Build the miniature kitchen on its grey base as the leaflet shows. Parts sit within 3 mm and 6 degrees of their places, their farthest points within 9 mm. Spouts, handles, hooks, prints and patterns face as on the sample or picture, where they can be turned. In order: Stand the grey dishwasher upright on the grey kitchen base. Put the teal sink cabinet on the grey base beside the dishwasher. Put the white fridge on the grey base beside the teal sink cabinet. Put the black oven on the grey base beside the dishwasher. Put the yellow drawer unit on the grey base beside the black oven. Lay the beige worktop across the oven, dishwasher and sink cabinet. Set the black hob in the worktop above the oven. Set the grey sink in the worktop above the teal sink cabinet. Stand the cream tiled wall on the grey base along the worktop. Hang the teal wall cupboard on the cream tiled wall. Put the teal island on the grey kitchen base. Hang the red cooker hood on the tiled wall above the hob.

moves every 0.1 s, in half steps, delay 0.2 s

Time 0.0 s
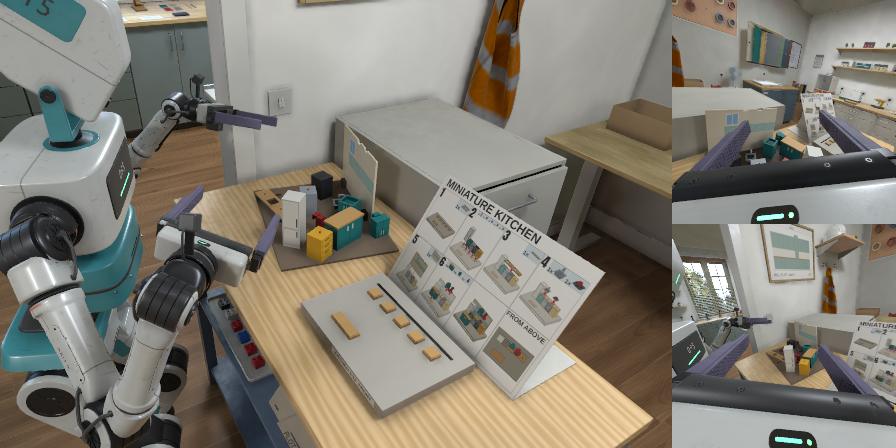C534 R463613431517507598594528482128e420676369 L460628562597507478481468407128e344677586

hold
L500488500
L500468500
L500448500
L500434500
L500426500
L500422500
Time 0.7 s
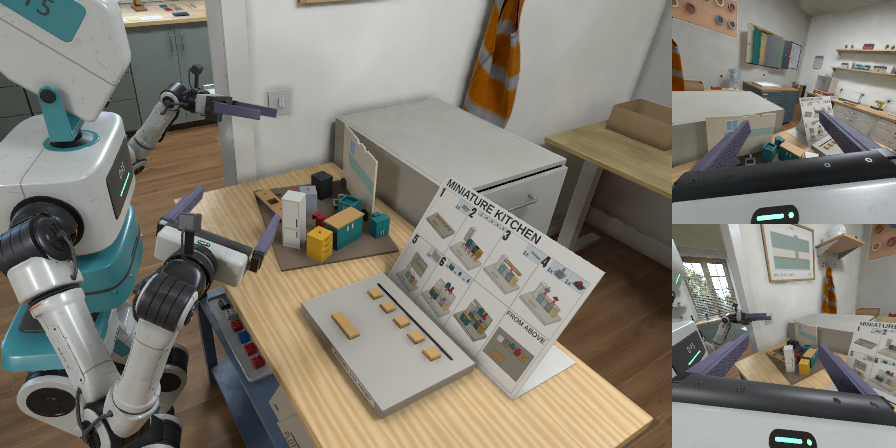C534 R463612431517507598594528482128e420676369 L460617562597507478481468407128e349670594

L500428500
L500438500
L500456500
L500472500
L500486500
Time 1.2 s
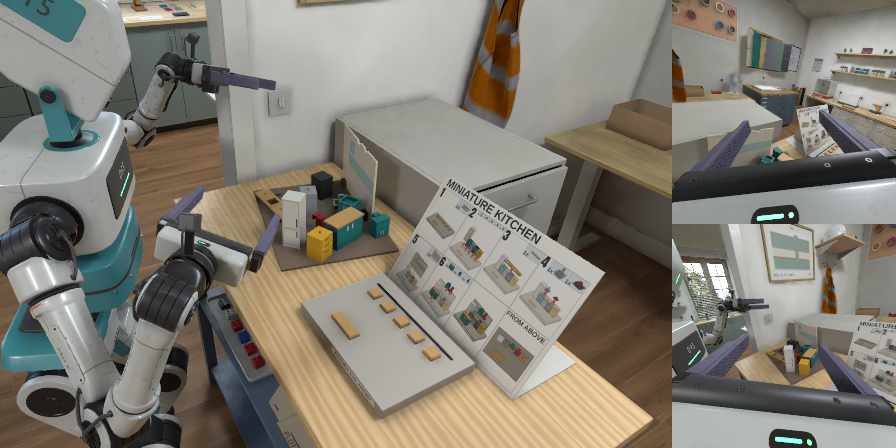C534 R463613431517507598594528482128e420676369 L460599561597507478481468407128e354652604

L500494500
hold
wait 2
R500494500 L500496500
R500480500e500482500 L500482500e494476503
R500464500e500464500 L500464500e494458501
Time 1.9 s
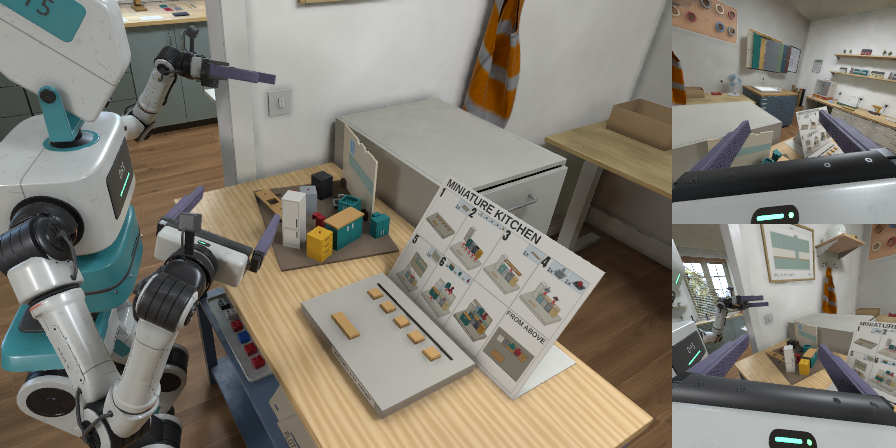C534 R463612431517507598594528482128e420675369 L460598561597507478481468407128e354650605

R500454500e502454498 L500452500e498450502
R500452500e504454498 L500452500e500450504
R500456500e502458498 L500458500e500456502
R500462500e498462500 L500462500e500464500
R500472500e492470505 L500472500e502474496
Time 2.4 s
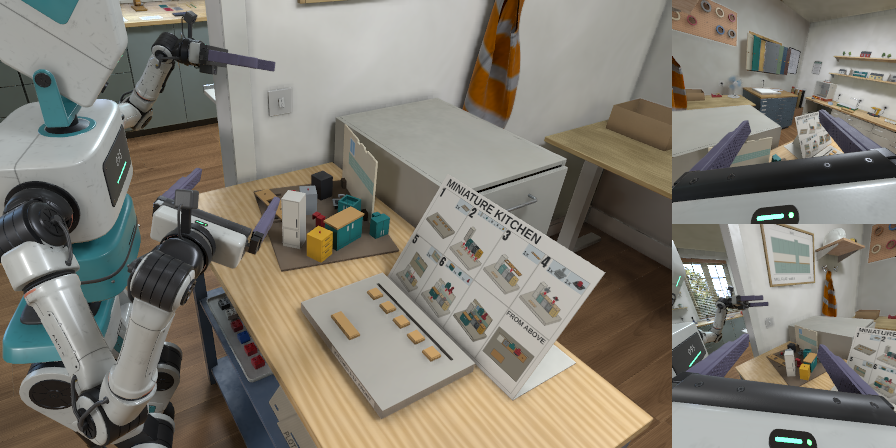C534 R463601431517507598594528482128e421664368 L460587561597507478481468407128e354637605

Re493484507 L500488500e499490494
Le502500496
R500500500
hold
hold
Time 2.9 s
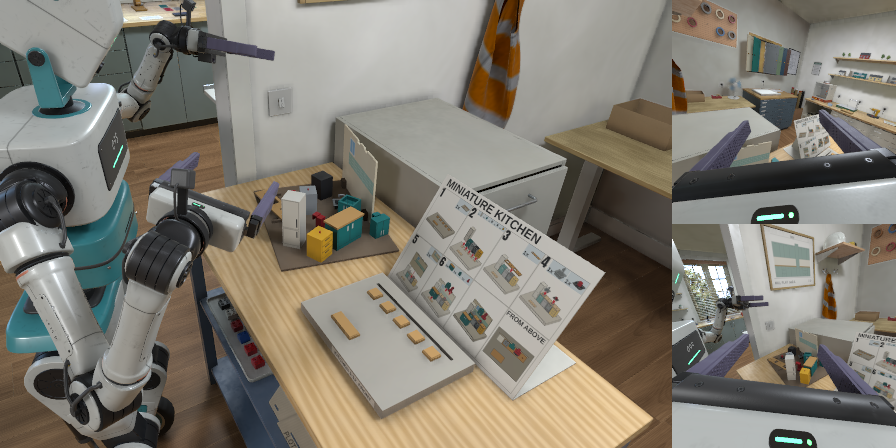C534 R463597431517507598594528482128e419660369 L460582562597507478481468407128e354634605

B499500499
B495500491
B488500477
L500498496 B479501462
R496498496 B470501448
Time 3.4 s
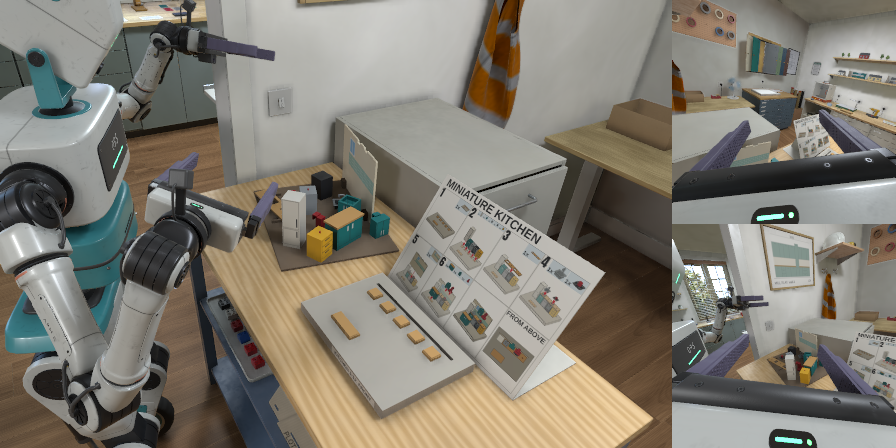C534 R461597429518507598594528480128e414660366 L461582560597507476479468407128e356634604

B465502438
R496500498 B462502433
L500500500 B462502432
R500500500 L500500500 B464502436
B468502443
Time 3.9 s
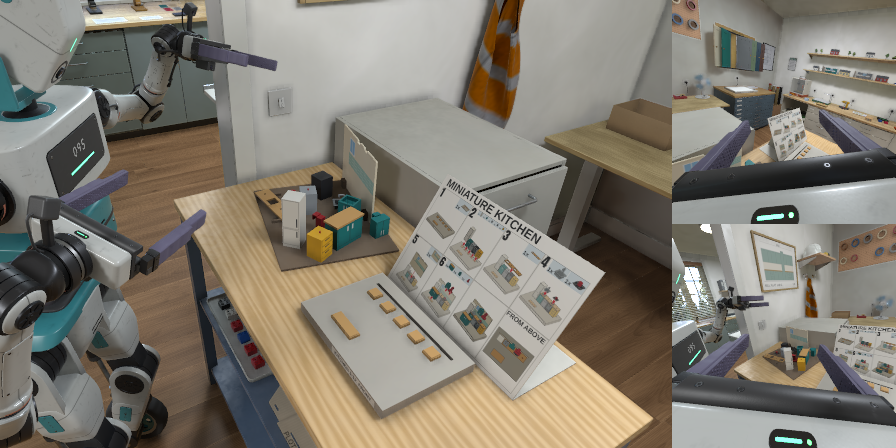C534 R431597406540507592587528460128e369660355 L460582533589507455460468414128e368633600

R502500502 B474502454
B482501467
L502502502 B491500483
R504500502 L502502502 B501500493
R506500501 L502502502 B511500490
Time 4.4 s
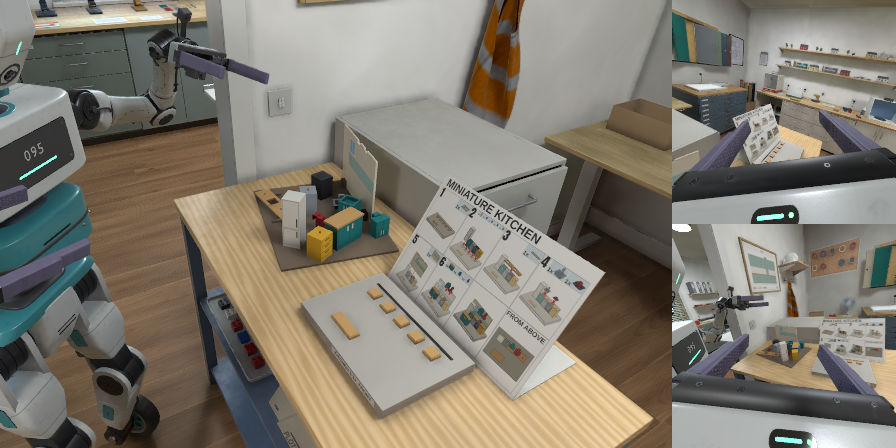C534 R403596392556507583579527445128e339660353 L455582512580507440445468423128e376633596

L504502502 B521500478
B531499465
R502502496 L504500496 B539498454
B547497445
R500502498 L502500496 B553497438
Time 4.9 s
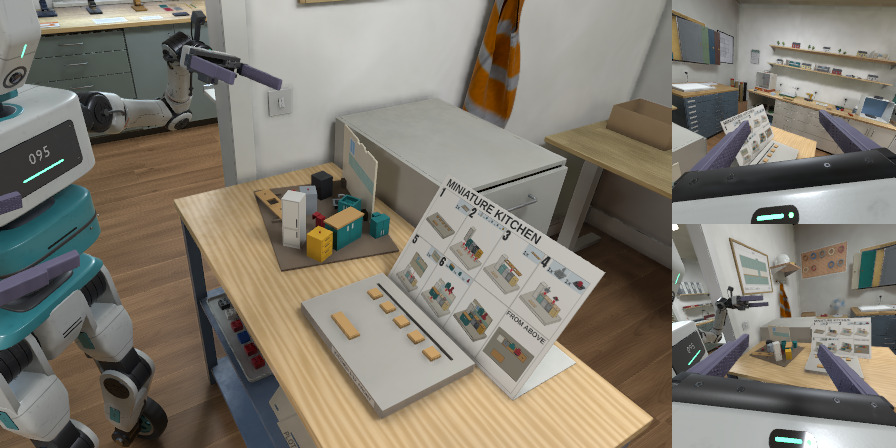C534 R407596384562507578574527439128e340659349 L468582499575507434439468428128e400633586

B558497432
B562496427
B565495424
B566495423
R498500498 L500500498 B565495424
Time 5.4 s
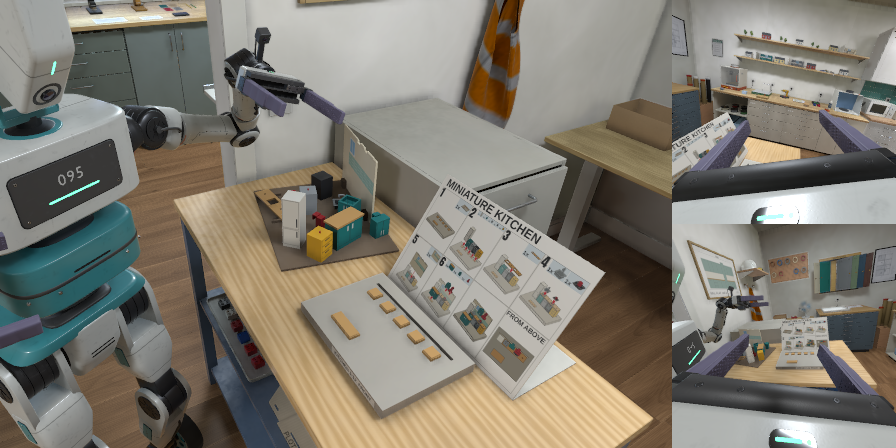C534 R412596354580507560556527422128e337660337 L500582450555507417422468446128e459633550

B563496427
B559496432
B554497437
B547498445
B540498454
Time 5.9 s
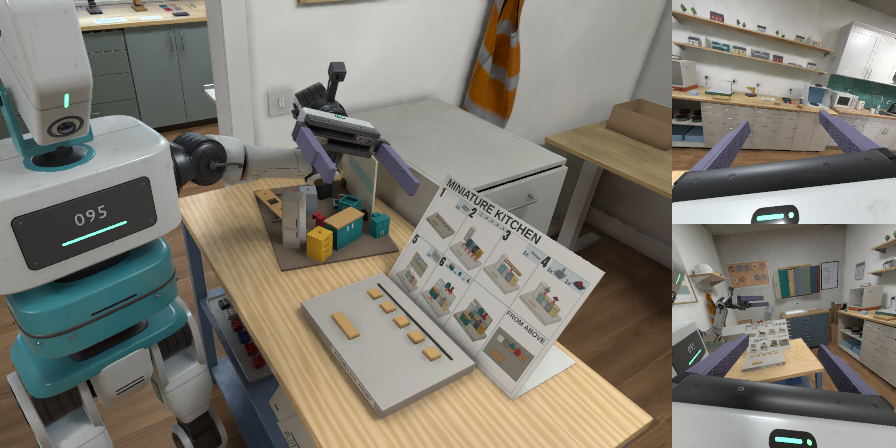C534 R408597321593507535532528409128e332660326 L520582388530507405410468469128e507633498

R500498504 B531499464
L498498504 B522499474
B512500486
R500498502 L501498506 B503500498
B499500508
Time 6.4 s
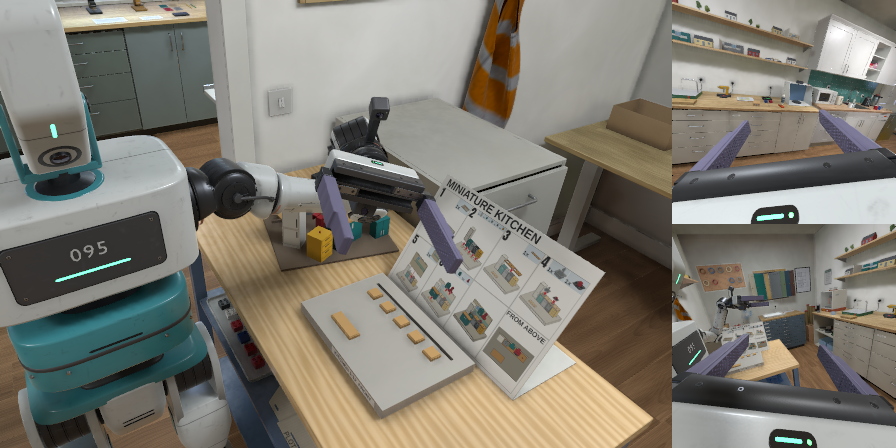C534 R403597304597507522519528406128e329660321 L523582355516507402407468483128e523633470

B499500517
B500500526
R504502500 L502502500 B501500535
B501500544
L500500502 B500500552
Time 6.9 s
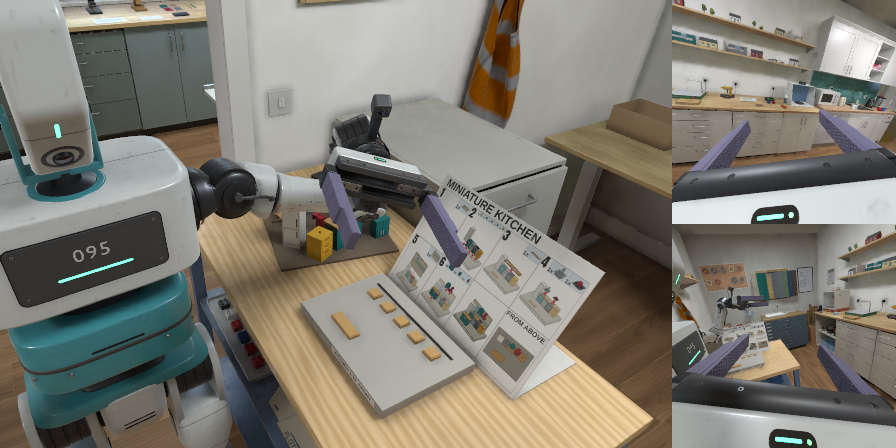C534 R411597305596507529526528407128e336660316 L527582365523507403408468476128e518634480

B500500558
B500500564
L500500502 B500500569
R502500500 B500500574
B500500577
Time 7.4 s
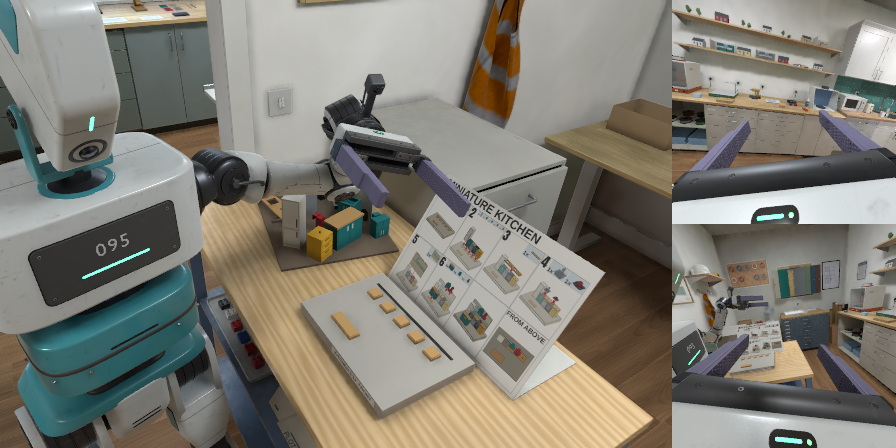C534 R434597310588507548544528415128e361660304 L535582392542507410415468458128e501634505

B500500579
B500500580
R500500500500500500500 B500500580
B500500578
B500500575
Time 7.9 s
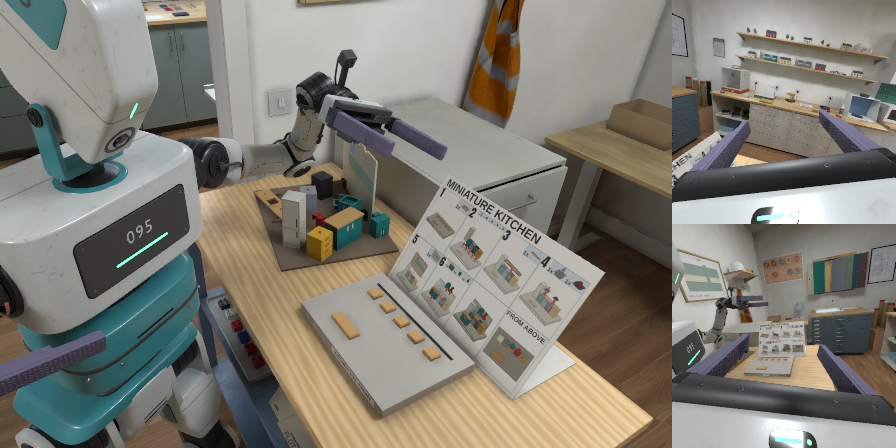C534 R467597327567507574570528434128e397659298 L535582438570507428434468432128e469634532

B500500572
B500500568
R498500500 B500500562
B500500556
L500500498 B500500549
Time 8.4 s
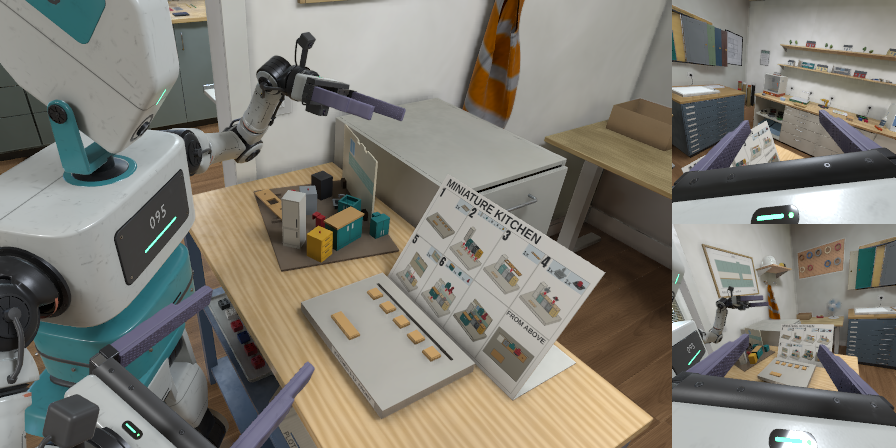C534 R487597347547507588584528453128e428660302 L526582471585507448452468418128e436634546

R500500498 B500500541
L502500498 B500500532
B500500523
R500500498 B500500514
L502500498
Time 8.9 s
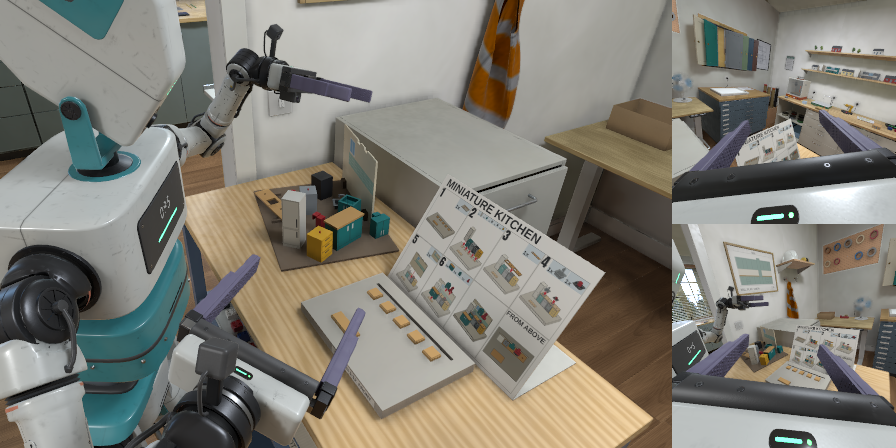C534 R497597362532507594590528467128e445660307 L515582491592507462466468411128e416634550

R500500498
hold
hold
hold
L493508515498498502500
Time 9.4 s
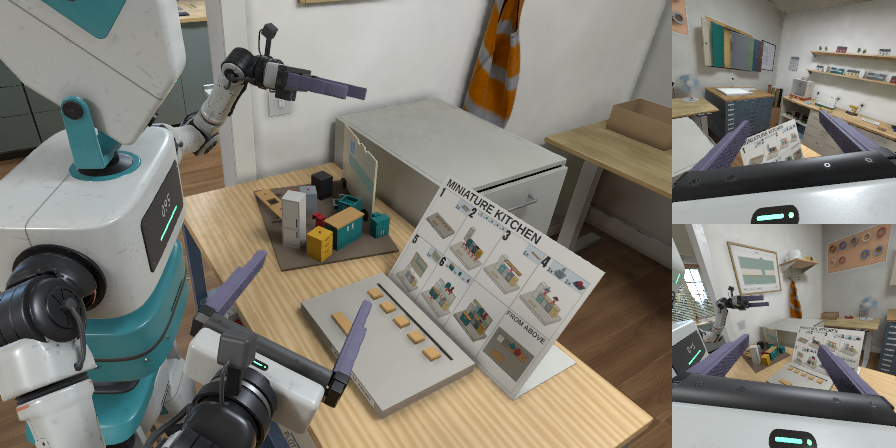C534 R497597363531507595591528469128e445660307 L514582492593507464468468411128e415633550

L487518529499496506500
L484530540497494510500
L480540546497492512500
L477554554497492516500
L474566563500492518460
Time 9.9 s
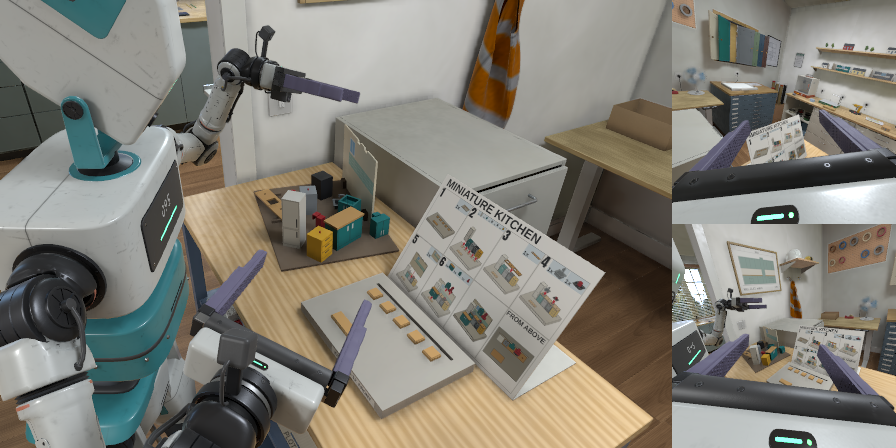C534 R497597363531507595591528469128e446660307 L510589502594514468475464410128e414642547

L470576567500490520460
L470584567500488524460
L470588565502490524460
L472590565504492524465
L470592565506492526500
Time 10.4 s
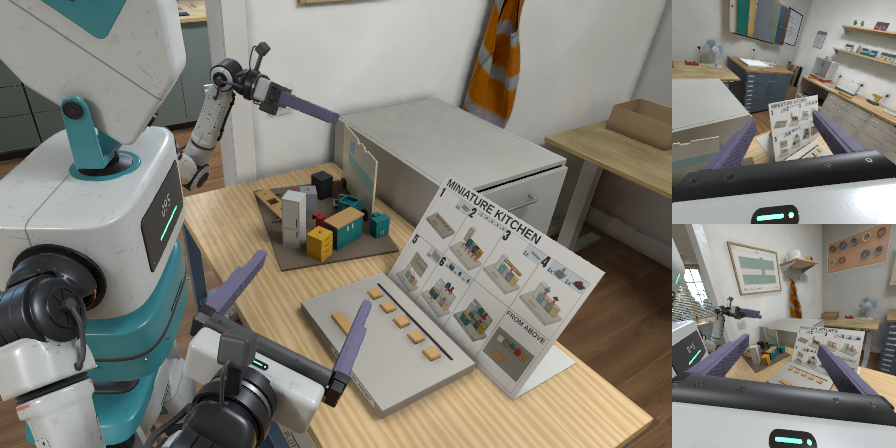C534 R497597363531507595591528469128e446659307 L502609518592530476489461409088e407656538

L470592565508490525500
L470592565510490525500
L468592565510492525500
L468590567512494525500
L468590567514494525500
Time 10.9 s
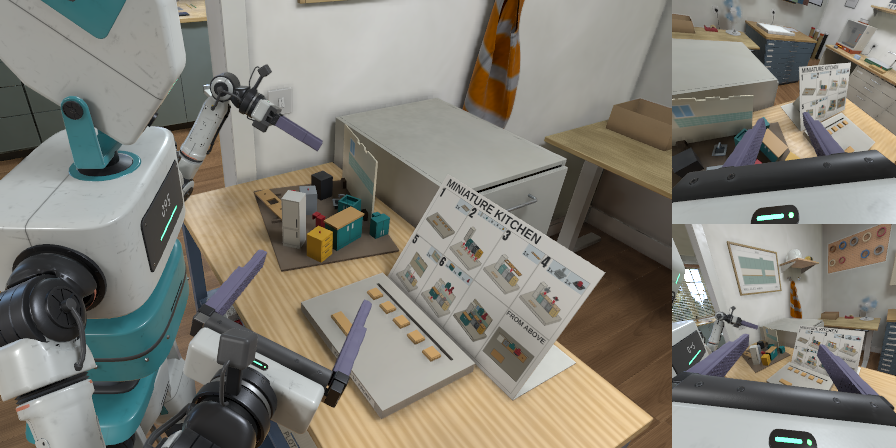C534 R497597363531507595591528469128e446659307 L494635536584552486504467406069e397662532

L466590565516494525500
L466588565518496524500
L468586565520496522500
L469582561520496520500
L473570555518498518500
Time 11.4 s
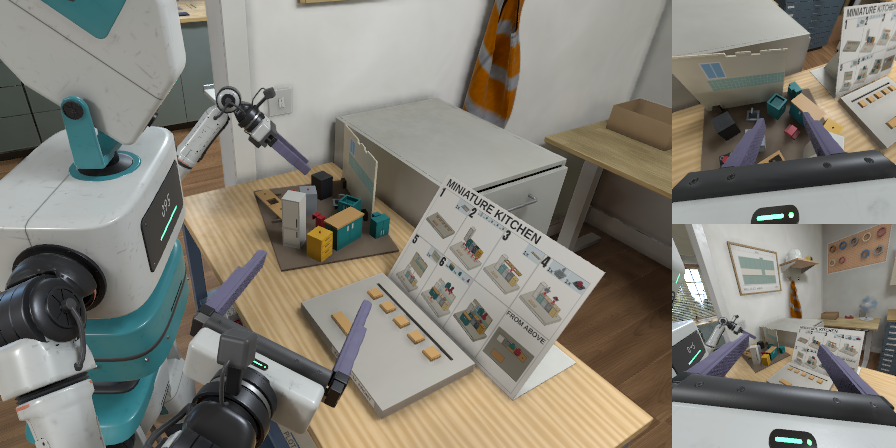C534 R497597363531507595591528469128e446660307 L485659554571571499514484402069e388663528

L478558544515500515500
L483546536513498511500
L486536527511498509500
L491520515
hold
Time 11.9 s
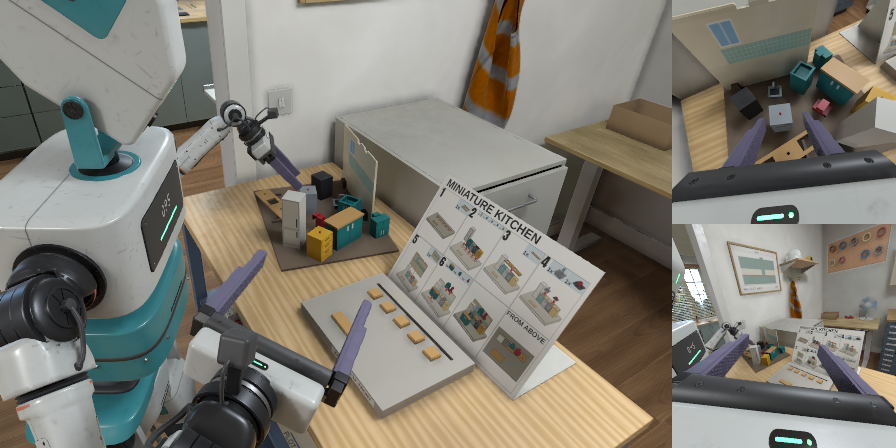C534 R497597363531507595591528469128e446660307 L479675566561579509516499401069e383662527

hold
L502498500
L502500500
L510510501
L518522502
L530534503
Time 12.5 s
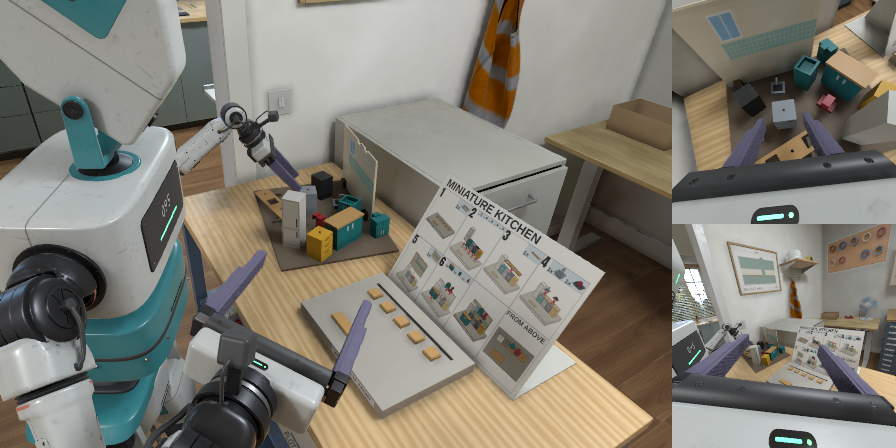C534 R497597363531507595591528469128e446660307 L479676567561579510516500401069e383662527

L535542505
L535540505
L529534505500502500500
L520524502
L510514501
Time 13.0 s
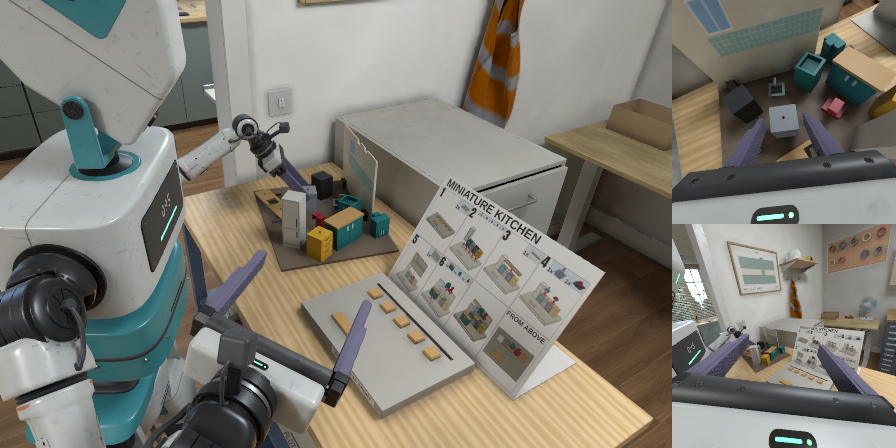C534 R497597363531507595591528469128e446659307 L487686568561579510516500401069e387663527

hold
L500502500
L500502500500500500460
L500500500500500500460
L500500500500500500460
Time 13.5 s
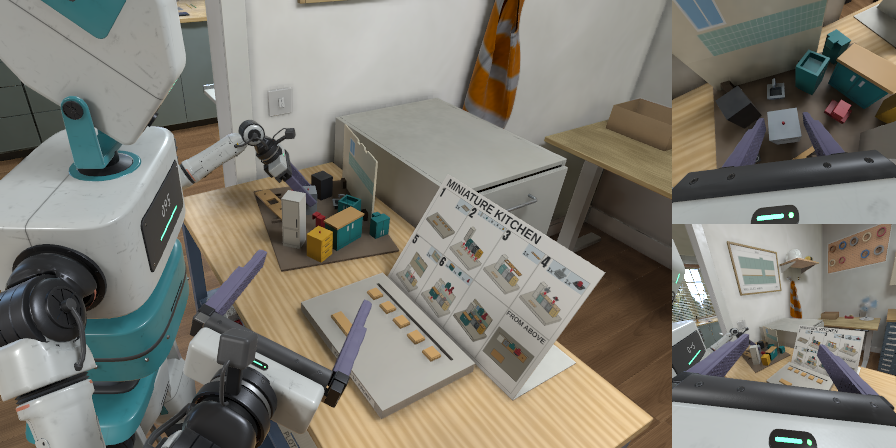C534 R497597363531507595591528469128e446659307 L489688568561579509515500401069e388664527

hold
L500500500500500500460
L500500500500500500490
L500498500500500500490
L500490500500500500490
L500478500
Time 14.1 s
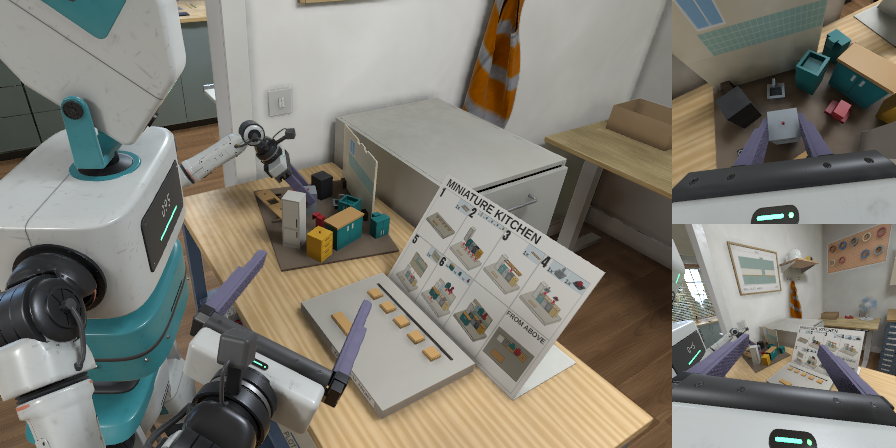C534 R497597363531507595591528469128e446660307 L489688568561579509515500401049e388664527

L500466498
L500460500
L500464500
L502472500
L500484500
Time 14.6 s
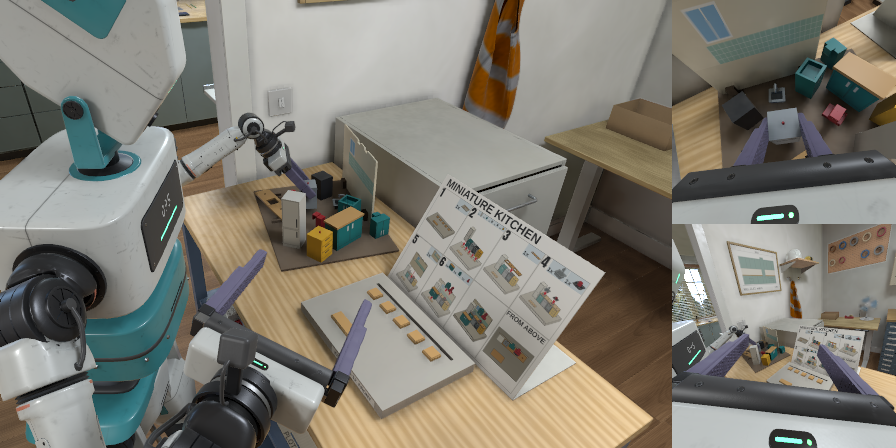C534 R497597363531507595591528469128e446660307 L489681568561579510515500401050e389661530

hold
L500500500
hold
L502498498
L507490485500498500500
L513480469500496500500
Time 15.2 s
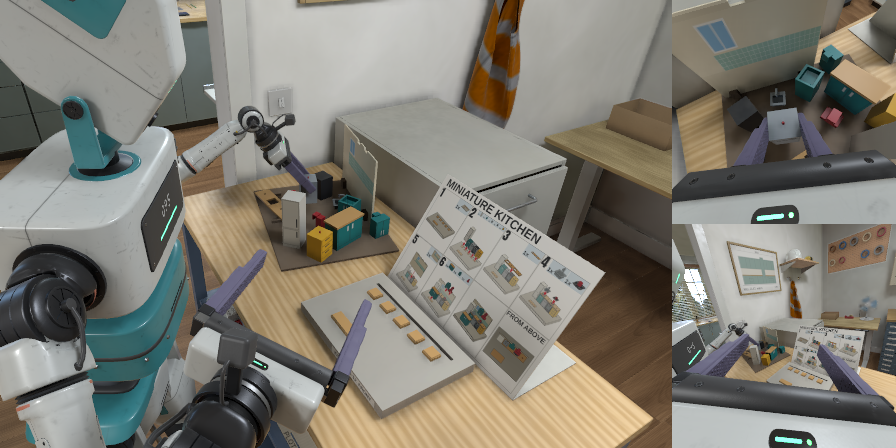C534 R497597363531507595591528469128e446660307 L489678568561579509515500401050e389660531

L522470454500496500500
L527464441500496500500
L534458431500494500500
L539456418500492500500
L544456408500492498500
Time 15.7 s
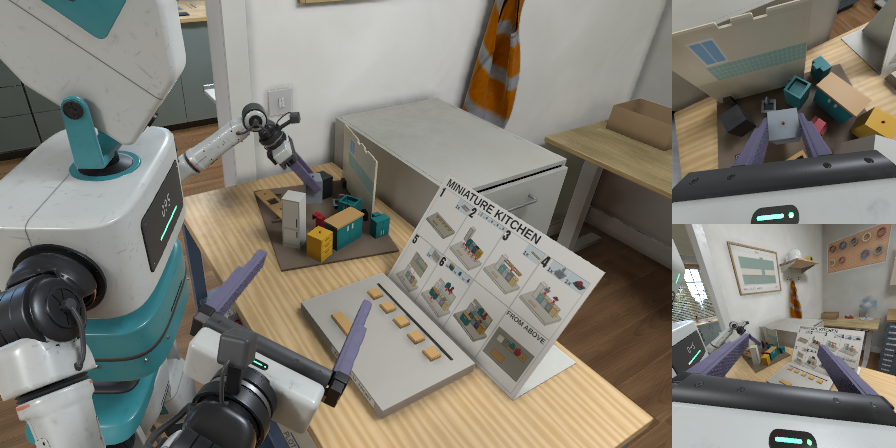C534 R497597363531507595591528469128e446660307 L495671556560579512519500402050e394658534

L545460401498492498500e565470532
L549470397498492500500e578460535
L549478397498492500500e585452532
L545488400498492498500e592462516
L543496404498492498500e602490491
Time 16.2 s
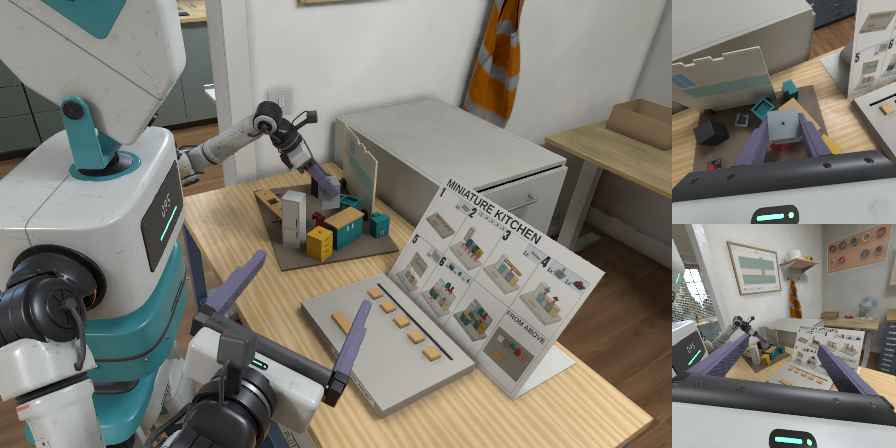C534 R497597363531507595591528469128e445659307 L507661530558579518528501404050e413648544

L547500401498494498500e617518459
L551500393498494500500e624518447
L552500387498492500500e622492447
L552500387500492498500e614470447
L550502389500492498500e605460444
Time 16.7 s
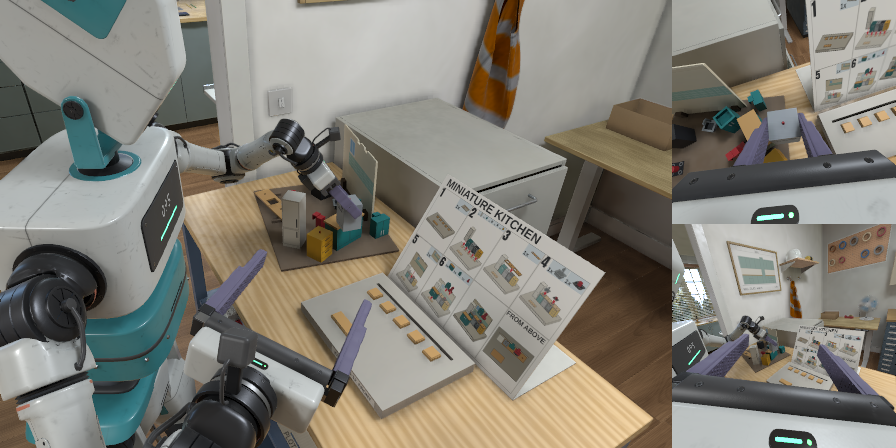C534 R498597363531507595591528469128e446659307 L520661503557579523536501407050e445647534

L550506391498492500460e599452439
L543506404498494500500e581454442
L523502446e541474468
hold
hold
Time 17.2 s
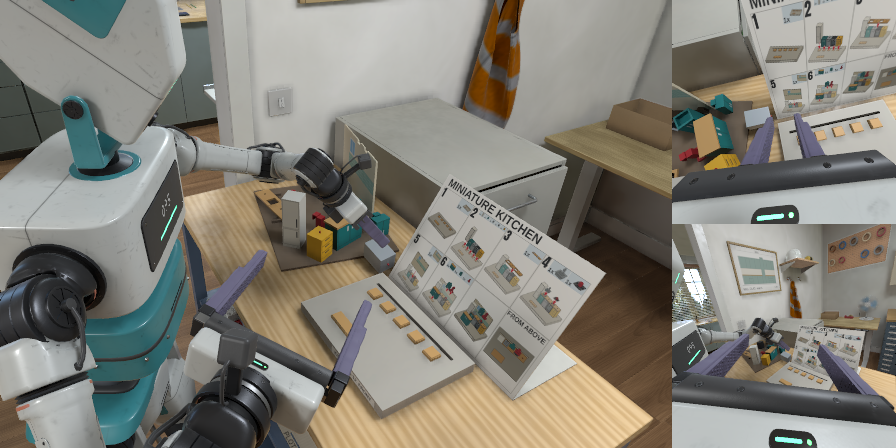C534 R498597363531507595591528469128e446660307 L533661475555578528544501410005e469637520

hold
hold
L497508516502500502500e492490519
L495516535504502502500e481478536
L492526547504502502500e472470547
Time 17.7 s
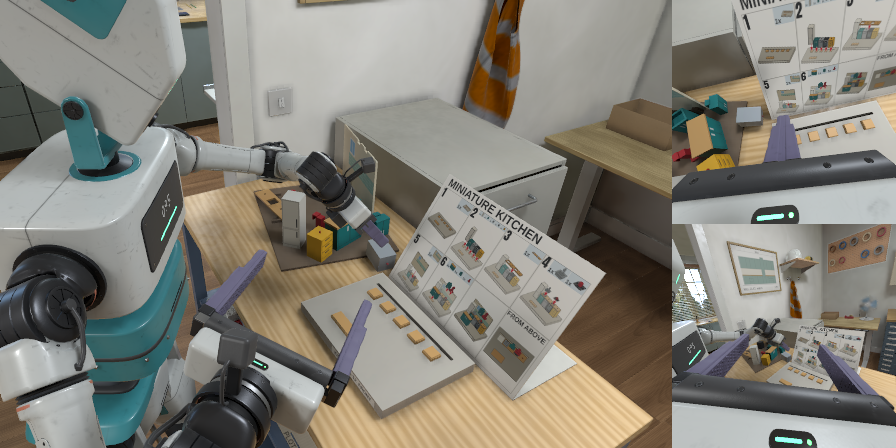C534 R498597363531507595591528469128e446660307 L533661475556579527543501410000e467636522

L491538553506502503540e467470551
L490546561507502505540e458482550
L488552565507504505540
L490552561506504503540
L491548553506502503540
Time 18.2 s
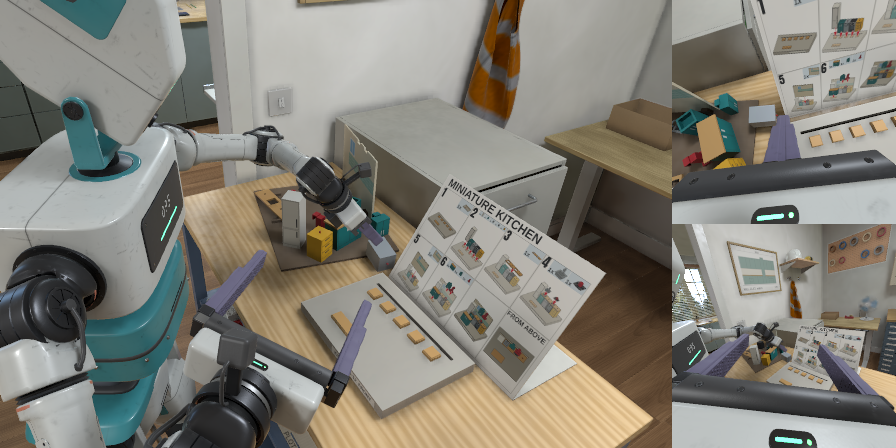C534 R498597363531507595591528469128e446660307 L531671490553579530541507409000e457631535

L492540545506502503540
L493530535506502501540
L498516520502500500533
hold
L500500500500500500500
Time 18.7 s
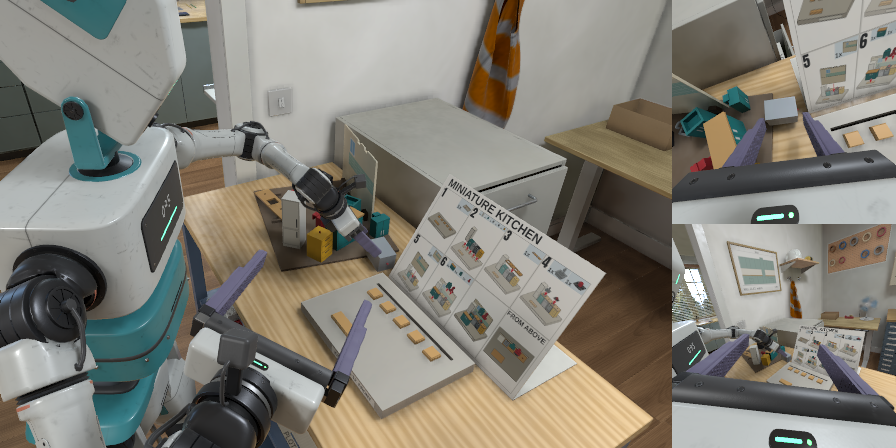C534 R497597363531507595591528469128e446660307 L528682502552578534539513409089e449631540

hold
L500500500
L506508503
L515518509
L521530514
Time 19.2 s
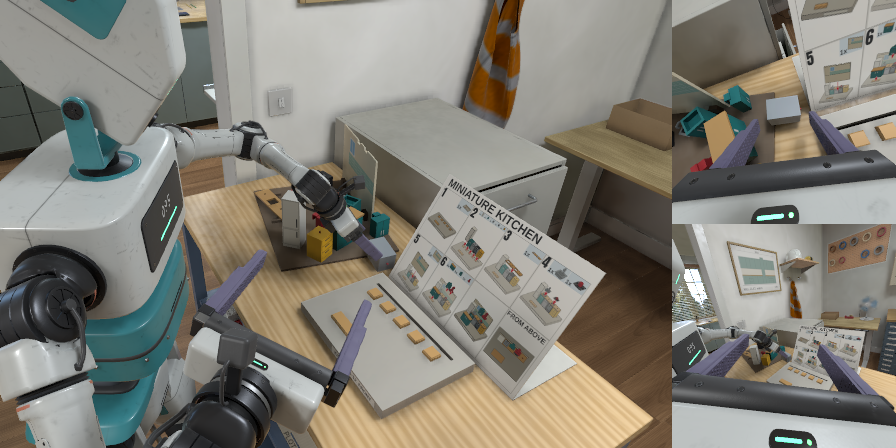C534 R497597363531507595591528469128e446660307 L529684503552578534539513409092e449632540

L524536516
L521534514
L519528510
L513518507
L507510505
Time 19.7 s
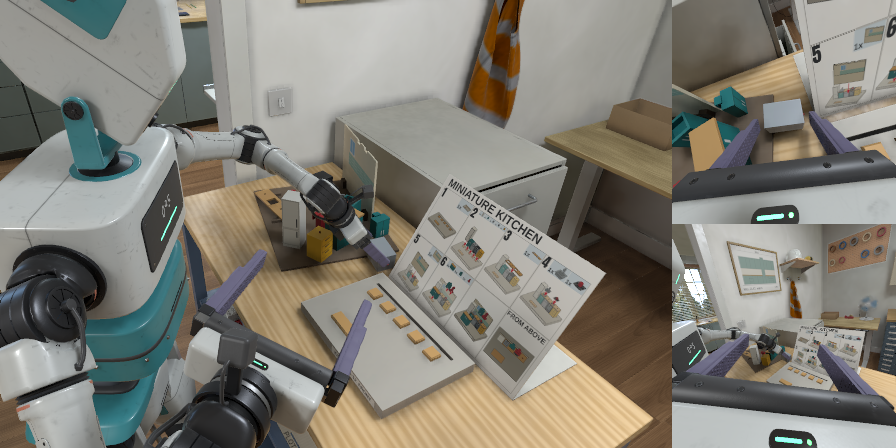C534 R497597363531507595591528469128e446660307 L535692507552578534539513409092e449634539

L502504502
L502502500
L502500500500500500460
L500500500500500500460
L500500500500500500460
hold
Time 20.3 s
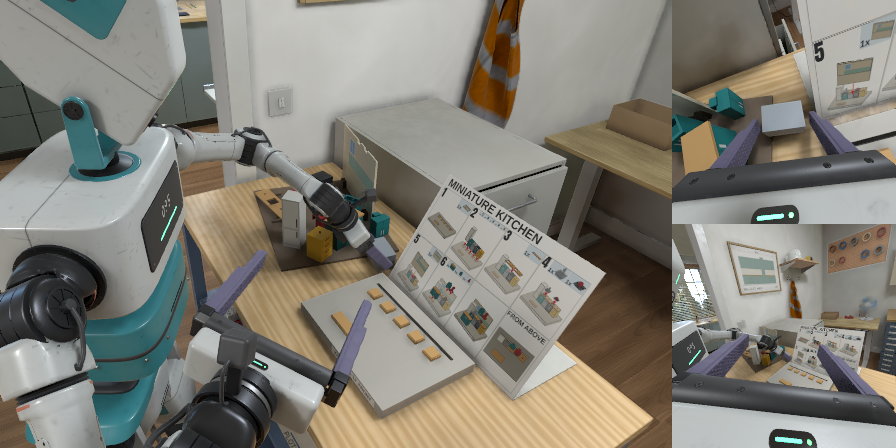C534 R497597363531507595591528469128e446660307 L536693507552578534539513409092e449635539

hold
L500500500500500500460
L500498500500500500490
L500490500500500500490
L500478500500500500490
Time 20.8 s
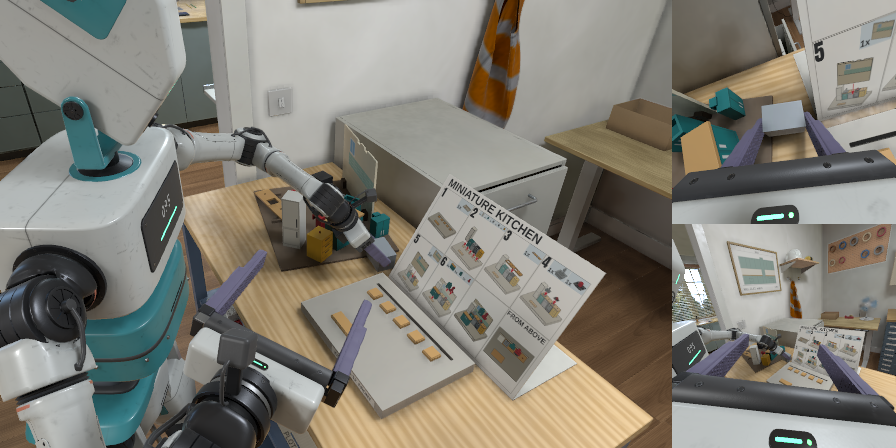C534 R498597363531507595591528469128e446660307 L536693507552578534539513409071e449635539

L500466500
L498460500
L500462500
L500472500
L500486500
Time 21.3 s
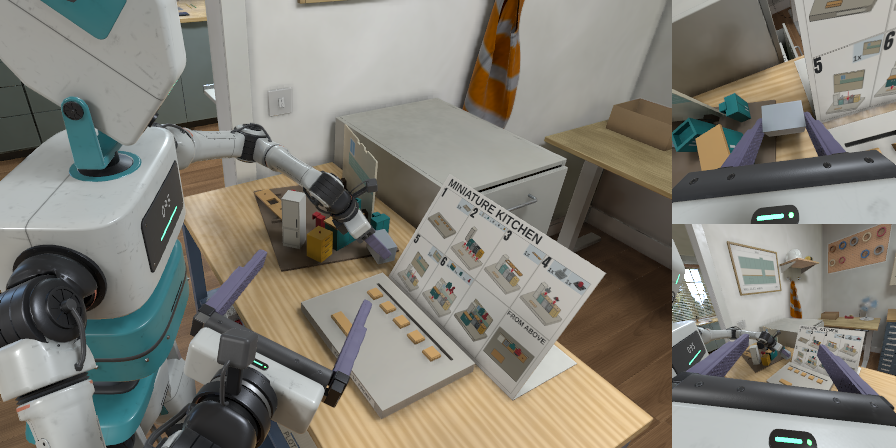C534 R497597363531507595591528469128e446660307 L536684507552578534539513409071e450632540

hold
hold
L487494487500512500500
L471490472498524500500
L466488457498536498500
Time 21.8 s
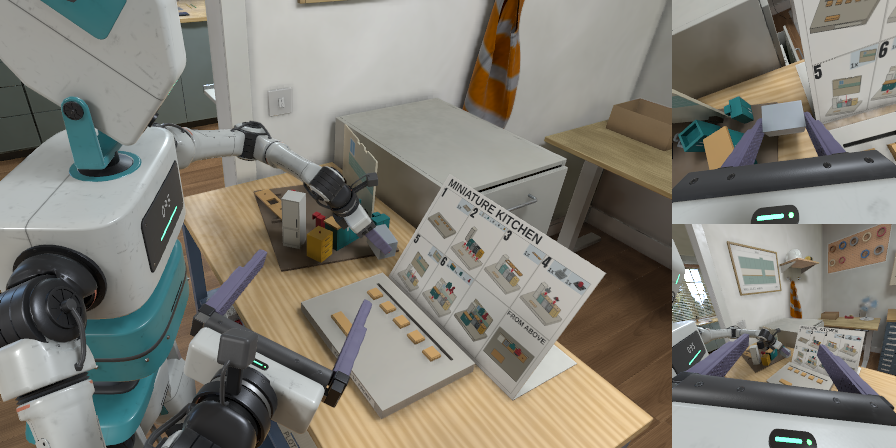C534 R498597363531507595591528469128e446660307 L535683506553579532536513407071e449631541

L470488438498544498500e470478523
L485492423496550500500
L500494414496554500500
L510496409496554500500
L512496407496554500500
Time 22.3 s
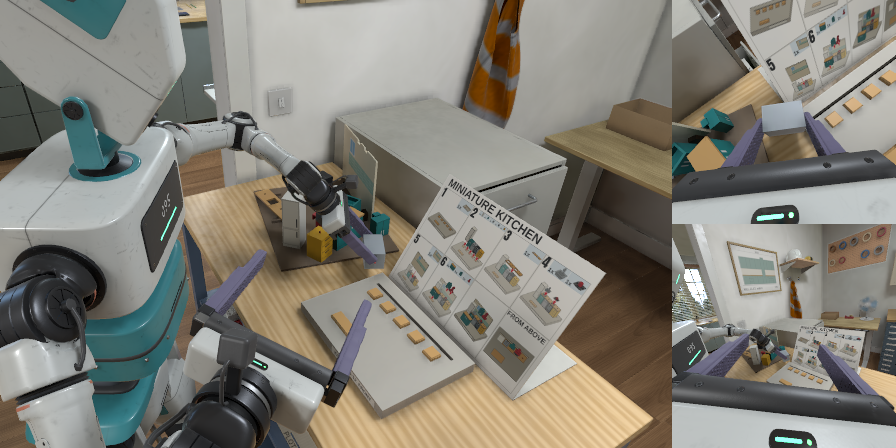C534 R497597363531507595591528469128e446660307 L529680488562579505494510401071e443627545

L512498407494554503500
L510498407494556503500
L508496409496556500500
L506496409496554500500
L506496409496554502500e547498468
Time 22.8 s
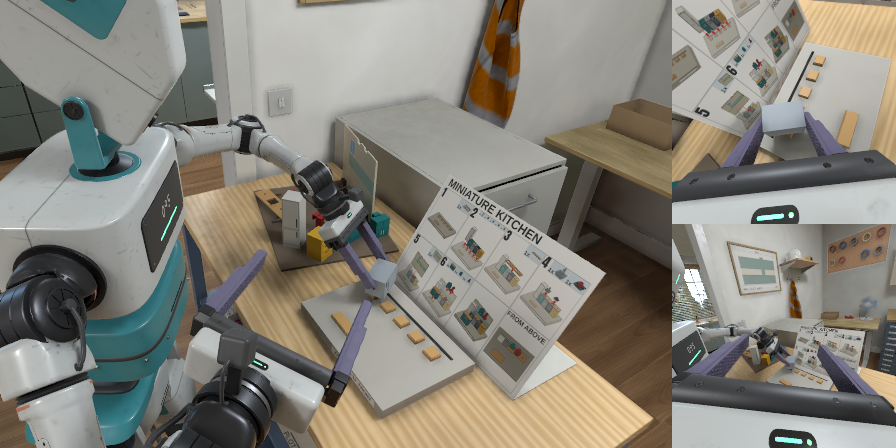C534 R498597363531507595591528469128e446660307 L532680463553579470445506417071e449629541

L506496409498554502500
L504498411498554500500
L500502414498554502500
L495506420496554502500
L489514429498550502500
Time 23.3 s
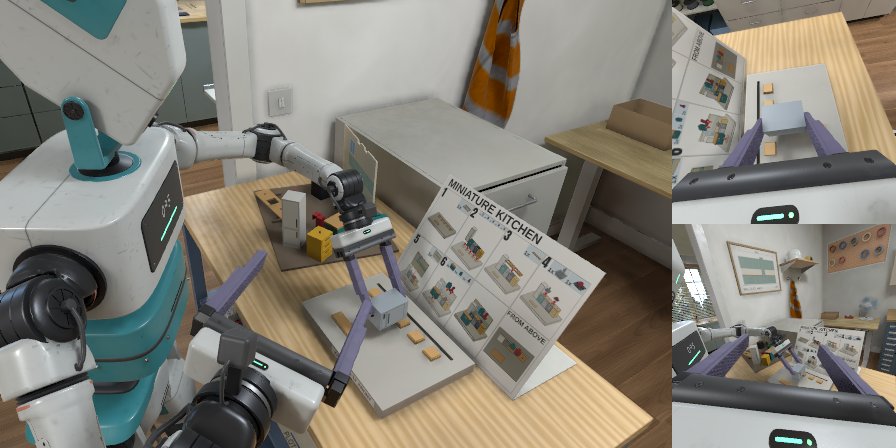C534 R497597363531507595591528469128e446660307 L534679438529579446411502455071e464630529

L485520445498538500500
L482520461498526500500
L488512483500514500500
L496504496
hold
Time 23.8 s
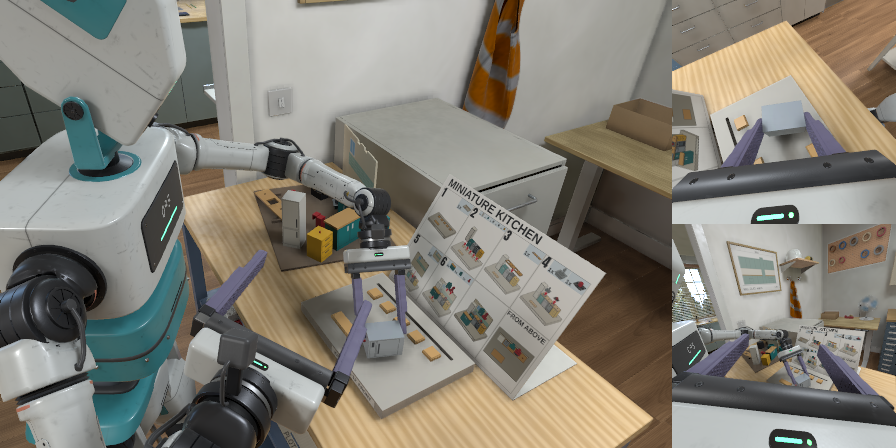C534 R498597363531507595591528469128e446660307 L530684424509579439401500486071e471633518

hold
L500500502
L502504502
L502508502
L500512500
L500514500
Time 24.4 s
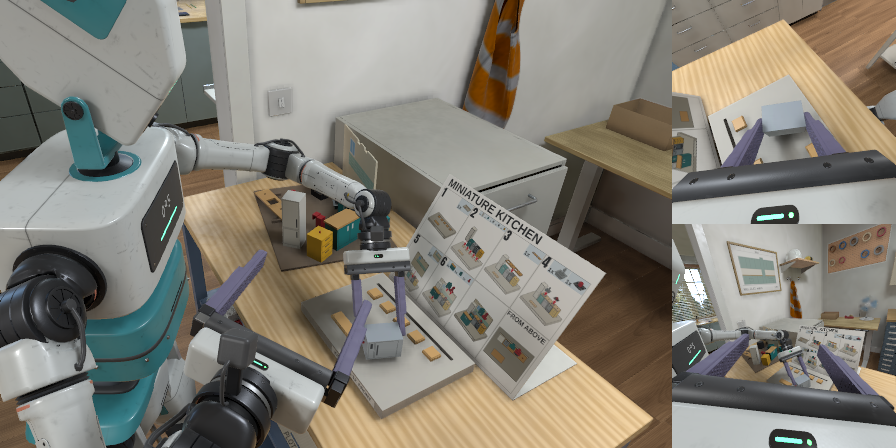C534 R498597363531507595591528469128e446660307 L531685425509579439401500486071e471634518

L500514500
hold
hold
L498504500500502500520
hold
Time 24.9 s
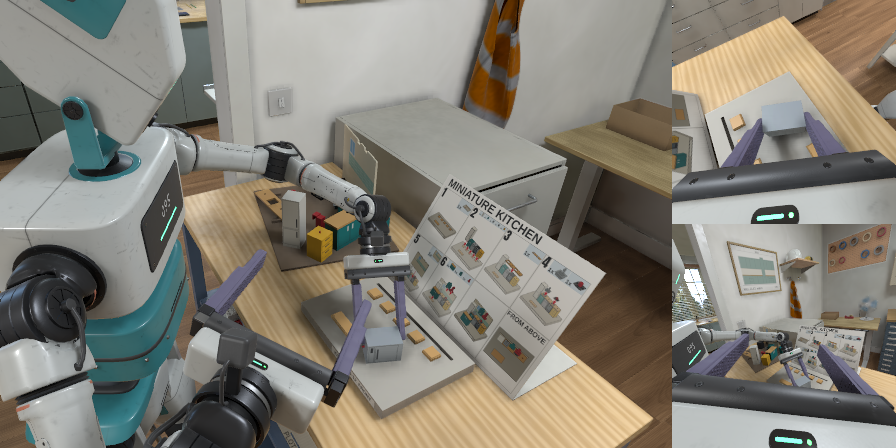C534 R497597363531507595591528469128e446660307 L531687425509579439401500486071e471635518

hold
hold
hold
hold
L500498502
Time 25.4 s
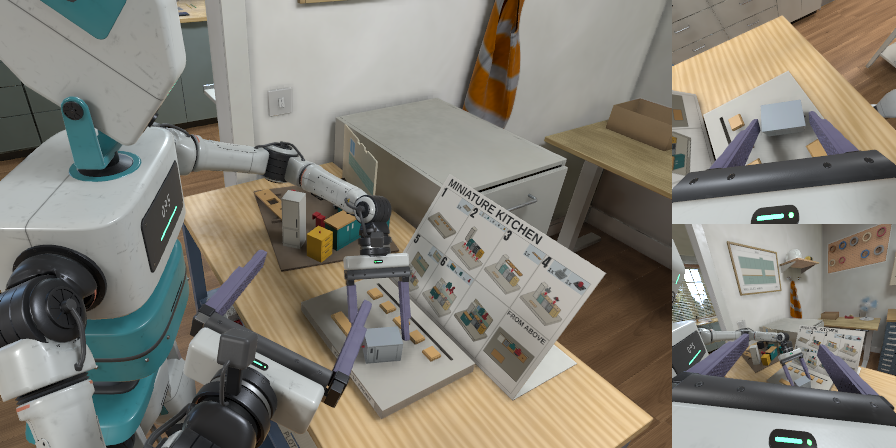C534 R497597363531507595591528469128e446660307 L530688425509579439401500486091e471635518

L499488510
L498474520
L495460529498498500500
L493452533498494500500
L488454527496484500500
L484460520492474499500
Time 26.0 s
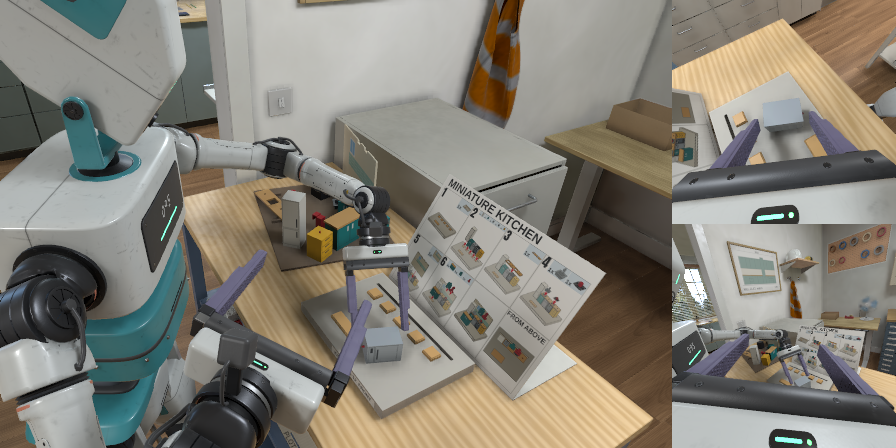C534 R498597363531507595591528469128e446660307 L530681430510578439401500485091e468632523

L483472512490466497500
L486482503488462497500
L492492501490466497500
L496500500492474497500
L496506500494480499500
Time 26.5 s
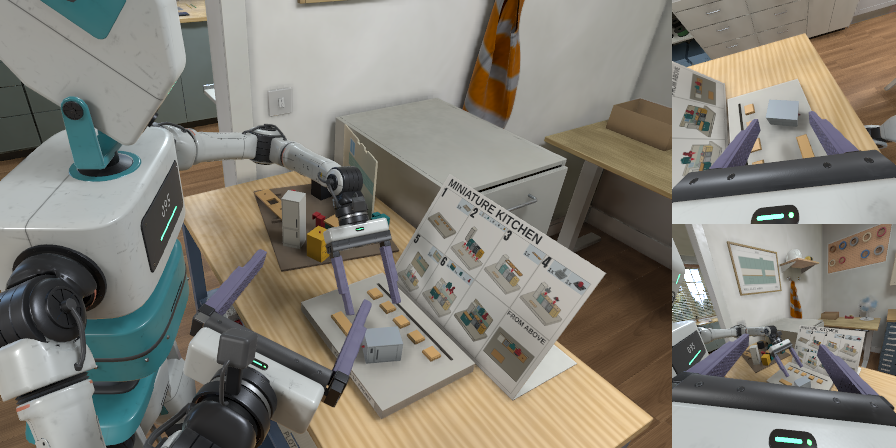C534 R497597363531507595591528469128e446660307 L526673433529573438409500458091e458630534

L498506500496486498500
L500504500498492498500
L500502500
hold
hold
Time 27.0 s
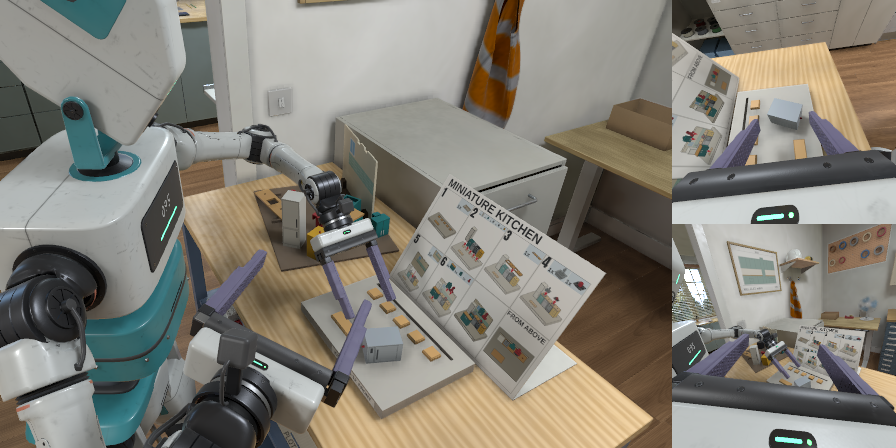C534 R497597363531507595591528469128e446660307 L525674433540569440417500445091e456632536

B500500495
B500500481
R500500498 L500500498 B500500463
B500500451
L500500496 B500500448
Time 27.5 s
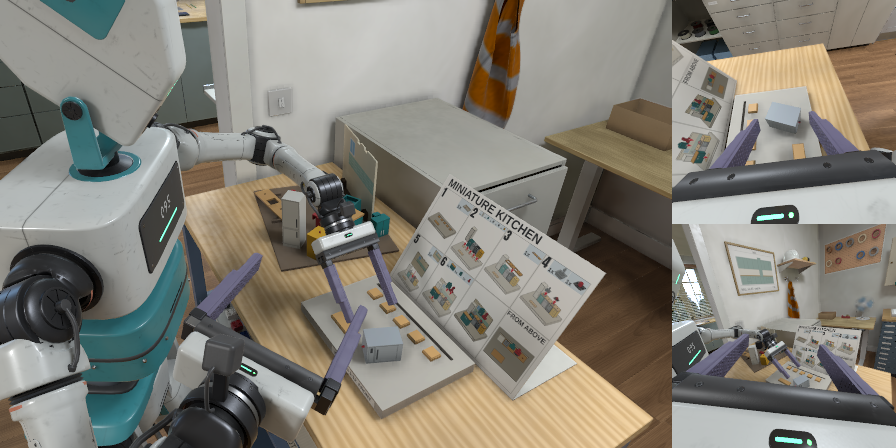C534 R494597358536507593589528463128e439660305 L526674426536569438413500450091e462632532

B500500455
B500500470
L500500502
L500500504
hold
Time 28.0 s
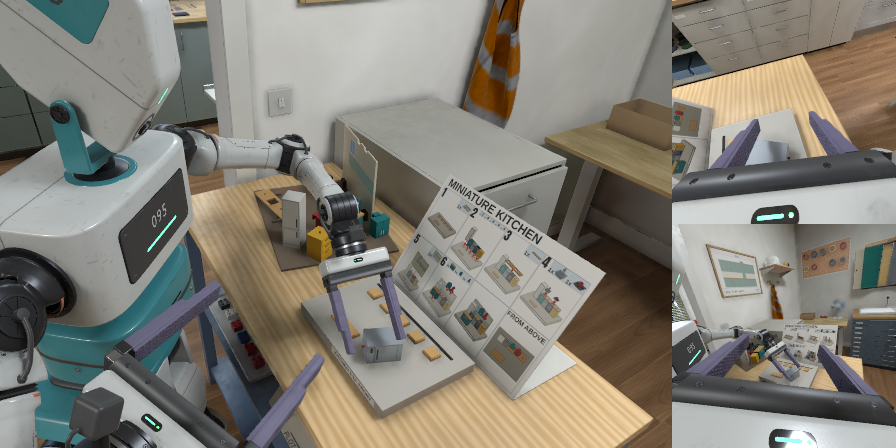C534 R485597345548507587583528452128e424660300 L526674409527570434407500462091e478632522

hold
R500500500
hold
hold
L494502503500492500500
L488502505502482500500
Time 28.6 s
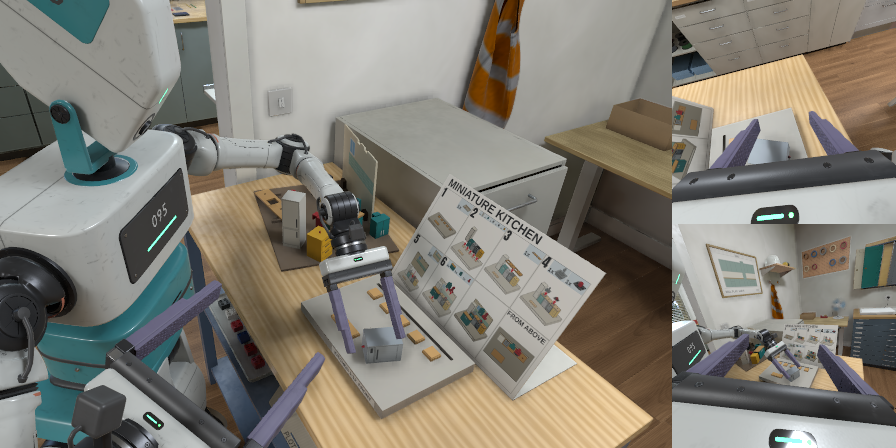C534 R486597345548507587583528452128e424660300 L526674409527569434408500462091e477632523

L485502507502474500500
L483502510500468502500
L483500510498460500500
L481500512498452498476
L483500512496448496500
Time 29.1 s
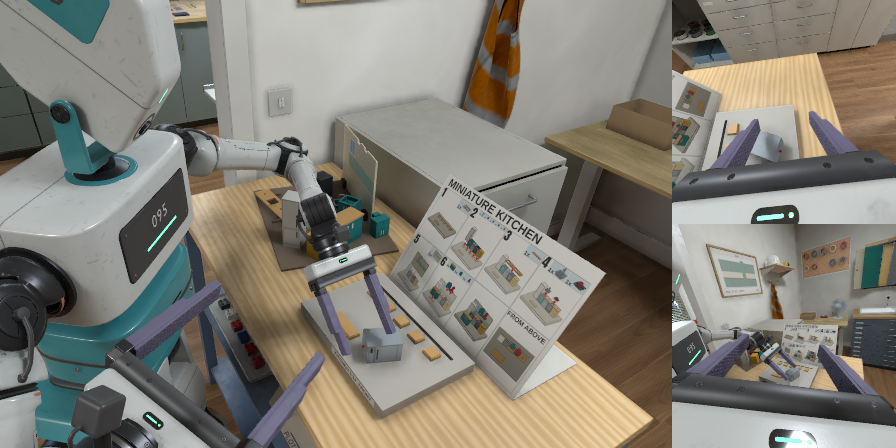C534 R486597345548507587583528452128e424660300 L522674411544570443421500439091e476635522

L487500513495450494500
L491500511495462492500
L492500505495474492500e512514473
L492502499497482494500e538460478
L494502499498484496500e560410476
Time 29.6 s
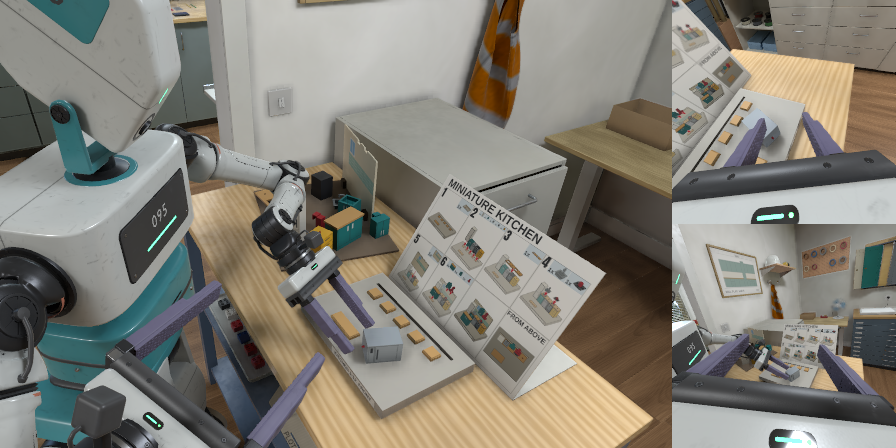C534 R485597345548507587583528452128e424660300 L518674414567564463452500413067e478645513

L492504501496484496500e567380464
L493508509498480496500e569360438
L497514516499472492500e563366402
L498514518497468486500e544418388
L493516517497466484500e524488389
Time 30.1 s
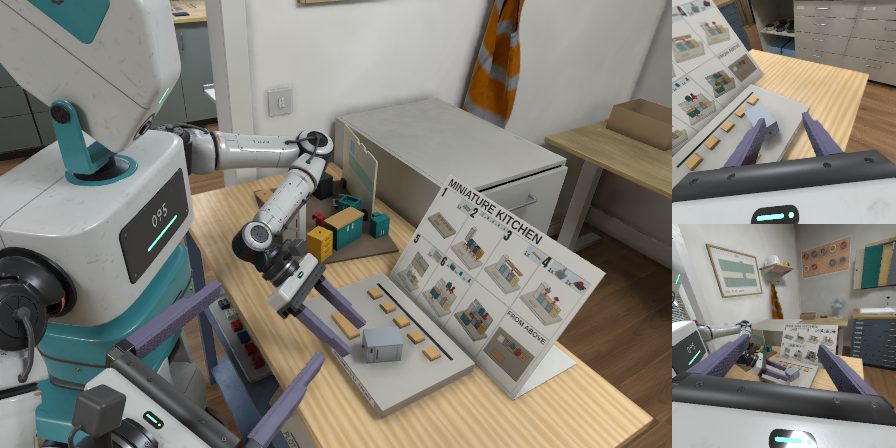C534 R486597345548507587583528452128e424660300 L516676416578557476470500405067e495614498

L489522515496460482500e514534386
L483528516498460480500e503542375
L481526510500466480500e493504358
L487520509500470482500e482458349
L493512511501476484500e472454370
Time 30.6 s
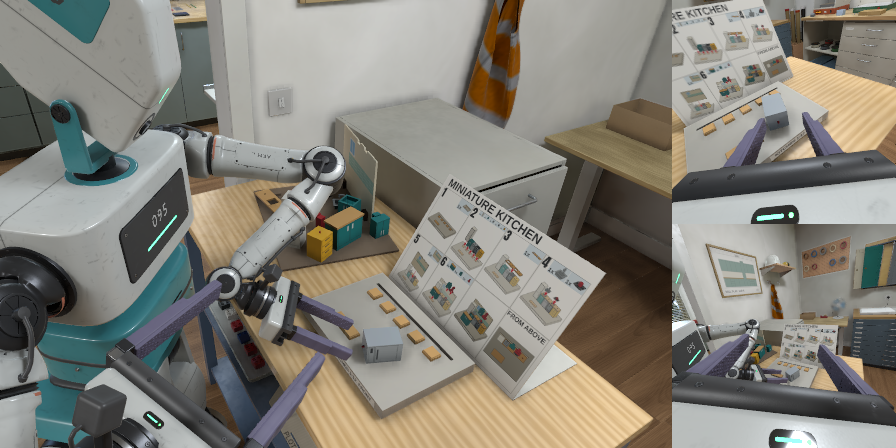C534 R486597345548507587583528452128e424660300 L513682419590543501500501400067e498616465

L493508509501482488500e474476414
Le487494463
hold
hold
hold
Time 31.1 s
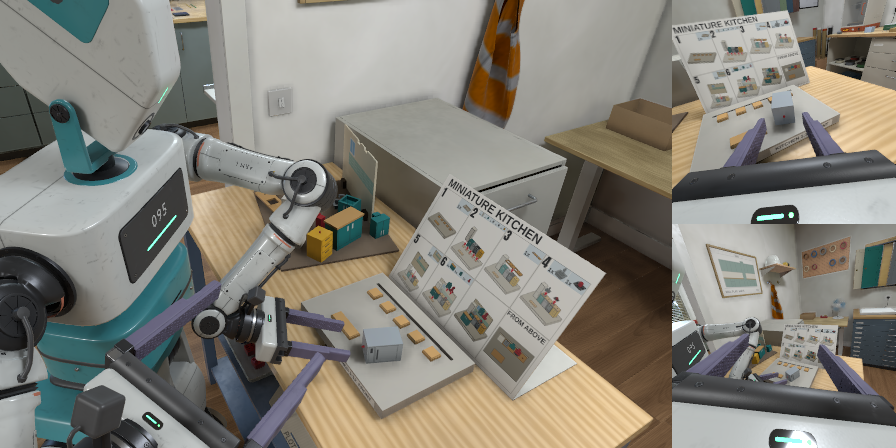C534 R485597345548507587583528452128e424660301 L512684421593534513514500401067e493610445

L514506503
L533512505
L549518506500498500500
L557520507
L557520507
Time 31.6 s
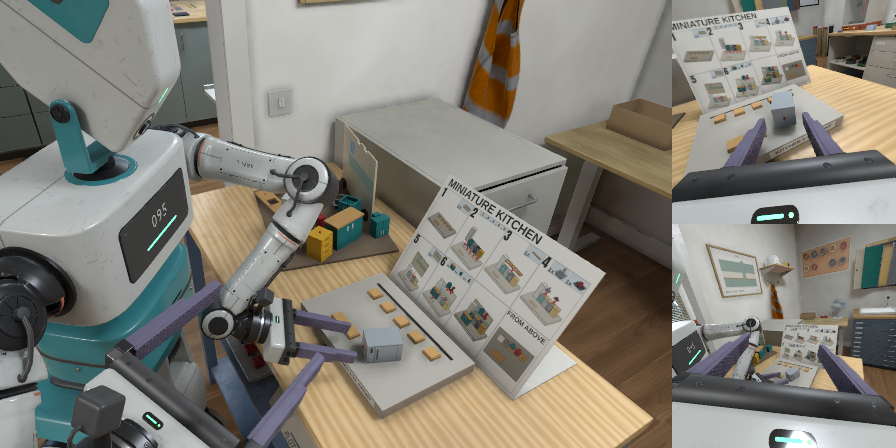C534 R486597345548507587583528452128e424660301 L518686422593534514514500401067e494609448

L549518506
L533514505e503494508
L518508502
L508502499
hold
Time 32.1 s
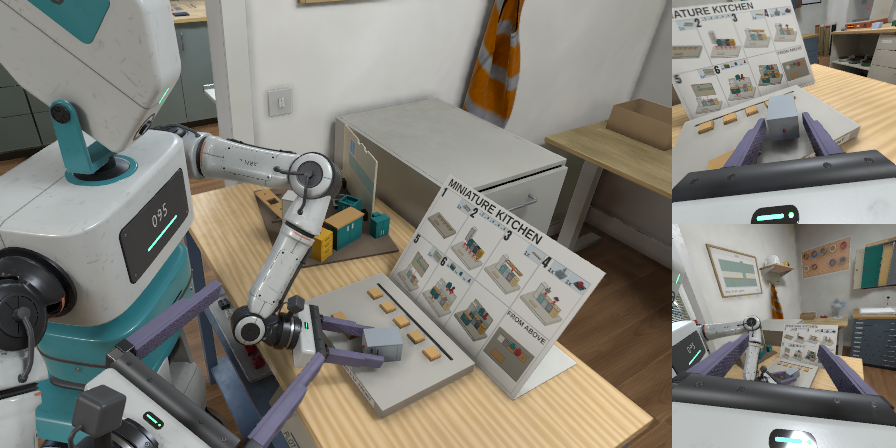C534 R486597345548507587583528452128e424660300 L529690423593534514515500401067e495608451

hold
L498500500500500502460
L500500500500500500460
L500500500500500500460
hold
L500500500500500500460
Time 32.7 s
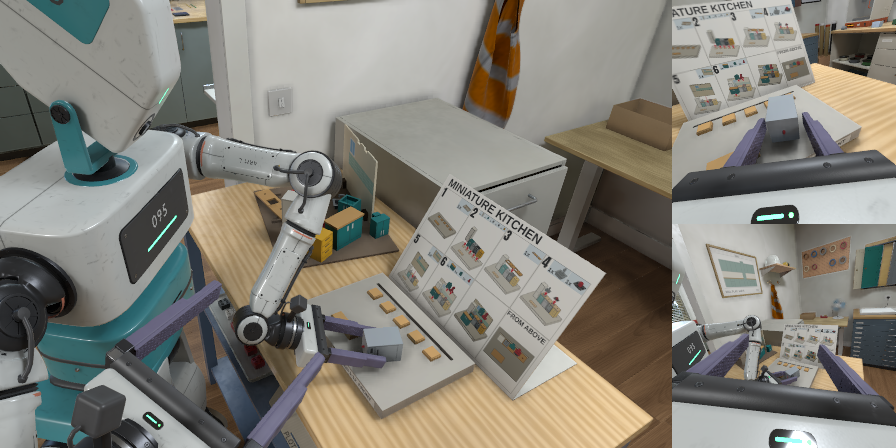C534 R486597345548507587583528452128e424660300 L530690423593534514515500401067e496608451

L500500500500500500460
L500498500500500500490
L500490500500500500490
L500478500500500500490
L500468500
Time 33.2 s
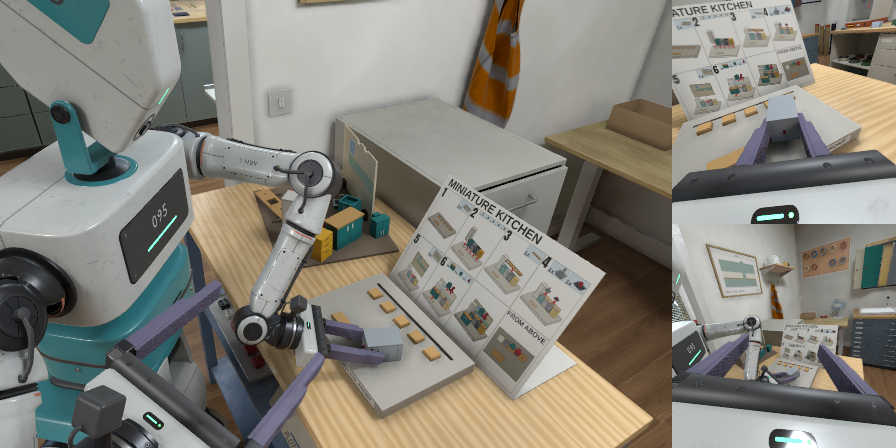C534 R486597345548507587583528452128e424660300 L530689423593535514515500401047e496607451

L500460500
L500464500
L500474500
L500486500
L500494500
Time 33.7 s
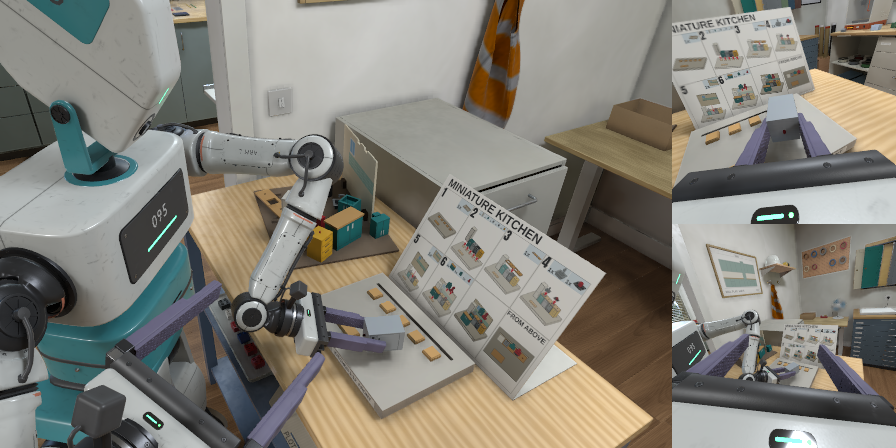C534 R486597345548507587583528452128e424660300 L529681423593535514515500401047e496601454

hold
hold
L502498504499506506500
L505494508497512514500
L507492511498516522500
L507494513499520528500e503452600
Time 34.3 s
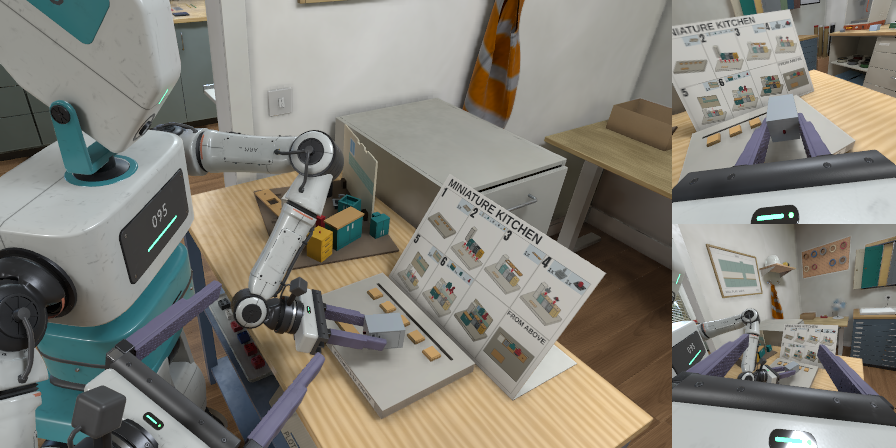C534 R486597345548507587583528452128e424660300 L530680424592538511511500401047e496596459

L509496515501526536500e497462639
L510496519502530540500e482468658
L510494521504534542500e466480656
L508496523508534543500e458492638
L508496523512534543500e459500606
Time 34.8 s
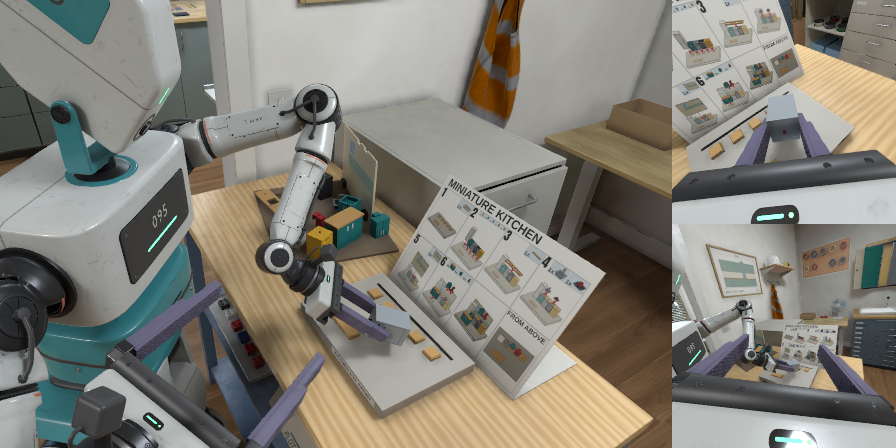C534 R486597345548507587583528452128e424660300 L532679429572569489485501401047e493586495

L506496524514534543500e468496567
L506494526516536541500
L509494527518536541500e493492509
L509494531522534540500e508514495
L505496532526536540500
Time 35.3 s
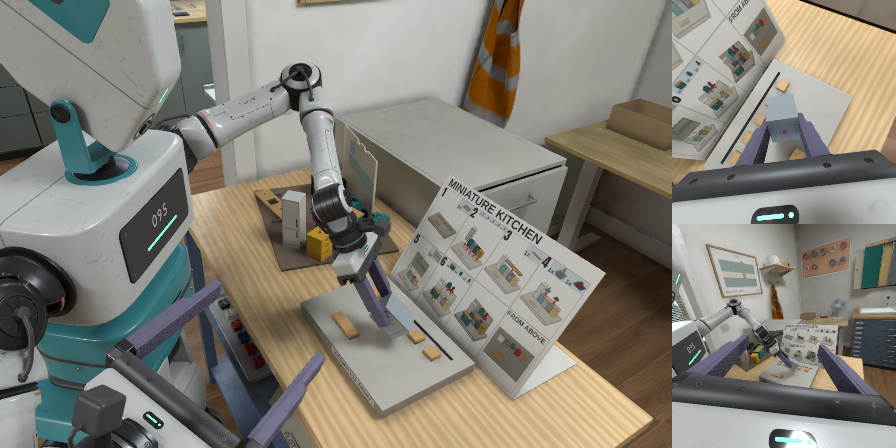C534 R485597345548507587583528452128e424660301 L535677435538591482457501410047e485584511

L507498530528538538500
L511500527529536533500
L514506525531534531500
L518512522533532527500
L522514516530528521500
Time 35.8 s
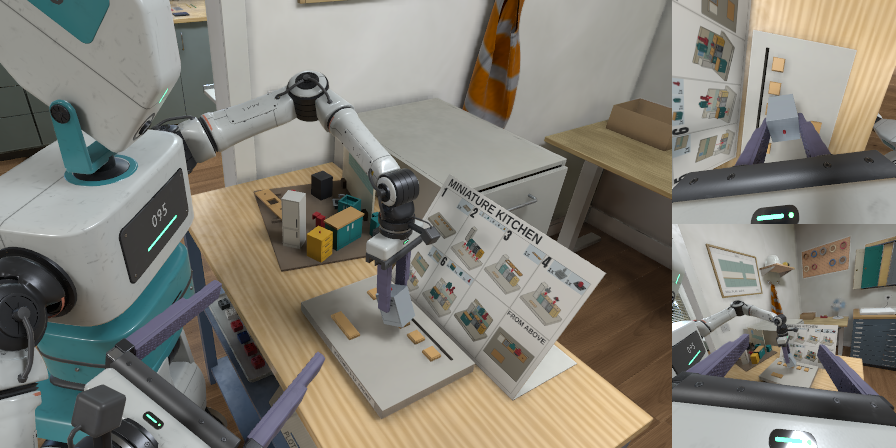C534 R486597345548507587583528452128e424660300 L537677443499600501429500429047e493589496

L521512512526524518500
L519512508521520512500
L515512507517516509500
L508506503
L504500502502502502500
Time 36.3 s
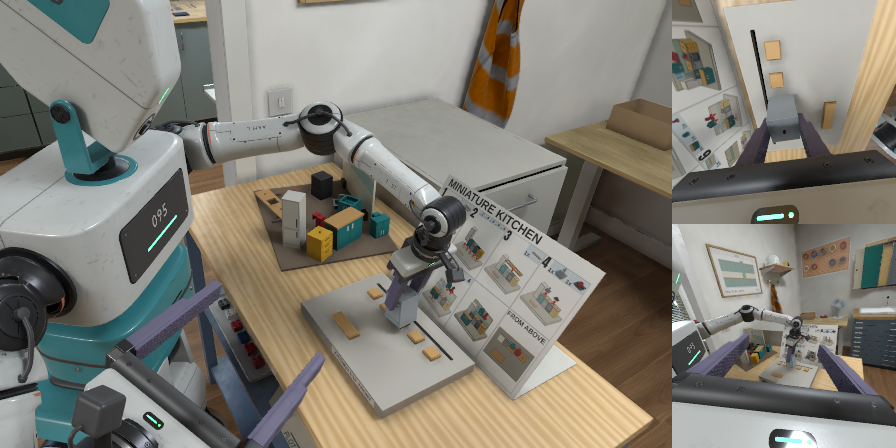C534 R486597345548507587583528452128e424660300 L542681447483595527415499448047e498598474

L502498502
hold
hold
L500500500
L500502500502500498500
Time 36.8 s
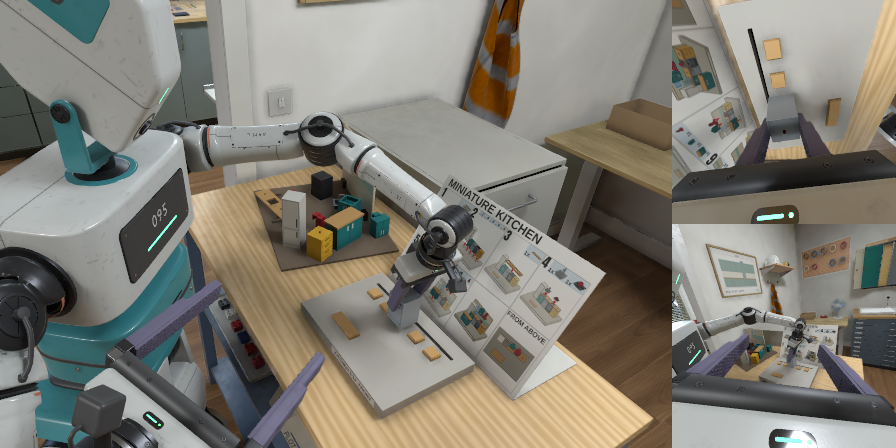C534 R486597345548507587583528452128e424660300 L543681447482594529414499450047e498599473

L498504498
L498506498
L500510500
L500514502
L500512500
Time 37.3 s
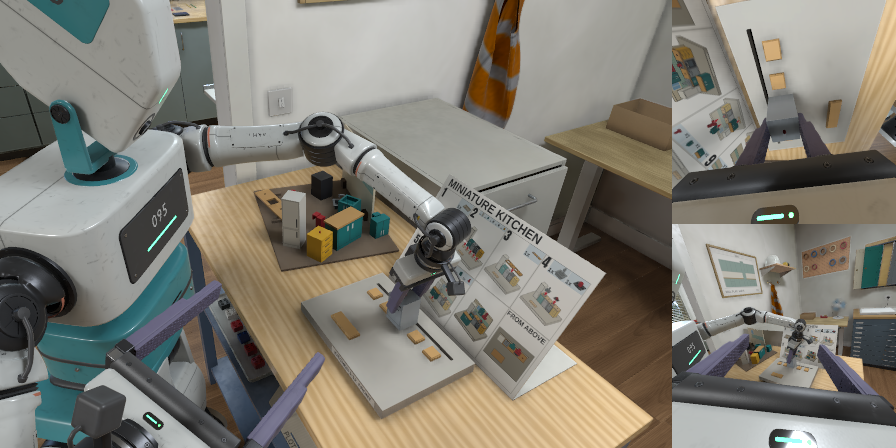C534 R486597345548507587583528452128e424660300 L543683447483594530414500450047e498599473

L500510500
hold
hold
hold
L500506500502502500521
hold
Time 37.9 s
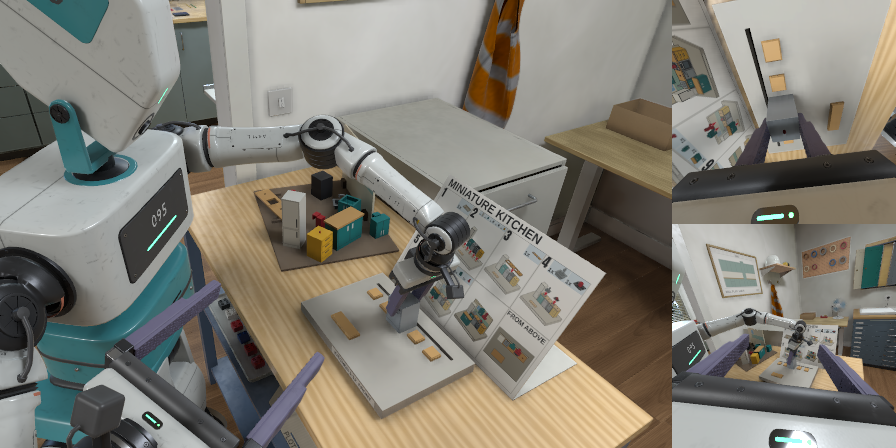C534 R485597345548507587583528452128e424660301 L543684447483594530414500450047e498600472

L500506500500500500500
hold
hold
hold
L502490496
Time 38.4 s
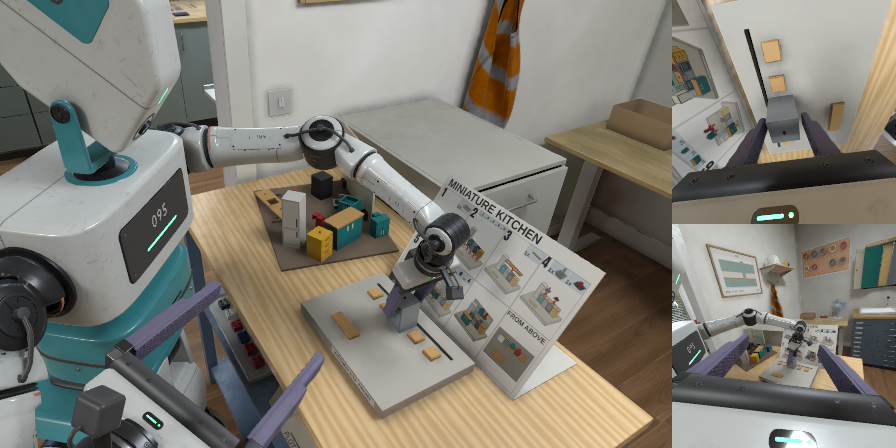C534 R486597345548507587583528452128e424660300 L543685447483594530413500450068e499601472

L505474491
L507456489
L509442487
L504444504496496498500
L493462535489494495500
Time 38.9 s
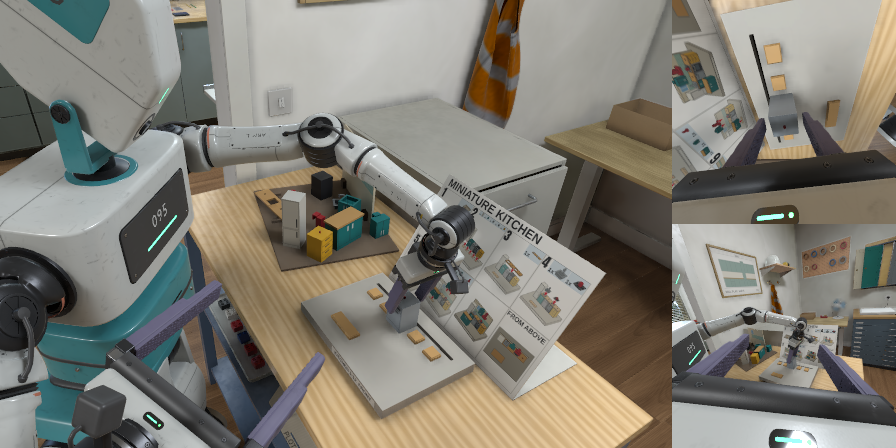C534 R486597345548507587583528452128e424660300 L544675445483594530413500450068e498597470

L480480570485492491500
L472492593481488488500
L469498603479488486500e448470655
L467502605479488486500
L465502606479488488500
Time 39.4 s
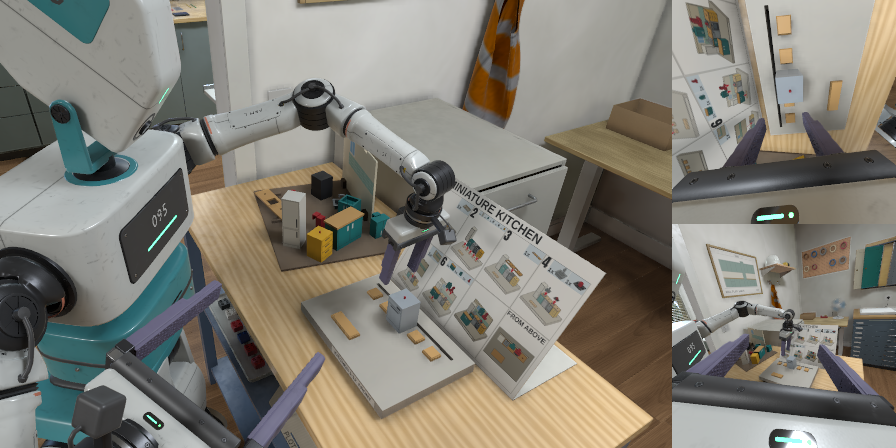C534 R486597345548507587583528452128e424660301 L539671464491598515418501443068e490587502

L466502608479488488500
L468504607481488486500e401546622
L470504607480486484500
L470504609480486484500
L470504607480486482500
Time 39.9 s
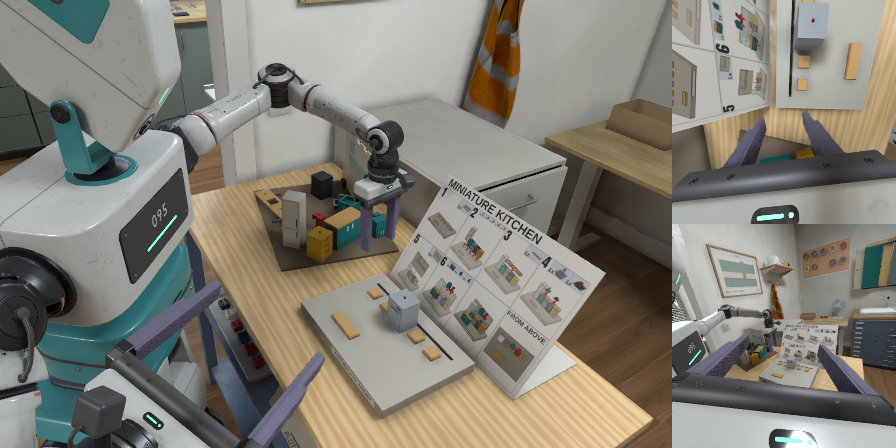C534 R486597345548507587583528452128e424660301 L530671493505600494425500433068e464595538

L470506607480486482500
L470506609480486482500
L472506609482486480500
L472508609482486480500e396568507
L472508607484486479500
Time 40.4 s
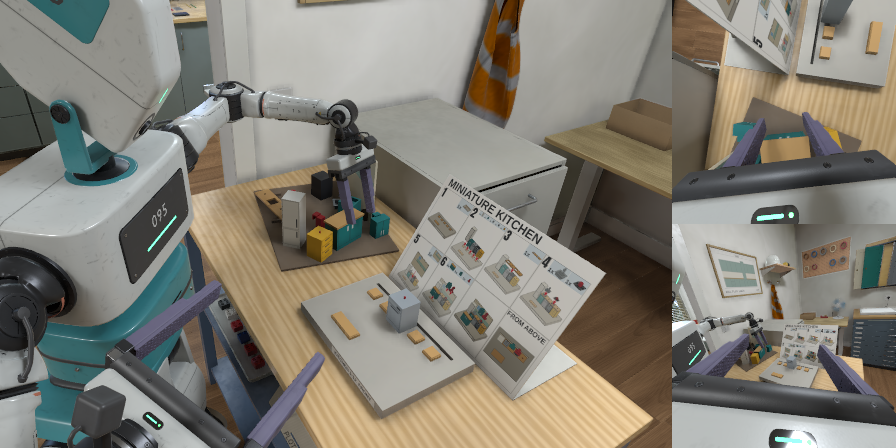C534 R486597345548507587583528452128e424660301 L522673523526594478435500424068e430614551

L473512601484486479500
L476512591486488481500
L479512578488490483500e461534490
L484510564493490487500e475530490
L488510549493492491500
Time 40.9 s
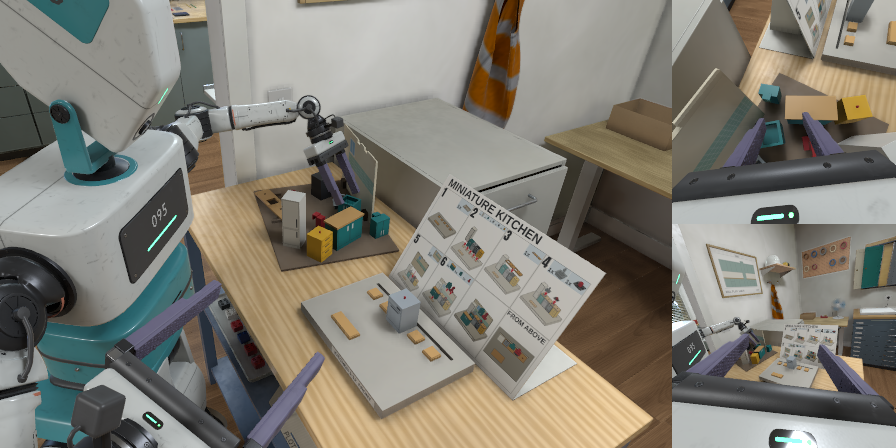C534 R485597345548507587583528452128e424660300 L514676551548582468445500417068e412627549

L493508535495496492500
L495504516
hold
hold
hold
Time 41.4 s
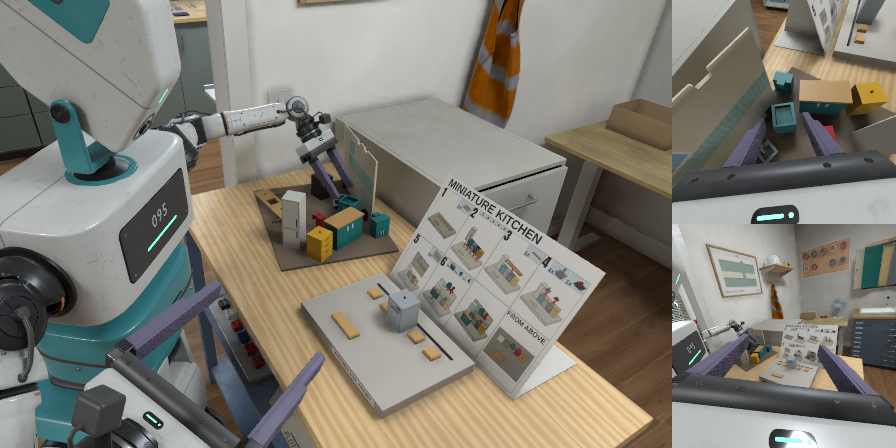C534 R486597345548507587583528452128e424660300 L512677557552579467447500415068e409630548

L508510497
L513518493
L519526488
L523532486500498500500
L521530488
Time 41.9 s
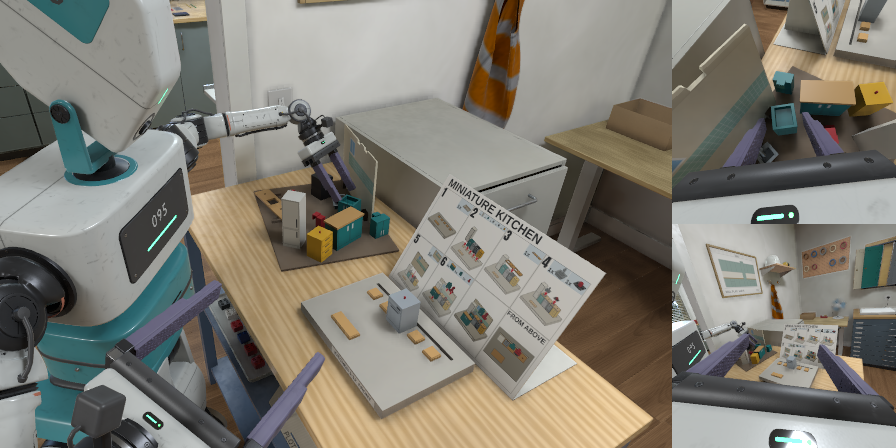C534 R486597345548507587583528452128e424660300 L515681556552579467447500415068e411629548

L517524488e512504501
L511518493e508506499
L506510497
L502504498
hold
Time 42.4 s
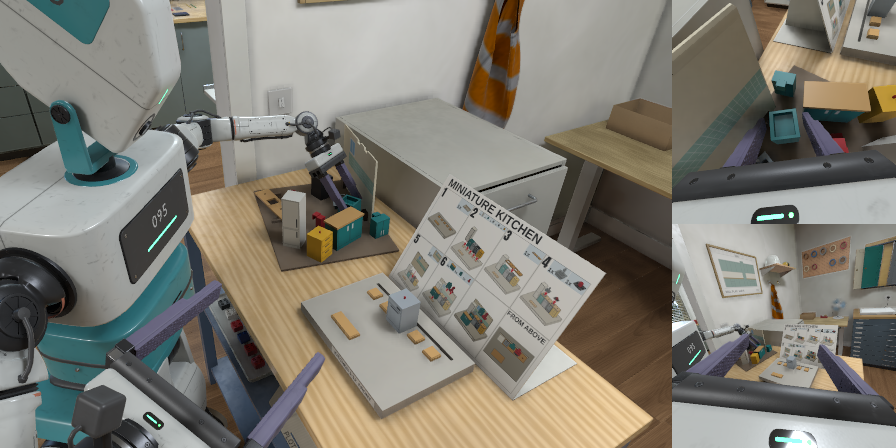C534 R486597345548507587583528452128e424660300 L519687553552579468448500415068e414630548

hold
L500500500500500500460
L500500500500500500460
L500500500500500500460
L500500500500500500460
L500500500500500500490
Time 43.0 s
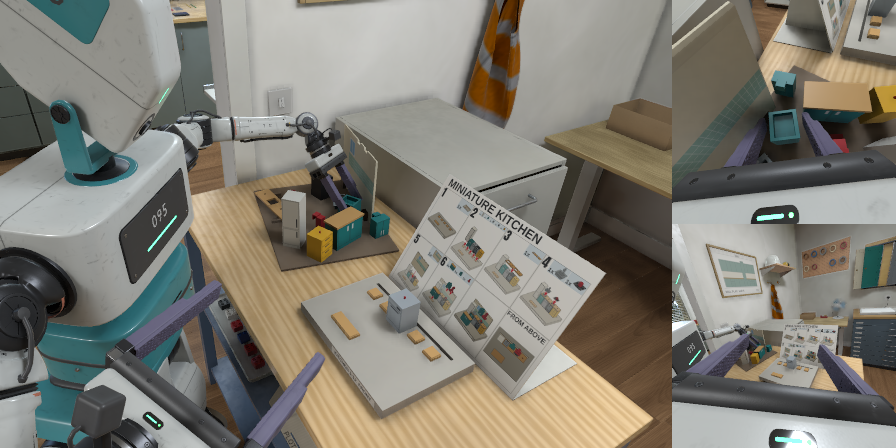C534 R486597345548507587583528452128e424660300 L519687553552579468448500415047e414630548

L500500500500500500490
L500498500500500500490
L500490500
L500480500
L500468500
L500460500
L500464500
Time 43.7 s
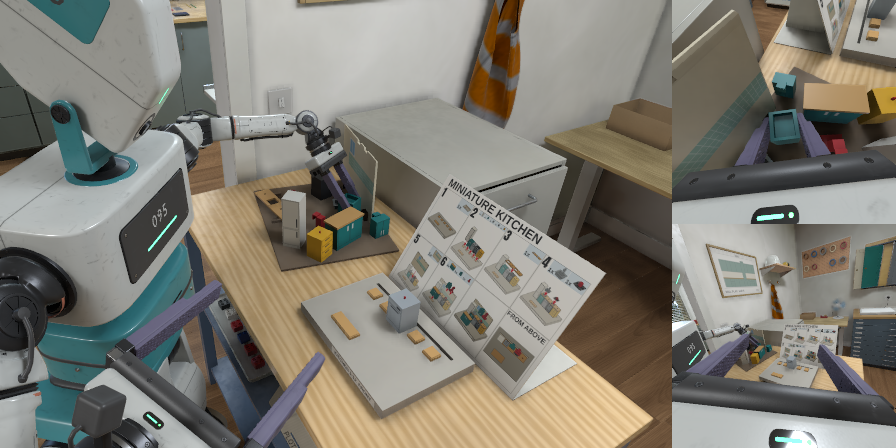C534 R486597345548507587583528452128e424660300 L519684553552579468448500415047e413629549

L500474500
L500486500
hold
hold
hold
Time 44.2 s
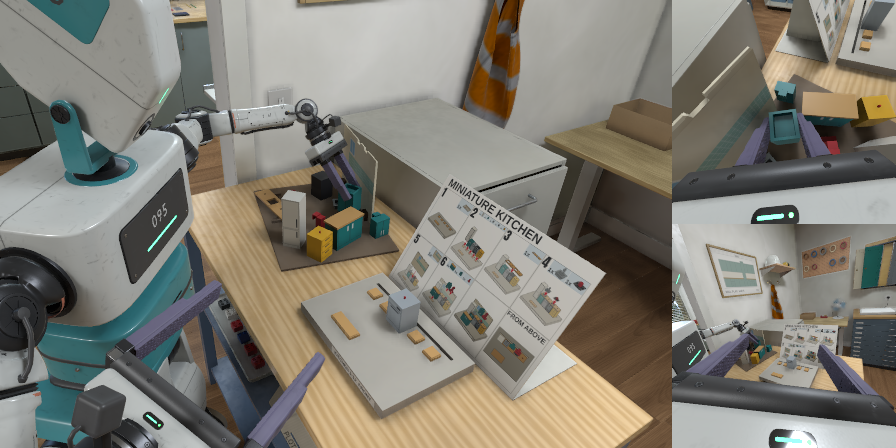C534 R486597345548507587583528452128e424660300 L519677553552579468448500415047e413627549

L500474500e504502500
L500448498e506498501
L501428494e510492503
L503418486500502500500
L507430463500506500500
L512456439500510500500
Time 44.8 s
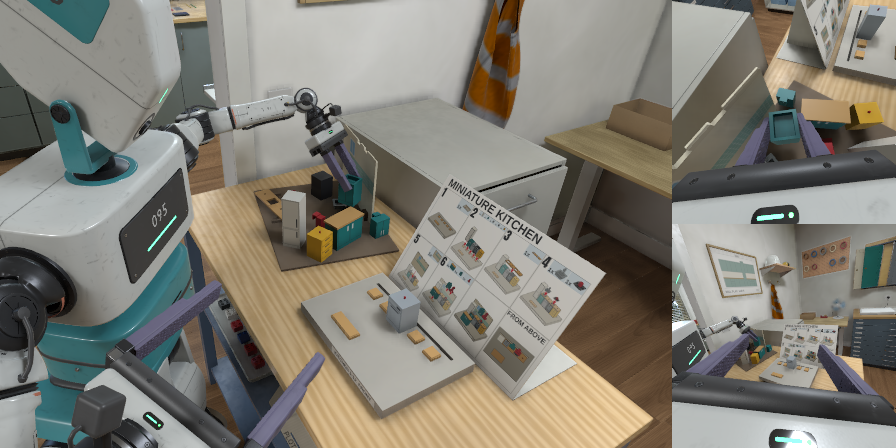C534 R486597345548507587583528452128e424660301 L519664552552579468448500415047e415626549

L518484412500512500500
L520506394500516500500e516492503
L522518384500518500500e520494502
L521520382498516500500e526484504
L523520381498516498500e532476503
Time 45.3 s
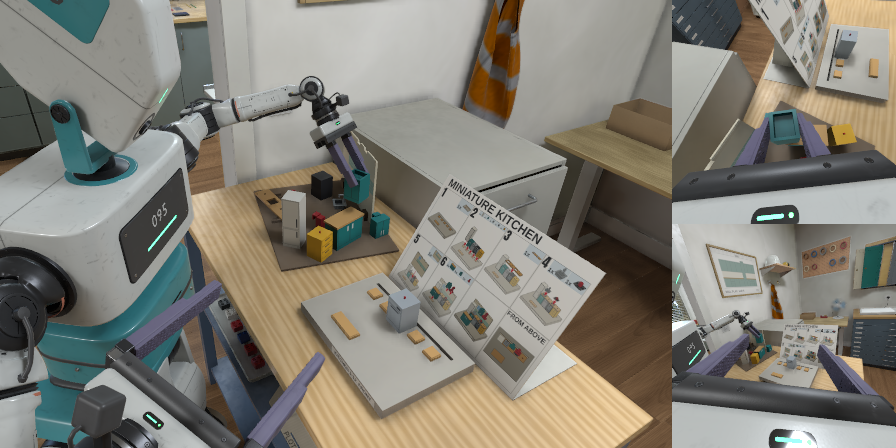C534 R485597345548507587583528452128e424660300 L524658530548580463438501421047e420622550

L521522382498518498500e540470502
L521520382500518500500e554466499
L522522384500516500500e566456498
L524520383500516498500
L521522382498516498500
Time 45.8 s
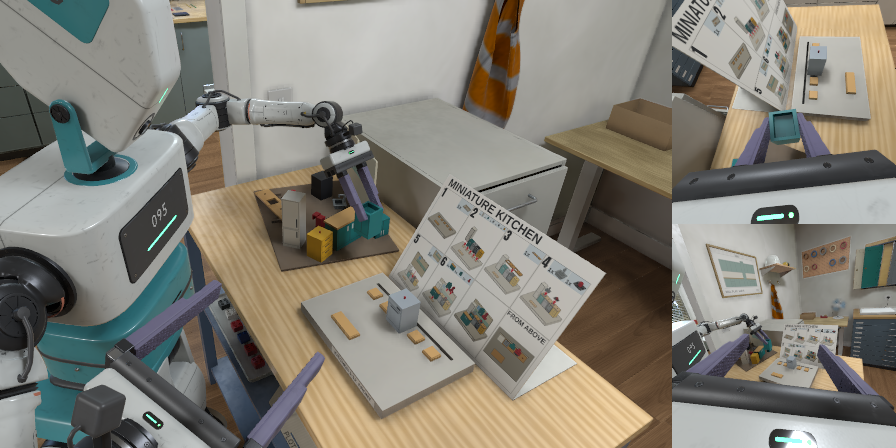C534 R486597345548507587583528452128e424659301 L531664494541580455426500433047e433613551

L524520383498516498500
L522524386500516500500e589468468
L521530398500514500500e587478460
L516536416498512500500
L511536445498508498500
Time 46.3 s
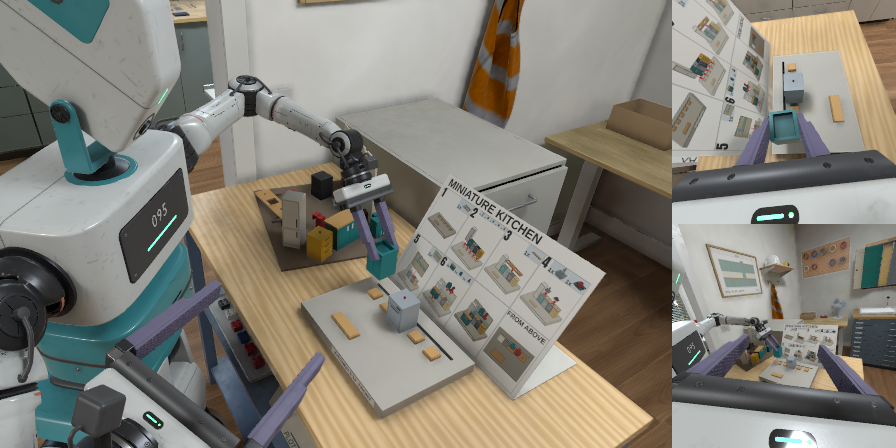C534 R486597345548507587583528452128e424660300 L536670466534580450417500444047e456602543

L507534471500504498500
L505520489500502498500
L504506498
hold
hold
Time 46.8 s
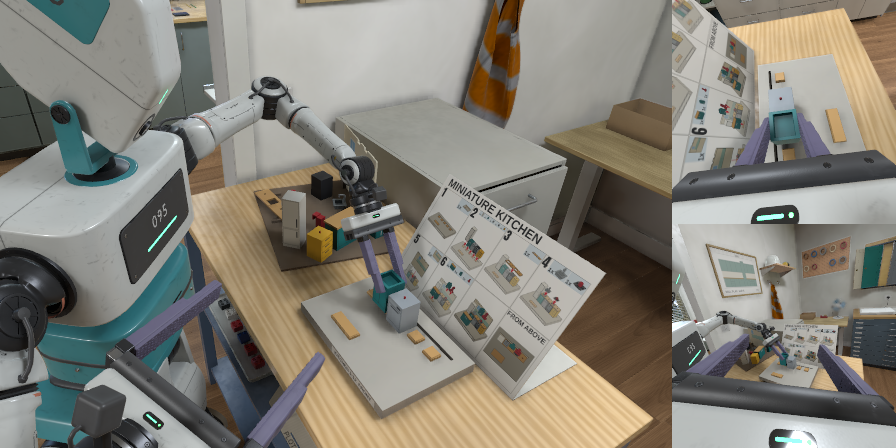C534 R486597345548507587583528452128e424660300 L538678455532579447414500449047e464602539

hold
L500502500
L502506498
L502508498500500502500
L500510500
L500512500
L500512500
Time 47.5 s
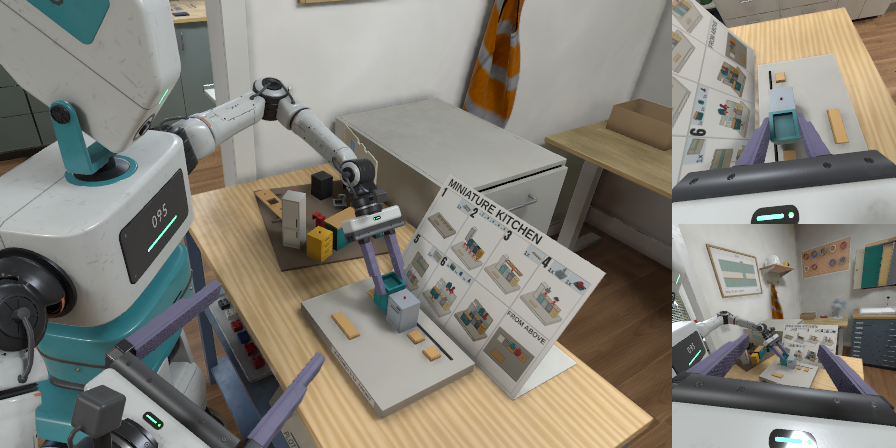C534 R486597345548507587583528452128e424660300 L539679455531579448414500449047e465603538

L500510500
hold
hold
hold
L498504500500500500521
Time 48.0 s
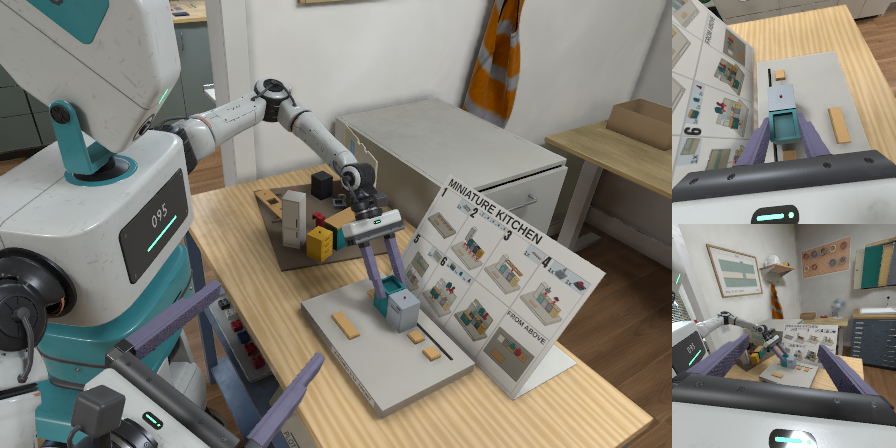C534 R485597345548507587583528452128e424660300 L539682455531579447414500449047e465603538

hold
hold
hold
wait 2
L499492506
L493478515
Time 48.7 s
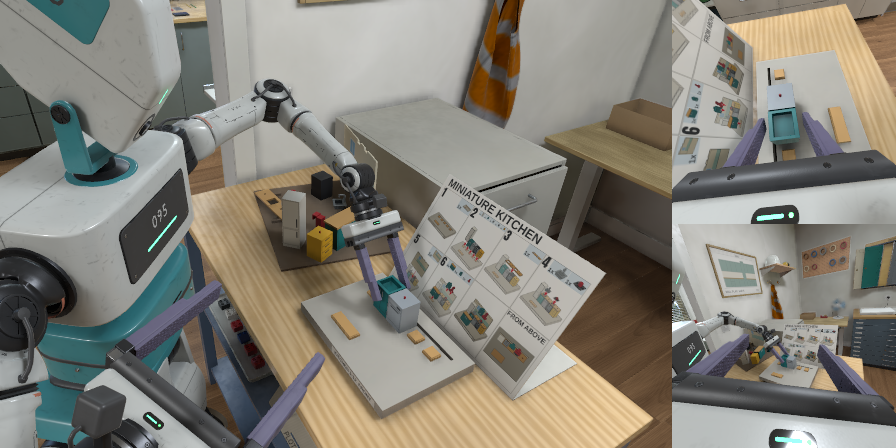C534 R485597345548507587583528452128e424660300 L538682455531579447414500449068e465603538

L484464528
L474452541502498500500
L461454554502492502500
L446464567505484506500
L435472578509478507500
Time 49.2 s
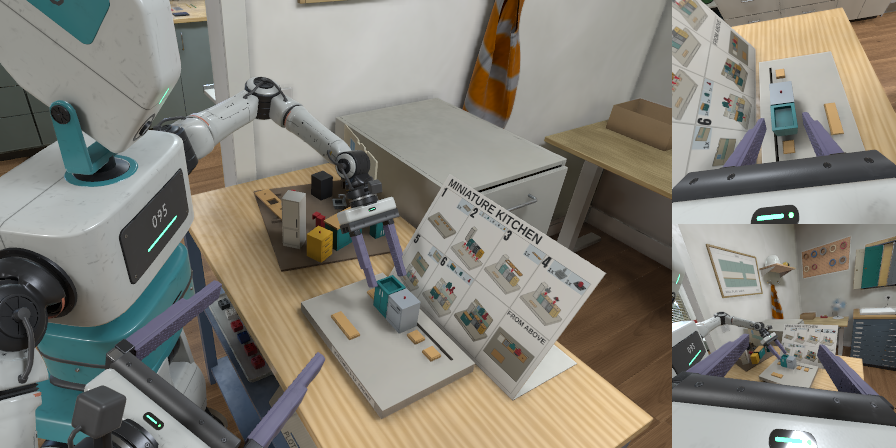C534 R486597345548507587583528452128e424660300 L532672464533580449416500446068e453604545

L429474583511474507500
L425472585509472509500
L426468587509472509500
L426468587509472509500e411552498
L425466585509472511500e419552493
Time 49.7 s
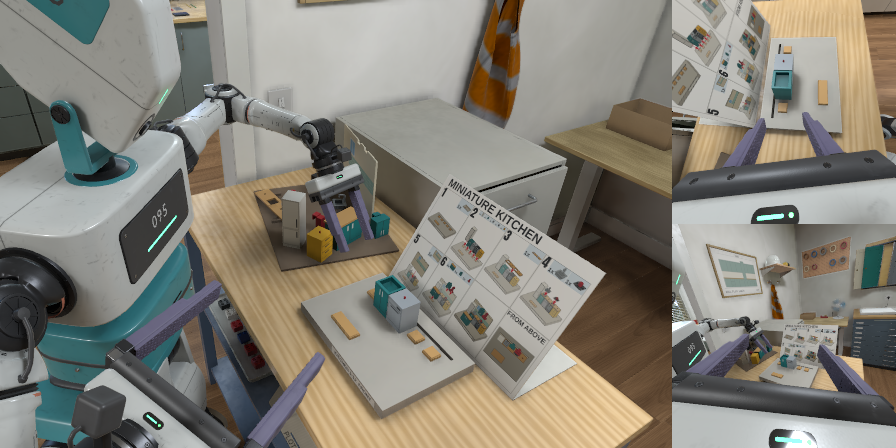C534 R485597345548507587583528452128e424660300 L515665484537585462429500429068e425616551

L423470585509472511500e428544486
L423476585507472513500e434540484
L425484583507472513500
L427492579507474511500
L434498570505476512500
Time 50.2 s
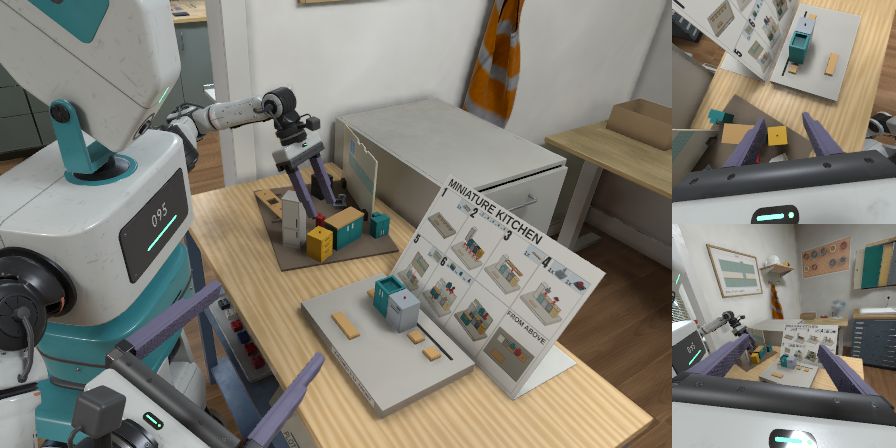C534 R485597345548507587583528452128e424659301 L494657507538590479451500413068e404628547

L445504561503480510500
L456508550503484508500e452494484
L464510541503488508500
L474508526503492506500
L489504511
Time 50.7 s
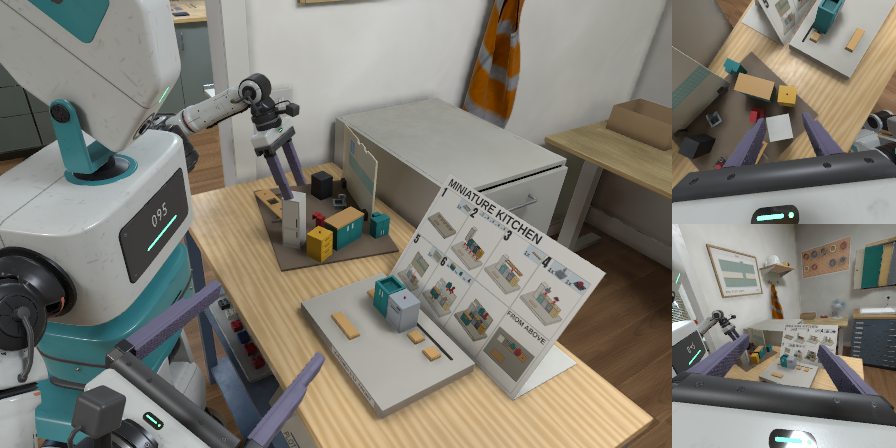C534 R486597345548507587583528452128e424660301 L478657524533594489468500405068e390630542

L498502502
hold
hold
L504510500
L508522497
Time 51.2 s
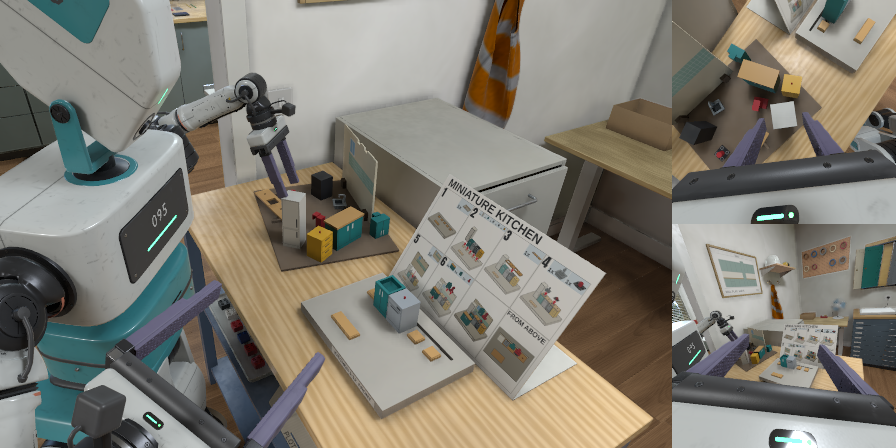C534 R486597345548507587583528452128e424660301 L476658526532594490471500404068e389630541

L512532495
L514538495
L514536497e498508498
L512530497500498498500
L508520497
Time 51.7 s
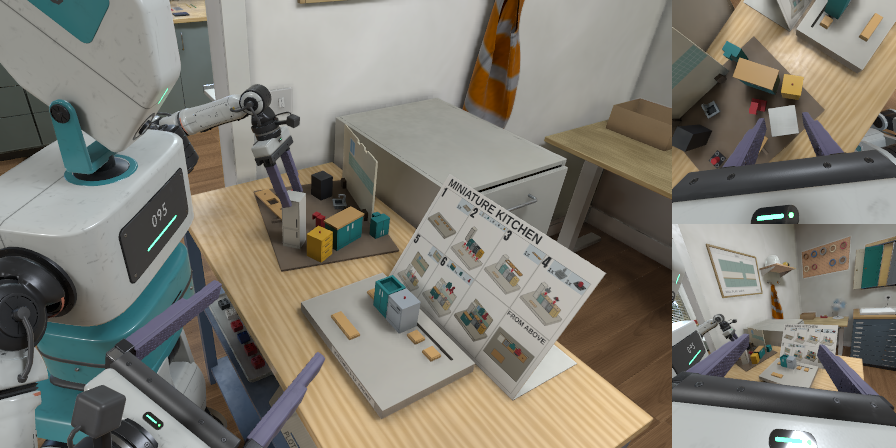C534 R486597345548507587583528452128e424660301 L479667525532594490470500405068e388630541

L504512498
L502506500
hold
hold
L500500500500500500460
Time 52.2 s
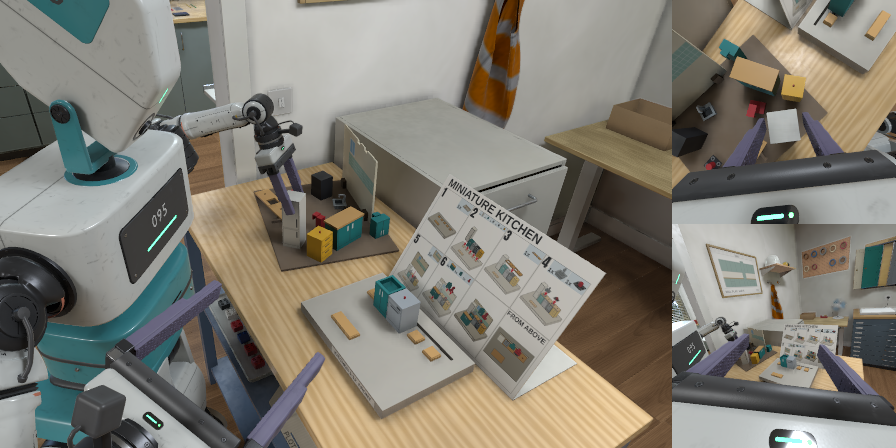C534 R486597345548507587583528452128e424660300 L481670525533594490471500404068e388631540

L500500500500500500460
L500500500500500500460
L500500500500500500460
L500500500500500500490
L500500500500500500490
L500498500500500500490
L500490500
L500478500
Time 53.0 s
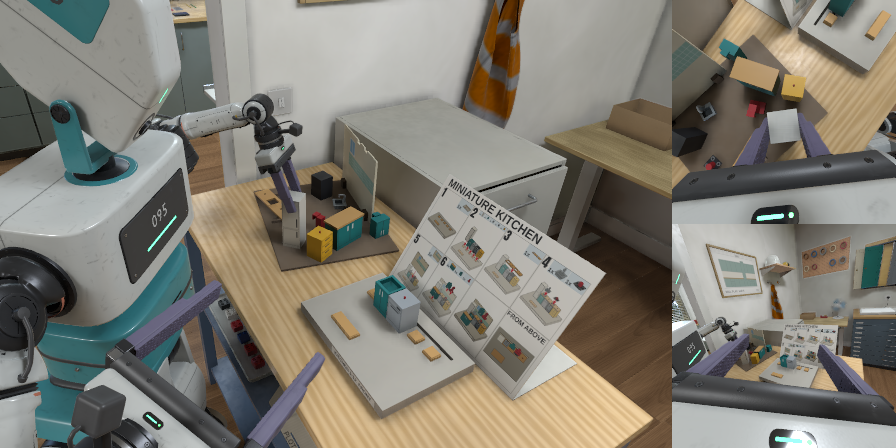C534 R486597345548507587583528452128e424660300 L481670525533594490471500404047e388631541

L500466500
L500460500e517498509
L500464500
L500472500
L500484500
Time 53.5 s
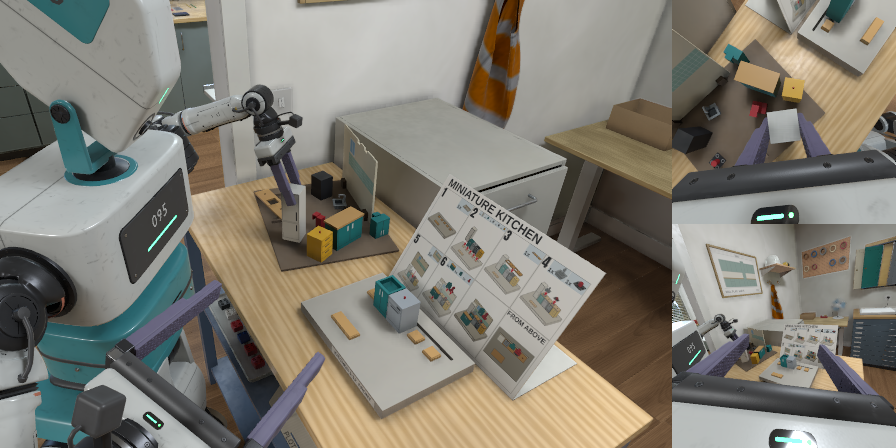C534 R486597345548507587583528452128e424660300 L480662525533594490471500404047e391630542

hold
hold
L507484485503506508500
L513466469505512516500e567450534
L522450452510518523500e606426543
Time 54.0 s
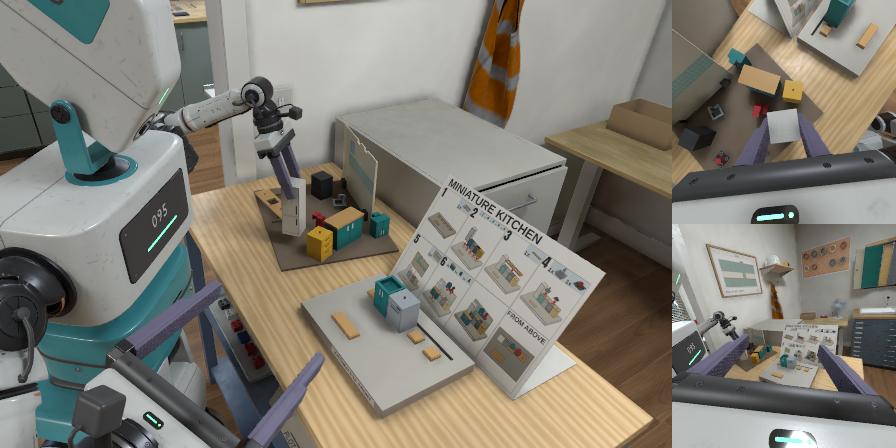C534 R485597345548507587583528452128e424660300 L480660525532594490471500404047e394627544

L529440439513522529500
L542446432513526529500
L558458430512530525500
L572480427510534517500
L582498426507534507500
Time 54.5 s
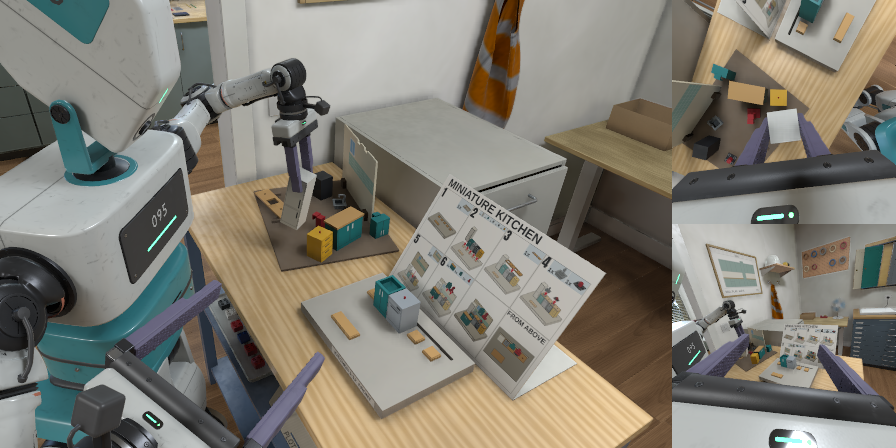C534 R486597345548507587583528452128e424660300 L489646510506600496452500412047e433608551

L586516426500532496500e593474463
L587528422493530489500e567478468
L583538418484528483500e550492473
L581546416480528482500e538512480
L575550419476526480500
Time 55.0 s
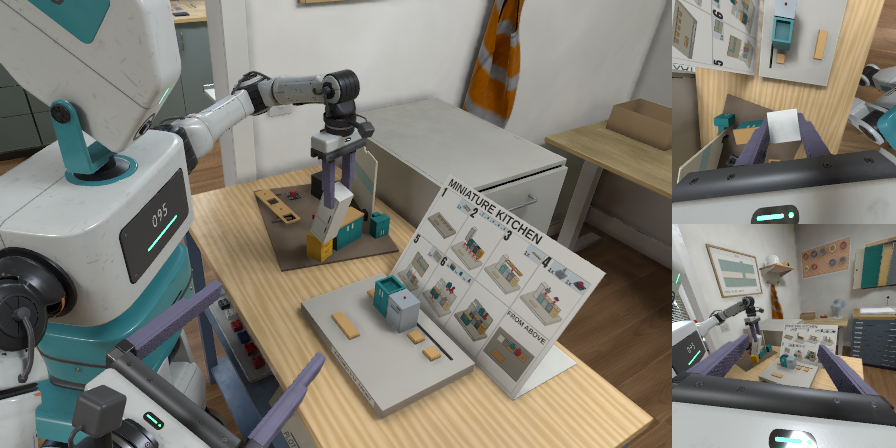C534 R486597345548507587583528452128e424659300 L512649489504600496428500431047e459602542

L569546423474524480500
L557534439476518482500
L540522456483514486500
L522510478
L507502493496502496500
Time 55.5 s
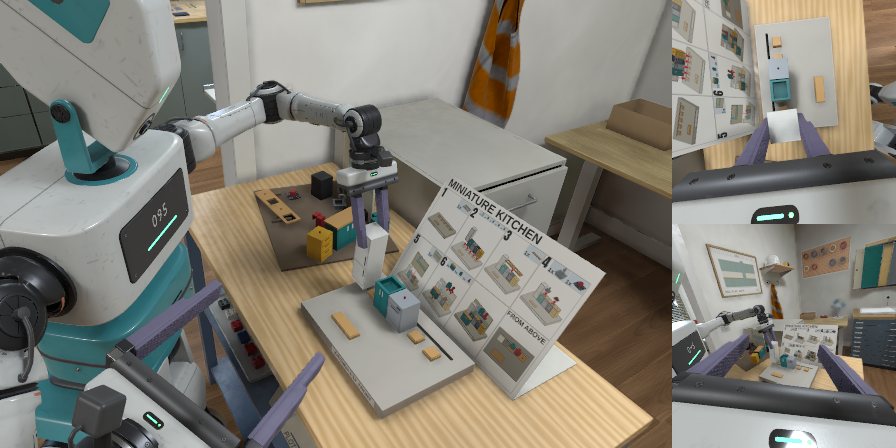C534 R486597345548507587583528452128e424659301 L530661469516595474415499447047e465606538

hold
hold
L500500500
L500502498
L500508498
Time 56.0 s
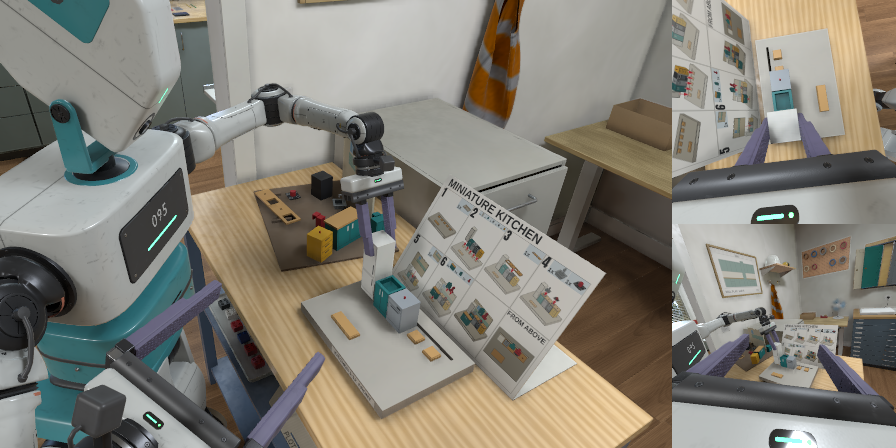C534 R486597345548507587583528452128e424660301 L531662467517594470414500449047e465607538

L500512500
L500514500
L500512500
L500508500
hold
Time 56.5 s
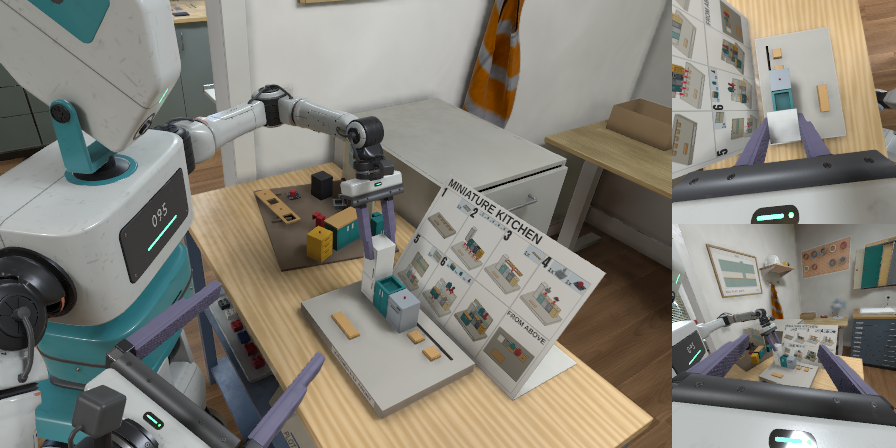C534 R486597345548507587583528452128e424660301 L531665467517594470414500449047e465608538

hold
hold
L500504500500500500521
hold
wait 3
L500502500500500500500
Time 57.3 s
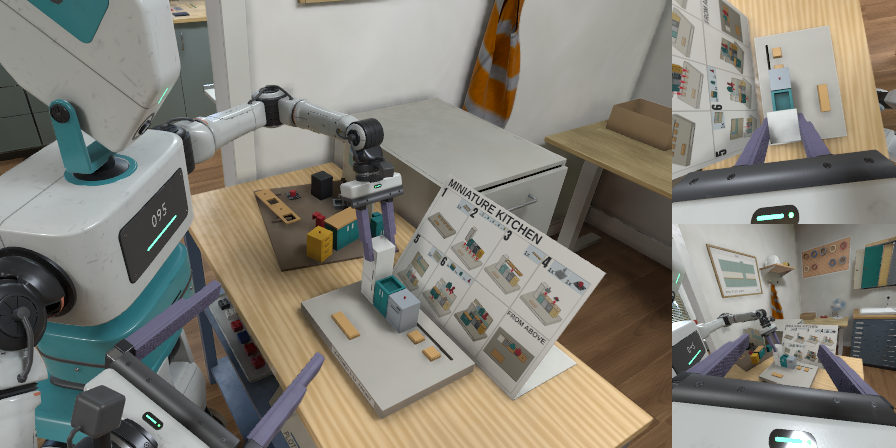C534 R485597345548507587583528452128e424660301 L531665467517594471414500449062e465608538

L498490504
L495470509
L492452519500496500500
L487442529502492502500
L484448546502480502500
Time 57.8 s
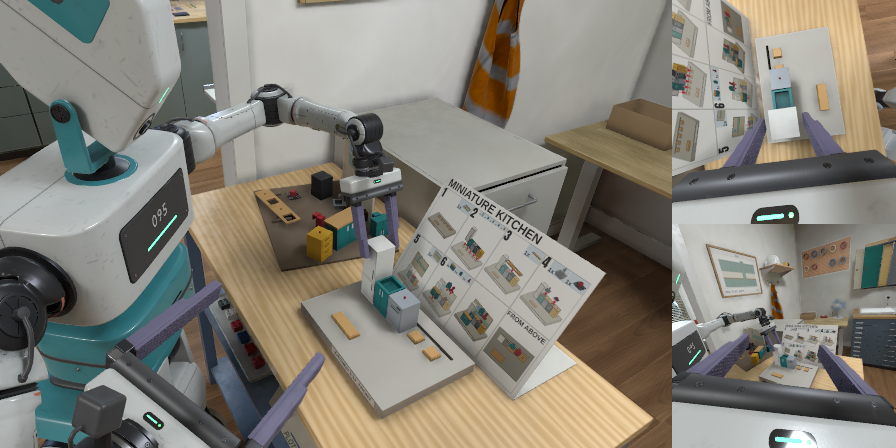C534 R486597345548507587583528452128e424660301 L530660469518594471415500448068e464606539

L484466562502464502500
L483482576504452504500
L483490582505446506500
L483494582505444506500
L481494582505444506500
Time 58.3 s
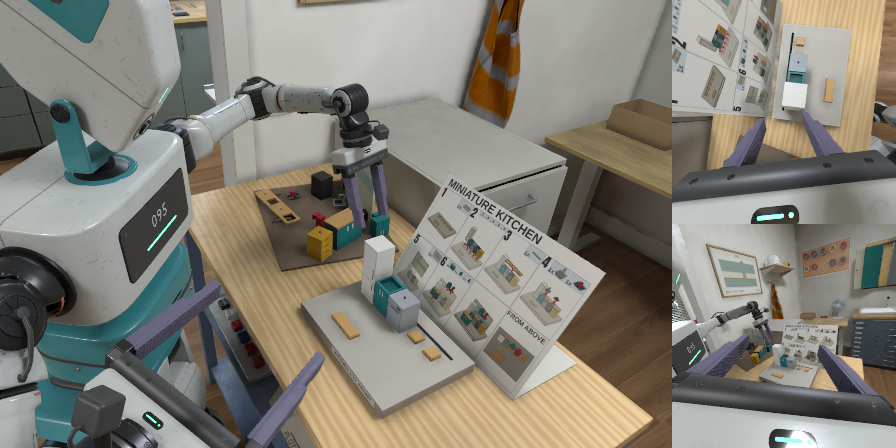C534 R485597345548507587583528452128e424660301 L526651486524595481438500421068e453605545

L479496582503442506500
L479498582503442506500
L479500580503444506500
L479502578503444508500
L479504578501442508500
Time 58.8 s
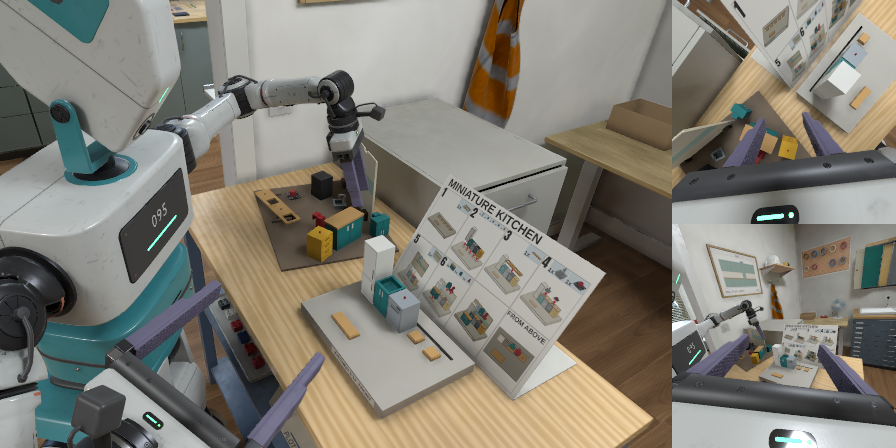C534 R486597345548507587583528452128e424660301 L520650509525597497488500401068e442607549

L479508576501442506500
L479508574501444506500
L478508572499444506500
L479508574499442506500
L479508574498444504500
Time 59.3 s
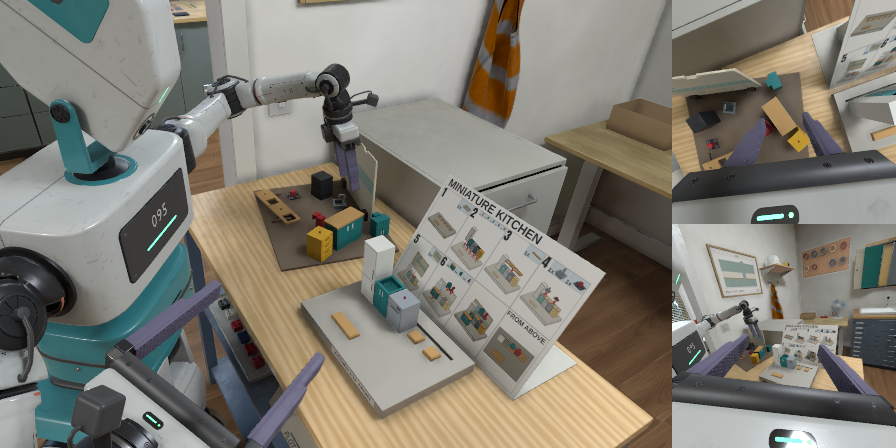C534 R486597345548507587583528452128e424660301 L514652530517598508542500409068e435608550

L478508572496444504500
L478508572496442504500e490506503
L478510572496442504500e494506503
L478510570496444504500e494504503
L480514568496444502500e494502503
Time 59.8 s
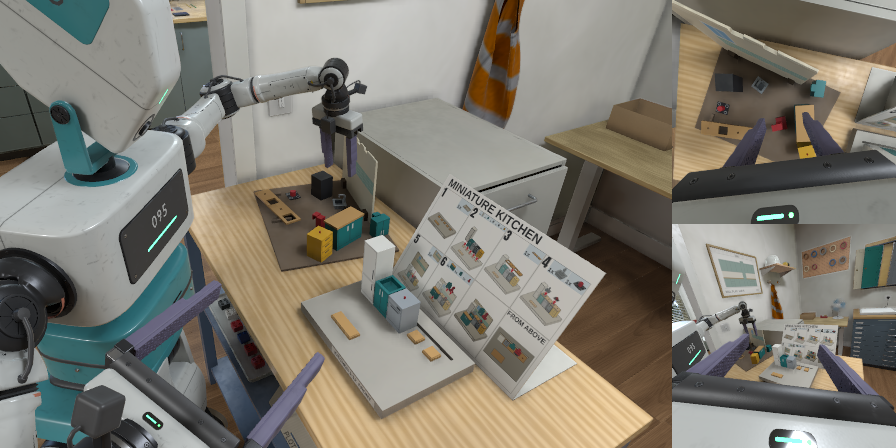C534 R486597345548507587583528452128e424660300 L508654550507599511584500445068e432609551

L480520568496444502500e494502503
L480526566496444502500e492502501
L482532564496444500500e494500501
L482540562496444500500e496502500
L484546562496442498500e498502500
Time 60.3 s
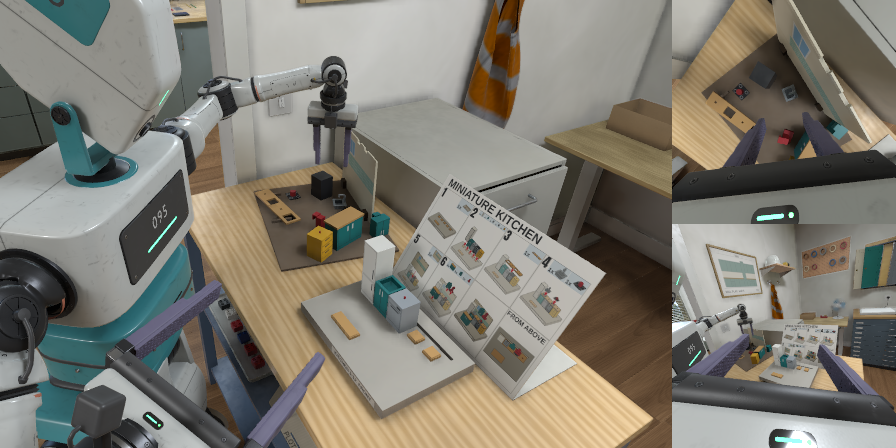C534 R486597345548507587583528452128e424660300 L502660569500600507600501497068e430609551

L485548560496444498500e500500500
L485548556496446498500e504500500
L486544549496452498500e506500499
L490536543498458496500e506500499
L491530535498466498500e506500499
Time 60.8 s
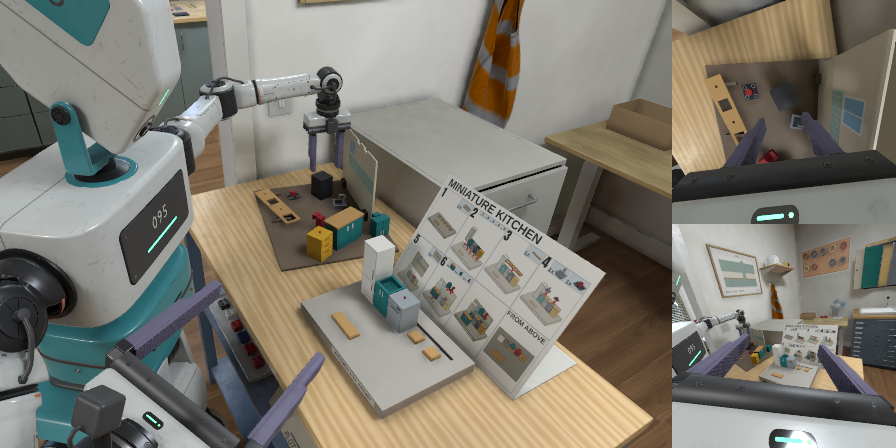C534 R486597345548507587583528452128e424660300 L497673584498600501588501547068e431609551

L493524529498474498500e508500499
L498516520500484498500e504500500
Le500500500
hold
hold
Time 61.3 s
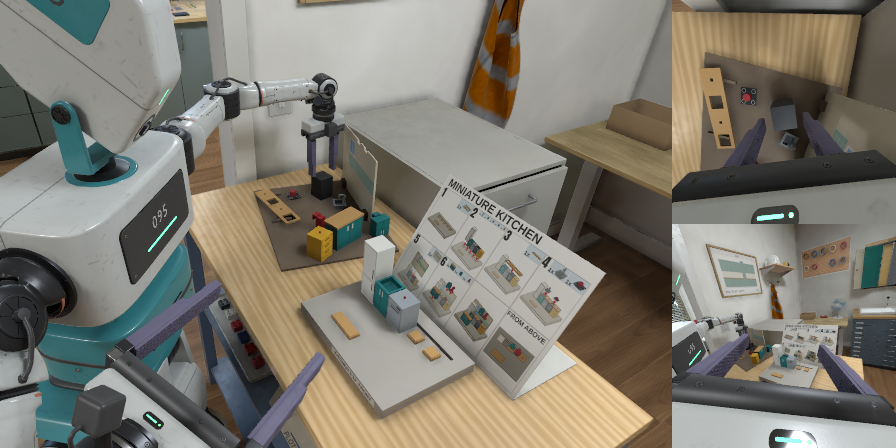C534 R486597345548507587583528452128e424660300 L496679591500600499576501565068e433609551

hold
L498514500
L498532500
L500542502500498500500
L500542502
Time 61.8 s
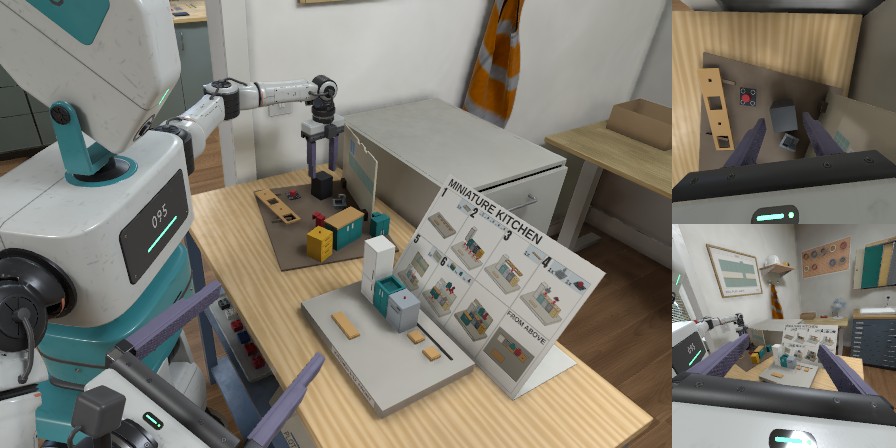C534 R485597345548507587583528452128e424660300 L496682591500600500576500565068e433609551

L500532500
L500520500
L500508500
hold
hold
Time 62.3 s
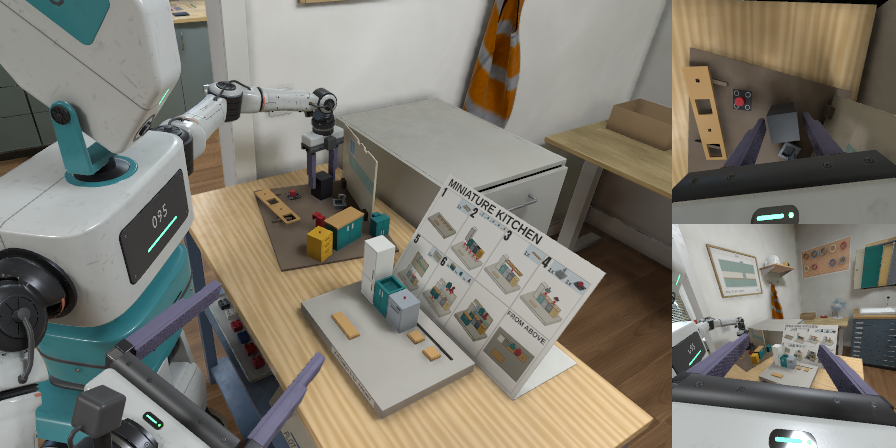C534 R486597345548507587583528452128e424660300 L496689591500600500576500565068e434610551

L500500500500500500460
L500500500500500500460
L500500500500500500460
hold
L500500500500500500460
L500500500500500500490
L500498500500500500490
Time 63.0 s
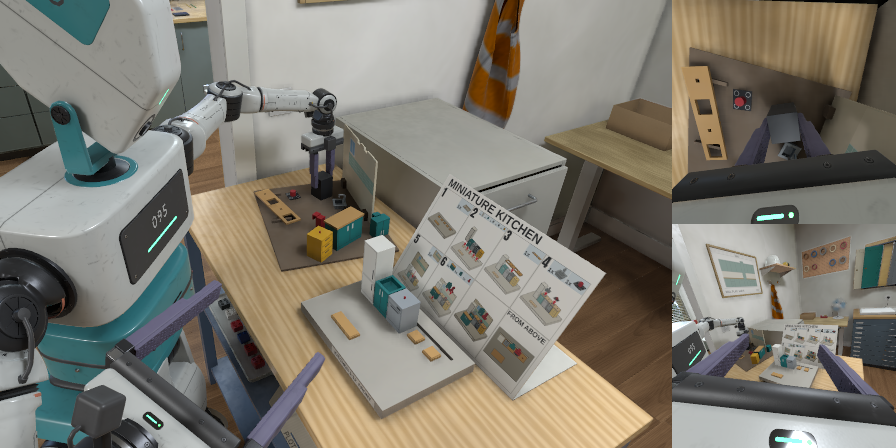C534 R486597345548507587583528452128e424660300 L496689591500600500576500565047e434610551

L500490500500500500490
L500478500
L500468500
L500460500
L500464500
L500474500
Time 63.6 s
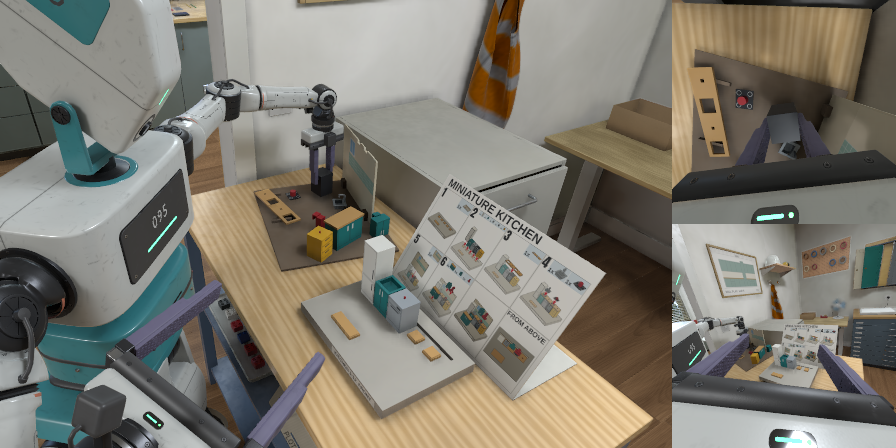C534 R486597345548507587583528452128e424660300 L496684591500600500576500565047e433609551

L500486500
hold
hold
hold
L505488486500510500500
L511476471500520500500
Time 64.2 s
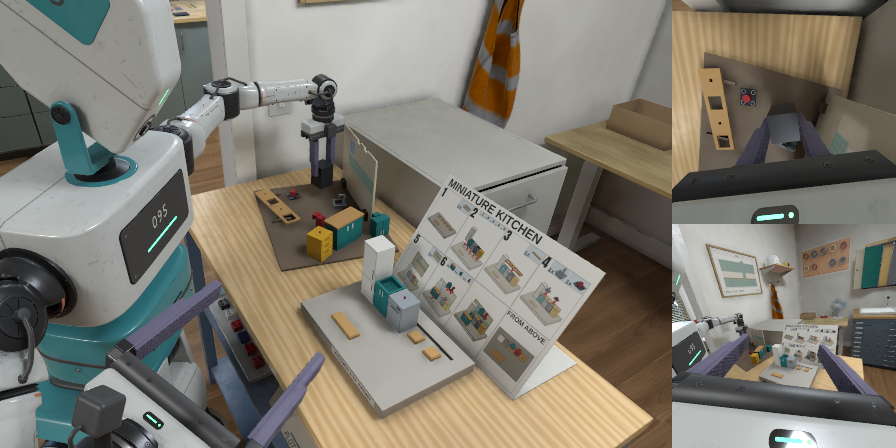C534 R486597345548507587583528452128e424660300 L496679591500600500576500565047e433609551

L514468459500528500500
L517460448500534500500
L522450436500542500500
L527442425498548500500
L531438419498552500500
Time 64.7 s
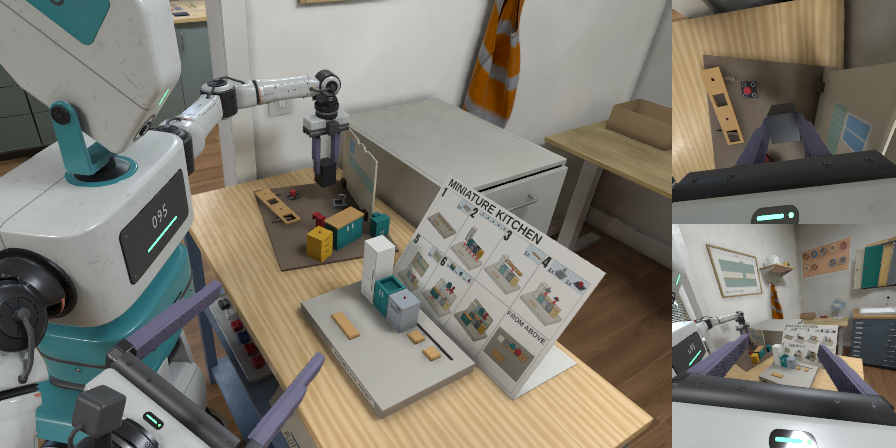C534 R486597345548507587583528452128e424660300 L500671581500600501589500545047e431608551

L531436417498554502500
L530434415498556502500
L530434413498556500500
L530434415498556500500
L531436417500554500500
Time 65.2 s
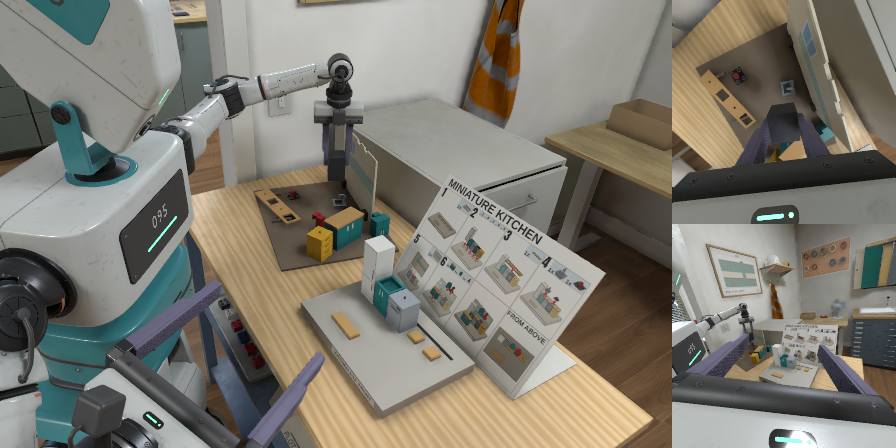C534 R486597345548507587583528452128e424660300 L508654558499600500600501495047e438608550

L528450429500546500500e543486486
Re496498502 L521464442498538500500e531476489
L517470448498534500500e523472488
L521468440500538500500e529472485
L527468421500548500500e542470478
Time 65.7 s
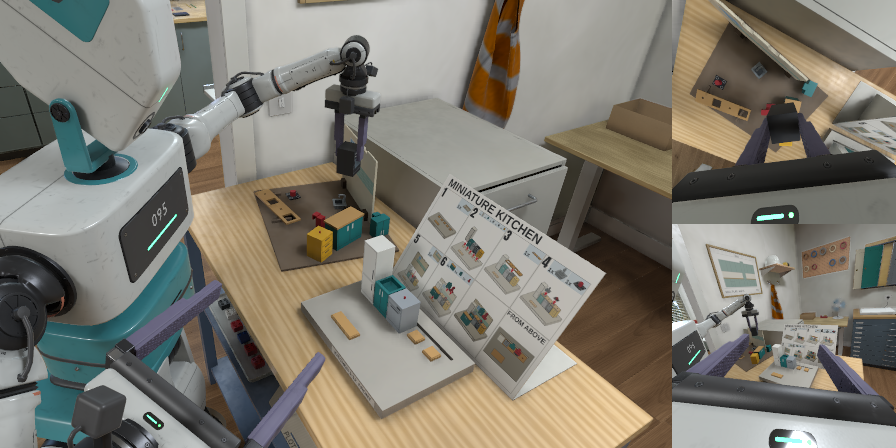C534 R486597345548507587583528452128e424660301 L515640539499600500588501452047e449603546

L532476409500554500500
L532486407498554500500
L531500405498556500500
L533510403498556500500
L533514401500556500500
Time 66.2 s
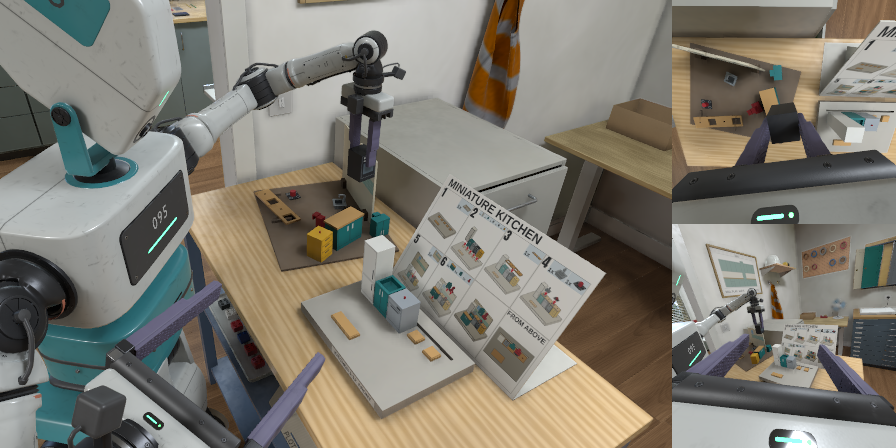C534 R486596345548507587583528452128e424660300 L524634513499600501551501414047e461596539

L533514403500556498500
L533516403498556498500
L533516401498554500500e552488449
L533516401500554500500e551486443
L531516403500556500500
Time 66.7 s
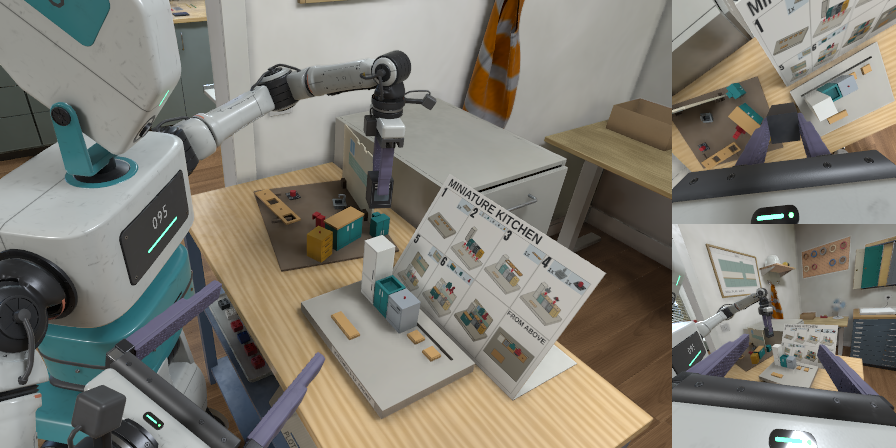C534 R486597345548507587583528452128e424660300 L532638489499600501504501400047e476593527

L531516403498556500500
L533516403498556498500
L533516403500556498500
L533516403500556498500
L532522407498552498500
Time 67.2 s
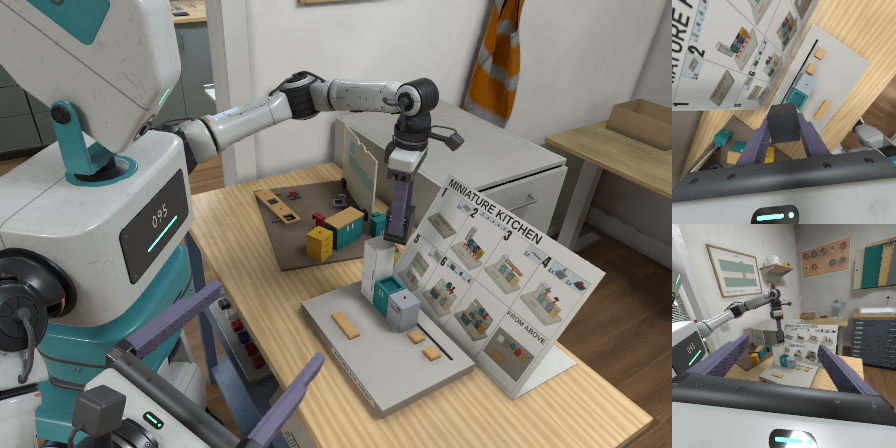C534 R486597345548507587583528452128e424660300 L542643461499600501452501412047e489592508

L527534417500546498500
L522548432500538498500
L519562446500532500500
L514574461498524500500
L510586473498514498500
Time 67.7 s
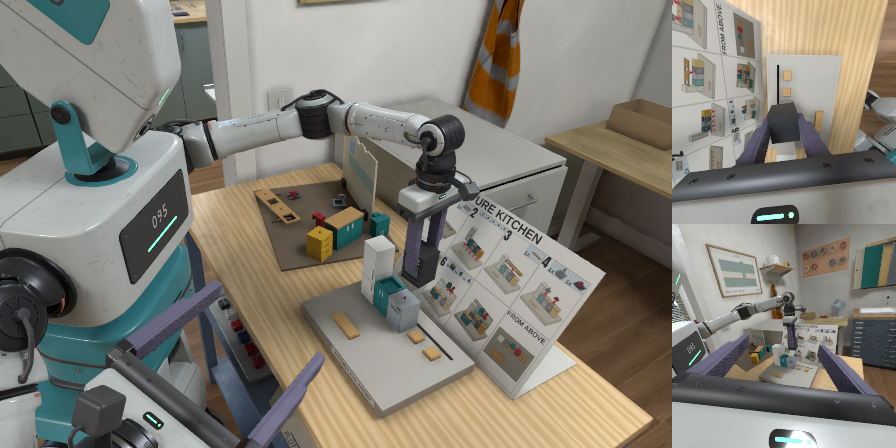C534 R486597345548507587583528452128e424660300 L550654438500600501418501443047e497597489

L505586488500508498500
L500580496
L500568498
L500554500
L500534500
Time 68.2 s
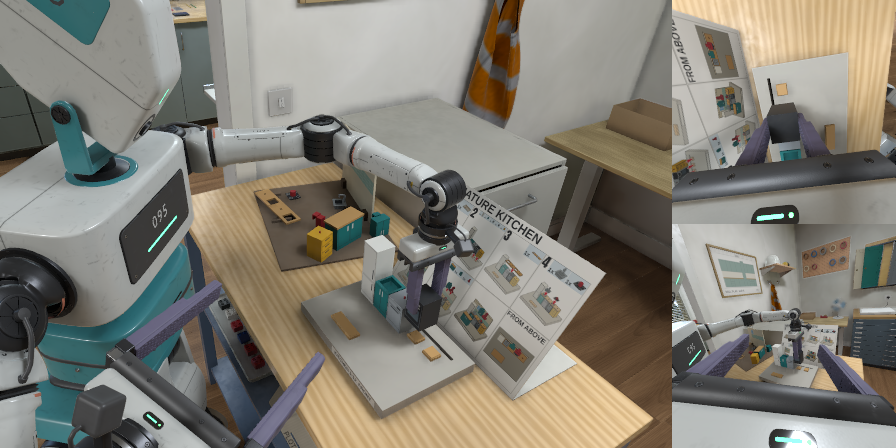C534 R486597345548507587583528452128e424660300 L551677434500600501414501450047e498608487

hold
hold
L500498500
hold
hold
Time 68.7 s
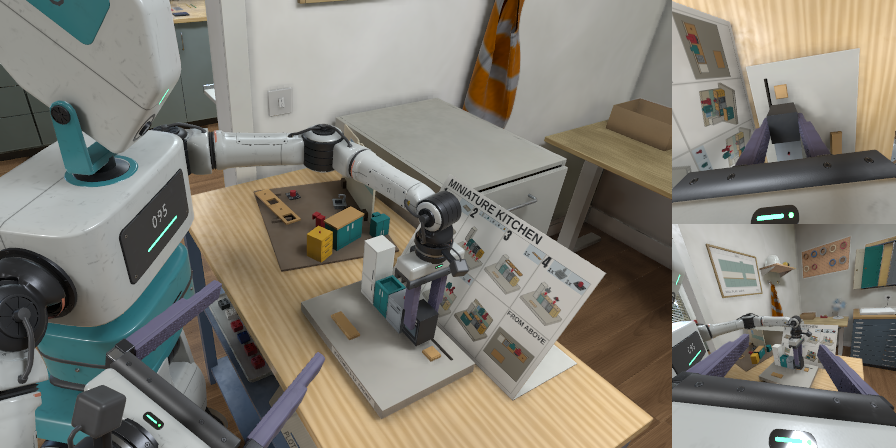C534 R486597345548507587583528452128e424660300 L551681434501600501414501450047e498610487

L500500502
L498502502
L496504502498500500500
L498506504
L498510502
L498514500
L500512500
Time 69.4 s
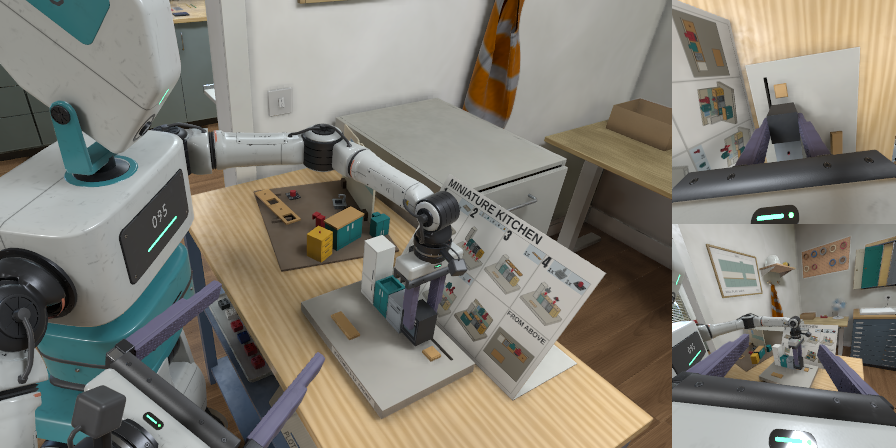C534 R486597345548507587583528452128e424660300 L551682435501600500414501449047e498611488

L500510500
hold
hold
L500504500500500500521
hold
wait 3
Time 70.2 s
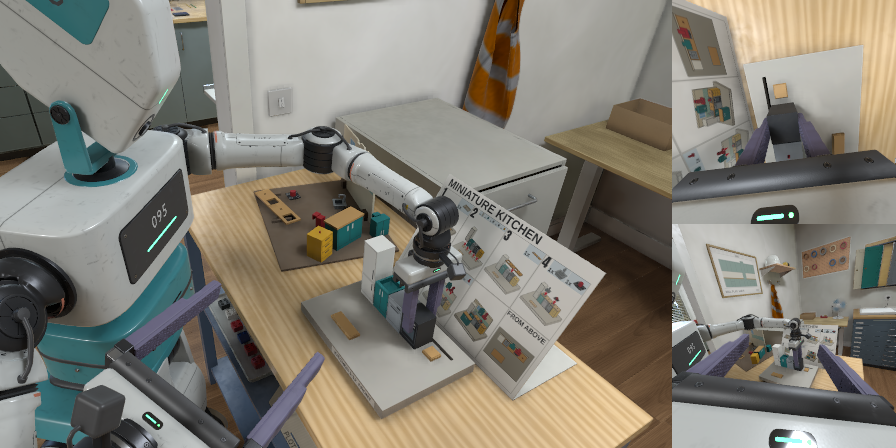C534 R485597345548507587583528452128e424660300 L550684434500600500414500449047e498612488

hold
L500494500
L500480500
L500460500500498500500
L498438502500496500500
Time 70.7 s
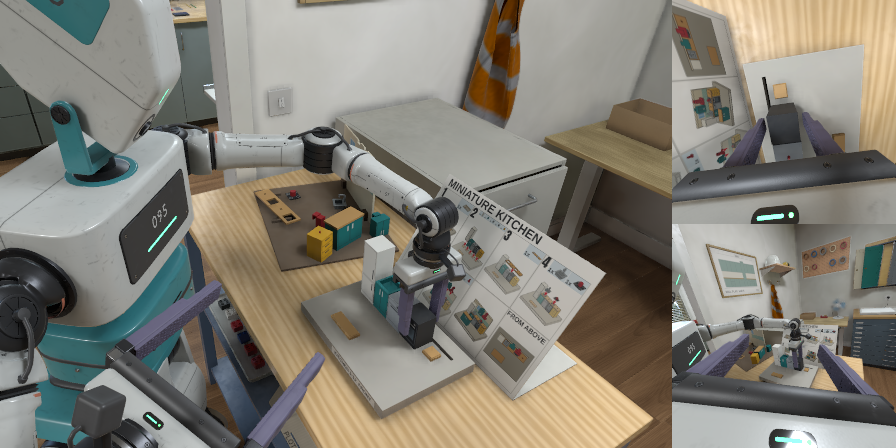C534 R486597345548507587583528452128e424660300 L550684435500600500414500449068e498611488

L495422507498490498500
L486412517494478497500e490454539
L476410528489468495500
L473416537489462491500
L471428537489462491500
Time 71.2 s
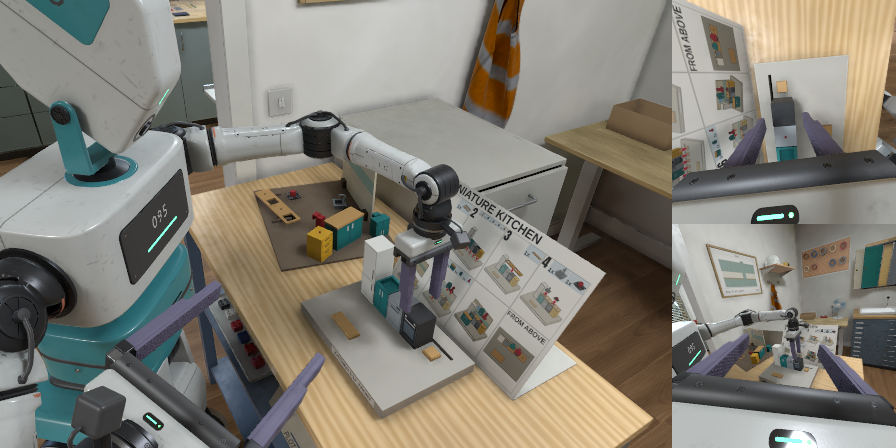C534 R486597345548507587583528452128e424660300 L548664437503600497421501439068e495601497

L475448530491468493500
L482468524496476496500
L489482515498484498500
L491490511498488498500
hold
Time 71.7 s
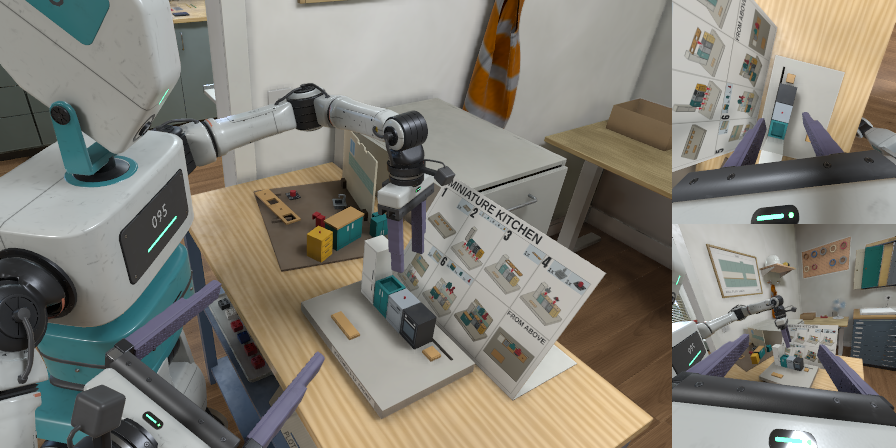C534 R485597345548507587583528452128e424660300 L542649445512599491442500419068e489596510

hold
hold
L500502500500500500500
hold
hold
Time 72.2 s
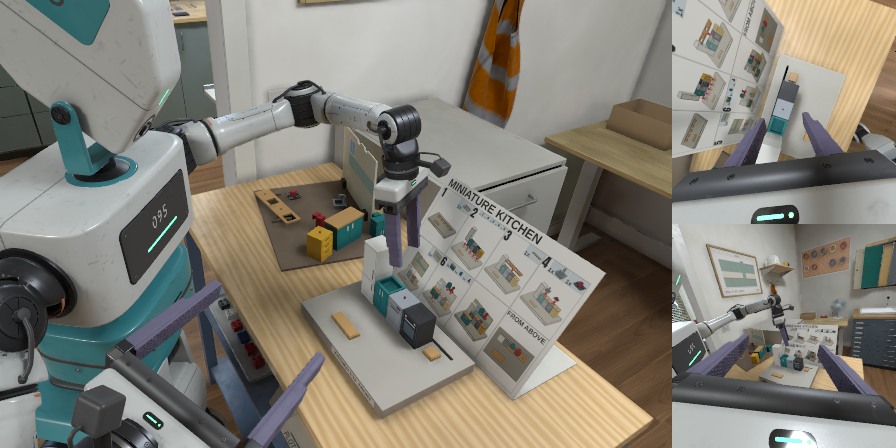C534 R486597345548507587583528452128e424660300 L541648446514599491445500416068e488596512

B500500502
B498500513
B495500530
L498498504 B492500545
R500498504 B491500550
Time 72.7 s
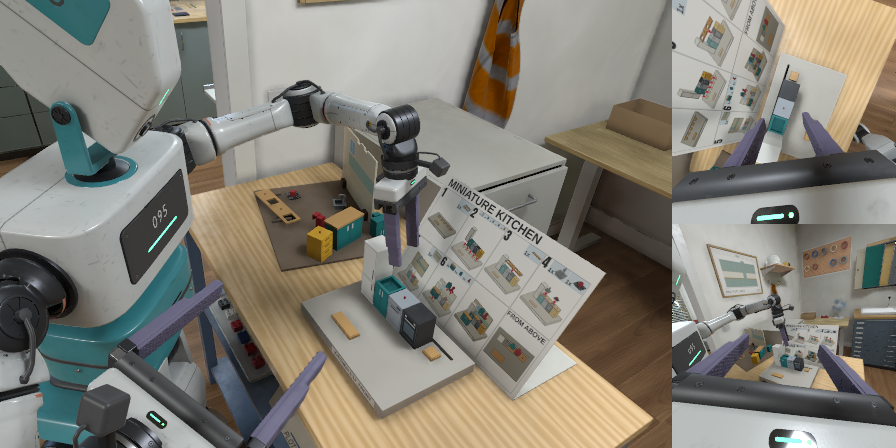C534 R487597347546507589584528454128e428660301 L540649450514599492448500415068e483596516

B492499545
B495499530
R500502496
R500502496 L502502496
L502502498
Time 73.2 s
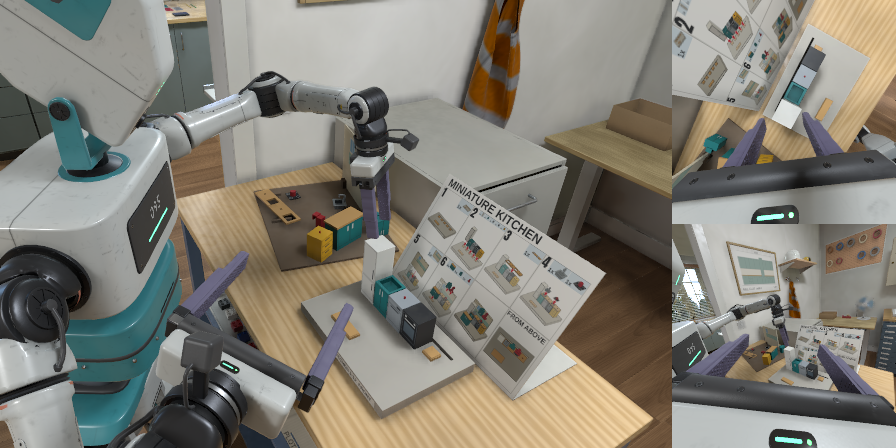C534 R492596362532507595590528468128e440660307 L529648471515599493461500408068e465596526

hold
hold
hold
hold
L491502509500492498500
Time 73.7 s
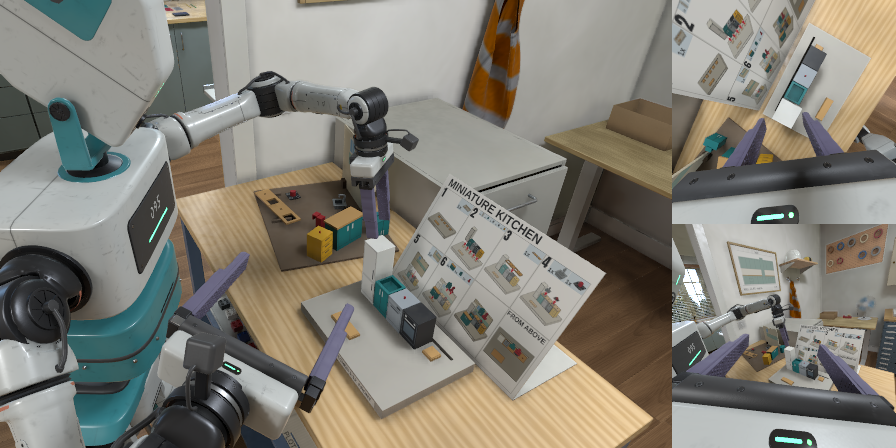C534 R492597361532507594590528467128e440660306 L529649471515599493460500408068e466596526

L480506520497482494500
L470508529497474490500
L463512534497468488500
L457516538497462486500
L454522544497456484500
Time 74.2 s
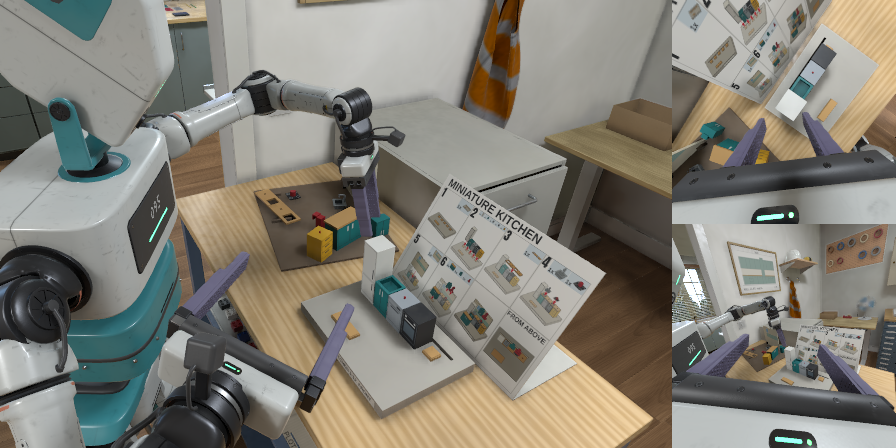C534 R492597361532507594590528467128e440660306 L523650476523597495478500402068e458598534

L450526549499452484500
L450530549501450484500
L454536546505448484500
L456540544507446483500
L458544544507446483500
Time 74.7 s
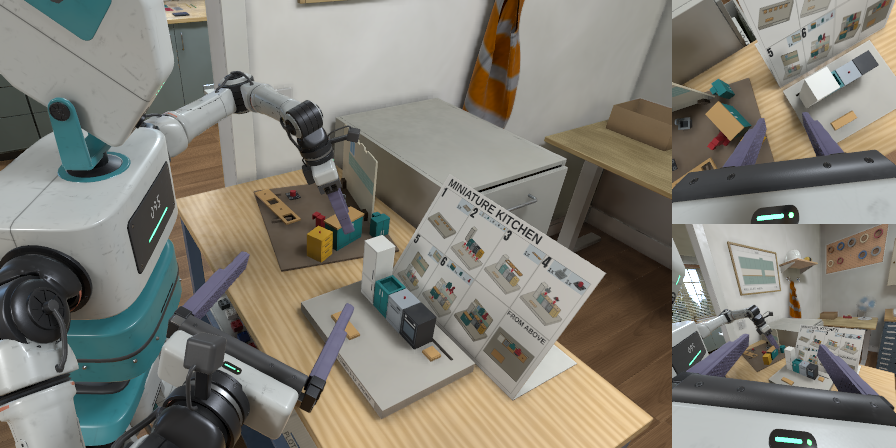C534 R492597361532507594590528467128e440660306 L510658489538592509524500403068e444602545

L460544544509448483500
L460542542509450485500e506512499
L459540538511452487500e519512492
L465534535511458489500e525514486
L470528529509466491500
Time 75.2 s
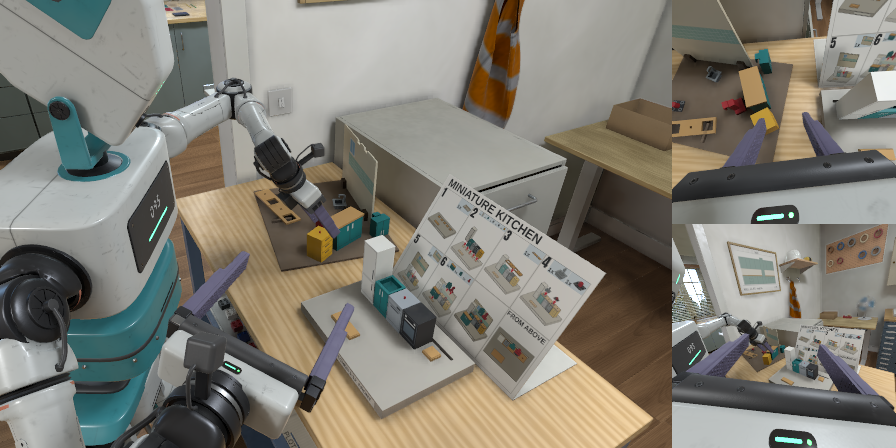C534 R492597361532507594590528467128e439660307 L498670501541584536566500425068e443607546

L476522522507472493500
L480516518506478495500
L489508511
hold
hold
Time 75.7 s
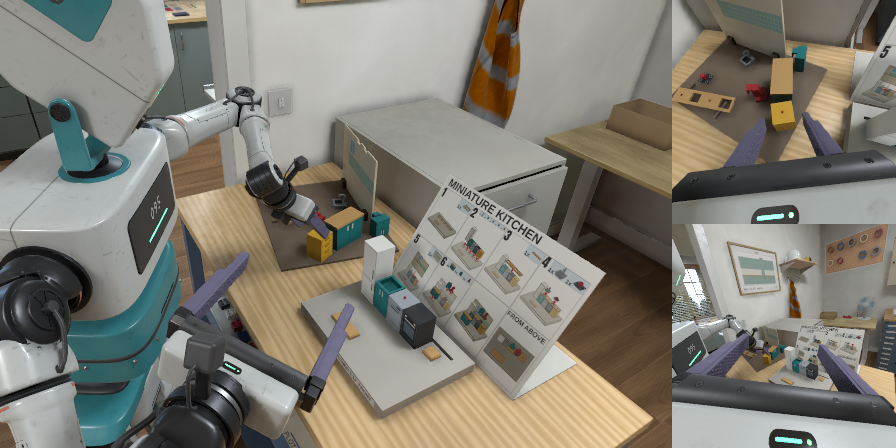C534 R492597361532507594590528467128e440660306 L492675506536579550582500442068e447610544

hold
L507512505
L511526515
L516538525500498502500
L521544528
L520544526
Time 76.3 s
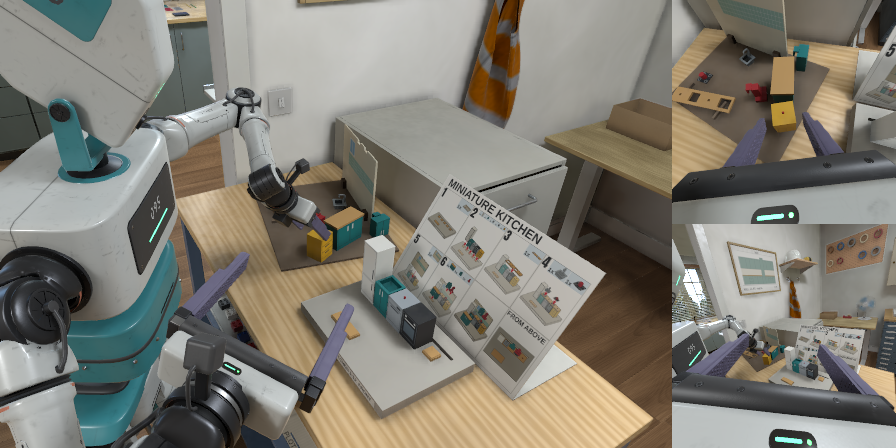C534 R492597361532507594590528467128e440660306 L494679509535579550582500442068e446612544

L516538523
L511526515
L507514509
hold
hold
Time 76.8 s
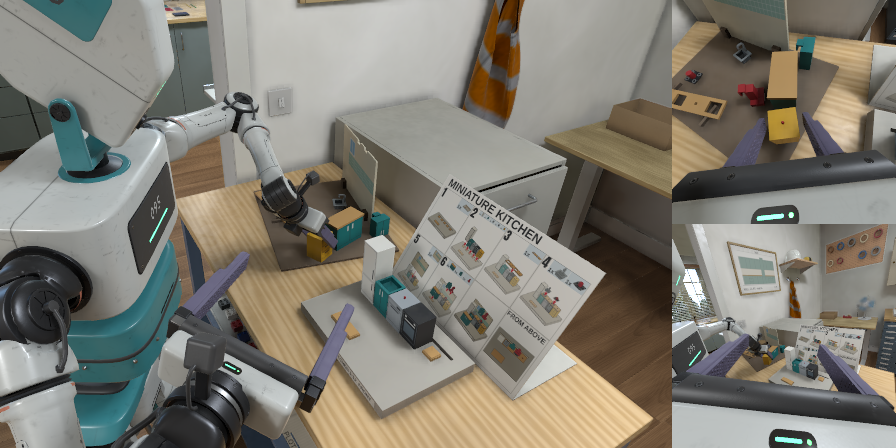C534 R492597361532507594590528467128e440660306 L498689514534579551582501443068e444615545

L500500500500500500460
L500500500500500500460
L500500500500500500460
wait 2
L500500500500500500460
L500498500500500500490
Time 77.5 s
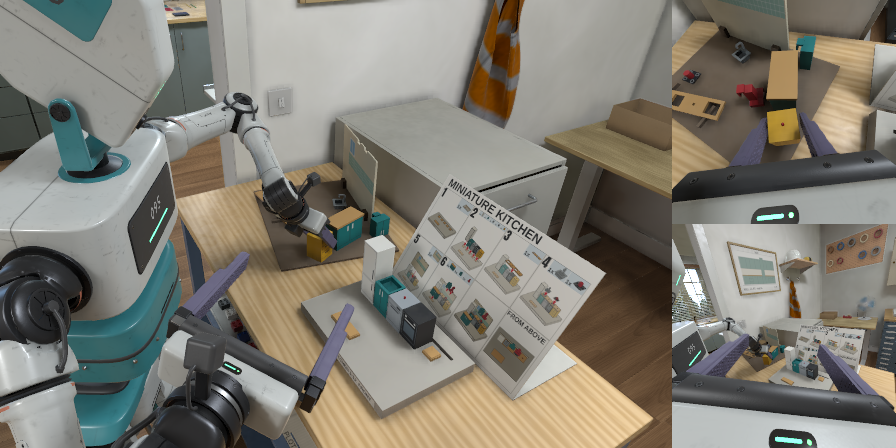C534 R492597361532507594590528467128e440660306 L499689515534579551582501443047e443615545

L500490500500500500490
L500478500500500500490
L500466498
L500460498e496480504
L500464500
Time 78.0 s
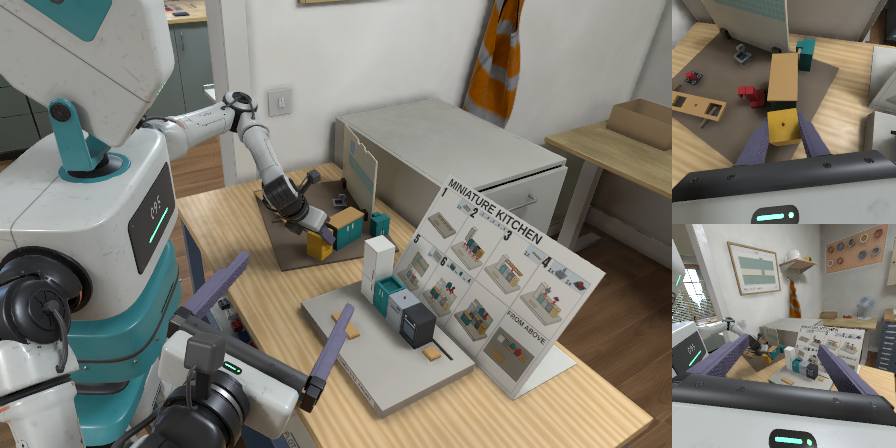C534 R492597361532507594590528467128e440660306 L499686515534579550582501443047e443613546

L500474502
L500488500
L500496500
hold
hold
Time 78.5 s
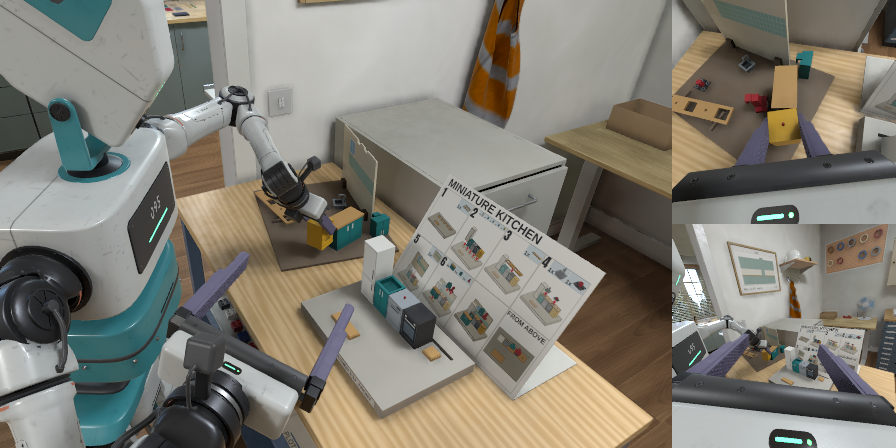C534 R492597361532507594590528467128e440660306 L499679515534579551582501443047e442611546

L509484489500508500500
L520466476500518500500
L527450463500526500500
L532438455500532500500
L539426444500540500500
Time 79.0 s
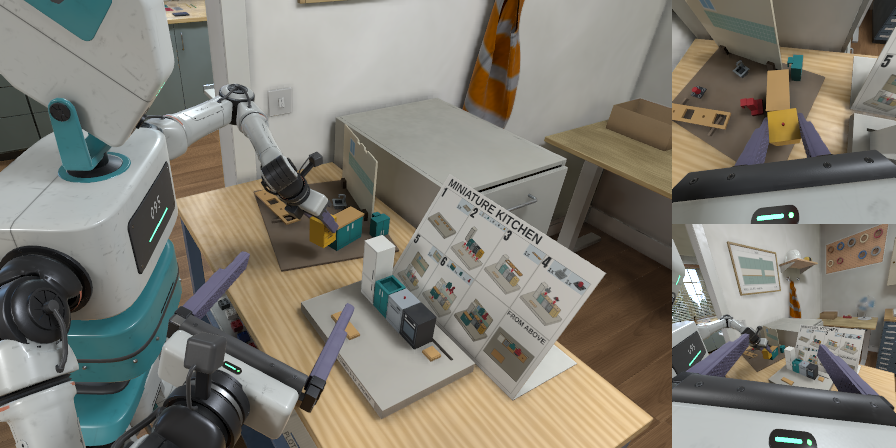C534 R492597361532507594590528467128e440660306 L502672510540579546575501434047e443609546

L544414436500546500500e508466495
L548406431500550500500e507462493
L550404429500550498500e507464493
L549410425498552498500e511468487
L551418421500554500500e517470484
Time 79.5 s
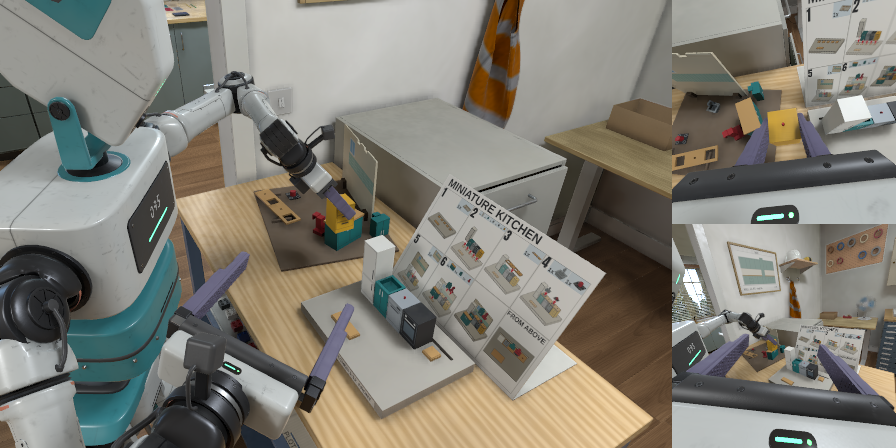C534 R492597361532507594590528467128e439660306 L515649493556579525540501408047e445600544

L553436417500554500500e524476480
L556454413500554498500
L560476406498554498500
L561498402498556500500
L563516398500558498500
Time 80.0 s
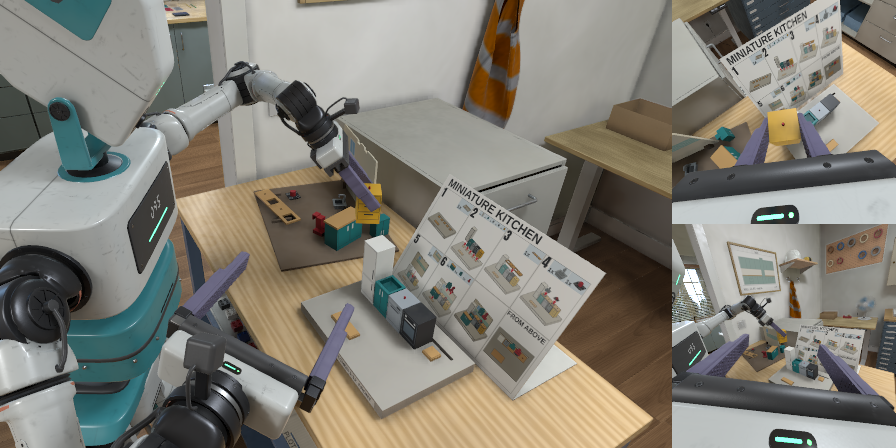C534 R492597361532507594590528467128e440660306 L530633469560580494490500401047e453594538

L563530394500558498500
L564536392500558498500e557518443
L563540394498556498500
L557548400498552500500
L552556411500548500500
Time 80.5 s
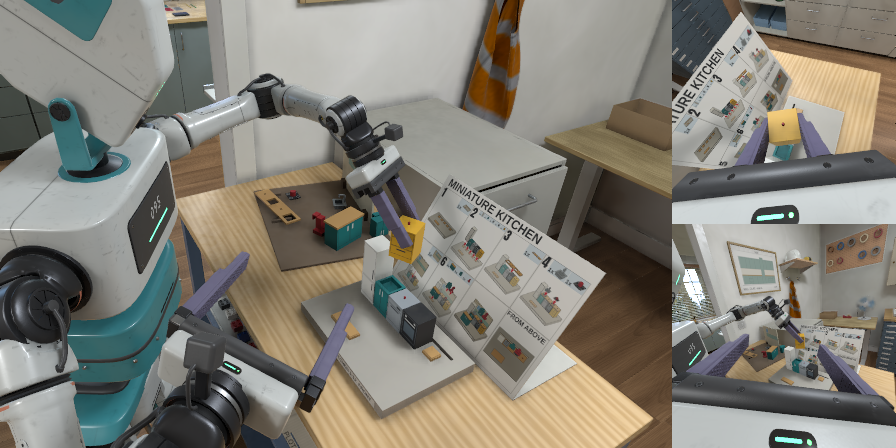C534 R492597361532507594590528467128e440660306 L549641437546579460435500424047e469599523

L543568426500540498500
L533580443500532498500
L522592460500522498500
L514598475500514500500
L507596489
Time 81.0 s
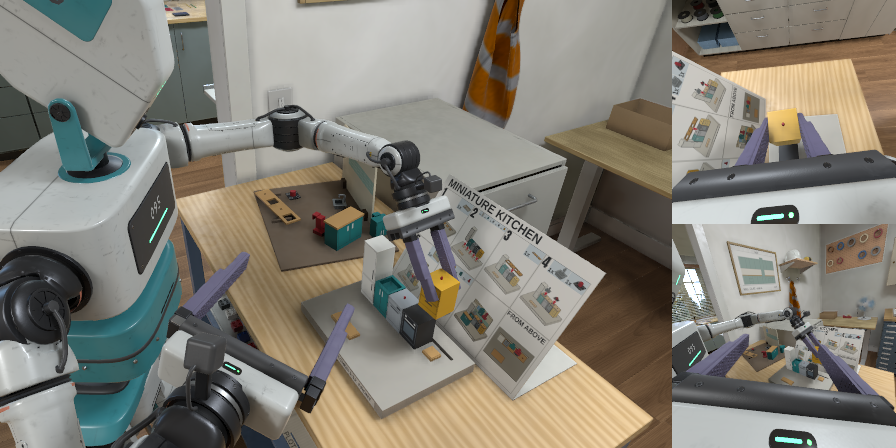C534 R492597361532507594590528467128e440660306 L559661420532579448415500448047e479611505

L502584498500502500500
L498568502
L496552500
L498530500
hold
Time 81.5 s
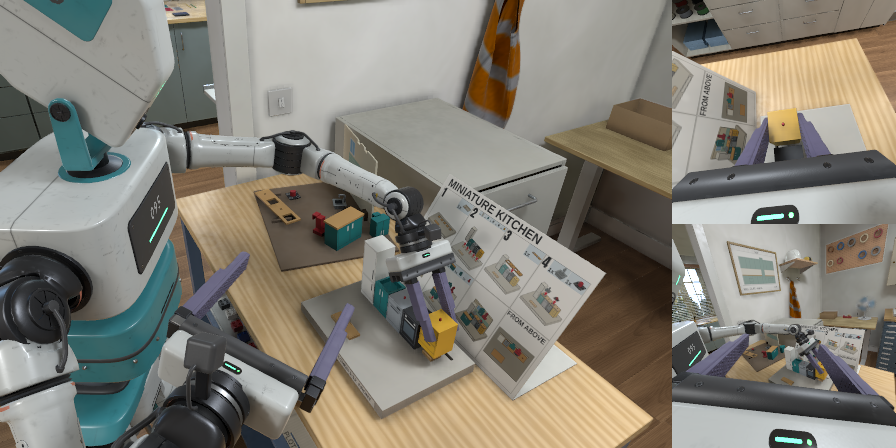C534 R492597361532507594590528467128e440660306 L559680420531579447414500449047e479622502

hold
hold
L498500502
L496502504
L496508504
L498514502
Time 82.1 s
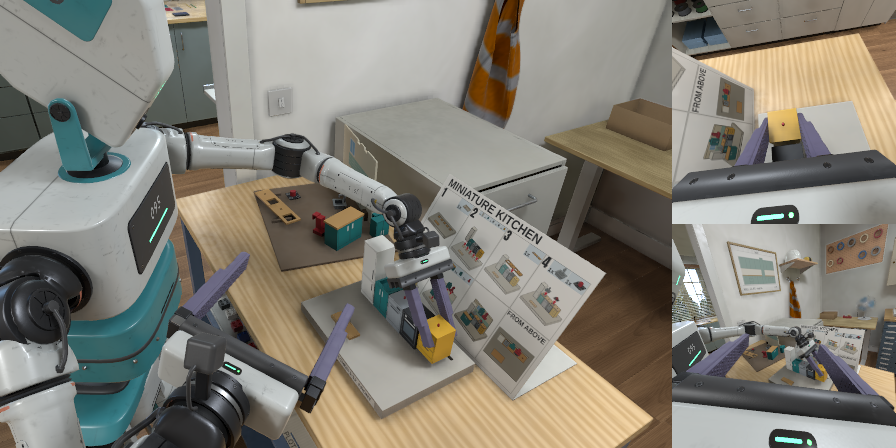C534 R492597361532507594590528467128e440660306 L559681420531579447414500449047e479623502

L500516502
L500512500
L498506500
hold
hold
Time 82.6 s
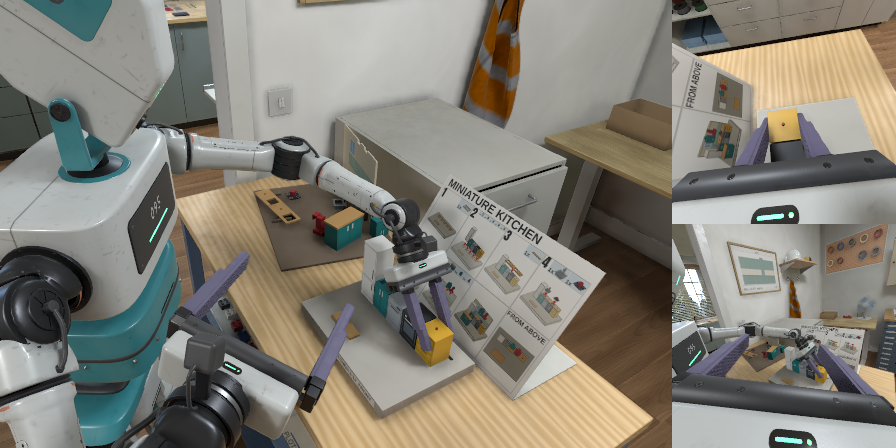C534 R492597361532507594590528467128e440660306 L559684420531579447414500449047e479624502

L500504500502500500521
hold
hold
hold
hold
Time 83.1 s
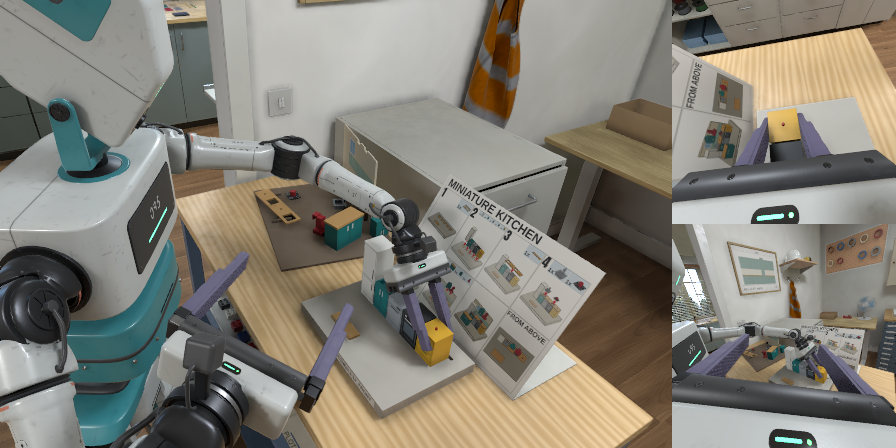C534 R492597361532507594590528467128e440660306 L559684420531579448414501449055e479624502

hold
L498496500
L493482511
L488466523
L481448536
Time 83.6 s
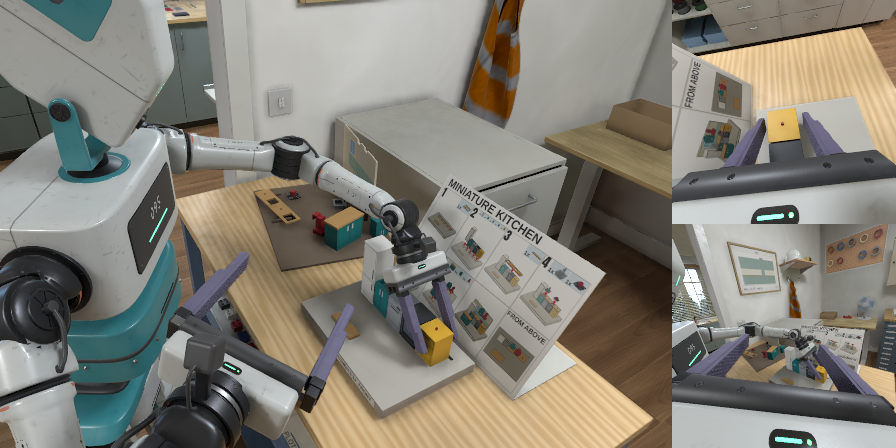C534 R492597361532507594590528467128e440660306 L558683421531579448414501449068e479623504

L476438544498498500500
L471436557498486502500
L464438566500470502500
L459438576502458500500
L457440584500450500500e448452571
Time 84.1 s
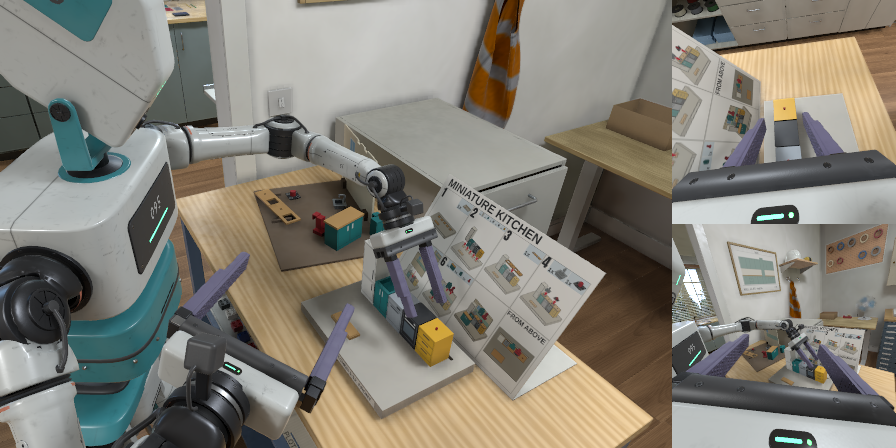C534 R492597361532507594590528467128e440660306 L551667435537579451420500439068e471615520

L456440588500444502500
L454440589500442502500
L452442591500442502500
L454444591500442502500
L454452591500442502500
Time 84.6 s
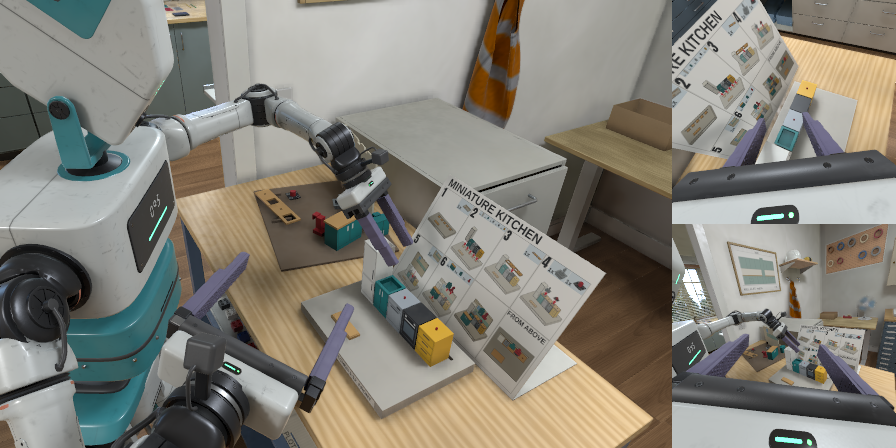C534 R492597361532507594590528467128e439660307 L538650459557579476461500408068e457604536

L452464591500442502500
L452480589502442502500e473482516
L452496587502442502500e479486512
L451514585502442502500
L451530583502442502500
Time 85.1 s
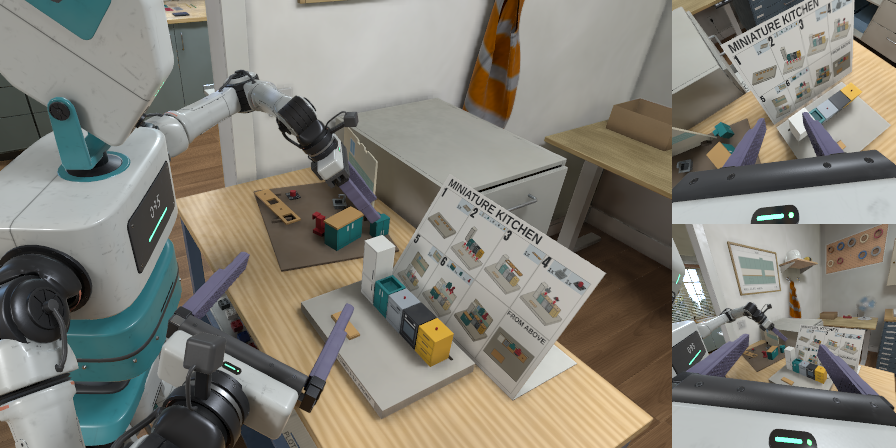C534 R492597361532507594590528467128e440660306 L524642483561579509515500401068e448600542

L451544583500440502500
L451552581500440500500
L449554579502442500500
L447552577502442502500
L445552579500442502500
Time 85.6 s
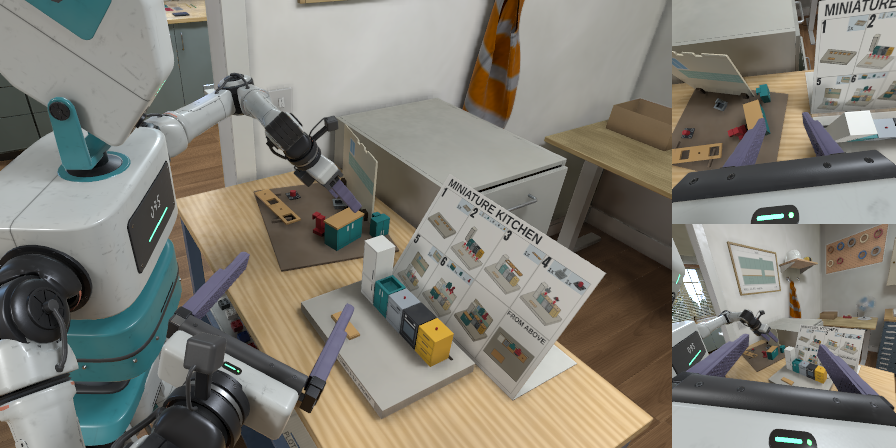C534 R492597361532507594590528467128e439660306 L509655507545579542569500427068e444604545

L441552584500442500500e475516512
L440550586500442500500e469512515
L437550584500444502500
L435550584500444502500
L436548586502442500500
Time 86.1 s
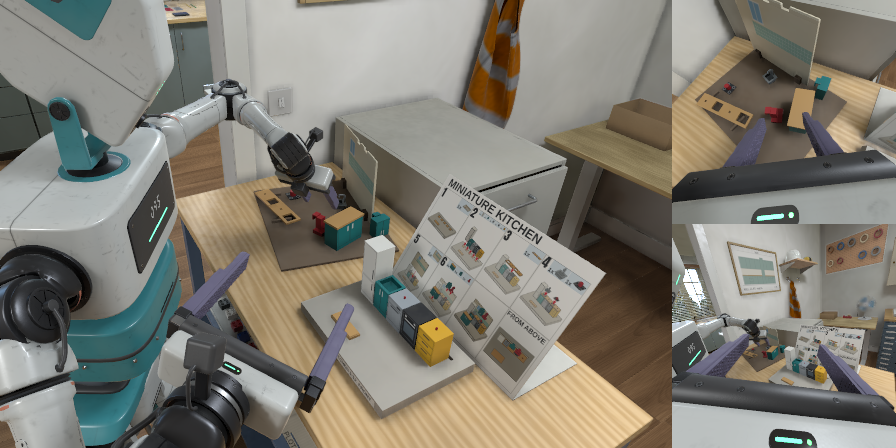C534 R492597361532507594590528467128e439660306 L494668528519579558595500469068e436609549

L434546586502442500500
L433546584500444500500
L435546582500446500500
L441544578500448500500
L450538565500454500500
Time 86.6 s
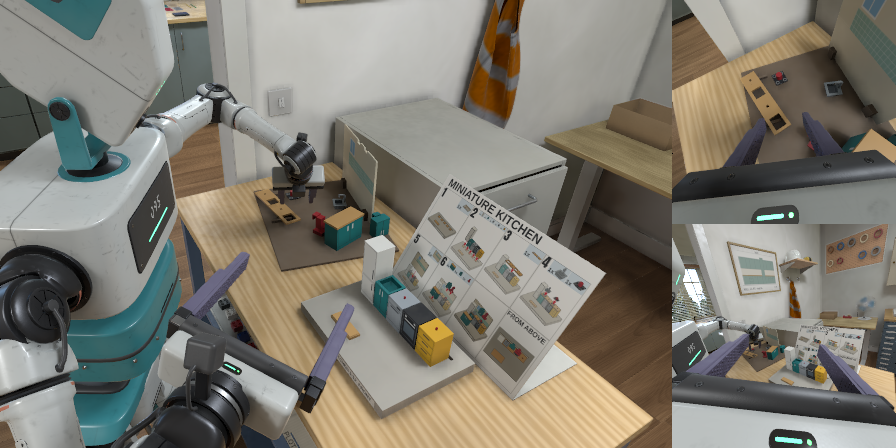C534 R492597361532507594590528467128e439660306 L475681552486579560597500523068e424612553

L457532552500462500500
L466524543500470500500
L475518532500478500500
L488510517502488500500
hold
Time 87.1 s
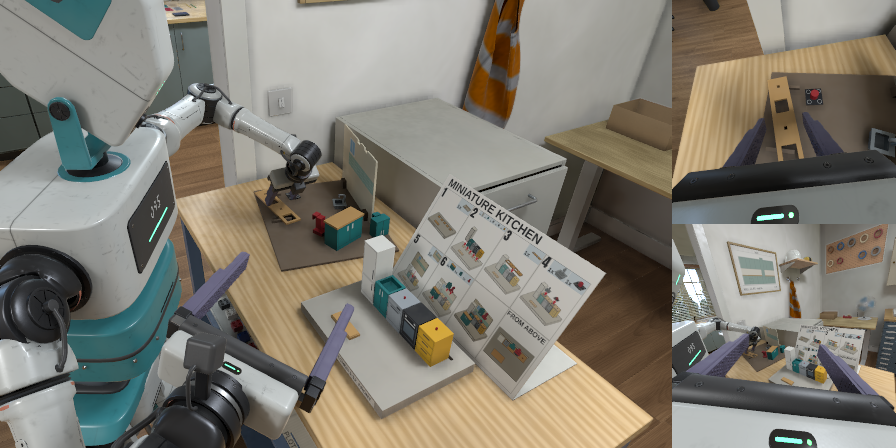C534 R492597361532507594590528467128e439660306 L464689566466579551584501555068e419612554

L500500500
hold
hold
L496508504
L493516511
L491522515
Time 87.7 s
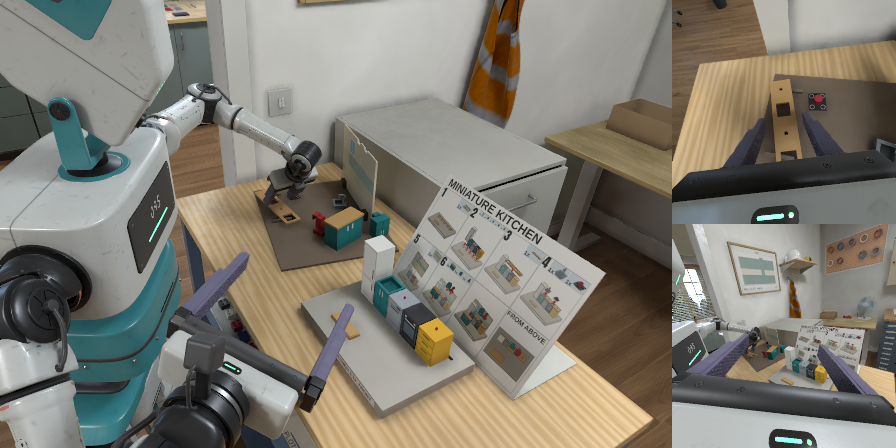C534 R492597361532507594590528467128e439660306 L463691567465579551583500556068e419612554

L489522517498502498500
L493518513
L497510506500500500500
L498504502
hold
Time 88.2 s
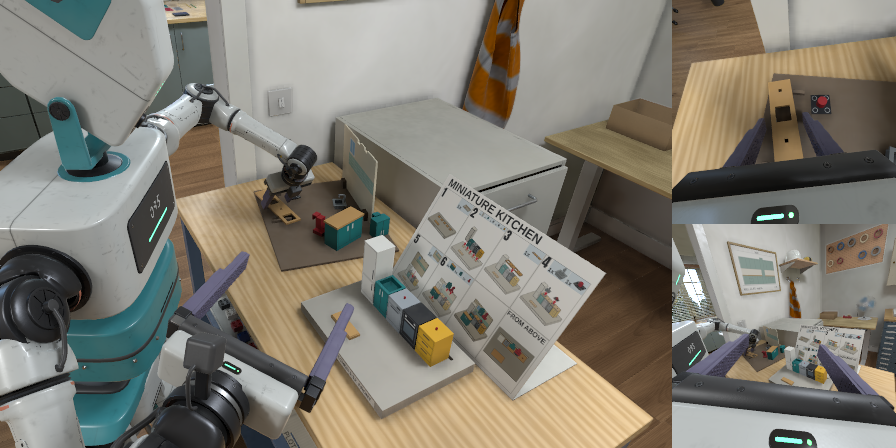C534 R492597361532507594590528467128e439660306 L461695570466579551583500556068e417613554

L500500500500500500460
L500500500500500500460
L500500500500500500460
hold
L500500500500500500460
L500500500500500500490
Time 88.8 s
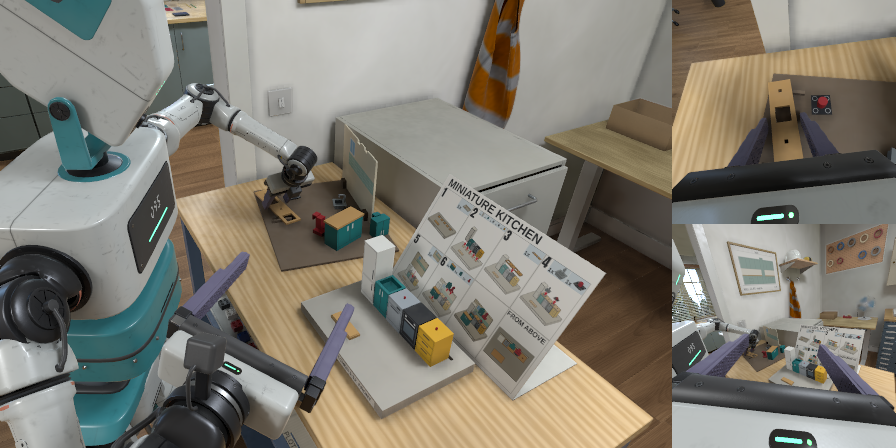C534 R492597361532507594590528467128e439660306 L461695570466579551583500556048e417613554

L500498500500500500490
L500490500500500500490
L502478500
L500468500
L500462500
L500466500
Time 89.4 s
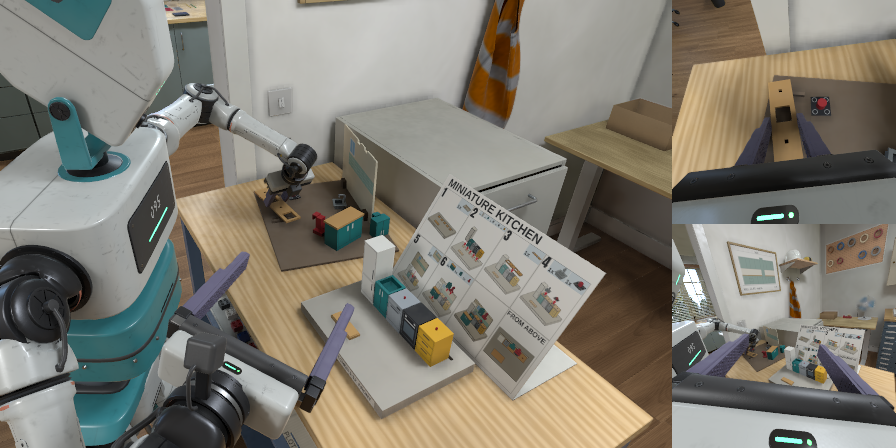C534 R492597361532507594590528467128e439660306 L461692570466579551583500555047e416612554

L500474500
L500486500
hold
hold
hold
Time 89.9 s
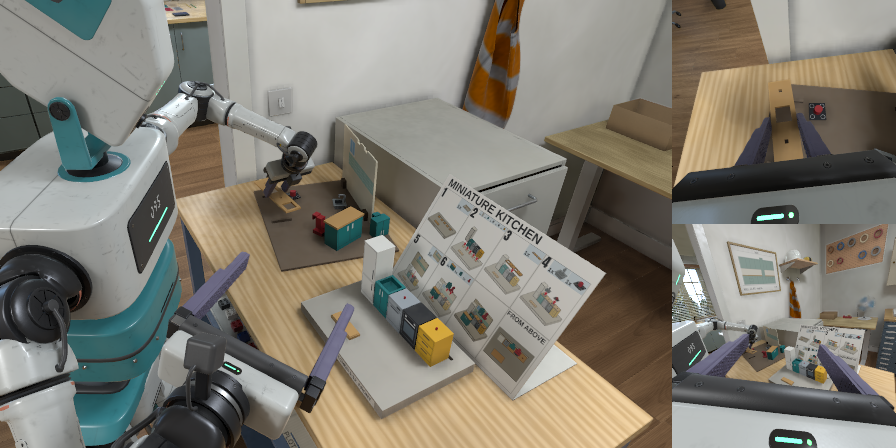C534 R492597361532507594590528467128e439660306 L461685570466579551583500555047e414611554

L505484491500512500500
L512464479500524500500
L517444468500536500500
L522430460500548500500
L528426451500554500500
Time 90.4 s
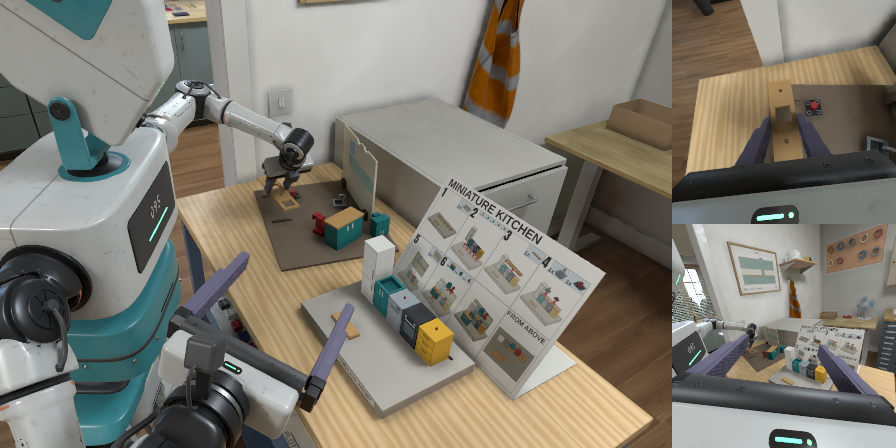C534 R492597361532507594590528467128e439660306 L464678566475579556591500540047e412610555

L535428447500556500500
L543440440500556502500
L552456431500556502500
L561472422500556500500
L569482419498556500500
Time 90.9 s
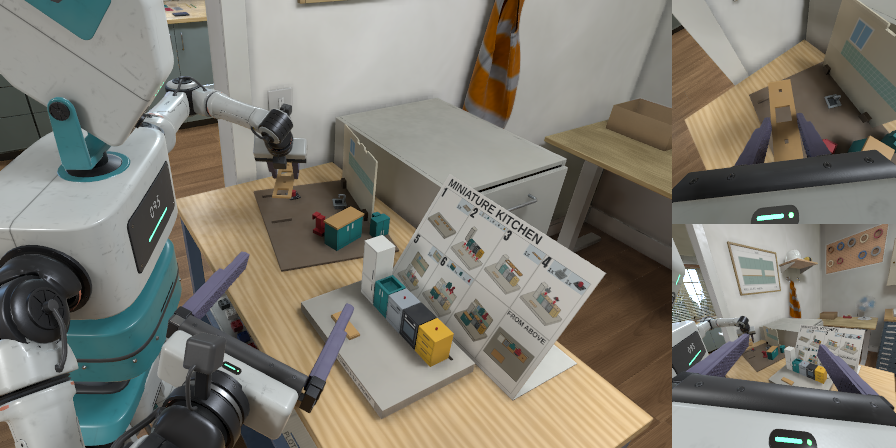C534 R492597361532507594590528467128e439660306 L474661550507579561599500488047e410609555

L575486417498556500500
Re500502500 L577486415498556500500e546492494
L574486413500558498500e541488492
L570484413500558498500
L564486410498556500500
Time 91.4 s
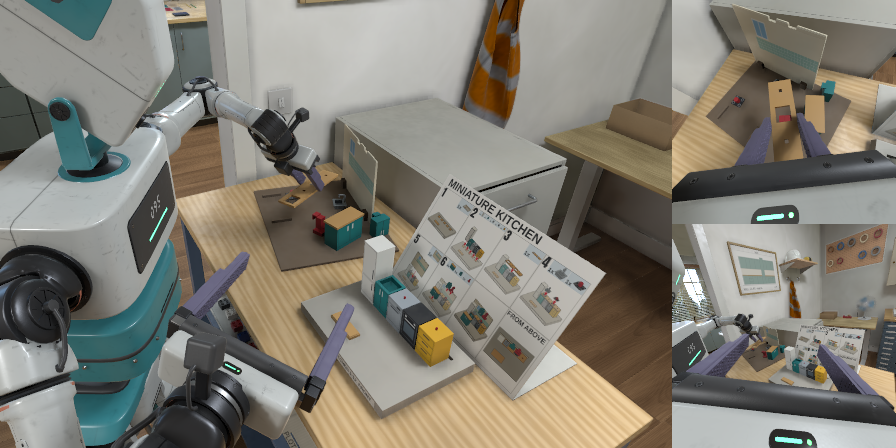C534 R492597361532507594590528467128e440660306 L495656527538579548579501438047e422608553

L560486408498556500500
L556486407500558498500
L552486407498558498500
L552486407498558500500
L556484407498556500500e533486487
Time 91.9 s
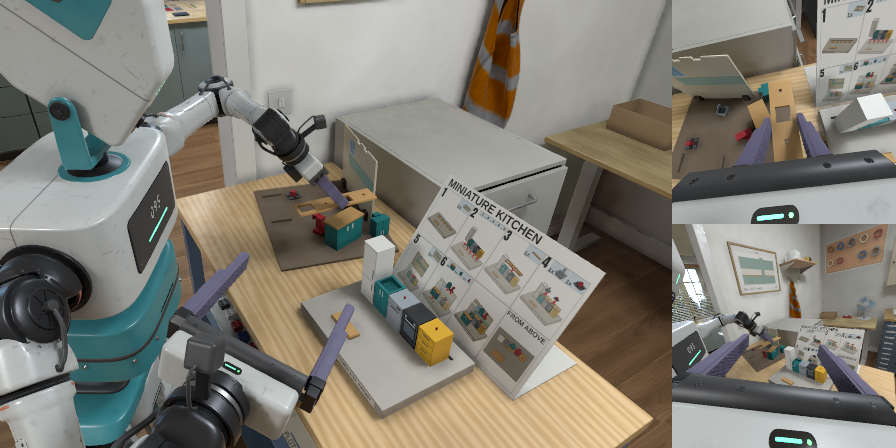C534 R492597361532507594590528467128e439660306 L512652499558579518530500404047e432606550

L556486407498556500500
L556484407500558498500
L556484409500558498500
L556486409498558500500
L554486409498558500500
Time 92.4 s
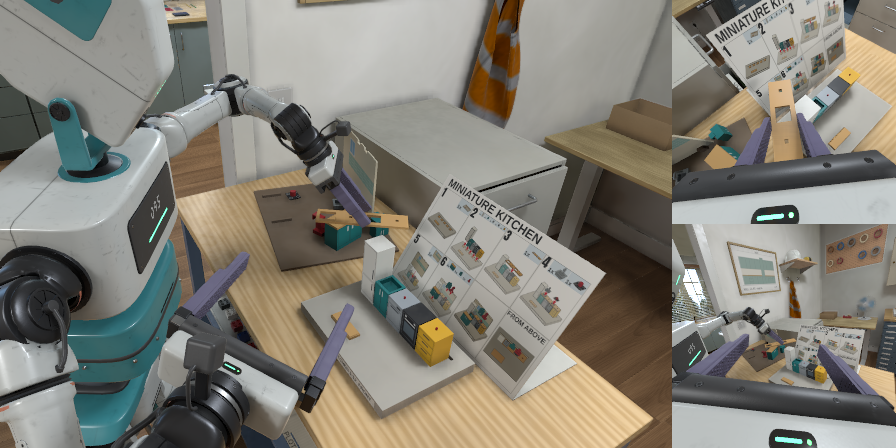C534 R492597361532507594590528467128e440660306 L526648476560579488481500402047e444604545

L552486409500556498500
L552486409500556498500
L552486411498556500500
L547494417498554500500e563502438
L541508426500548498500
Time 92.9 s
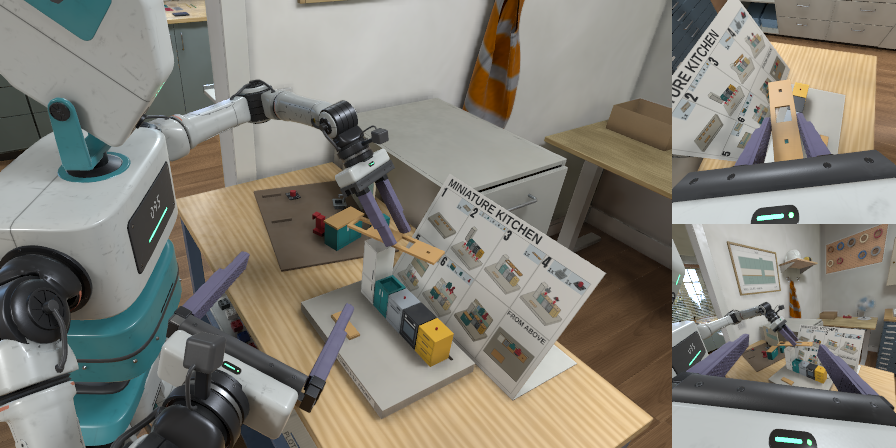C534 R492597361532507594590528467128e440660306 L541644451544580458433499426047e461604532

L531538445500536496500
L519568466500524498500
L511592485500512498500
L504602496
L500588500
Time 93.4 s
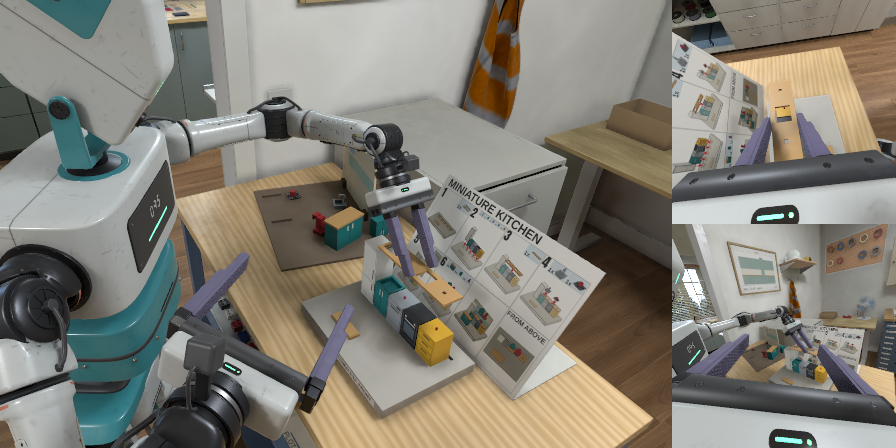C534 R492597361532507594590528467128e439660307 L549660437530579447413499450047e471612521

L498564502
L500534502
hold
hold
hold
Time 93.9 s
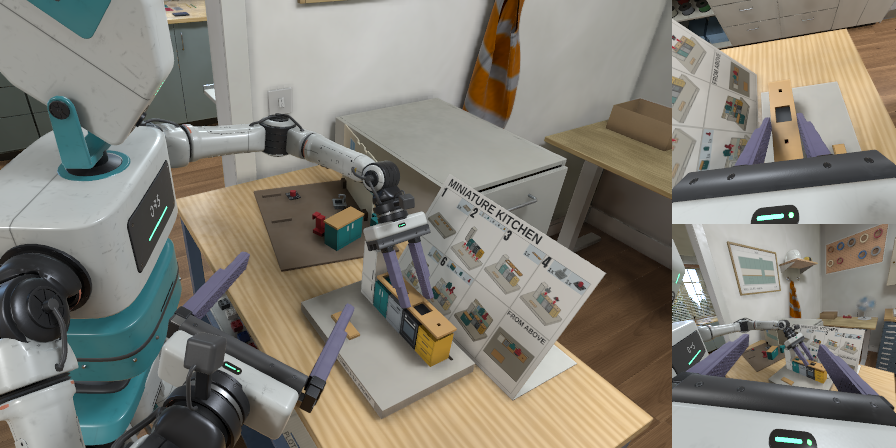C534 R492597361532507594590528467128e439659307 L549672438531579447414499450047e470619521

hold
L498500500
L496502502500500498500
L496508502
L496512502
L498512500
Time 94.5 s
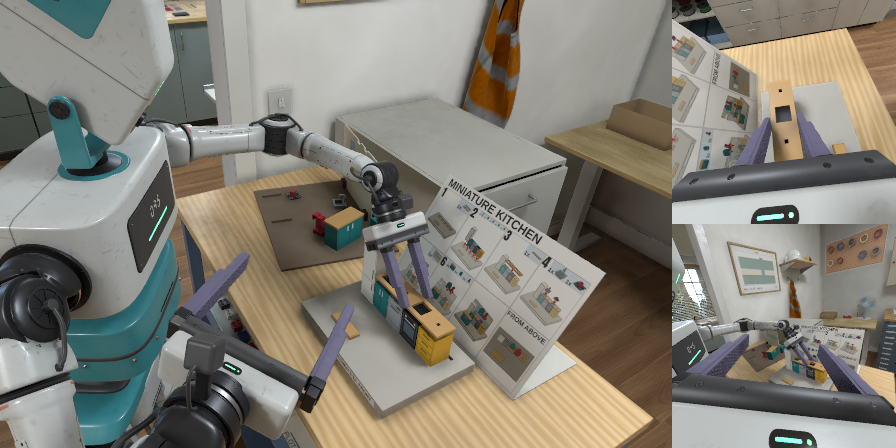C534 R492597361532507594590528467128e439659307 L548673438531579447414500450047e470619522

L500512500
L500512500502500500500
hold
hold
hold
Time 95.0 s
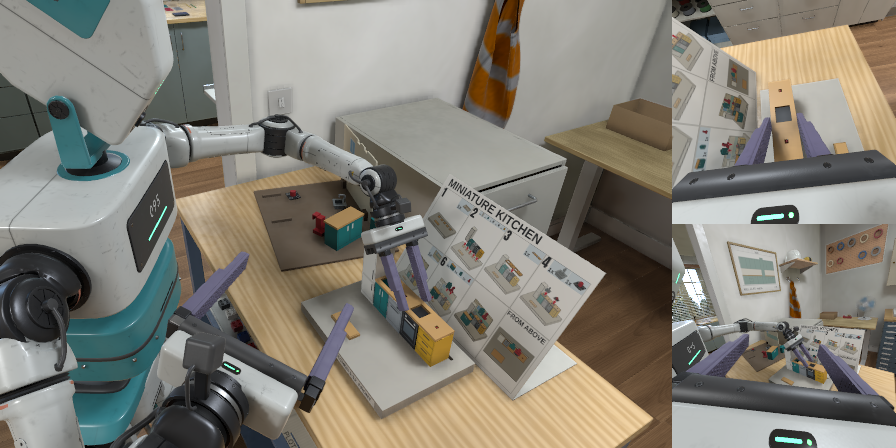C534 R492597361532507594590528467128e439659307 L548675438532579448414501450047e469619522

L498504500500500500521
hold
hold
hold
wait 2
L498492504
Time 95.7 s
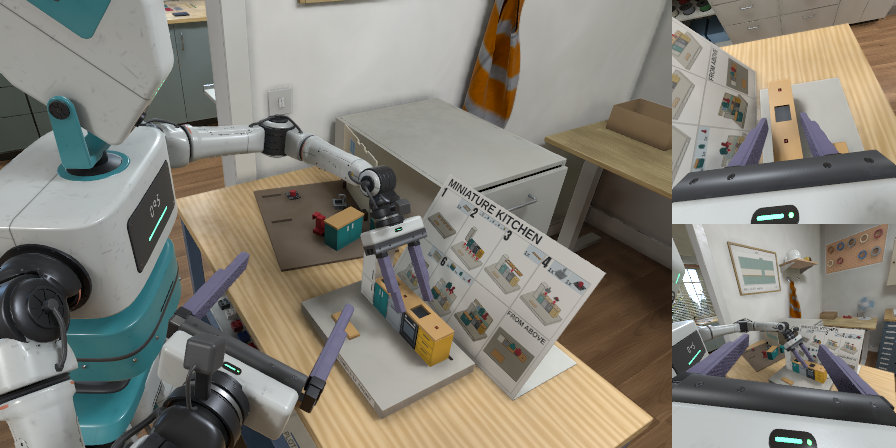C534 R492597361532507594590528467128e439660307 L548675438532579448414501450068e469620522

L491476515
L483456534500496500500
L477440554500490500500
L470430571500484500500
L467426581500476502500e443458561
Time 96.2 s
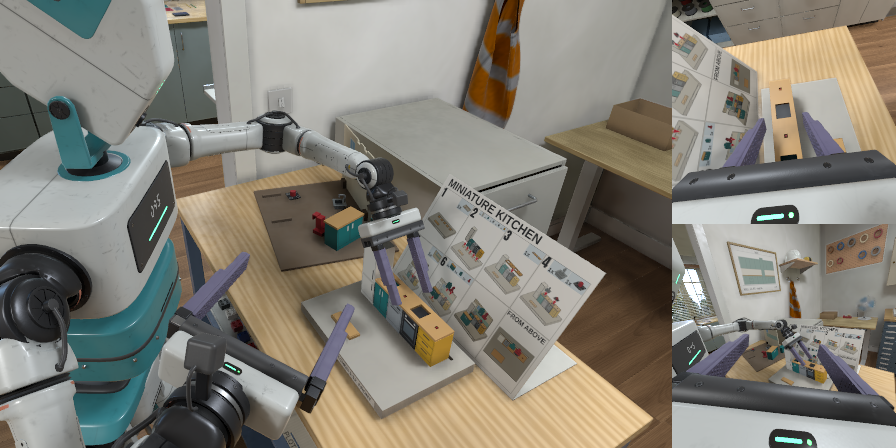C534 R492597361532507594590528467128e439659307 L545668443533579448415501447068e465616528

L466428585498472502500
L464432588500472502500
L462446592500472500500
L457470596500470502500
L453498599500470502469
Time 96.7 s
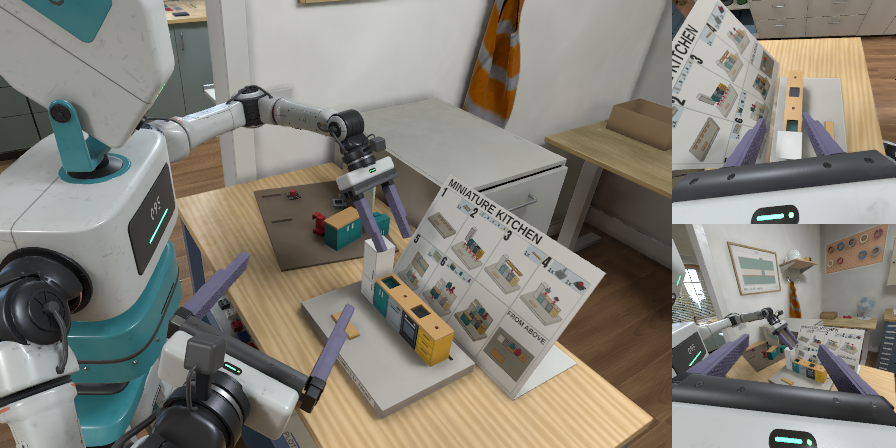C534 R492597361532507594590528467128e440660306 L535648469546579458432501427068e447608544

L451522601500470500500
L447536601500470502500
L445540601500470502500
L445542603500470502500
L445542603500470500500
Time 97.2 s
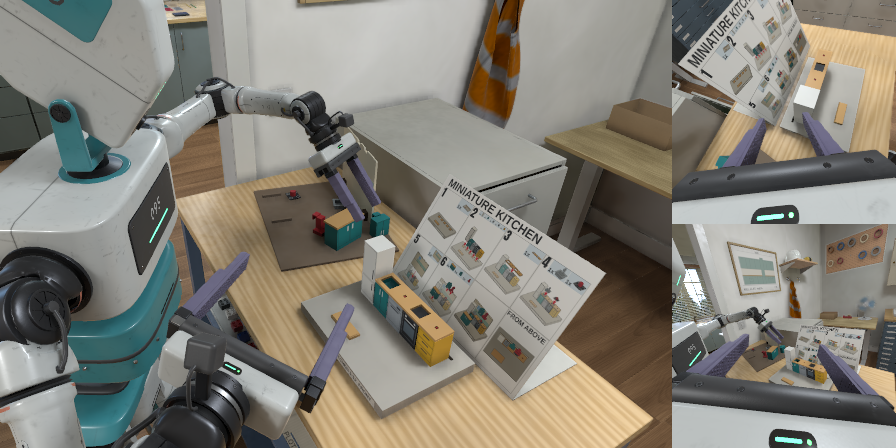C534 R492597361532507594590528467128e440660306 L520653497555579473456500410043e419609554

L445542603500472500500
L445542603500470502500
L445542603500470502500
L445542601500470500500e418496485
L443542604502470500500e424496481
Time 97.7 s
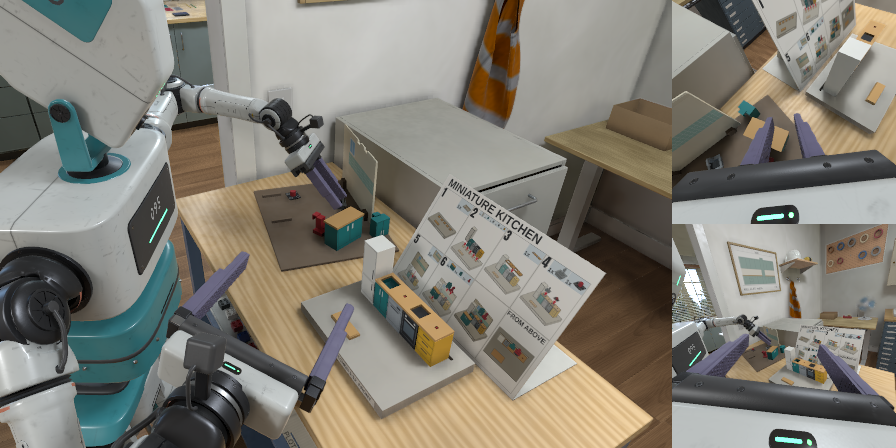C534 R492597361532507594590528467128e440660306 L506663522560579488481500402037e392607553

L443540604500470502500e434494480
L443542604500470502500e448494481
L443542604500470500500e454498480
L443542604500470500500
L441542604500470502500
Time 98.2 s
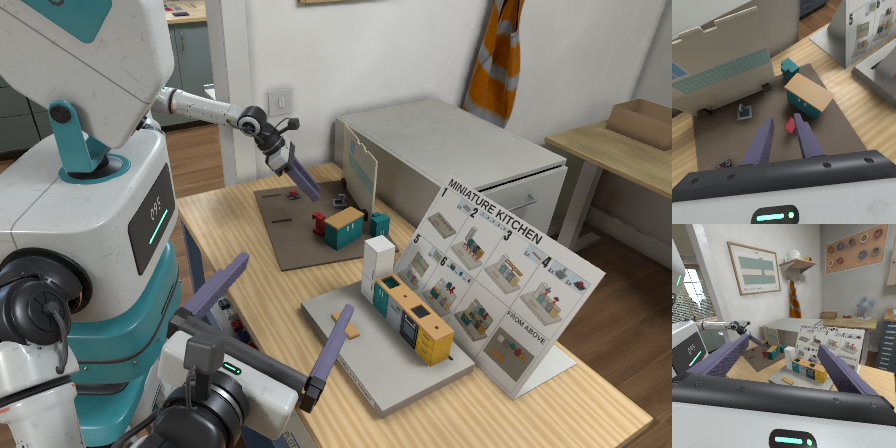C534 R492596361532507594590528467128e440660306 L491675551561579505509500400037e374606548

L443540602502472500500
L445538597502472500500e479502490
L451534583500476502500e489506495
L466526563500482500500e498504498
L478516540502488500500e496504498
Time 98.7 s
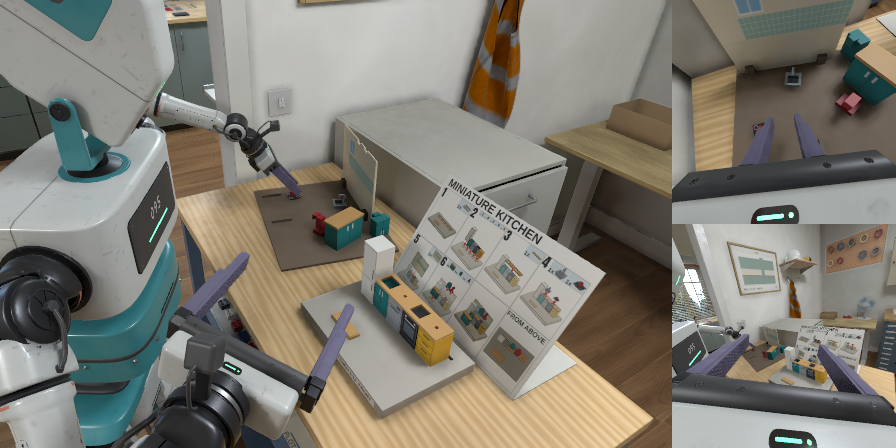C534 R492596361532507594590528467128e439659307 L475686578558579521535500406037e368606545

L489504517
hold
hold
hold
hold
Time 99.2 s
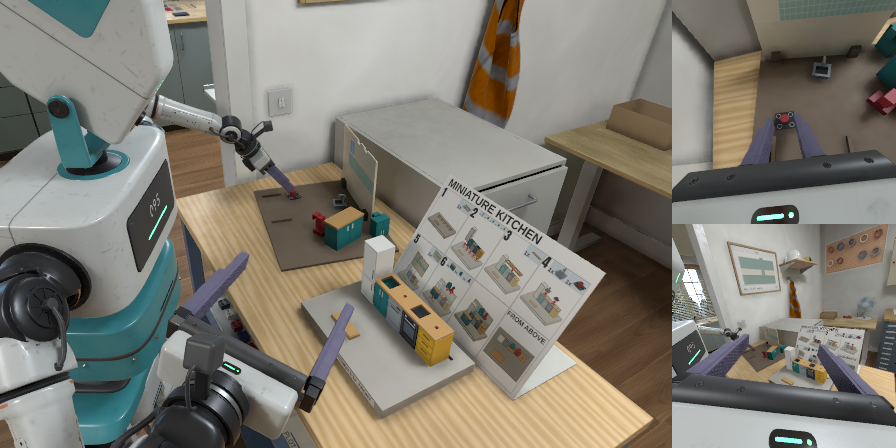C534 R492597361532507594590528467128e439659307 L470689586556579526542500409037e368606544

L508510503
L517520507498500500500
L521524506
L519524508
L515518507
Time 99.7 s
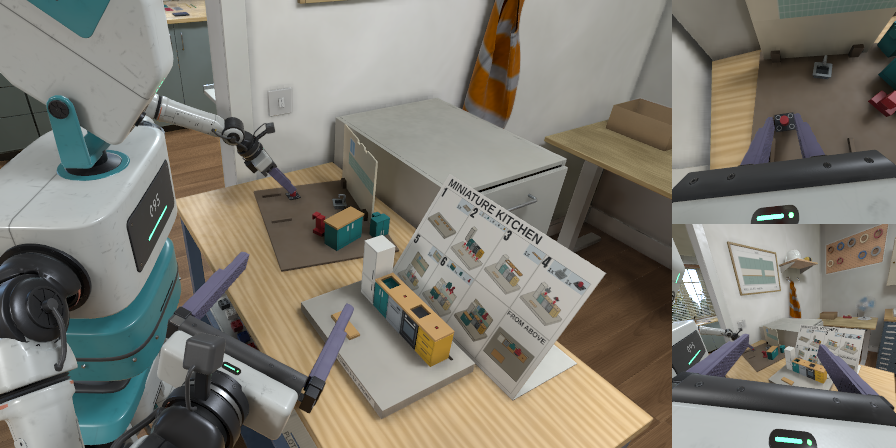C534 R492597361532507594590528467128e439659307 L473692586556579525542499409037e372607546

L508512503
L502506502
hold
hold
L500500500500500500462
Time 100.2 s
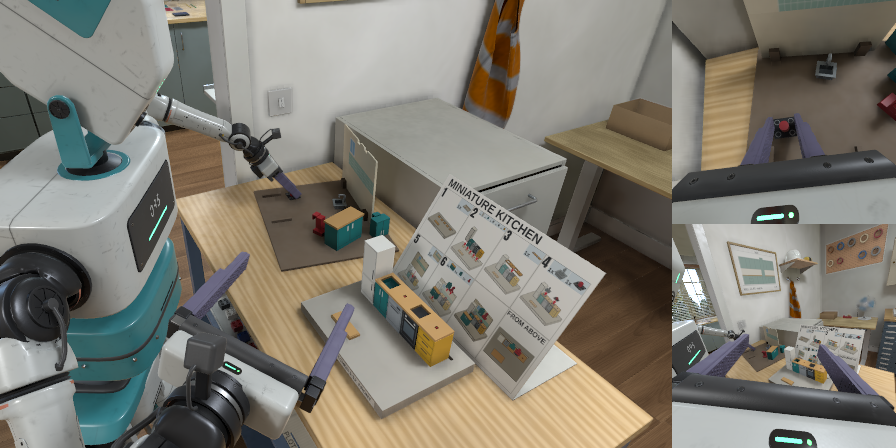C534 R492597361532507594590528467128e439659307 L476695588556579525542499409037e375608548

hold
hold
hold
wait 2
L500494500
L500484500
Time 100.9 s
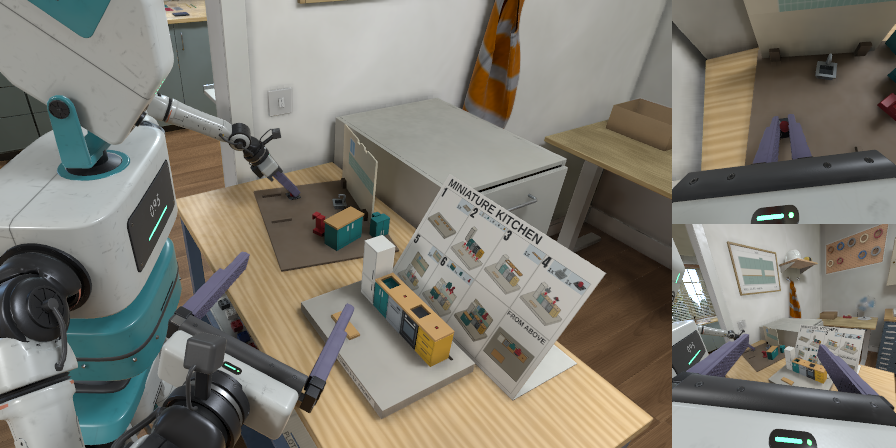C534 R492597361532507594590528467128e439659307 L476695588556579525542499409016e375608548

L500472500
L500464500
L500464500
L500470500
L502480500
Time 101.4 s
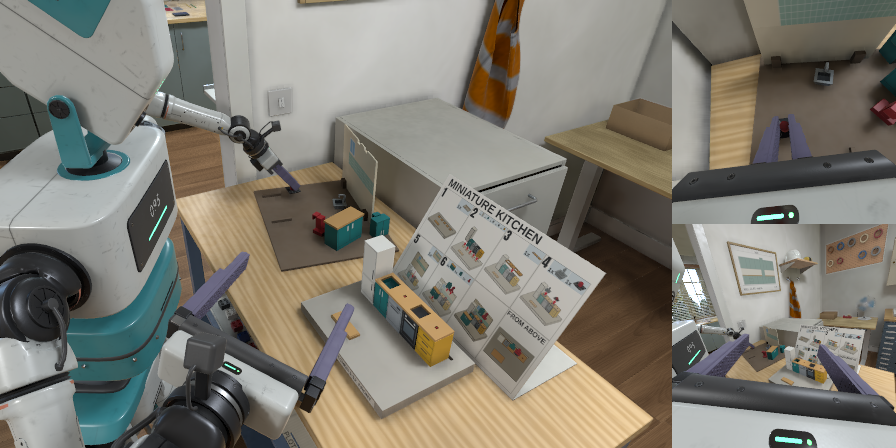C534 R492597361532507594590528467128e439659307 L476688588556579525542500409016e373606547

hold
L500498500
Le496510498
hold
hold
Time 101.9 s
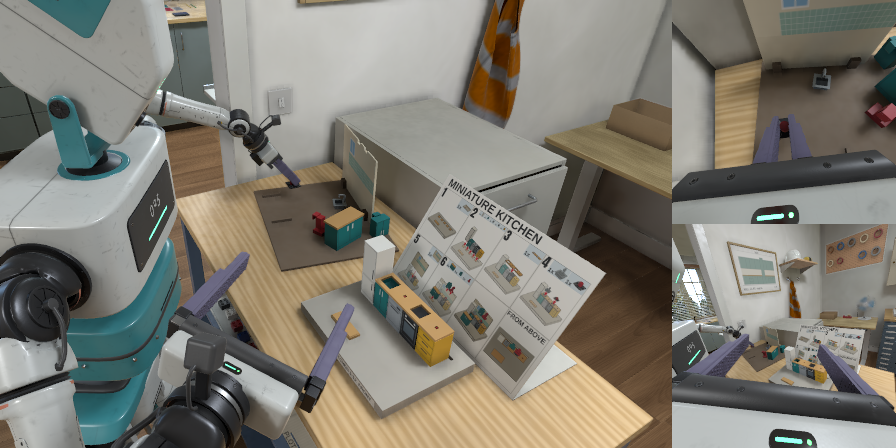C534 R492597361532507594590528467128e439660307 L476685587556579525542499409016e372607546

hold
L510490479
L522480456
L532468433
L543458416500498500500
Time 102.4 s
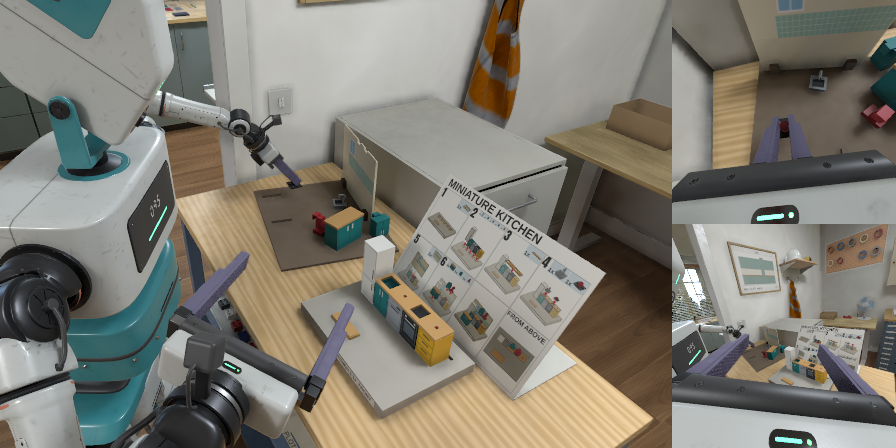C534 R492597361532507594590528467128e439659307 L478683583556579525542500409016e372607546

L548454405
L551452401500498500500e538512517
L551450399e552512519
L551450399498498500500e566512524
L551452399
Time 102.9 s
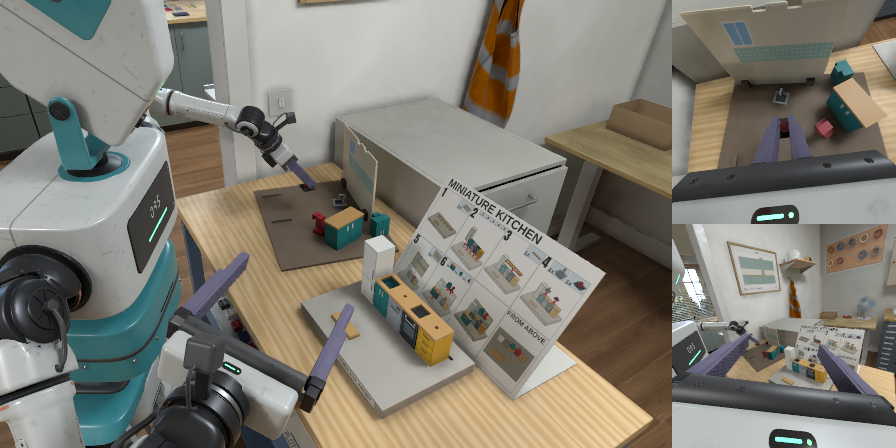C534 R492597361532507594590528467128e440660306 L491670557555579527544500410016e380608550

L551452399500498500500
L551452399
L551452399500498500500
L551454399
L553458399
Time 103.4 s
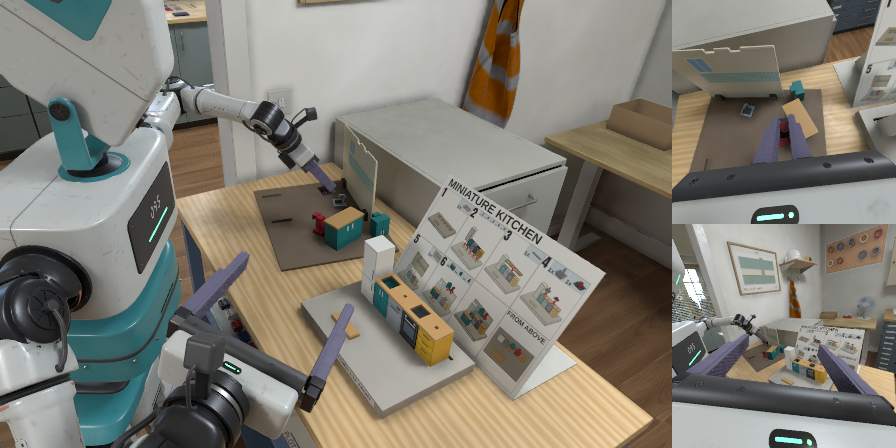C534 R492597361532507594590528467128e440660306 L507655526554579528545500411016e408609555

L555468397500498500500
L557478394e634484454
L558486392500498500500e627478440
L558490392e618482429
L560490392
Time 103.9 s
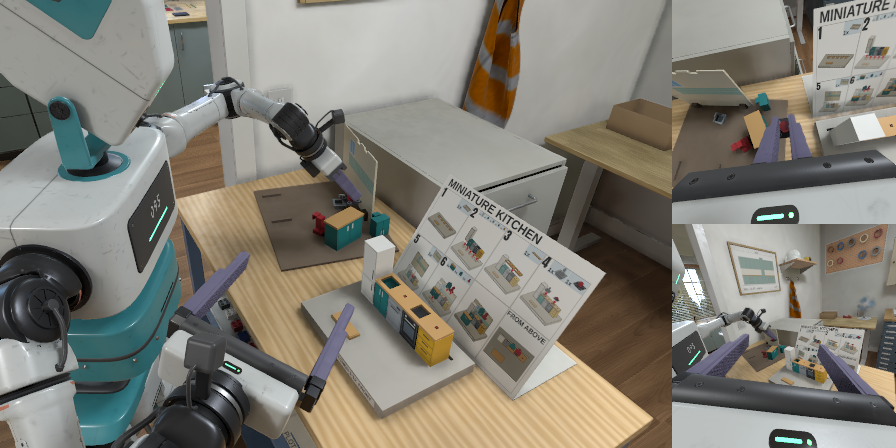C534 R492597361532507594590528467128e440660306 L521649501553579529547500412016e445605544

L560492390498500498500
L560494390500498498500
L558494392
L555504395500500498500
L551520399498500498500
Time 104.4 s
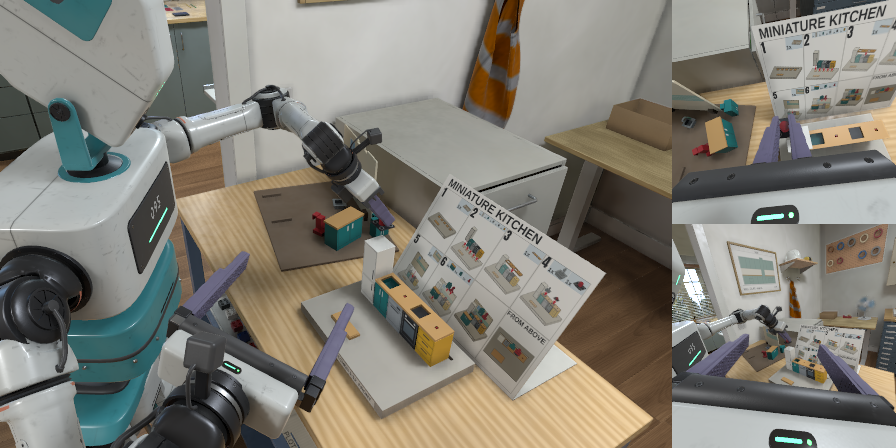C534 R492597361532507594590528467128e440660306 L539647468553579530549501413016e472603519

L544544406
L538562410500500498500
L533574419500498498500
L527576425
L521564440
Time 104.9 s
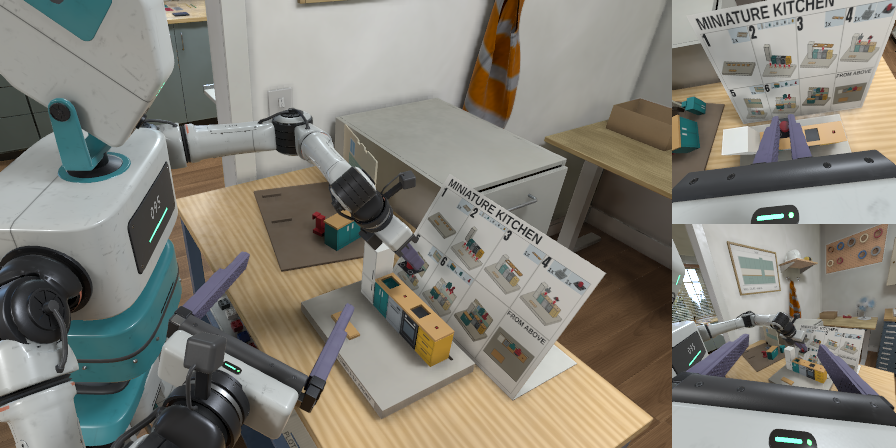C534 R492597361532507594590528467128e440660306 L549659446552579531551501414016e483608493

L514548459
L508526479
hold
hold
hold
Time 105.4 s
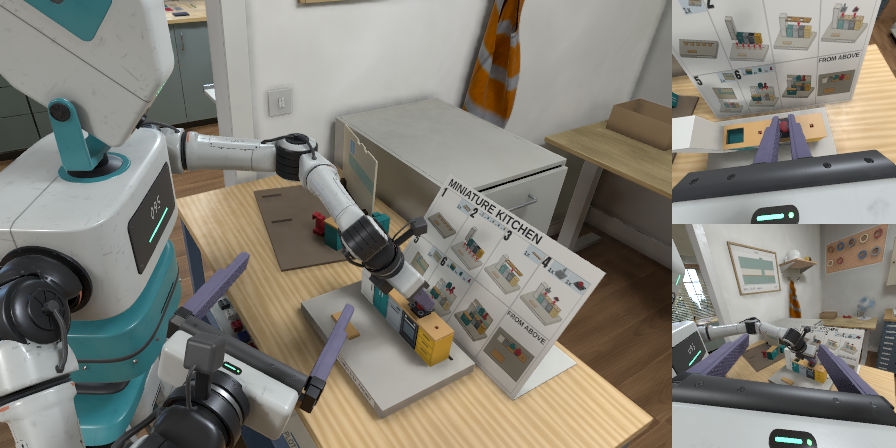C534 R492597361532507594590528467128e440660306 L553670436553579531551500414016e484614482

L500502500
L500504500500498502500
L500506502
L500510502
L500512502
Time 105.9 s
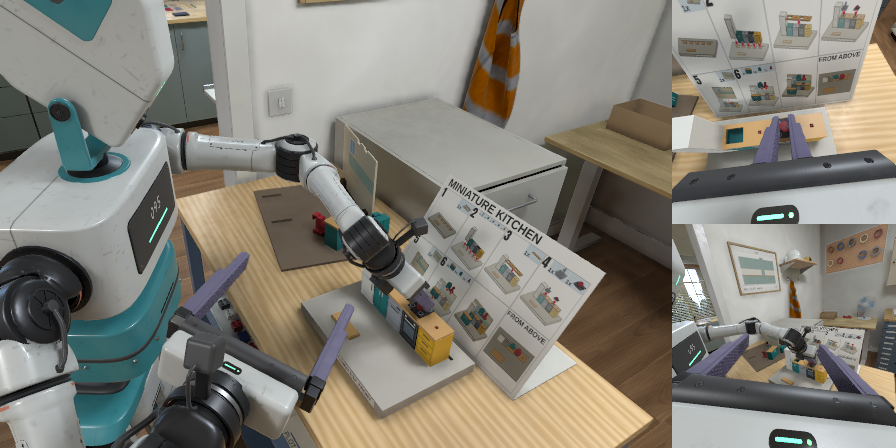C534 R492597361532507594590528467128e440660306 L553671436552580531551500414016e484614482

L500512500
hold
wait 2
L500504500500500500522
hold
hold
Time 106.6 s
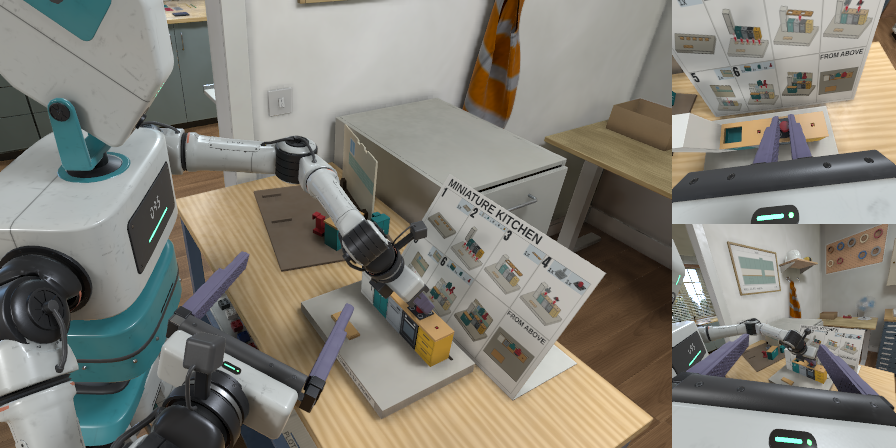C534 R492597361532507594590528467128e440660306 L552672436552579531551500414016e484615482

hold
hold
hold
L494492497
L483478493
L482460502
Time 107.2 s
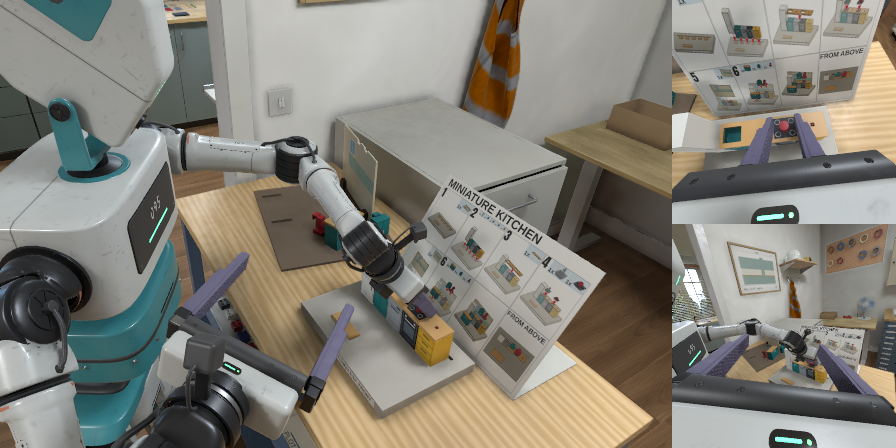C534 R492597361532507594590528467128e440660306 L552673436552579531551500414038e484615482

L486450525502504500500
L497446556502506500500e494466563
L510448587500508498500e484466588
L514456605500510498500
L510468612502510498500
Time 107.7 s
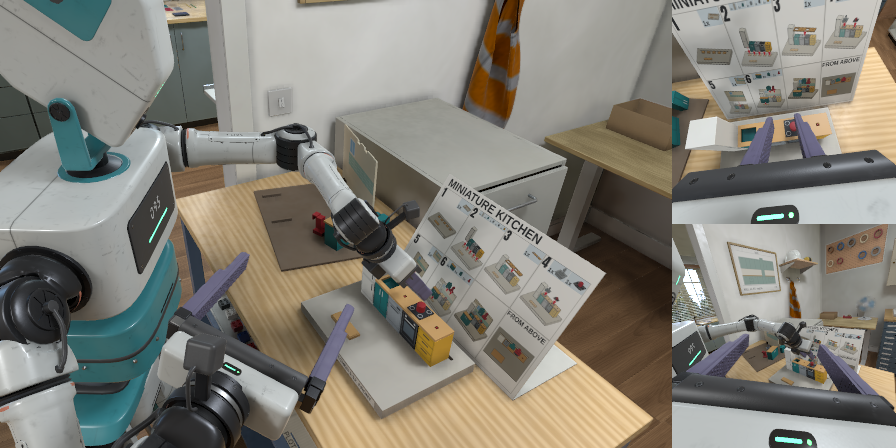C534 R492596361532507594590528467128e440660306 L550660444554579530548500413038e482607495

L500480612502510498500
L484498614502510498500
L472512613502510498488
L464522612502508498500
L460526612502508498500e410510595
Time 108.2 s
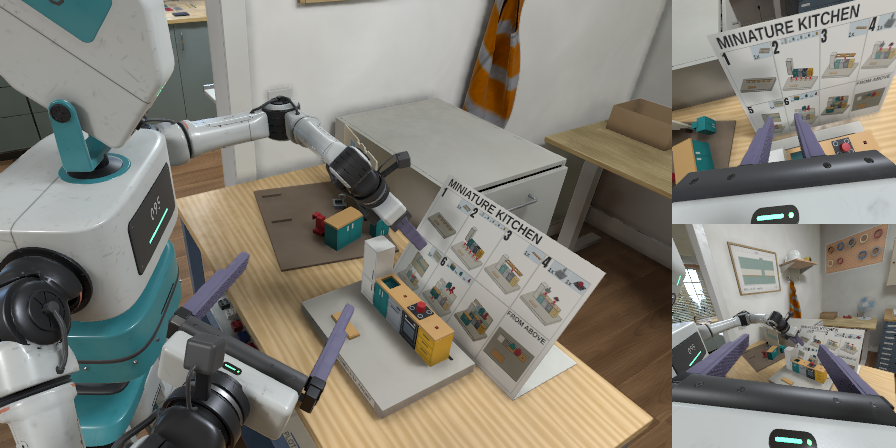C534 R492597361532507594590528467128e440660306 L549655475559577525539500408038e468607525

L460526614502510498500e400506587
L460524614502510498500
L460528614500510498500
L462526612500510498500
L460524612502508498500
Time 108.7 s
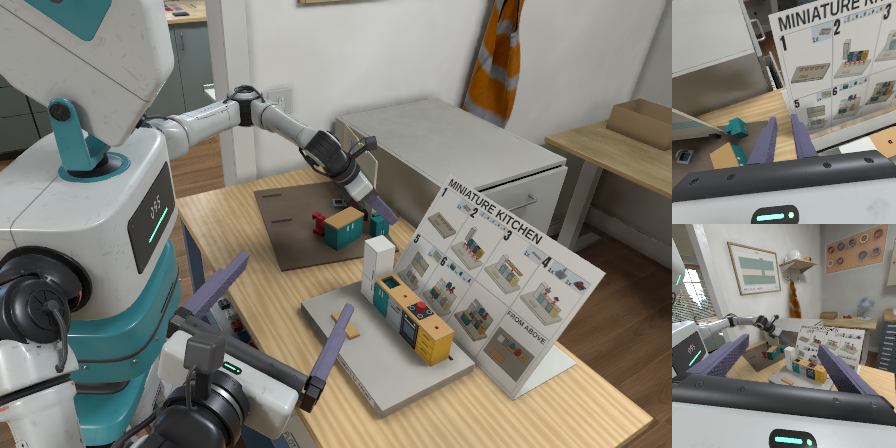C534 R492597361532507594590528467128e440660306 L538662506563575520530500405026e439610548

L460524614502508498500
L460526614500510498500
L460526614500510498500
L460526612502510498500
L460526610502510498500
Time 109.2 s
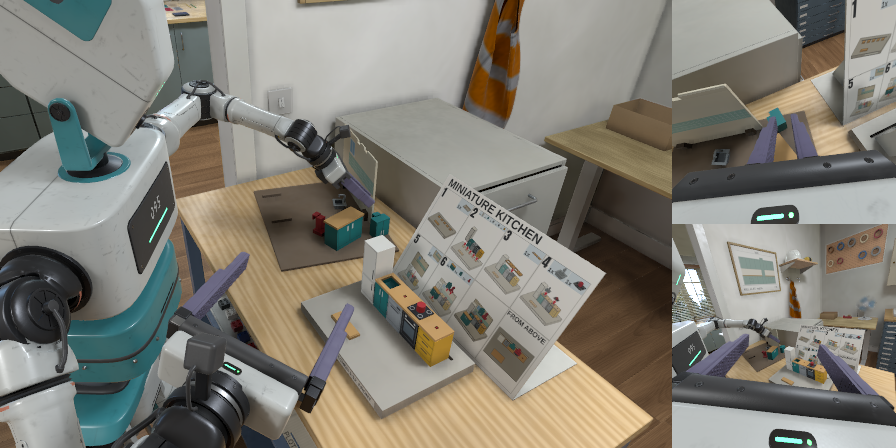C534 R492597361532507594590528467128e440660306 L526669537566573514521500402026e410610555

L458528608500510498500
L455530600500510498500e449496497
L448536587502508498500e457500496
L447536563502506498500e463500495
L453534540502504498500
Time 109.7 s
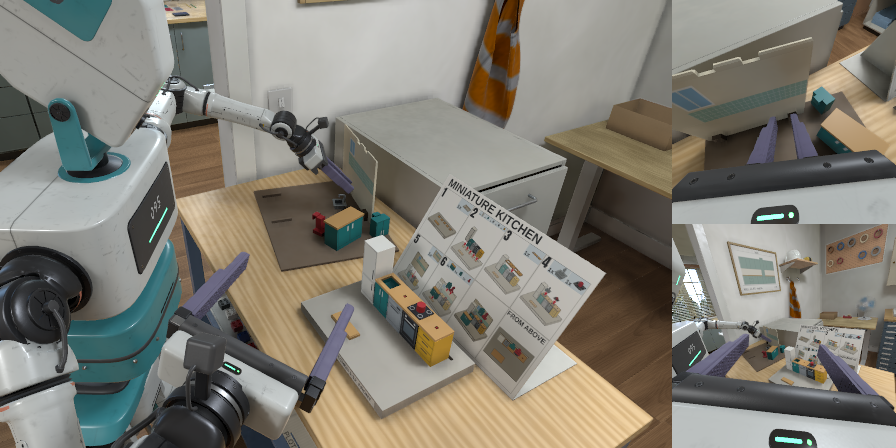C534 R492597361532507594590528467128e440660306 L514677566569572508512499401026e394608554

L468526521
L487512507
L498502502
hold
hold
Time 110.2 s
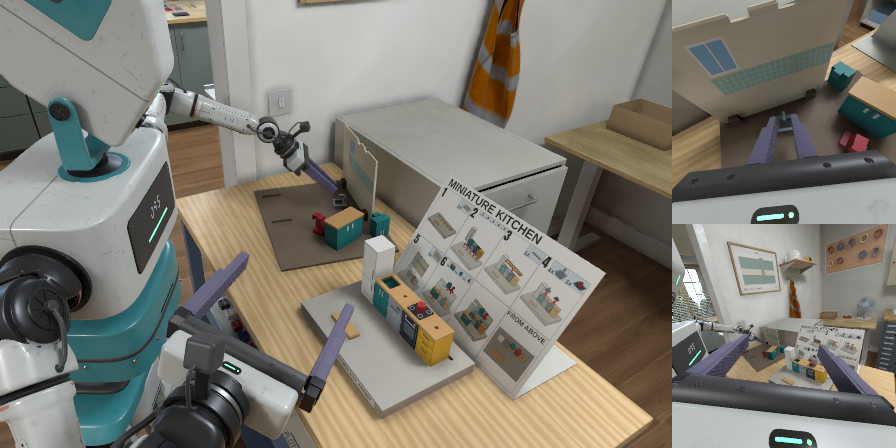C534 R492597361532507594590528467128e440660306 L505683574570571507510500400026e390608553

L508510499
L518518500500502500500
L526528502
L532530503
L530530501
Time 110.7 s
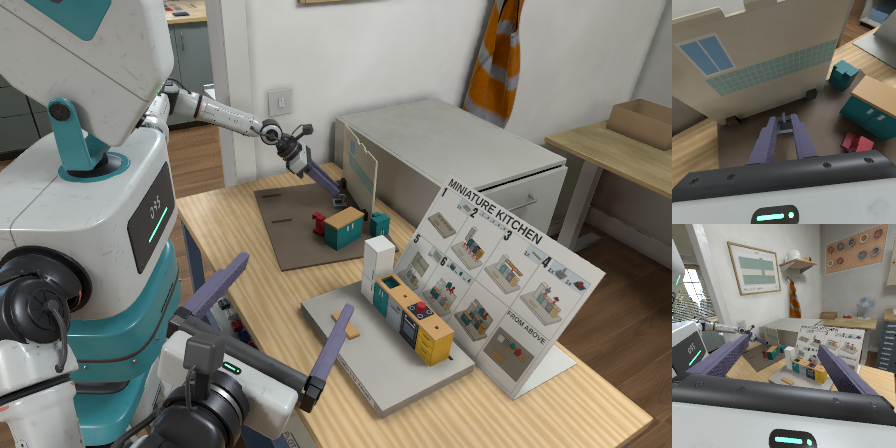C534 R492597361532507594590528467128e440660306 L509687575570571506509500400026e395609554

L526524502
L516518501
L510510501
hold
L500502500
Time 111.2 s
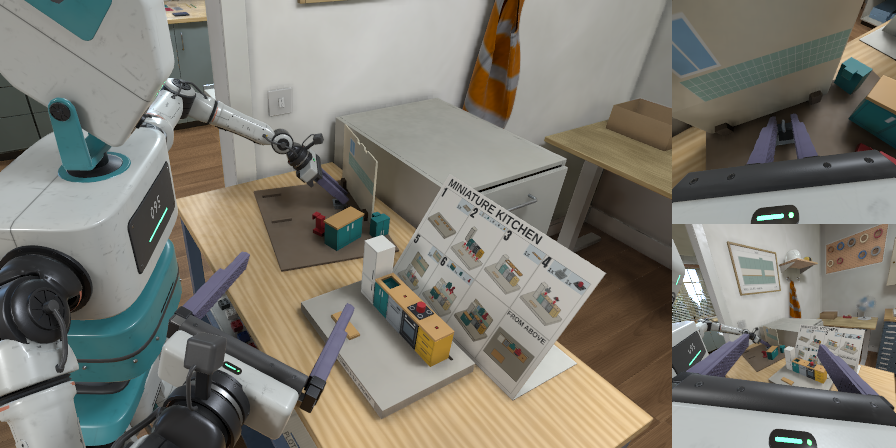C534 R492597361532507594590528467128e440660306 L515693575570571506509500400026e403610555

L500500500500500500474
L500500500
hold
hold
hold
hold
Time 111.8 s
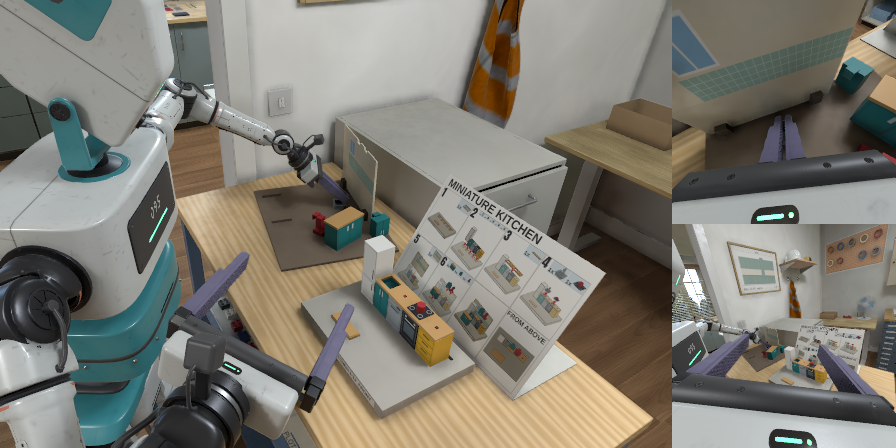C534 R492597361532507594590528467128e440660306 L515693575570571506509500400005e403610555

L500498500
L500490500
L500478500
L500468500
L500462500
L500466500
L500474500
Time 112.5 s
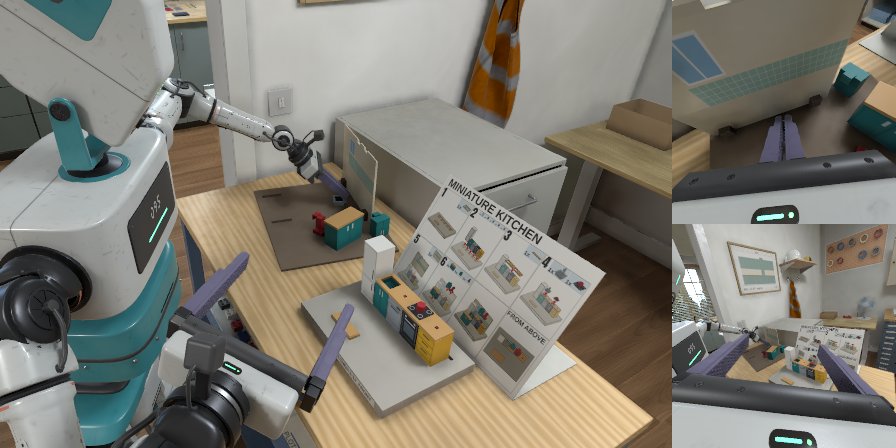C534 R492597361532507594590528467128e440660306 L515688575570571506509500400005e400610554

L500486500
hold
hold
hold
L504488480500498500500
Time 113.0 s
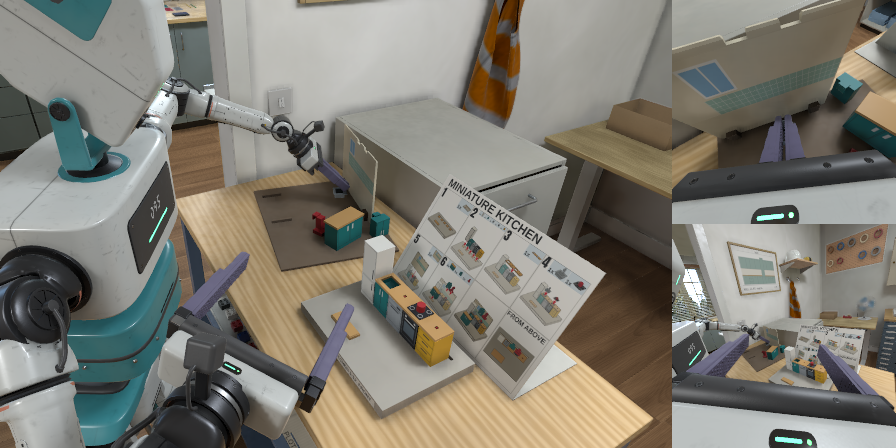C534 R492597361532507594590528467128e440660306 L515683575570571506509500400005e399609554

L510474457500496500500
L516460432500492502500
L518452414498490502500
L522446406498490500500
L525442401500488498500
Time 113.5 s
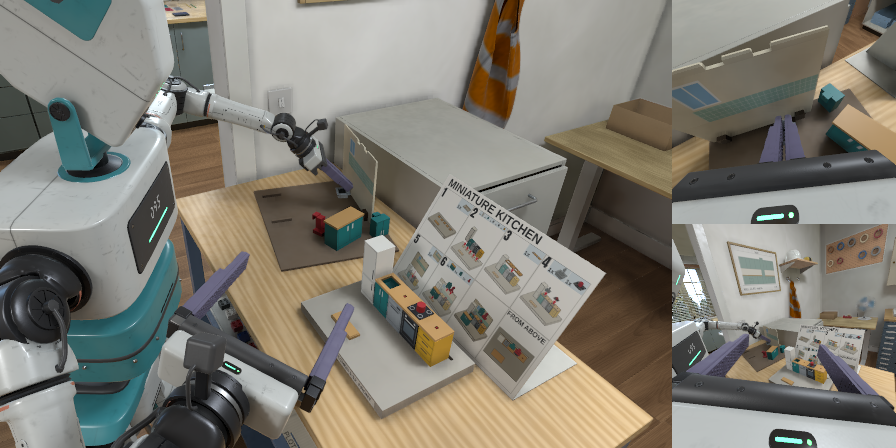C534 R492597361532507594590528467128e440660306 L519673558569572511515500401005e399608554

L527446397500488498500
L526452393500488500500
L524460391498488500500
L526464389498488500500
Re500500500 L526466389500488500500e607494482
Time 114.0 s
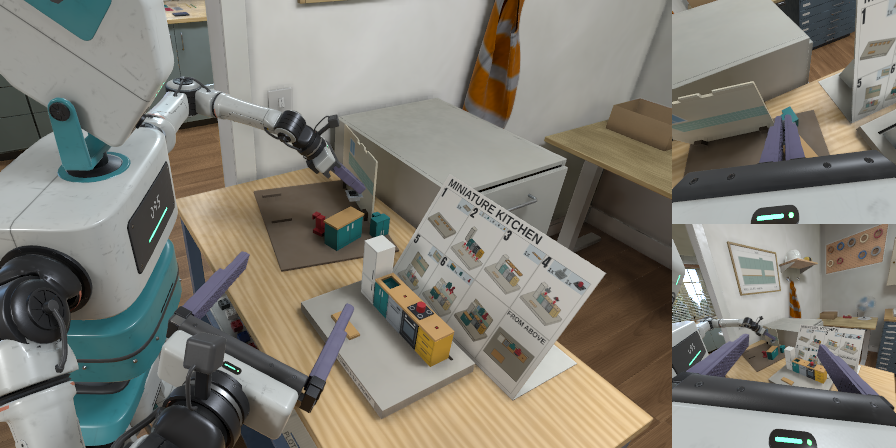C534 R492597361532507594590528467128e440660306 L525661532568571518525500403005e412610555

L526466389500486500500
L526464389500488500500
L524468389500488500500
L524466389500488500500
L524466387500488500500e615476415
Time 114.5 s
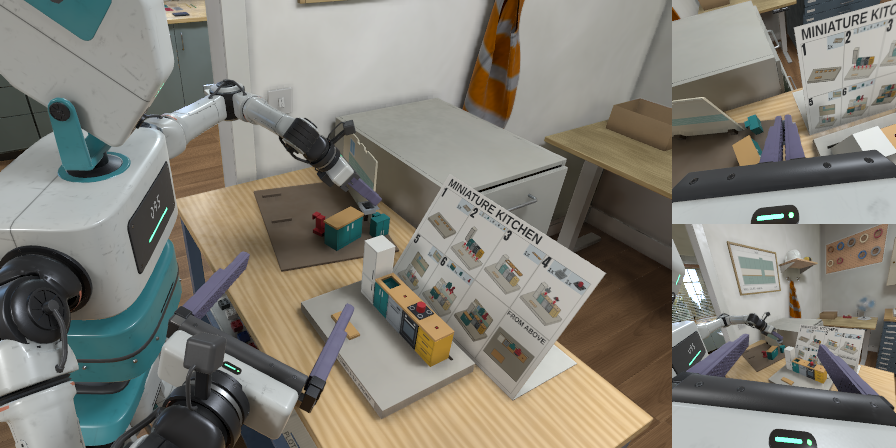C534 R492597361532507594590528467128e440660306 L532651501566571526536500407005e444608545

L526464387500488500500e604468406
L526466389500488500500
L523476396498490500500
L520490406498492498500
L516522428500494498500
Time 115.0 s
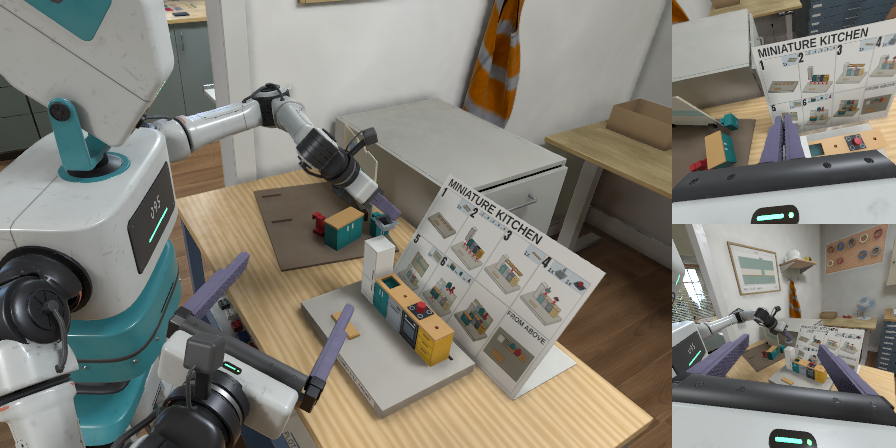C534 R492597361532507594590528467128e440660306 L539643471562571533547500412005e472601519

L510556453500496500500
L506584475
L503598492
L500586500500500500500
L498562500
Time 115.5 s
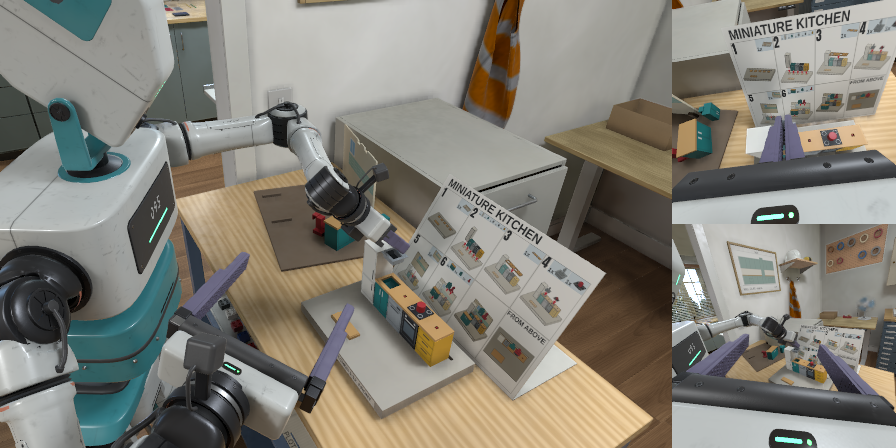C534 R492597361532507594590528467128e440660306 L542659460561571535550500414005e478609507

L498532498
L500510500
hold
hold
hold
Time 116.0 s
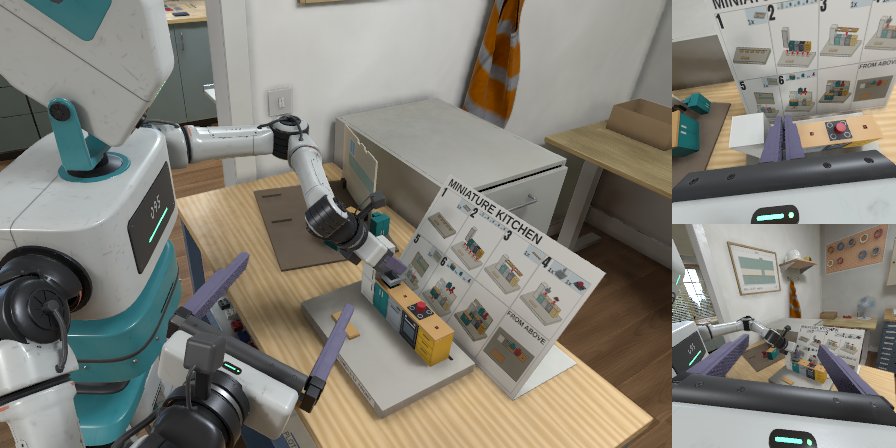C534 R492597361532507594590528467128e440660306 L542667460561571535551500414005e478614507

L498502502
L498506502
L500510500
L500514500
L500516500500500498500
L500514500
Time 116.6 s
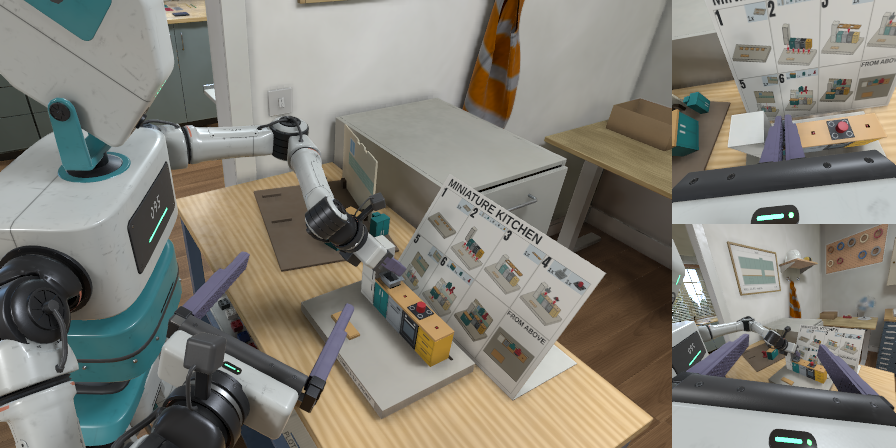C534 R492597361532507594590528467128e440660306 L542670460561571535551500414005e478615507

L500512500
hold
L500502500
Le502490498
hold
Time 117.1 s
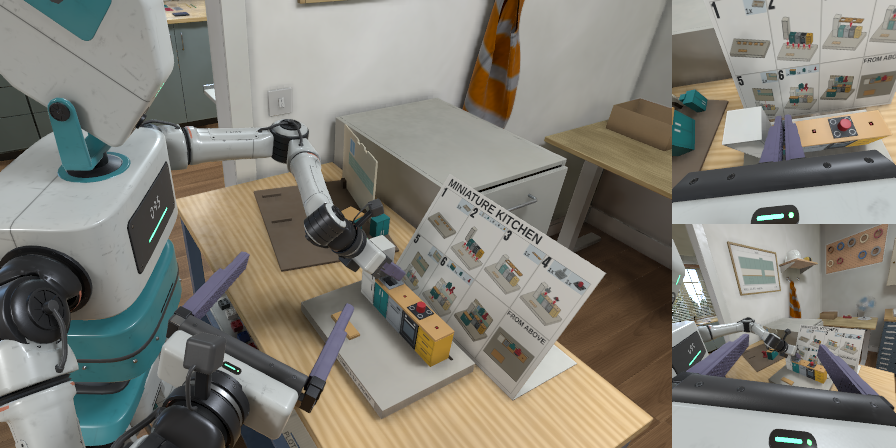C534 R492597361532507594590528467128e440660306 L542672460561571535551499414005e478616507

hold
L500502500500500500512
hold
hold
hold
L500498500
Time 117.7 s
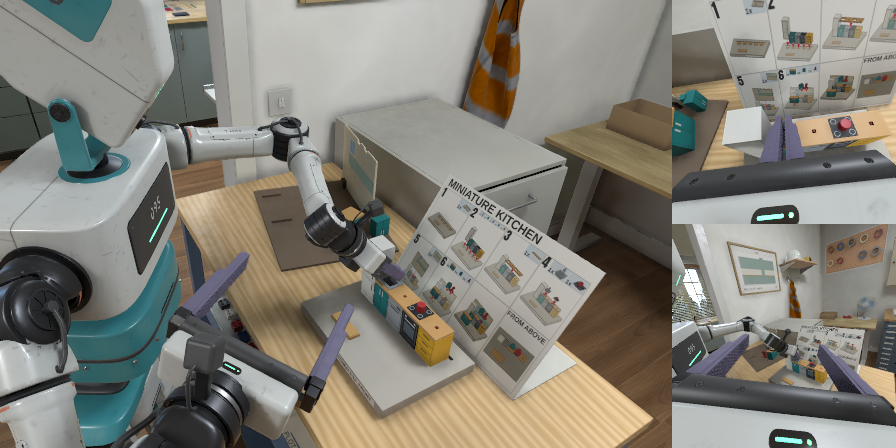C534 R492597361532507594590528467128e440660306 L542672460561571536551500414017e478615507

L491488495
L481476488
L470466483
L464460479e507462489
L468462481e505456488
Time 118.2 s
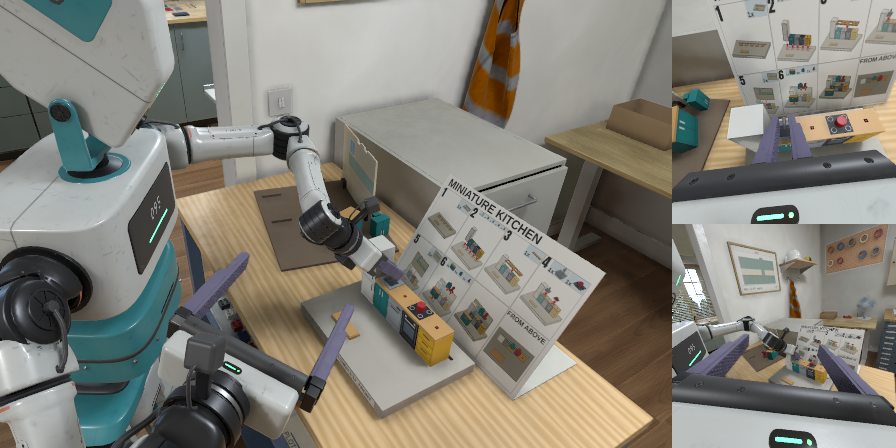C534 R492597361532507594590528467128e440660306 L538668458561571535551499414017e479613506

L477472486e503462490
L487488493
hold
hold
hold
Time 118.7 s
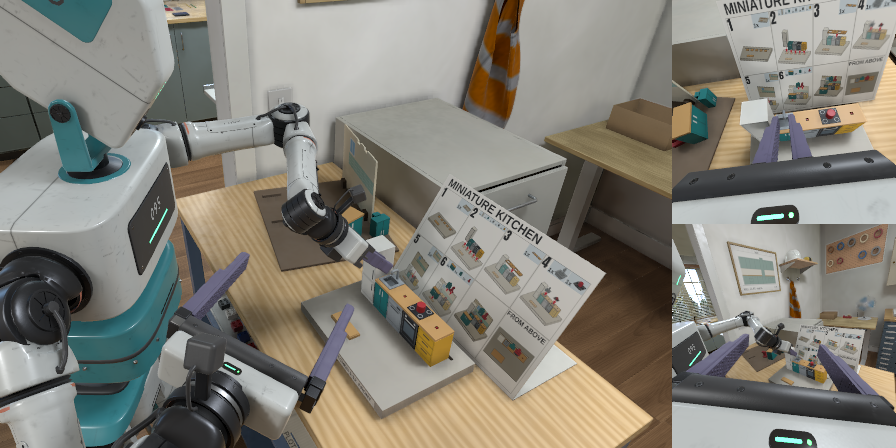C534 R492597361532507594590528467128e440660306 L532661454561571535551499414017e479605504

L500500500 B500500495
B500500482
B500500465
R498500496 B500500450
L500500496 B500500441
B500500441
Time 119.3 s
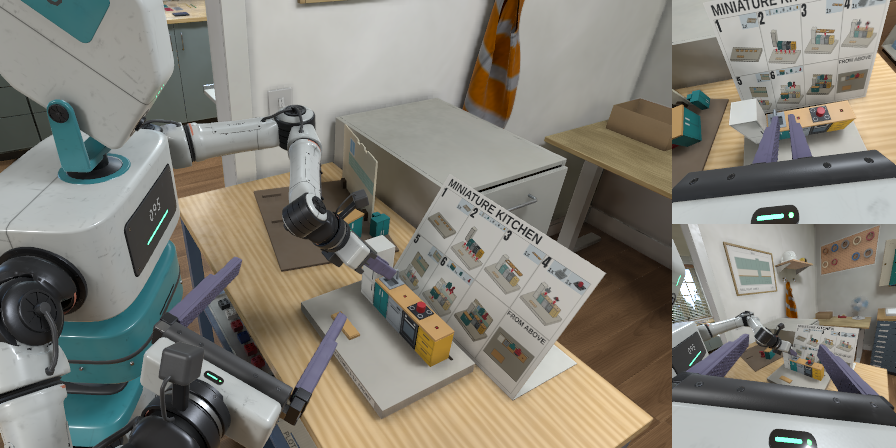C534 R488597354539507592588528460128e429660302 L535661444564571531544499410017e488605496

B500500448
B500500461
L502500502 B500500478
R502500502 L502500504
hold
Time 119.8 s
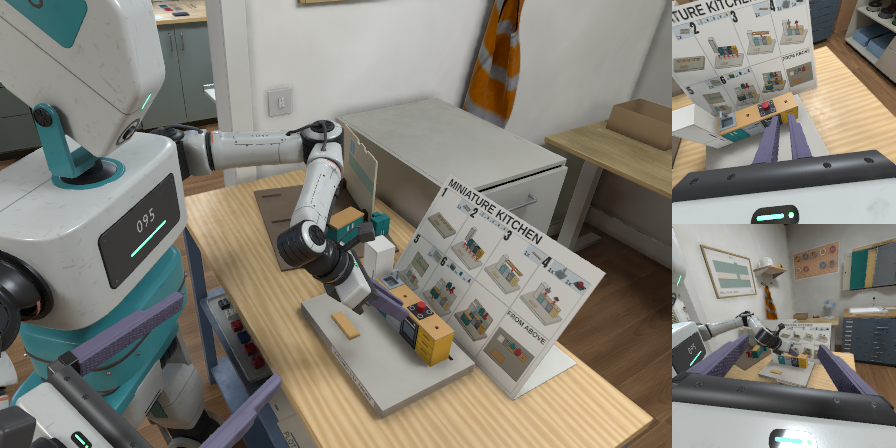C534 R474597338556507583578528445128e409660298 L537661417568571518527500404017e500605478

R502500502 L500500502
hold
hold
hold
L499490516498506504500
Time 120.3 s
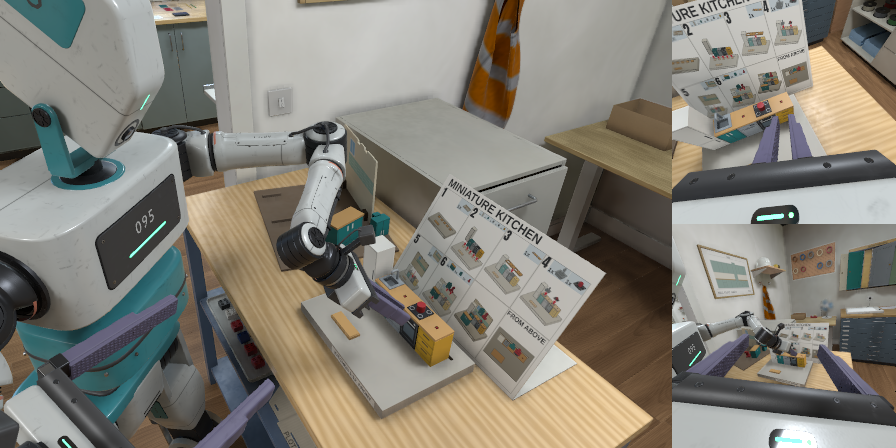C534 R474597338556507583578528444128e409660298 L538661417568571518526499403017e500605479

L497480532499512506500
L496474547499516508500
L497472556499518512500
L495472573497522516500
L494472589497526516500
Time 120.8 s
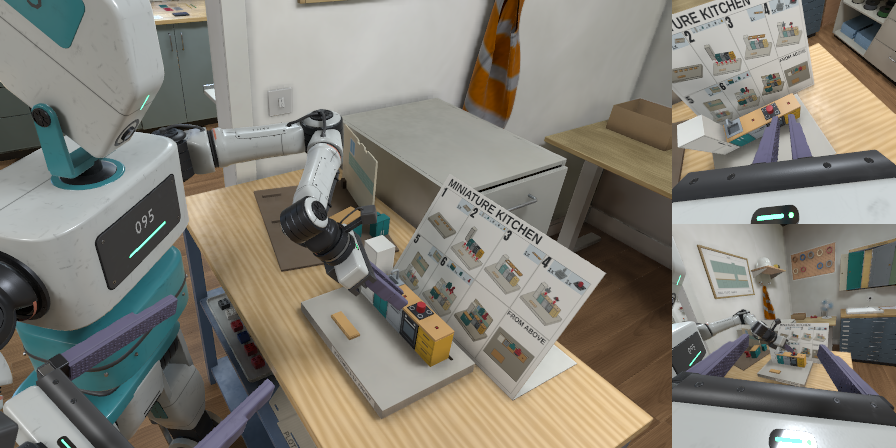C534 R474597338556507583578528444128e409660298 L537656427565575510515500401017e496602495

L491474601500528518500
L492478607502530520509
L492484611502530520500
L490490613504530520500
L490492615506532520500
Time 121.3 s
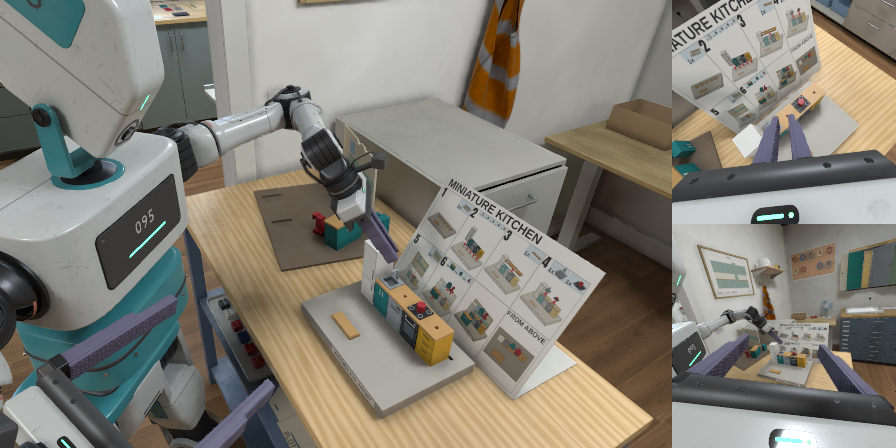C534 R474597338556507583578528445128e409660298 L534650454551586493488499401017e475603529

L490492615506532520500
L489492618508530519500
L489490618510530517500
L491490617510532517500
L491490619510532517500
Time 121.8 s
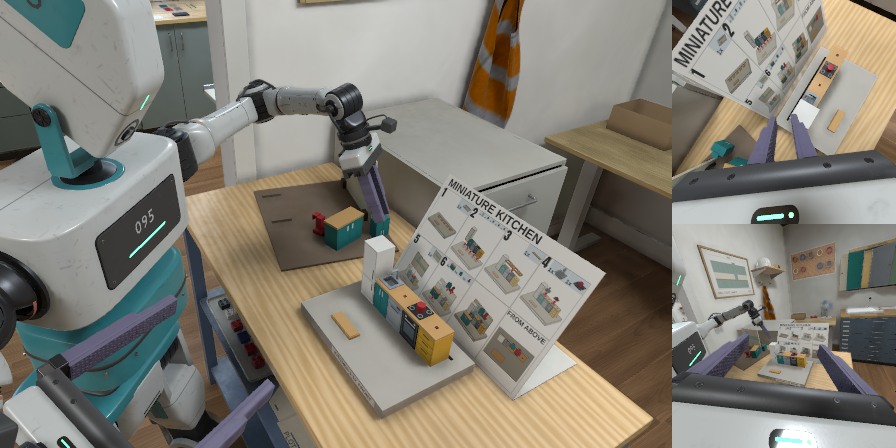C534 R474597338556507583578528444128e409660298 L531647486532594485460499408026e455606542

L489492620512532517500
L489492620514532517500
L491492621515530515500
L493490621517530514500
L491490621517532514500
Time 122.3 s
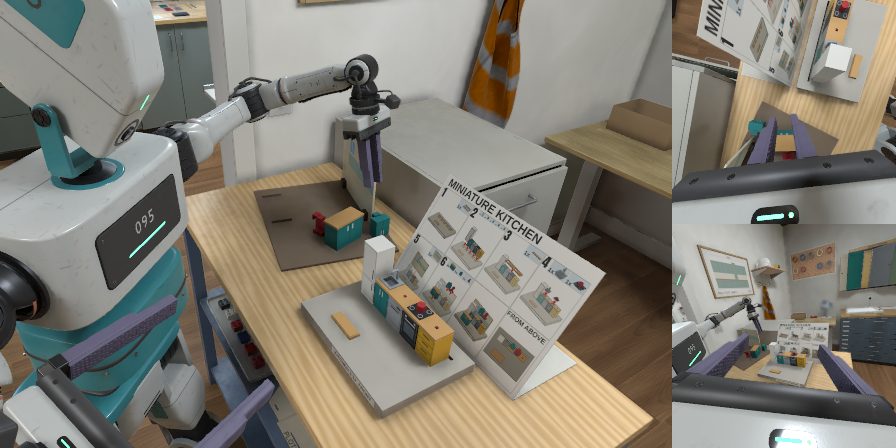C534 R474597338556507583578528444128e409660298 L528644519513598487435499424026e452607543

L491490621517532512500e521486488
L493494625519532510500e519480488
L495496623521532510500e523482486
L495500619521530510500
L496502613521528508500
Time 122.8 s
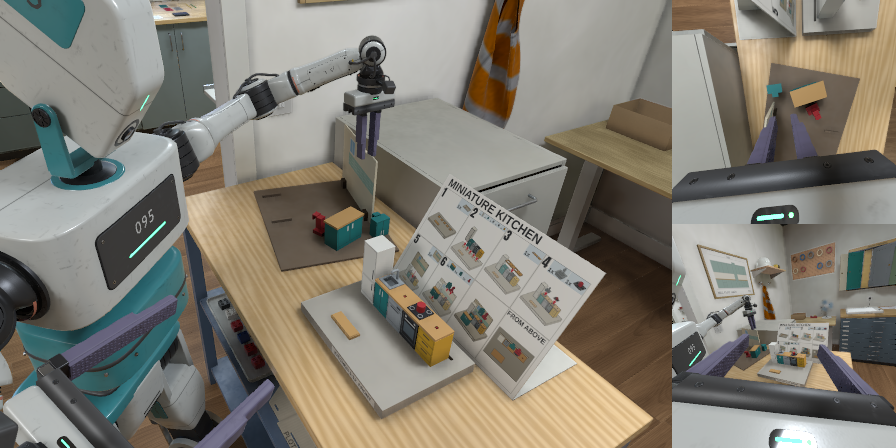C534 R474597338556507582578528444128e409660298 L525642553499600499415499447026e458603541

L497504599519524506500
L499506582516522505500
L502506566514518503500
L503506550512514503500
L501504530
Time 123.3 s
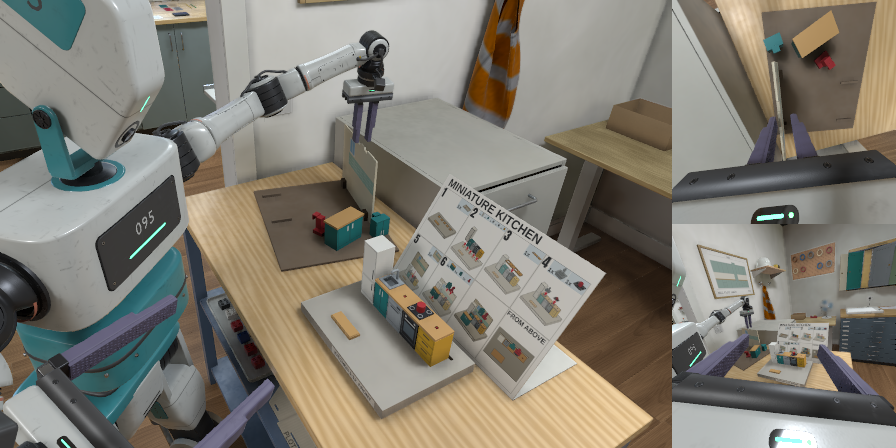C534 R474597338556507583578528444128e409660298 L524644577495599512406499466026e463600537

L501500510506502499500
hold
L502498500502500500500
hold
hold
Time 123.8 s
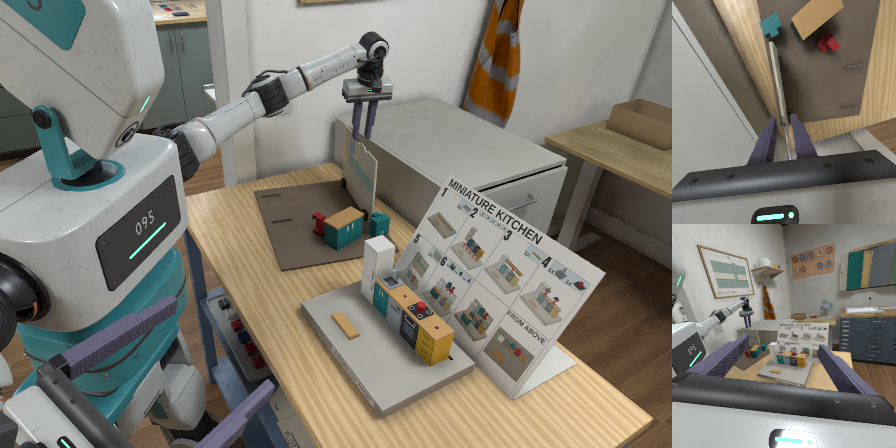C534 R474597338556507583578528444128e409660298 L524645581495598516405500470026e464600537

L500514502
L498528504
L497542508
L497550508
L499548508
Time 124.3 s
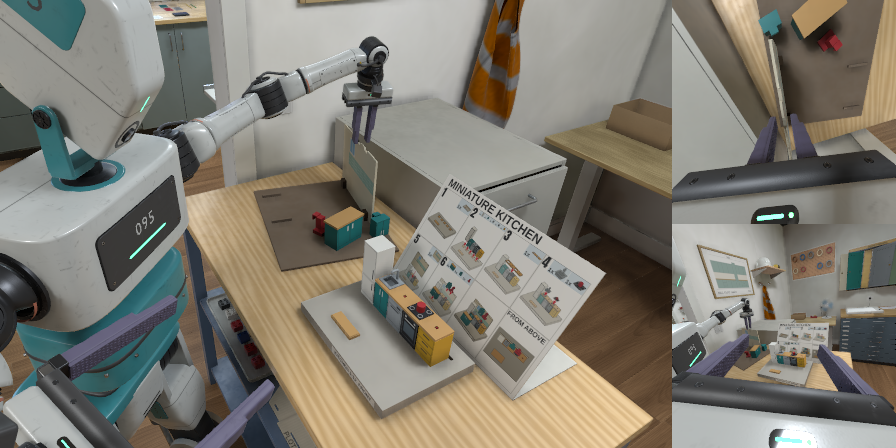C534 R474597338556507583578528444128e409660298 L524650582494598517405500470026e462603538

L499540506
L498528504
L498516502
hold
hold
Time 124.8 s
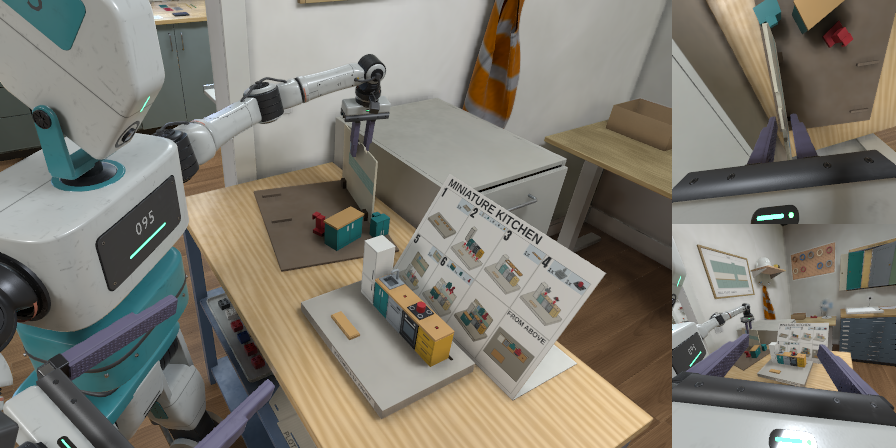C534 R474597338556507583578528444128e409660298 L523660583494598517405500470026e460606539

L500500500500500500474
hold
hold
hold
hold
hold
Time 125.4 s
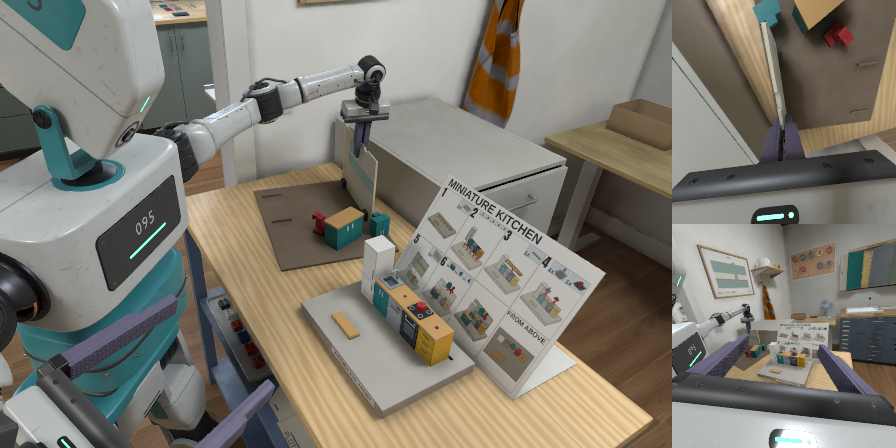C534 R474597338556507583578528444128e409660298 L523660583494598517405500470005e460606539

L500498500
L500490500
L500478500
L500466500
L500458500
L500464498
L500474498
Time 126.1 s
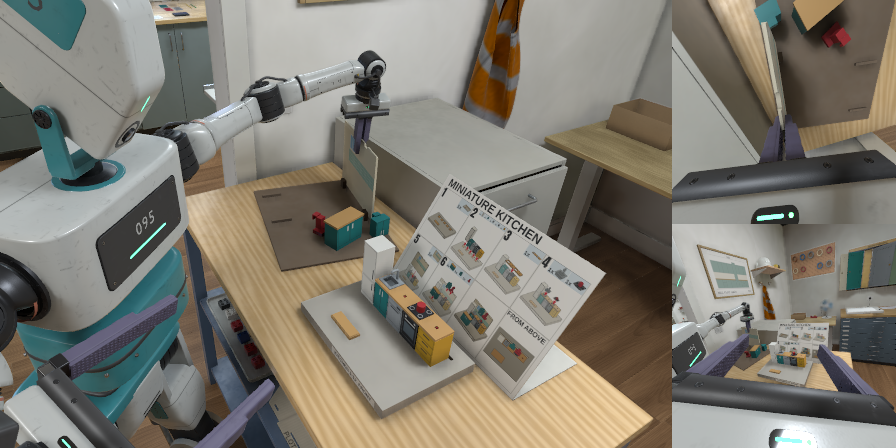C534 R474597338556507583578528444128e409660298 L523655583494598517405500470005e462604538

L500486500
hold
L500498500
hold
L500494500
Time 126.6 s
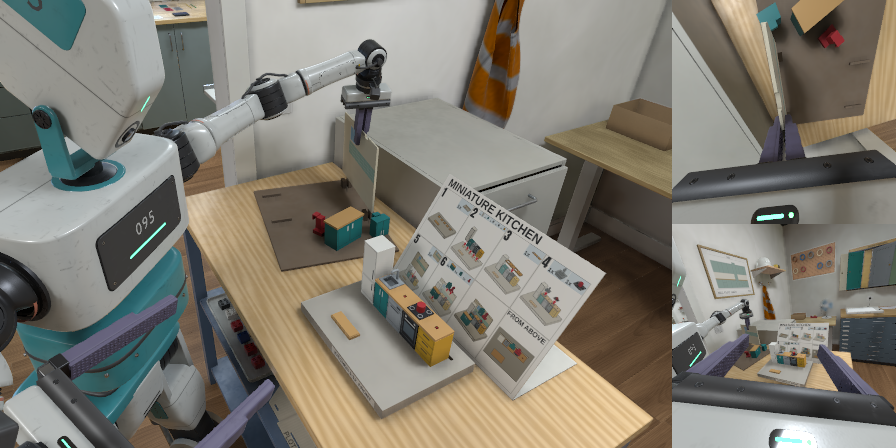C534 R474597338556507583578528444128e409660298 L523650583494598517405500470005e463602538

L502476498
L501456494
L504444478
L508442455500498500500
L516454428500496500500
L520470406500496500500
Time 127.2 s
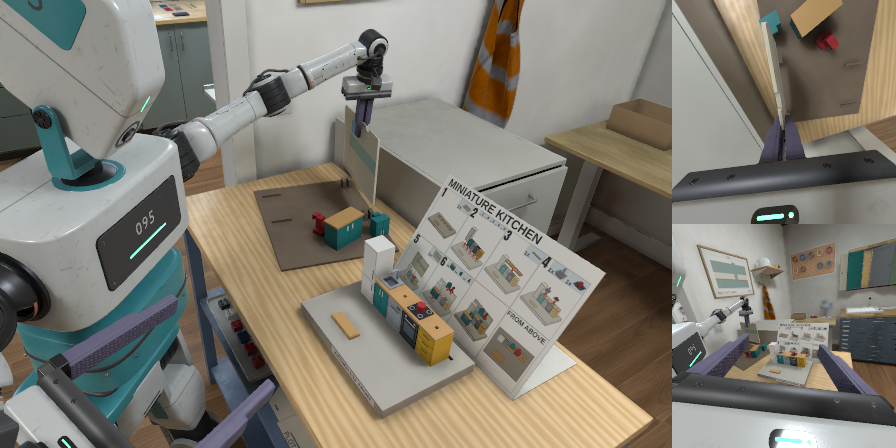C534 R474597338556507583578528444128e409660298 L524640580495598517405500469005e465598536

L520484394500494500500e492488503
L522490386498494500500e496476498
L521492382498494500500e505474491
L521492382498494500500e518474482
L523492381498494500500e524476476
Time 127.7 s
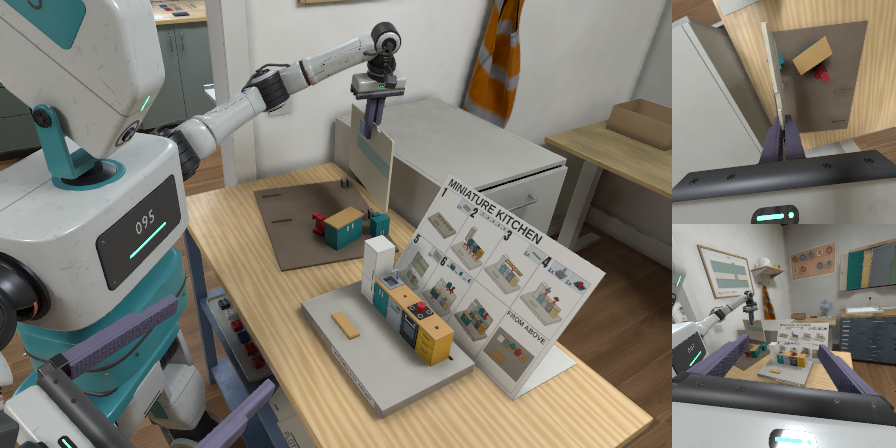C534 R474596338556507583578528444128e409660298 L530633553494598517406500465005e465595535

L523490381498494500500e531478469
L523492381e533470463
L521494382498496500500e532460457
L522498384500494500500e534464453
L522508386500494500500e538476450
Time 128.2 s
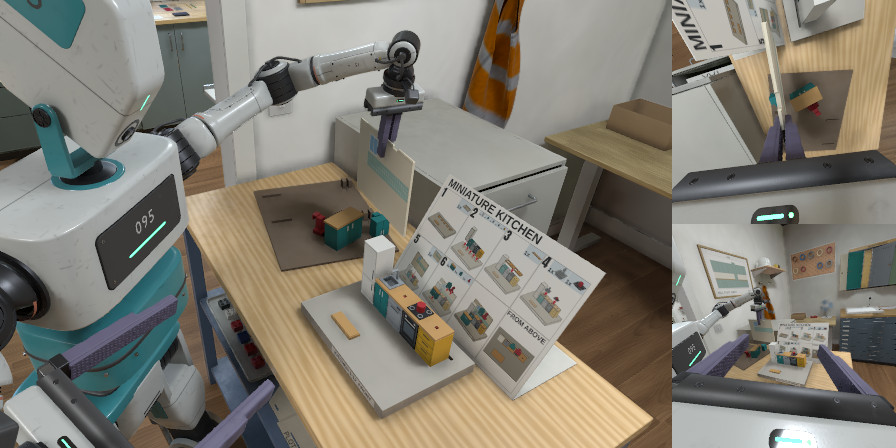C534 R474597338556507583578528444128e409660298 L536631520493598517408500460005e473587526

L524524387498494500500
L522534392498494500500
L522540392
L522542392500496498500
L520544392500494498500
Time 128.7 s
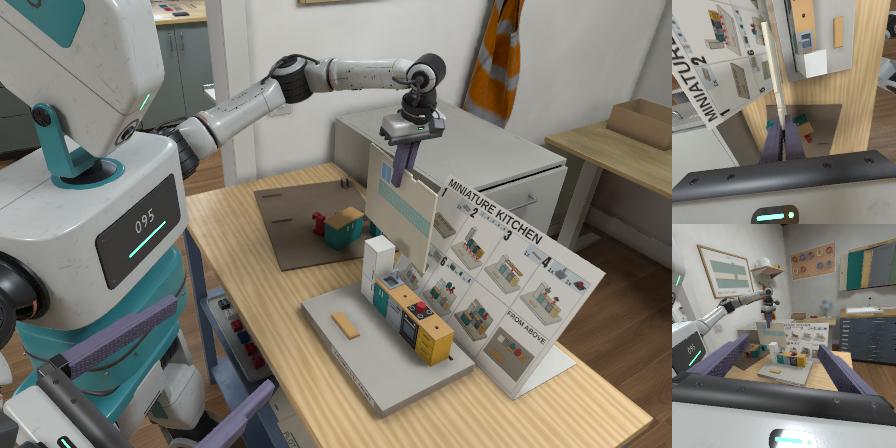C534 R474597338556507583578528444128e409660298 L542637489491598516411500455005e484584511

L520544394498494500500
L521544398498496500500
L520540406500496498500
L513530424e520506436
L509520445500498500500
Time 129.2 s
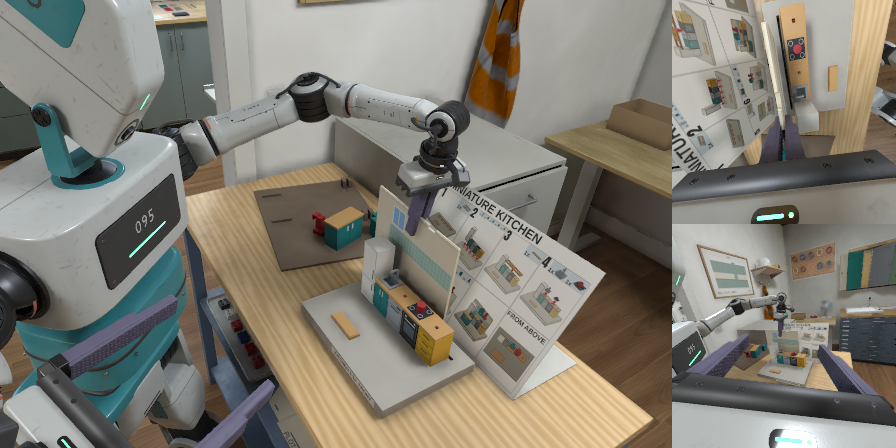C534 R474597338556507582578528444128e409660298 L548650460491598515413499451005e494588491

L505510471
hold
hold
hold
hold
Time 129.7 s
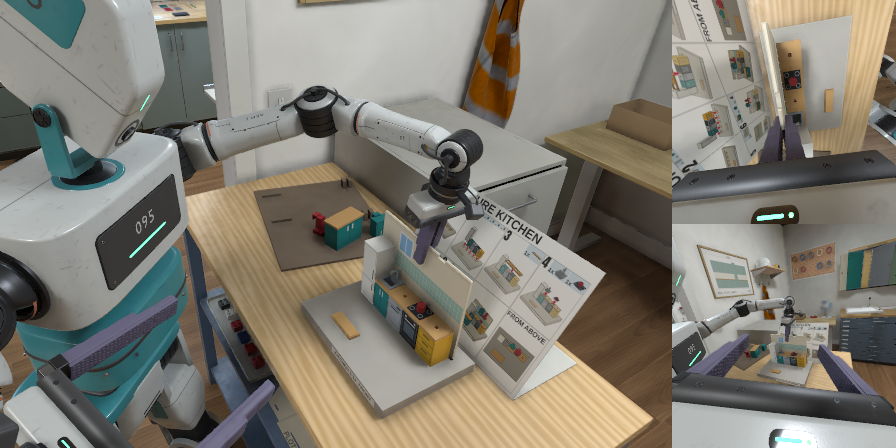C534 R474597338556507583578528444128e409660298 L550654450491598516414500450005e496589484

hold
L500500500
L498502500498500498500
L496506498
L496508500
L498514500
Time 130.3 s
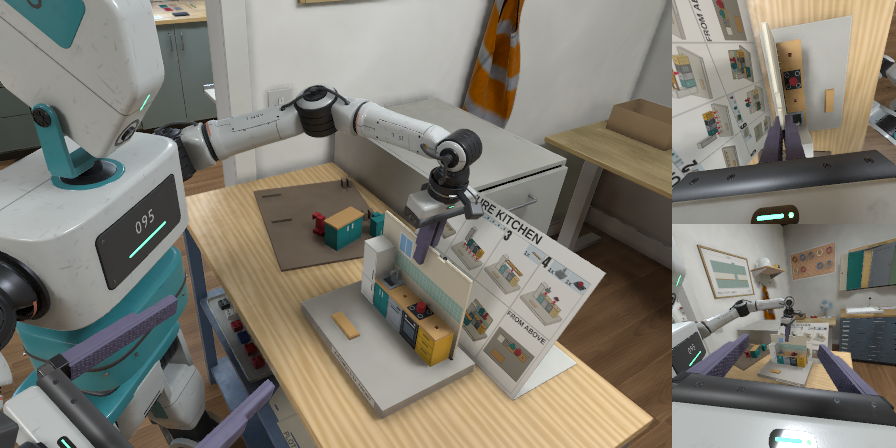C534 R474597338556507583578528444128e409660298 L550654450492599515414500450005e496589486

L500518500
L500520500
L502520500
L502516500
L500514500
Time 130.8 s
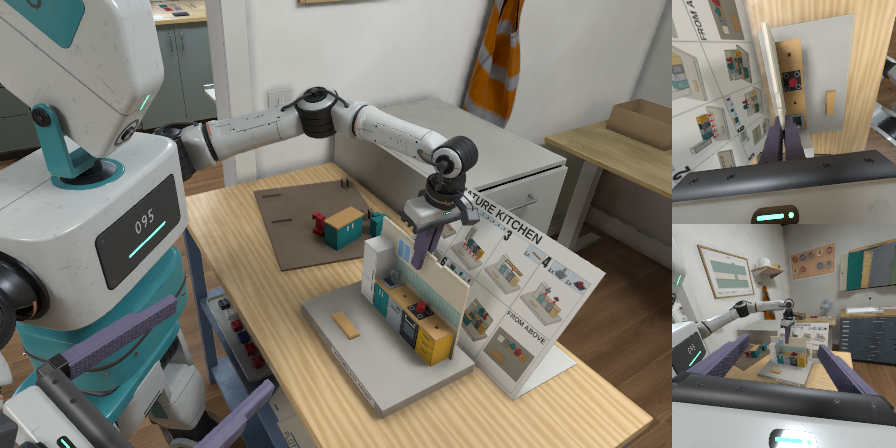C534 R474597338556507583578528444128e409660298 L549658450491599515414500450005e496591486

hold
L502504498
hold
hold
L500504500500500500520
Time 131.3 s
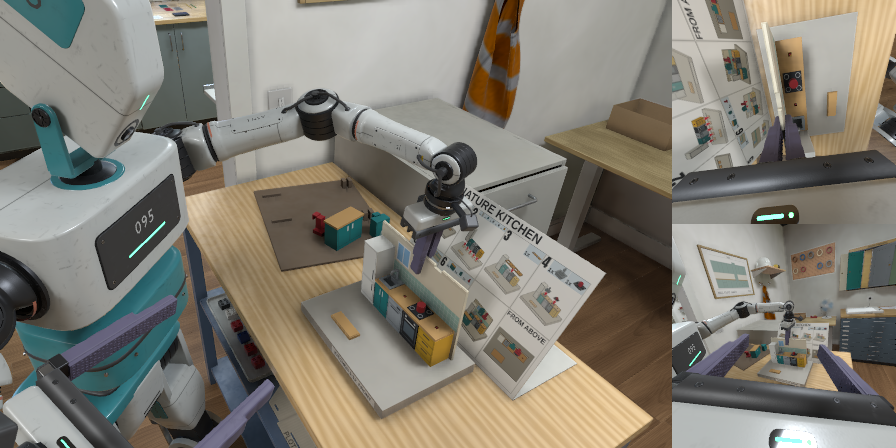C534 R474597338556507583578528444128e409660298 L550660450491598515414500450005e496591486

hold
hold
hold
hold
hold
L500494500
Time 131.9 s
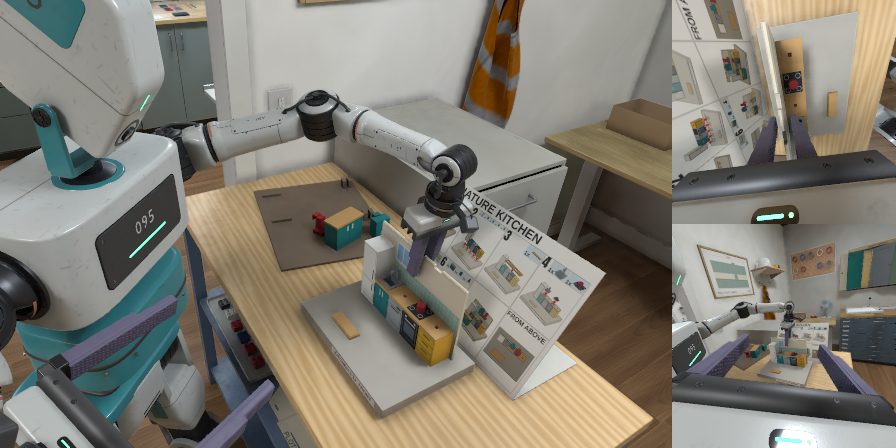C534 R474597338556507583578528444128e409660298 L550661450491598515414500450025e497592486

L502480498
L503460494
L505442493498498500500
L504432500498494498500
L494442527493484495500
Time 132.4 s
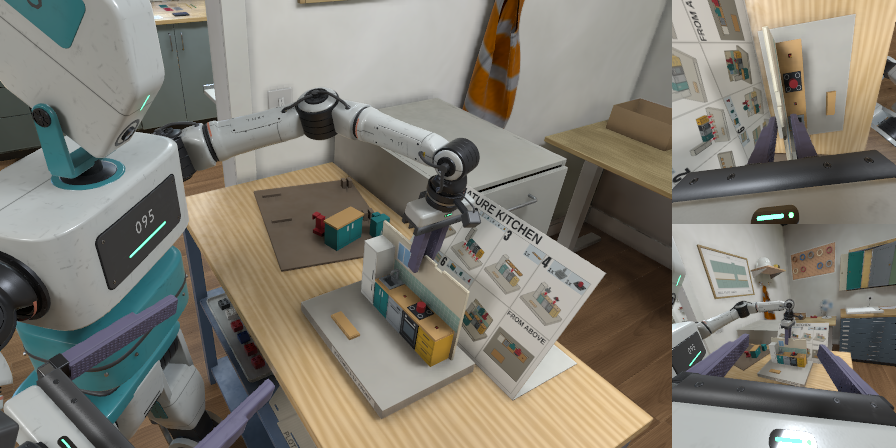C534 R474597338556507583578528444128e409660298 L550655449491599515414500449025e496589484

L487458555489472491500
L482474584485462487500
L477486599483454486500
L477494602482450484500
L479500598484450481534e424518615
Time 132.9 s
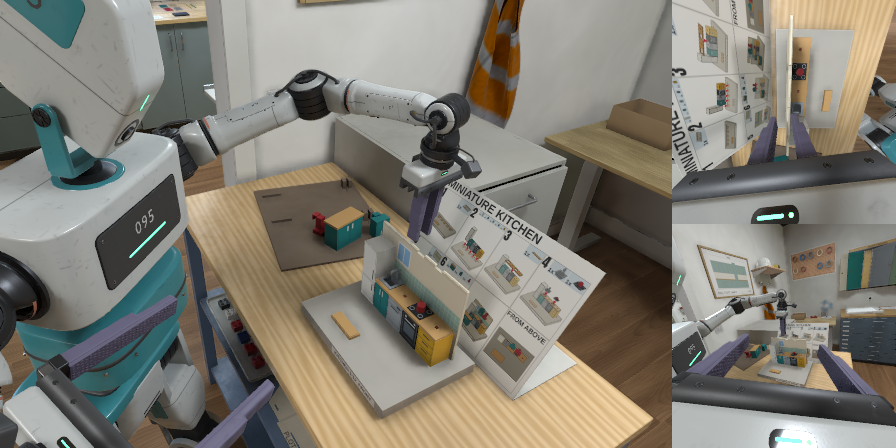C534 R474597338556507583578528444128e409660298 L547642466499600502432501426025e487585508

L479506596488452479500
L480510594490452479500
L484520592492450477500
L484530590494450476500
L484542588496450476500
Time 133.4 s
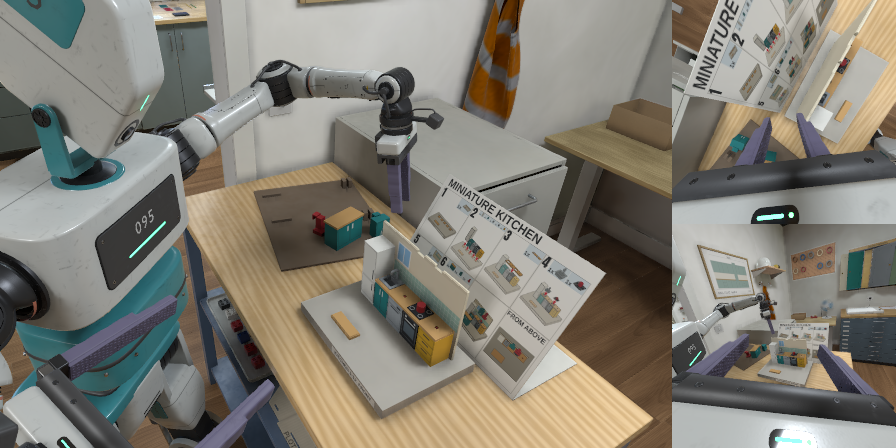C534 R474597338556507583578528445128e409660298 L541644490519598494469500405059e464595535

L486550588498450476500
L486562588502450476500
L486572586504452476500
L485578582506454477500
L485578576506454479500
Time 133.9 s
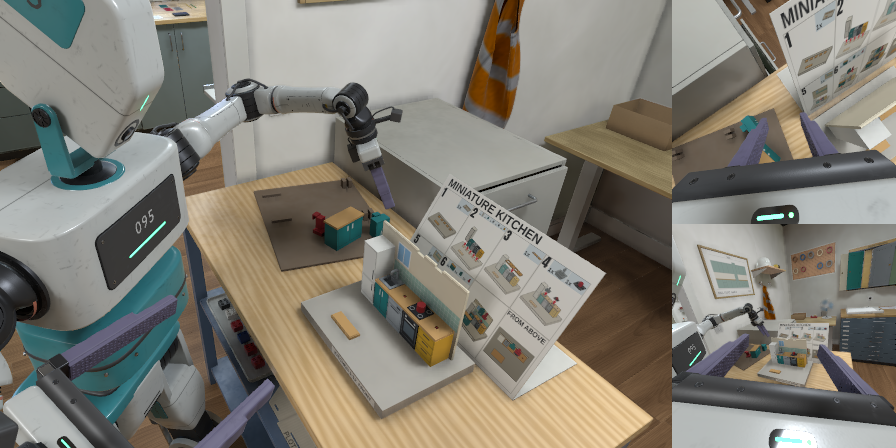C534 R474597338556507583578528444128e409660298 L537660516544589509521500402059e443612547

L486568566508460481500e462524505
L487556557509468485500e476518502
L490544545507474487500
L493534535505480491500
L496520518504490496500
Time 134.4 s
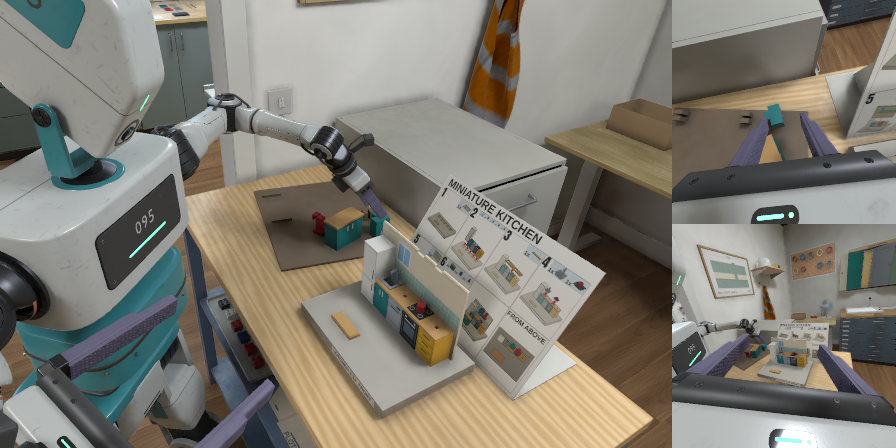C534 R474597338556507583578528444128e409660298 L533676533550581530551500414059e433617548

L499506506
hold
hold
L506508503
L513520509500498500500
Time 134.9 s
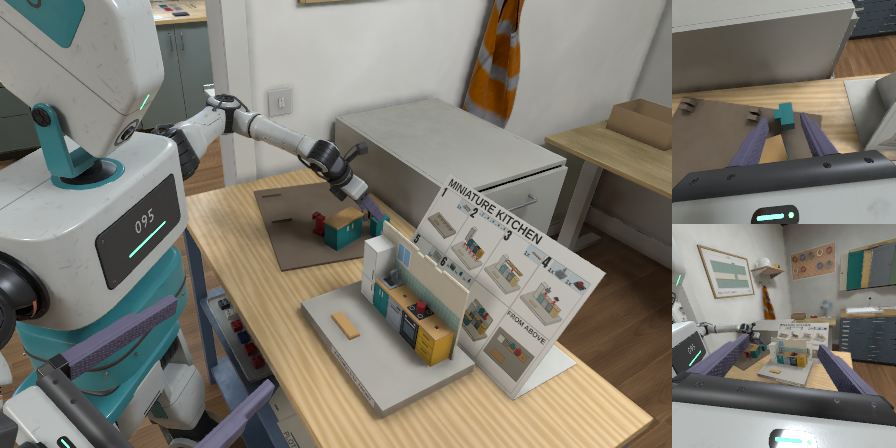C534 R474597338556507583578528444128e409660298 L532680536551579535557500418059e433617548

L519530514e526482498
L524534516e528478497
L521534512e528484495
L519528510498500500500
L513518509
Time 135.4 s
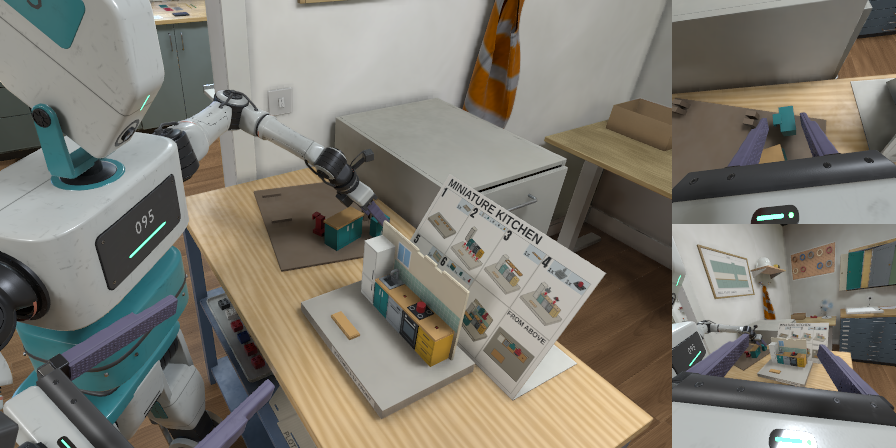C534 R474597338556507583578528444128e409660298 L538688540550579536558500418059e439613548

L507510505
L502504502
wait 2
L500500500500500500460
L500500500500500500460
L500500500500500500460
hold
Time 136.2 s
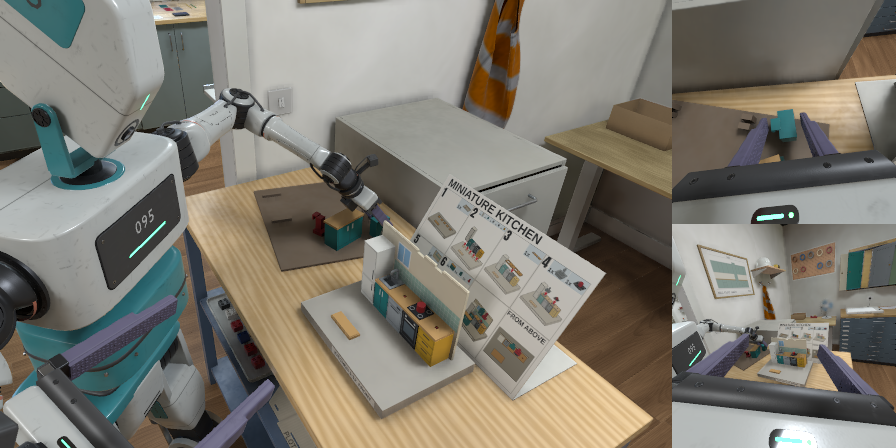C534 R474597338556507583578528444128e409660298 L539690541550579535558500418059e441613547

L500500500500500500460
L500500500500500500490
L500494500500500500490
L500484500500500500490
L500474500
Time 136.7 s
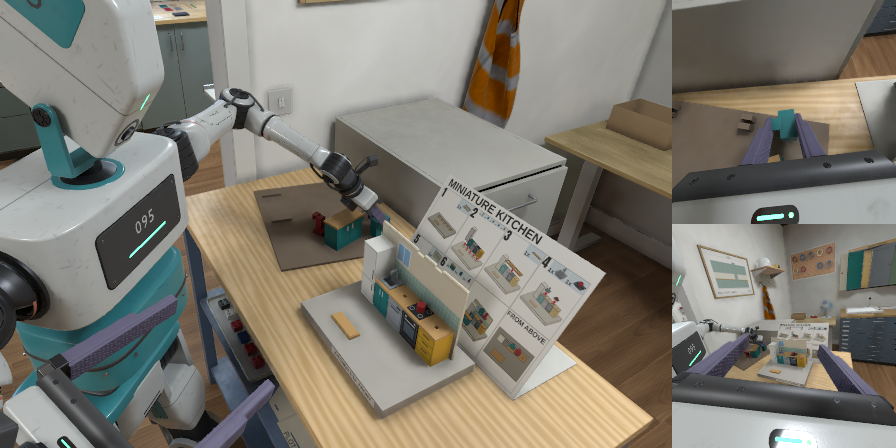C534 R474597338556507583578528444128e409660298 L539690541550579535558500418039e441613547

L500464500
L500462500
L500468500
L500480500
hold
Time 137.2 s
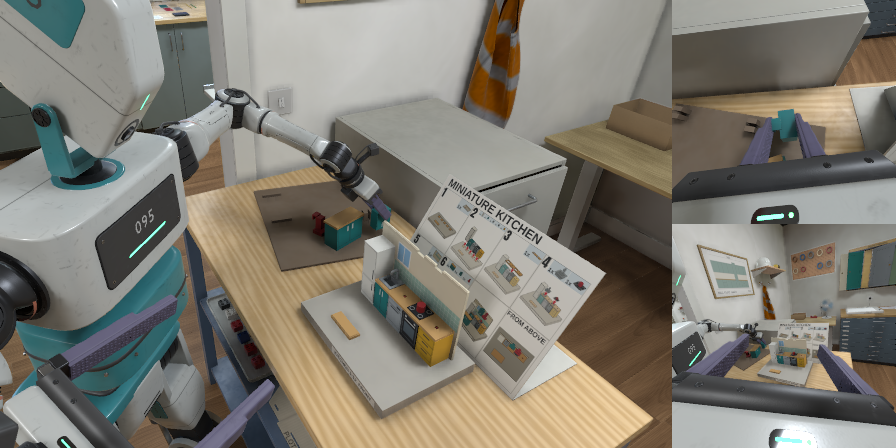C534 R474597338556507583578528444128e409660298 L539681541550579535557500418039e438613548

L500498500
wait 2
L506482481500510500500
L512462461500522502500
L519442440500532502500
L525428423498542502500
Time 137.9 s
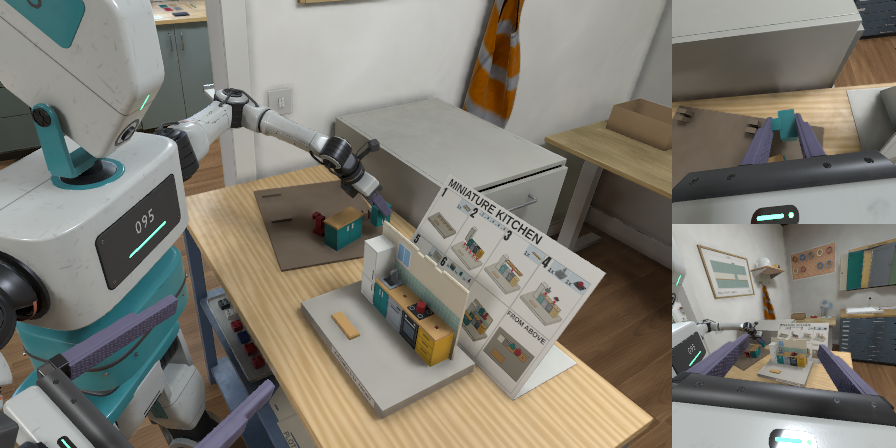C534 R474597338556507583578528444128e409660298 L541676537552579531551500414039e438613548

L528418411498548502500
L528414407498550502500
L526414407498550502500
L526414407498552502500
L521418404500552500500
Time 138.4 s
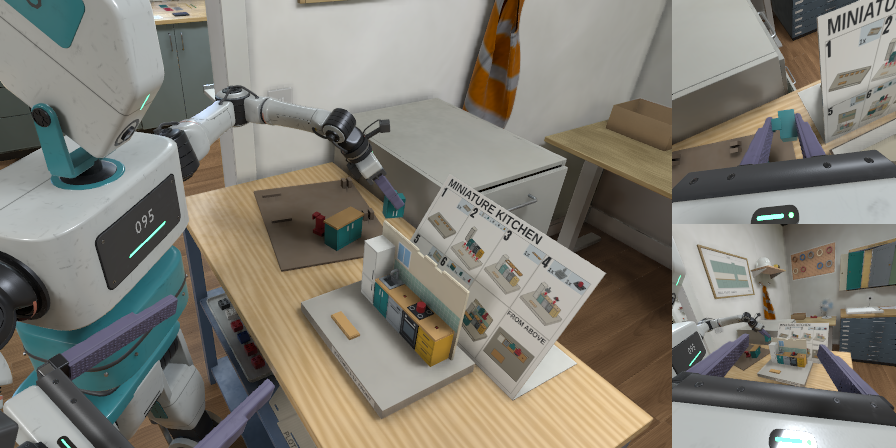C534 R474597338556507583578528444128e409660298 L547657516558581508514500401039e444610546

L517426398500552500500
L508438393498554500500
L502450387498554500500e544466476
L495458382498556498500e544464474
L491462378498556496500e542466472
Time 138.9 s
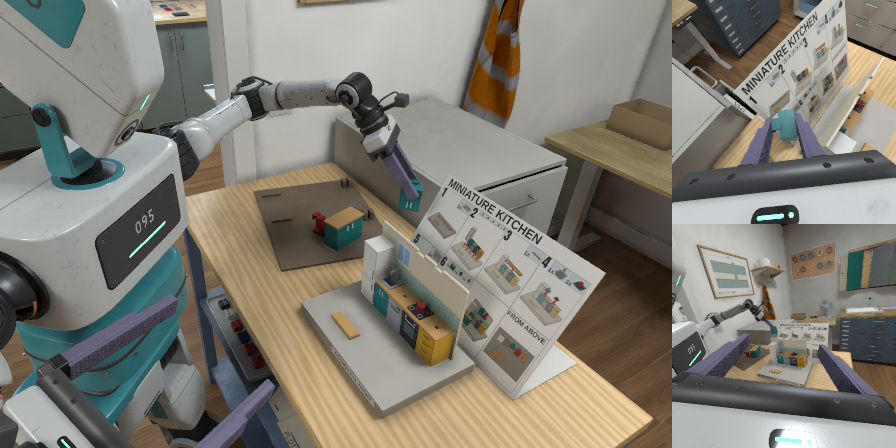C534 R474597338556507583578528444128e409660298 L551637487554581478464499407039e457603541

L489468379498556498500e549472465
L487474385498554498500e551478461
L489498403496546498500e543488466
L491524424496536498500e532502475
L494556454498522498500e515514491
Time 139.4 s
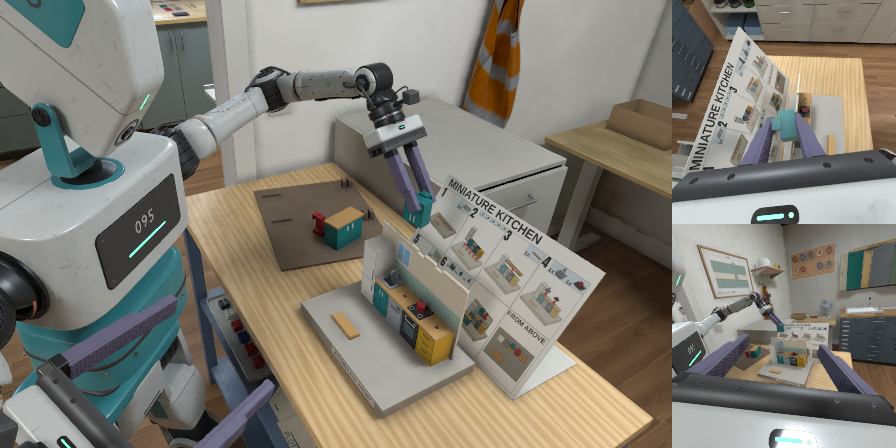C534 R474597338556507583578528444128e409660298 L549628455537580453422498437039e470595532

L498580480498510500500e504522502
L499578494498504500500
L498562500
L498534500
hold
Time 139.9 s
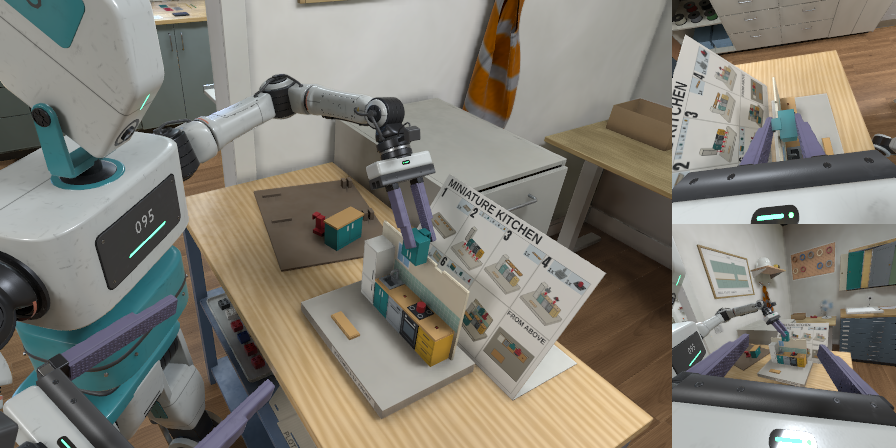C534 R474597338556507583578528444128e409660298 L548645446529579446414498450039e472600531

hold
hold
hold
L502502502
L504504504
L504508504
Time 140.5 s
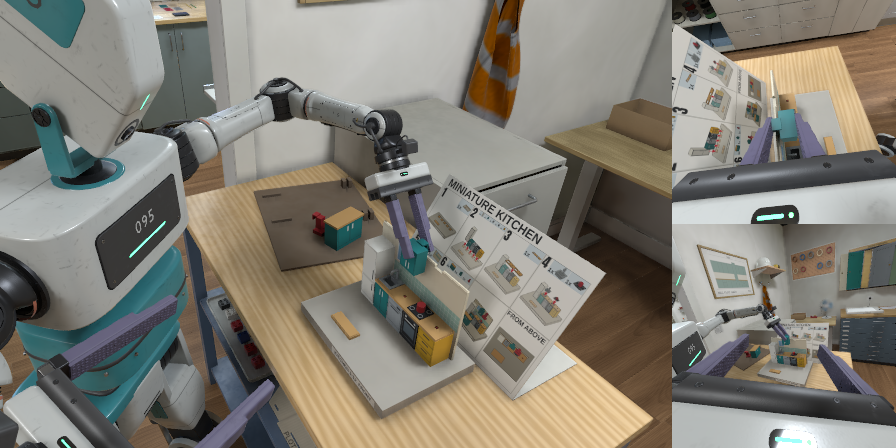C534 R474597338556507583578528444128e409660298 L548648446530579446414498449039e472601531

L502514502
L502518502
L500518500
L500520500
L500520500
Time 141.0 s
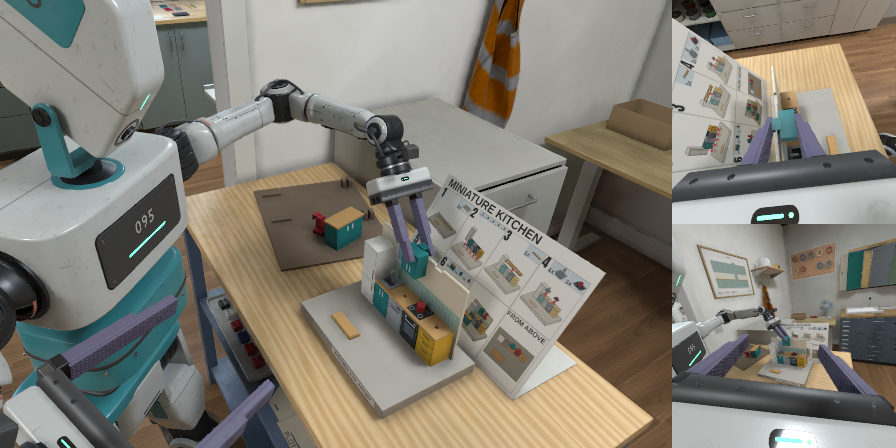C534 R474597338556507583578528444128e409660298 L549651446530579446414498449039e472602531

L500518500
L498514500
hold
L500504500
hold
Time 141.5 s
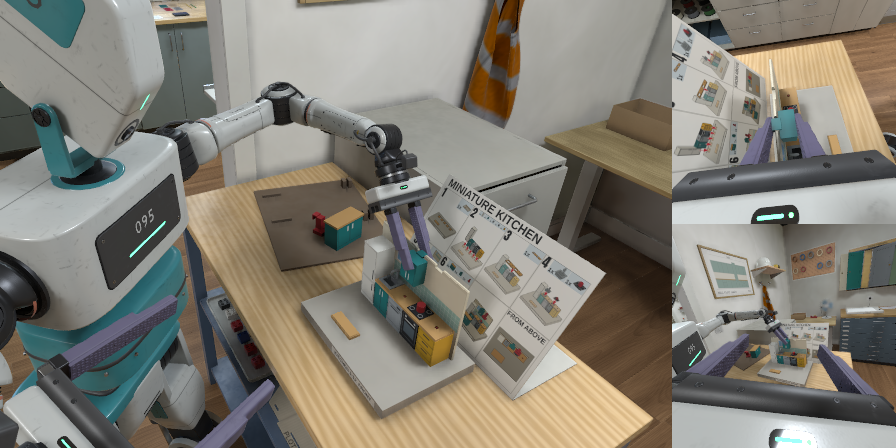C534 R474597338556507583578528444128e409660298 L549655446530579446414498449039e472603532

hold
L500504500500500502521
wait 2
L500502500
L500496502
L495484511
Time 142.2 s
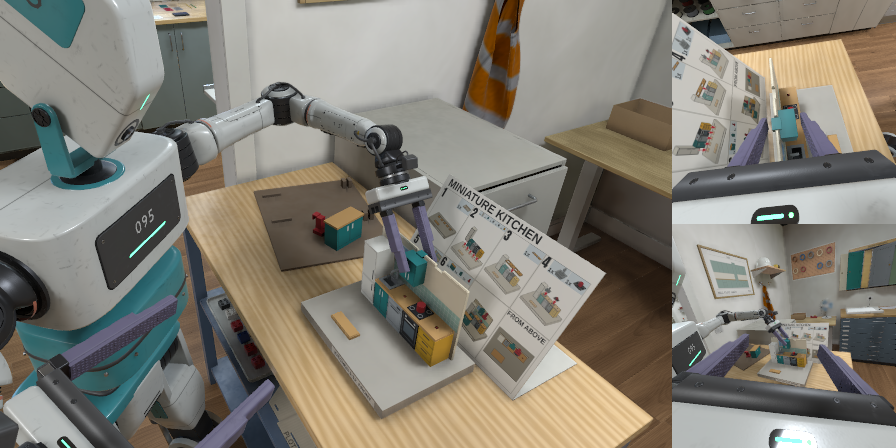C534 R474597338556507583578528444128e409660298 L549656446529579446414497449060e472603531

L488470521
L481456534500498500500
L476448546500492500500
L471456561500478500500
L469472575502464502500
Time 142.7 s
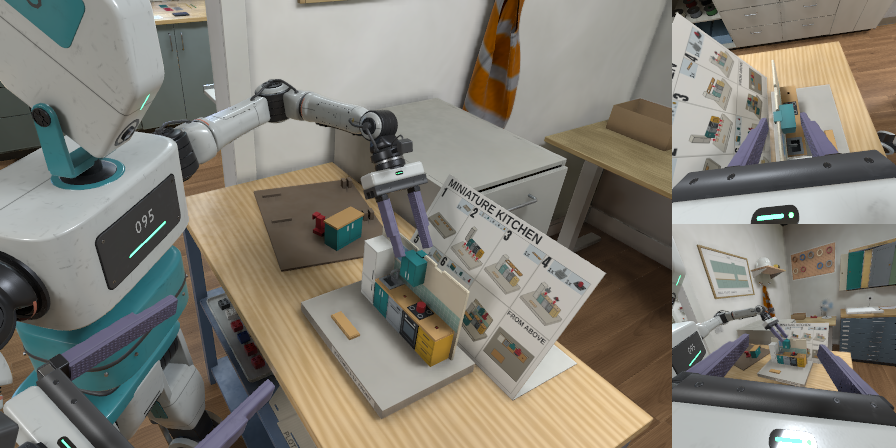C534 R474597338556507583578528444128e409660298 L545647454531579447415498447060e466603536

L465482583504454502500
L464490588504448504500
L464502588502446504500
L467514583502446504500
L469524579505446506500
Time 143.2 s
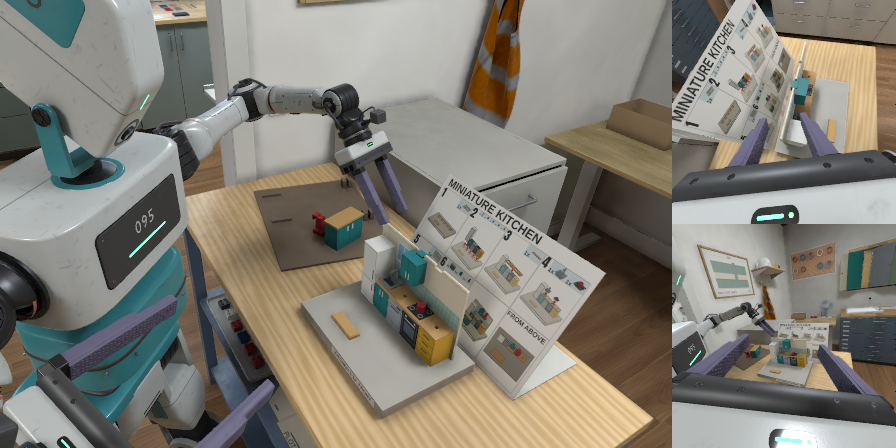C534 R474597338556507583578528444128e409660298 L534643479550581469450498413060e447608546

L469530577503446506512
L468538573502446504500e460524506
L468546569502446504500
L470550567501446506500
L468552567501444506500
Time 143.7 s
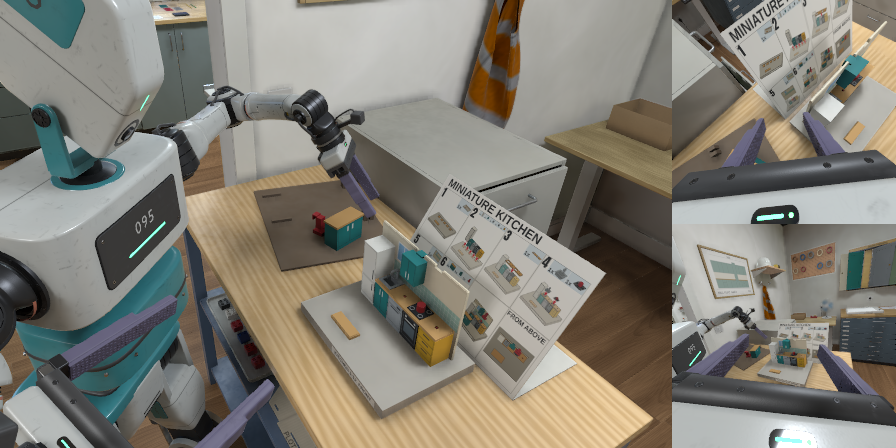C534 R474597338556507583578528444128e409660298 L526652497556583496495499400072e434614548

L468552567501444506500
L466552565500446504500
L468552563500448504500e488508501
L467550561500452504500
L471542553498458504500
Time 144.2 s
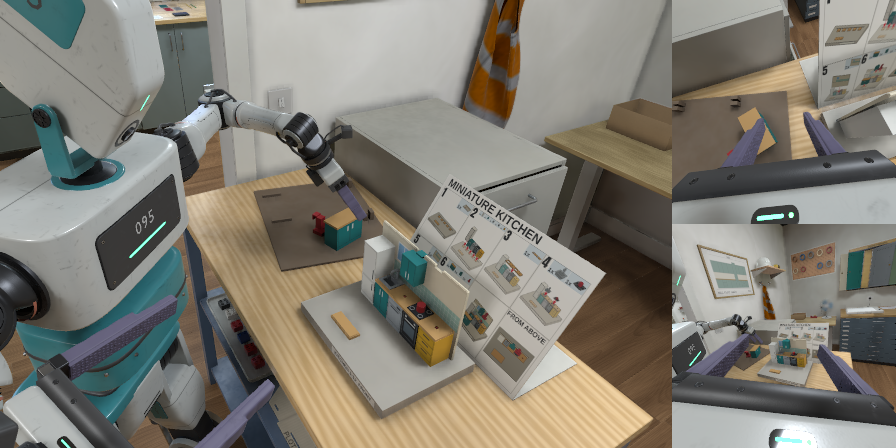C534 R474597338556507583578528444128e409660298 L517666515547585523545500411072e429616549

L474536545498464504500
L481528536500472502500
L484522526500478502500
L491512515
L498502504500496500500
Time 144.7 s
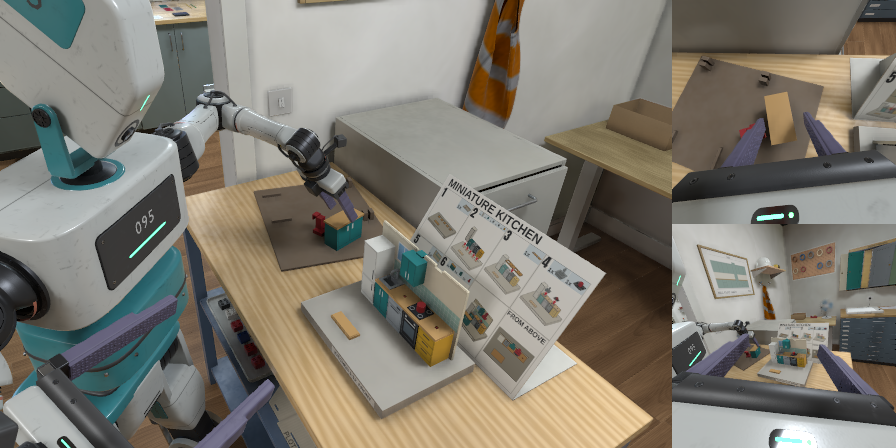C534 R474597338556507583578528444128e409660298 L510676527535587536571500430072e427616549

L500500500
hold
L500502500
L504510504
L509518507
L511526511500502500500
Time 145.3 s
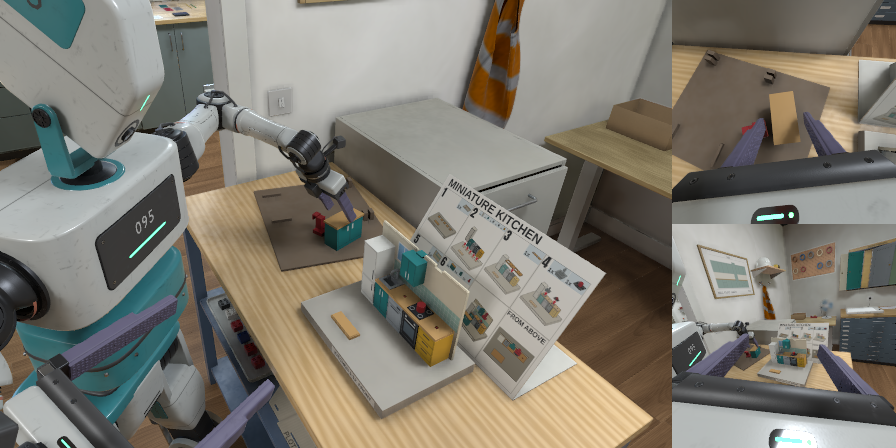C534 R474597338556507583578528444128e409660298 L510676528535587536572500431072e428615549

L513532513
L513532511
L511526509
L509516507
L504510504
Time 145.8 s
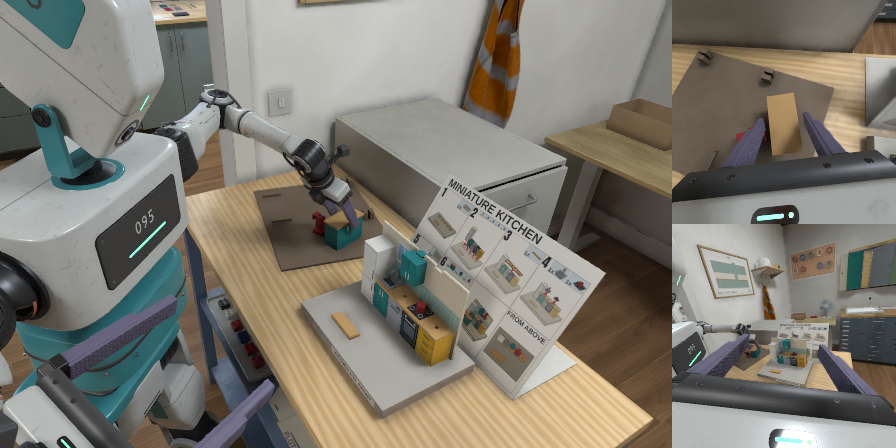C534 R474597338556507583578528444128e409660298 L514684531535587536571500430072e429615549

hold
hold
L500500500500500500460
L500500500500500500460
L500500500500500500460
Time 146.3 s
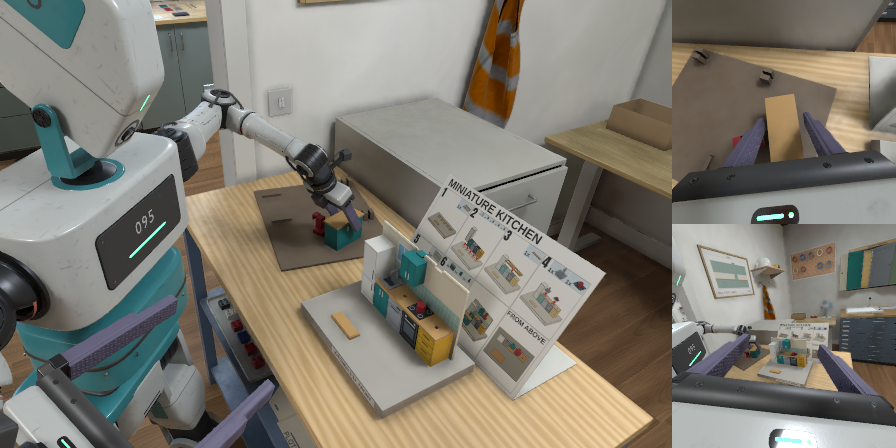C534 R474597338556507583578528444128e409660298 L515686531535587536571500430068e430614549

L500500500500500500460
L500500500500500500490
L500500500500500502490
L500498500500500502490
L500490500
L500478500
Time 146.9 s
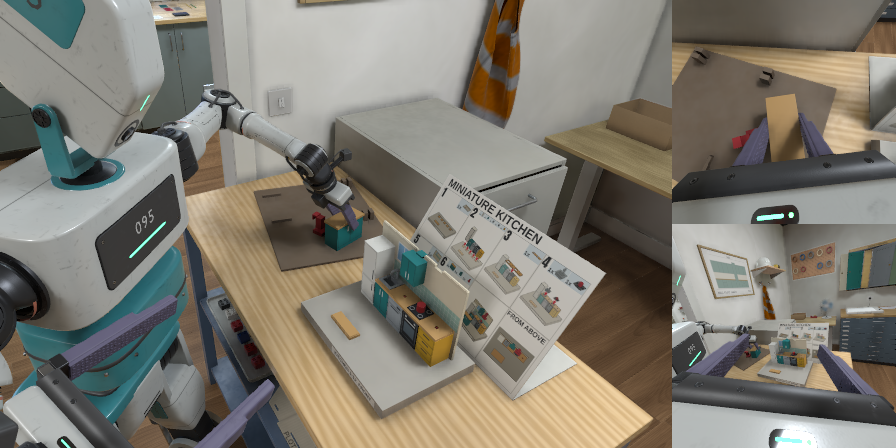C534 R474597338556507583578528444128e409660298 L515686531534587536571501430051e430614549

L500466500
L500460500
L500464500e492512501
L500472500e496510500
L500486500
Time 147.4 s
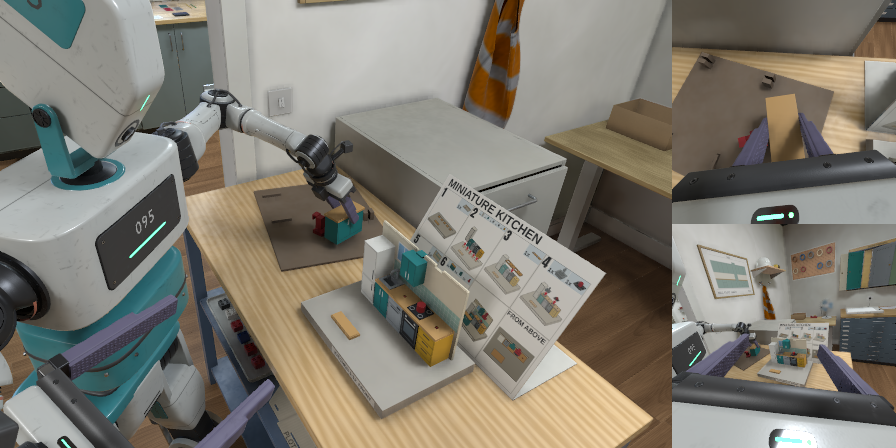C534 R474597338556507583578528444128e409660298 L515678532534587536571501430051e429615549

hold
L500498500
hold
L500498496500502500500
L497492486498508500500
L493488470496514502500
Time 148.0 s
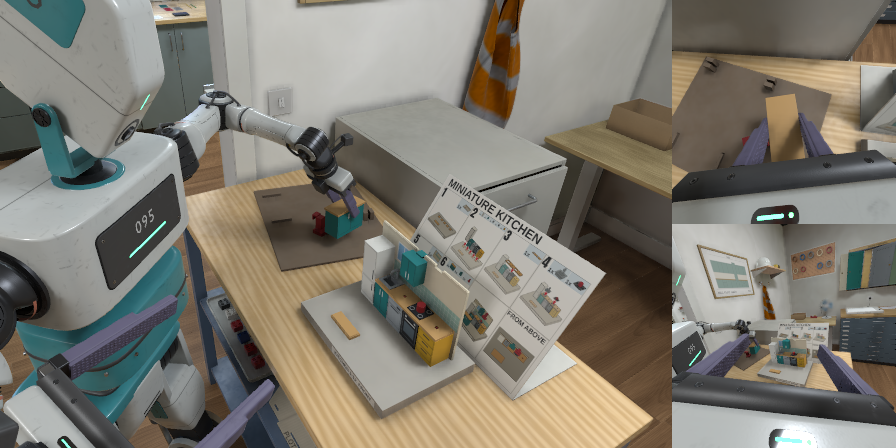C534 R474597338556507583578528444128e409660298 L515676531534587536571501430051e429616549

L492486455495522507500
L489484441493528511500
L483484423491538513500
L480484409491544513500
L479484400493550515500
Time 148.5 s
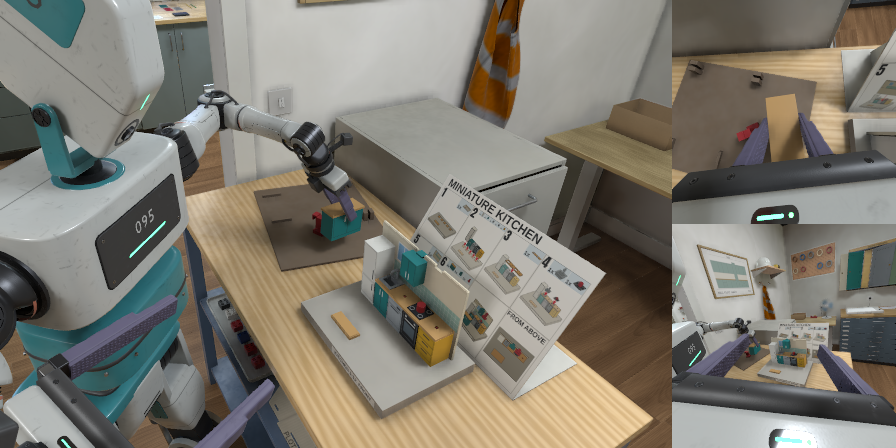C534 R474597338556507583578528444128e409660298 L512672520535591524556501417051e429615549

L478484394493554515500
L480484391495556512500
L482484391497556510500
L486484391499556506500
L492484390498556502500
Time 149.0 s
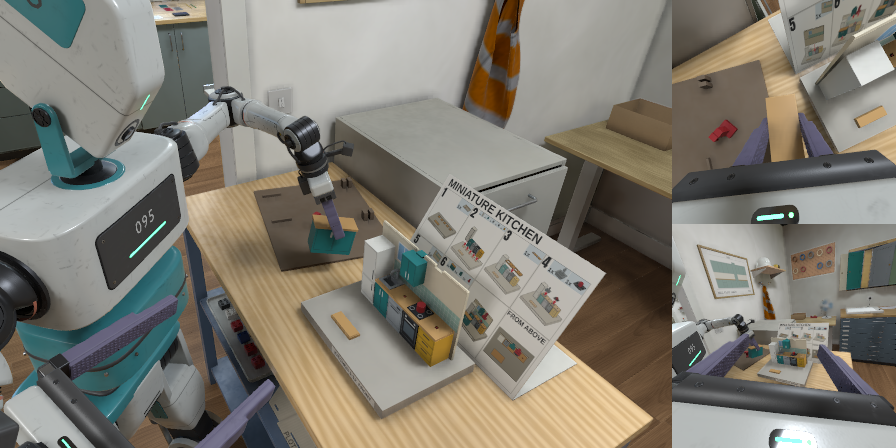C534 R474597338556507583578528444128e409660298 L506668488529596501504500400051e442611547

L496488394498556498500
L501492396497556492500e558474473
L505502403495556488500e548478474
L512512413491554489500e534488481
L517522422489552489500
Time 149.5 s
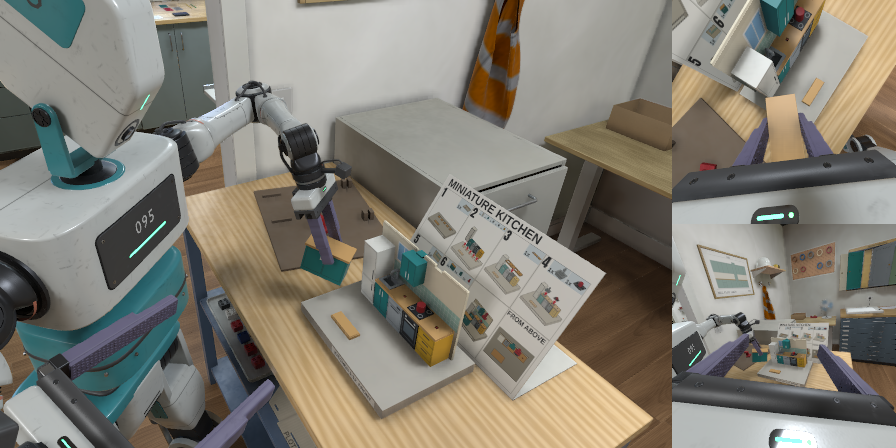C534 R474597338556507583578528444128e409660298 L506665462529595487456500410051e459604540

L522530434487548487500
L526534449487542487500
L525534464487536489500
L524530474489528493500
L520522480491520495500
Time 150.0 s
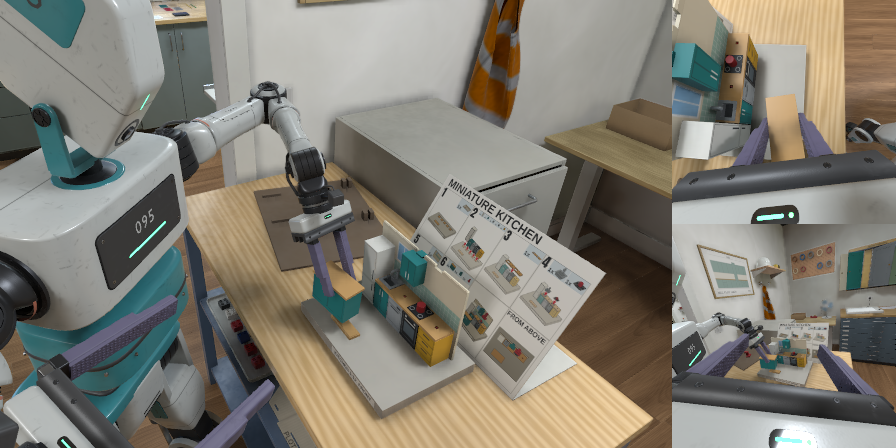C534 R474597338556507583578528444128e409660298 L511673443527589464421500439051e465606537

L513512491496510496500
hold
hold
hold
L500500500
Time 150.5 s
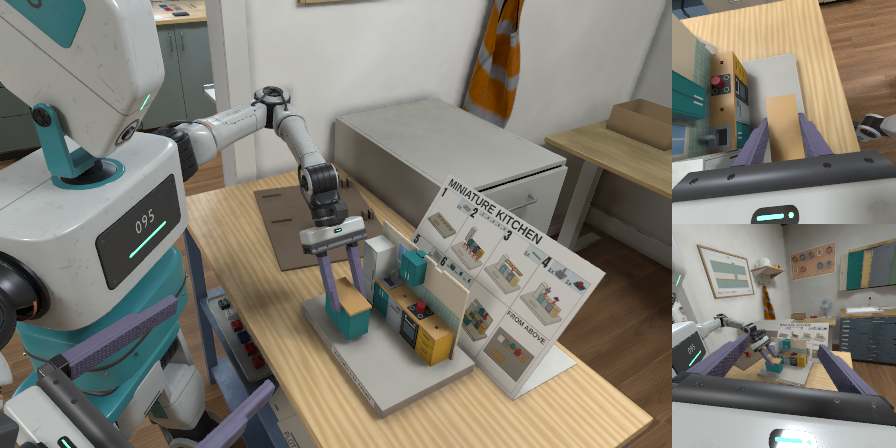C534 R474597338556507583578528444128e409660298 L514677440525586456414500449051e466607536

L498502500
L498504500502500502500
L498506500
L500510500
L500514500
L500512500
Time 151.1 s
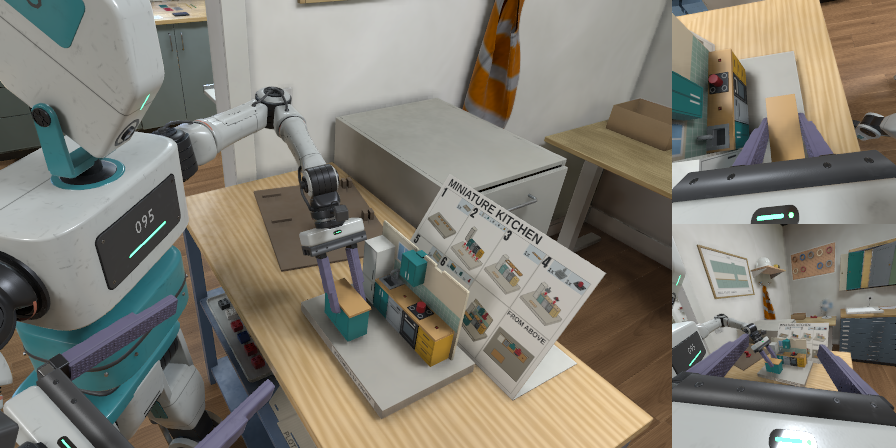C534 R474597338556507583578528444128e409660298 L514679440524587457414499449051e466607536

L500508500
L500504500
hold
hold
L500504500500500500521
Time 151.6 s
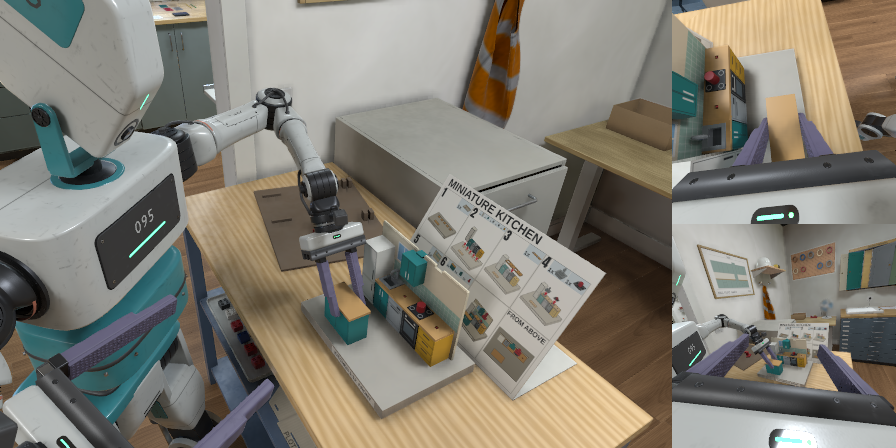C534 R474597338556507583578528444128e409660298 L514681440525587457414500449051e467608536

hold
hold
hold
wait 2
L496490504
L493474513
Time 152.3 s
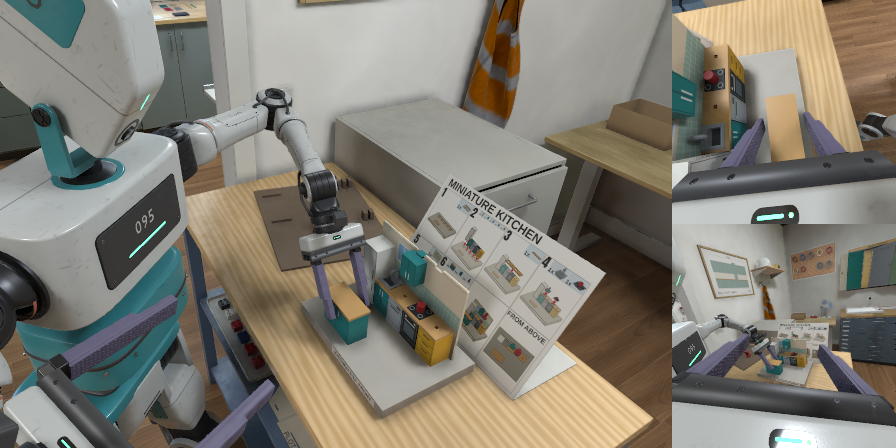C534 R474597338556507583578528444128e409660298 L514681440525587457414500449072e467608536

L490456523500498500500
L487440535500492500500
L488430549500482500500
L492424563500466502500
L498420570500454502500
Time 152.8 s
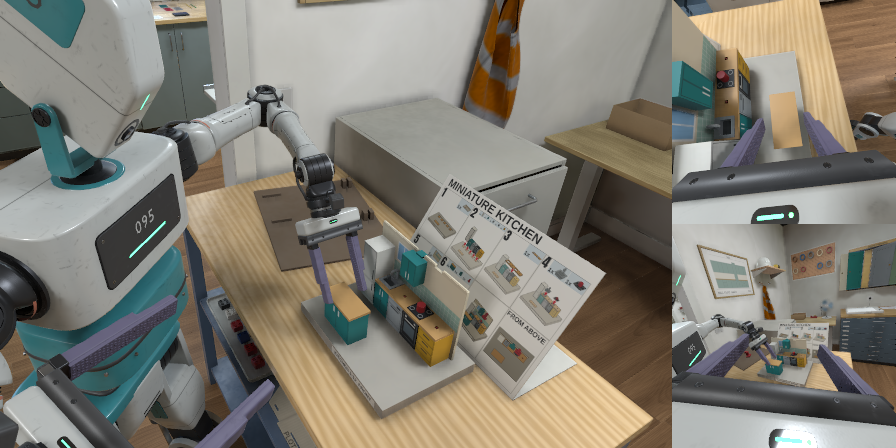C534 R474597338556507583578528444128e409660298 L511670446527587458416500445072e456607542

L503420578500448500500
L508434586502446500500
L514456593502444502500
L517484599500444502480
L518512607500444500500e451526511
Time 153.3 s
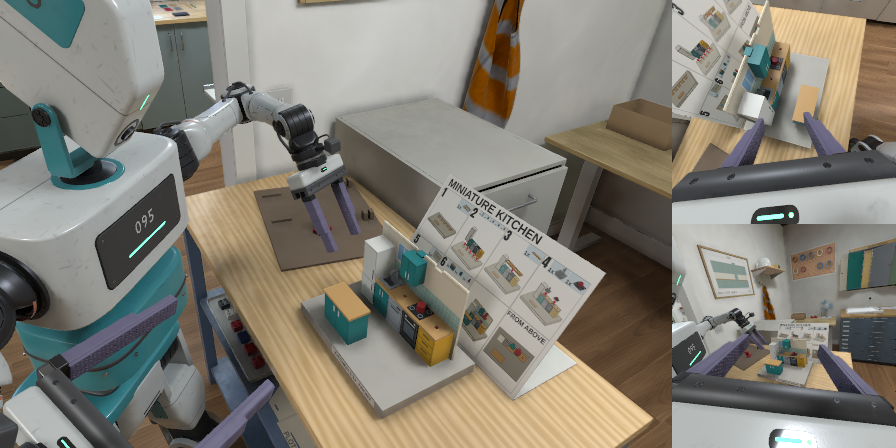C534 R474597338556507583578528444128e409660298 L512650467543587474448500414072e443610547

L512532611502444500500e447532509
L504540612502446500500
L494542609502446500500
L484546608502444500500
L477544602502444500500e446516501
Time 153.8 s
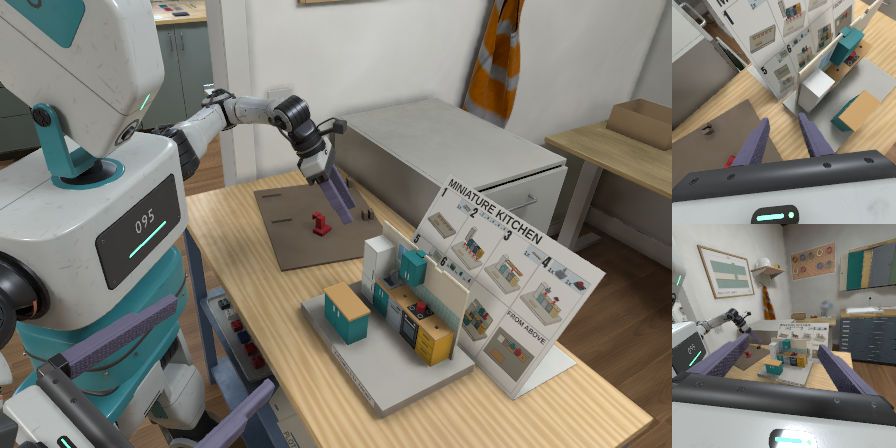C534 R474597338556507583578528444128e409660298 L514656497549587499499499400052e427617549

L469546597502446500500e446518499
L460546592502446500500e453514494
L453548585502446500500e455510494
L450552573500446500500e459504496
L447556563500448500500e467504495
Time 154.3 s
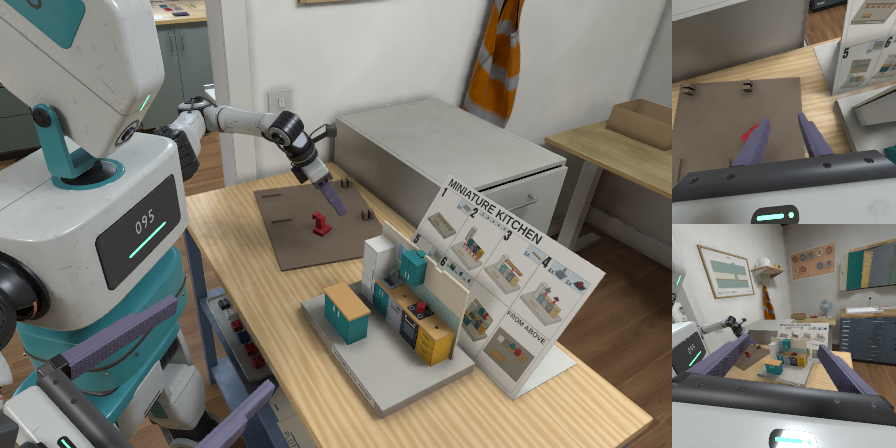C534 R474597338556507583578528444128e409660298 L506669524543587524549500413052e413621548

L452550549502456502500e478504498
L461538534502468502500
L476524520500478500500
L489510507
L498502500
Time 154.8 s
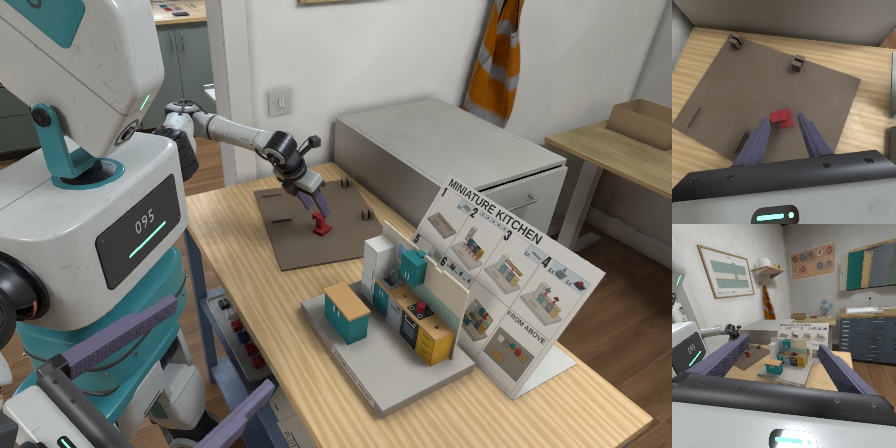C534 R474597338556507583578528444128e409660298 L493682538530587540579500439052e407621547

hold
hold
L504510504
L507520509
L511530515
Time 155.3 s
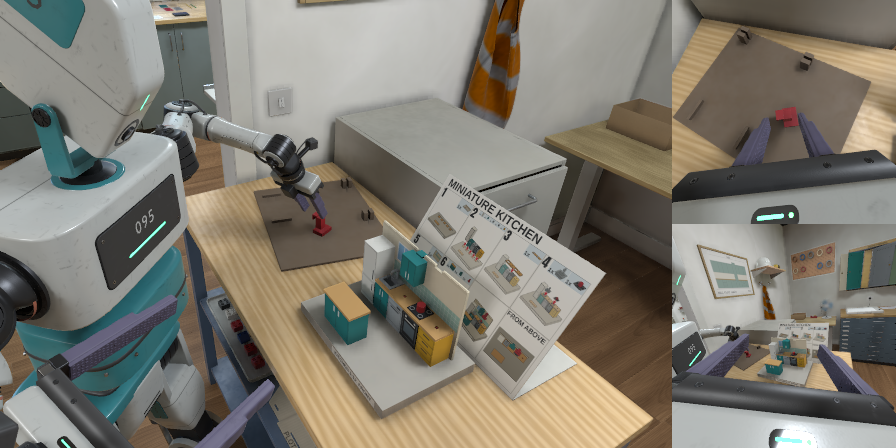C534 R474597338556507583578528444128e409660298 L493683539530587540581500441052e407621547

L514534517
L513534515
L509528511
L507518507
L505510506
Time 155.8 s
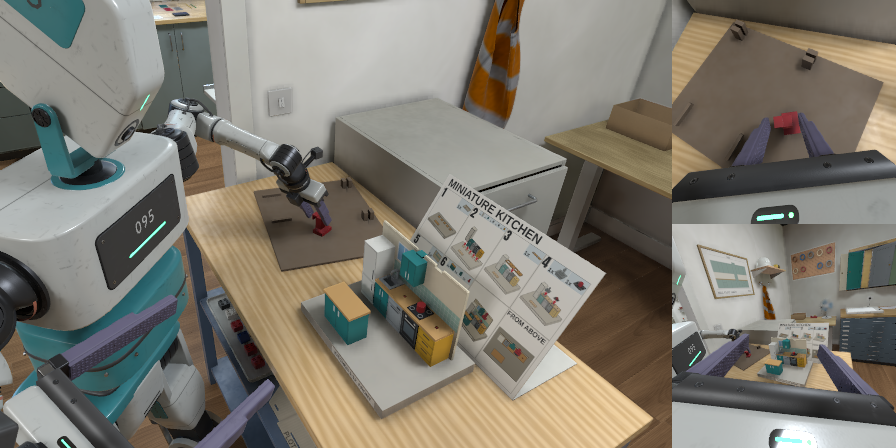C534 R474597338556507583578528444128e409660298 L496692543529587540581500441052e409620548

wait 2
L500500500500500500460
L500500500500500500460
L500500500500500500460
hold
L500500500500500500460
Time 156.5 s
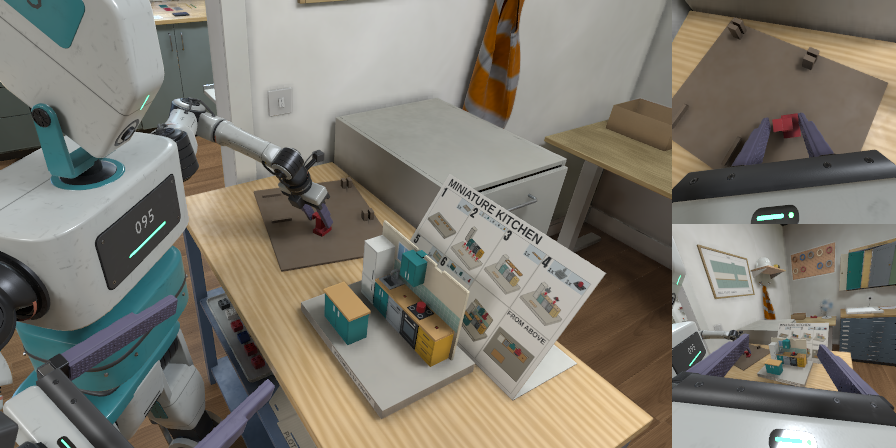C534 R474597338556507583578528444128e409660298 L497693543530587540581500441051e410620548

L500500500500500500469
L500498500
L500490500e498506498
L498480500e496508496
L500468500e494502499
L500462500e498500498
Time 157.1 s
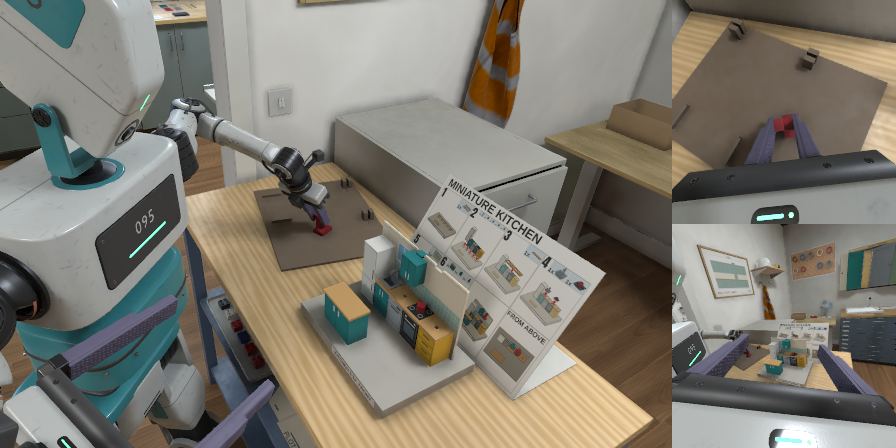C534 R474597338556507583578528444128e409660298 L496691543529587540581500441031e409621548

L500466500e500504498
L500474500
L500486500
hold
hold
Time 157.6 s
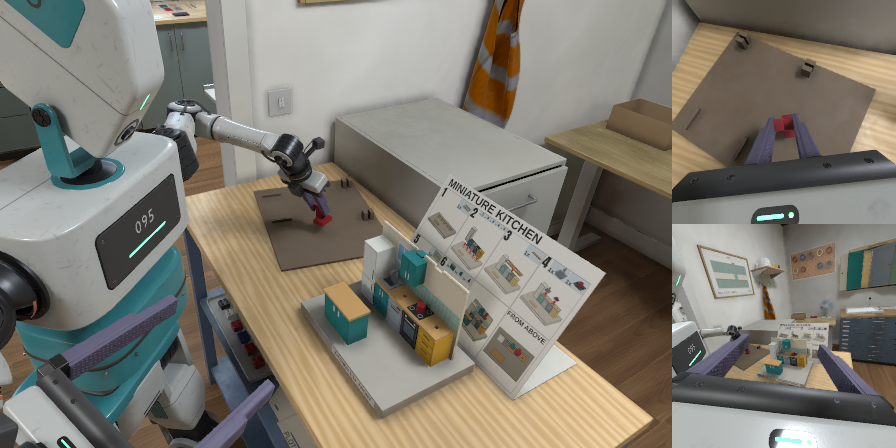C534 R474597338556507583578528444128e409660298 L496683543530587540581500441031e408621547

hold
L509484483500510500500
L519466464500522500500
L529450445500532500500
L536438430500540500500
L539428420500546500500e541498504
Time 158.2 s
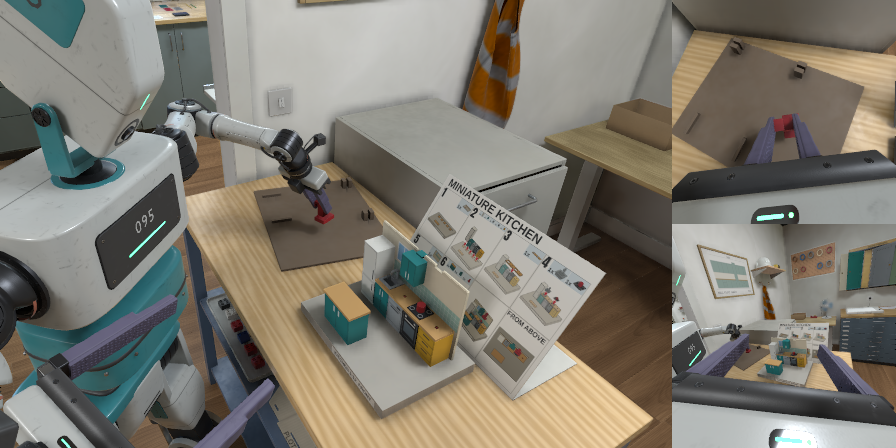C534 R474597338556507583578528444128e409660298 L499678538534587537574500432031e410620548

L538426414500548500500e551498503
L536426408500548500500e557490505
L533430405498548500500e562482502
L531440399498548500500e566478500
L529448395500548500500e570474498
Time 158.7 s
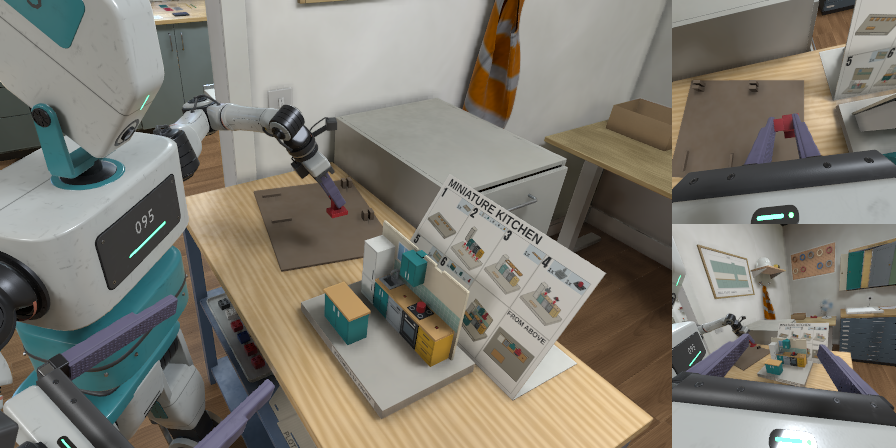C534 R474597338556507583578528444128e409660298 L509658515546587519537500407031e425618549

L528458391500550500500
L532464391498550500500
L543470394498550500500
L553472397498552500500
L565472402498552498500
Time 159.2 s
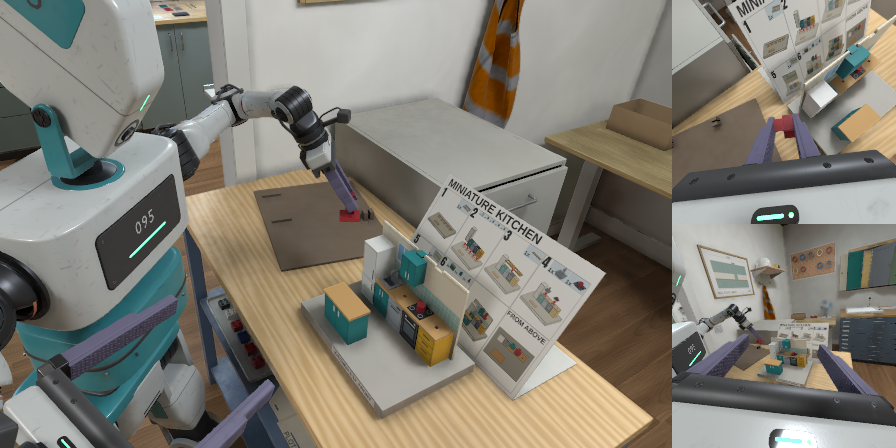C534 R474597338556507583578528444128e409660298 L518645485549587496491500400031e446608546

L572470407498550498500
L574472409498550498500e574460453
L574472409498550498500
L572470411498550498500
L570474413498550498500
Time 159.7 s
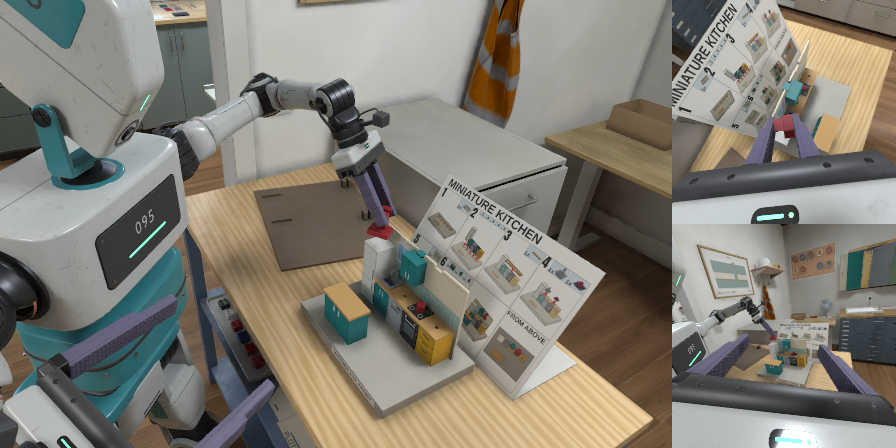C534 R474597338556507582578528444128e409660298 L537638459541587472445499416031e468597533

L565490424498544498500
L554510437500536498500
L538536456500524498500
L524558476500514498500
L511564491
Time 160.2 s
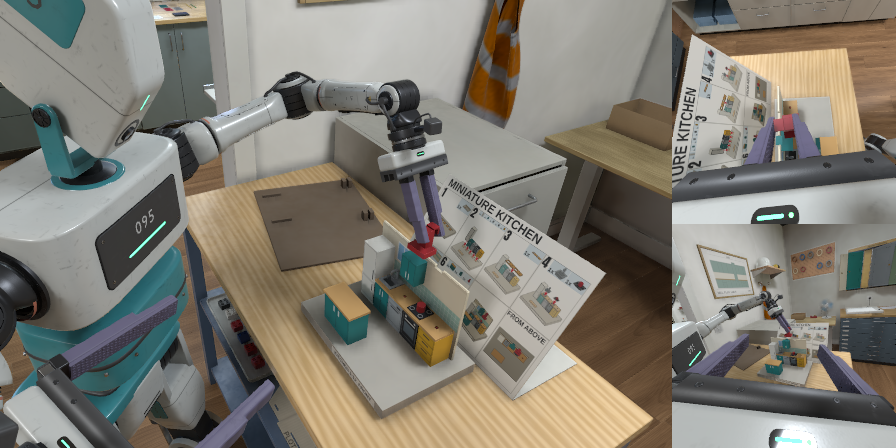C534 R474597338556507582578528444128e409660298 L553635437526587458416499446031e484595516

L502554500500502500500
L500530502
L500510502
hold
hold
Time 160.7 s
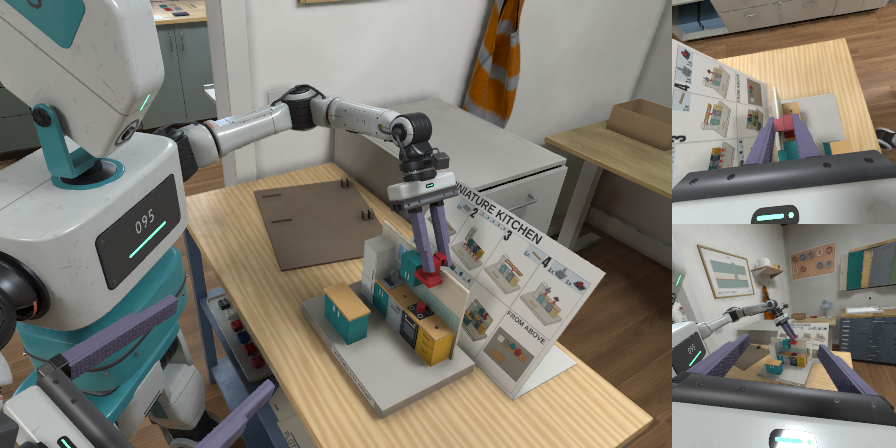C534 R474597338556507583578528444128e409660298 L556648435524587456414499450031e485600516

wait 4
L504500500498500500500
L506504499
L504510500
L502514500
L502516500
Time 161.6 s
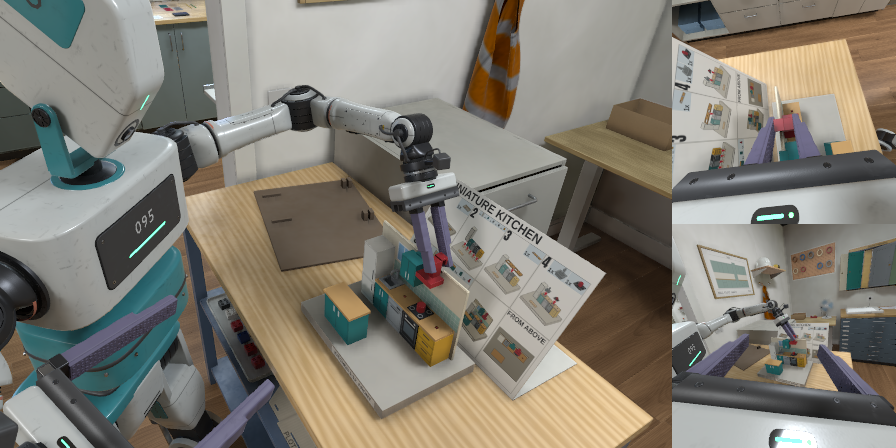C534 R474597338556507583578528444128e409660298 L556649435524586456414498450031e486600516

L500518500
L500520500
L500520500e498500502
L500518500
L500514500
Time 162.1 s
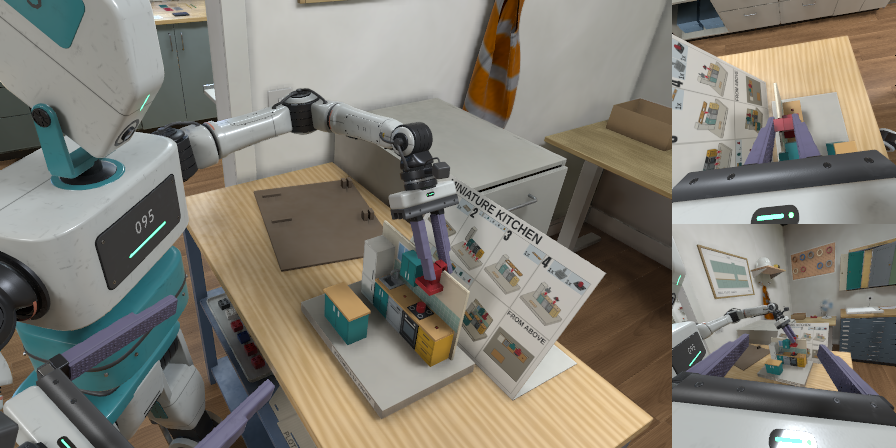C534 R474597338556507583578528444128e409660298 L557654435524586456414498450031e486602516

hold
hold
L500504500500498500521
hold
hold
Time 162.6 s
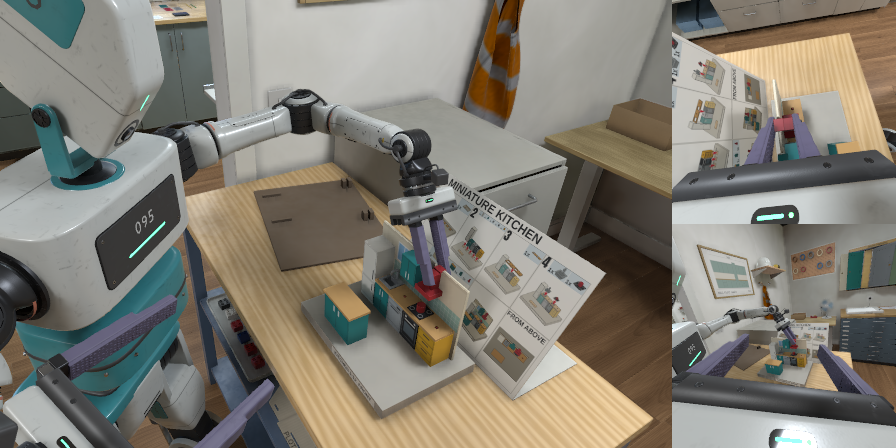C534 R474597338556507583578528444128e409660298 L557656435524586456414499450031e485602516

hold
L498496502
L495482509
L491466515
L486446523
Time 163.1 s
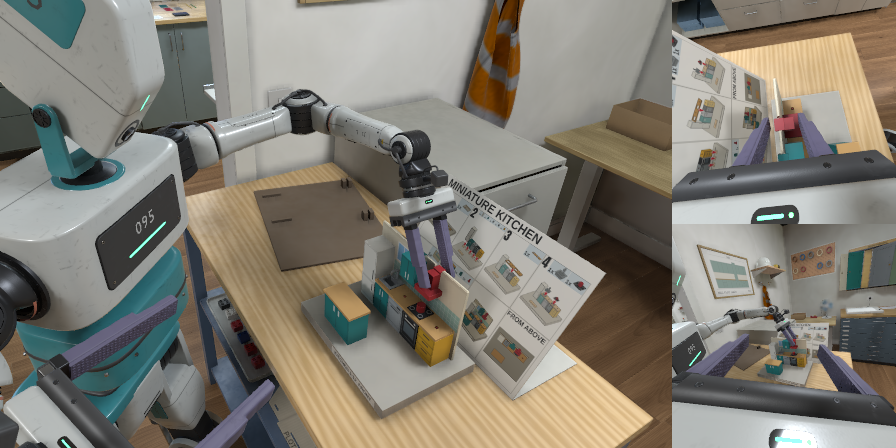C534 R474597338556507583578528444128e409660298 L556655436525586456414499449052e485602517

L478428528
L468416525
L458412520500500500540
L446420521500502500540
L438434520500502502540
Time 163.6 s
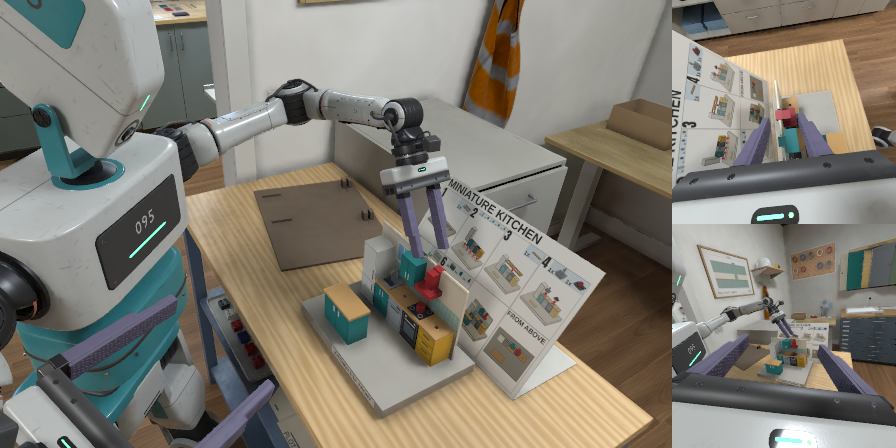C534 R474597338556507583578528444128e409660298 L550637442525586456414499449052e480596523

L441458517500500502540
L451476514500500502540e472492525
L461490512500500502540
L469498509500500500540
L482502506500500500539
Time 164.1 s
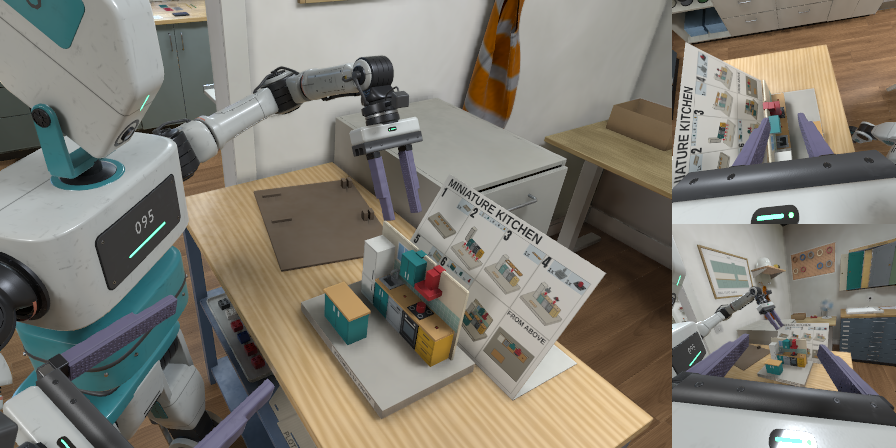C534 R474597338556507583578528444128e409660298 L535624447525586456414499449060e472594530

L494500503
hold
hold
hold
hold
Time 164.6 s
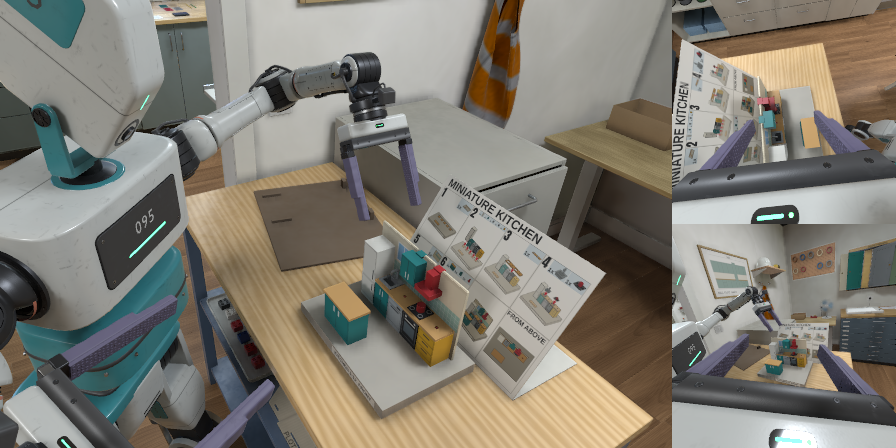C534 R474597338556507583578528444128e409660298 L532624448525586456414499449110e470595531

hold
hold
hold
hold
hold
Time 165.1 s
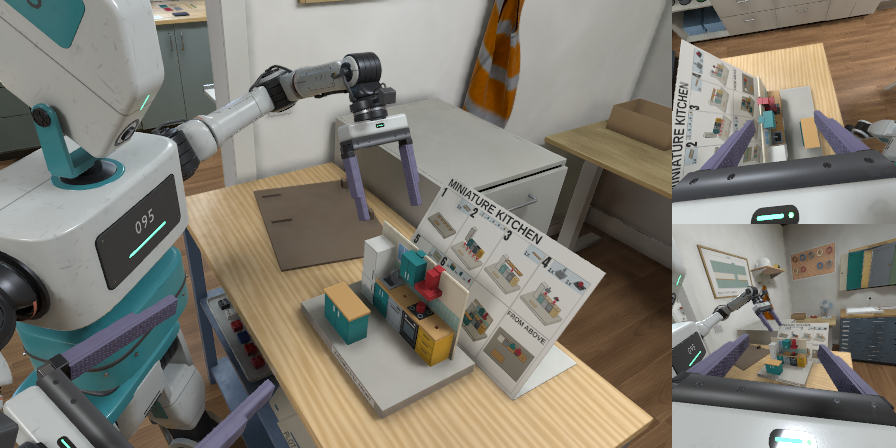C534 R474597338556507583578528444128e409660298 L532624448525586456414499449110e471595531

hold
hold
hold
hold
hold
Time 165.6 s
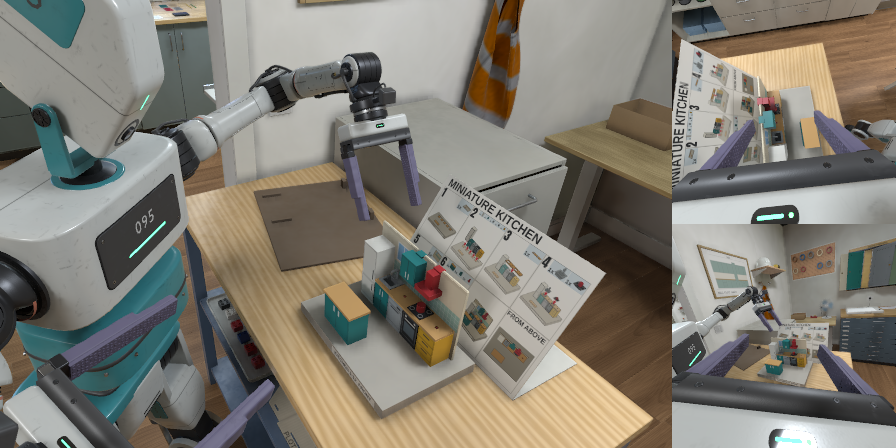C534 R474597338556507583578528444128e409660298 L532624448525586456414499449110e471595531

done
